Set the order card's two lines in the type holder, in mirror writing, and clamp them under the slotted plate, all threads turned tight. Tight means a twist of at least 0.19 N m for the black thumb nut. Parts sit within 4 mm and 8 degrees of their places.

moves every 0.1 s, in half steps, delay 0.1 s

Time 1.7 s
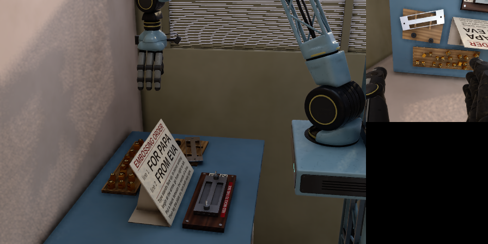C523 R472623649500600501483500402152t500408676i530590678m500590678r470590678e571511605

hold
B495500500
B482500500
B466500500
B456500500
B453500500
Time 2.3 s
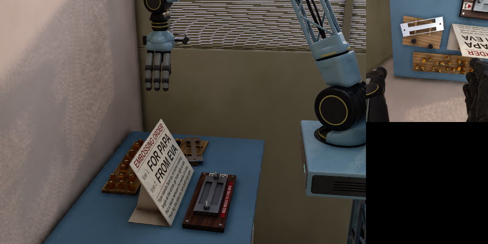C523 R482623647500600500482500402152t500408676i530590678m500590678r470590678e578511603

B458500500
B471500500
B487500500
hold
hold
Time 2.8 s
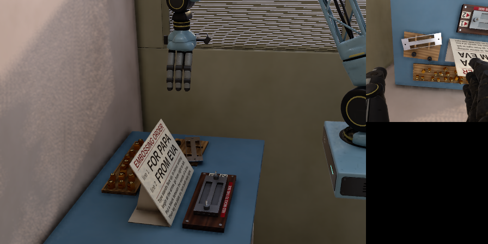C523 R497623645500600501483500402152t500408676i530590678m500590678r470590678e596511600

hold
hold
hold
hold
Ri500506497r500506497
Ri500517492r500517492
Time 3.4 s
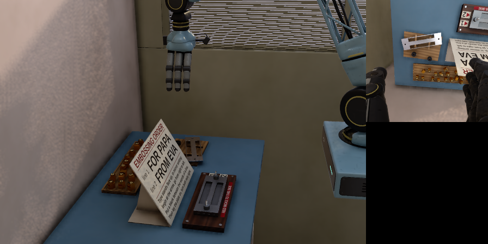C523 R497623645500600500482500402152t500408676i530590678m500590678r470590678e596511600

Ri500522488r500522488
Ri500522487r500522487
Ri500517488r500517488
Ri500513490r500513490
hold
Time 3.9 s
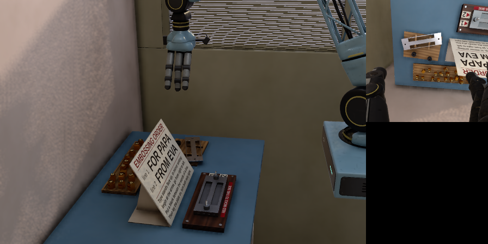C523 R497623645500600500482500402152t500407676i530617663m500590678r470617663e596511600

hold
R496502498500502500500t500502500m500499500
R489504496t500505500m500495500
R486506496500502500500t500508500m500492500
R486508496500504500500t500510500m500490500
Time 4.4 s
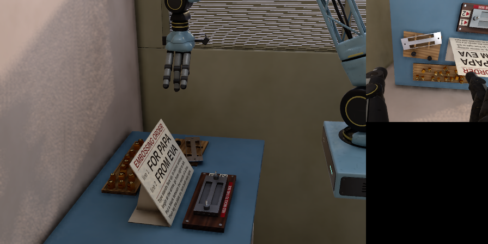C523 R497623644500600500482500402152t500409676i530624657m500589678r470624657e595511600

R481510493500506500500t500510499m500490499
R473514489500508500500t500509499m500490499
R467516489500510500500t500507500m500490500
R464518489500510500500t500506500m500490500
R461518488500510500500t500507500m500489500
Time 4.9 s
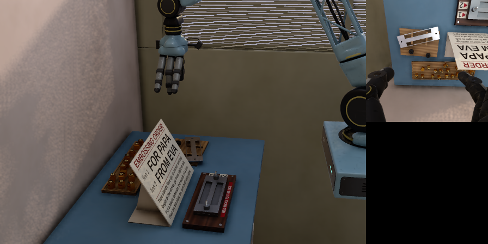C523 R490626642500600500475500403125t500424676i530625657m500572678r470625657e590514602

R459520485501510502500t500507500m500489500
R459522485501510502500t500508500m500489500
R459522485500510500500t500508500m500489500
R457524487500508500500t500508500m500488500
R456526485498506501500t500509499m500488495
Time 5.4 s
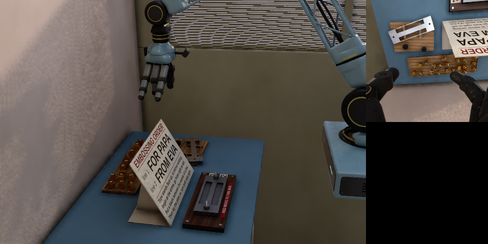C523 R479632639500600501466501406099t500433676i530625657m500555678r470625657e580519603

R457524484498506501500t500509500m500488490
R459526482t500509500m500489486
R462528483t500509500m500490487
R465530483t500509499m500491492
R467534483501496502500t500510494m500490496
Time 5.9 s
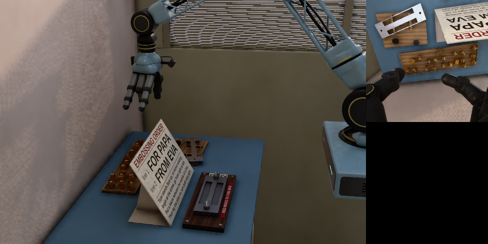C523 R467639634501600500462500408067t500445676i530625657m500535664r470625657e570526605

R467536483501494502500t500511489m500491499
R470536481500492500500t500511485m500490500
R473536481500490500500t500510487m500495500
R477534483500490503500t500510492m500495500
R481532484500490503500t500508497m500496500
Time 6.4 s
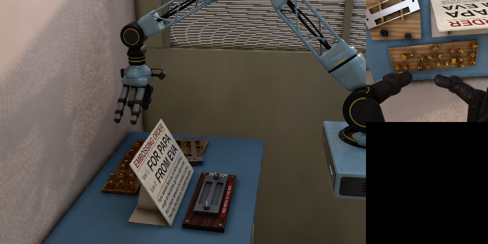C523 R458649629501600500467500405036t500463661i530625657m500522660r470625657e561533605

R484530485500488500500t500506500
R484528485500488500500t500505501
R490522488t500506500
R495514494500496500500t500506500
R496510495500496500500t500505500
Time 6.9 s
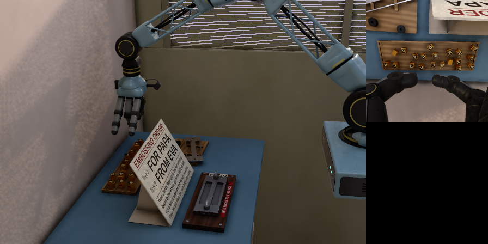C523 R454657625500600500476500403024t500472658i530625657m500519660r470625657e557538606

R493510495500496500500t500505500
Rt500501499m500497499
Rt500504497i500497502m500492496r500498502
Rt500502500i500500499m500500499r500500499
Ri500501499m500503501
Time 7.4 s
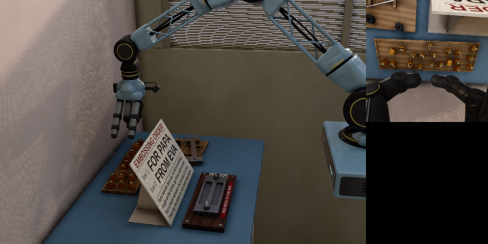C523 R453659624501600500479500402014t500478657i530624658m500516659r470624657e555539606

R500498500t500501501r500502498
R501490502m500502501r500503497
R500478503500504500500r500503497
R499472511500516500500r500505496
R498476520500528500500r500503497
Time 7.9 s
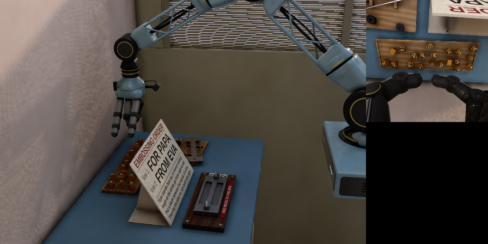C523 R453657625500600500478500403015t500480658i530625657m500518660r470620661e556538606

R498496525502538499500
R498520525503542497500r500505496
R497548518503542497500r500503497
R499564514505540496500
R501564504503532497500r500505496
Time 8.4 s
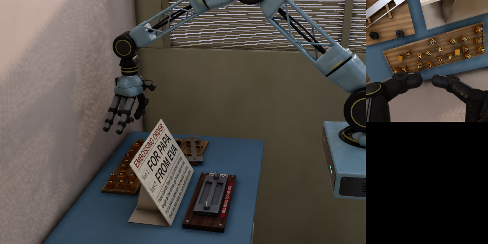C523 R452659630502600501446502416015t500480658i530625657m500518660r470621660e553540604

R500558497503526500500r500503497
R503554495503522500500
R501554492503520500500r500505496
R501552492501520502500r500503497
R504550489500518500500
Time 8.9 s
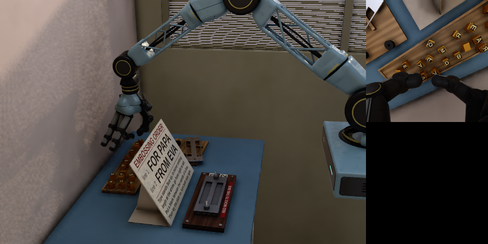C523 R452675630504600503426505433015t500480658i530625657m500518660r470620661e546547602

R502540490500514500500r500505496
R500528494501510502500r500503497
R500512497501506502500
Rr500505496
R500500500r500503497
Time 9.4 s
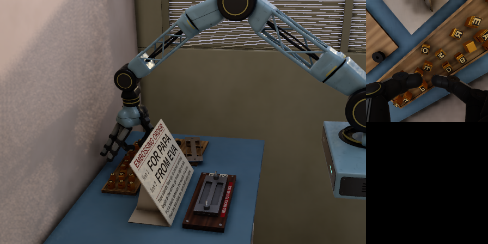C523 R453685628504600503418505443015t500480658i530625657m500518660r470620662e543550601

hold
Rr500505496
R500508500r500503497
R501520502497500503500
R501534502495500504500r500505496
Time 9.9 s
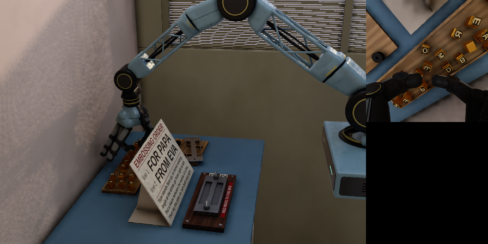C523 R453685628503600503418505443015t500480658i530625657m500518660r470620661e543550601

R503540503497498505500r500505496
R503536500498498504500
R502526499r500503497
R500512500498500501500
hold
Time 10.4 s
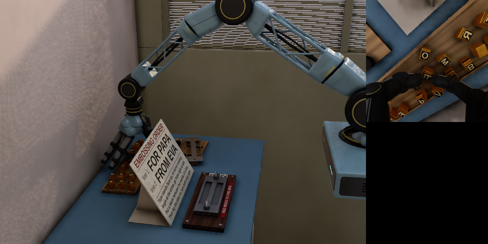C523 R453695628500600500419501442015t500480658i530625657m500518660r470623658e541554604

R500500500r500501499
hold
Rt500502500m500499500
Rt500505500m500495500
hold
Rt500499500m500499500
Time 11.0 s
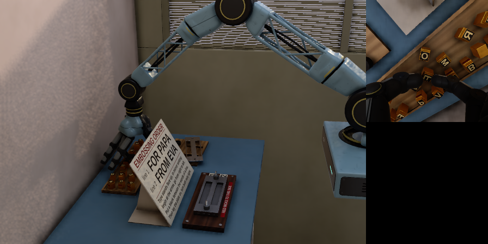C523 R453695628500600500419500442012t500481658i530625657m500517660r470624657e541554605

Rt500501499i500498502m500497498r500498502
Rt500502498i500493506m500495497r500493506
hold
Rt500503498i500492506m500494497r500492506
R500496500i500492506r500492506
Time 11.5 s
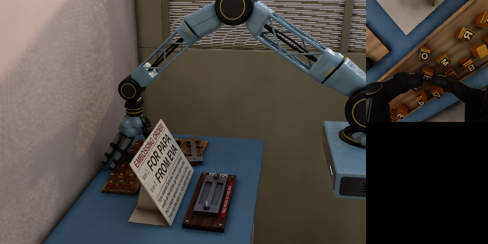C523 R453695628500600500419500442012t500482658i530619662m500517660r470619662e542554605

R500484500i500492506r500492506
R500472500t500503499i500492505m500497499r500492505
R500464500i500492505r500492505
R500464500i500493504r500492505
R500476500t500503499i500493504m500496499r500492504
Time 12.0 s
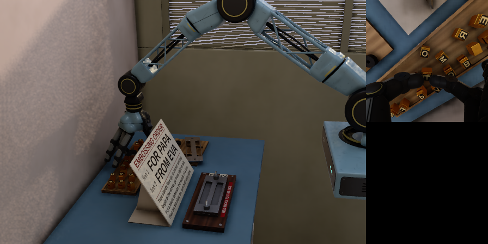C523 R453690628500600500419500442009t500483658i530607670m500514659r470607670e543552604

Ri500494503m500496498r500494503
Rt500503498i500495502r500496502
Rt500504498i500496502m500495498r500497501
R500496500
R497488500500494500500
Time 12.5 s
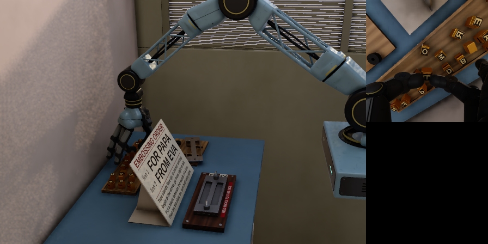C523 R453687628500600500419500442008t500483658i530599674m500515660r470599674e544550604

R493478498500486500500
R487464498500478500500
R483450496500470500500
R480440496500462500500
R482430494500458500500
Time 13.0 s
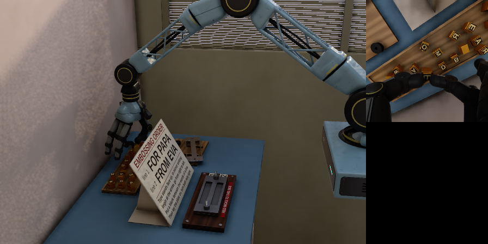C523 R450679628500600500429500429008t500483658i530598675m500515660r470597675e546548604

R490418488499452498500
R499406480499446498500
R516404473499446498500
R534408466500450497500
R549416461499456496500
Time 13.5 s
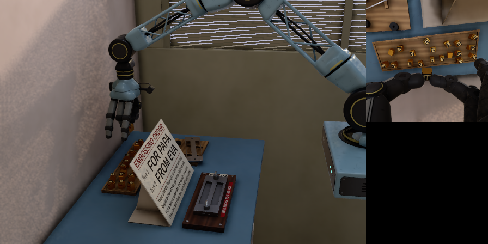C523 R449656624501600500469500405008t500483658i530598675m500515660r470597675e553540605

R557426456498458494500
R569444452496456495500
R578462447496452495500
R584484444496448495500
R586508443496446493500
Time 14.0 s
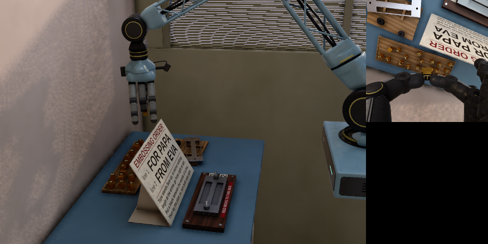C523 R466639611504600500513499401008t500483658i530598675m500515660r470597675e570525601

R584528444495446494500
R581540444493448495500
R579548448495450497500
R577550448496450495500
R575552449495450494500
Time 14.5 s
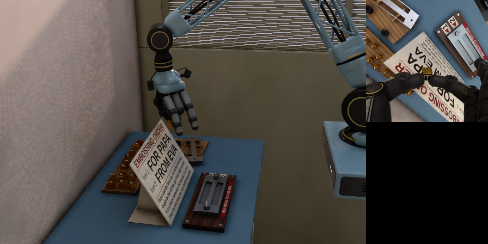C523 R488646596508600499560495420008t500483658i530598675m500515660r470597675e582516598

R572552449492450494500
R571556450491452492500
R566560452494452492500
R557558456493454495500
R548550464493462498500
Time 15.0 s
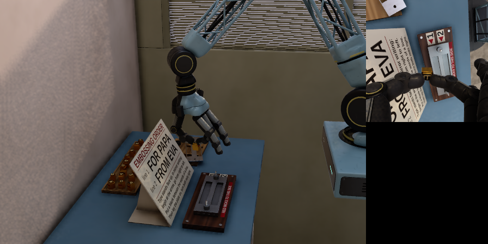C523 R508662582514599499589487457008t500483658i530598675m500515660r470597675e584516600

R535534476494474500500
R521520485497484500500
R509508492
R504502499499498498500
hold
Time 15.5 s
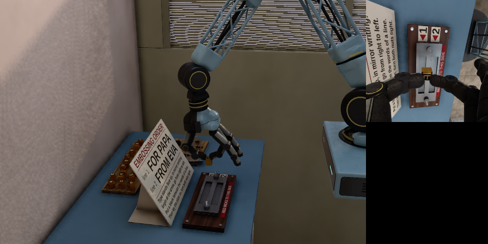C523 R516670576515599499597485479008t500483658i530598675m500515660r470597675e582517601

R498498501
R498500501
R500510500
R500522500
R497538500500502500500
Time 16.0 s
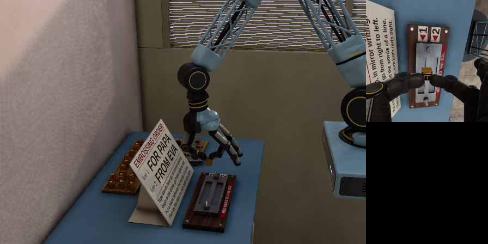C523 R516671576515599498597485479008t500483658i530598675m500515660r470597675e581518602

R497550500
R498544501
R500528500
R502512499
R500504500
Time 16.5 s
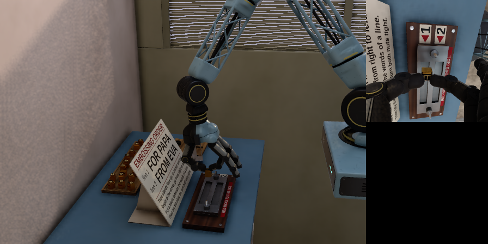C523 R516682576516599498596484478008t500483658i530598675m500515660r470597675e574524604

hold
hold
R500506500500500497500
R500512500499500493500
R500518500
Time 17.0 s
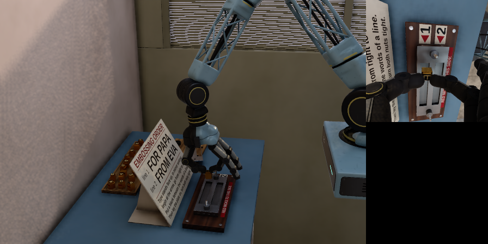C523 R516683576517599498596483478008t500483658i530598675m500515660r470597675e572524605

R502520499
R502516499
R500512500
R500508500
R500504500
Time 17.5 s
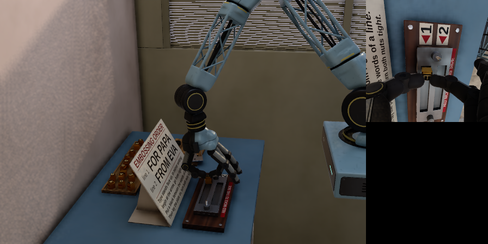C523 R516688576519598498596481478008t500483658i530598675m500515660r470597675e568528606

R500502500500498503500
R500502500502498506500
R503502500503500513500
R506502500504502517500
R507504502504500515500
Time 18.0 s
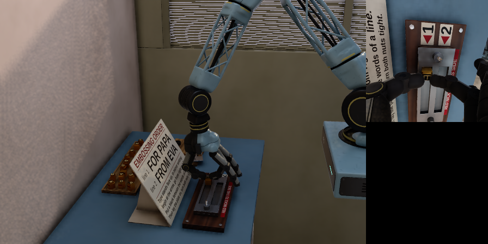C523 R516689576512599500597488479008t500483658i530598675m500515660r470597675e569526604

R504506502503500510500
R501504502
R501502502
R501502502t500503499m500494496
hold
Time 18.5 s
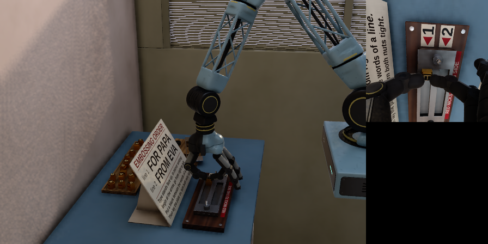C523 R517690576505600502598495478008t500483658i530598675m500515660r470597675e571523600

hold
Rt500501499m500497498
R500498500t500500499m500500501
R500492500t500499500m500501500
R500484503498502501500
R503470513500512500500t500498500i500503498m500502500r500503498
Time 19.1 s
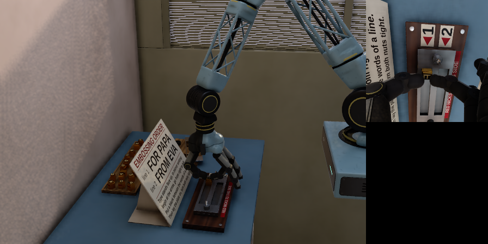C523 R517689576506600502597495478009t500483657i530598675m500515660r470597675e572523600

R506456526500524500500t500497500i500515491m500502500r500514492
R507444542503542500500t500498500i500516490m500502500r500516491
R508440556503554500500i500516490r500520488
R509440563503560500500i500512491r500515490
R509444566503562500500i500510492r500509492
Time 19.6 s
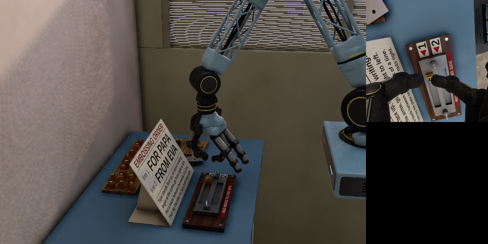C523 R519675587505600501584496445014t500481657i530615664m500517660r470618663e584516599

R507452570504562499500i500507494r500504496
R502458574504562499500i500505496r500503497
R501466578504562499500
R500472581504562499500
R497478586504560499500
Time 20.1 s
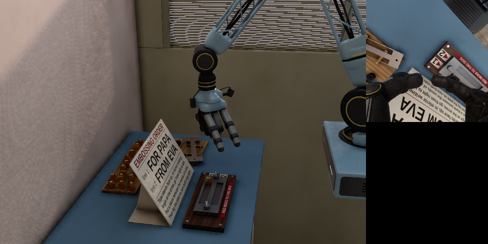C523 R520663608506600501538499407014t500480657i530625657m500518660r470624657e595510596

R496484588504560499500
R494490589504562499500
R489492588506562500500
R482496584507560499500
R475502579506560498500
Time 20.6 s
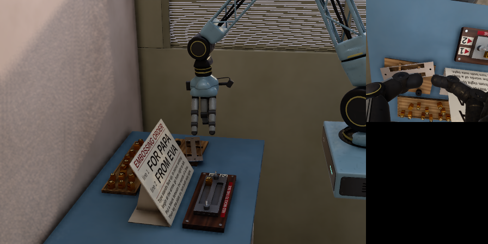C523 R519660629506600501485501401014t500480658i530625657m500518660r470624657e594511600

R464506572506562498500
R458508565507562499500
R446512554507560499500
R434518543506560500500
R424524531506560500500
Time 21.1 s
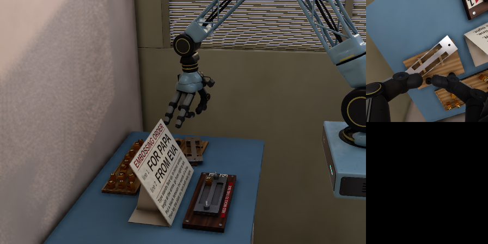C523 R506662650509600501428507431014t500480658i530625657m500518660r470624657e582519606

R423526518507562499500
R425528501507562499500
R427530488508560501500
R432532476508560501500
R435532466508562501500
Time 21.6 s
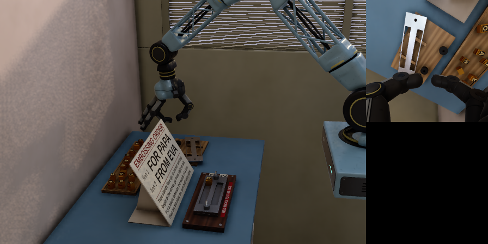C523 R486669652510599501402510483014t500480658i530625657m500518660r470624657e563532606

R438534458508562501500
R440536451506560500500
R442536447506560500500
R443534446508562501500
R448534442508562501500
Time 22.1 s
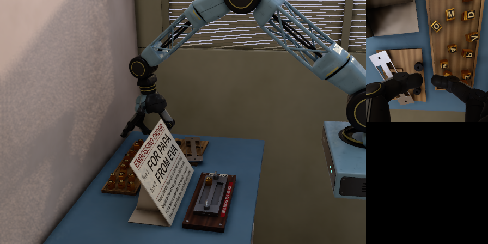C523 R469679639512599501410510542014t500480658i530625657m500518660r470624657e547542596

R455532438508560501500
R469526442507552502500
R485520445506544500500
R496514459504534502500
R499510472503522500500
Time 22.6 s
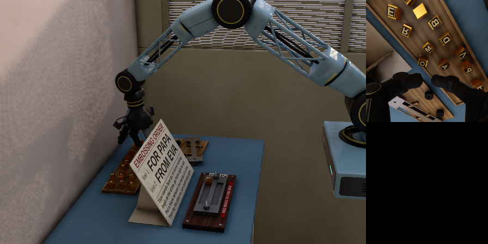C523 R461686623512599502441506581014t500480658i530625657m500518660r470624657e537550582

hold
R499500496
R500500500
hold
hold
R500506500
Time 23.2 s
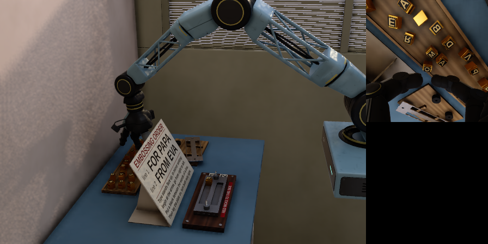C523 R461687621512599502446505584014t500480658i530625657m500518660r470624657e537550579

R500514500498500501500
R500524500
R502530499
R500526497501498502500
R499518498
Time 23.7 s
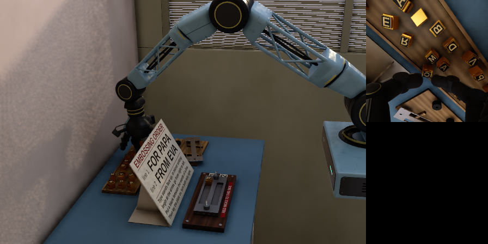C523 R461693621512599501446505584014t500480658i530625657m500518660r470624657e535552580

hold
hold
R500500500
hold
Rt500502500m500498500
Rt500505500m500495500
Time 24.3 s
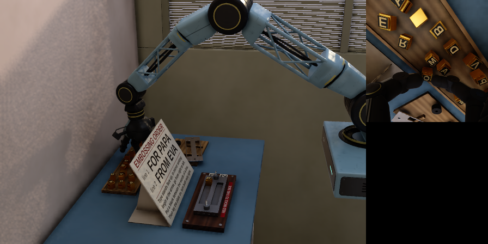C523 R460695621511599502446504584014t500481658i530625657m500518660r470624657e535553580

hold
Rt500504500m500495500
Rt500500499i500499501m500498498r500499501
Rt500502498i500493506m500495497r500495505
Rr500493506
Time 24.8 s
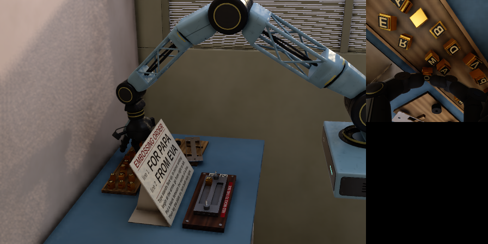C523 R460694621511599502446504584008t500483658i530624657m500514660r470624657e535553580

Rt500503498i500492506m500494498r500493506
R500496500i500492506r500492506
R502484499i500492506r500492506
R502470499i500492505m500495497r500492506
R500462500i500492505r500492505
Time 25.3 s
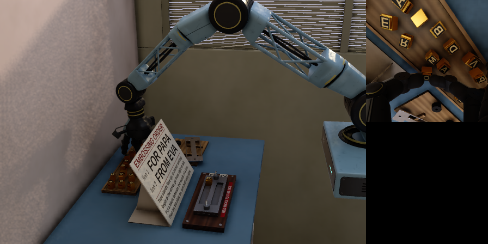C523 R461692620511599502446504584008t500483658i530612667m500514661r470613667e535552580

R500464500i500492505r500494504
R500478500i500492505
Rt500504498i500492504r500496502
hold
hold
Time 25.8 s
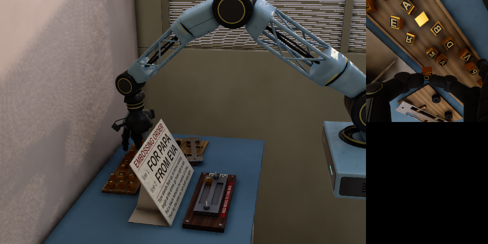C523 R461686620511599502446504584008t500483658i530599674m500514660r470604672e538549579

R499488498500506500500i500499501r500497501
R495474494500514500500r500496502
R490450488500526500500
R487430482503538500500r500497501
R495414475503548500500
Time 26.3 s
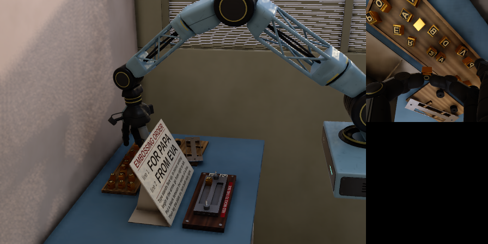C523 R459679619511599501459504591008t500483658i530598675m500514660r470599674e539547577

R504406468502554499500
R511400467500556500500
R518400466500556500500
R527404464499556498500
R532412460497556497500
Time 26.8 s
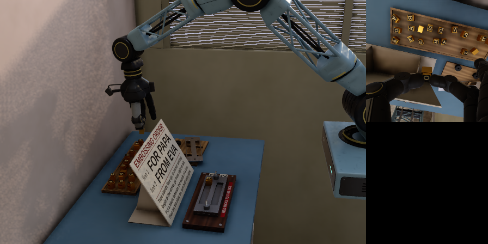C523 R462653610509600497510502599008t500483658i530598675m500514660r470597675e548535567

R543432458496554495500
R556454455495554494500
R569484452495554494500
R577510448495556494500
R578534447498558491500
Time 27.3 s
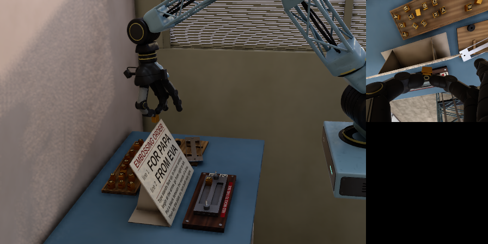C523 R474640599509599489555504584008t500483658i530598675m500514660r470597675e563522559

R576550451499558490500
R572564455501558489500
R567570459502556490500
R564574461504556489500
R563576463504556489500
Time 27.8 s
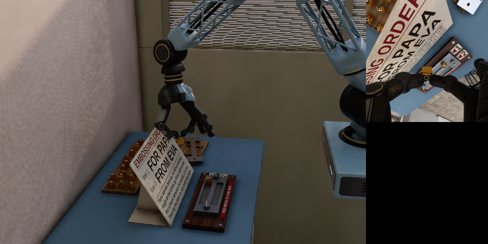C523 R496656584508598484593498537008t500483658i530598675m500514660r470597675e571517551

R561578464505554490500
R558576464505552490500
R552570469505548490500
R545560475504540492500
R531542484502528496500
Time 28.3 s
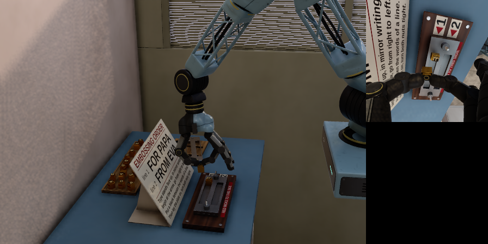C523 R511677575509598484599489488008t500483658i530598675m500514660r470597675e568520543

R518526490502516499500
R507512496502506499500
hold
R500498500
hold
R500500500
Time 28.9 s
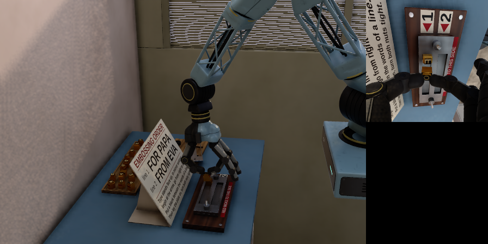C523 R515682573508598484597488477008t500483658i530598675m500514660r470597675e566522541

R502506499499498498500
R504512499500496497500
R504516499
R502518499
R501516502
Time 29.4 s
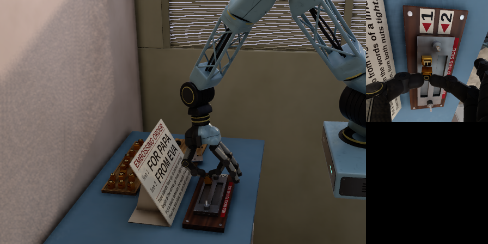C523 R516685572510598484597487479008t500483658i530598675m500514660r470597675e564523541

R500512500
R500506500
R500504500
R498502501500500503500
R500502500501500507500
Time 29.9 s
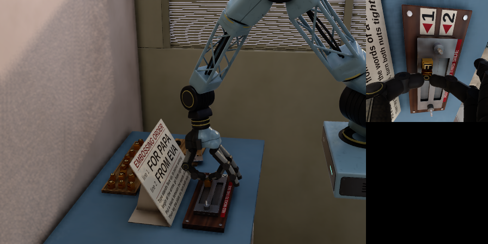C523 R516688572510598484597487479008t500483658i530598675m500514660r470597675e561525541

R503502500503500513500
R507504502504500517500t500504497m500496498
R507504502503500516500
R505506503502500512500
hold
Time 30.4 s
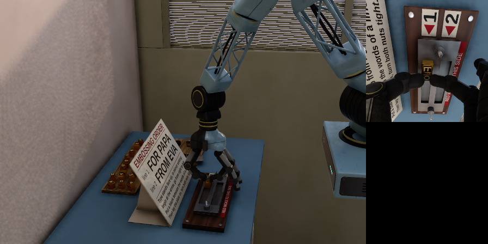C523 R516689573497599487598500479008t500483658i530598675m500515660r470597675e565521545

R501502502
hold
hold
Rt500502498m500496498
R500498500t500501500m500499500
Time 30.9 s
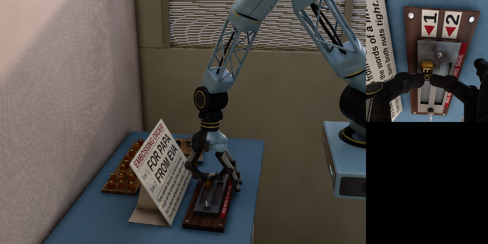C523 R516689573496599487598501479008t500483657i530598675m500515661r470597675e566521546

R500488500t500499500m500501500
R500476506500502500500
R497460524500506500500t500497500i500506497m500503500r500506497
R491448545500510497500i500516490r500516491
R484448568500514497500i500520487r500520488
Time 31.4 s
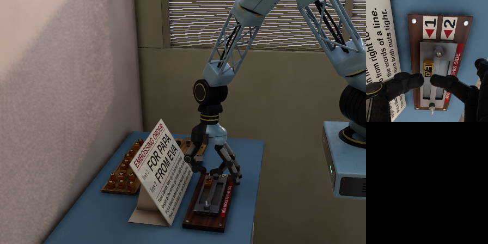C523 R516683576496599487597501476011t500482657i530601674m500516661r470600673e569518546

R480456588500518497500i500516489m500501499r500518488
R476468602502520496500i500512491r500512491
R474480606505520496500i500508494r500507494e465522514
R467488604506516498500
R462494603506512498500i500502498r500502498
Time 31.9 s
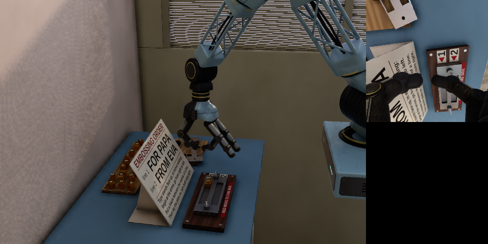C523 R510673602497599489592498460014t500481657i530624658m500518660r470623659e567519550

R451500600
R437506590504498499500i500502498r500501499
R427514578506490500500i500504496
R419520571507482502500
R415524567507478502500
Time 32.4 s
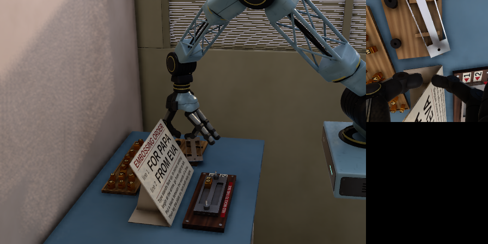C523 R494675627499600493592498461014t500480657i530622660m500518660r470624657e552531559

R412526564507476502500
R411526562507476502500i500503497
R409526559506474500500
R409526559504472502500
R409526556503472503500
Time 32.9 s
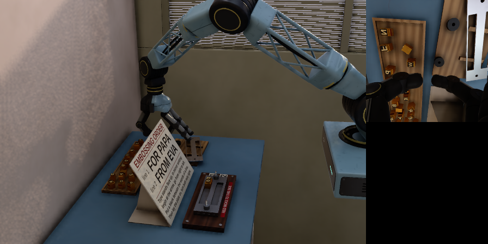C523 R470681644501600498599498484014t500480657i530621660m500518660r470624657e536550570

R415524554503474503500
R424520546503476503500i500503497
R443516532501482504500
R467508520501490504500
R487502509i500503497
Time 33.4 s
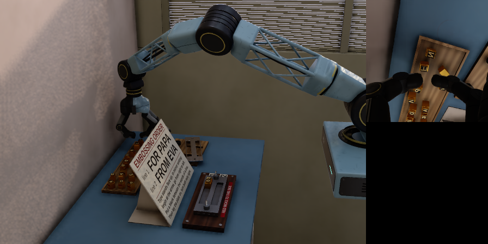C523 R451687657501600499600499505014t500480657i530620661m500518660r470624657e527568584

R494500500501498502500
Ri500503497
Ri500503497
R500500500i500503497
R500506500i500503497
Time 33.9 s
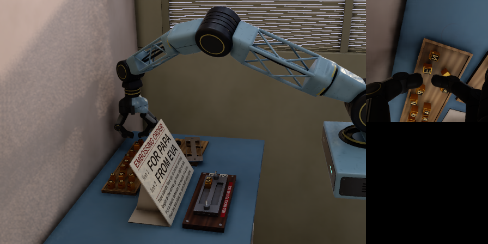C523 R449687657501600500600499506014t500480657i530618663m500518660r470624657e526570585

R502514499i500503497
R502524499501498502500
R502528499i500505496
R502524499500498500500i500506495
R500518500
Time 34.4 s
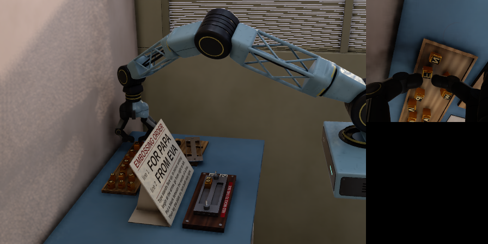C523 R449693657500600501600500507014t500480657i530617664m500518660r470624657e525572585

Ri500505496
Ri500505496
Ri500505496
Ri500503497
Rt500501500m500499500
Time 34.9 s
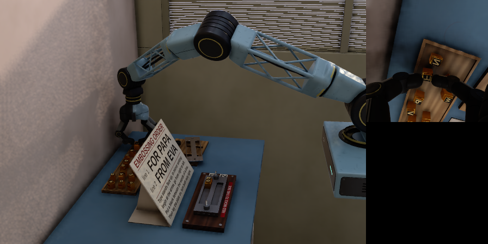C523 R449694657500600500600500508014t500480657i530623659m500518660r470624657e525573586

Rt500504500m500495500
R500502500
Rt500504500m500495500
Rt500499500m500499499
Rt500501499i500497503m500496498r500497503
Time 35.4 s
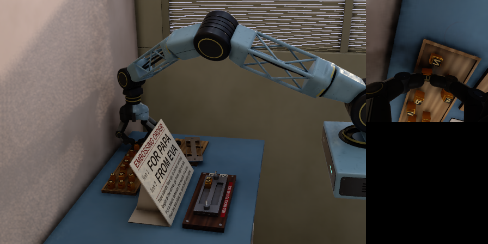C523 R449694657500600500600500508008t500483658i530624657m500515660r470624657e525573586

R500500500t500502498i500493506m500495497r500493506
R500498500r500493506
R500494500t500503499i500492506m500495498r500492506
R500482500i500492506r500492506
R502470499i500492506r500492506
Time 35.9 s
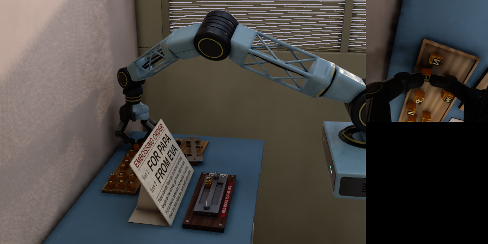C523 R449694657500600500600500507008t500483658i530616664m500514660r470616664e525573586

R502464499t500504498i500492505r500492505
R500464500i500492505m500495498r500492505
R498476501i500494504r500492505
R500492500i500493504r500492504
Ri500496502r500494503
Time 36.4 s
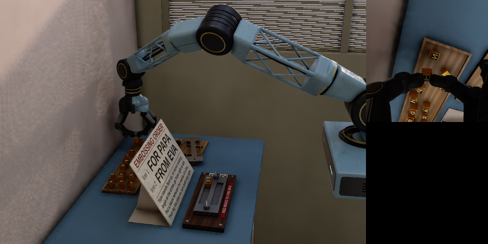C523 R449686657500600501600500507008t500483658i530605672m500514660r470604672e527569585

hold
R502498499500498500500i500498501m500494497r500497501
R510496497500494500500
R522492492500486500500
R541482486501472502500
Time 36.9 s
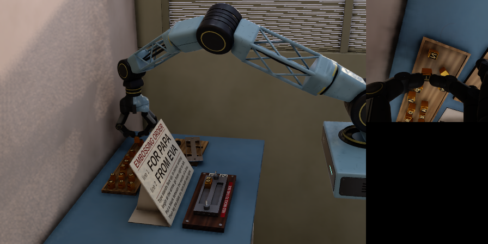C523 R450686657500600500600500509008t500483658i530600674m500514660r470597675e527568584

R560472481501458502500
R579466475501448502500
R589464472501442502500
R592464469501438504500
R592464466502438506500
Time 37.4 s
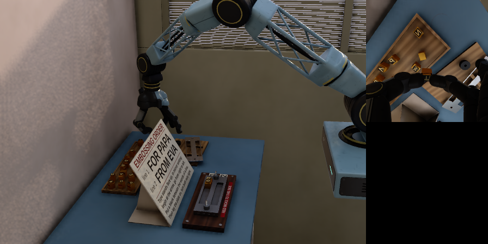C523 R470678650497600501584502554008t500483658i530600674m500514660r470597675e539548581

R590464460505440506500
R587464455507440505500
R581464447505438503500
R577466440504438502500
R574468432506440500500
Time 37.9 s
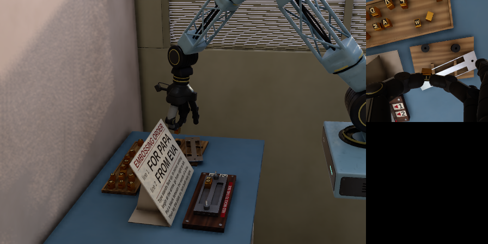C523 R493669638490599503540502592008t500483658i530600674m500514660r470597675e563523580

R568472429508440501500
R560482425507440499500
R554494425507440499500
R547506423507438499500
R542514420506438498500
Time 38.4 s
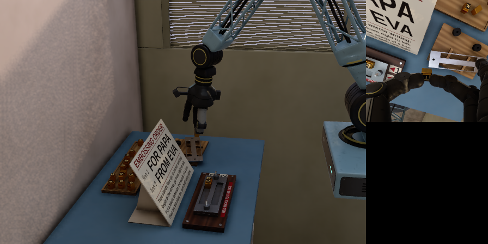C523 R510664618487599504482494598008t500483658i530600674m500514660r470597675e584510575

R536520419506440498500
R533526422507440496500
R531530422509440498500
R528534419507440499500
R528536419506440498500
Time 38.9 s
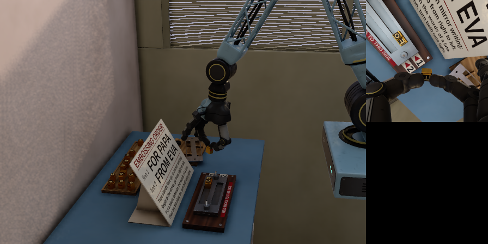C523 R520671596486599504431487571008t500483658i530600674m500514660r470597675e591507571

R528538421507440496500
R524536427506444498500
R521532438506452498500
R515524456504468499500
R508516475502482499500
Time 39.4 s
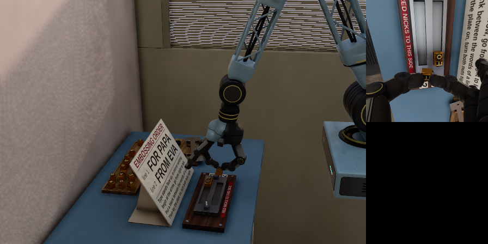C523 R526680577486599504406486530008t500483658i530600674m500514660r470597675e587508567

R505508490
hold
R500500500498500501500
hold
hold
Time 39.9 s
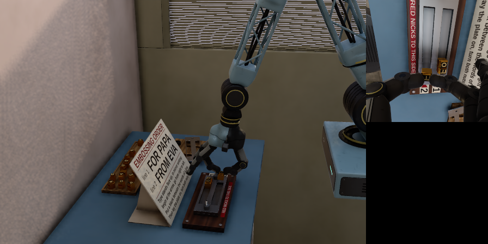C523 R527683574486599503403486521008t500483658i530599674m500514660r470597675e585509566

R497500500
R496504501
R496512501
R498518501
R500518500
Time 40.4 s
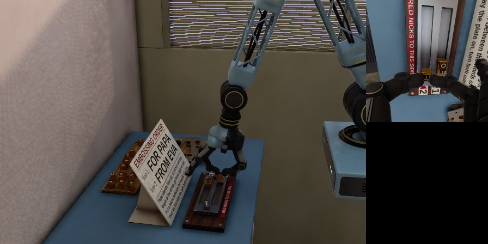C523 R526684574486599503403486521008t500483658i530599674m500514660r470597675e583510567

R502512499
R502506499
R500504500
R501504502500500497500
R501502502499500493500
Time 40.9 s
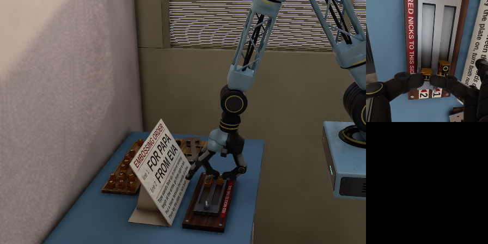C523 R526687574486599503403486521008t500483658i530599674m500514660r470597675e580511567

R498502501497500487500
R496502501496500483500
R495506504496500485500
R497506503497500490500
R498506501
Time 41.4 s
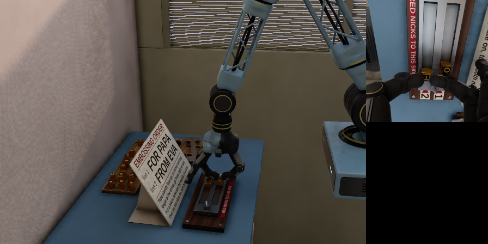C523 R526688574498600500402498522008t500483658i530599674m500514660r470597675e576514570

R498504501
hold
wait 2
Rt500503498i500499500m500496498
R500496500t500501499m500499499
R500486500t500499500i500501500m500501500
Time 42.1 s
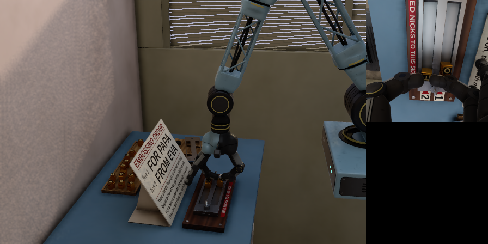C523 R526689575500600500402500522008t500483658i530599675m500514660r470597675e575515570

R498472501i500501500
R495452507500496500500t500498500i500504498m500502500r500503498
R489436512500494500500t500498500i500513492m500503500r500514492
R481430518500490500500t500498500i500515490r500517490
R475430524500488500500i500515489r500520488
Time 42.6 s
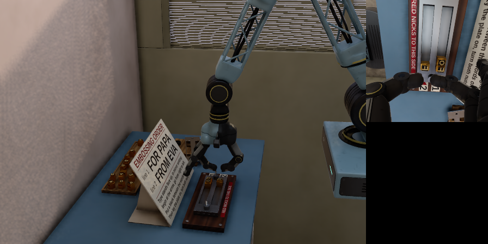C523 R525679576499600500402499519011t500481658i530604672m500516660r470601673e584510570

R472432529502486499500i500513490r500514490
R471432530502484499500i500510492r500509493
R466434528499484498500r500504496
R464436528499486498500r500503497
R461438528500486500500i500502499
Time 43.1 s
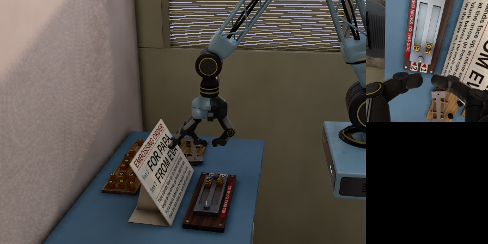C523 R517660583500600500400500506014t500480658i530623658m500517660r470619662e595505572

R456442529500484500500
R451444529500484500500r500506495
R445450528500482500500
R438462526500480500500r500505496
R431474524500478500500r500503497
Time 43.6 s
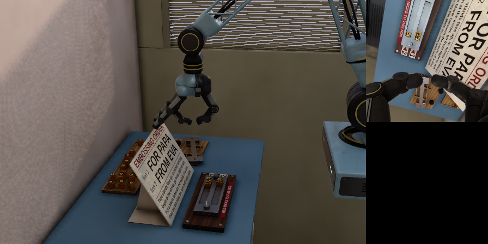C523 R504644591500600500400500490014t500480658i530625657m500517660r470622660e596505574

R426486521500478500500
R425494519501476502500
R422502519501476502500
R422508519501476502500
R422512516500476500500
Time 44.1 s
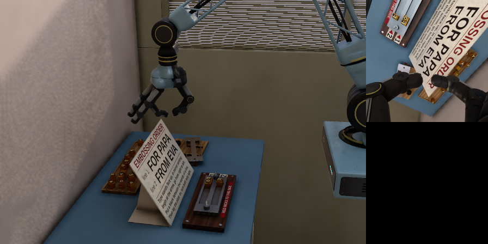C523 R484640597500600500405500469014t500480658i530625657m500518660r470625657e582511579

R422514514500478503500
R425520514500480503500
R428526514501480502500
R431536511501484502500
R438546508501492502500
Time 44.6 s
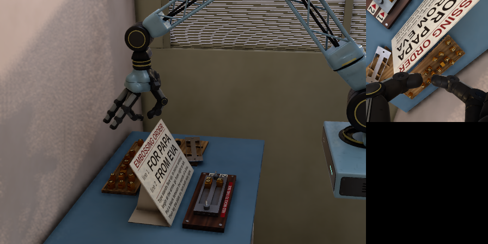C523 R465644601500600500413500451014t500480658i530625657m500518660r470625657e565523585

R454560508500500503500
R470570507500508503500
R484570506501514502500
R494568502501518502500
R501564502500518500500
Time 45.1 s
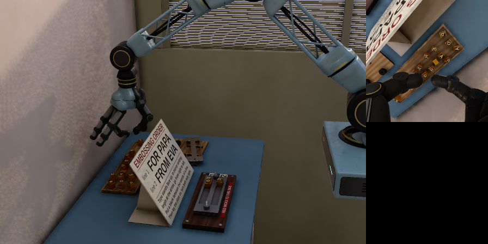C523 R452661604500600500413500451014t500480658i530625657m500518660r470625657e552535588

R503560500498518501500
R503554500500516503500
R504548502501516502500
R504544502500514500500
R503544500500512500500
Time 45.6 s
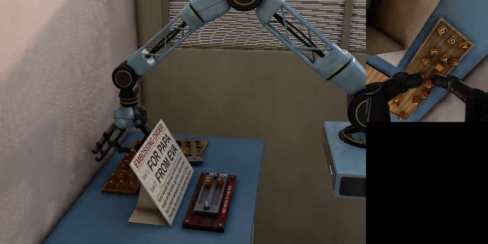C523 R452676604500600500407500464014t500480658i530625657m500518660r470625657e546541588

R503536500500512500500
R503528500500508500500
R501514502501504502500
R500504500
hold
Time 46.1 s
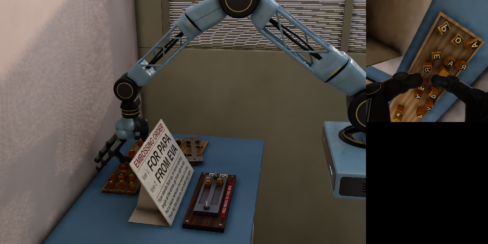C523 R453686604500600500403500475014t500480658i530625657m500518660r470625657e542545588

hold
R498506501
R500514500
R499526498499498498500
R499534498
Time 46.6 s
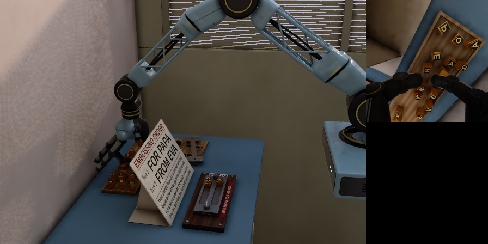C523 R453688604500600501403500475014t500480658i530625657m500518660r470625657e542546588

R500530500500498500500
R500518500
R500508500
R500504500
hold
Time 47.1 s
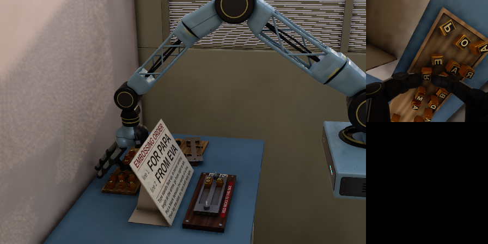C523 R452694604500600500404500473014t500480658i530625657m500518660r470625657e539549588

hold
Rt500502500m500498500
Rt500505500m500495500
Rm500495500
Rt500504500m500494500
Rt500500499m500498499
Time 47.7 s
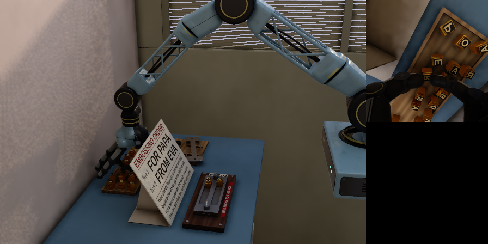C523 R452694604500600500404500473008t500483658i530625657m500515661r470625657e539549588

Rt500501498i500497502m500495497r500497503
Rt500502498i500493506m500494496r500493506
Rt500503498i500493506r500493506
R500496500t500504498i500492506r500492506
R500484500i500492506m500494497r500492506
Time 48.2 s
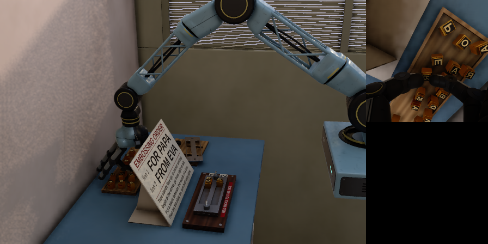C523 R452694604500600500404500473008t500483658i530618662m500514661r470618662e539549588

R500470500i500492506r500492506
R500462500i500492505r500492505
R500462500i500492505r500492505
R500476500i500494504r500493504
Ri500493504r500493504
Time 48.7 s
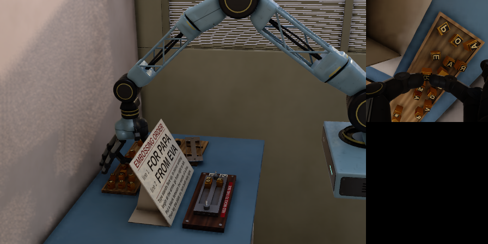C523 R452686604500600500404500473008t500483658i530606671m500514661r470606671e542545588

hold
Ri500498501r500495502
Ri500498501
R500486500500496500500r500497501
R500472500500490500500
R500452500500484500500
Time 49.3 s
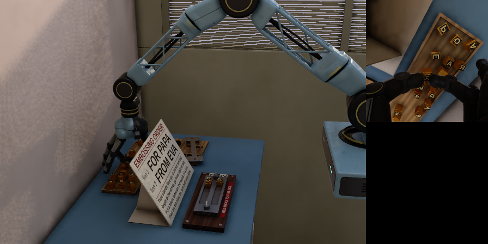C523 R452685604500600500404500472008t500483658i530600674m500514661r470598674e543545588

R499438498500480500500
R497420497499474498500
R499408496499468498500
R507402489500460500500
R515400477499450498500
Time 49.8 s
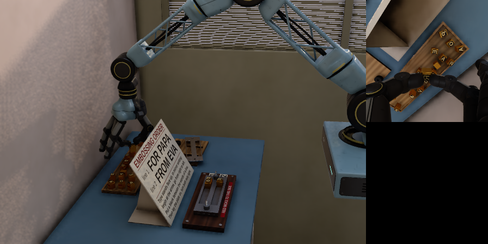C523 R452669603500600500411500455008t500483658i530600674m500514661r470598675e550537589

R528406465499442498500
R538422458499438498500
R547440450497436497500
R553456448499436496500
R558474451499436496500
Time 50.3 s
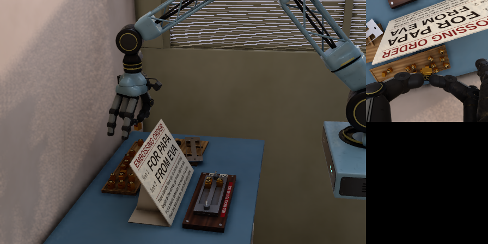C523 R460643593501600500451500413008t500483658i530600674m500514661r470598675e564524588

R563488454496436495500
R567506459496436495500
R571522460496436495500
R575534462496436495500
R577540467495436497500
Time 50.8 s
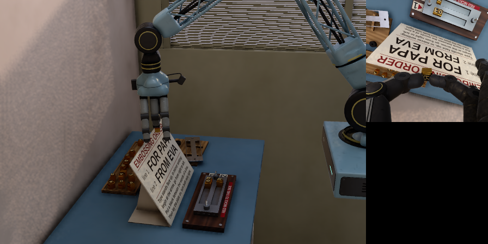C523 R478642581505600500511499401008t500483658i530600674m500514661r470598675e576516587

R576546472495436497500
R576550472493436495500
R572556473493436495500
R569564476493436495500
R564574480495436497500
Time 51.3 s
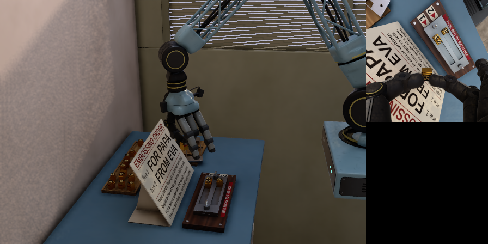C523 R499655573508600499567494426008t500483658i530600674m500514661r470598675e582514590

R557582483493438498500
R546582487493446498500
R536576493494456500500
R523554493496470501500
R513532497497484500500
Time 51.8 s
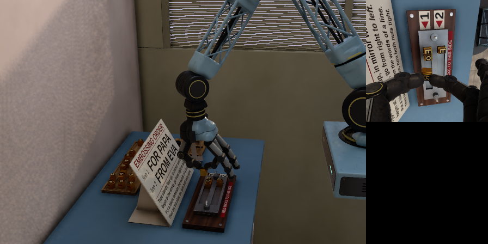C523 R513677568511599499595490471008t500483658i530600674m500514661r470598675e575520597

R507514499
hold
hold
hold
hold
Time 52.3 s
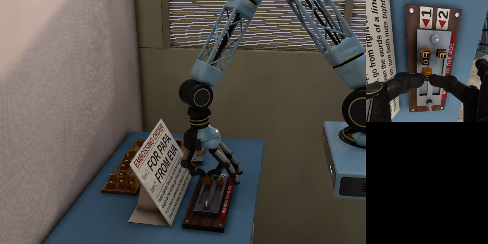C523 R515682568511599499597489478008t500483658i530600674m500514661r470598675e573522599

R498506501
R496514501502500499500
R496520501
R500520500
R503516500
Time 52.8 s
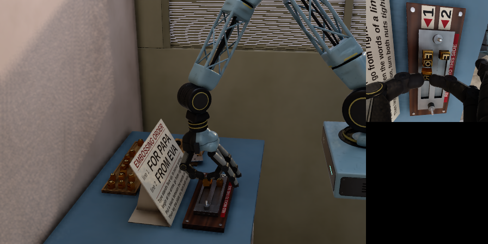C523 R514685568512599499597488478008t500483658i530600674m500514661r470598675e570524599

R500512500
hold
R500504500
R500502500501500504500
R500502500502500506500
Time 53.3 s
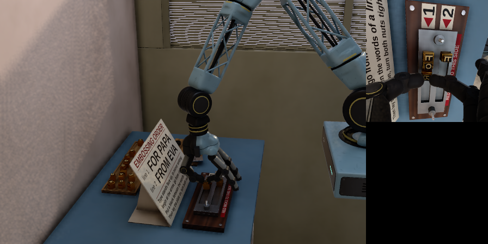C523 R514688568511599499597489478008t500483658i530600674m500514661r470598675e568525599

R503502503503500513500
R505504503504500517500
R507504502503500516500
R504506502503500510500
hold
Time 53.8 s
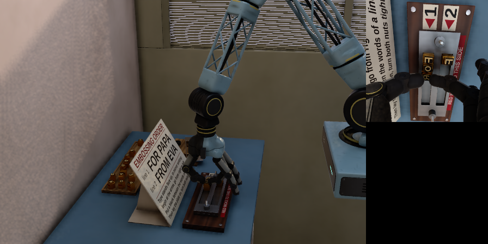C523 R515689569500600502598500478008t500483658i530600674m500514661r470598675e571521594

R502504499
R501502502
hold
hold
R500500500498500501500t500503499i500499500m500495498
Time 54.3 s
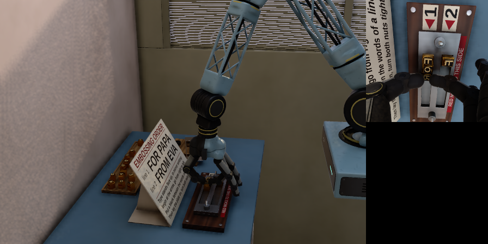C523 R515689569498600503598502478008t500483658i530600674m500514661r470598675e571521592

R500498500t500501499m500498499
R498492501t500499500i500501500m500501500
R500484506500502500500i500501500
R500476521500508500500t500498500i500502499m500502500r500502499
R501470541500514500500t500497500i500511493m500504500r500512493
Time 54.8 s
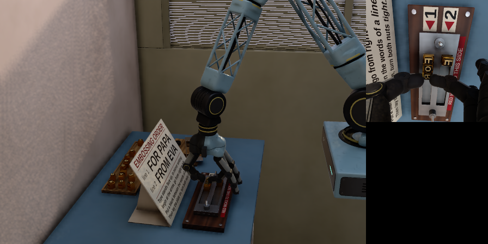C523 R515687570498600502597503477009t500482658i530600674m500515661r470598675e573520593

R499468567500524500500t500498500i500515490m500503499r500519489
R498468588500530500500t500499500i500516489r500519488
R499468598498534501500i500514490r500514490
R497472602498534501500i500510492r500509493
R489474601500530500500i500507495r500506495
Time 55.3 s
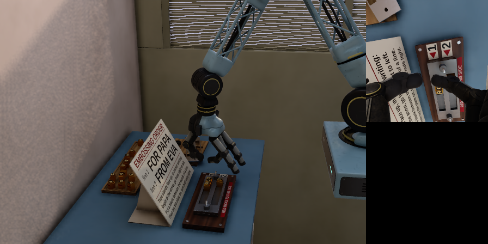C523 R515678591497600502588503452014t500480658i530620661m500518660r470620661e583516599

R480474601500526500500
R469476600500520500500i500502498
R459480597500512500500
R449484591
R440484587503498500500
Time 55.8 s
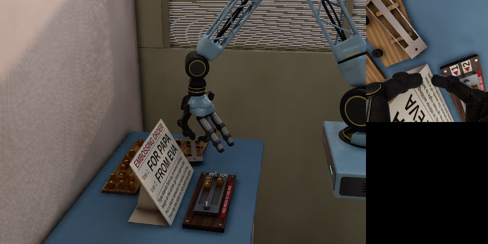C523 R507672619498600501578502437015t500480658i530624657m500518660r470624657e588518610

R432486581503492500500
R427490578500488500500e468538540
R422492574500488500500e463544540
R419494571501492502500
R417500566
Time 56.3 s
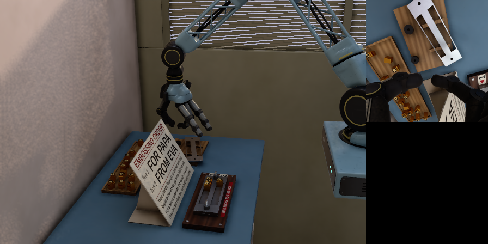C523 R488669641499600501583501444015t500480658i530624657m500518660r470624657e581528622

R416506561501502502500
R417514544501512502500
R421520525501520502500
R427518494500520500500
R430514467500516500500
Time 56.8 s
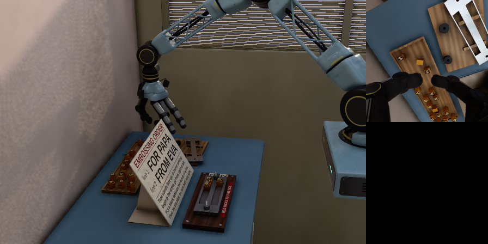C523 R466672653500600501577501436015t500480658i530624657m500518660r470624657e566545630

R433508439501506502500
R439504418501496502500
R446502409501488502500
R454506405500480500500
R461516405500470500500
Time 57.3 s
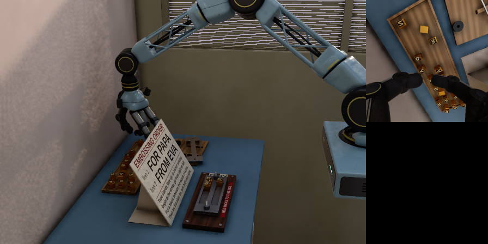C523 R449674634500600501578501437015t500480658i530624657m500518660r470624657e553552622

R469526408500462500500
R482534421500456500500
R493540433500454500500
R496540443498454501500
R497536450498458501500
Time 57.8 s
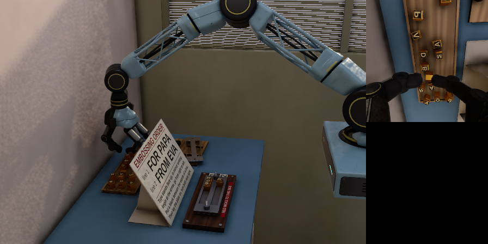C523 R443681613500600501595500467015t500480658i530624657m500518660r470624657e545557616

R499528462500468500500
R501520476500480500500
R501508489
R500502497500498500500
hold
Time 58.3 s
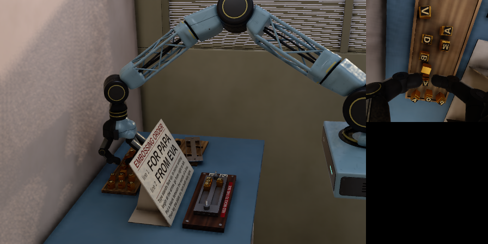C523 R443688604500600501600500493015t500480658i530624657m500518660r470624657e542561615

hold
R500506500t500498500m500502500
R500516500498500501500t500497500m500503500
R498528501m500503500
R498532501
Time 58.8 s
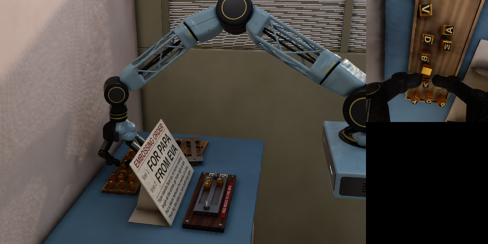C523 R442690604500600500600500493018t500478658i530624657m500520660r470624657e542562615

R497528500
R499518498
hold
R501502502
hold
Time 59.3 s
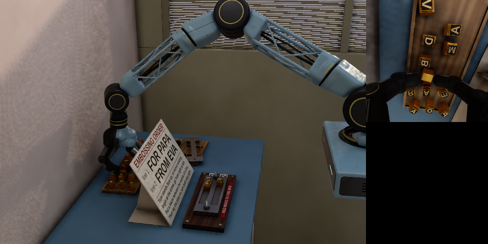C523 R442696604500600500600500493021t500477658i530624657m500521660r470624657e540565616

hold
Rt500503500m500498500
Rt500506500m500495500
R500502500
Rt500501500m500499500
Rt500500499i500499501m500498499r500499501
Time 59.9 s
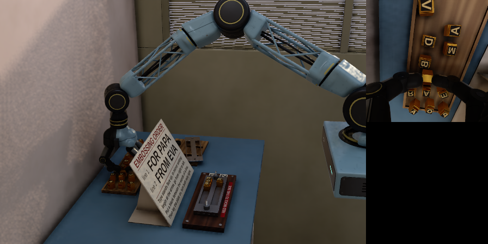C523 R442696604500600500600500493015t500481659i530624657m500518660r470624657e540565616

Rt500502498i500495505m500495497r500493506
Ri500493506
Rt500503498i500492506m500495498r500492506
R502496499i500492506r500492506
R502484499i500492506r500492506
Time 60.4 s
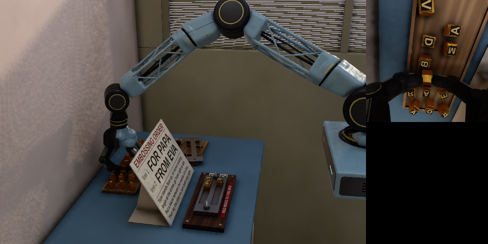C523 R442696604500600500600500493014t500481658i530616664m500518659r470616664e540565616

R500470500i500492505r500492505
R500462500i500492505m500495498r500492505
R500462500i500492505r500493504
R500476500i500492505r500492504
Rt500503499i500492504
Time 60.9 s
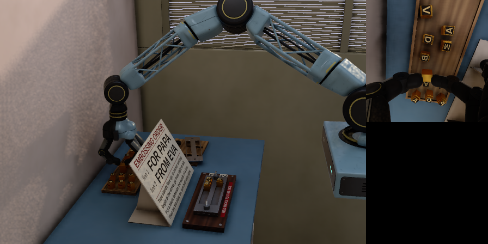C523 R442688604500600500600500493013t500481658i530605671m500517660r470605672e542561615

Ri500495502r500494503
hold
R500498500500502500500i500499501m500495498
R499494508500508500500
R500484518500514500500
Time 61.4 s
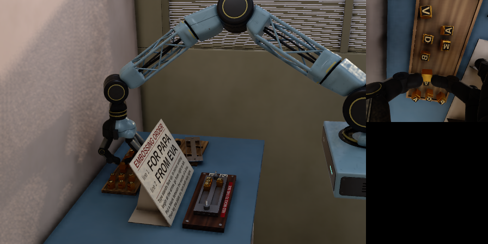C523 R442688604500600500600500492013t500481658i530598675m500517660r470598675e542561615

R500472534500526500500
R502462548500540500500
R508458564500550500500
R514460575500556500500
R527472585500558500500
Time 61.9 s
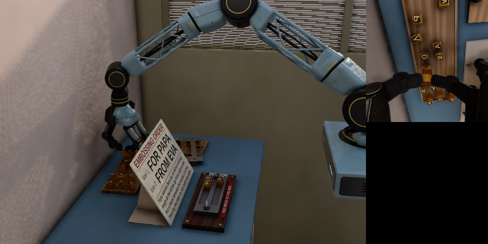C523 R443679617500600500591500458013t500481658i530598675m500517660r470597675e546557616

R538486591500558500500
R549498595500556500500
R555504590500552500500
R561510582502548499500
R569510578502540499500
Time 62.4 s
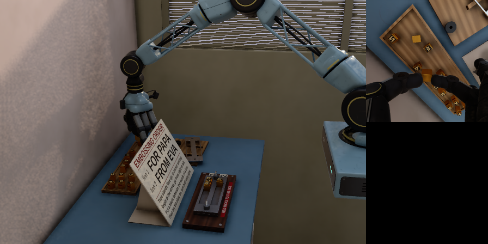C523 R456677642499600500557501418013t500481658i530598675m500517660r470597675e554551622

R580510563500528500500
R591508549500516500500
R598502529502502499500
R603498510502490499500
R605496494500480500500
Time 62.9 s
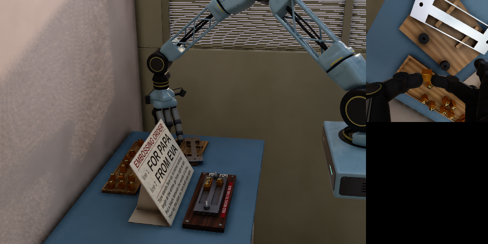C523 R479679655499600501542501409013t500481658i530598675m500517660r470597675e567542627

R604494483499472498500
R601494474500470497500
R601496467500472497500
R598496461499476498500
R594498457499482498500
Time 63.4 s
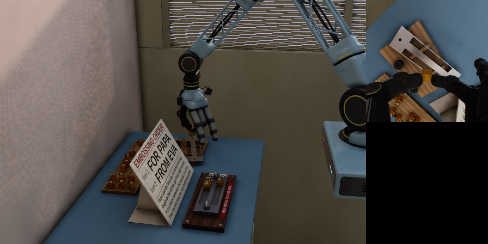C523 R508678649499600502564502423013t500481658i530598675m500517660r470597675e585528625

R587502445
R579506433499504498500
R570512425499512498500
R562522419500516497500
R551532415500516497500
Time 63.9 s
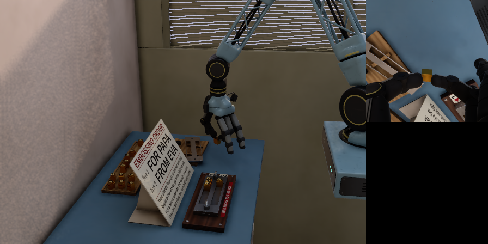C523 R530680631499600502563502423013t500481658i530598675m500517660r470597675e596517615

R542540414500516500500
R535544421500516500500
R529546429499516498500
R520542449499510498500
R511536473500506500500
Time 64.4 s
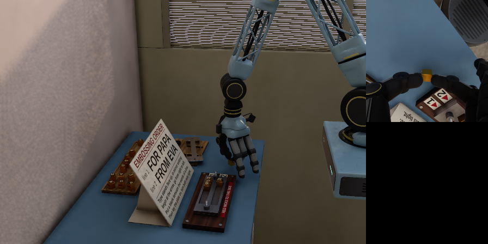C523 R540692610500600502551502414013t500481658i530598675m500517660r470597675e587516604

R505526488
R502516496
R501506502
hold
R500500500
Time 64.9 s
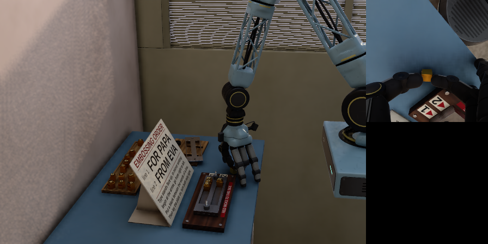C523 R541697608500600502550502413013t500481658i530598675m500517660r470597675e580519602

hold
Rm500496498
R500498500t500501499m500499499
R500496500t500499500m500501500
R500488500
R500478500498504501500t500498500m500501500
R500460500498518501500i500513492m500502500r500513493
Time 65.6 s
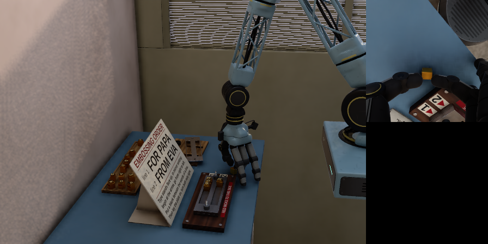C523 R541695608500600502549502413014t500480658i530598675m500518660r470597675e581518602

R500444500500534500500i500517490r500519489
R499440498500548500500i500516490r500518488
R500444500500558500500i500515489r500514490
R500456500497562500500i500511491r500510492
R500466500497562500500
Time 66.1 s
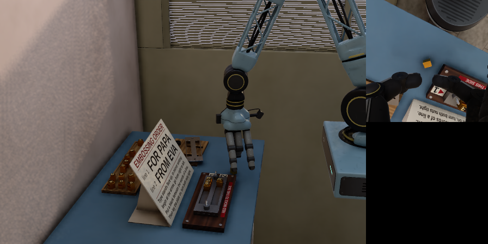C523 R541681608499600502510502401017t500479658i530618662m500519660r470620661e594510595

R500474500500562500500i500504496r500503497
R500478500500562500500
R500484500500562500500r500504497
R498490501500562500500r500504496
R500496500500560500500r500502498
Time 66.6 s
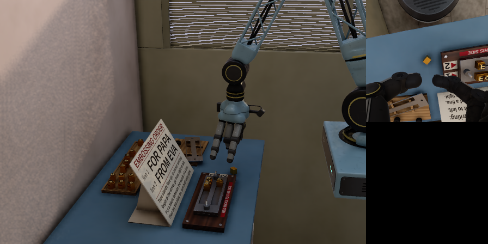C523 R541675608500600501452501412017t500479658i530624657m500519660r470623658e598506588

R500498500500560500500r500501499
R500502500500562500500
R500506500500562500500
R500508500498562501500
R500510500498562501500
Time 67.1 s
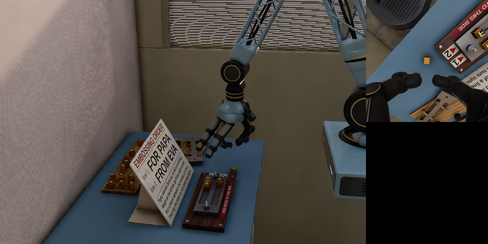C523 R541675607500600501414501449017t500479658i530624657m500519660r470625657e596506584

R500514500500560500500
R500516500500560500500
R500518500500562500500
R501520502500562500500e469510485
R500522500500560500500
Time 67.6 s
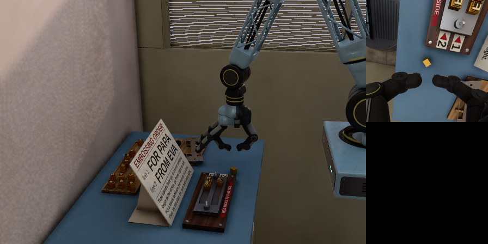C523 R541679608500600500401500513017t500479658i530624657m500519660r470625657e591508581

R500522500500560500500
R501524502500562500500
R500526500500562500500
R499526498500562500500
R500524500500558500500
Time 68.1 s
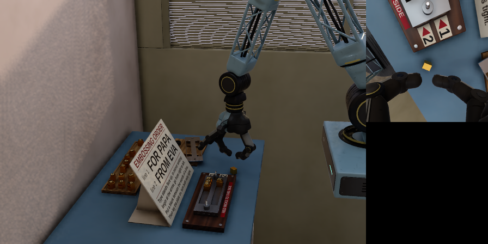C523 R541686608500600500425500566017t500479658i530624657m500519660r470625657e582512578

R500520500500546500500
R500514500500532500500
R500506500501518502500
hold
hold
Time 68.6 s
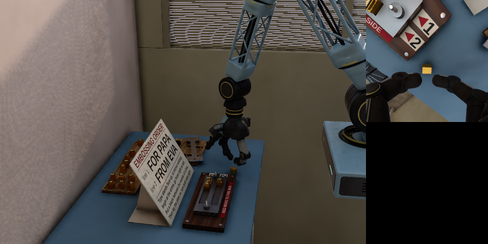C523 R541690608500600500451500587017t500479658i530624657m500519660r470625657e576514577

R500506500
R500516500500496500500
R501526502
R501532502500496500500
R500528500
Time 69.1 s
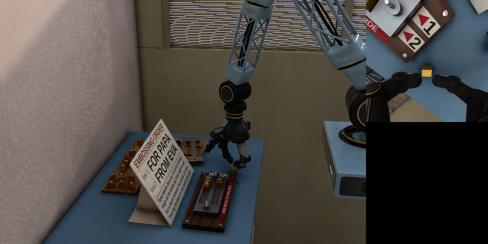C523 R541694608500600500449500586017t500479658i530624657m500519660r470625657e573516579

R500518500
R500508500500500500500
hold
hold
hold
Rt500503500m500497500
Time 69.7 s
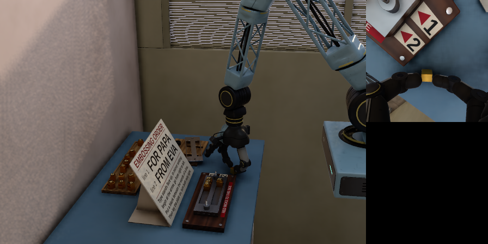C523 R541698608500600500448500586017t500479658i530624657m500519660r470625657e569519582

Rt500505500m500495500
hold
Rt500500499m500499500
Rt500501498i500498502m500496497r500497503
R500502500t500502498i500495504m500495497r500493506
Rt500503498i500493506r500493506
R500498500i500492506m500495498r500492506
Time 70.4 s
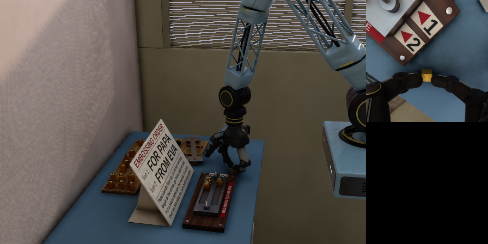C523 R541698608500600500448500586013t500480658i530622658m500517660r470622659e570519582

R500490500i500492506r500492506
R500478500i500492506r500492506
R500468500i500492505r500492505
R500462500i500492505r500492505
R502470499i500492505r500493504
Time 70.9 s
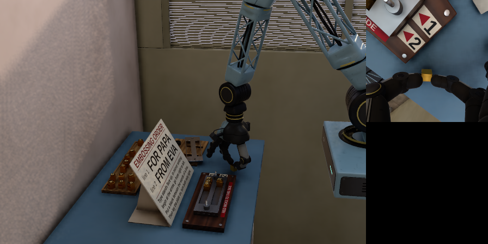C523 R541694608500600500448500586013t500480658i530610667m500517660r470610668e573516580

R500486500i500493504r500493504
Ri500493504r500494503
Ri500494503r500495502
hold
R497496497500504500500r500497501
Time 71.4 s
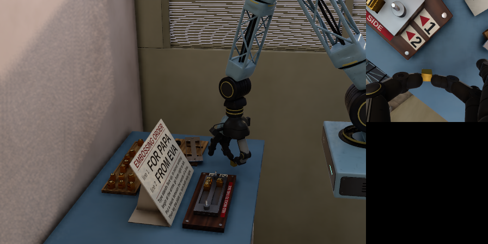C523 R541690608500600500448500586013t500480658i530600674m500517660r470600674e576514577

R495492491500512500500
R489484481500526500500
R483474470500544500500
R477468464500554500500
R476466463502556499500
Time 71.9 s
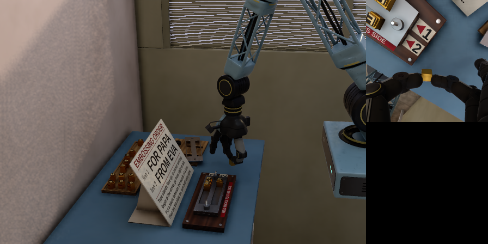C523 R539687605500600500462500592013t500480658i530598674m500517660r470597675e577513571

R476466463502556499500
R475468461499556498500
R475470461499558498500
R475472461500558497500
R474472460502558496500
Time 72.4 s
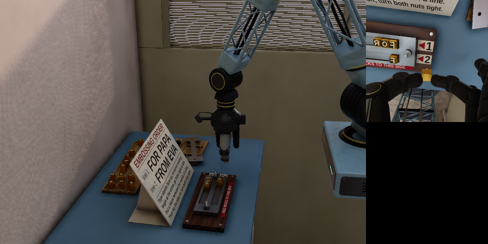C523 R532677593501600500521500598013t500480658i530598674m500517660r470597675e581511555

R474474460502560496500
R471476459502560496500
R472480458502560496500
R472486458502560496500
R474492460503560495500
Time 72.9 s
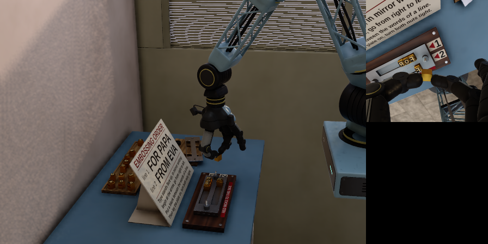C523 R525671583504600500566497575013t500480658i530598674m500517660r470597675e583512540

R472498461503558495500e481528437
R472506461503558495500
R473512462505560493500
R476522465506560492500
R478534468506556492500
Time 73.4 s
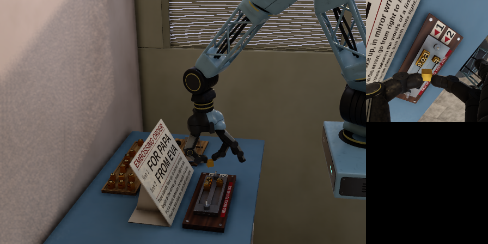C523 R517670571510599500597490521013t500480658i530598674m500517660r470597675e577520523

R482546473505550493500
R487548482505540496500
R492538491503522497500
R499524496502508499500
hold
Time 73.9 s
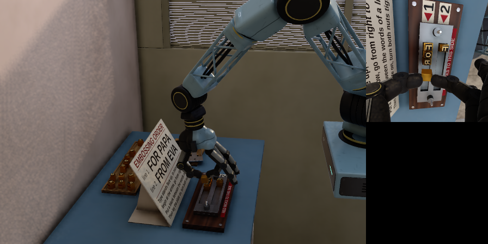C523 R513681564516599500597485480013t500480658i530598674m500517660r470597675e566533511

R501502502
R500500500498500501500
hold
hold
R504504502
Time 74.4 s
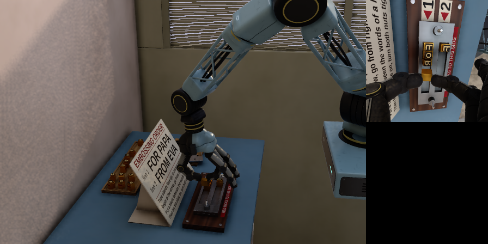C523 R513683564516599500596485479013t500480658i530598674m500517660r470597675e565534511

R508510501
R506516500
R503518500
R500516500
R500512500500502500500
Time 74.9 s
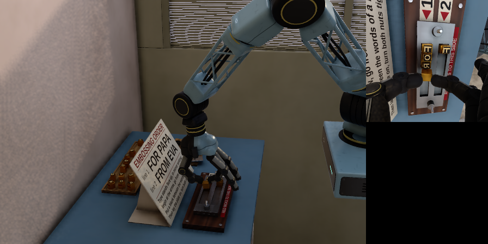C523 R514686564516599500597485479013t500480658i530598674m500517660r470597675e564535511

R500508500
R498504501
R498502501500500503500
R500502500501500507500
R503502500503500513500
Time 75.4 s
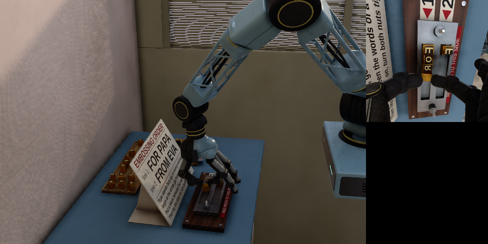C523 R514688564515599499596485478013t500480658i530598674m500517660r470597675e562536511

R504502502504500517500
R505506503503500516500
R505506503503500510500
R504504502501500504500
R501504502
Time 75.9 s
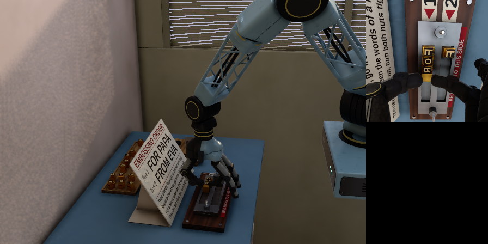C523 R514690565503600502597498478013t500480658i530598674m500517660r470597675e567531513

hold
R500500500
hold
hold
Rm500496498
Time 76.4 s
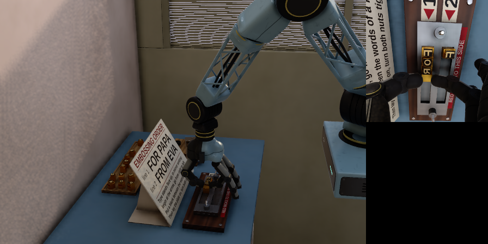C523 R515690565502600502597498478013t500481657i530598674m500517660r470597675e567531514

R500496500t500501500m500499500
R500490500500498500500t500499500m500501500
R498482501500496500500
R494466502500482500500t500498500i500503498m500502500r500503498
R490450503500466500500i500514492r500514492
R485440504499452498500i500516490r500520488
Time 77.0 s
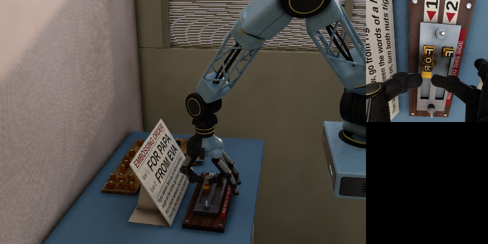C523 R514686565502600502599498484015t500480658i530598674m500518660r470597675e570528514

R482434507499442498500i500515491
R478434508499436498500i500511492r500511492
R478436508499436498500i500509494r500508494
R477438507499436498500i500508494r500507495
R477440507499436498500i500505496r500505496
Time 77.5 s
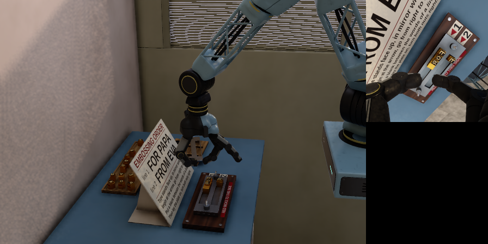C523 R509668567502600502593497538017t500479657i530619661m500519660r470619661e579518524

R475442508499436498500
R474446509497438500500i500501499
R469450510497438500500i500503497r500504496
R469452513499436498500i500503497r500505496
R463458513499436498500
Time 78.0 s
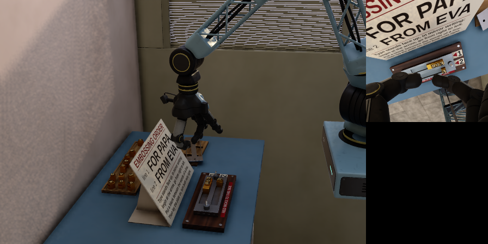C523 R502653569502600502554498584017t500479657i530623659m500519660r470621661e585512535

R459464514497438500500i500503497r500503497
R458470515498438501500
R456474516498436501500
R455478518497436500500e476508518
R452482517497436500500
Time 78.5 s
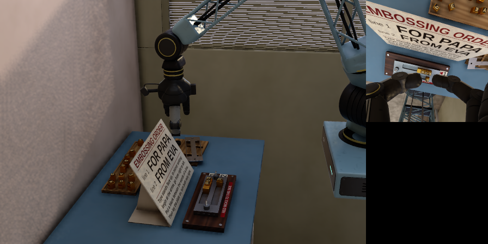C523 R491643573502600502495498600017t500479657i530622659m500519660r470625657e583511542

R452486517498436501500
R452490517498436501500
R453496519498436501500
R450502519498436501500
R452506517498438501500
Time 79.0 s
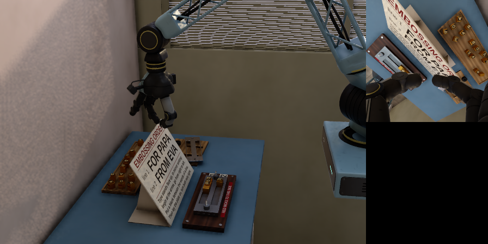C523 R478640578501600501438500578017t500479657i530622659m500519660r470625656e575515548

R453508519498438501500
R455512518498436501500
R453514519500436503500
R455520518500436503500
R456522519500436500500
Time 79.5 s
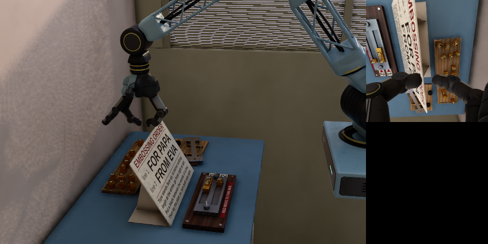C523 R466642582501600501406501534017t500479657i530622659m500519660r470625656e564521556

R459530519500436500500
R459536517498436501500
R460540518498438501500e462534527
R462546520500438503500
R463554515500436503500
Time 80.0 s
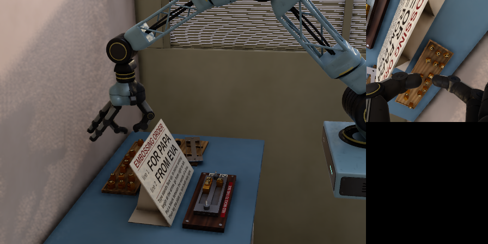C523 R454650587501600500404501473017t500479657i530622659m500519660r470625656e553530564

R465556517498436501500
R466562518500436500500
R467568517501436502500
R469572516500436503500
R467572517498438501500
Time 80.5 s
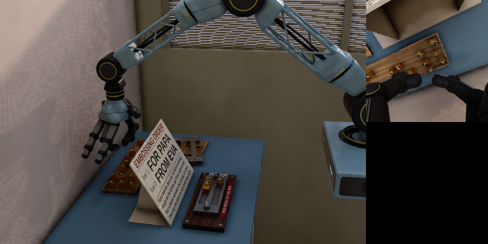C523 R443668593501600501442501419017t500479657i530622659m500519660r470625656e542542574

R470570517498440501500
R472562513500444503500
R479544510500460503500
R488528508501476502500
R497512503501488502500
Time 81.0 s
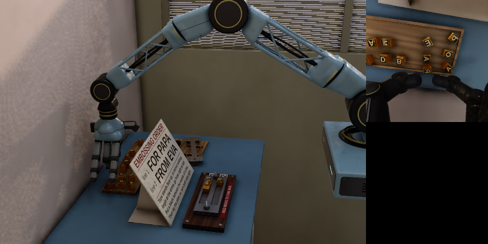C523 R435685597501600500490500400017t500479657i530622659m500519660r470625656e534556584

R500502500
hold
R500500500
R500502500t500502501i500502498m500498500
R500508500t500502499m500496498r500499501
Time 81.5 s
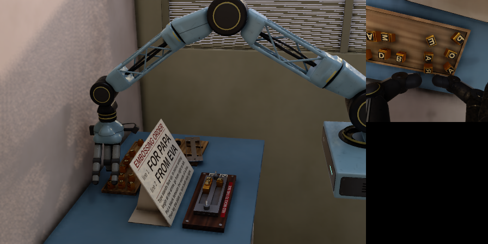C523 R435687597500600501496501400017t500479657i530622659m500519660r470625656e533557584

R499518498499500498500t500501500m500499500
R497526497497498500500i500504496
R497530497
R499526498
R499518498i500503497r500501500
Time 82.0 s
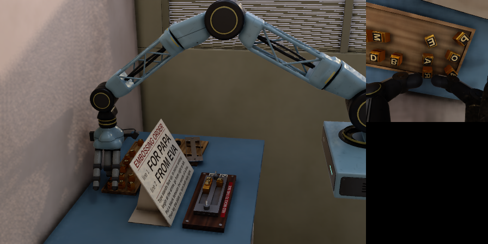C523 R434693596500600500496500400014t500480658i530621660m500517660r470624657e531560585

R500508500
hold
Ri500503497
hold
Rt500502500i500505496m500498500
Rt500505500m500495500
Rm500495500
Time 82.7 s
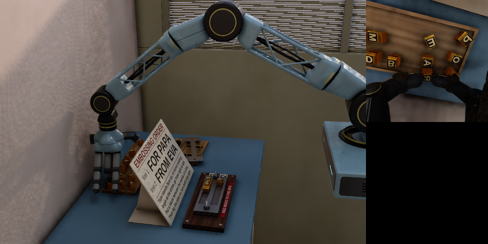C523 R434694596500600500496500400014t500480658i530620661m500517660r470624658e530562585

Rt500504500m500495500
Rt500499500m500499499
Rt500501498i500500499m500496497r500499501
Rt500502498i500495504m500494496r500495505
R500498500i500492506r500491507
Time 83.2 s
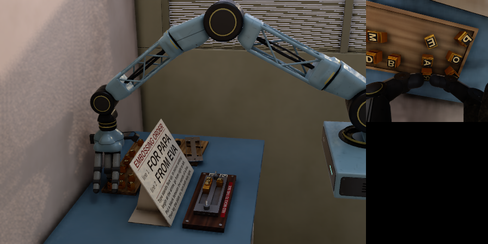C523 R434694596500600500496500400008t500482658i530621660m500514660r470623658e530561585

R500494500t500504498i500494505r500492507
R500484500i500496503r500492506
R500472500r500492505
R500462500i500499501r500493505e509480489
R500464500r500493504
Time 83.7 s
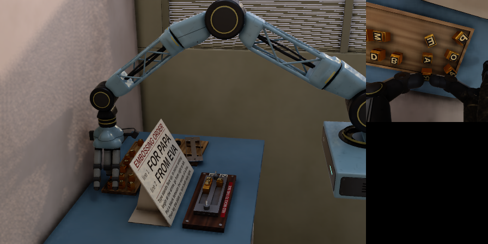C523 R434690596500600500496500400008t500482658i530611668m500514660r470610669e531560585

R500478500i500499501r500493504
Rr500496502
Rr500496502
Rm500495498r500496502
R502496499
R506488498500504500500r500496502
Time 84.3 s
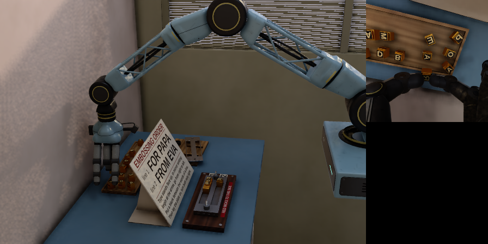C523 R434686596500600500496500400008t500482658i530610669m500514660r470601673e533557584

R512476495500510500500
R525456492500518500500
R535436489500524500500
R542418485500530500500
R548412483500536497500
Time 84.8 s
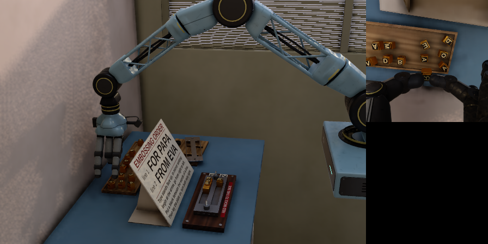C523 R439677595499600500484499401008t500483658i530610669m500514661r470598675e538548581

R551410483500538497500
R553410482500536500500
R555412482500536500500
R561416479500536500500
R570426477498538501500
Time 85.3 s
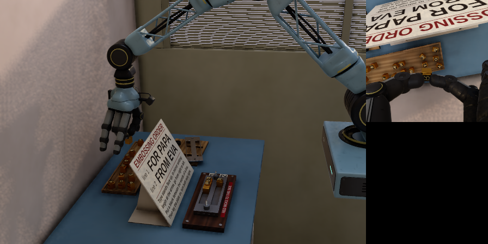C523 R453653590498600500451499413008t500483658i530610669m500514661r470598675e555529574

R580436477500538503500
R590458476500540503500
R596480474498540504500
R600500476497540503500
R600512476498538501500
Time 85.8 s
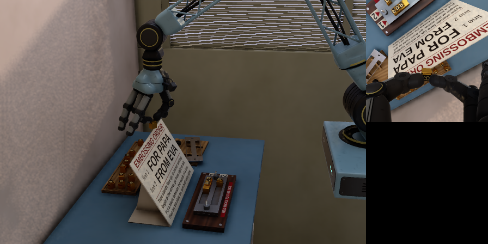C523 R475639583494600500423496437008t500483658i530610669m500514661r470598675e579512566

R597528475498540501500
R594540475497540503500
R588550477497540503500
R581560478497540503500
R574570479496538501500
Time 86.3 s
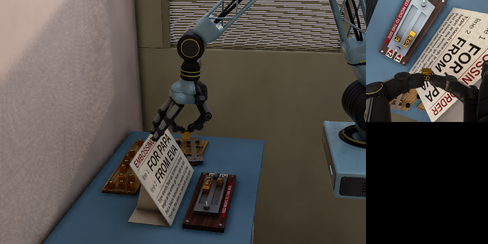C523 R501647576490600501405491470008t500483658i530610669m500514661r470598675e596504562

R568576481496538501500
R561582482497536500500
R554584483497534500500e462514480
R546580487497532500500
R538570489497526500500
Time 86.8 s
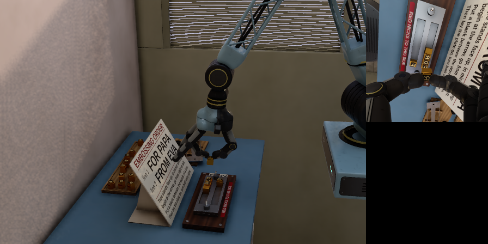C523 R519669571489599501401489506008t500483658i530610669m500514661r470598675e593506559

R526550494497518500500
R513530497498510501500
R506514498
hold
hold
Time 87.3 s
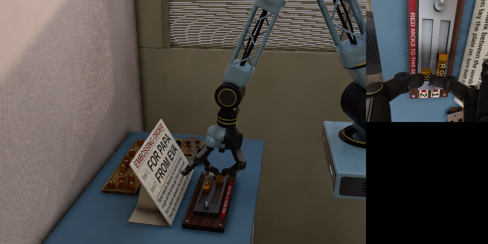C523 R525682569489599501403489521008t500483658i530610669m500514661r470598675e584509558

hold
R500506503501500504500
R500512506502500509500
R501518504
R500518500
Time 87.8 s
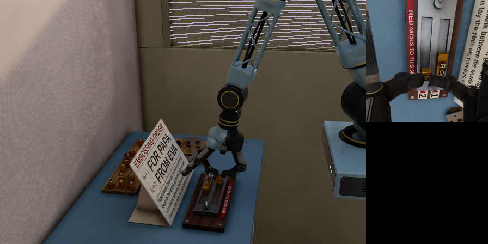C523 R525683570485599502403485521008t500483658i530610669m500514661r470598675e583509559

R500516500
R500512500
R500508500
R500504500
R503502500499500498500
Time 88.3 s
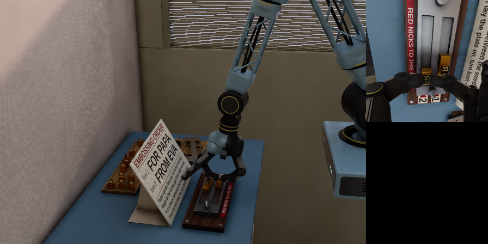C523 R525687570485599502403485521008t500483658i530610669m500514661r470598675e579512560

R503502500498500494500
R498502501498500488500
R495504504497500484500
R494504505497500484500
R497506505498500488500
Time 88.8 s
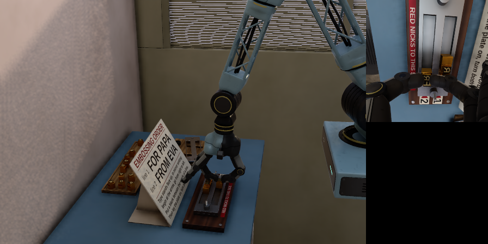C523 R525688570494600500402495521008t500483658i530610669m500514661r470598675e577513559

R498506501
R498504501499500498500
hold
hold
hold
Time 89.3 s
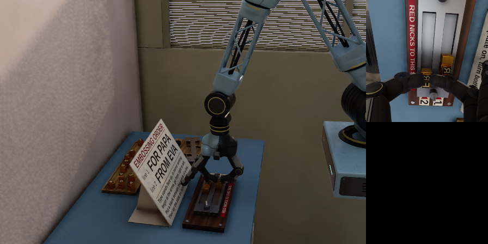C523 R525689571499600499402499521008t500483658i530610669m500514661r470598675e573515560

Rt500502499m500497498
R500496500t500499500m500499500
R500486500m500501500
R499474498500502500500
R492454499500508500500t500497500i500505496m500504500r500509495
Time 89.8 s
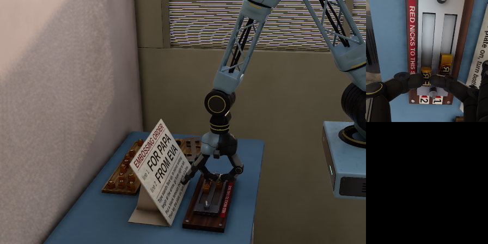C523 R525687571498600499402499522009t500482658i530610669m500514661r470598675e575514560

R483436499500514500500t500498500i500508494r500517490
R477426498500520500500i500509493r500516490
R470426499500526500500i500510492r500516489
R464430501499530498500i500508493m500500499r500512491
R459432504500532497500r500508493
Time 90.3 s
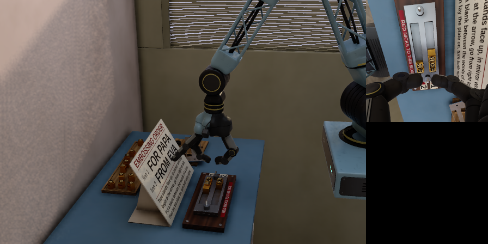C523 R519669571498600499408498539014t500480658i530621661m500518661r470618662e588508556

R454434505502532499500r500504496
R453436506502532499500i500503497
R448438507502534499500i500504496r500503497
R445440510502534499500r500503497
R442446509502534499500r500503497
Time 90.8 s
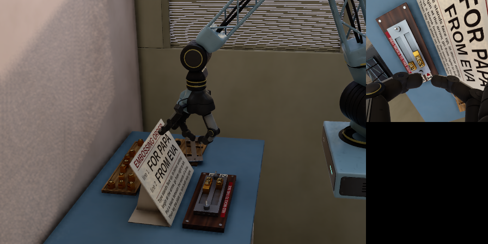C523 R506651572499600500425499566014t500480658i530622660m500517660r470620661e593506554

R438454511504534499500i500505496r500503497
R428466511504534499500r500503497
R423476511503532500500i500503497r500503497
R422486514503530500500r500503497e441532474
R422496514504530499500i500499500e435536473
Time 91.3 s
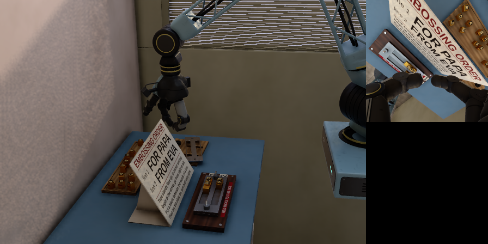C523 R487641576500600503450497587014t500480658i530625656m500517660r470617664e584510550

R421506512504530499500r500505496e432540479
R421514518504528502500
R422520516504526502500i500501500r500505496
R427528512504528502500i500500501r500505496
R431540511504528502500i500500501r500504496
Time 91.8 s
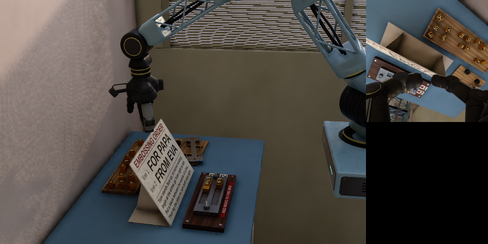C523 R466644579503600507475494597014t500480658i530626656m500517660r470621661e565522545

R438548511504528502500
R448558510505528503500r500504496
R458568507504528505500i500501499r500503497
R465572506503526503500
R471574506503526503500
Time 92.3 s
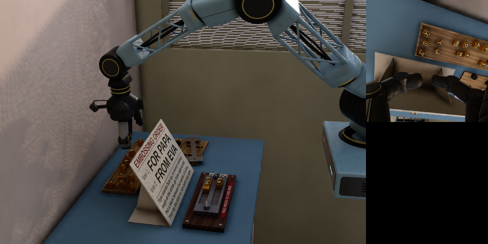C523 R451659582504599510503490600014t500480658i530623658m500517660r470620661e548537541

R477578507501526504500r500503497
R478576505501526504500
R480574507501526504500r500503497
R481570506501524504500r500503497
R487552506501518504500r500506494
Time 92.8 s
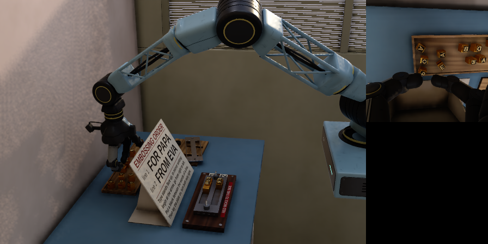C523 R444680583504599510527489596014t500480658i530623658m500517660r470618663e536552539

R493532504501510502500
R496514501501504502500
hold
hold
hold
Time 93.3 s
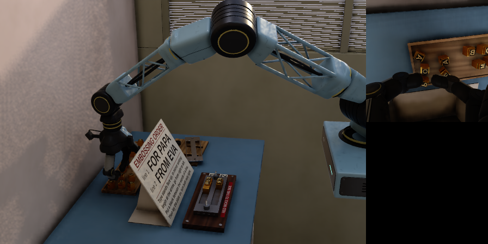C523 R443687584504599510534489593014t500480658i530623658m500517660r470619662e532558539

R502508499
R502516499
R502526499
R504532499
R502528499
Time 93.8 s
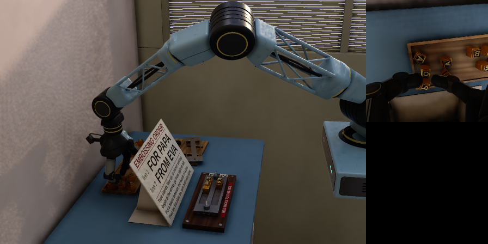C523 R443691584504599510534489593014t500480658i530623658m500517660r470619662e531560539

R502518499
R502510499
hold
R500500500
hold
Rt500502500m500499500
Rt500505500m500495500
hold
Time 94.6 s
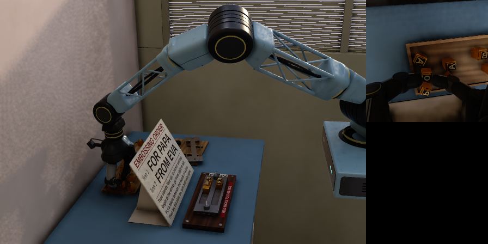C523 R443694583503599510534489593014t500481658i530623658m500517660r470619662e530562539

Rt500504500m500495500
Rt500500499i500501499m500499499
Rt500501498i500499501m500496497r500504497
Rt500502498i500495504m500494497r500499501
R500498500i500492507r500495504
R500494500t500503498i500492507r500492506
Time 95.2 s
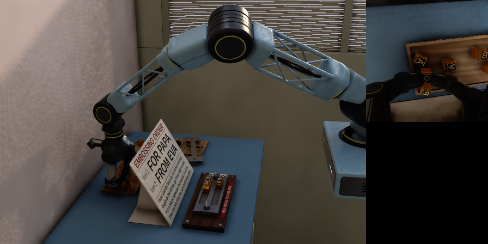C523 R443694583503599510534489593008t500483658i530621660m500514660r470620661e530562539

R500484500i500492506r500493505
R500472500r500495504
R500462500i500497502r500494504
R500462500
R501476502
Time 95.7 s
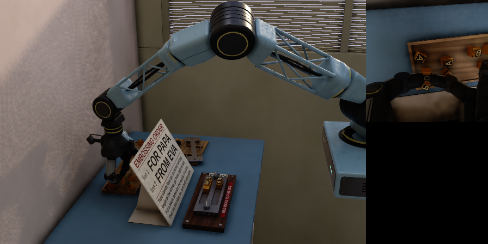C523 R443689583503599510534489593008t500483658i530608671m500514660r470610669e532559539

Ri500502498r500497502
hold
hold
R503486500499494498500
R506472498499488498500
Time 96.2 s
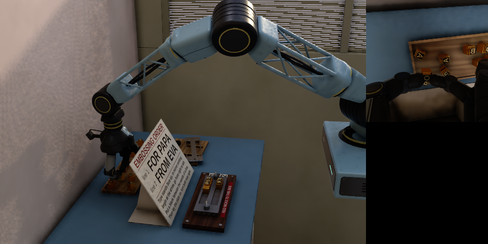C523 R443686583503599510534489593008t500483658i530604673m500514660r470605672e533557539

R513446494499478498500e526464496
R518424490499468498500
R525406489497464500500
R532398491498460501500
R536396490500458503500
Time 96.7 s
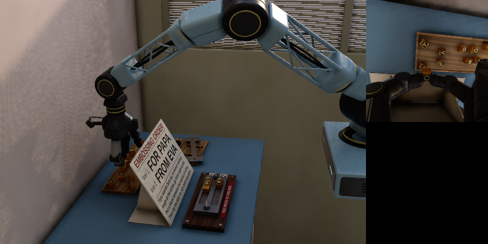C523 R447670582502600510511490599008t500483658i530603673m500514660r470605672e541545540

R538398486500458503500
R546406487498458504500
R559416486498456504500
R572440483500456506500
R583468480501458507500
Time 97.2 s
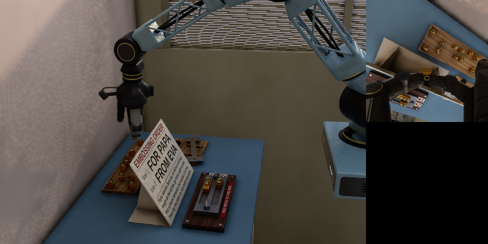C523 R459644578494599508471490595008t500483658i530603673m500514660r470605672e564523544

R594494481502458509500
R604512480504458507500
R607526480504458507500
R601538480505460509500
R596550484506462508500
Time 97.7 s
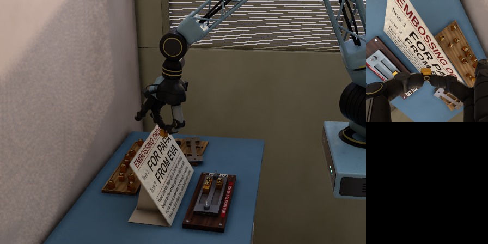C523 R485643573482598506436484575008t500483658i530603673m500514660r470605672e590507551

R591558486507462505500
R582568488507464502500
R577576489507466499500
R573582490507466499500
R567582493507468499500
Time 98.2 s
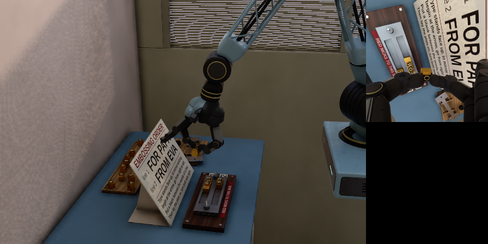C523 R509660569476597505415476547008t500483658i530603673m500514660r470605672e599504555

R560578494506472498500
R552568493506476498500
R536550496504482499500
R521530498502490499500
R510514499500496500500
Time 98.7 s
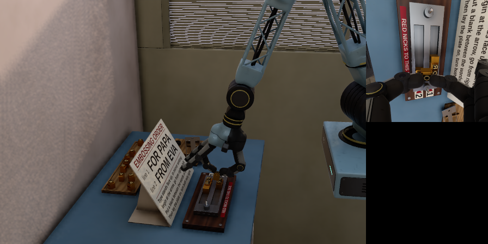C523 R523679567475597504406475523008t500483658i530603673m500514660r470605672e589507557

hold
hold
hold
R496508498500502497500
R496516495
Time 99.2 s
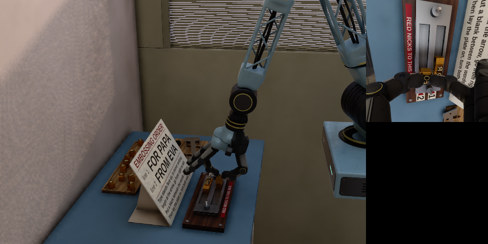C523 R525682567475597504405475520008t500483658i530603673m500514660r470605672e587508558

R497520497t500503499i500506496m500494496
R498518501
R498514501
R499512498
R502508499
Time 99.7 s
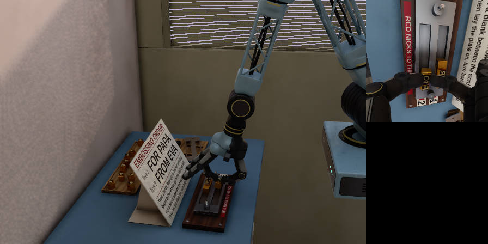C523 R524686566476597504405476521008t500482658i530605672m500514660r470605672e581511558

hold
R501502502499500496500
R500502500499500493500
R498502501497500487500
R497502503496500483500
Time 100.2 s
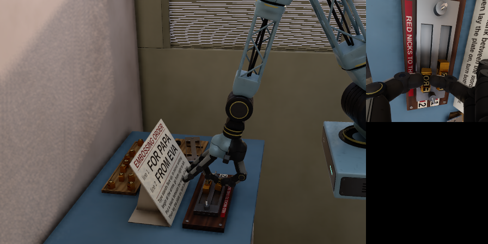C523 R524688566479598504405478521008t500482659i530605672m500514660r470605672e579512558

R495504504496500485500
R495506504497500490500
R495508504t500504498m500496498
hold
R500502500
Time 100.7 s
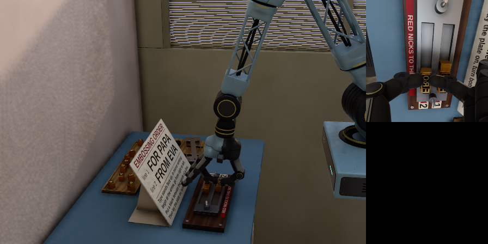C523 R524689567490599501403490522008t500482659i530605672m500513659r470605672e576514561

hold
hold
Rt500503498i500503498m500496498
R500498500t500501499i500501499m500499499
R500490500t500499500i500501500m500501500
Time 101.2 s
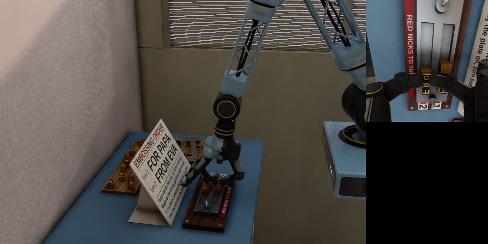C523 R524690567490599501403490522008t500482658i530605672m500514660r470605672e575514561

R498480501500502500500
R495462510500512500500t500498500m500502500
R487448519497522500500t500498500i500510493m500503500r500509494
R479432531496538501500i500513491r500511492
R471422543494550500500i500513491m500502501r500510493
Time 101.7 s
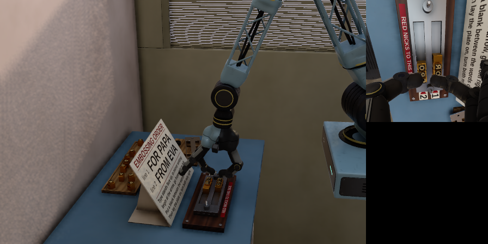C523 R522680570490599501406490534012t500481658i530609669m500516659r470609669e583510560

R465420548494556500500i500510492r500509493
R459426556494560500500i500506495r500509492
R452434561494562500500i500505496
R448440565494562500500i500505496
R444446566493560501500i500504496
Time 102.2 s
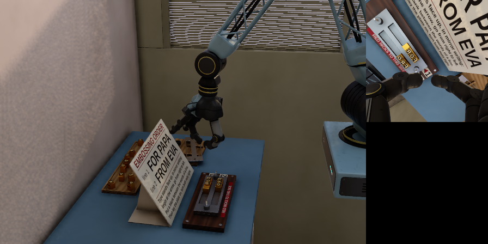C523 R512661583490599501435493575014t500480658i530621661m500518660r470619662e593505560

R438452569493560501500r500508493
R432458568494558500500
R428464566496558501500r500505496e448522494
R424472565496556501500r500502498
R420478563496554501500
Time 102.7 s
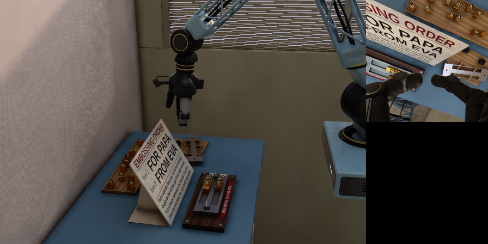C523 R495648602490600500486499599014t500480658i530625657m500518660r470625657e585509560

R415490564496554501500
R414502560494554502500
R415520551493556501500
R417536544493558501500
R422556538496558501500
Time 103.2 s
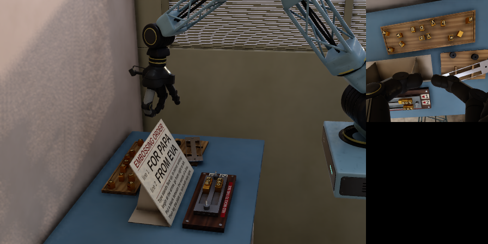C523 R470648619491600499544505590014t500480658i530625657m500518660r470625657e563522562

R430570528496556501500
R436580517494556502500
R447586508494558502500
R464586494496560501500
R479584481496560501500
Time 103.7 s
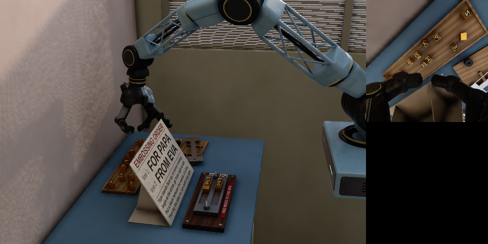C523 R453668624491600499585508553014t500480658i530625657m500518660r470625657e541542563

R495576473496554501500
R504566471496548501500
R506546476497534503500
R505528485498520501500
R503512495e496508485
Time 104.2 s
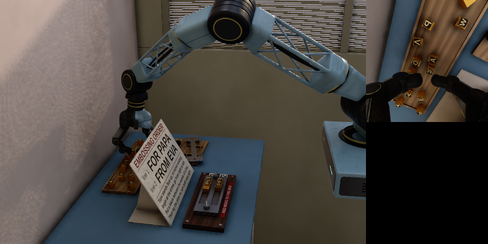C523 R451685618490599499599510514014t500480658i530625657m500518660r470625657e533553556

R502504499500502500500
hold
hold
R502508499500498500500t500499500m500502500
R502518496t500498500
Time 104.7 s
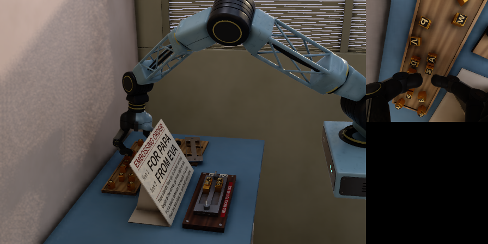C523 R452687617490599499599511510014t500480658i530625657m500518660r470625657e532554554

R503526497500498500500
R502530499
R502526499500498500500
R500516500
R500508500
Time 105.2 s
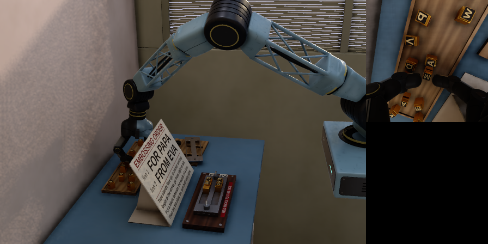C523 R452694617490599499599510512018t500478658i530625657m500519660r470625657e531557555

hold
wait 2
Rt500504500m500496500
Rt500506500m500495500
Rm500495500
Rt500504500m500494500
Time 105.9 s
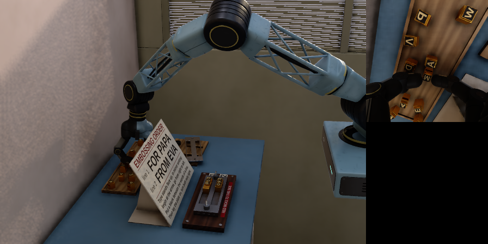C523 R452695617490599499599510511013t500481658i530625657m500517660r470625657e530558555

Rt500500499i500499501m500498499r500499501
Rt500501498i500495504m500496497r500495504
Rt500502498i500493506m500496497r500493506
Rt500504498i500492506m500495498r500493506
Ri500492506r500492506
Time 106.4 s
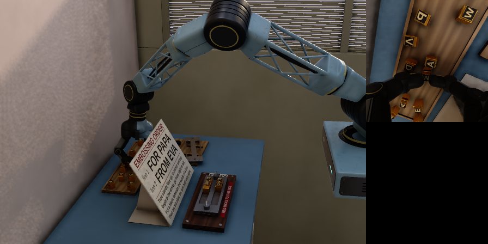C523 R452695617490599499599510511007t500483658i530621660m500513660r470621660e530558555

R501498502i500492506r500492506
R501490502i500492505r500492506
R500476500i500492505r500492505
R499466498i500492505r500492505
R500462500i500493504r500494504
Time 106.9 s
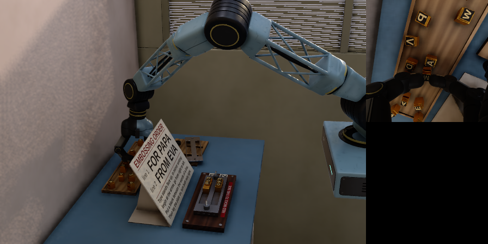C523 R452692617490599499599510511007t500483658i530609668m500513660r470610669e531556555

R500468500i500493504r500494503
Ri500493504
hold
Rr500496502
hold
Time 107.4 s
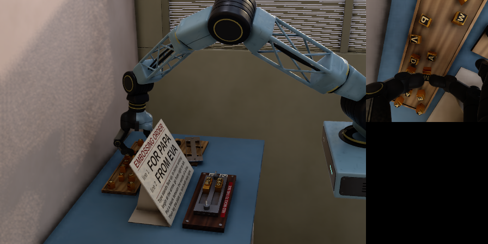C523 R452686617490599499599510511007t500483658i530598675m500513660r470601674e533553554

R501496507
R501492517500502500500
R507486536500506500500
R513478555499512498500
R527472566499516498500
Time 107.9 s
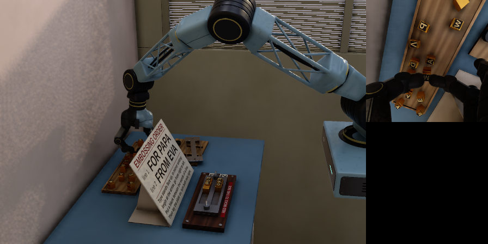C523 R453685621490599499599510510007t500483658i530597675m500513660r470597675e533553556

R548470566499518498500
R571474553499518496500
R587480531499518496500
R596488508500516494500
R602494490500514494500e533460474
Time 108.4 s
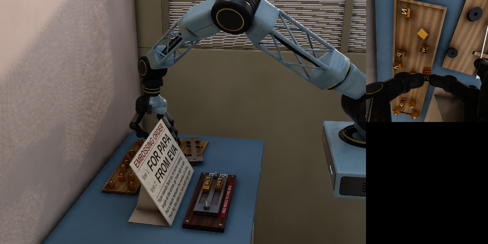C523 R465679635492600500600508495007t500483658i530597675m500513660r470597675e538547562

R603500479500512494500
R602504471500512494500
R601508464500508494500
R597514460500504494500
R594520457500502494500
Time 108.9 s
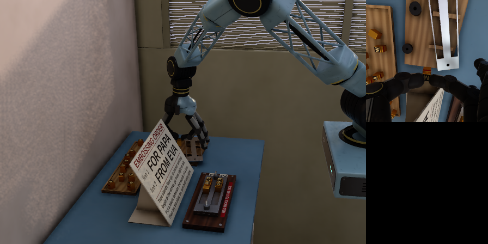C523 R496678630495600501598505482007t500483658i530597675m500513660r470597675e548535556

R590526452500498494500
R583536453500496494500
R572548458500498494500
R552552469
R530546483
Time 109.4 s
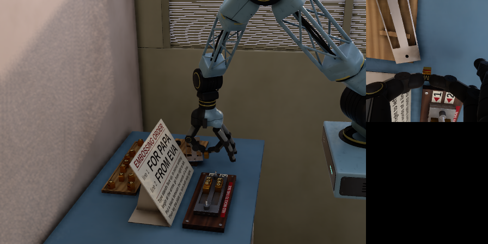C523 R519687618499600501598501482007t500483658i530597675m500513660r470597675e555528553

R513534494
R504522499
R502512499
hold
hold
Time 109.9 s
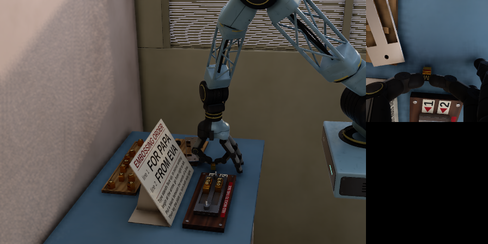C523 R523696615500600501598501482007t500483658i530597675m500513660r470597675e552531556

hold
Rt500502499m500497499
R500496500t500499500m500499500
R500486500500498500500m500501500
R500472500500494500500
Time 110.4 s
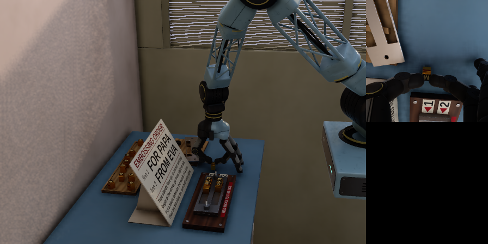C523 R523696615500600501598501482007t500483658i530597675m500513661r470597675e552531555

R500454500500478500500t500497500i500509495m500504500r500509495
R500444500500460500500i500517490m500504500r500517490
R500448500499446498500t500498500i500516490r500518489
R500462500500438497500i500516489r500516489
R498476501502434499500i500512491r500511491
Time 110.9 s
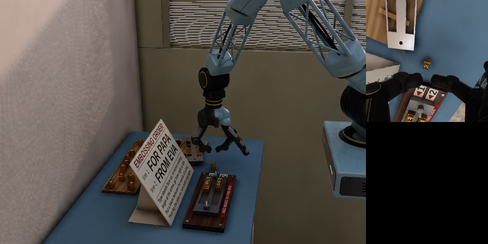C523 R523684615500600501599500510014t500480658i530611667m500517660r470612667e562523555

R501488502500434500500i500509493r500508494
R501498502499436498500
R500506500499436498500i500502498r500503498
R500514500500436500500i500501499
R501520502500436500500i500501499
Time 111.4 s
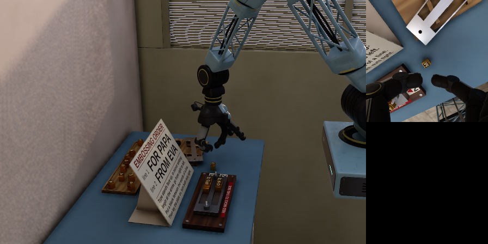C523 R523682616500600501570499572014t500480658i530624658m500518660r470624657e567519562

R503524500499436498500
R502526499499438498500
R501522502498450501500
R501516502498464501500
R502508499500482500500
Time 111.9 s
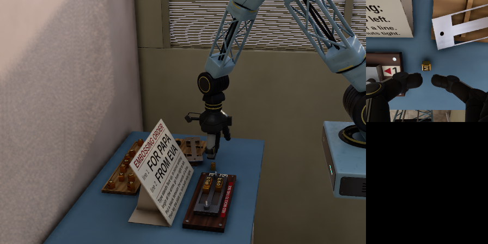C523 R524688616500600501522499598015t500480658i530624657m500518660r470625657e566520572

hold
hold
hold
R498508501
R496518501498500501500
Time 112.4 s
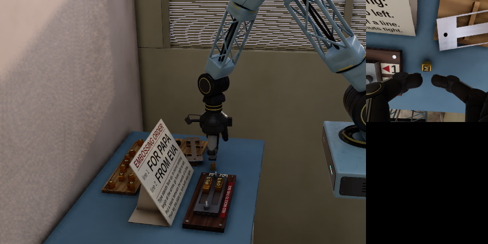C523 R524689616501600501517499598015t500480658i530624657m500518660r470625657e566520573

R496528501
R497530503
R497526500
R500516500
R501508502
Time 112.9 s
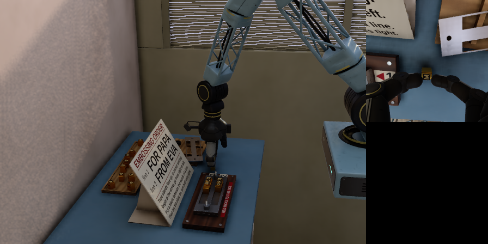C523 R523696616500600500517500598015t500480658i530624657m500518660r470625657e561524576

hold
hold
hold
Rt500502500m500498500
Rt500505500m500495500
Rm500495500
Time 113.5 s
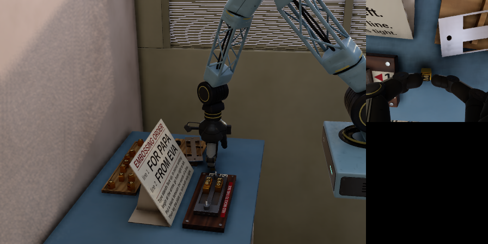C523 R523696616500600500517500598013t500481658i530624657m500517660r470625657e561525577

Rt500505500m500494500
Rt500500499m500498499
Rt500501498i500497502m500495497r500498502
Rt500502497i500493506m500494496r500493506
Rt500503498i500492506r500492506
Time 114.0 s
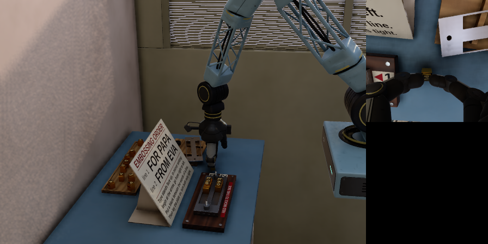C523 R523696616500600500517500598008t500482658i530622659m500514661r470624658e561524577

R500496500t500504498i500492506m500494497r500492506
R500484500i500492506r500492506
R502470499i500492505r500492505
R502464499i500492505r500492505
R500464500i500492505r500492505
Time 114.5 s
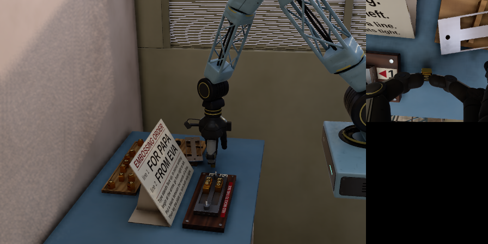C523 R523692616500600500517500598008t500482658i530610668m500514660r470610668e563523576

R500478500i500492504r500492505
Ri500492504r500492505
Ri500493504r500494503
hold
R502498499500502500500
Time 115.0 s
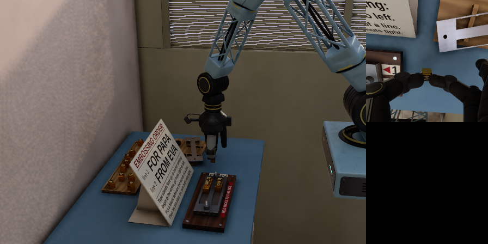C523 R523688616500600500517500598008t500482658i530599674m500514660r470599674e566520573

R501494492500508500500r500498501
R500488482500516500500
R500478463500532500500
R500472448500546500500
R501468439500552500500
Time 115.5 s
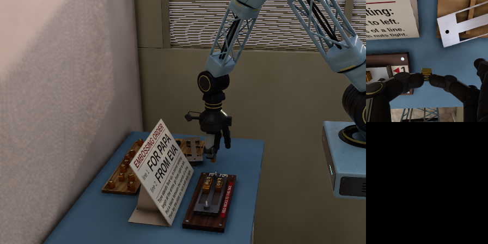C523 R523685610500600500536500593008t500482658i530597675m500514660r470597675e568518569

R499468438500552500500
R499472438500552497500
R499474438500552497500
R498474436499552496500
R501476436499554496500
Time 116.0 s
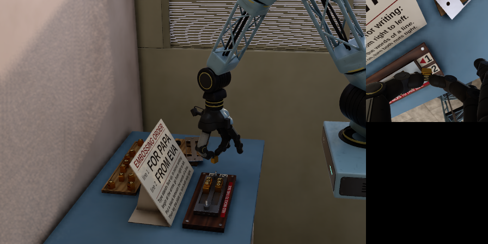C523 R523677593501600500576499565008t500482658i530597675m500514660r470597675e575514551

R500480435500554494500e521500432
R500484432500554494500e519504429
R499488430502556493500e514508433
R498500433504558492500e503516432
R498514436504558492500e490528430
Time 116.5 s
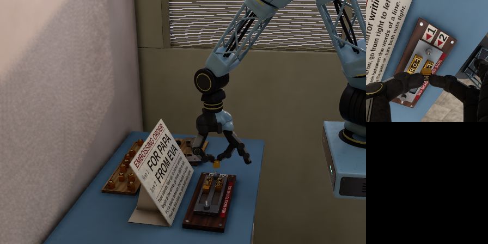C523 R523672574506600500598494517008t500482658i530597675m500514660r470597675e581515533

R497532444504550492500
R499542459502540493500
R499540477500526494500
R499528490500512497500
R500514497500504500500
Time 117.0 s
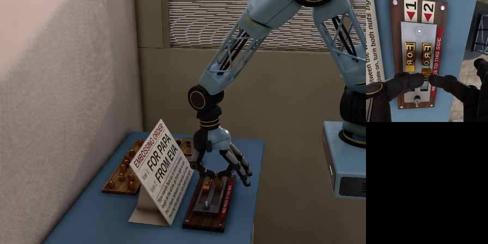C523 R523681563512599500597488479008t500482658i530597675m500514660r470597675e575524517

hold
hold
hold
R502504499497500500500
R502510499497498500500
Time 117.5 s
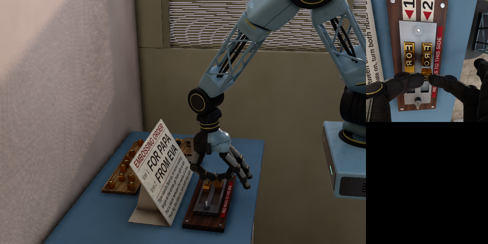C523 R523682562512599499597488478008t500482658i530597675m500514660r470597675e573525517

R500516500
R500518500
R502516499
R500512500
R500508500
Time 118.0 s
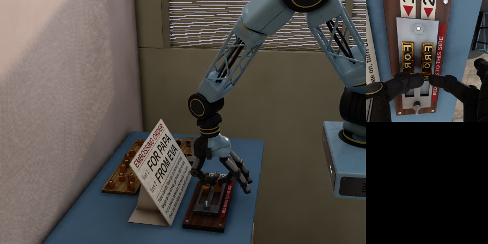C523 R523687562512599498597488479008t500482658i530597675m500514660r470597675e570527517

hold
R500502503500500503500
R500502503501500507500
R503502500503500513500
R506502500504500517500
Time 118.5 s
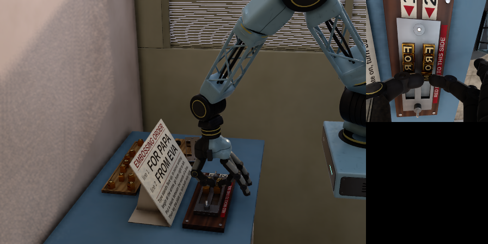C523 R523688562510600498597490479008t500482658i530597675m500514660r470597675e570527518

R507504502503500516500
R504506505503502510500
R501506502
hold
hold
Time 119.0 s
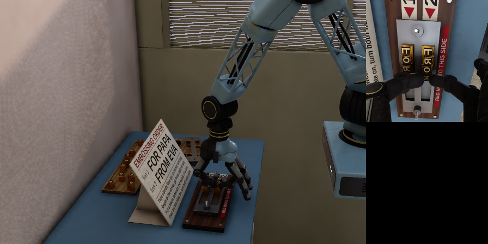C523 R523690562498600502598502478008t500483658i530597675m500514661r470597675e573523521

hold
Rt500502499m500497499
R501498502t500501500m500499500
R501490502t500499500m500501500
R500478503
R496464517498502501500t500498500i500502499m500502500r500502499
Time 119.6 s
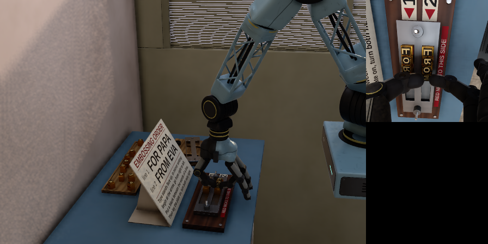C523 R524689563499600501598502478008t500482658i530597675m500514661r470597675e574523521

R490454535498506501500t500498500i500514492m500504500r500514492
R482454560500512500500i500519489r500517490
R477460578500516500500i500518488r500516490
R473472589499518498500i500514490r500515489
R472482597499520498500i500509492r500511491
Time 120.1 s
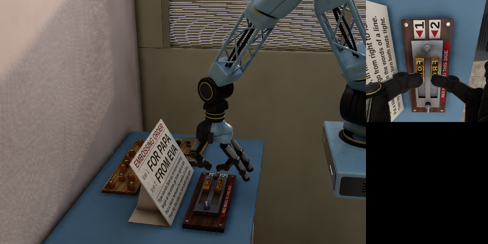C523 R520677575498600501596502471014t500480658i530614665m500518661r470612667e577519526

R471490598500520500500i500506495r500508494
R468494595500518500500i500503497m500500499
R465496598500516500500r500502498
R461500596500514500500i500501499
R457506592500510500500
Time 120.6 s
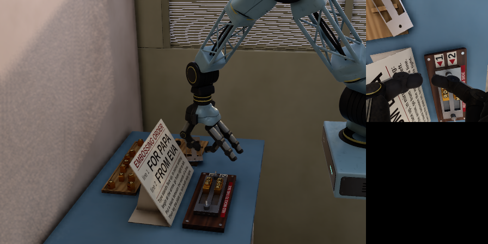C523 R512674602499600500589501454014t500480658i530624657m500518660r470624657e563525535

R452510588
R443514585
R438516581501498502500
R433518575501496502500
R429520571501496502500
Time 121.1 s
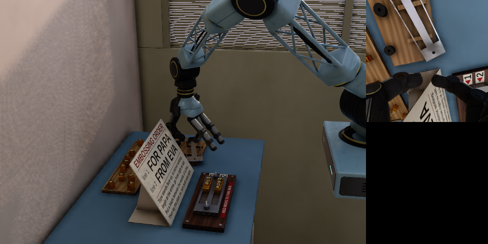C523 R499677623500600500587500451014t500480658i530625657m500518660r470624657e547537548

R426522568
R422524563501502502500
R420524560501510502500
R417524557500514503500
R424522549500514503500
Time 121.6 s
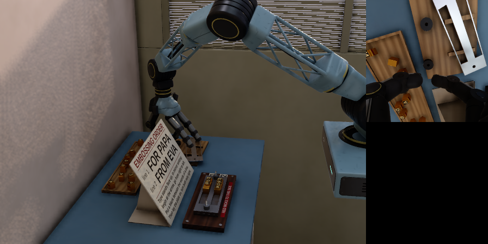C523 R479683642501600500587499451014t500480658i530625657m500518660r470624657e532554562

R433520541500514503500
R451514529500510503500
R470508517501506502500
R488502508
hold
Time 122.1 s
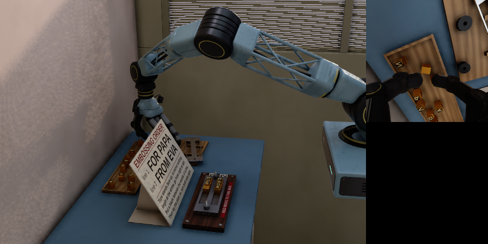C523 R462688654501600499581499441014t500480658i530625657m500518660r470624657e524569571

hold
hold
R500506497t500498500m500501500
R502516499
R502526499501498502500e493514495
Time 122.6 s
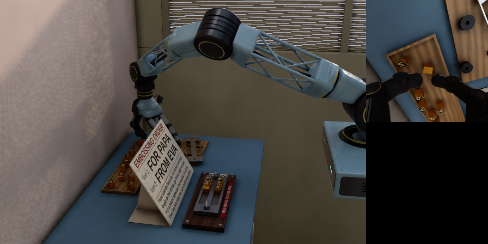C523 R461689654500600500580500441015t500480658i530625657m500518660r470624657e524569571

R502530499
R502526499
R501518502
R501510502
hold
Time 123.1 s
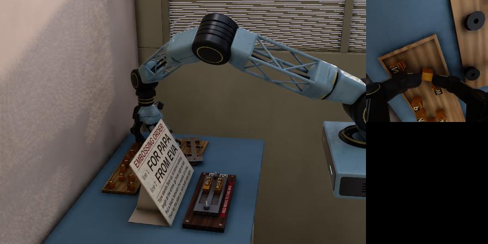C523 R462696654500600500581500441017t500478658i530625657m500519660r470624657e523572571

hold
hold
Rt500504499m500497500
R500498500t500506499m500495500
Rt500506500
Rt500501499i500499501m500498498r500499501
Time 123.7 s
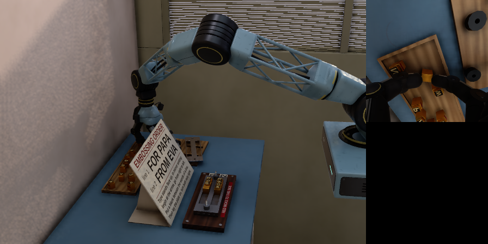C523 R462696654500600500581500441015t500480658i530625657m500518660r470624657e523573571

Rt500502498i500494505m500495497r500496504
Ri500493506r500493506
R500500500t500503498i500492506m500494498r500492506
R500498500i500492506r500492506
R500490500i500492506r500492506
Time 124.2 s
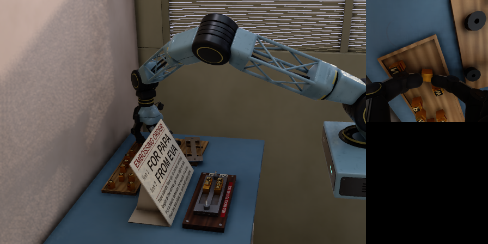C523 R462696654500600500581500441013t500480658i530618662m500517660r470618662e523572571

R500478500i500492505r500492505
R500466500i500492505m500495497r500492505
R500462500i500492505r500492505
R502470499i500492504r500492504
Ri500492504r500492504
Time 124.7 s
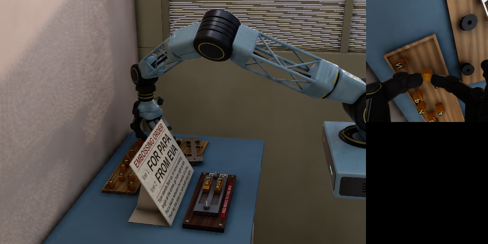C523 R462689654500600500581501441013t500480658i530606670m500517660r470606670e524569570

R500496500i500494503r500493503
hold
hold
R510496497500490500500
R523494491500480500500
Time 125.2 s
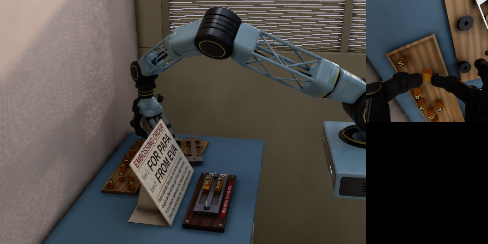C523 R462687654500600500581500441013t500480658i530598675m500517660r470597674e525568570

R544486484500466500500
R560480478500450500500
R570474472500442500500
R575474468500438500500
R574474466501436502500
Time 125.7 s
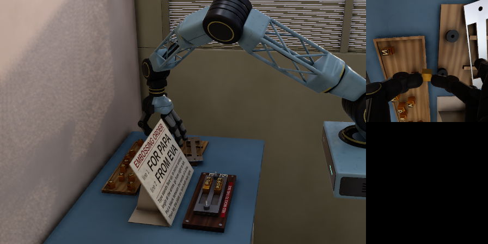C523 R474684649499600500597501475013t500480658i530598675m500517660r470597674e533554568

R574474466501436502500
R573474462501436502500
R569474457503436503500e566430494
R566476452503436503500
R563476447504436505500
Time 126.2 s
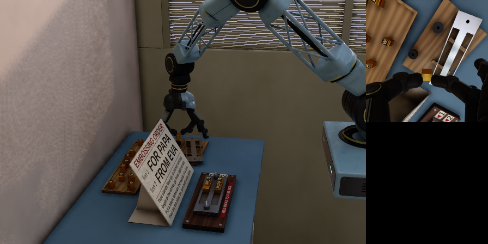C523 R494677639496600501593504536013t500480658i530598675m500517660r470597674e550533567

R557478444504436505500
R551480436504436505500
R543484430505436503500
R539488428507436502500
R532498426507436502500
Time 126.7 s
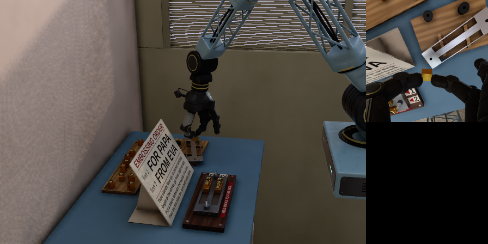C523 R509671622490599501555504583013t500480658i530598675m500517660r470597674e571516567

R524504427506438500500
R519508426506438500500
R516510426507438499500
R517512428507436499500
R516512426507436499500
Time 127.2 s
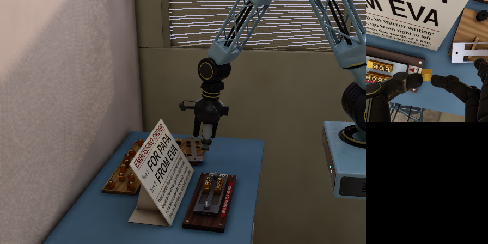C523 R515672602488599502497498600013t500480658i530598675m500517660r470597674e582510565

R514512427507438499500
R513514426506438498500
R513516426506436498500
R513516426507436499500
R515516425507436499500
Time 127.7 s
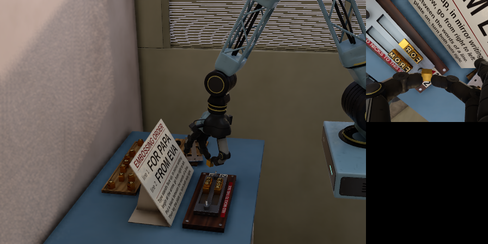C523 R519676581488599502440491579013t500480658i530598675m500517660r470597674e585509562

R513516426506438500500
R513516432504440499500
R512516437506444498500
R507514452504460499500
R504512471503476500500
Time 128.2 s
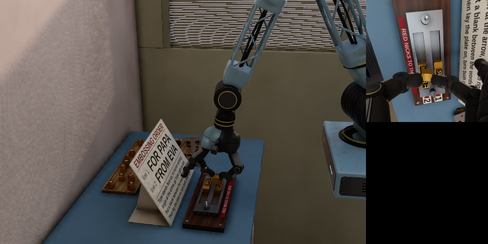C523 R522681564488599501408488537013t500480658i530598675m500517660r470597674e584509557

R504506489500490500500
hold
hold
R497506500
R497512500498500501500
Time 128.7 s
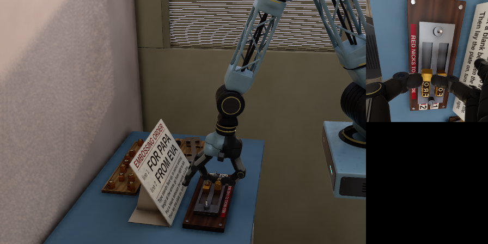C523 R523683558488599501403488521013t500480658i530598675m500517660r470597674e583510556

R497518500
R498518501
R500516500
R500512500
R501508502
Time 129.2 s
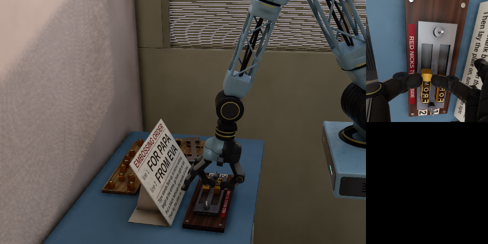C523 R522687558487599501403487521013t500480658i530598675m500517660r470597674e578512556

hold
R502502499500500497500
R502502499499500493500
R498502501497500487500
R495504504497500484500
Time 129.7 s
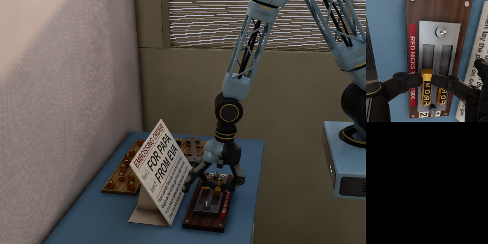C523 R523689558490599501403490521013t500480658i530598675m500517660r470597674e576513556

R495506504496500485500
R497506503497500490500
R498506504
hold
hold
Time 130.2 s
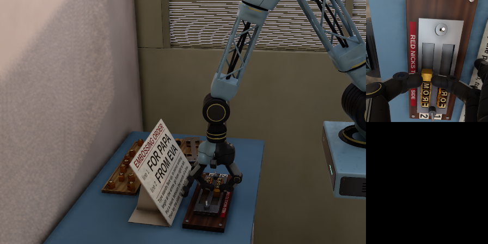C523 R522690559500600498402501521013t500480658i530598675m500517660r470597674e571516560

R500500500
hold
hold
Rm500496498
R500496500t500501500m500499500
R500484500t500499500m500501500
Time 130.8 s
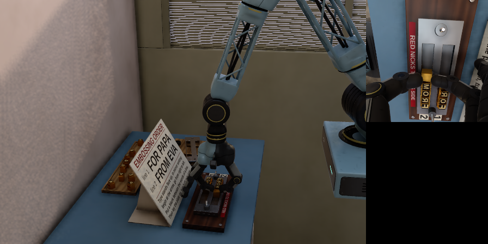C523 R522690558500600498402501521013t500480658i530598675m500517660r470597674e571516560

R498472501502498499500
R494452505500492500500t500498500i500503498m500502500r500503498
R488434508500486500500i500514492r500515492
R480426514500480500500i500517490r500519489
R472426516499474498500i500515490
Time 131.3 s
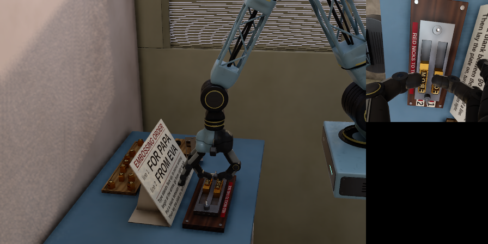C523 R520678560500600498401500514017t500479658i530605670m500519660r470606670e580511560

R466428519499472498500i500512492r500513491
R463428521499472498500i500509493
R460430521497470500500i500507494r500507494
R457432523497470500500i500504496
R457434523497472500500i500503497
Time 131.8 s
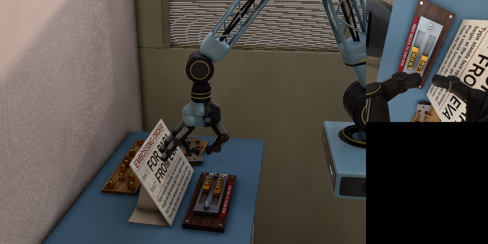C523 R510658565501600497401501486017t500479658i530622659m500519660r470623659e591506565

R454438523497472500500i500502499
R447444527497472500500
R440450528496472498500r500501500
R434462530494472500500
R428476532496474501500
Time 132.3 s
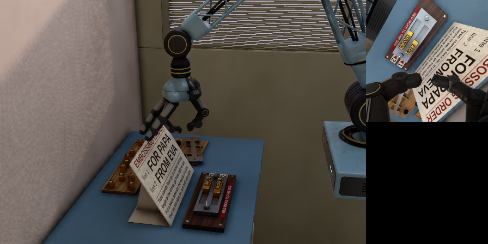C523 R496642572503600494408501460017t500479658i530625657m500519660r470625656e590507569

R423490533496478501500
R423500533494480500500
R425508532494482500500
R425514532496484501500
R424520528496484501500
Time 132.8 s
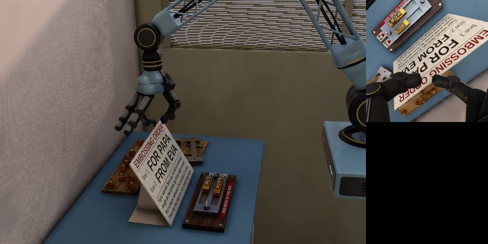C523 R475641581505599490419499442017t500479658i530625657m500519660r470625657e575515576

R424528528496486501500
R430536528496490501500
R435544526497494500500
R446554523497500500500
R456566522497506500500
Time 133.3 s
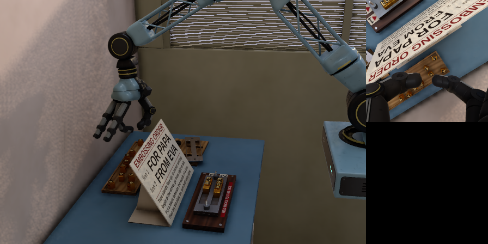C523 R456650589508599487425497434017t500479658i530625657m500519660r470625657e556530584

R470572520499512498500
R479578515497514497500
R485580513497516497500
R490580513499516498500
R496576511502514499500
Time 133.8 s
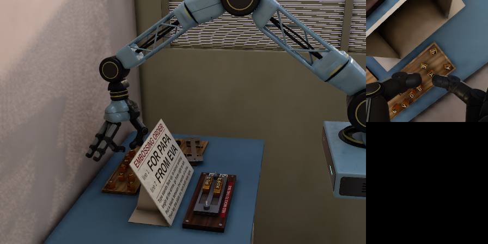C523 R449671593509598484417499444017t500479658i530625657m500519660r470625657e543544589

R502570509502512499500
R505554506500510500500
R508536504500506500500
R506516500
R502504499
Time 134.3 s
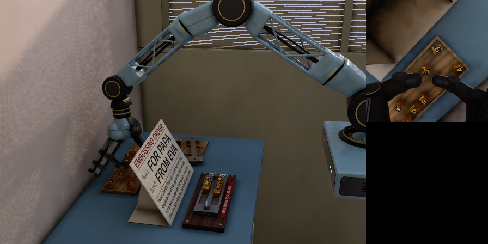C523 R450686595509598483413500451017t500479658i530625657m500519660r470625657e538552591

hold
hold
R500506500t500502500m500499500
R500516500t500502499i500499500m500497499r500499501
R501528502t500501500i500500499m500499500r500499500
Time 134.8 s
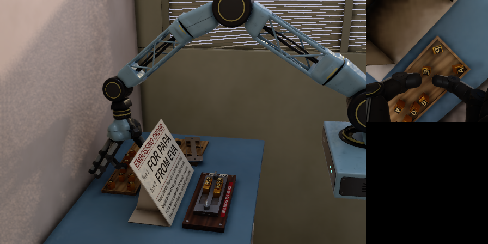C523 R450687595509598483413500451016t500479658i530625657m500519660r470625657e538552591

R503532500500498500500i500501499r500499500
R503528500r500501499
R500518500
R500508500
hold
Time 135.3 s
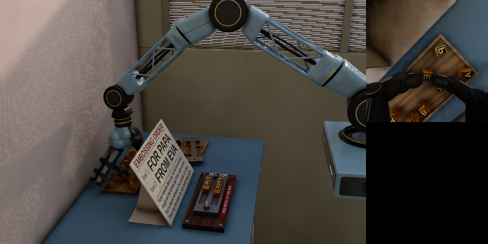C523 R450694595509598483413500450014t500480658i530625656m500517660r470625656e535556592

hold
R500500500
Rt500502500m500498500
Rt500505500m500495500
R500500500
Rt500505500m500495500
Rt500500499i500499501m500499499r500499501
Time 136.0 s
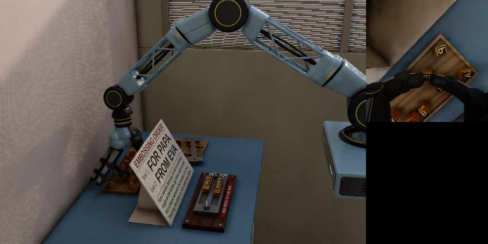C523 R450694595509598483413500450008t500483658i530625657m500514660r470625657e535556592

Rt500501498i500495504m500496497r500495504
Rt500502497i500493506m500495496r500493506
Rt500504498i500493506m500494497r500493506
R500496500t500504498i500492506r500492506
R500484500i500492506r500492506
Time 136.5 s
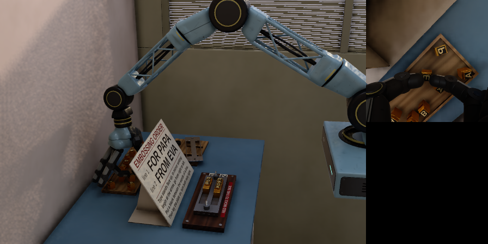C523 R450694595509598483413500450008t500483658i530618663m500514660r470618663e535556592

R500470500i500492506r500492506
R500462500i500492505r500492505e511480488
R500462500i500492505r500492505
R500476500
Ri500494503r500494503
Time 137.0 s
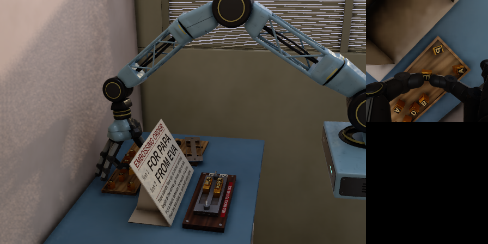C523 R450686595509598484413500450008t500483658i530606671m500514660r470606671e538552590

hold
Ri500495502r500495502
R502496499i500496502r500496502
R500486497
R499470496500498500500
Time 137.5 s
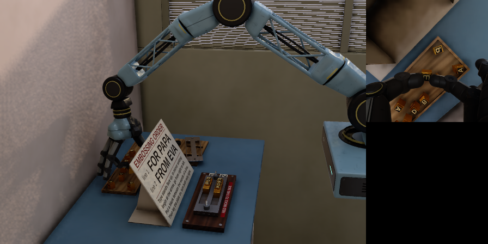C523 R450686595509598483413500450008t500483658i530599674m500514660r470599674e538552590

R499442493500496500500
R499418490
R504402483503508497500
R507396478506522495500
R514400470512540492500
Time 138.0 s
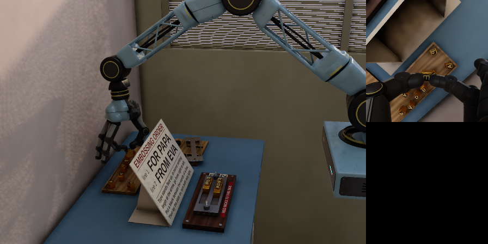C523 R450666592509598485412501453008t500483658i530598675m500514660r470598675e544543587

R521412469515554490500
R525426468515560490500
R525440471513564491500
R530452474513564491500
R535460476515562493500
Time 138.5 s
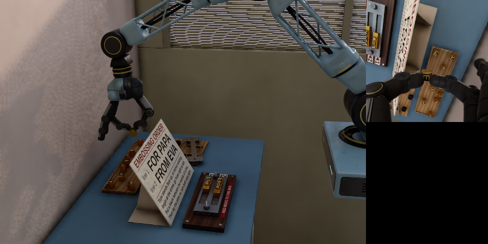C523 R457645584510599492401511506008t500483658i530598675m500514660r470598675e553530572

R540470479515562493500
R546476480516564494500
R550486481516564494500
R554492483517564496500
R555498485516564497500
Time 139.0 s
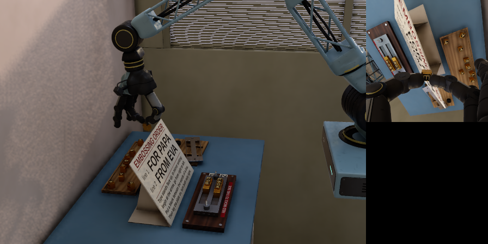C523 R469638578513599500423510563008t500483658i530598675m500514660r470598675e563522560

R555502485517562499500
R557506483519562497500
R555508482520562499500
R556512479520562502500
R554516477521562503500
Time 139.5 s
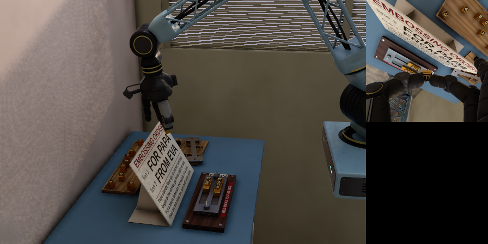C523 R484640574515599508473496596008t500483658i530598675m500514660r470598675e573516550

R550526476521562503500
R543536477518562506500
R542542478516562507500e509504455
R542544478514564507500e507506455
R540546476512564508500
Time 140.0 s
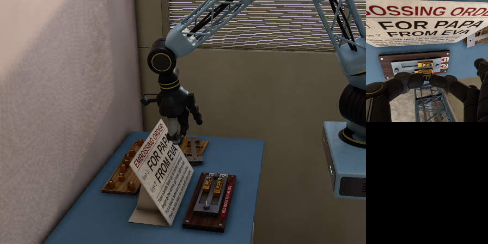C523 R497649568516597516533480592008t500483658i530598675m500514660r470598675e579514539

R539548478513564510500
R539548478513562510500
R537548476513562510500
R536550477512564511500
R537552479511564509500
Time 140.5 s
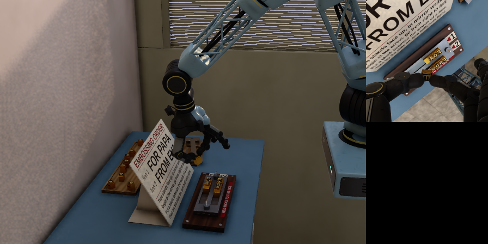C523 R507661562517597517577476559008t500483658i530598675m500514660r470598675e579517528

R539552478511562509500
R539552478512562511500
R537550479512560511500
R534548482511556509500e496540424
R525540486508542506500e496544422
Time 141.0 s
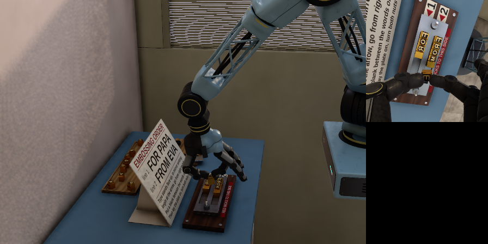C523 R518677555517597517599483496008t500483658i530598675m500514660r470598675e578523514

R515526490504524505500e498536439
R506512498501510502500e500520469
Re501506492
R498498501500500500500
hold
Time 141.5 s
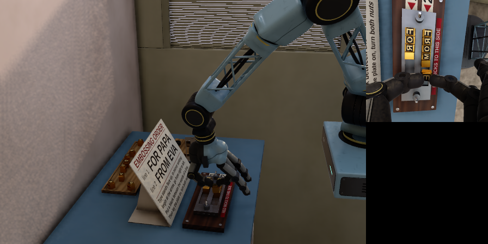C523 R521682554517597517597487479008t500483658i530598675m500514660r470598675e578531501

hold
R500500500
R500504500
R503508500e497510487
R503514500500500503500e496516480
R500518500e492520481
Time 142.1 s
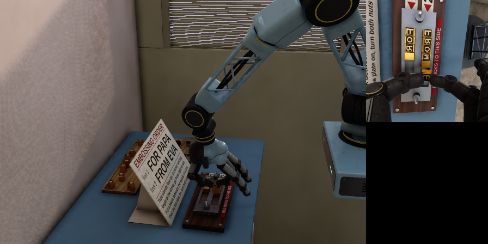C523 R521683554517597517597487480008t500483658i530598675m500514660r470598675e578532500

R500518500e490520482
R500514500e493520482
R502510499e496518483
R500506500e499516483
Re500514482
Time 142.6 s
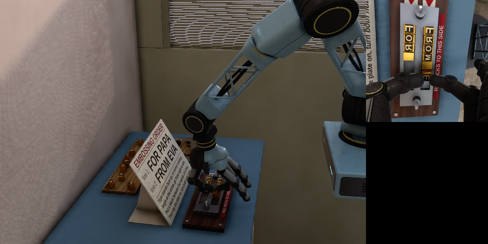C523 R521687553516597517597488480008t500483658i530598675m500514660r470598675e576537494

R498502501501500504500
R501502502502500509500e516506479
R505502503503500516500e526502475
R507504502504500517500
R507506502503500513500
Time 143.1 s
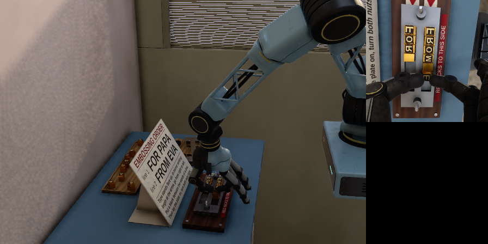C523 R521688554508598519598496479008t500483658i530598675m500514660r470598675e579539489

R504506502502500509500
R500504500
R500502500
hold
hold
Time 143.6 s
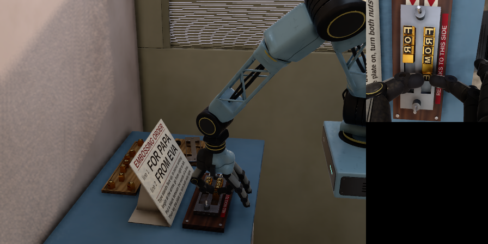C523 R522689554503598520598502479008t500483658i530598675m500514660r470598675e581537489

hold
Rt500502499m500497499
Rt500499500m500499500
R500498500m500501500
R500494500
R501488502t500498500m500502500
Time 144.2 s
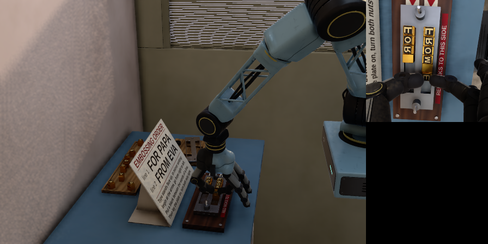C523 R522689554503598520598502479009t500482658i530598675m500514660r470598675e581537489

R500478506500502500500t500498500i500511494m500503500r500511494
R494462521500504500500i500517490r500517490
R491450539500506500500i500516490r500516490
R483450564498510501500i500516489r500516489
R479458583498514504500i500512491r500512491
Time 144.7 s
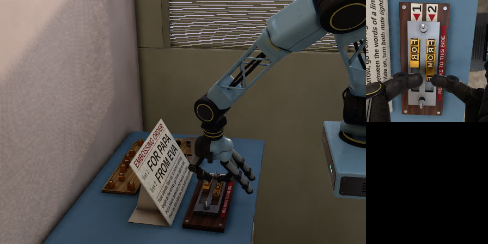C523 R520679560503598520597502476014t500480658i530614666m500517660r470614666e584534491

R475470597498516504500
R478476600497518503500i500503497r500503497
R476480604498518504500
R474484606498518504500i500502498r500502498
R473488604497516503500r500504496
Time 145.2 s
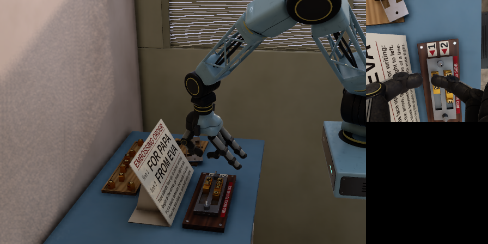C523 R514672587503599517592504460014t500480658i530622660m500517660r470622660e572531505

R469490602497512503500i500504496
R462492600497508503500
R455494598497502503500
R446500593494494502500i500503497
R438506587493486501500i500503497
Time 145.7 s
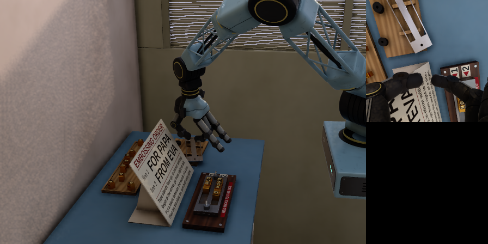C523 R503670615503599512589503454014t500480658i530622660m500517660r470622659e556535524

R426512576494476500500
R415516564494468500500
R411520552493466501500i500503497
R406524543491466502500
R401528529491468502500
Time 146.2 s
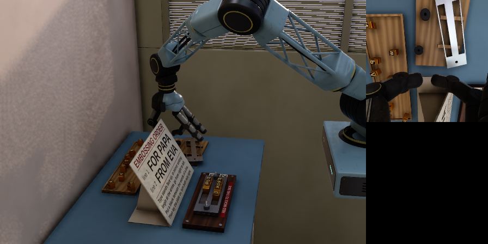C523 R482674633502600506597499478014t500480658i530620661m500517660r470622659e540545546

R397532514493470504500i500503497
R396534501495470504500
R400534490497472503500i500503497
R406532482497476503500i500503497e466562518
R417528479498480504500i500503497
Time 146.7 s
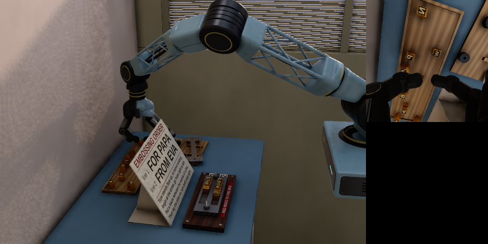C523 R454683635502600501600498505014t500480658i530618663m500517660r470622659e528561560

R440520482500486503500i500503497
R463512487500492503500
R482506491500496503500
hold
Ri500506495
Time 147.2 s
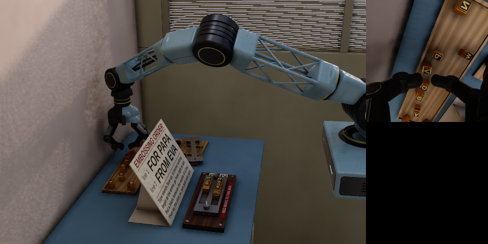C523 R443687632501600500599499515014t500480658i530616665m500517660r470622659e523571563

hold
hold
R500506500i500505496
R500514500i500505496
R502524499500498500500i500505496
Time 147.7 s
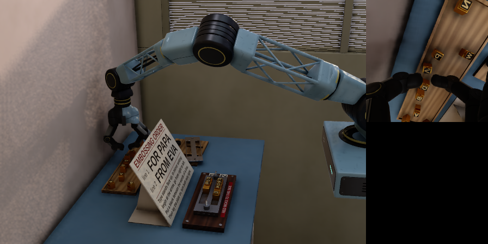C523 R443688632500600500599500515014t500480658i530620661m500517660r470622659e523571563

R502530499i500504496
R501526502
R500518500i500503497
hold
hold
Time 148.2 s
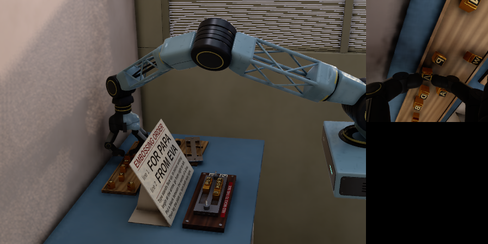C523 R443694632500600500599500515014t500480658i530622660m500517660r470622659e522574564

R500500500i500504496
hold
Rt500502500i500503497m500498500r500503498
Rt500505500m500495500
Ri500503497m500495500
Rt500505500m500495500
Rt500500499i500503497m500497498
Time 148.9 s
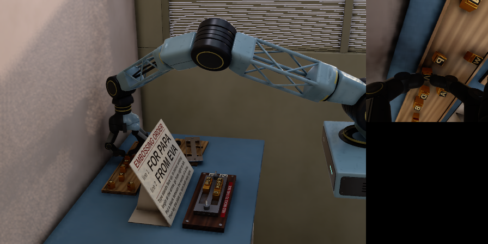C523 R443694632500600500599500515008t500483658i530621660m500515661r470624657e522574564

Rt500502497i500500499m500494496r500495505
Ri500496503r500493506
Rt500504498i500494505m500494497r500493506
R500496500i500495504r500492506
R500484500i500497502r500492506
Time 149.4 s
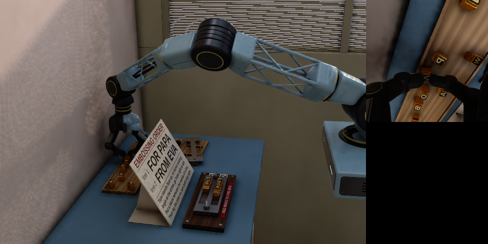C523 R443694632500600500599500515008t500483658i530614666m500514660r470619662e521575564

R500470500r500492506
R500462500i500498501r500492505
R500462500i500497502r500493505
R501476502i500495503r500495503
Rr500496502
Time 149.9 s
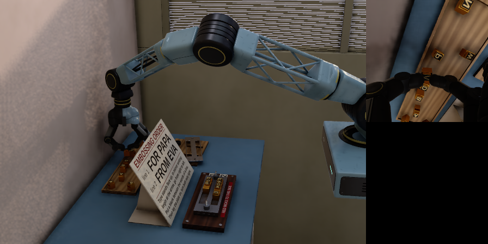C523 R443687632500600500599500515008t500483658i530610669m500514661r470607670e523571563

Rr500499500
R500500500i500497502r500498501
R502498499500498500500i500497502r500496502
R505490496500492500500
R509478492500486500500
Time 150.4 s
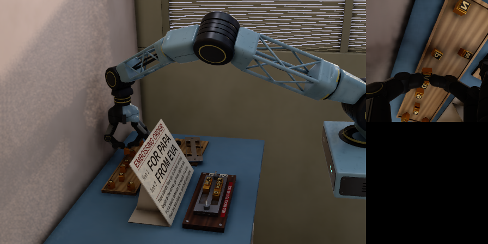C523 R443686632500600500599500516008t500483658i530604672m500514661r470602673e523570563

R517456483501474502500i500500499r500497501
R526438475501460502500
R536424465500450500500i500499500
R540416458500444500500i500496502e552420472
R542414454501442502500e559418471
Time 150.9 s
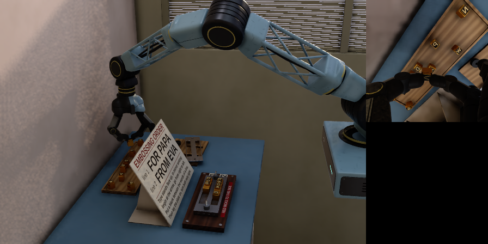C523 R448673626499600501590501545008t500483658i530602673m500514661r470598675e531556559

R543414448501442502500
R545416448503444500500
R546420446503444500500
R552428440501442502500
R558436438501442502500
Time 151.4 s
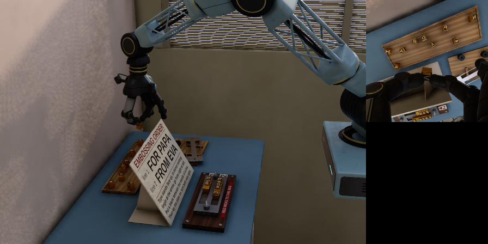C523 R459653614497600502558501582008t500483658i530599675m500514661r470598675e550533552

R565452434503444503500
R571470429505446503500
R575488428504446502500
R578504428504446502500
R576518432506446500500
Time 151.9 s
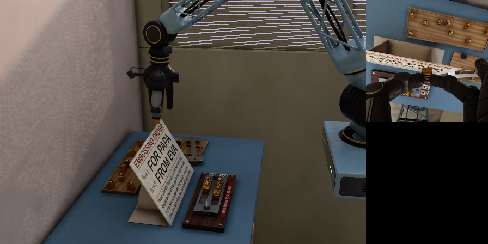C523 R478639594492600502502498600008t500483658i530599675m500514661r470598675e576514550

R575528431506446500500
R569540433506446500500
R566550436504446499500
R562558437504446499500
R556564439506446498500
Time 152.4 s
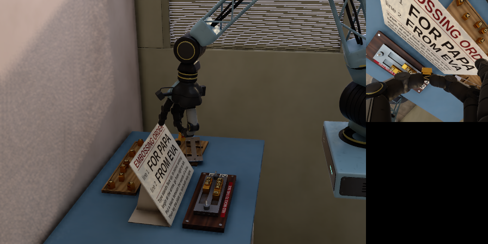C523 R496647578489599503456492590008t500483658i530599675m500514661r470598675e592506550

R553568442506446498500
R551570443506448498500
R550572444504448499500
R548572446504448499500
R544566452504454499500
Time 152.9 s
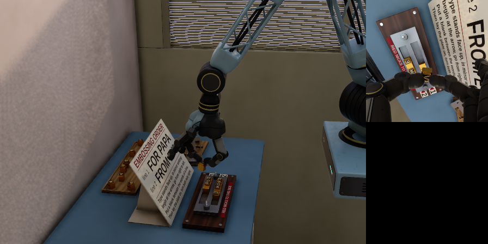C523 R513668559489599503415489551008t500483658i530599675m500514661r470598675e590507548

R538556458504462499500
R525540471502474499500
R514526486500484500500
R505512496
hold
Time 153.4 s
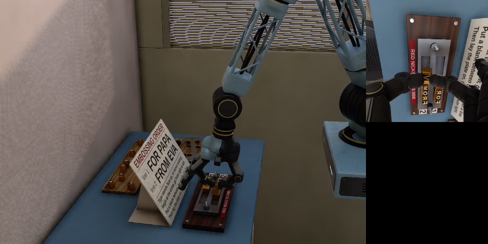C523 R521682550488599503403488521008t500483658i530599675m500514661r470598675e583511546

hold
hold
R499504498
R497510497
R497516500
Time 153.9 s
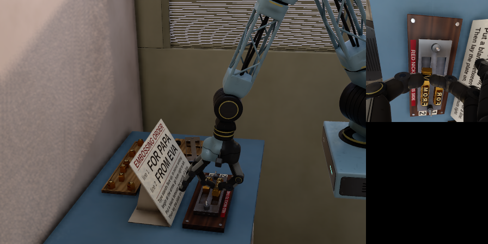C523 R521682550488599503403488521008t500483658i530599675m500514661r470598675e583511546

R500518500
R500516500
R500510500
R501506502
R501504502
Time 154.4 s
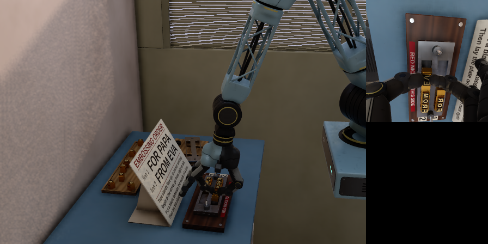C523 R521687549488599503403488521008t500483658i530599675m500514661r470598675e578513545

R500504500497500497500
R500502500498500494500
R498502501497500487500
R497502503496500483500
R494506505497500484500
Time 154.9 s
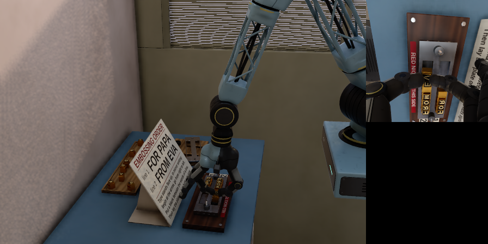C523 R521688549494600501402493521008t500483658i530599675m500514661r470598675e576514547

R495506504498500488500
R498506501
hold
hold
hold
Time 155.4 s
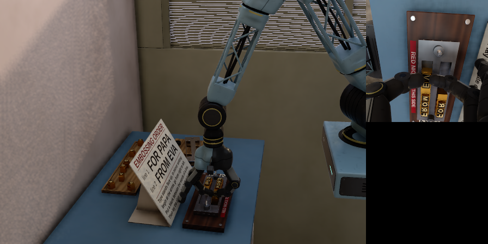C523 R520689550502600499402502521008t500483658i530599675m500514661r470598675e571517549

Rt500502499m500497499
R500496500t500499500m500499500
R500486500m500501500
R498472501
R493450504500496500500t500497500i500509495m500504500r500509495
R487432506500490500500t500498500i500516490r500518490
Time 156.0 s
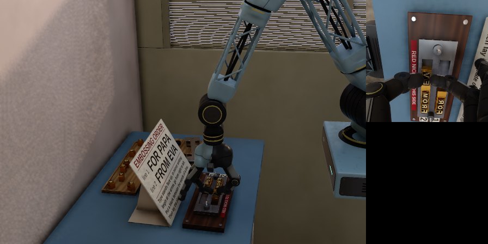C523 R520686550502600499402502521009t500482658i530599675m500514661r470598675e574515549

R479424510500486500500i500516490r500520488
R475424514500482500500i500515489m500501499r500516489
R469428516499480498500i500512491
R465428517499478498500r500505495
R460430518499476498500i500505496r500504496
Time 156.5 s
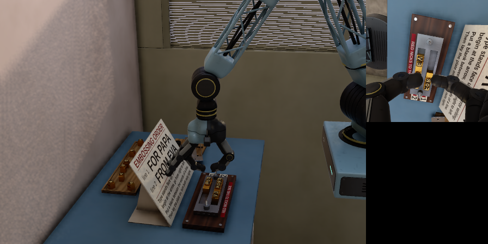C523 R514666553502600499400502507014t500481658i530620661m500518660r470620661e587508553

R459432517497476497500r500505496e512494508
R455434518496476495500r500505496
R449438517496476495500r500505496
R443444522493474495500
R438450523492474494500
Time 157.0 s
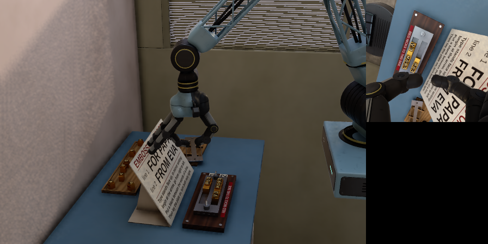C523 R504649558505600498401504486014t500480658i530625657m500518660r470624658e590507557

R433462526492474494500
R428474527492474494500
R424488528491476492500
R420502529491480492500
R421514528492482494500
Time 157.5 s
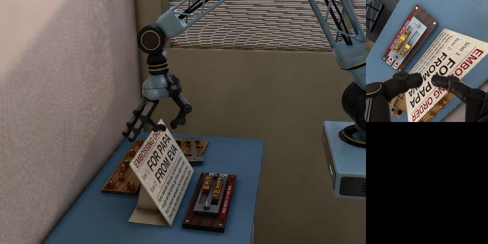C523 R486638564512599493408508461014t500480658i530625657m500518660r470625657e576513562

R423520526492484496500
R427528528492484496500
R428534530492486496500
R431542527492486496500
R437548525493488498500
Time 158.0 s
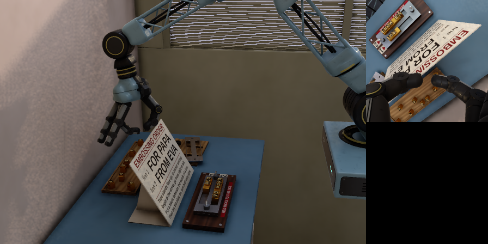C523 R463644573520597487417510445014t500480658i530625657m500518660r470625657e554529569

R446558523496490498500
R457566521496492498500
R473574518
R488578513497500500500e468544506
R498580510500504500500
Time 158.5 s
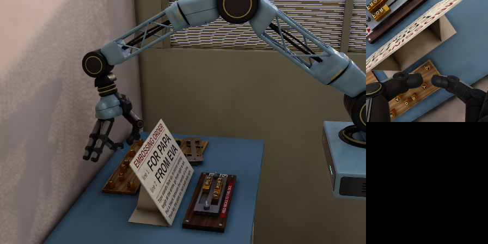C523 R450661579525596484423510437014t500480658i530625657m500518660r470625657e538547575

R504580507
R506576508501504502500
R508570506503506500500
R507554505
R504536502
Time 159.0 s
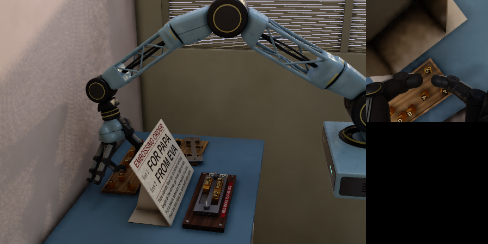C523 R451682581525595484421511440014t500480658i530625657m500518660r470625657e532556576

R503516503
R501504502
hold
hold
hold
R502506499501504502500t500498499m500502500
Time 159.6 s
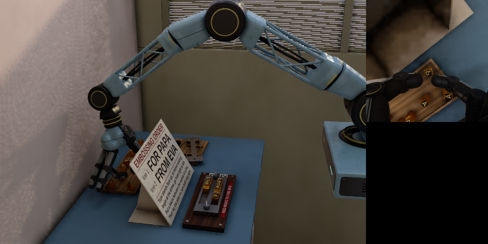C523 R451687581525596484420511440014t500480658i530625657m500518660r470625657e531558576

R502512499505508503500
R500522497508510506500t500498500
R500528497509512508500
R502528499507508505500
R502520499504504502500
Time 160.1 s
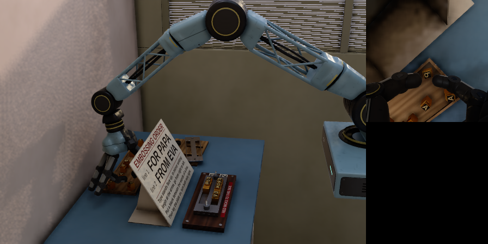C523 R451690581521597487417510446017t500479658i530625657m500519660r470625657e531557573

R500512500
hold
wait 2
Rt500504500m500497500
Rt500506500m500495500
hold
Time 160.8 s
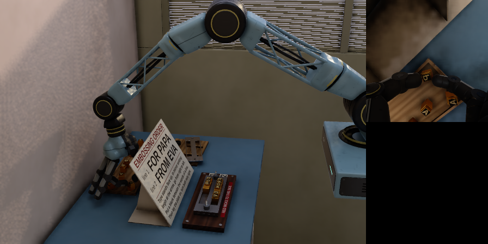C523 R451694581519598489415511449017t500479658i530625657m500519660r470625657e530558572

Rt500499500m500495500
Rt500500499m500497498r500499501
Rt500501498i500496503m500495497r500494505
Rt500502498i500493506r500493506
R500498500t500503499i500493506r500493506
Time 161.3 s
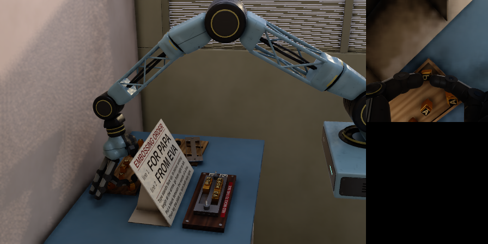C523 R451694581519598489415511449009t500482657i530622659m500514659r470622659e530558572

R500490500i500492506r500492506
R503478500i500492506r500492506
R503466500t500502499i500492506m500497499r500492506
R500462500t500502499i500492505m500497499r500492505
R500470500t500500501i500513490m500501502r500513489
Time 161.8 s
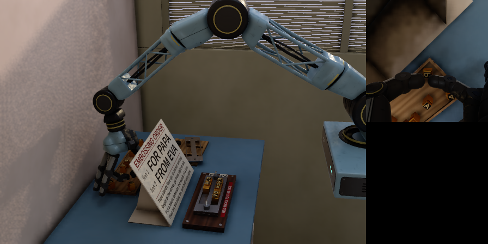C523 R451689581519598489415510449004t500484656i530611668m500511658r470611668e532555572

R500486500t500503501m500499502
Rt500503501m500498502
R500502500500500500500t500504501m500496501
R500500500t500504500m500496500
Rt500499500m500499500
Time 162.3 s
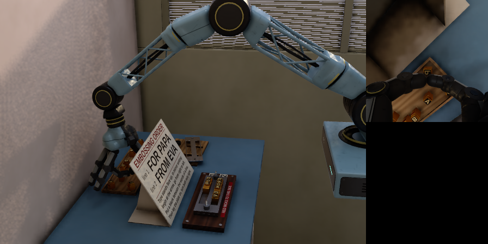C523 R451686581519598489415510449000t500488658i530624657m500509660r470624657e533553572

Rt500501499i500498502m500497498r500498502
Ri500497502r500497503
Rt500499500i500498502m500501499r500498502
Rt500494500i500501499m500508500r500501499
Rt500491501i500503497m500511500r500502498
Rt500492500r500502498
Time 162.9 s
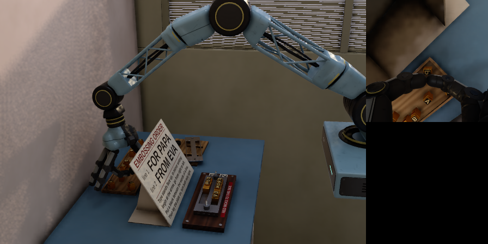C523 R451686581519598489415510449000t500487658i530623659m500509660r470622659e533553572

Ri500503497
hold
hold
R500502500500502500500i500505496
R500508500500506500500
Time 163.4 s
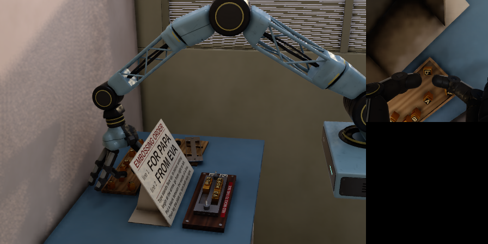C523 R451686581519598489415510449017t500479657i530622660m500519660r470624657e533553572

R501516502500512500500i500502498
R503526503500518500500
R501532504500520500500
R498530501500514500500
R500522500501508502500
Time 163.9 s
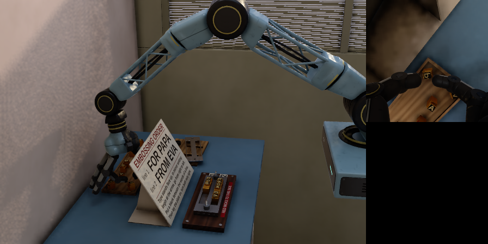C523 R452691581517598487409511460018t500478658i530624657m500519660r470624657e532556573

hold
R502502499
R500500500
hold
Rt500502500m500498500
Rt500505500m500495500
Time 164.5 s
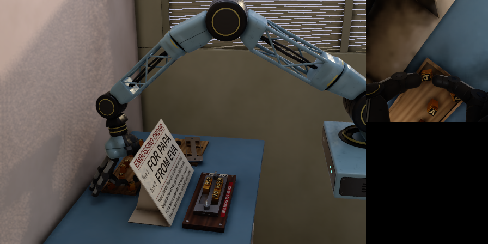C523 R451694581516598487408510463018t500478658i530624657m500519660r470624657e531557573

hold
Rt500504500m500495500
Rt500499500m500499500
Rt500500499i500498502m500497498r500498502
Rt500502498i500493506m500495496r500494505
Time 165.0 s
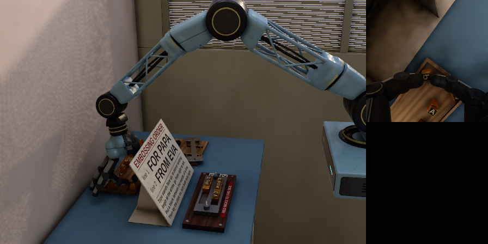C523 R451694581516598487408510463011t500482658i530624657m500515661r470624657e531557573

Rm500495497r500493506
Rt500503499i500492506r500492506
Ri500492506m500496499r500492506
Ri500492506r500492506
Ri500492505r500492505
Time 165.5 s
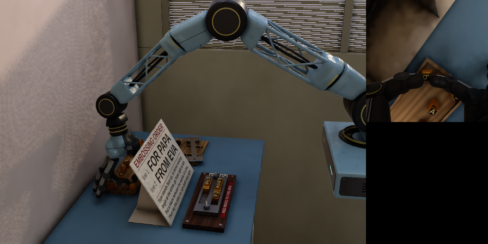C523 R451694581516598487408510463009t500482657i530615665m500514659r470615664e531557573

R500496500i500492505m500495498r500492505
R500482500i500493504r500492505
R500470500t500503499i500493504r500492504
R502462499m500497499r500492504
R500466500t500499501i500503498m500502502r500502499
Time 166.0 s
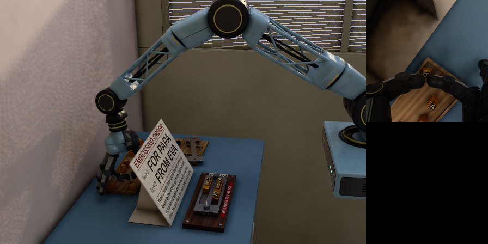C523 R451691581516598487408510463002t500484656i530603672m500510658r470603672e532555572

R500480500t500502501i500523484m500499502r500524484
Rt500504501m500498502
Rm500496501r500517487
Rt500504500
Rt500500501m500499499r500502498
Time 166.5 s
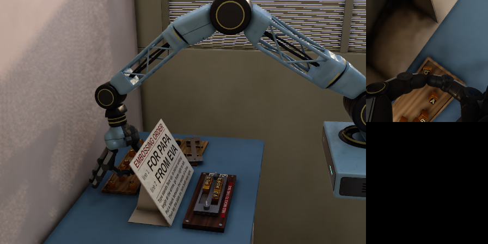C523 R451686581516598487408510463000t500487658i530624658m500508661r470623658e534552572

Rt500501499i500499501m500496498r500498502
Ri500499501m500498498
Rt500497499i500499500m500503499r500499501
Rt500494500i500501499m500508500r500502499
Rt500493500i500502498m500509500
Ri500505496
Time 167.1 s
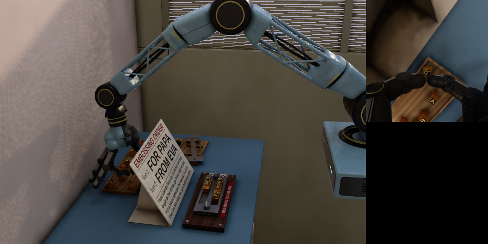C523 R451686581516598487408510463005t500484657i530621660m500512660r470624658e534552572

hold
Ri500502498
hold
R500504500
R501512502500502500500
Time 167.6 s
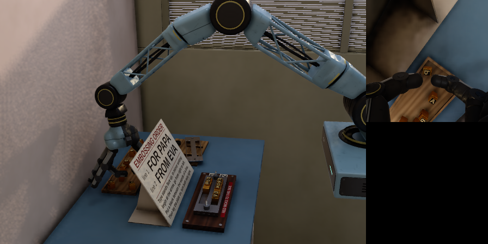C523 R451686581516598487408510463014t500480657i530624657m500517660r470625657e534552572

R501524502500504500500
R503534503500506500500
R503532503500506500500
R501524502
R500512500
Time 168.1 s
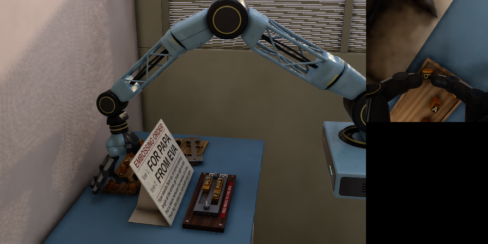C523 R452693582516598486406511467014t500480657i530624657m500517660r470625657e532556573

hold
R500500500
hold
Rt500501500
Rt500504500m500497500
R500502500t500505500m500495500
hold
Rt500499500m500500501
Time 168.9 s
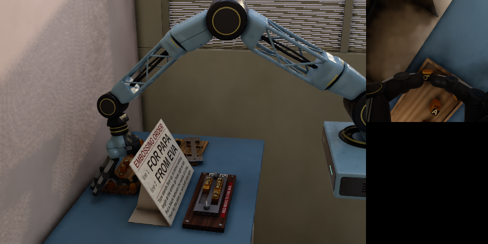C523 R452695581516598486406510467009t500483657i530624657m500515660r470625657e531556573

Rt500501499i500498501m500498499r500498501
Rt500503498i500493506m500495497r500494505
Ri500493506m500496498r500493506
Ri500492506m500495498r500492506
Ri500492506r500492506
R500498500i500492506r500492506
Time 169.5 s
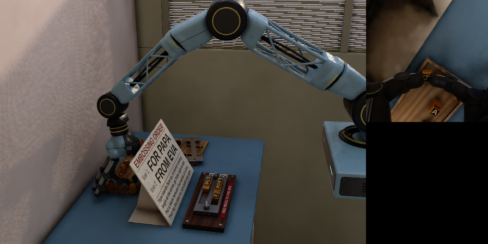C523 R452695581516598486406510467008t500483658i530617663m500514660r470617663e531557573

R500490500i500492505r500492505
R500476500t500504498i500492505r500492505
R500464500i500492504r500492505
R500460500i500492504r500492505
R500470500
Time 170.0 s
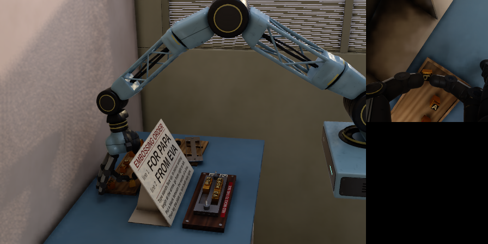C523 R452690581516598486406510467008t500483658i530605671m500514660r470605671e533554573

Ri500495503
R500498500
hold
hold
R498492501498496501500
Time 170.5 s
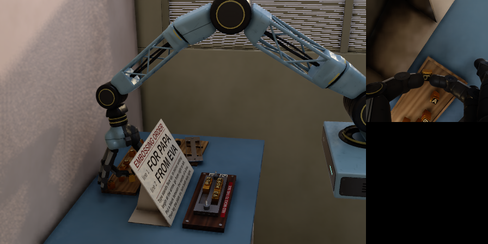C523 R452686581516598486406510467008t500483658i530597675m500514660r470600675e534552573

R493482501498492501500
R484460503497482503500
R475438505495470504500
R480416504495456507500
R493402495496446508500
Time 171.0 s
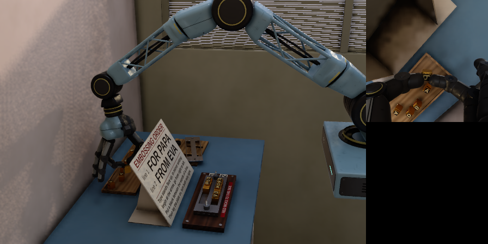C523 R448676582516598486413507450008t500483658i530597675m500514660r470600675e536550575

R512394490496440508500
R528394487498438507500
R540402485501438507500
R546414480501436507500e561436485
R557434478501436504500
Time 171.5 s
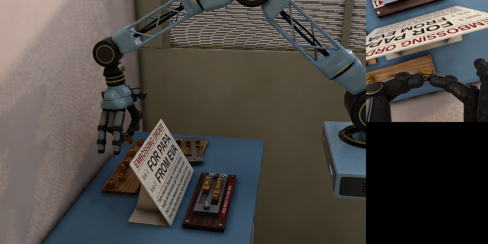C523 R454648579514599494455500411008t500483658i530597675m500514660r470600675e549535575

R566456476501436502500
R577480474501436502500
R589502472503436500500
R593522471503438497500
R592534469503438497500
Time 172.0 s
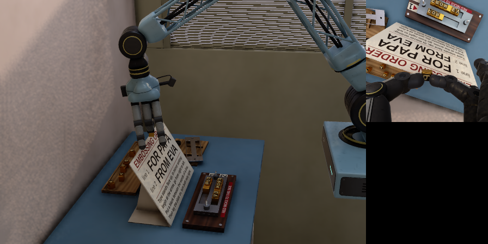C523 R472641573512599503509501400008t500483658i530597675m500514660r470600675e567520572

R588542470503436497500
R583546471503436495500
R577556474502436493500
R573566475502438493500
R567574477501438492500
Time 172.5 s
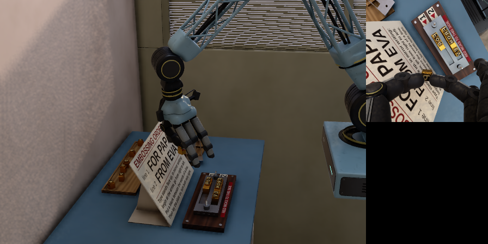C523 R497655565511598514570502428008t500483658i530597675m500514660r470600675e577513570

R561582479499438490500
R550586484497444490500
R539582488495452491500
R528564492495464494500
R515542496497480497500
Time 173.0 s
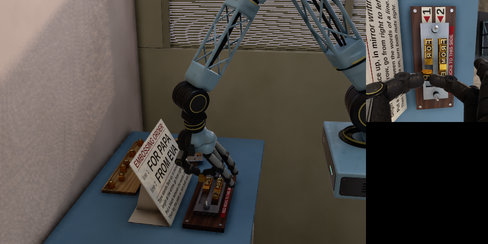C523 R511678560511598518596494473008t500483658i530597675m500514660r470600675e571517570

R507522499499492498500
hold
R500500500500500500500
hold
hold
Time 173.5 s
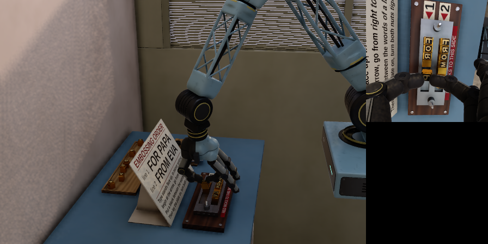C523 R513682560510598518598493480008t500483658i530597675m500514660r470600675e567519571

R500504500
R501510502
R500516500502502499500
R500520500
R500518500
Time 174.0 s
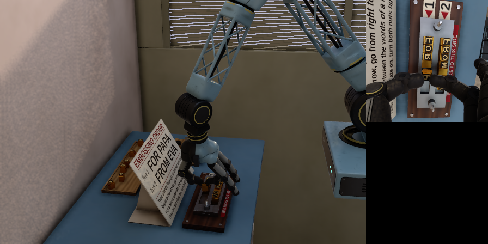C523 R513685559511598518598493479008t500483658i530597675m500514660r470600675e566520571

R501514502
R500508500
R499506498
R500502500500500503500
R498502501501500504500
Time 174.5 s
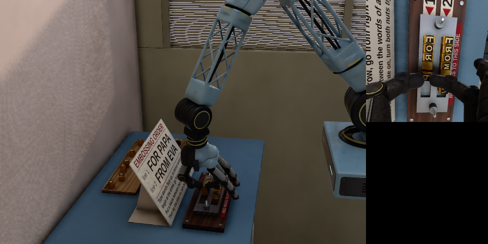C523 R512688559511598518597493479008t500483658i530597675m500514660r470600675e563522570

R501502502502500509500
R504504502503500516500
R507504502504498517500
R507504502503498513500
R503506500501500507500e505496475
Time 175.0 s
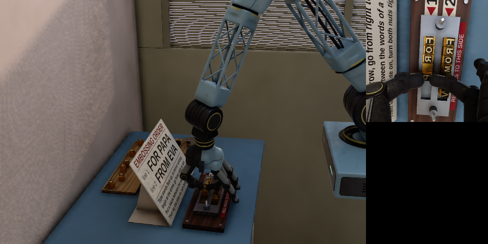C523 R513689560500598521598505480008t500483658i530597675m500514660r470600675e566520565

Re500500484
R500502500
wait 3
Rt500502499m500498499
R500500500t500499500m500499500
Rm500501500
R500496500
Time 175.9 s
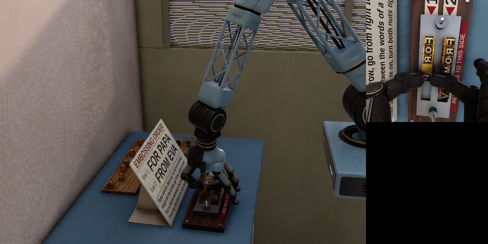C523 R513690560498598521598506479008t500483658i530597675m500514660r470600675e566519562

R501490502t500498500m500502500
R500482506501502502500i500512493m500503500r500511493
R495468522501504502500i500517490r500515490
R492456541500506500500i500521486r500519487
R490446566498510501500i500515489r500514490
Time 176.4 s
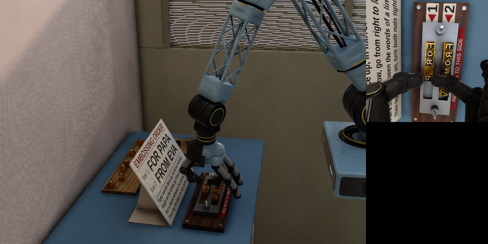C523 R513684563498598521597507478013t500481658i530610668m500517660r470610668e570517564

R486444585498514504500i500511492r500510492
R485446594498516504500i500506495r500506495
R483454598498516501500
R482464602498514501500i500502499
R483474606497512503500
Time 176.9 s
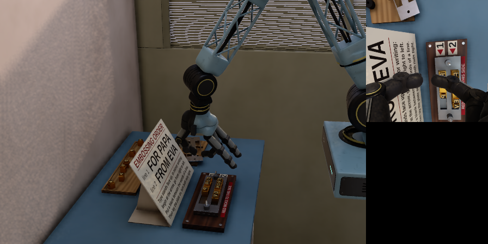C523 R509670587498598520593509465014t500481658i530624658m500518660r470624657e581511575

R481486608494512502500
R477496609496508501500
R466506605494502500500i500501499
R455512598494494500500
R440520590494484500500
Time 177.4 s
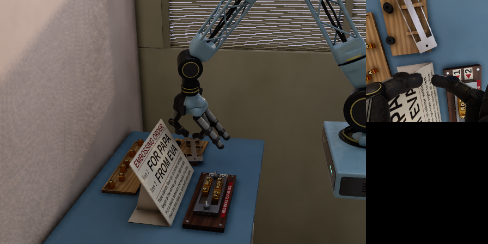C523 R502668617499599514591507459014t500481658i530623658m500518660r470625657e581514591

R428524579495478497500
R424526562495474497500
R425526548496474498500
R429526534494476500500e467562570
R430526520494478500500e480570588
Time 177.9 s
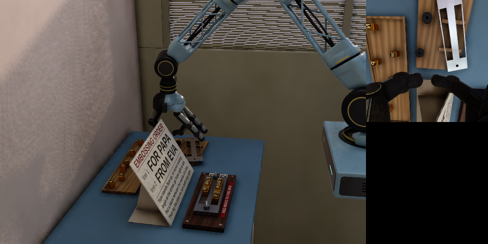C523 R482675635500600508598501479014t500481658i530623658m500518660r470625657e570529610

R434526514496480501500e485578597
R431526506496482501500e483582588
R424530488493484501500e472588569
R423532471493488501500e461586546
R436526455496498501500e458562512
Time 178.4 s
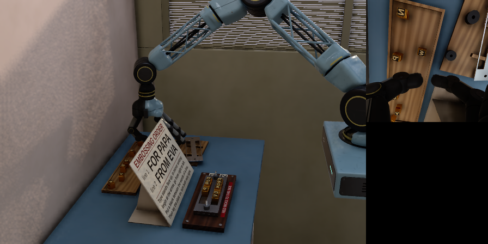C523 R463683636501600502600499496014t500481658i530623658m500518660r470625657e563551633

R451518445498506501500
R467510449500506503500
R482504466500504503500
R494502487
R499500496500502500500
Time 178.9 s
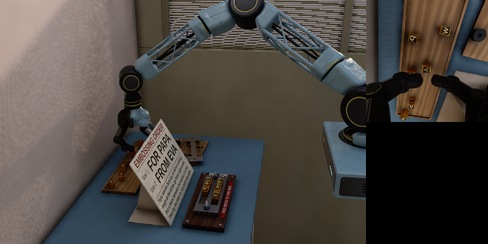C523 R453686624500600501600500493014t500481658i530623658m500518660r470624657e554561631

R500500500
hold
R501502502
R500508500
R500516500
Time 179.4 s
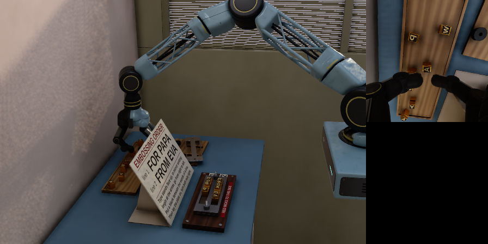C523 R453687624500600501600500493014t500481658i530623658m500518660r470625657e553561631

R500528503
R500534503
R498528501
R500516500
R502508499
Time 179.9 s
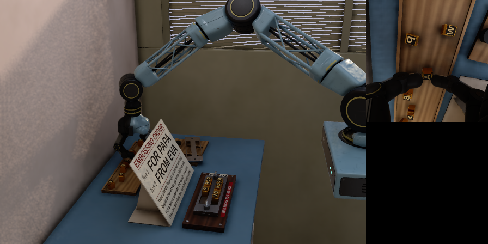C523 R452694625500600501600500493014t500481658i530623658m500518660r470624657e551564632

hold
R500500500
hold
Rt500502500m500498500
Rt500505500m500495500
R500498500
Rt500504500m500495500
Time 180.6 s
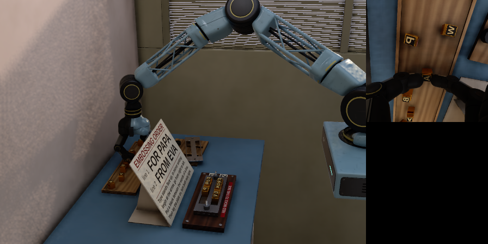C523 R453695625500600501600500493011t500482658i530623658m500516660r470624657e551565632

Rt500500499i500501499m500498499
Rt500501498i500499501m500495497r500496503
Rt500502497i500494505m500494496r500493506
R500498500t500504498i500492507m500494497r500493506
R500494500i500491507r500492506
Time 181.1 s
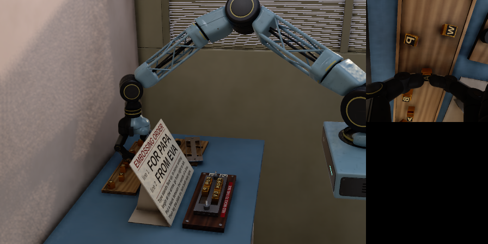C523 R453694625500600501600500493008t500483658i530620661m500514660r470620661e551565632

R500482500i500493506r500492506
R500470500i500495504r500492506
R502462499r500492505
R500464500i500498501r500492505
R500478500
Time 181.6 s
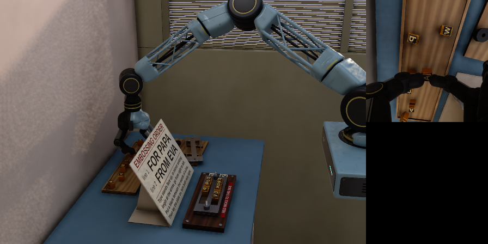C523 R453688625500600501600500493008t500483658i530610669m500514660r470608670e553562631

Ri500498501r500494503
Ri500496502
Ri500495503r500495502
R501500502i500495503r500496502
R508498512500498500500i500495502
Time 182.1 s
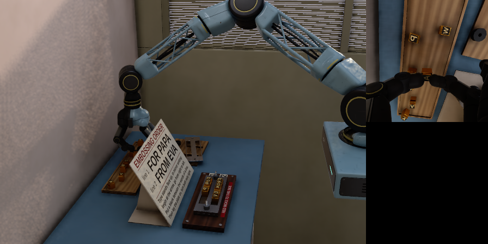C523 R453686625500600501600500493008t500483658i530605672m500514660r470599674e554560631

R515494524500494500500
R527488538499490498500
R543482542499490498500i500497502e546496548
R567470535497498497500e563478546
R583460524499508496500e566454522
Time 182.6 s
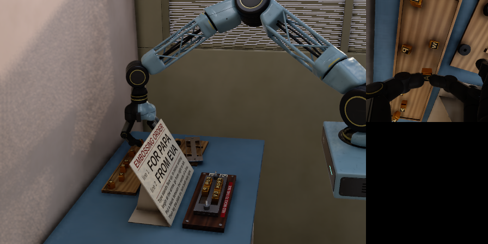C523 R460683633501600500600499499008t500483658i530599674m500514660r470597675e560559637

R591456499500516494500
R595458482499524493500
R595460469499530493500
R590462458501534492500
R585464446501536492500
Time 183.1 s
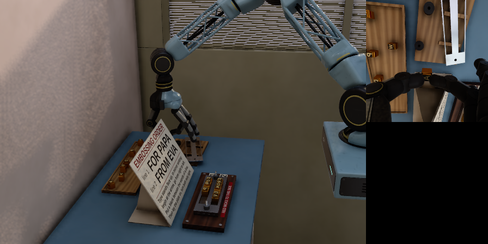C523 R486672630505600499598495479008t500483658i530598675m500514660r470597675e578542637

R580468437501534492500
R573472425502530493500
R560480413501526492500
R543490403499516493500
R528500397499506493500
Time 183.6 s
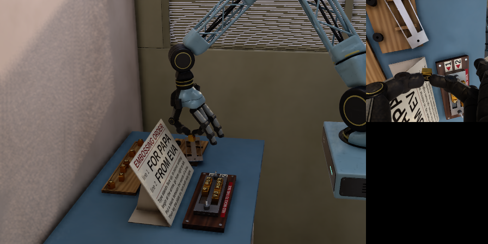C523 R505665610510599499587490452008t500483658i530598675m500514660r470597675e588525622

R520512394498498494500
R516522395497490497500
R511528399496484498500
R508532399496480498500
R510538400496480498500
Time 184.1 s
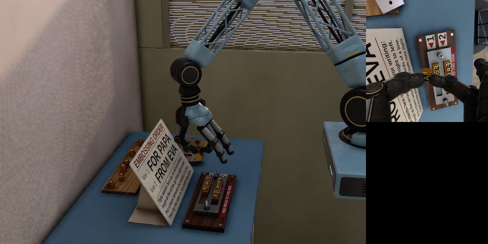C523 R509670582513599498590487459008t500483658i530598675m500514660r470597675e582523612

R508538404496478501500
R506536411496480501500
R506534424497482500500
R503526448497488500500
R501518470497494500500
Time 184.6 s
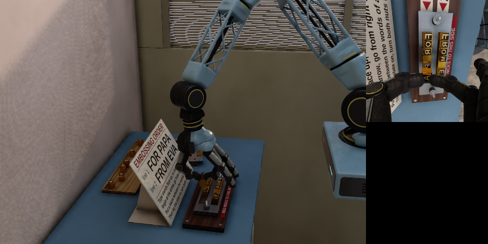C523 R511680558514599499596486477008t500483658i530598675m500514660r470597675e569528606

R501508489
hold
hold
hold
R500506503500500503500
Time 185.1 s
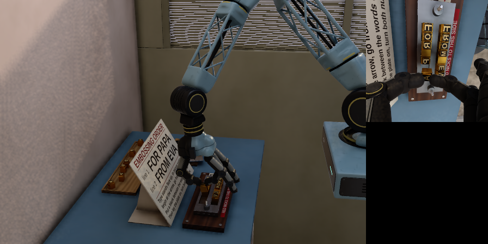C523 R511682555514599498597486478008t500483658i530598675m500514660r470597675e566530605

R501512504501500504500
R503516503
R501518502
R501516502
R500512500
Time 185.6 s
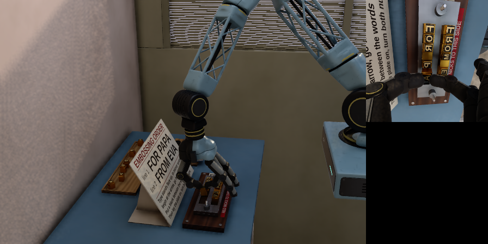C523 R511686556512599498597488478008t500483658i530598675m500514660r470597675e564531605

R500508500
hold
R500502500501500504500
R500500500501500507500
R503502500503500513500
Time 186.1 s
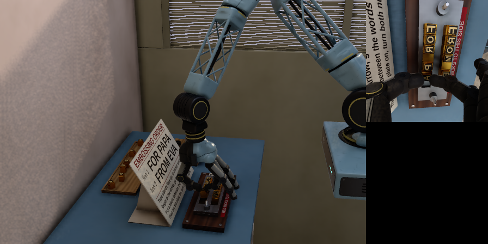C523 R511688556510599499597490478008t500483658i530598675m500514660r470597675e563531604

R505504503504500517500
R507506502504500515500
R504506502503500510500
R501504502
R503502500
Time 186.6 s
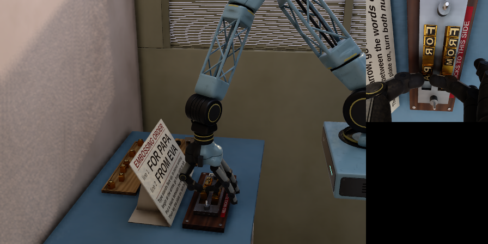C523 R512689557499600502598501478008t500483658i530598676m500514660r470597675e566526597

hold
hold
hold
Rt500502499m500497499
R498496501t500500499m500499500
R500488503t500499500m500501500
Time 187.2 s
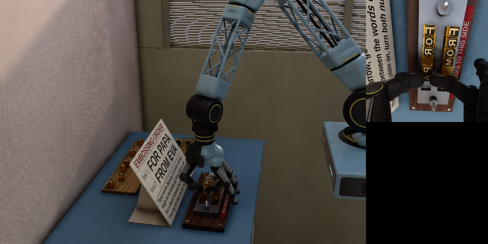C523 R512689557499600502598502478008t500483658i530598676m500514661r470597675e566526597

R500476506
R500460521500504500500t500497500i500506497m500503499r500506497
R498446541498508501500i500516491m500503500r500516491
R497444568498512501500i500520487r500516490
R494452589500516500500i500517488m500501500r500516489
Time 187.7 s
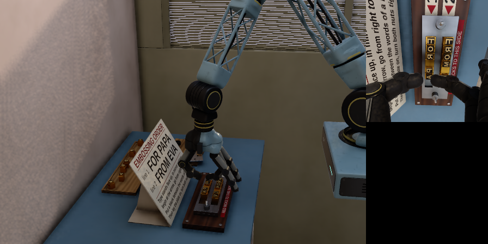C523 R512681561498600502597502475012t500481658i530604672m500516660r470604672e574521599

R492466601499520498500i500510492r500513490
R493476606499520498500i500509493r500510492
R490484608500520500500
R487488608500518500500i500503497
R480490606500512500500i500503497
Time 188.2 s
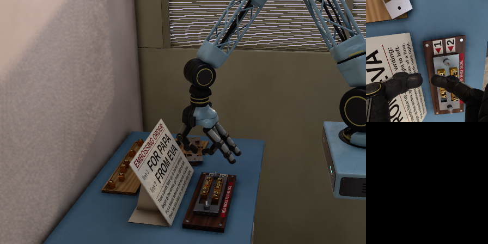C523 R510671592499600501590502457014t500480658i530622659m500517660r470623658e588518610

R476494607500508500500i500503497r500501499
R463500602500502500500i500504496
R451506597502494499500e486540561
R435512587502486499500
R423516576501480502500i500503497
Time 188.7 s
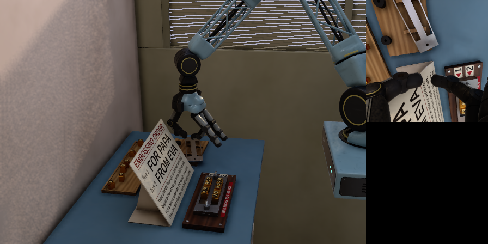C523 R500671620500600500590500456014t500480658i530621660m500517660r470624657e589525624

R413522561501476502500
R406524553501476502500
R401528544501480502500i500503497
R398528537501486502500
R394530527
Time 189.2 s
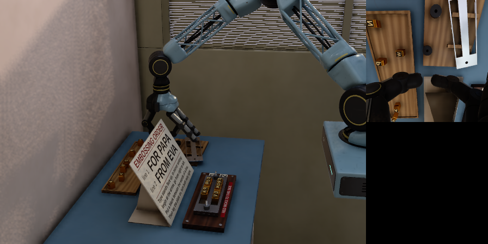C523 R475677636501600499597499475014t500480658i530620661m500517660r470624657e575545638

R393532520503502503500i500503497
R400530512503508503500
R411526507503510503500i500503497
R436518505501508502500i500503497
R459510501501504502500i500506494
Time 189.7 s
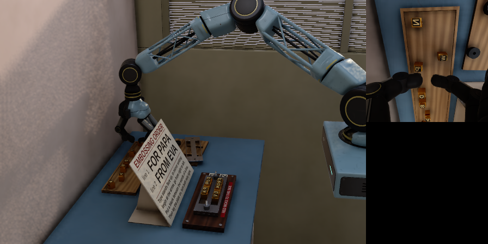C523 R450685641501600499596499471014t500480658i530618663m500517660r470624657e556565637

R480504498503502503500
hold
hold
hold
R500508500
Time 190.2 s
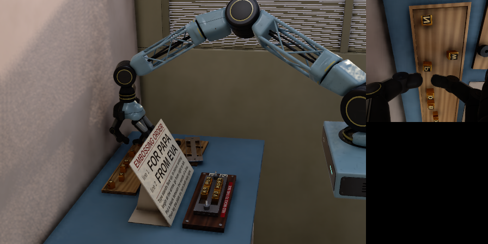C523 R446686641500600500595500470014t500480658i530619662m500517660r470624657e552569636

R500516500
R501528502
R501534502
R501530502
R500520500
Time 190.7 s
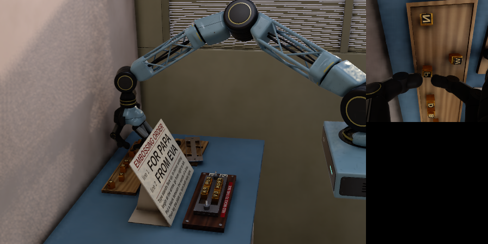C523 R446693642500600500595500470014t500480658i530619662m500517660r470624657e551572636

R500508500
hold
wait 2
R500500500t500504500m500496500
Rt500505500m500495500
Rt500505500m500495500
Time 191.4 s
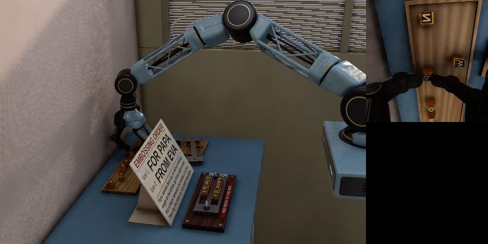C523 R446695642500600500595501470013t500481658i530619662m500517660r470624657e550573637

Rt500504500m500501500
Rt500501499i500505495m500497498r500499501
Rt500502497i500502499m500494496r500494505
Ri500497502r500493506
R500498500t500503498i500495504m500493497r500492506
R500490500i500492506r500492506
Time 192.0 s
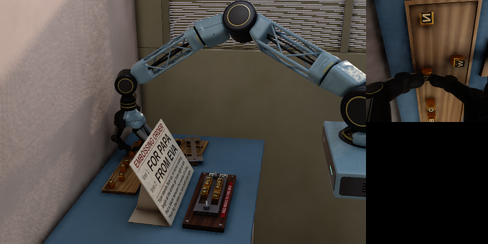C523 R446695642500600500595501470008t500483658i530619662m500515660r470621659e550573637

R500476500i500492506r500492506
R502466499i500495504r500492505
R502462499i500496502r500492505
R500470500i500499500r500492505
R498484501r500492504
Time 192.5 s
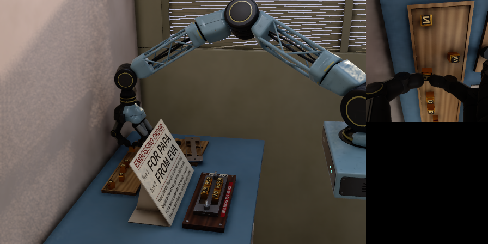C523 R446689642500600501595501470008t500483658i530610669m500514660r470609668e552569636

Rr500492504
hold
hold
R513496497502498499500
R529492494500496497500
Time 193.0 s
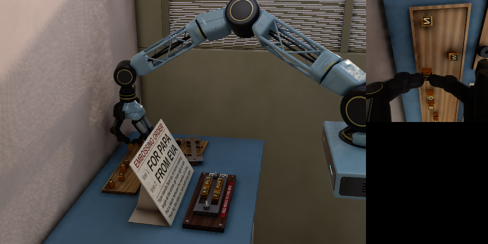C523 R446686642500600500595501470008t500483658i530603673m500514660r470599674e552569636

R553482492500494500500e541462515
R576476488500490500500
R594470484499492498500
R598468480498496494500
R600468473498504491500
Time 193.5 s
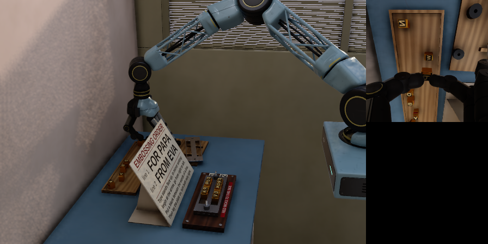C523 R460682640500600501597500475008t500483658i530603673m500514660r470598674e564556638

R598466464498514491500
R592466454499524490500
R587468445499530490500
R582468439499532490500
R578468431501532492500
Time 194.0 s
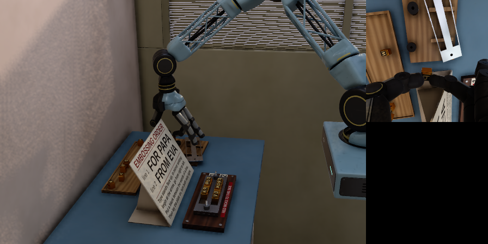C523 R488673628506600500592494461008t500483658i530603673m500514660r470598674e579537631

R566476423499526493500
R554486415499516493500
R539498407
R528506397497496497500
R520514394497486497500
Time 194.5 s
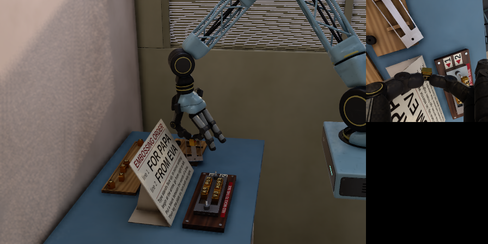C523 R504668609511599499582490444008t500483658i530603673m500514660r470598674e585524618

R516520395497482497500
R513524395496480498500e467508483
R508524396494478500500
R507526397496476501500
R504526397496476501500
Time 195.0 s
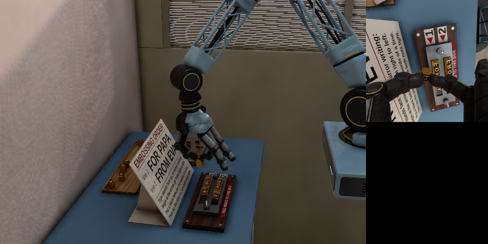C523 R509673580513599499590488457008t500483658i530603673m500514660r470598674e577524611

R507526403497478500500t500504497i500506496m500495498r500499501
R507524418497482500500
R505520441497488500500
R501514465497492500500
R500506487
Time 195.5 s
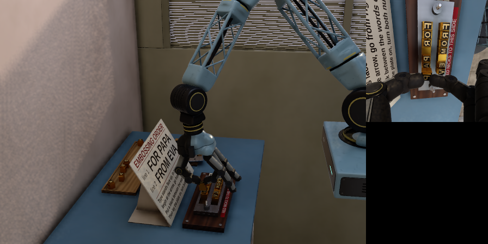C523 R511681553513599499596487477008t500483658i530605672m500514661r470598675e566529603

R500502497
hold
hold
R498506501496500493500
R497512503494500487500
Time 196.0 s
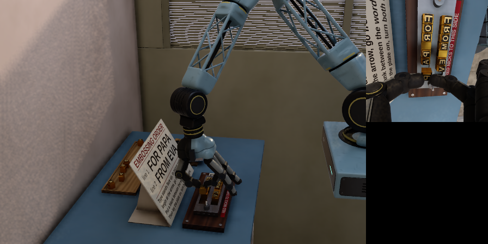C523 R511682552514599498597486478008t500483658i530605672m500514661r470597675e564529603

R497518503
R500518500
R502516499500500500500
R500512500
R500508500
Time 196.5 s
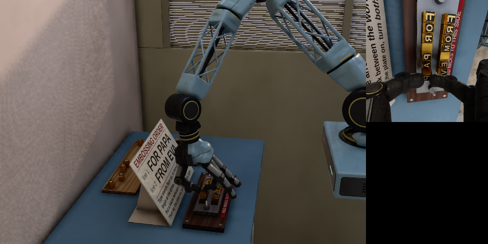C523 R511686552519598496596481479008t500483658i530605672m500514661r470597675e560535606

R500504500
R498502501503500503500
R498502501502500506500
R503502500502500512500
R506504500504500517500
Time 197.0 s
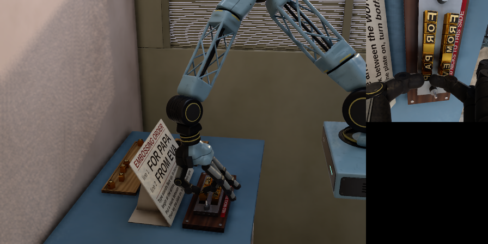C523 R510688552516599497596484478008t500483658i530605672m500514661r470597675e559535605

R507504502503500516500
R506504500502500512500
R501504504
R501504502
hold
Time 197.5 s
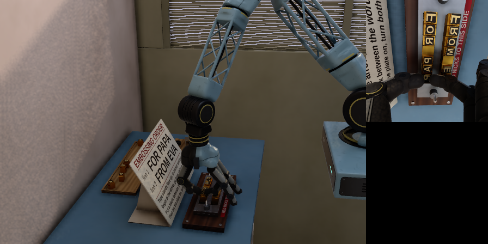C523 R511689552506600499597494478008t500483658i530605672m500514661r470597675e563530600

hold
Rt500503499m500493497
hold
Rt500502499i500503498m500495497
Rt500501499i500501499m500499499
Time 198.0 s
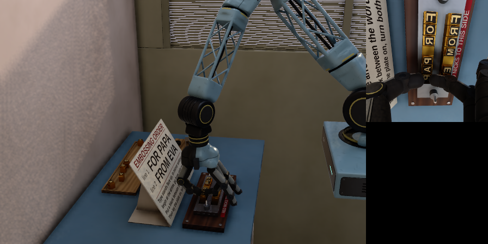C523 R511689552506600499597494478008t500483658i530605672m500514661r470597675e562530600

R500496500t500500499i500501500m500501500
R500488500t500499500
R497478500500502500500m500502500
R490460503500510500500t500497500i500509494m500504499r500511494
R478442508503518500500i500513490m500503499r500517490
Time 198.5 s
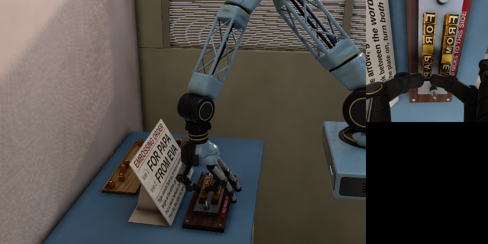C523 R511686552506600499597494477010t500482658i530605672m500516661r470598675e564529600

R463428513503530500500t500498500r500516490
R448420516502538499500i500510492r500515489
R437420522502544499500i500509493r500512491
R430422523503546500500i500507495r500509493
R426428524504546502500
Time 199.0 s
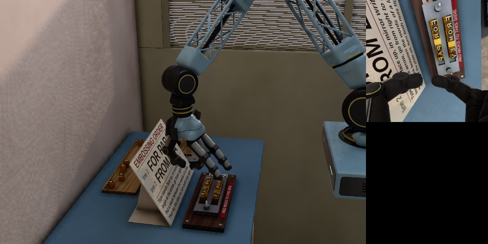C523 R500667556506600499586495450014t500480657i530621660m500518660r470620661e573522598

R423432526504548502500i500501499
R418438530501548502500r500501499
R415442530501548502500i500502498
R412450530504548502500
R409456532504548502500
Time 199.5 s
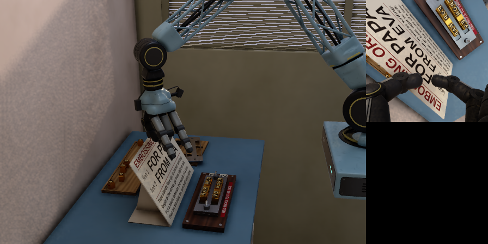C523 R476647565504600499551497414015t500480657i530623659m500518660r470624657e571522595

R407464532503550503500i500503497
R406476535503550503500
R413498534503546503500
R421524533503544503500
R434552530503542503500
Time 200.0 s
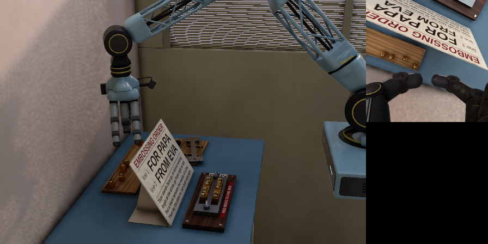C523 R453641573503600499512499401015t500480658i530622659m500518660r470625657e558530592

R447574527501540504500
R458590525501536504500
R467598523503534503500
R475606516501534502500
R480606514500534503500e463550505
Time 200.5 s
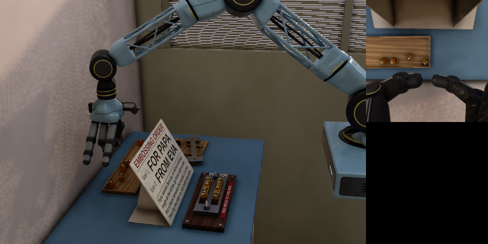C523 R438664581501600500471500404015t500480658i530622659m500518660r470625657e544545592

R486598514500530503500e468546506
R489584512501524502500e472542501
R494562505501516502500
R495538504501510502500
R501514504
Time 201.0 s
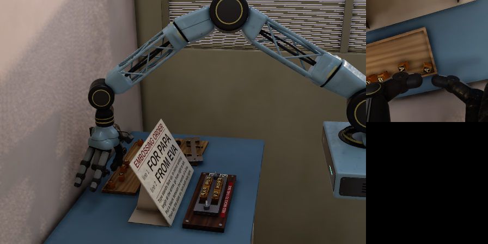C523 R435686583501600500449500414015t500480658i530622659m500518660r470625657e535557592

R501504502
hold
hold
R500506500t500498500m500501500
R499514498
R497526500498500501500m500501500
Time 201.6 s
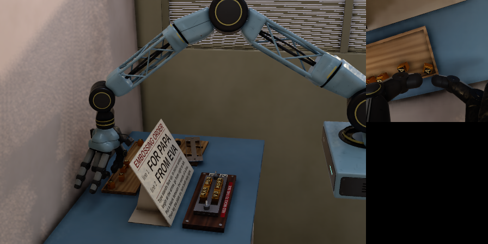C523 R435687584500600500449500414015t500480657i530622659m500518660r470625657e534559592

R497532500
R500528500
R500518500
R500508500
hold
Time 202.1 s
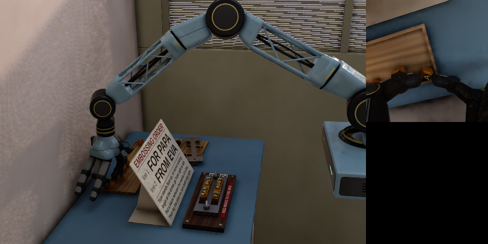C523 R434694584500600500449499414017t500478658i530622659m500519660r470625657e532562592

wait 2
Rt500504500i500503498m500496500
Rt500505500m500495500
Rt500505500m500495500
Rt500504500m500495500
Rt500499500m500498499
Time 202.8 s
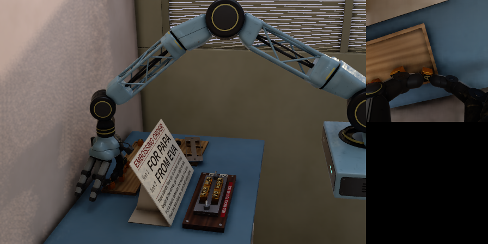C523 R434694584500600500449499414010t500482658i530624657m500515660r470625657e532562592

Rt500500499i500496504m500496497r500495504
Rt500501498i500493506r500493506
Rt500503498i500493506m500495497r500493506
Ri500492506m500495498r500492506
Ri500492506r500492506
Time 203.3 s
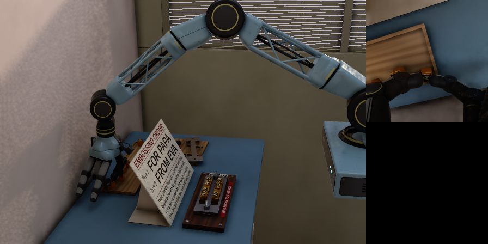C523 R434694584500600500449499414008t500482657i530619662m500513660r470619662e532562592

R500490500i500492506r500492506
R500476500i500492505r500492505
R500466500t500504498i500492505r500492505
R500462500
R500468500i500494503r500494503
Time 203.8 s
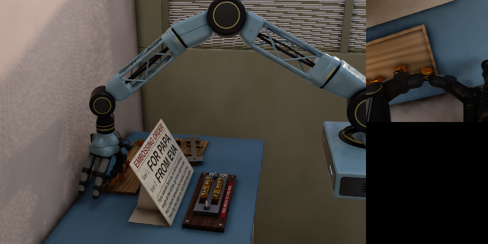C523 R434690584500600500449499414008t500482658i530607670m500513660r470606670e533560592

hold
Ri500496502r500496502
Ri500496502r500496502
hold
R503492500500498500500
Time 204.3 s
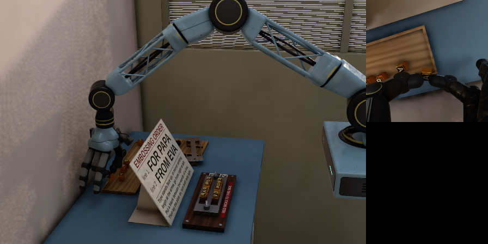C523 R434686584500600500449499414008t500482658i530600674m500513660r470600674e534558592

R503480497500494500500
R508458494500488500500
R512432487500480500500
R517412483500474500500
R520400480500470500500
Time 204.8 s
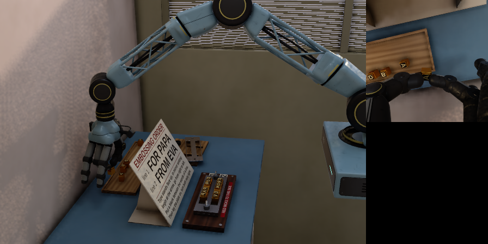C523 R436677582499600500457499410008t500482658i530598675m500513660r470598675e538553592

R524396479502468499500
R530396477500466497500
R539404472499462496500
R551414470499458496500
R568432466499454496500
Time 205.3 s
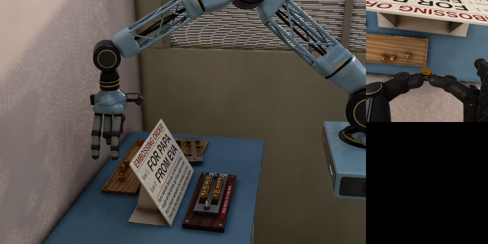C523 R443650576500600500487500401008t500482658i530598675m500513660r470598675e550538591

R584452460498452494500
R593478458498450491500
R597502457498448491500
R598522458496448493500e543472513
R598534461495448491500
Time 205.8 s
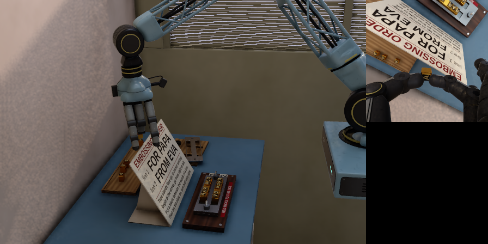C523 R466640565505600500534499406008t500482658i530598675m500513660r470598675e566524591

R594546465494450492500
R587556463494450492500
R584562466495450494500
R579568470495452494500
R573576472493452495500
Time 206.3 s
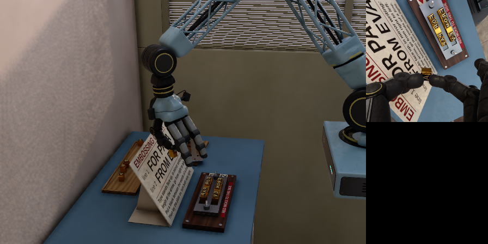C523 R491653555510599500574493433008t500482658i530598675m500513660r470598675e572521595

R563584475492454496500
R553584479493458498500
R545580482494462500500
R534566487497470500500
R519544492497482500500
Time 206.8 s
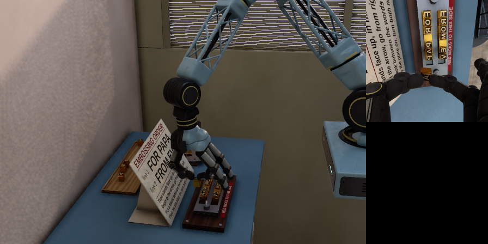C523 R507675548513599499595488470008t500482658i530598675m500513660r470598675e566527599

R509524495
hold
R500500500500500500500
hold
hold
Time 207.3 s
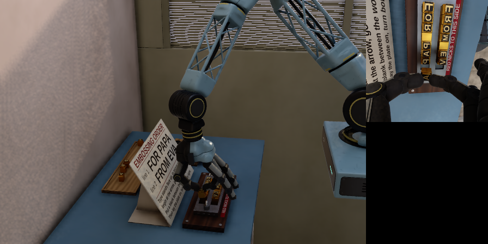C523 R510682547513599499597487478008t500482658i530598675m500513660r470598675e562530600

R501504502
R503508503499500498500
R501512504
R500514503
R500512500
R500510500
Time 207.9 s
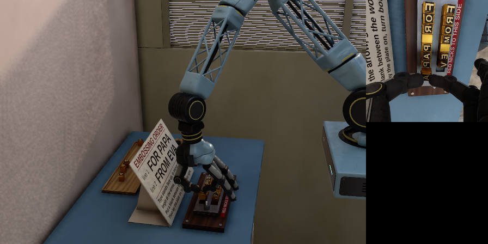C523 R510685548514599499597487478008t500482658i530598675m500513660r470598675e561531600

R501508502
R501508502
R500506500
R500504500
R498502501500500503500
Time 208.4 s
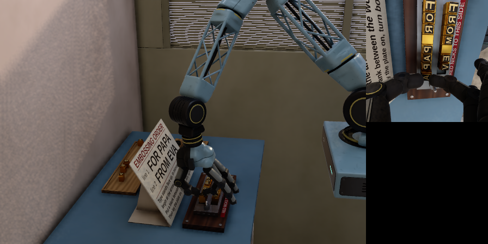C523 R510687548514599499597487478008t500482658i530598675m500513660r470598675e559533600

R498502501501500507500
R503502500503500513500
R506504498504500517500
R506506498504500515500
R506506500503500510500
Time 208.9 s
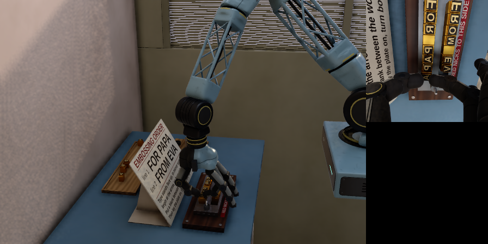C523 R510688548505600501597496478008t500482658i530598675m500513660r470598675e561529596

R501504502
R501502502
R500502500
hold
hold
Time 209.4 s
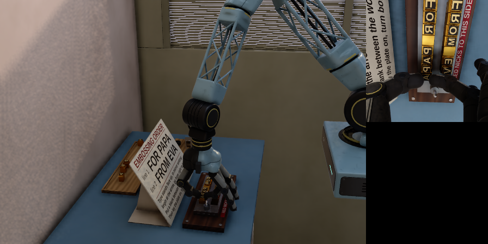C523 R510690548500600502598500478008t500482658i530598675m500514660r470598675e562527592

R500500500t500502499m500498499
R500498500t500500499m500499500
R500490500t500499500m500501500
R497478503
R490460506500506500500t500498501i500505498m500504500r500505497
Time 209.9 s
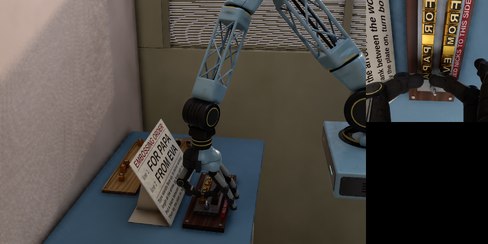C523 R510688548500600502597500478009t500482657i530598675m500514660r470598675e563527593

R478444511498514501500i500515491r500515491
R463430515500522500500i500516490r500516490
R451420523500528500500i500516489r500516490
R442420528500532500500i500513490r500512492
R437422530500534500500i500510492r500510492
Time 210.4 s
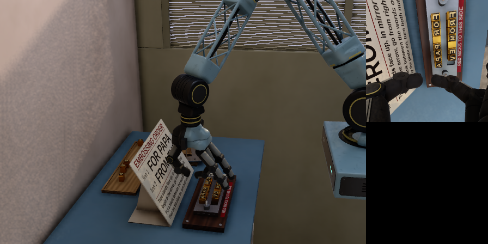C523 R501670552500600502592501460014t500480658i530616664m500517660r470617664e572521594

R433428533500534500500
R429434537500536500500r500503497
R423440539500538500500r500503497
R419446540501536502500i500501499r500503497
R416454543501536502500r500503497
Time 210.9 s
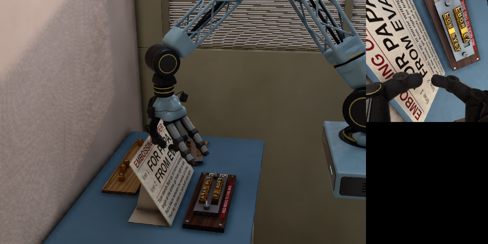C523 R482651562501600501573500431014t500480658i530624658m500518660r470620661e574520595

R416460543498536501500r500503497
R413464545500536500500r500503497
R411468544501534502500r500503497
R410480545501534502500r500503497
R414494550501536502500r500503497
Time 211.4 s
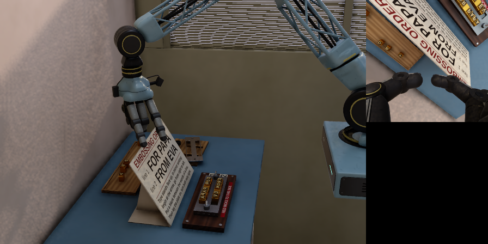C523 R458641574501600501546500411014t500480658i530625657m500518660r470617664e564527596

R421520549501534502500r500504496
R433542544500528503500
R447566542500522503500r500506495
R461584538501518502500e457556518
R475596532501514502500
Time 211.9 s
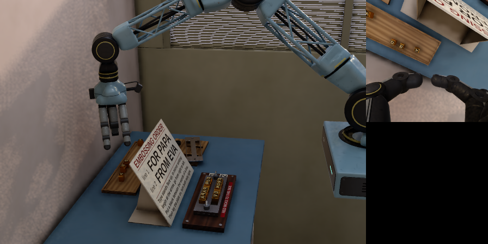C523 R440651587501600500519500402014t500480658i530625657m500518660r470616664e549541598

R483600530501512502500r500505496
R493600529501512502500r500505496
R501598526500512503500r500505496
R515584521500514503500r500504496
R526566515501514502500r500503497
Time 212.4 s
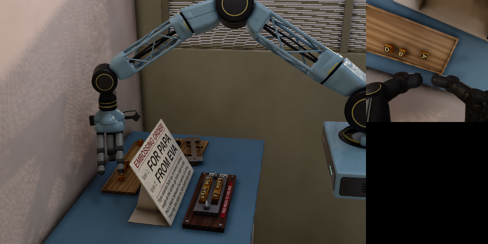C523 R437678595501600500507500400014t500480658i530625657m500518660r470622659e540555602

R526546509501510502500
R520528504500506500500
R511512504500504500500
hold
hold
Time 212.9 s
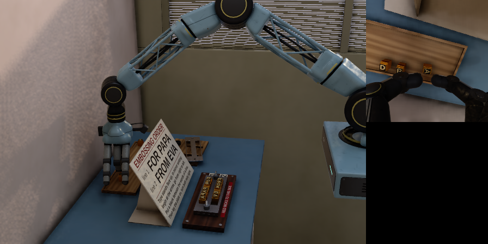C523 R442687597500600500499500400014t500480658i530625657m500518660r470624657e540556604

hold
R499506498
R499514498498498501500
R497526500
R498530501
R497526500500498500500
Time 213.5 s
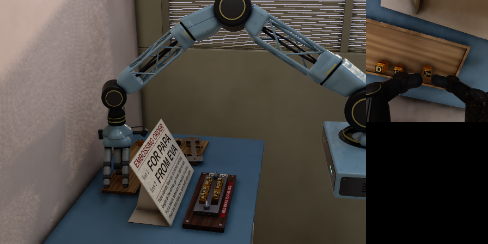C523 R442691597500600500500500400014t500480658i530625657m500518660r470625657e539558604

R500518500
R500508500
R500502500
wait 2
Rt500504500m500496500
Rt500505500m500494500
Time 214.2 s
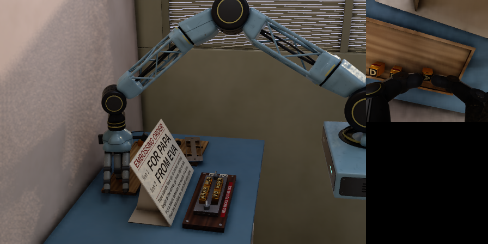C523 R441694596500600500501500400014t500480658i530625657m500518660r470625657e537560605

Rt500505500
Rt500500499m500499499
Rt500501498i500498502m500496497r500498502
Rt500502497i500493506m500494496r500493506
Rt500503498i500493506
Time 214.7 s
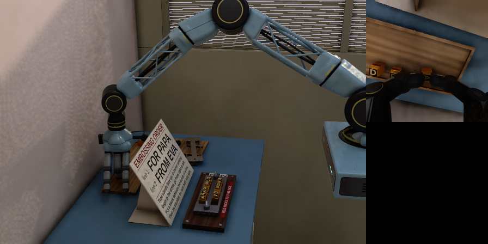C523 R441694596500600500501500400008t500483658i530624657m500514660r470624657e537560605

R500498500i500492506r500492506
R500490500i500492506r500492506
R500476500i500492506r500492506
R502466499i500492505r500492505
R502462499i500492505r500492505
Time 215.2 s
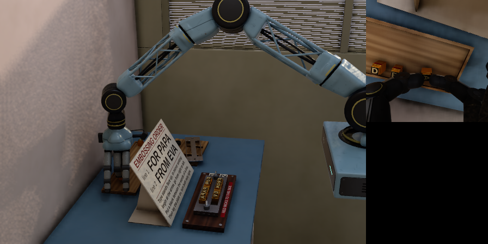C523 R441693596500600500501500400008t500482658i530614666m500514660r470614666e538559605

R500470500i500492505r500492505
Ri500492505r500492505
hold
R500500500
hold
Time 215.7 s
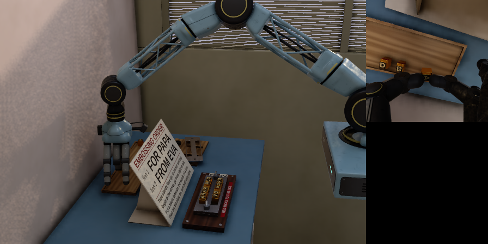C523 R441686596500600500501500400008t500482658i530601674m500514660r470601674e540556604

hold
R495490497500504500500
R488476495500510500500
R484458490500516500500
R486444486500522500500
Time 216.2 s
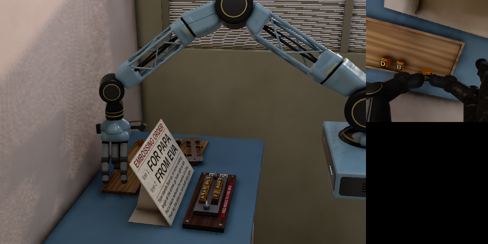C523 R441685596500600500499500400008t500482658i530600674m500514660r470600674e540556603

R503428476501528502500
R521414469500534503500
R540408464500536503500
R548410464500538503500
R556414461498538501500
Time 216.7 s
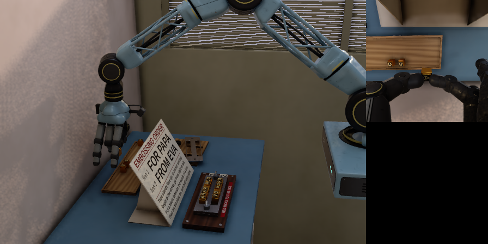C523 R443664589498600500470499405008t500482658i530600674m500514660r470600675e548542595

R560418459498536501500
R566426457498538501500
R575434455500540503500
R586454453498540504500
R592474451498538504500
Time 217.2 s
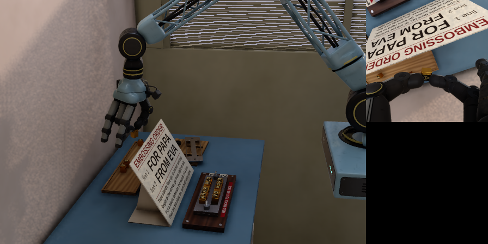C523 R460643578494600501437497422008t500482658i530600674m500514660r470600675e568521584

R595494451497540503500
R595510451495542504500
R595524454495542504500
R592534456497540503500
R586550459496540501500
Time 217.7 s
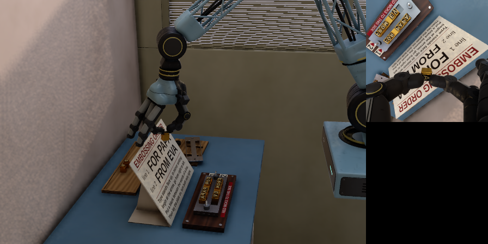C523 R486642564489599501413491452008t500482658i530600674m500514660r470600675e589508572

R579562460494542502500
R571572463494542500500
R565578463494540500500
R560584465494538500500
R555584469496538501500
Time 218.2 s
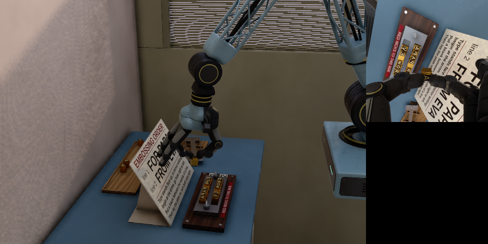C523 R507660553487599501401488490008t500482658i530600674m500514660r470600675e593506565

R549580471496534501500
R540572474497530500500
R528552484497520500500
R516530491497512500500
R509512498
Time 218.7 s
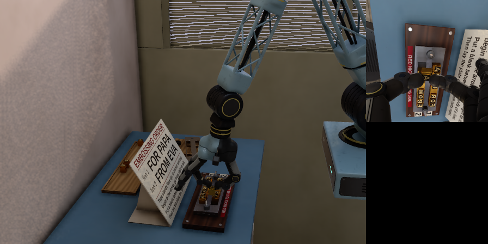C523 R518680545487599501403487519008t500482658i530600674m500514660r470600675e583510557

R502502499
hold
hold
R500504503501498502500
R501510504
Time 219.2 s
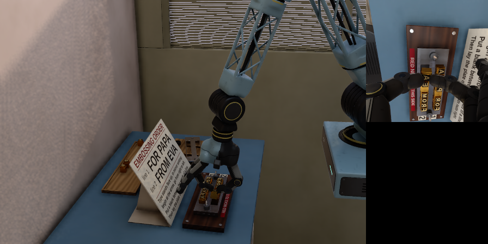C523 R519682545487599501403487522008t500482658i530600674m500514660r470600675e581511556

R501514502
R500514500
R501512502
R501510502
R501510502501500502500
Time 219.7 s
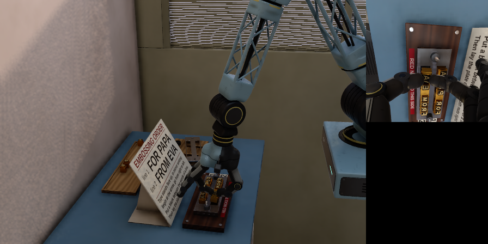C523 R520686546487599501403487521008t500482658i530600674m500514660r470600675e578512555

R501510502
R500506500
R501504502
R501502502499500496500
R502502499499500493500
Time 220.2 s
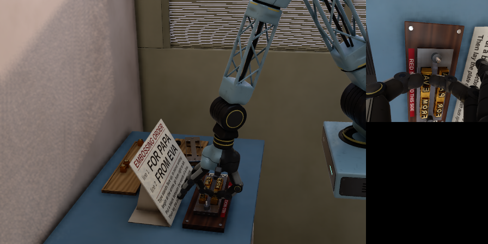C523 R520688546487599502403487521008t500482658i530600674m500514660r470600675e577513553

R497502500498500488500e480508535
R494504500496500483500
R494506502494500484500
R496506501497500490500
R497504500499500496500t500504498i500499500m500495498
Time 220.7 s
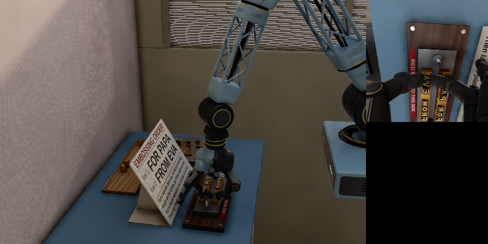C523 R519689546498600499402498521008t500482658i530600674m500514660r470600675e571516562

hold
R501502502
Ri500499500
R500500500
hold
Rt500503498m500496498
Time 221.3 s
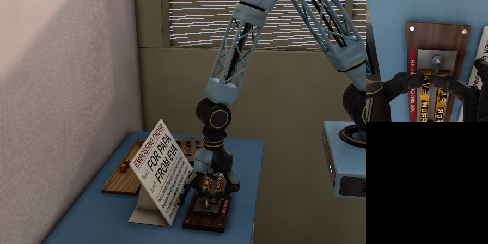C523 R519690546500600499402500521008t500483658i530598675m500514661r470600675e569517563

Rt500501499m500499499
R500496500t500499500m500501500
R500488500
R500480500t500498500m500501500
R500486500t500497500i500509495m500504500r500508495
Rt500498500i500518490m500503500r500515491
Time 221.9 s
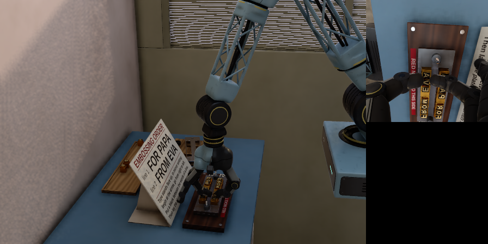C523 R519687546500600499402500521010t500482658i530598675m500515661r470600675e571516563

Rt500499500i500520488r500516490
Ri500516489r500513490
R501498502t500499500i500510492m500501499r500507494
R502494509500506500500t500496500i500506495m500505499r500508493
R506488519500516500500t500492500m500508500r500510491
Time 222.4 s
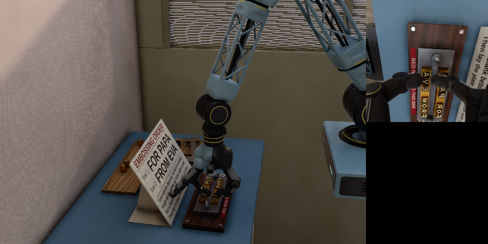C523 R519686546500600499402500522015t500480658i530622660m500518660r470616665e572515563

R511482541500532500500t500489501i500502498m500510500r500509492
R515476558499546498500t500488502m500511500r500505496
R514470569499554498500t500488502m500511502r500505496
R517470575502560499500t500488507i500503498m500512508r500503497
R518470577502562499500t500489510m500512512r500501499
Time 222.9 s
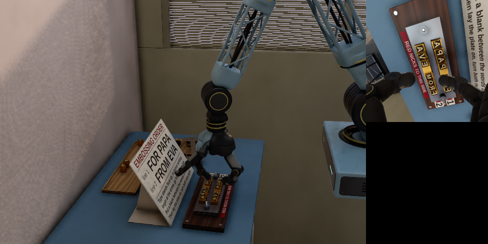C523 R522680560500600498418501557045t500465660i530622659m500533661r470624657e579511567

R518472577502562499500t500491510i500502498m500508510r500501499
R514474578502560499500t500495507
R509478576502560499500t500496504
R507482576502560499500t500497503m500500501
R502486577502562499500t500500499
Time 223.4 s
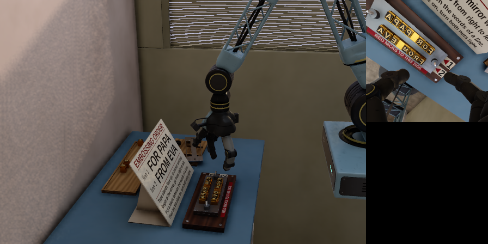C523 R526674579500600499459501591066t500454672i530625656m500543673r470623659e589507570

R496492579502562499500t500502498
R491498579502560499500
R482506578500560500500
R478512579502560499500t500501500
R471518580502562499500
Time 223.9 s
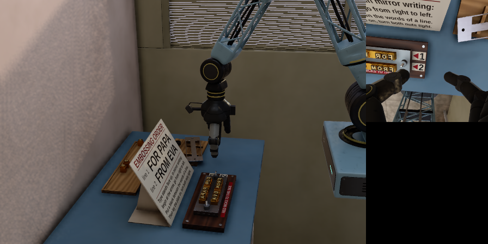C523 R525672601500600498517502599066t500454671i530625657m500543673r470623659e586509574

R467522578502562499500
R467524578503560500500
R467524578503560500500
R467522578501562502500
R467520578501562502500
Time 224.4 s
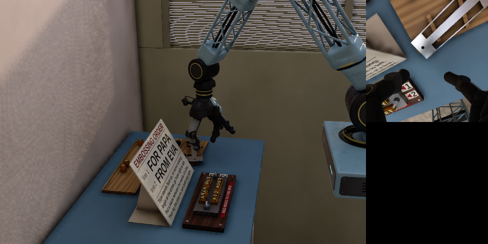C523 R515679625500600499574501568066t500455671i530625657m500543673r470623659e571517579

R468520577503560500500
R470520576503560500500
R473518570501556502500
R476516565501550502500
R484510545503536500500
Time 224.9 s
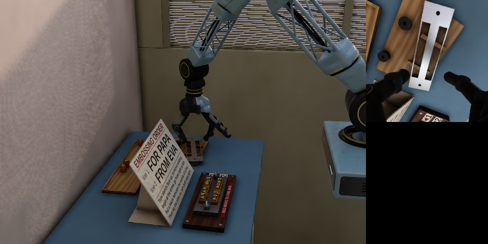C523 R507684646500600499598500517066t500455671i530625657m500543673r470623659e558528584

R489506528503522500500
R495502512501510502500
hold
hold
hold
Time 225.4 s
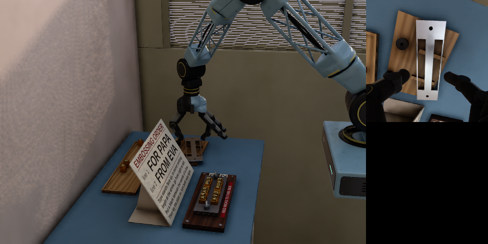C523 R505685651499600500600501502066t500455671i530625657m500543673r470623659e553533586

hold
R503508500
R504518499
R506530498500498497500
R506538498
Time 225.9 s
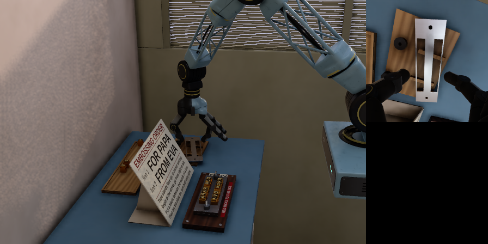C523 R505688651500600500600500503066t500455671i530625657m500543673r470623659e552533586

R503536497
R503528500
R502520499
R500514500
R500506500
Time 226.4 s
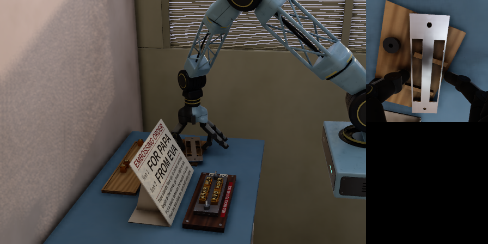C523 R506696650501600500600499504066t500455671i530625657m500543673r470623659e549538588

hold
hold
R500508500t500503495m500497495
R500512500t500505492m500495492
R500512500
R503510500t500505494m500500501r500502498
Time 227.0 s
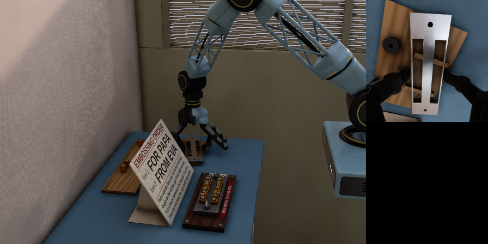C523 R506697650500600500600500504062t500455668i530625657m500540669r470623659e548539589

Rt500503499m500499500
Rt500503505i500497503m500492499r500500499
Rt500506505i500493506m500486496r500497503
Rt500509503i500493506m500482495r500493506
Rt500510501i500492506r500492506
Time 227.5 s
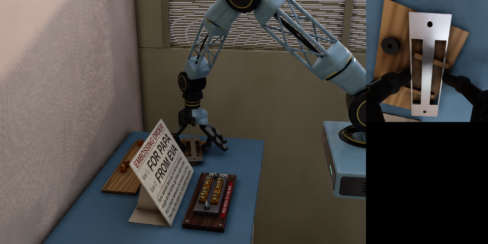C523 R506697650500600500600500504056t500459666i530622659m500538667r470620661e548539589

Rt500511496i500492506m500483492r500492506
Rt500511496i500492506r500494505
R501508502i500492505m500484493r500494504
R500502500i500492505m500485495r500496503
R500496500i500492505r500498501
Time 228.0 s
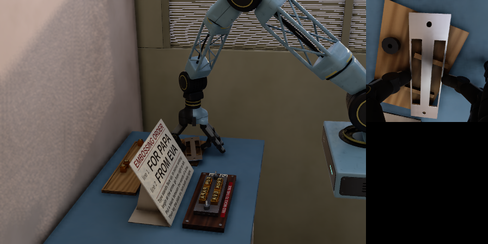C523 R506697650499600500600501504054t500459666i530610668m500536665r470610669e548539590

R500492500i500492505
R500482500
R500478500t500508497m500488494
R500470500
R500468500
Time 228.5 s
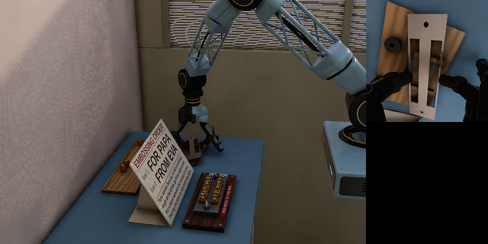C523 R506694650500600500600500504047t500461666i530600674m500531663r470603673e549537588

R500478500t500514489i500499500m500487493
hold
hold
Rt500513491i500497501m500486495
R502498499
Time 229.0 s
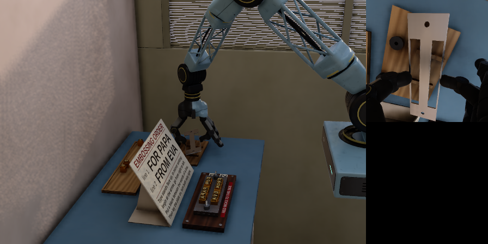C523 R506690650501600500600499504049t500460662i530599675m500533660r470603673e551535586

R505494490500498500500
R511488475500494500500i500498501e519482492
R520478452501490502500
R525470431500490503500
R527466411501492504500
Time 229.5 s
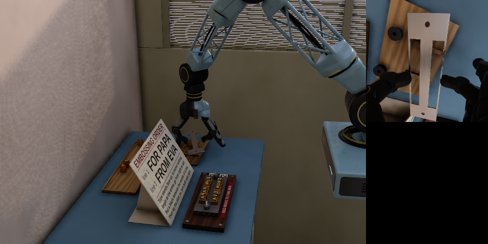C523 R508688645500600501600500508051t500460661i530595676m500533660r470603674e555531583

R524470401502496506500
R521472395502502506500
R519474395501506507500
R516476395501508507500
R513476395501512507500
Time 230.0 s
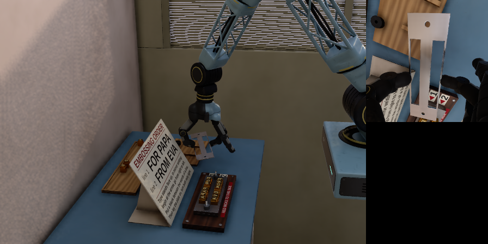C523 R514680618494600503599506509051t500460660i530595676m500534660r470603674e569518568

R510480394500514506500
R510482397500516506500e546476456
R508486404498516507500
R509488408498514507500
R509496408499514508500
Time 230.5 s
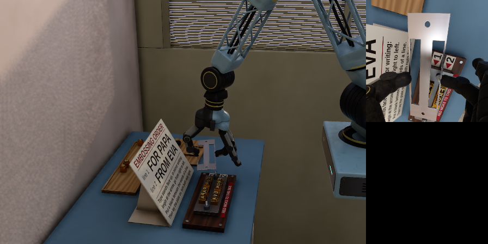C523 R517675590487599505599513496051t500460660i530595676m500534660r470603674e582510554

R509504403499516511500
R512518409499516511500
R509532424499512508500e493512451
R504538446498508504500e476520460
R502534472498506501500
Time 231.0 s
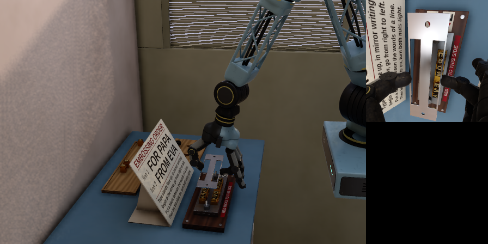C523 R519678565479597507596522482051t500460660i530595676m500534660r470603674e587510540

R502522490
R502508499
hold
hold
R498504501499500496500
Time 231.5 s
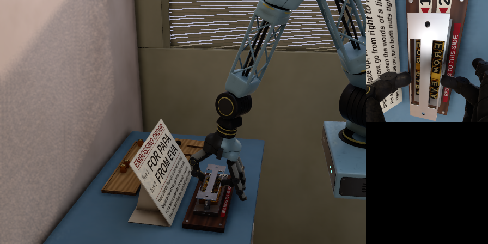C523 R519684561478597507595523479051t500460660i530595676m500534660r470603674e583512538

R498510501499500493500t500513495m500483495
R497512500
R500508500499500498500
R501506502499500498500
R500508500
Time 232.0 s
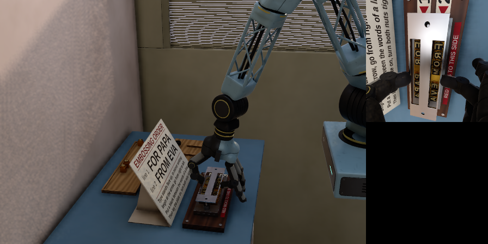C523 R519686561482598506596519479051t500459661i530595676m500533660r470603674e579514537

R500512500
R501516502
R501516502
R501510502
R501504502
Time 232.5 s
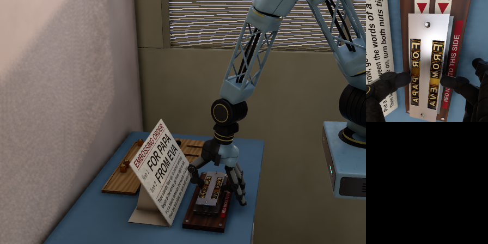C523 R519690561482598506596519479050t500459661i530595676m500533660r470603674e575516539

hold
hold
Rt500510497m500488496r500504498
Rt500504499m500496499r500501499
R501496502t500500501m500500501r500499500
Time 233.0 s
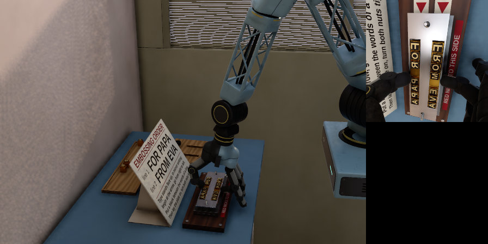C523 R519691561482598506596519479051t500459661i530595676m500533660r470603673e575516539

R500494500m500501500r500499501
R500486500t500500501r500496502
R498474501t500499502m500501500
R499464508500498500500t500496505i500504498m500504505r500501499
R498456520502494499500t500497505i500516492m500506508r500512492
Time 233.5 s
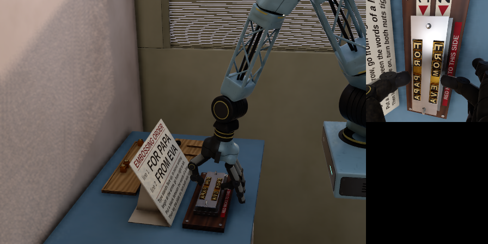C523 R519686561482598506596519479053t500458663i530595676m500535661r470600675e578515538

R496452548503488497500t500500502i500519489m500504506r500516490
R494452573503484497500t500502500i500520487r500516489
R491464594500478494500i500515489r500513490e504492536
R490476606501476492500i500510492r500507494e482500541
R492490604504476492500i500505495
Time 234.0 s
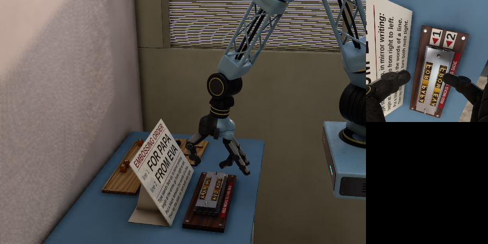C523 R518675580485599505599515494060t500457667i530620661m500540668r470619662e585511542

R492496604502476493500i500504496r500505496
R490500603502474493500i500504496
R487502603502474493500i500503497r500504496
R484506605502474493500i500503497
R481510608500474494500
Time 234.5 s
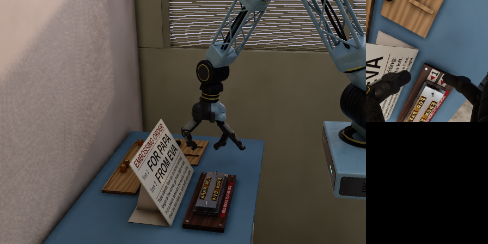C523 R516674605491600503598509517059t500458666i530620661m500540668r470624658e576514556

R474514606499474493500i500503497
R467518604499472493500i500503497
R456524600499472493500i500503497
R450528595500472494500i500507494
R446530593500470497500
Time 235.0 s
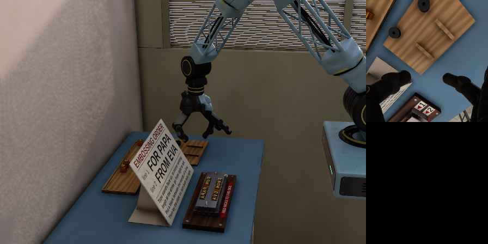C523 R508678634498600501591502542059t500458666i530617663m500540668r470625657e560524574

R444530592500470497500i500508493
R448528587500472500500i500503497
R448528575501474502500
R463520558501482502500
R474514538501488502500
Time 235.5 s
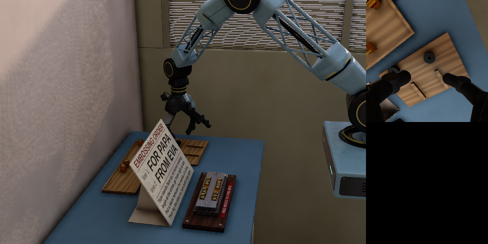C523 R492687660501600500575499567059t500458666i530624657m500540668r470625657e547540591

R486506517
hold
hold
R502498499
hold
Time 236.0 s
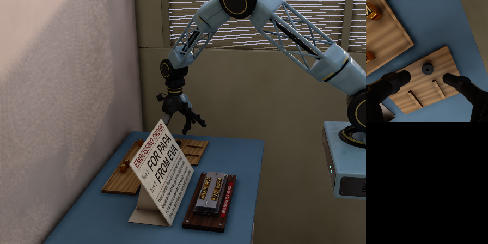C523 R490689664501600500572499569059t500458666i530625657m500540668r470625657e545544595

hold
Rt500503496m500497496
Rt500506492m500494492
Rt500509493m500491493
Rt500509496m500498499
Rt500502502i500497503m500493499r500497503
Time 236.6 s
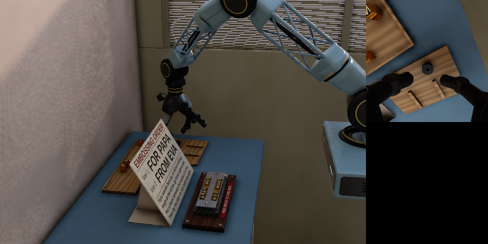C523 R490689664501600500572499569045t500465659i530625657m500533661r470625657e545544595

Rt500495503i500501500m500497499r500500501
Rt500497499m500499498
Rt500500498i500501499m500498499r500501499
Rt500503498m500498500
hold
Rt500504500i500501499
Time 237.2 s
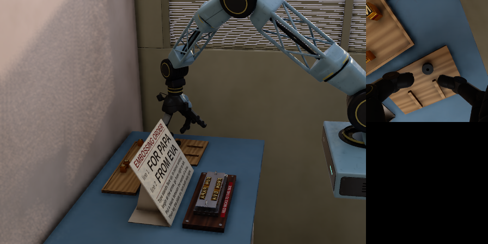C523 R490689664501600501572499569039t500466658i530624658m500528660r470623659e545544595

Rt500505499i500500499m500494498r500501499
R500504500t500501500i500501499m500499500r500502498
R500512500t500501500i500503497m500501500r500503497
R501524502t500501500i500503497
R501536502t500501500i500504496r500504496
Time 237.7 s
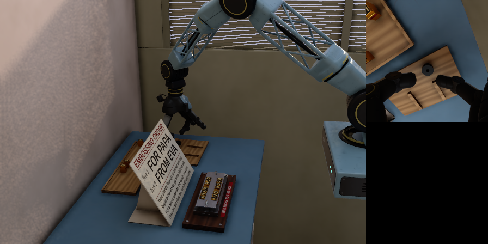C523 R490690664501600500572499569034t500469658i530622660m500526660r470622660e545545595

R501540502i500505496
R501534502
R501520502i500503497r500504496
R500510500r500503497
hold
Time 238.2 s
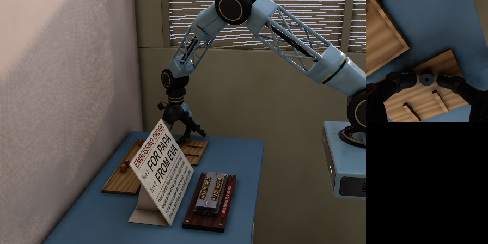C523 R490698664501600500572499569034t500470658i530625657m500527660r470622660e542549598

hold
Rt500501500
Rt500504500m500496500
Rt500505500
Rm500495500
Rt500503500m500495500
Rt500503500m500495500
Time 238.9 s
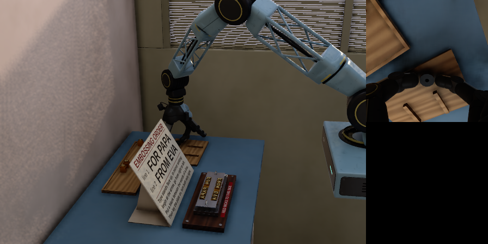C523 R490699664500600500572499569027t500474658i530625657m500524660r470621660e542550598

Rt500503500m500495500
Rt500500499i500499501m500498499r500503497
Rt500501498i500493506m500496497r500499500
Rr500495504
Rt500504499i500492506m500494498r500493505
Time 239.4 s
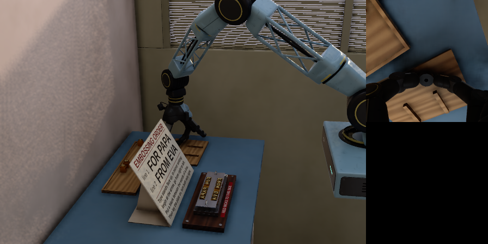C523 R490699664500600500572499569023t500475658i530623658m500520660r470619662e542549598

R500494500t500504499i500492506m500495499r500494504
R500486500i500492506r500497502
R502474499t500504499i500492505m500495498r500501500
R502464499i500492505m500494498r500502498
R500464500i500492505r500502499
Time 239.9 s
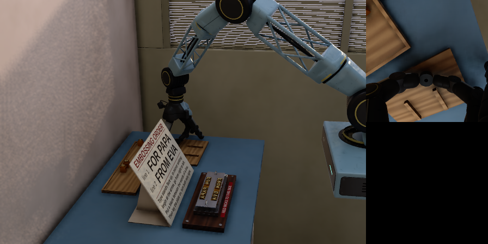C523 R490696664500600500572499569021t500475658i530611668m500520660r470606671e543548597

R500474500498498501500i500492505r500498501
R500488500i500492505r500495503
R500496500500500500500i500494503r500497502
Rr500497502
hold
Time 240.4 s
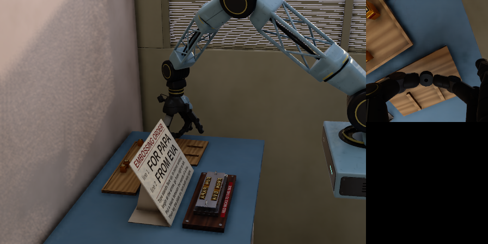C523 R490690664500600500572500570021t500475658i530599675m500520660r470604672e545544596

Ri500498501r500499500
R502498493500498500500
R509494482500494500500
R519488460500488500500i500498500r500497501
R530482440500482500500
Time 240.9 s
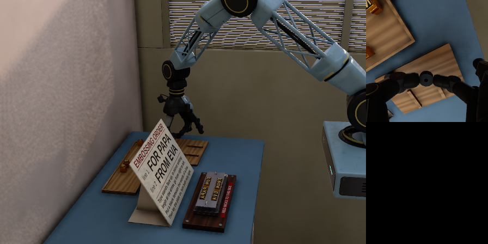C523 R492689661500600500570500572021t500475658i530596676m500520660r470603673e546543595

R537478424500476500500r500495502
R541474413500472500500r500495502
R543472406499472498500
R543472406499474498500
R543472408499474498500
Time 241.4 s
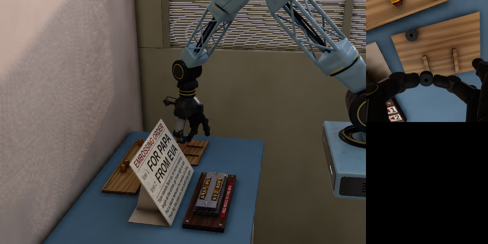C523 R502683638499600500551500586021t500475658i530594676m500520660r470596676e557529585

R540472408499472498500
R540474405499472498500
R536478404497472500500
R536482404497472500500
R536484404499472498500
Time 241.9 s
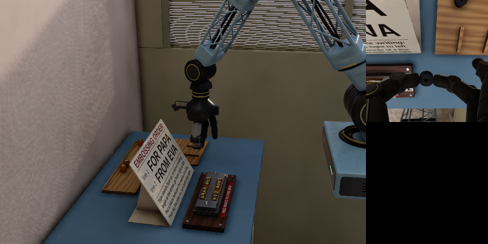C523 R513676612499600500526501597021t500475658i530594676m500520660r470596676e571517573

R535490405499470498500
R533500409497472500500
R529516423497478500500
R524530435497482500500
R515534459499488498500
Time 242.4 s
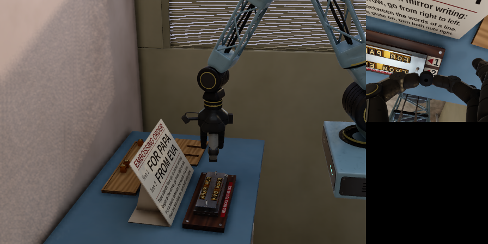C523 R522677588499600499501501600021t500475658i530594676m500520660r470596676e581511565

R509530479500494500500
R504518492
hold
R500500500
hold
hold
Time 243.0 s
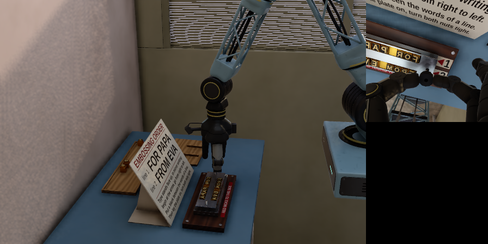C523 R523682584499600499497501600021t500475658i530594676m500520660r470596676e578512564

R500506500
R501514502497498500500
R501518502
R500516503
R500514500
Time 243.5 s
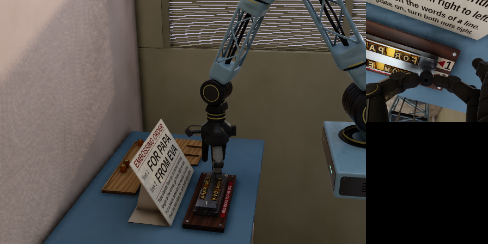C523 R523685584499600497496503600021t500475658i530594676m500520660r470596676e576514566

R500512500
R500508500
hold
hold
R500500500500518500500
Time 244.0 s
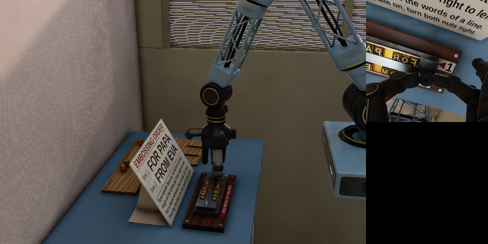C523 R523687584499600497496503600021t500475658i530594676m500520660r470596676e573515566

R500500500502538499500
R500500500500564497500
R500502500500586497500
R500502500500596497500
R499500498500598497500
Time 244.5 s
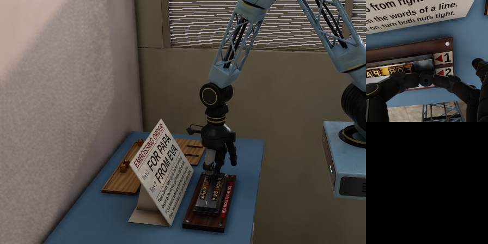C523 R523687584499600498550502587021t500475658i530594676m500519660r470596676e572516560

R500500500499600498500e493508464
R500502500499600498500
R500502500500598497500
R499500498500594497500
R497500500500576497500
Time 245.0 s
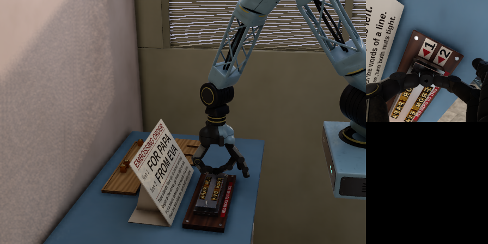C523 R524687584499600498599501510021t500476658i530594676m500520660r470596676e570518549

R498502501500554497500
R497502500499530498500
hold
R498500501
hold
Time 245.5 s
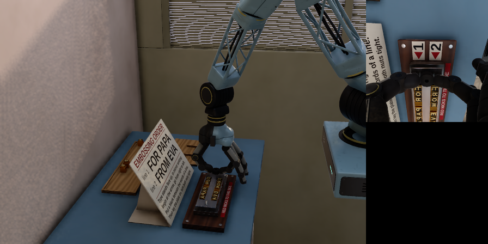C523 R523687584499600497597500475021t500477657i530594676m500520660r470596676e568520543

Rt500502499m500495497
Rt500501500m500498499
Rt500499500m500500501
Rm500501500
Rt500498500
Rm500501500
Rt500496500i500502499m500503500r500502499
Rt500495500i500511495m500506500r500511494
Ri500516491r500519489
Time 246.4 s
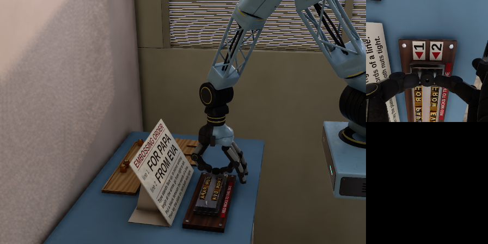C523 R523687584499600497597500476025t500475657i530594676m500523661r470596676e568520543

Ri500520488m500503499r500520488
Ri500519488r500517489
Ri500514490r500511492
R504500502502498499500i500508494r500506495
R521496516504488499500i500504497
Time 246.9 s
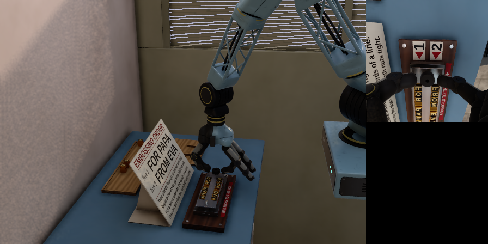C523 R523687584499600497597500476035t500470657i530620661m500528660r470622660e568520543

R537494529506476500500i500502498r500502498
R546494524503470500500
R546498508502470499500t500502500i500501499
R539500488502470499500i500504496r500502498
R531502471500470500500t500503500r500503497
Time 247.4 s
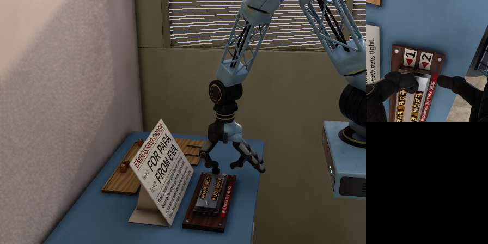C523 R531686589500600500600500493037t500468658i530622660m500528660r470623659e573516548

R512506458499468498500t500503500i500504496
R490508461500468497500t500501501
R470508473500468497500t500499502
R457506489500468497500
R454504510500468497500t500496503
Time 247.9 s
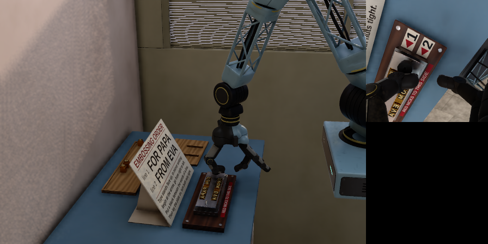C523 R533686581499600500597501524031t500474656i530622659m500528660r470622659e576514548

R456504532502470499500
R467504554501472502500t500493504
R487506566500472500500
R511502551499472498500
R530502532500472500500t500501500
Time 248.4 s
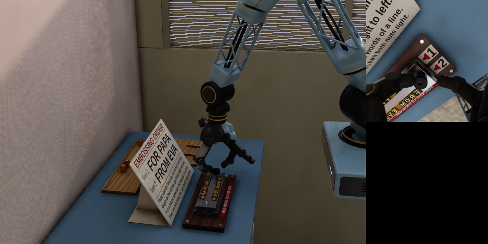C523 R525687589500600500586500552038t500467659i530622659m500528660r470622659e571517554

R539502514500470500500t500502499
R543502495500470500500t500504499
R536506472500468497500t500504499
R520508459502466499500t500502501
R493508461502468499500
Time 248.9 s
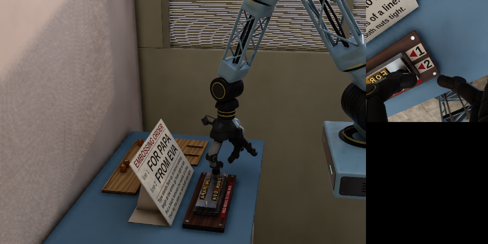C523 R533686592499600499569501573033t500471657i530622659m500528660r470622659e576514561

R476506465502468499500
R456506479502468499500t500497502
R446504496502470499500t500495503
R440504522502472499500t500494504
R450506543502472499500
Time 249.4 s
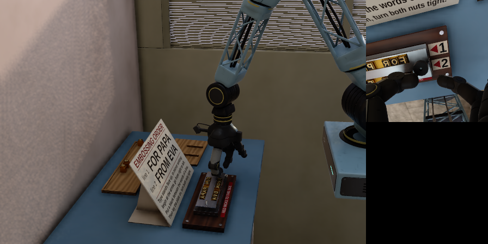C523 R527686584499600500544501590034t500471657i530622659m500528660r470622659e574514559

R479504547500472500500
R502500546498470501500t500502499
R520502538500470500500
R537504521500470500500t500505498
R546506498500468500500
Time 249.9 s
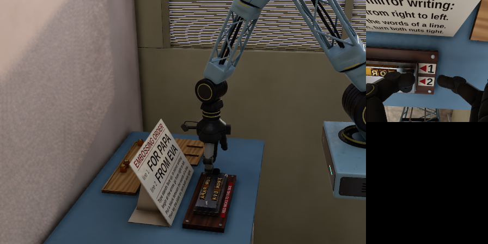C523 R521686596500600500518500598038t500467659i530622659m500528660r470622659e571516567

R538508480503468500500t500501501
R520508465503468500500
R504506455503468500500
R481504456502468499500t500497502
R465504459502472499500t500496503
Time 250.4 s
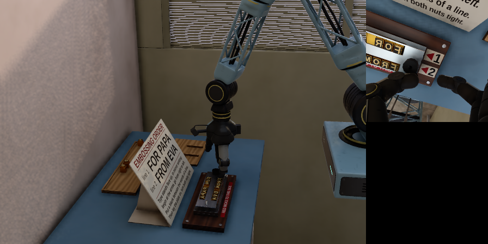C523 R528687590499600500489500599031t500474656i530622659m500528660r470622659e576514569

R467508470501484502500t500495503
R483512483t500497502
R501506492500500500500t500499500
Rt500500499
Rt500501499
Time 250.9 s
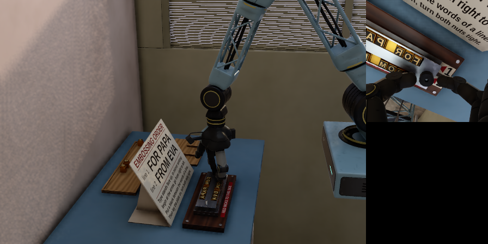C523 R523688584500600500476500597036t500469659i530622659m500528660r470622659e573515566

hold
Rt500502500i500503498m500499501r500502498
Rt500505500m500495501
R498502501m500495500
Rt500504500m500495500r500503497
R500500500500504500500t500503500m500495500
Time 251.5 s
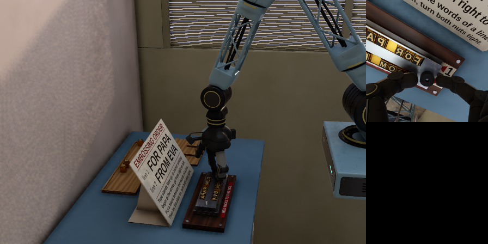C523 R523689584500600500476500597028t500473658i530624657m500525660r470621660e572516566

R500498500500518500500t500503500m500495500
R500500500500534500500t500498499m500499499e498500491
R500500500500562500500t500504497i500497503m500491495r500502498
R500500500500586500500t500509494i500493506m500482490r500498501
R499500498500596500500t500514493i500493506m500477487r500495504
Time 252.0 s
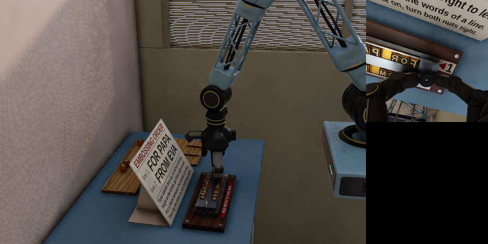C523 R523689584500600500504500600023t500475658i530624657m500520660r470621661e572516563

R499500498500600500500i500492506m500479488r500493505
R499498498502600499500t500514494i500492506m500477488r500495504
R497498500502598499500i500492506r500497502
R497498500501598502500i500492505
R497498500501600502500t500513493i500492505m500477487r500500499
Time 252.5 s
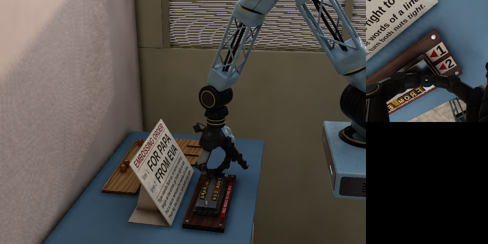C523 R523689584500600500583500556018t500477657i530612667m500519659r470608670e569518551

R496500501500600500500i500492505r500501499
R497500503500594500500i500492505
R497498503500576500500e494512465
R497500503500556500500
R497500503500530500500
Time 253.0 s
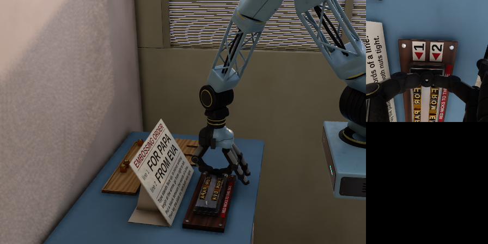C523 R523689584500600500596500472018t500478657i530601674m500519659r470603673e567521539

hold
hold
Rt500510495m500481490r500504498
Rt500503498m500493497r500501499
R497500503500496500500t500499500m500499500r500499500
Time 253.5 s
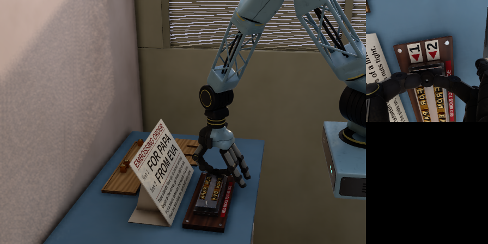C523 R523689584500600500591500459018t500478657i530600675m500519659r470603673e567522537

R497500503500494500500m500499500r500499501
R497500503500482500500t500499500m500499500r500496502
R498500501500464500500t500499500m500499500r500497502
R498500501500438500500t500496500i500503498m500502500r500501500
R500500503500416500500t500492501i500510494m500506499r500510494
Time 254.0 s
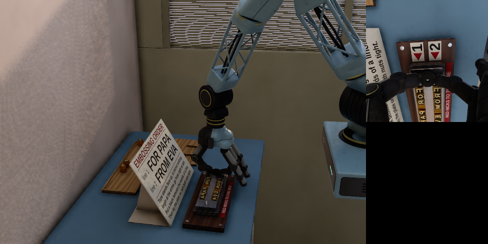C523 R523689584500600500596500471023t500476657i530600675m500522660r470601674e567522539

R500500503501408502500i500515491m500506499r500512492
R500500500500406500500t500496500i500516490m500505499r500516488
R502500499500406500500t500499500i500512491m500501500r500512491
R502500499500408500500r500507494
R502498499500410500500i500505496r500505496
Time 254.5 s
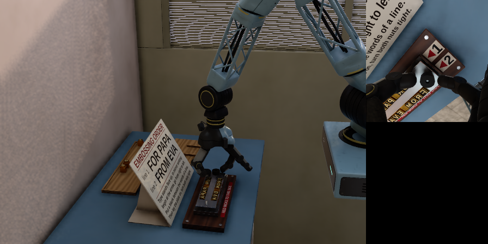C523 R523689584500600500585500553036t500470657i530617664m500529660r470616665e569518551

R502498499500410500500i500505496r500506494
R501500502500408500500i500505496r500506495
R501500502500412500500i500505495
R501500502500428500500r500505496
R502500499500450500500i500504496r500502498
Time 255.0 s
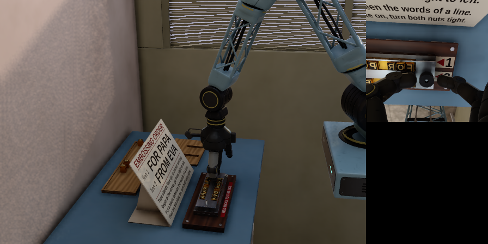C523 R523689584500600501514499599035t500470657i530622660m500528660r470623659e571516561

R500500500499474498500i500503497
Ri500503497r500501499
hold
Ri500503497r500503497
R502498499t500502500i500505495m500499500r500502498
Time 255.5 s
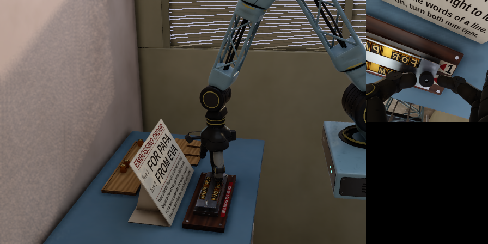C523 R523689584500600500490500599035t500470657i530619662m500528660r470623659e572516564

Rt500505500m500495500
R502498499500500503500
Rm500495500
R502500499500504500500t500503500m500495500
R500500500500518500500m500500501
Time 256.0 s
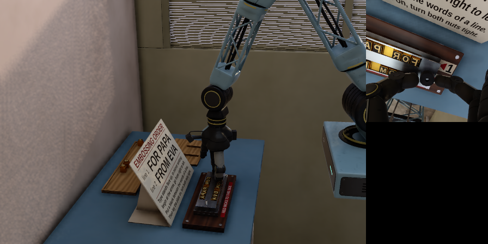C523 R524688584499600500490500600026t500474658i530619662m500523660r470622660e573515564

R500500500500534500500t500503500m500501500
R500500500500562500500t500501499m500496498
R499500498500588500500t500506496i500503498m500486493r500499500
R499500498500600500500t500511494i500499501m500478489r500496503e492506462
R500500500500602500500t500513493i500495504m500477487r500493506
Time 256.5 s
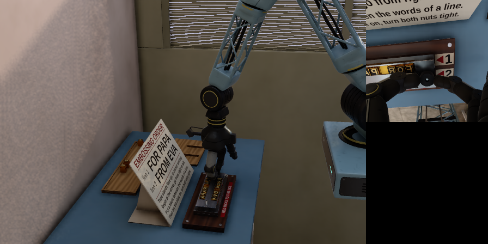C523 R523688583499600500545500589020t500477657i530620661m500520659r470619662e571516558

R499500498500602500500t500513494i500491506m500477488r500494504
R497500500500598500500i500492506r500495503
R497498500500580500500i500493505r500496503
R498500501500556500500i500492505r500492505
R498500501500530500500i500494503m500477487
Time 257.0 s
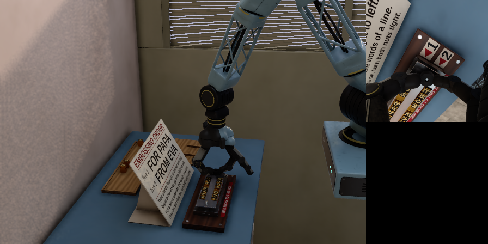C523 R523688583499600500596501529018t500478657i530611668m500520659r470610668e569518547

Ri500496502r500497502
Ri500495503r500497501
Ri500493503
R498500501500506500500
R498500501500542500500r500496502
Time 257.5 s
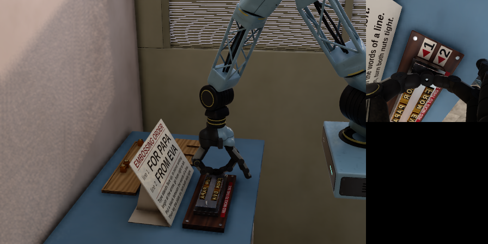C523 R523688583499600500599501515018t500478657i530599675m500520659r470602673e569519546

R498500501500578500500i500497501r500494503
R498500501500578500500
R498500501500558500500
R498500501500532500500
hold
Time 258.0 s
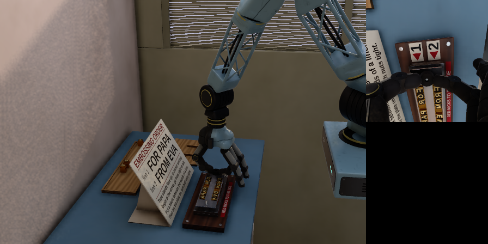C523 R523688583499600501593501464019t500478657i530595676m500520659r470596676e567522538

hold
Rt500509495m500482490r500499500
Rt500503498m500493497
R498500501500498500500t500499500m500499500r500501500
R498500501500496500500m500501500r500501500
R498500501500484500500t500499500
R500502500500466500500t500499500
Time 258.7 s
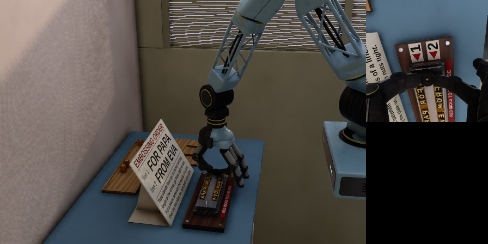C523 R523688584499600501592501460022t500477657i530595676m500522660r470596676e567522537

R500502500500440500500t500496500m500502500
R501500502500418500500t500492501i500510495m500506500r500509495
R501500502500410500500i500516491m500506500r500517490
R502500499500408500500t500496501i500517490r500520487
R502498499500408500500i500515490m500501500r500516489
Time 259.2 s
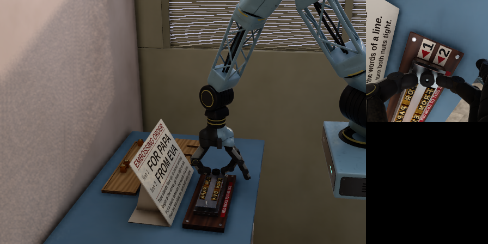C523 R523689584499600500598501520033t500471657i530603672m500527660r470604672e569519546

R502498499500408500500i500512492r500512491
R500500500500408500500t500501500i500509493r500508493
R503500500502408499500i500507495r500505496
R501500502500410500500
R500500500500412500500i500503498
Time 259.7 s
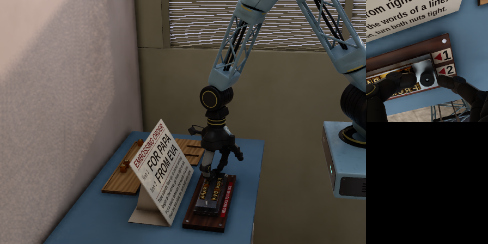C523 R523689583500600501546499589035t500470658i530622659m500528660r470623658e571516557

R501500502500428500500
R502498499500450500500
R502498499500474500500
Ri500501499
Rr500500499
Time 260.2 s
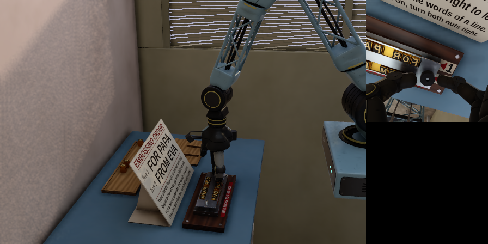C523 R524688583499600501490499599035t500470658i530624658m500528660r470624657e573515563

hold
Rt500501500m500498500r500501499
R498502501t500505500m500495500
R498502501499500498500
Rm500495500
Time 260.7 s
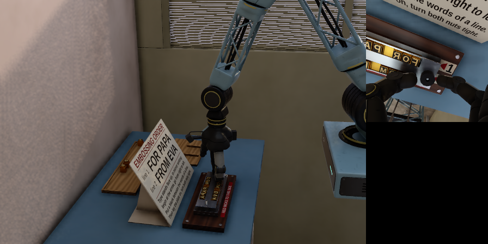C523 R524689583499600501490499599032t500471658i530623658m500526660r470625656e572516564

R500500503500504500500t500503500m500495500
R500500500500518500500m500499500
R500500500500534500500t500501499i500501499m500495498r500499501
R500500500500556500500t500508496i500498502m500485492r500494505
R500500500500576500500t500514492i500494505m500475485r500493506
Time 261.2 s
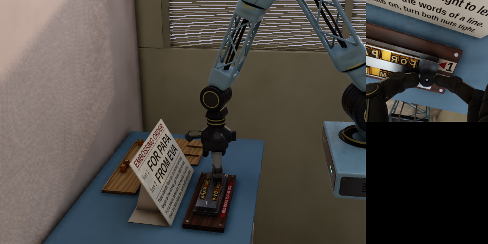C523 R523689584500600500503500600024t500475658i530623659m500522660r470625657e572516562

R499500498500584500500t500515491i500491507m500475484r500493506e494504471
R499498498500582500500t500517491i500491507m500474485r500492506
R499498498500566500500t500516492i500494504r500492506
R499498498500548500500i500497502r500492506
R500498500500528500500r500492505
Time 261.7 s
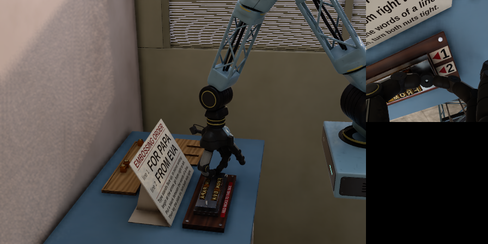C523 R523689584500600500567500574019t500478657i530609669m500519659r470614666e570517555

Rm500473484r500492505
hold
Rr500493504
R500498500500506500500
R500498500500520500500
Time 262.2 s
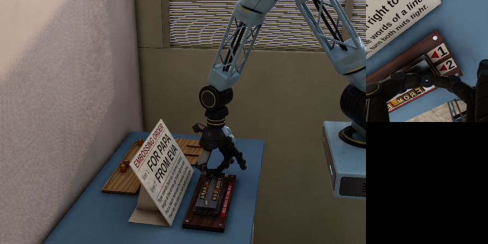C523 R523689584500600500575500566019t500478657i530606672m500520659r470603673e570517554

R500500500500532500500
R500500500502532499500i500502499r500498501
R500498500502526499500
R499498498500516500500
hold
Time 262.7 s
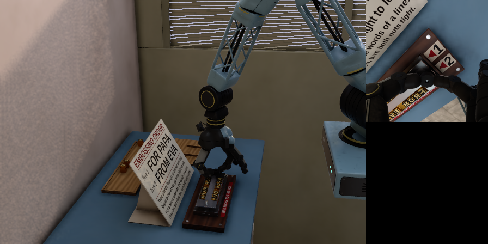C523 R523689584500600501587500550019t500478657i530607671m500520659r470599675e569518550

hold
R500500500t500508496m500485493
Rt500499500m500499500
Rm500500501
hold
Rt500500499m500500499
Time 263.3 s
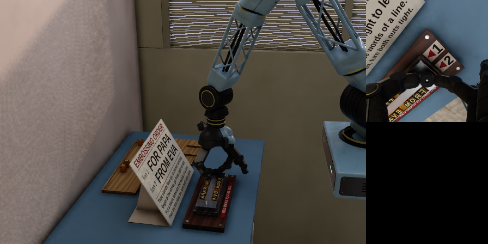C523 R523689584500600500588500548022t500476657i530608671m500522660r470598675e569518550

Rt500499500m500500499
Rt500495500i500501499m500504499r500502499
Rt500493501i500509494m500506500r500514492
Ri500509493m500506500r500519487
Rt500498501i500511492m500503500r500518487
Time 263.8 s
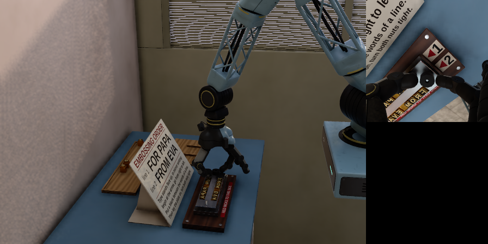C523 R523689584500600500588500547032t500471657i530612668m500526660r470606671e569518550

Ri500510492r500512491
Ri500508493m500499500r500509493
hold
Ri500502498
Ri500505496
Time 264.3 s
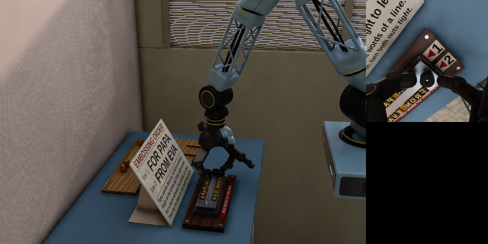C523 R523689584500600500588500547034t500470658i530621661m500528660r470623658e569518550

Rr500501499
Ri500503497
R500494500
R500482500
R498470504
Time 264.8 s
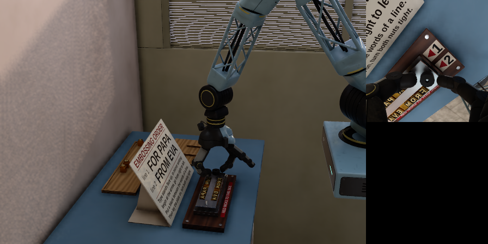C523 R523688584500600500588500547034t500470658i530625657m500527660r470624657e569518550

R496460511500496500500
R489456530500488500500
R481454555500478500500
R472464579499468498500
R467480594500462500500
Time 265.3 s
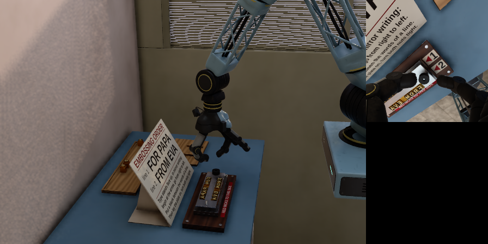C523 R520676593500600500582500557034t500470658i530625657m500527660r470625657e576514552

R464494599500462500500
R462502600500462500500
R460510602500462500500
R460516602501462502500
R458520596501462502500
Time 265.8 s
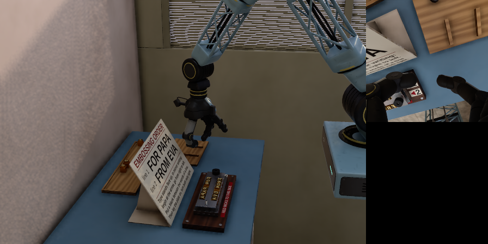C523 R511676617501600500558500581034t500470658i530625657m500527660r470625657e568519568

R451522591501460502500
R441528582501462502500
R429532565501464502500
R421532540501466502500
R418530517501470502500
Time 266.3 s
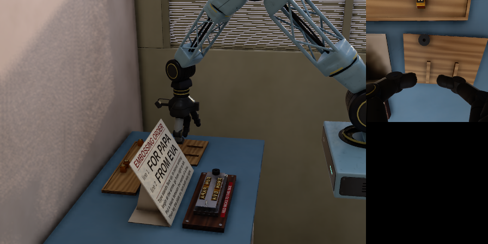C523 R494684642501600500522500598034t500470658i530625657m500527660r470625657e555531585

R430526504501476502500
R453518498501486502500
R475508498500494503500
R490502498
hold
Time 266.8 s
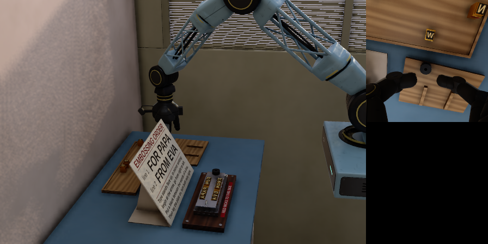C523 R480689643501600500506500600034t500470658i530625657m500527660r470625657e547541590

hold
hold
R500510497
R500522497501498502500
R500534497
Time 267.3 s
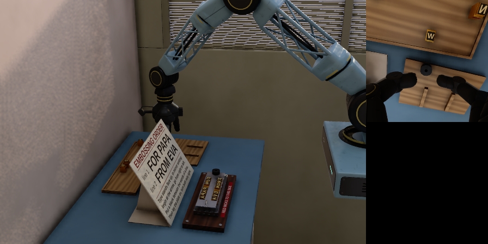C523 R480690643500600500506500600034t500470658i530625657m500527660r470625657e546541590

R502538499
R502534499
R502524499
hold
R500502500
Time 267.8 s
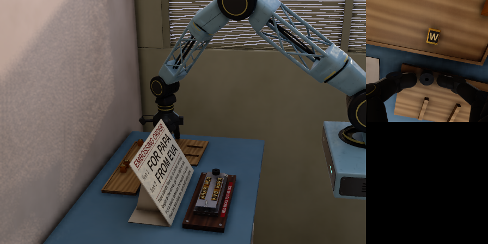C523 R481699643500600501505499600034t500470658i530625657m500527660r470625657e543545591

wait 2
Rt500502500m500499500
Rt500505500m500495500
hold
Rt500504500m500495500
Rt500503500m500495500
Rt500503500m500495500
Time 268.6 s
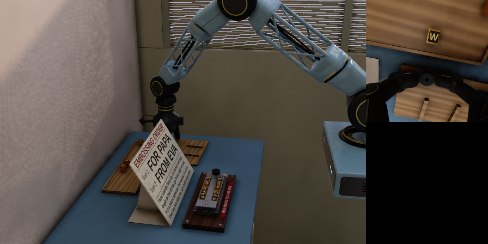C523 R481699643499600501505499600026t500474658i530625657m500523660r470625657e543545592

Rt500499499m500499499
Rt500501498i500495504m500497498r500496504
Ri500493506m500495497r500493506
R500492500i500493506m500496498r500493506
R500484500t500504499i500492506m500495498r500492506
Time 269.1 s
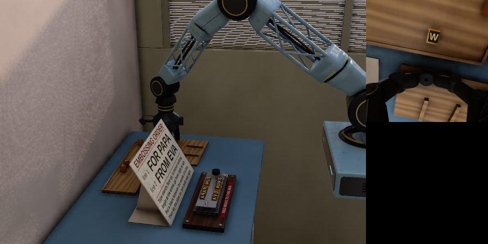C523 R481699643499600501505499600023t500475657i530621660m500521659r470622660e543545592

R500470500i500492506m500495499r500492506
R500462500i500492506r500492506
R502468499i500492505r500492505
R502480499i500492505m500494498r500492505
R498490501t500504499i500492505r500493504
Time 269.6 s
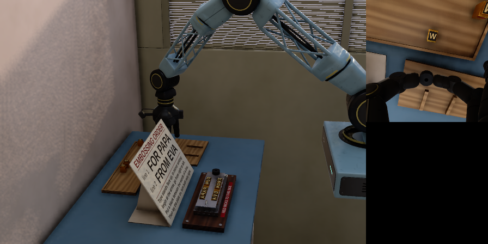C523 R481691642499600501505499600022t500475658i530609669m500520660r470610669e546541590

Ri500492505r500493504
hold
Rr500495502
R503498500
R510496499500492500500r500497501
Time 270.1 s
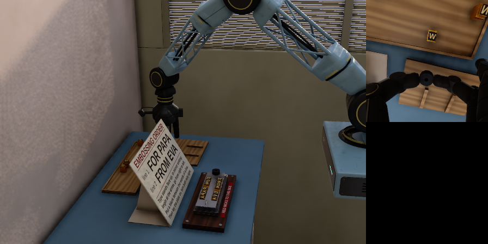C523 R480690642499600501505499600021t500476658i530599675m500520660r470600674e546541589

R521492500500482500500r500496502
R541482499500466500500
R556474497500452500500
R567468496500444500500
R571468494502440499500
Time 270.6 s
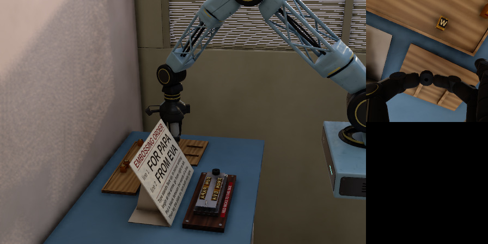C523 R489687642499600501481499598021t500476658i530599675m500520660r470595677e554534592

R572466489502438499500
R569466483499438498500
R569466476499438498500
R566466470500438497500
R561466461502438499500
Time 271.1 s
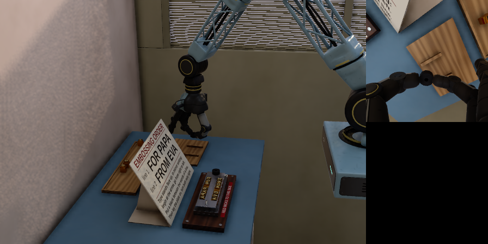C523 R508678639499600501429498571021t500476658i530599675m500520660r470594677e572521594

R559468455500438497500
R556472452500440497500
R547474447500440497500
R537480442500438497500
R528486437500438497500
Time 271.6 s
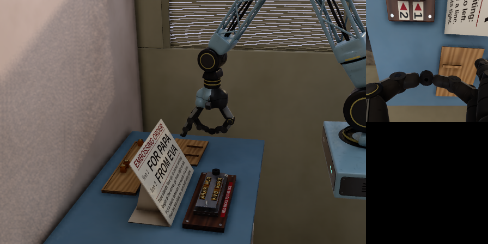C523 R524669626499600502402498519021t500476658i530599675m500520660r470594677e589510590

R515494435500438497500
R504498431500438497500
R496504430500440497500
R493508430499440498500
R489510431499438498500
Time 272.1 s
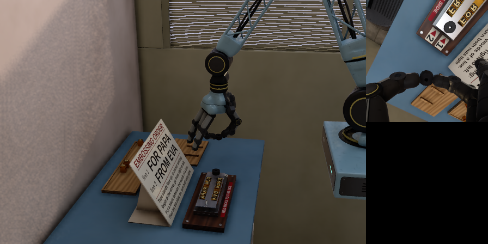C523 R527668608499600503408501460021t500476658i530599675m500520660r470594677e595507584

R487512429500438500500
R487514429500438500500
R487512429500438497500
R486512431500440497500
R487514429499440498500
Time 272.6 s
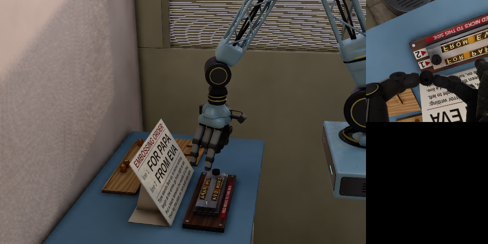C523 R524671588499600503447502415021t500476658i530599675m500520660r470594677e592508582

R487514429499438498500
R486512431499438498500
R485514429499438498500
R484514429500438500500
R486514431500440500500
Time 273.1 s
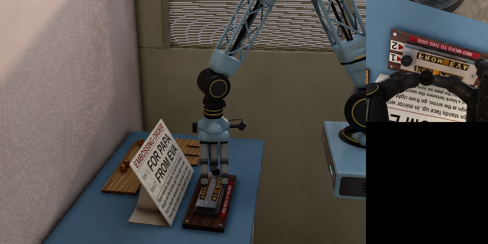C523 R520675569500600503504503400021t500476658i530599675m500520660r470594677e585510581

R487516429499440498500
R486516431499438498500
R484516432499438498500
R486516434500442500500
R488516439500448500500
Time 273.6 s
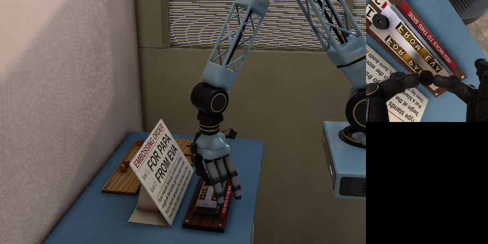C523 R516678551499600503555503416021t500476658i530599675m500520660r470594677e575515580

R491512455499462498500
R495510473499476498500
R498506488498488501500
hold
hold
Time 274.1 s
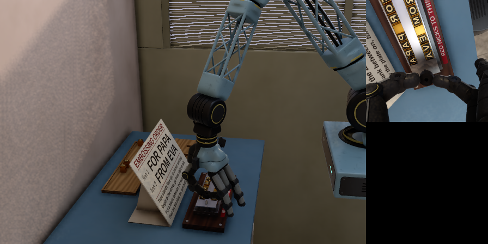C523 R513682539499600503582502442021t500476658i530599675m500520660r470594677e568520579

hold
R500508500
R499516498
R497518500
R498514501
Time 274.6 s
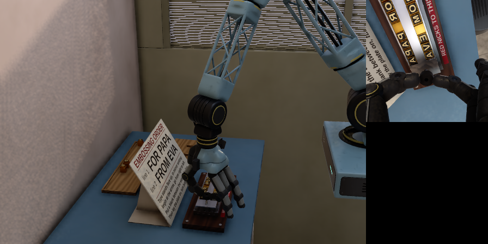C523 R513684538499600502582502442021t500476658i530599675m500520660r470594677e567520579

R501512502
R500512500
R500506500502500499500
hold
R500500500
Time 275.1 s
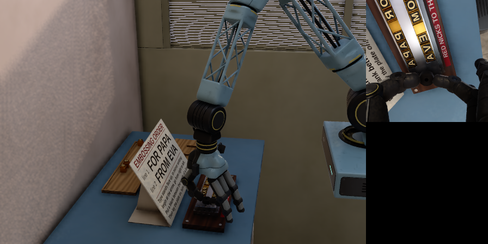C523 R513687539499600503582502442021t500476658i530599675m500520660r470594677e564522578

hold
R500500500501502502500
R500500500501516502500
R500500500498536501500
R500500500498564501500
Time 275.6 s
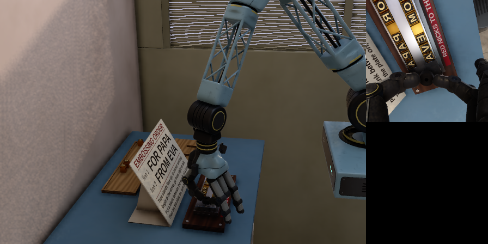C523 R513687539499600503579503438021t500476658i530599675m500520660r470594677e564522577

R500500500500586503500
R498500501500594503500
R498500501500596503500
R498500501500596503500
R500500500500596503500
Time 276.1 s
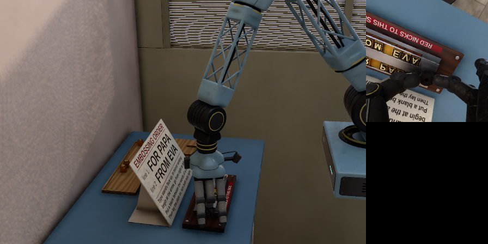C523 R513687539499600503513503401021t500476658i530599675m500520660r470594677e567519567

R501500502500596503500
R501500502500592503500
R501500502498576501500
R501500502498554501500
R501500502500528500500
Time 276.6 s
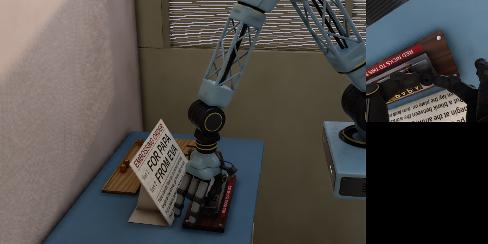C523 R513687539499600503430501429021t500476658i530599675m500520660r470594677e569518556

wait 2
Rt500502499m500495498
Rt500501499m500498499
Rt500499500m500501500
hold
Rt500499500
Rt500498500m500501500
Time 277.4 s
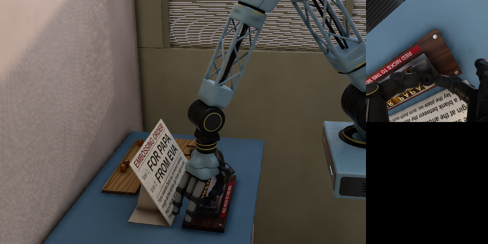C523 R513687539499600503424502434024t500475658i530599675m500522660r470594677e569518555

Rt500496500m500503500
Rt500494500i500509495m500507499r500510495
Rt500496500i500514491r500517491
Ri500518488m500503500r500523486
Ri500516488r500519487
Ri500512491
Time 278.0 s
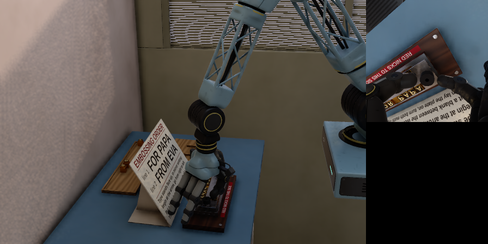C523 R513687539499600503425502434035t500471657i530614665m500528660r470614666e569518555

R499500496500498500500i500507494r500507494
R502498475497484500500i500504496r500504496
R505494454495468497500
R497494450496460495500r500503497
R484498456499458498500r500503497
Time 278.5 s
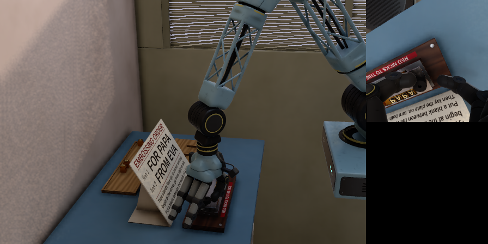C523 R514686532501600501436501423037t500468659i530624657m500528660r470621661e569518556

R471502469498458501500t500503499
R463502487498456501500t500504499
R462504511497456500500r500503497
R475506526497458500500t500501501
R494506536497458500500r500503497
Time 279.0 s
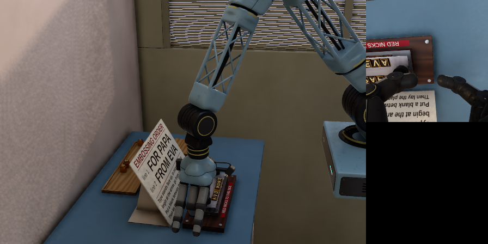C523 R507686528501600501471502404032t500472656i530624657m500528660r470619662e564521558

R512506542497458500500t500498502r500503497
R531504537497458500500t500498502r500503497
R547502528500458500500t500496503r500503497
R563504509500460500500t500496503r500503497
R560502491499460498500
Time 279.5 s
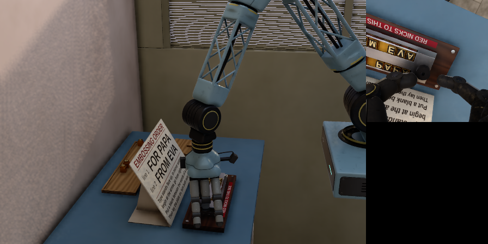C523 R513687537501600501511501401035t500470658i530624657m500528660r470616664e566520568

R543502477499460498500r500505496
R528502465500460500500t500502499r500506495
R510502460500458500500t500503499
R489502462499456498500t500504498r500505496
R465504474497456500500t500504499r500505496
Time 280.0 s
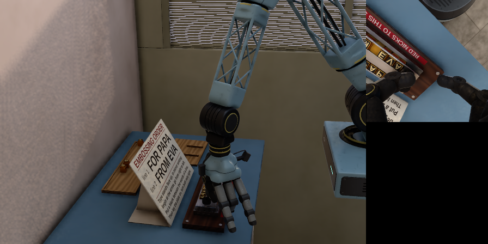C523 R522686530500600502547501412036t500469658i530624657m500528660r470618663e568518568

R459508492497456497500r500505496
R466508516497456497500r500503497
R473506533497458500500
R489504546499458498500t500497502r500502498
R506502553499458498500
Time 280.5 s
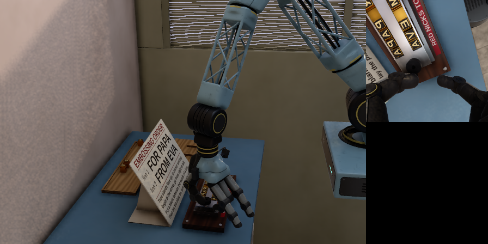C523 R514687532500600501579501438031t500474656i530624657m500528660r470624658e563522575

R527504556499460498500t500496503
R546504548499462498500t500498502
R548502522500460500500
R547502502500460500500t500502499
R540502485499460498500t500504499
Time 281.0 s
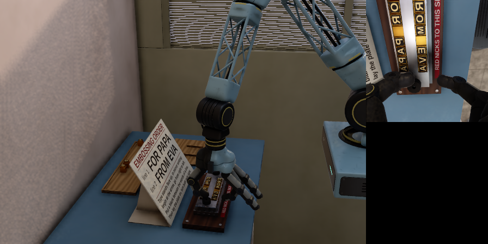C523 R521687542500600501596500473039t500465660i530624657m500528660r470625657e567522586

R525502468499458498500t500505498
R502506456500454497500t500505499
R483508462502454496500
R467508483500456497500
R459506501499458498500t500499502
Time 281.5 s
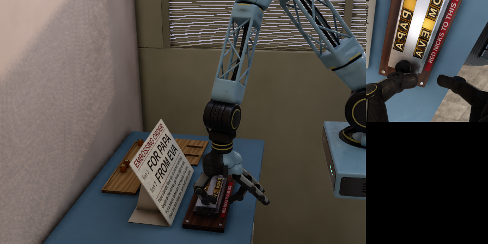C523 R523687535500600501599500512032t500473657i530624657m500528660r470625657e566523587

R455502518499458498500t500498502
R456504529499462498500t500497502
R467508526500478500500t500497502
R482510513500494500500t500498501
R493506498t500499500
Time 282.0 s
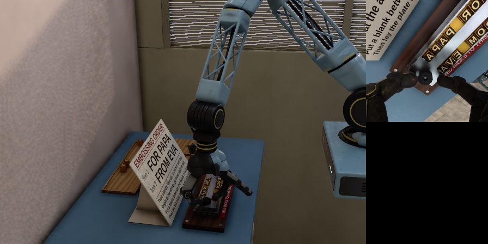C523 R513688539501600500591499542034t500471659i530624657m500528660r470625657e560530597

R497502497
R500500500500500500500t500500499
hold
hold
R508494525
R516490547
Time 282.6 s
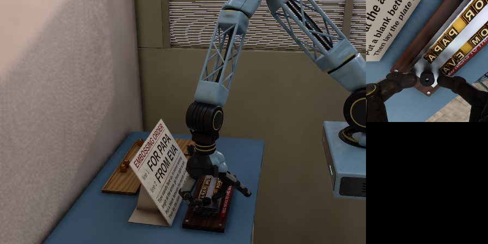C523 R513689538501600501591499542034t500470658i530624657m500528660r470625657e559531597

R528492545
R540500529500500500500
R546502505t500504499
R549500487t500505499
R536494480
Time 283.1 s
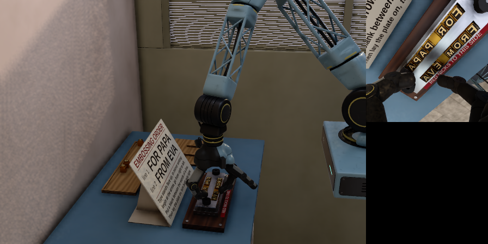C523 R520687548500600500591500541037t500468658i530624657m500528660r470625657e567526601

R515488484t500502500
R481490484
R457494477t500499500
R446500470
R448502473
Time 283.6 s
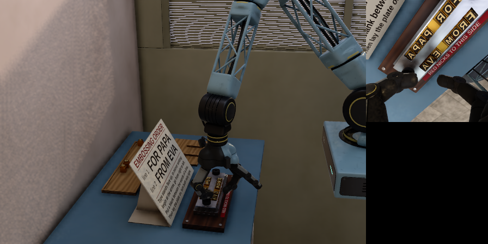C523 R520684542500600500591500542033t500472657i530624657m500528660r470625657e567526598

R469508485
R490516495
R500518500
R501516502
hold
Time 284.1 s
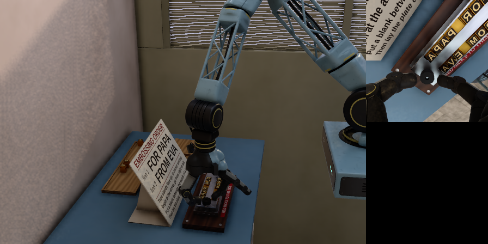C523 R513687539501600501591499542034t500471657i530624657m500528660r470625657e560531597

hold
R500500500
hold
Rt500501500m500498500
Rt500505500m500495500
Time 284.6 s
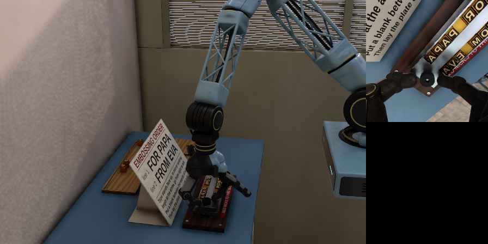C523 R513689539500600501591499542034t500471657i530624657m500528660r470625657e559531597

Rm500495500
Rm500495500
R500500500500504500500t500503500m500495500
R500500500500518500500m500495500
R500500500501534502500t500503500m500500499
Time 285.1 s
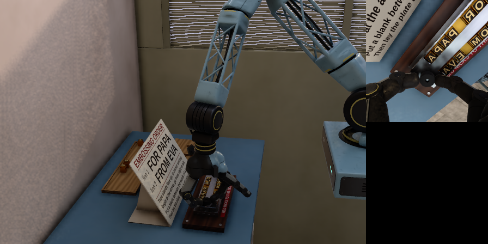C523 R513689539500600501591499541024t500475658i530624657m500522660r470625657e559531597

R499500498501560502500t500499500m500501499
R499500498500582500500t500504498i500498502m500490496r500497503
R498500501500592500500t500509495i500495504m500480491r500493506
R498500501500594500500t500514493i500493506m500474486
R498498501501596502500t500513493i500492506r500492506
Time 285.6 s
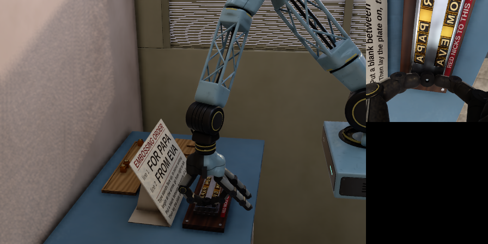C523 R513689539500600500598500481021t500477657i530623658m500521660r470622659e561526587

R497498503501596502500t500514493i500492506m500476487r500492506
R497498503500594500500i500492506r500492506
R498498504500594500500i500492505r500492505
R500498503500594500500i500492505r500492505
R500498503500594500500i500492505r500492505
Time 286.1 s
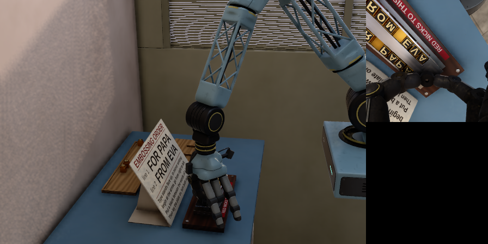C523 R513689539500600500553500415019t500478657i530612667m500520660r470611668e564522574

R500498503500594500500i500492505r500492505
R500498503502594499500i500492504r500493504
R501498502502594499500i500491504r500496502
R501498502501590502500
R501498502501572502500
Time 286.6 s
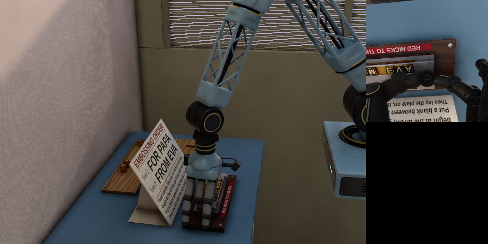C523 R513689539500600500457500410019t500478657i530598674m500520660r470599675e566519563

R501498502500552500500r500498501
R501498502500528500500
hold
hold
Rt500510494m500481490
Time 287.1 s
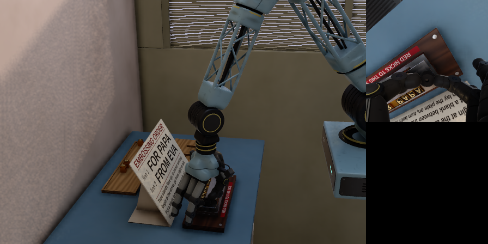C523 R513689539499600500424500435019t500478657i530595676m500520660r470597676e568519557

Rt500503498m500493497
Rt500499500m500499500
R501500502500494500500m500501500
R501500502500480500500t500499500
R500500500499464498500
R500500500499440498500t500497500i500502499m500502500r500502499
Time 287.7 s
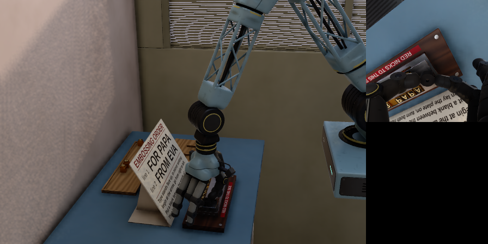C523 R513689539499600501429500430023t500476658i530595676m500523661r470597676e568519558

R500500500500420500500t500493500i500511495m500506499r500510494
R500500500500410500500t500492501i500516491m500507499r500516490
R500500500500408500500t500496500i500521488m500504499r500520487
R498500501500408500500t500499500i500518488m500501500r500516489
R499500498500408500500i500512491r500511491
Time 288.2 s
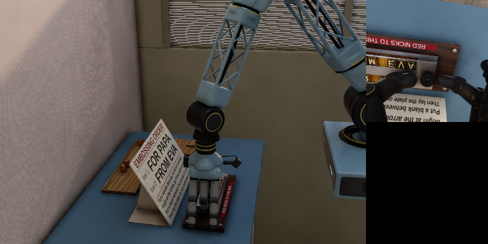C523 R513689539500600500494500400036t500470658i530611668m500528660r470612667e565520568

R499500498500408500500i500506495r500506495
R500500500500410500500i500505496r500504496
R500500500499410498500
R500500500499412498500
R500500500500428500500
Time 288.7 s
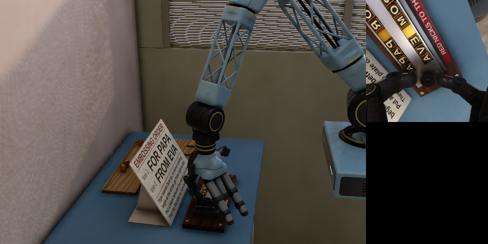C523 R513689539500600501574500432035t500470658i530624658m500528660r470624658e563523580

R502500499500450500500
R500500497500474500500
R498500501500492500500
hold
hold
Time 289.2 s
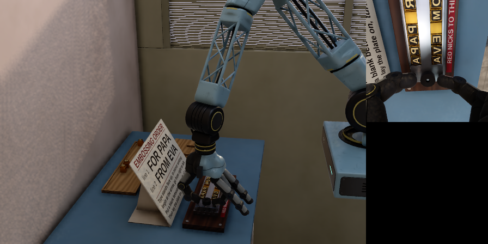C523 R512689539500600501595500468035t500470658i530625657m500528660r470624657e562526586

R502500499t500501500m500499500
Rt500505500m500495500
R502500499
R500500500499504498500m500495500
R500500500499518498500t500503500m500495500
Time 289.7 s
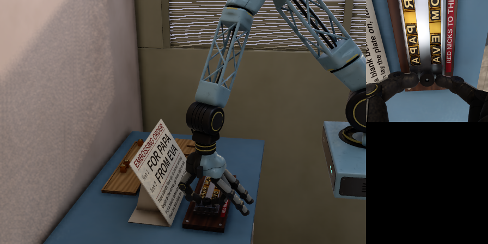C523 R513689538500600501594500467027t500474658i530625657m500524660r470624657e562526586

R500500500500534500500m500495500
R500498500501556502500t500503500m500501500
R500500500500574500500t500501499i500499501m500496498r500499501
R500500500500584500500t500506496i500495504m500487493r500496504
R501500502500582500500t500511493i500493506m500478488r500493506
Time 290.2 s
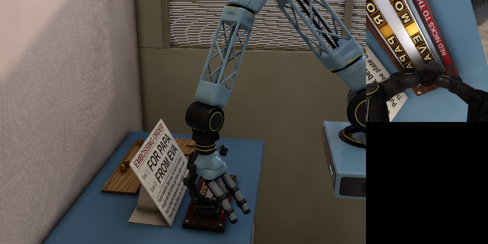C523 R513689539500600500567500426022t500476658i530624657m500521659r470624657e563524580

R500498500500566500500t500512493i500493506m500478488r500492506
R500496503500548500500t500514493i500492506m500478488r500492506
R500496503500524500500i500492506r500492506
Ri500492506r500492505
R500498503500500500500i500492505m500477488r500492505
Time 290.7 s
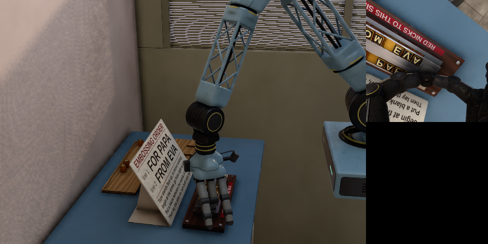C523 R513689539500600500528500404019t500477657i530613667m500519659r470612666e564521573

Ri500492505r500492505
R500498500500506500500i500495503r500492505
R501498502500534500500i500494503m500477487r500492505
R501498502501562502500r500492504
R501498502503576500500
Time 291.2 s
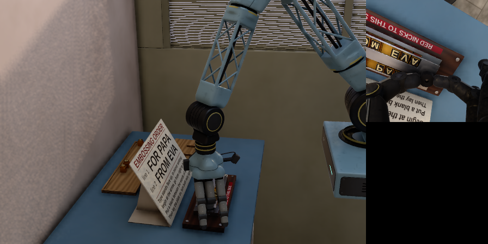C523 R513689539500600500510500401019t500477657i530602673m500520659r470600674e565521571

R501498502502576499500i500496502
R501498502500564500500i500496502r500497501
R501498502500546500500
R501498502500524500500
Ri500498501
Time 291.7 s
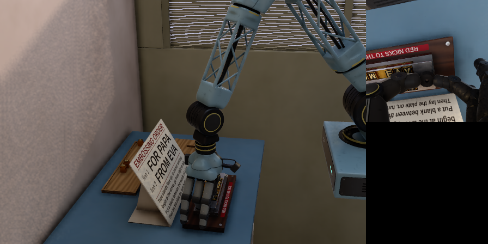C523 R513689539500600500456500410019t500477657i530597676m500520659r470594676e566520563

hold
hold
R501498502500532500500
R503498500500558500500
R503498500502556499500
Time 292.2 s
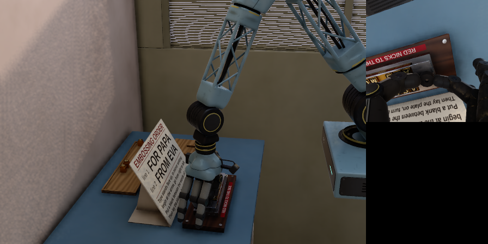C523 R513689539500600500448500415019t500477657i530596676m500520659r470594676e566519562

R503498500502542499500
R503498500500524500500
hold
hold
Rt500507497m500487495
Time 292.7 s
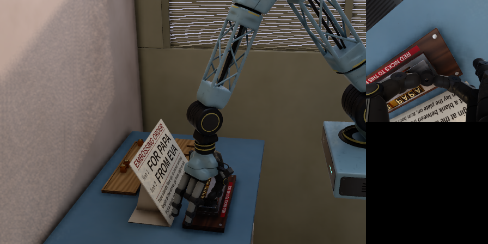C523 R513689539500600499425500434020t500477657i530596676m500520659r470594676e567519559

Rt500499500m500499500
Rm500499500
Rm500500499
Rt500499499
Rm500500499
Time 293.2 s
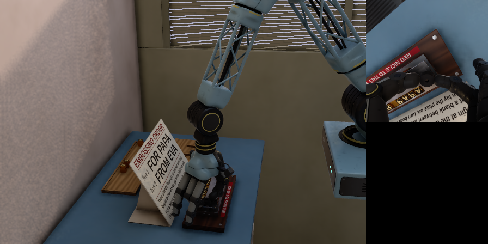C523 R513689539500600500424500435025t500475657i530596676m500523660r470594676e567519558

Rt500495500i500502499m500504500r500502499
Rt500493501i500515492m500506500r500515492
Rt500495501i500517490m500506500r500520489
Rt500498500i500516490m500502500r500517490
Ri500513490r500514490
Rt500501500i500512490r500512491
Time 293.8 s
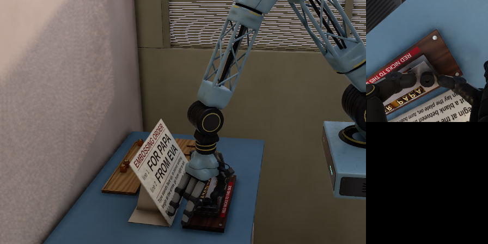C523 R513689539500600500424500435036t500469658i530613666m500528660r470613666e567519558

Ri500509492r500509493
Ri500506495r500505496
hold
Rr500501499
hold
R500494500t500496500m500504500
R500482500t500493501m500507501
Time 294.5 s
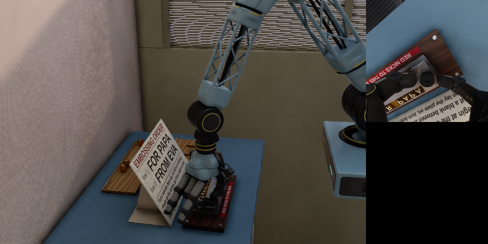C523 R513689539500600500424500435034t500470658i530625657m500528660r470624657e567519558

R498460501t500490506m500510506
R494438505t500490509m500510509
R483426511
R471422522
R464422528t500498502m500500501
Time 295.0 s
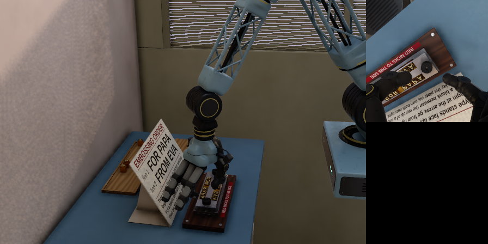C523 R511676540500600500424500435058t500459665i530625657m500540668r470624657e577513561

R461424528t500498501
R467440523t500500499
R477460517
R487480509
R495492504
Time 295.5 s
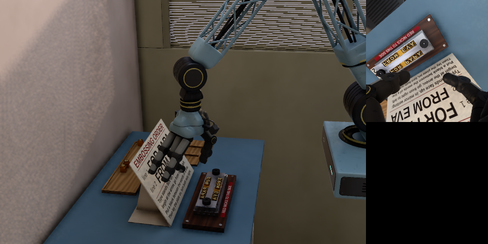C523 R503658547500600500424500435061t500457668i530625657m500541669r470624657e585509564

hold
hold
hold
hold
hold
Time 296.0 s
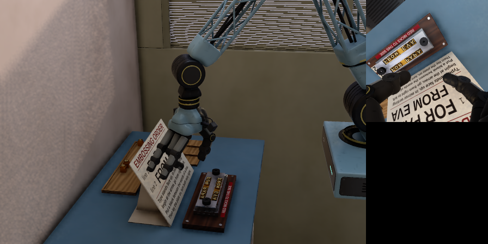C523 R502657547500600500424500435060t500457667i530625657m500541669r470624657e585509565

hold
hold
hold
hold
hold
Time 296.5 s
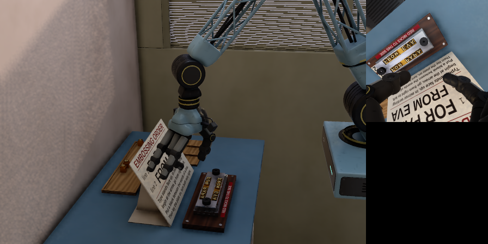C523 R502657547500600500424500435060t500457667i530625657m500541669r470624657e585509565

done
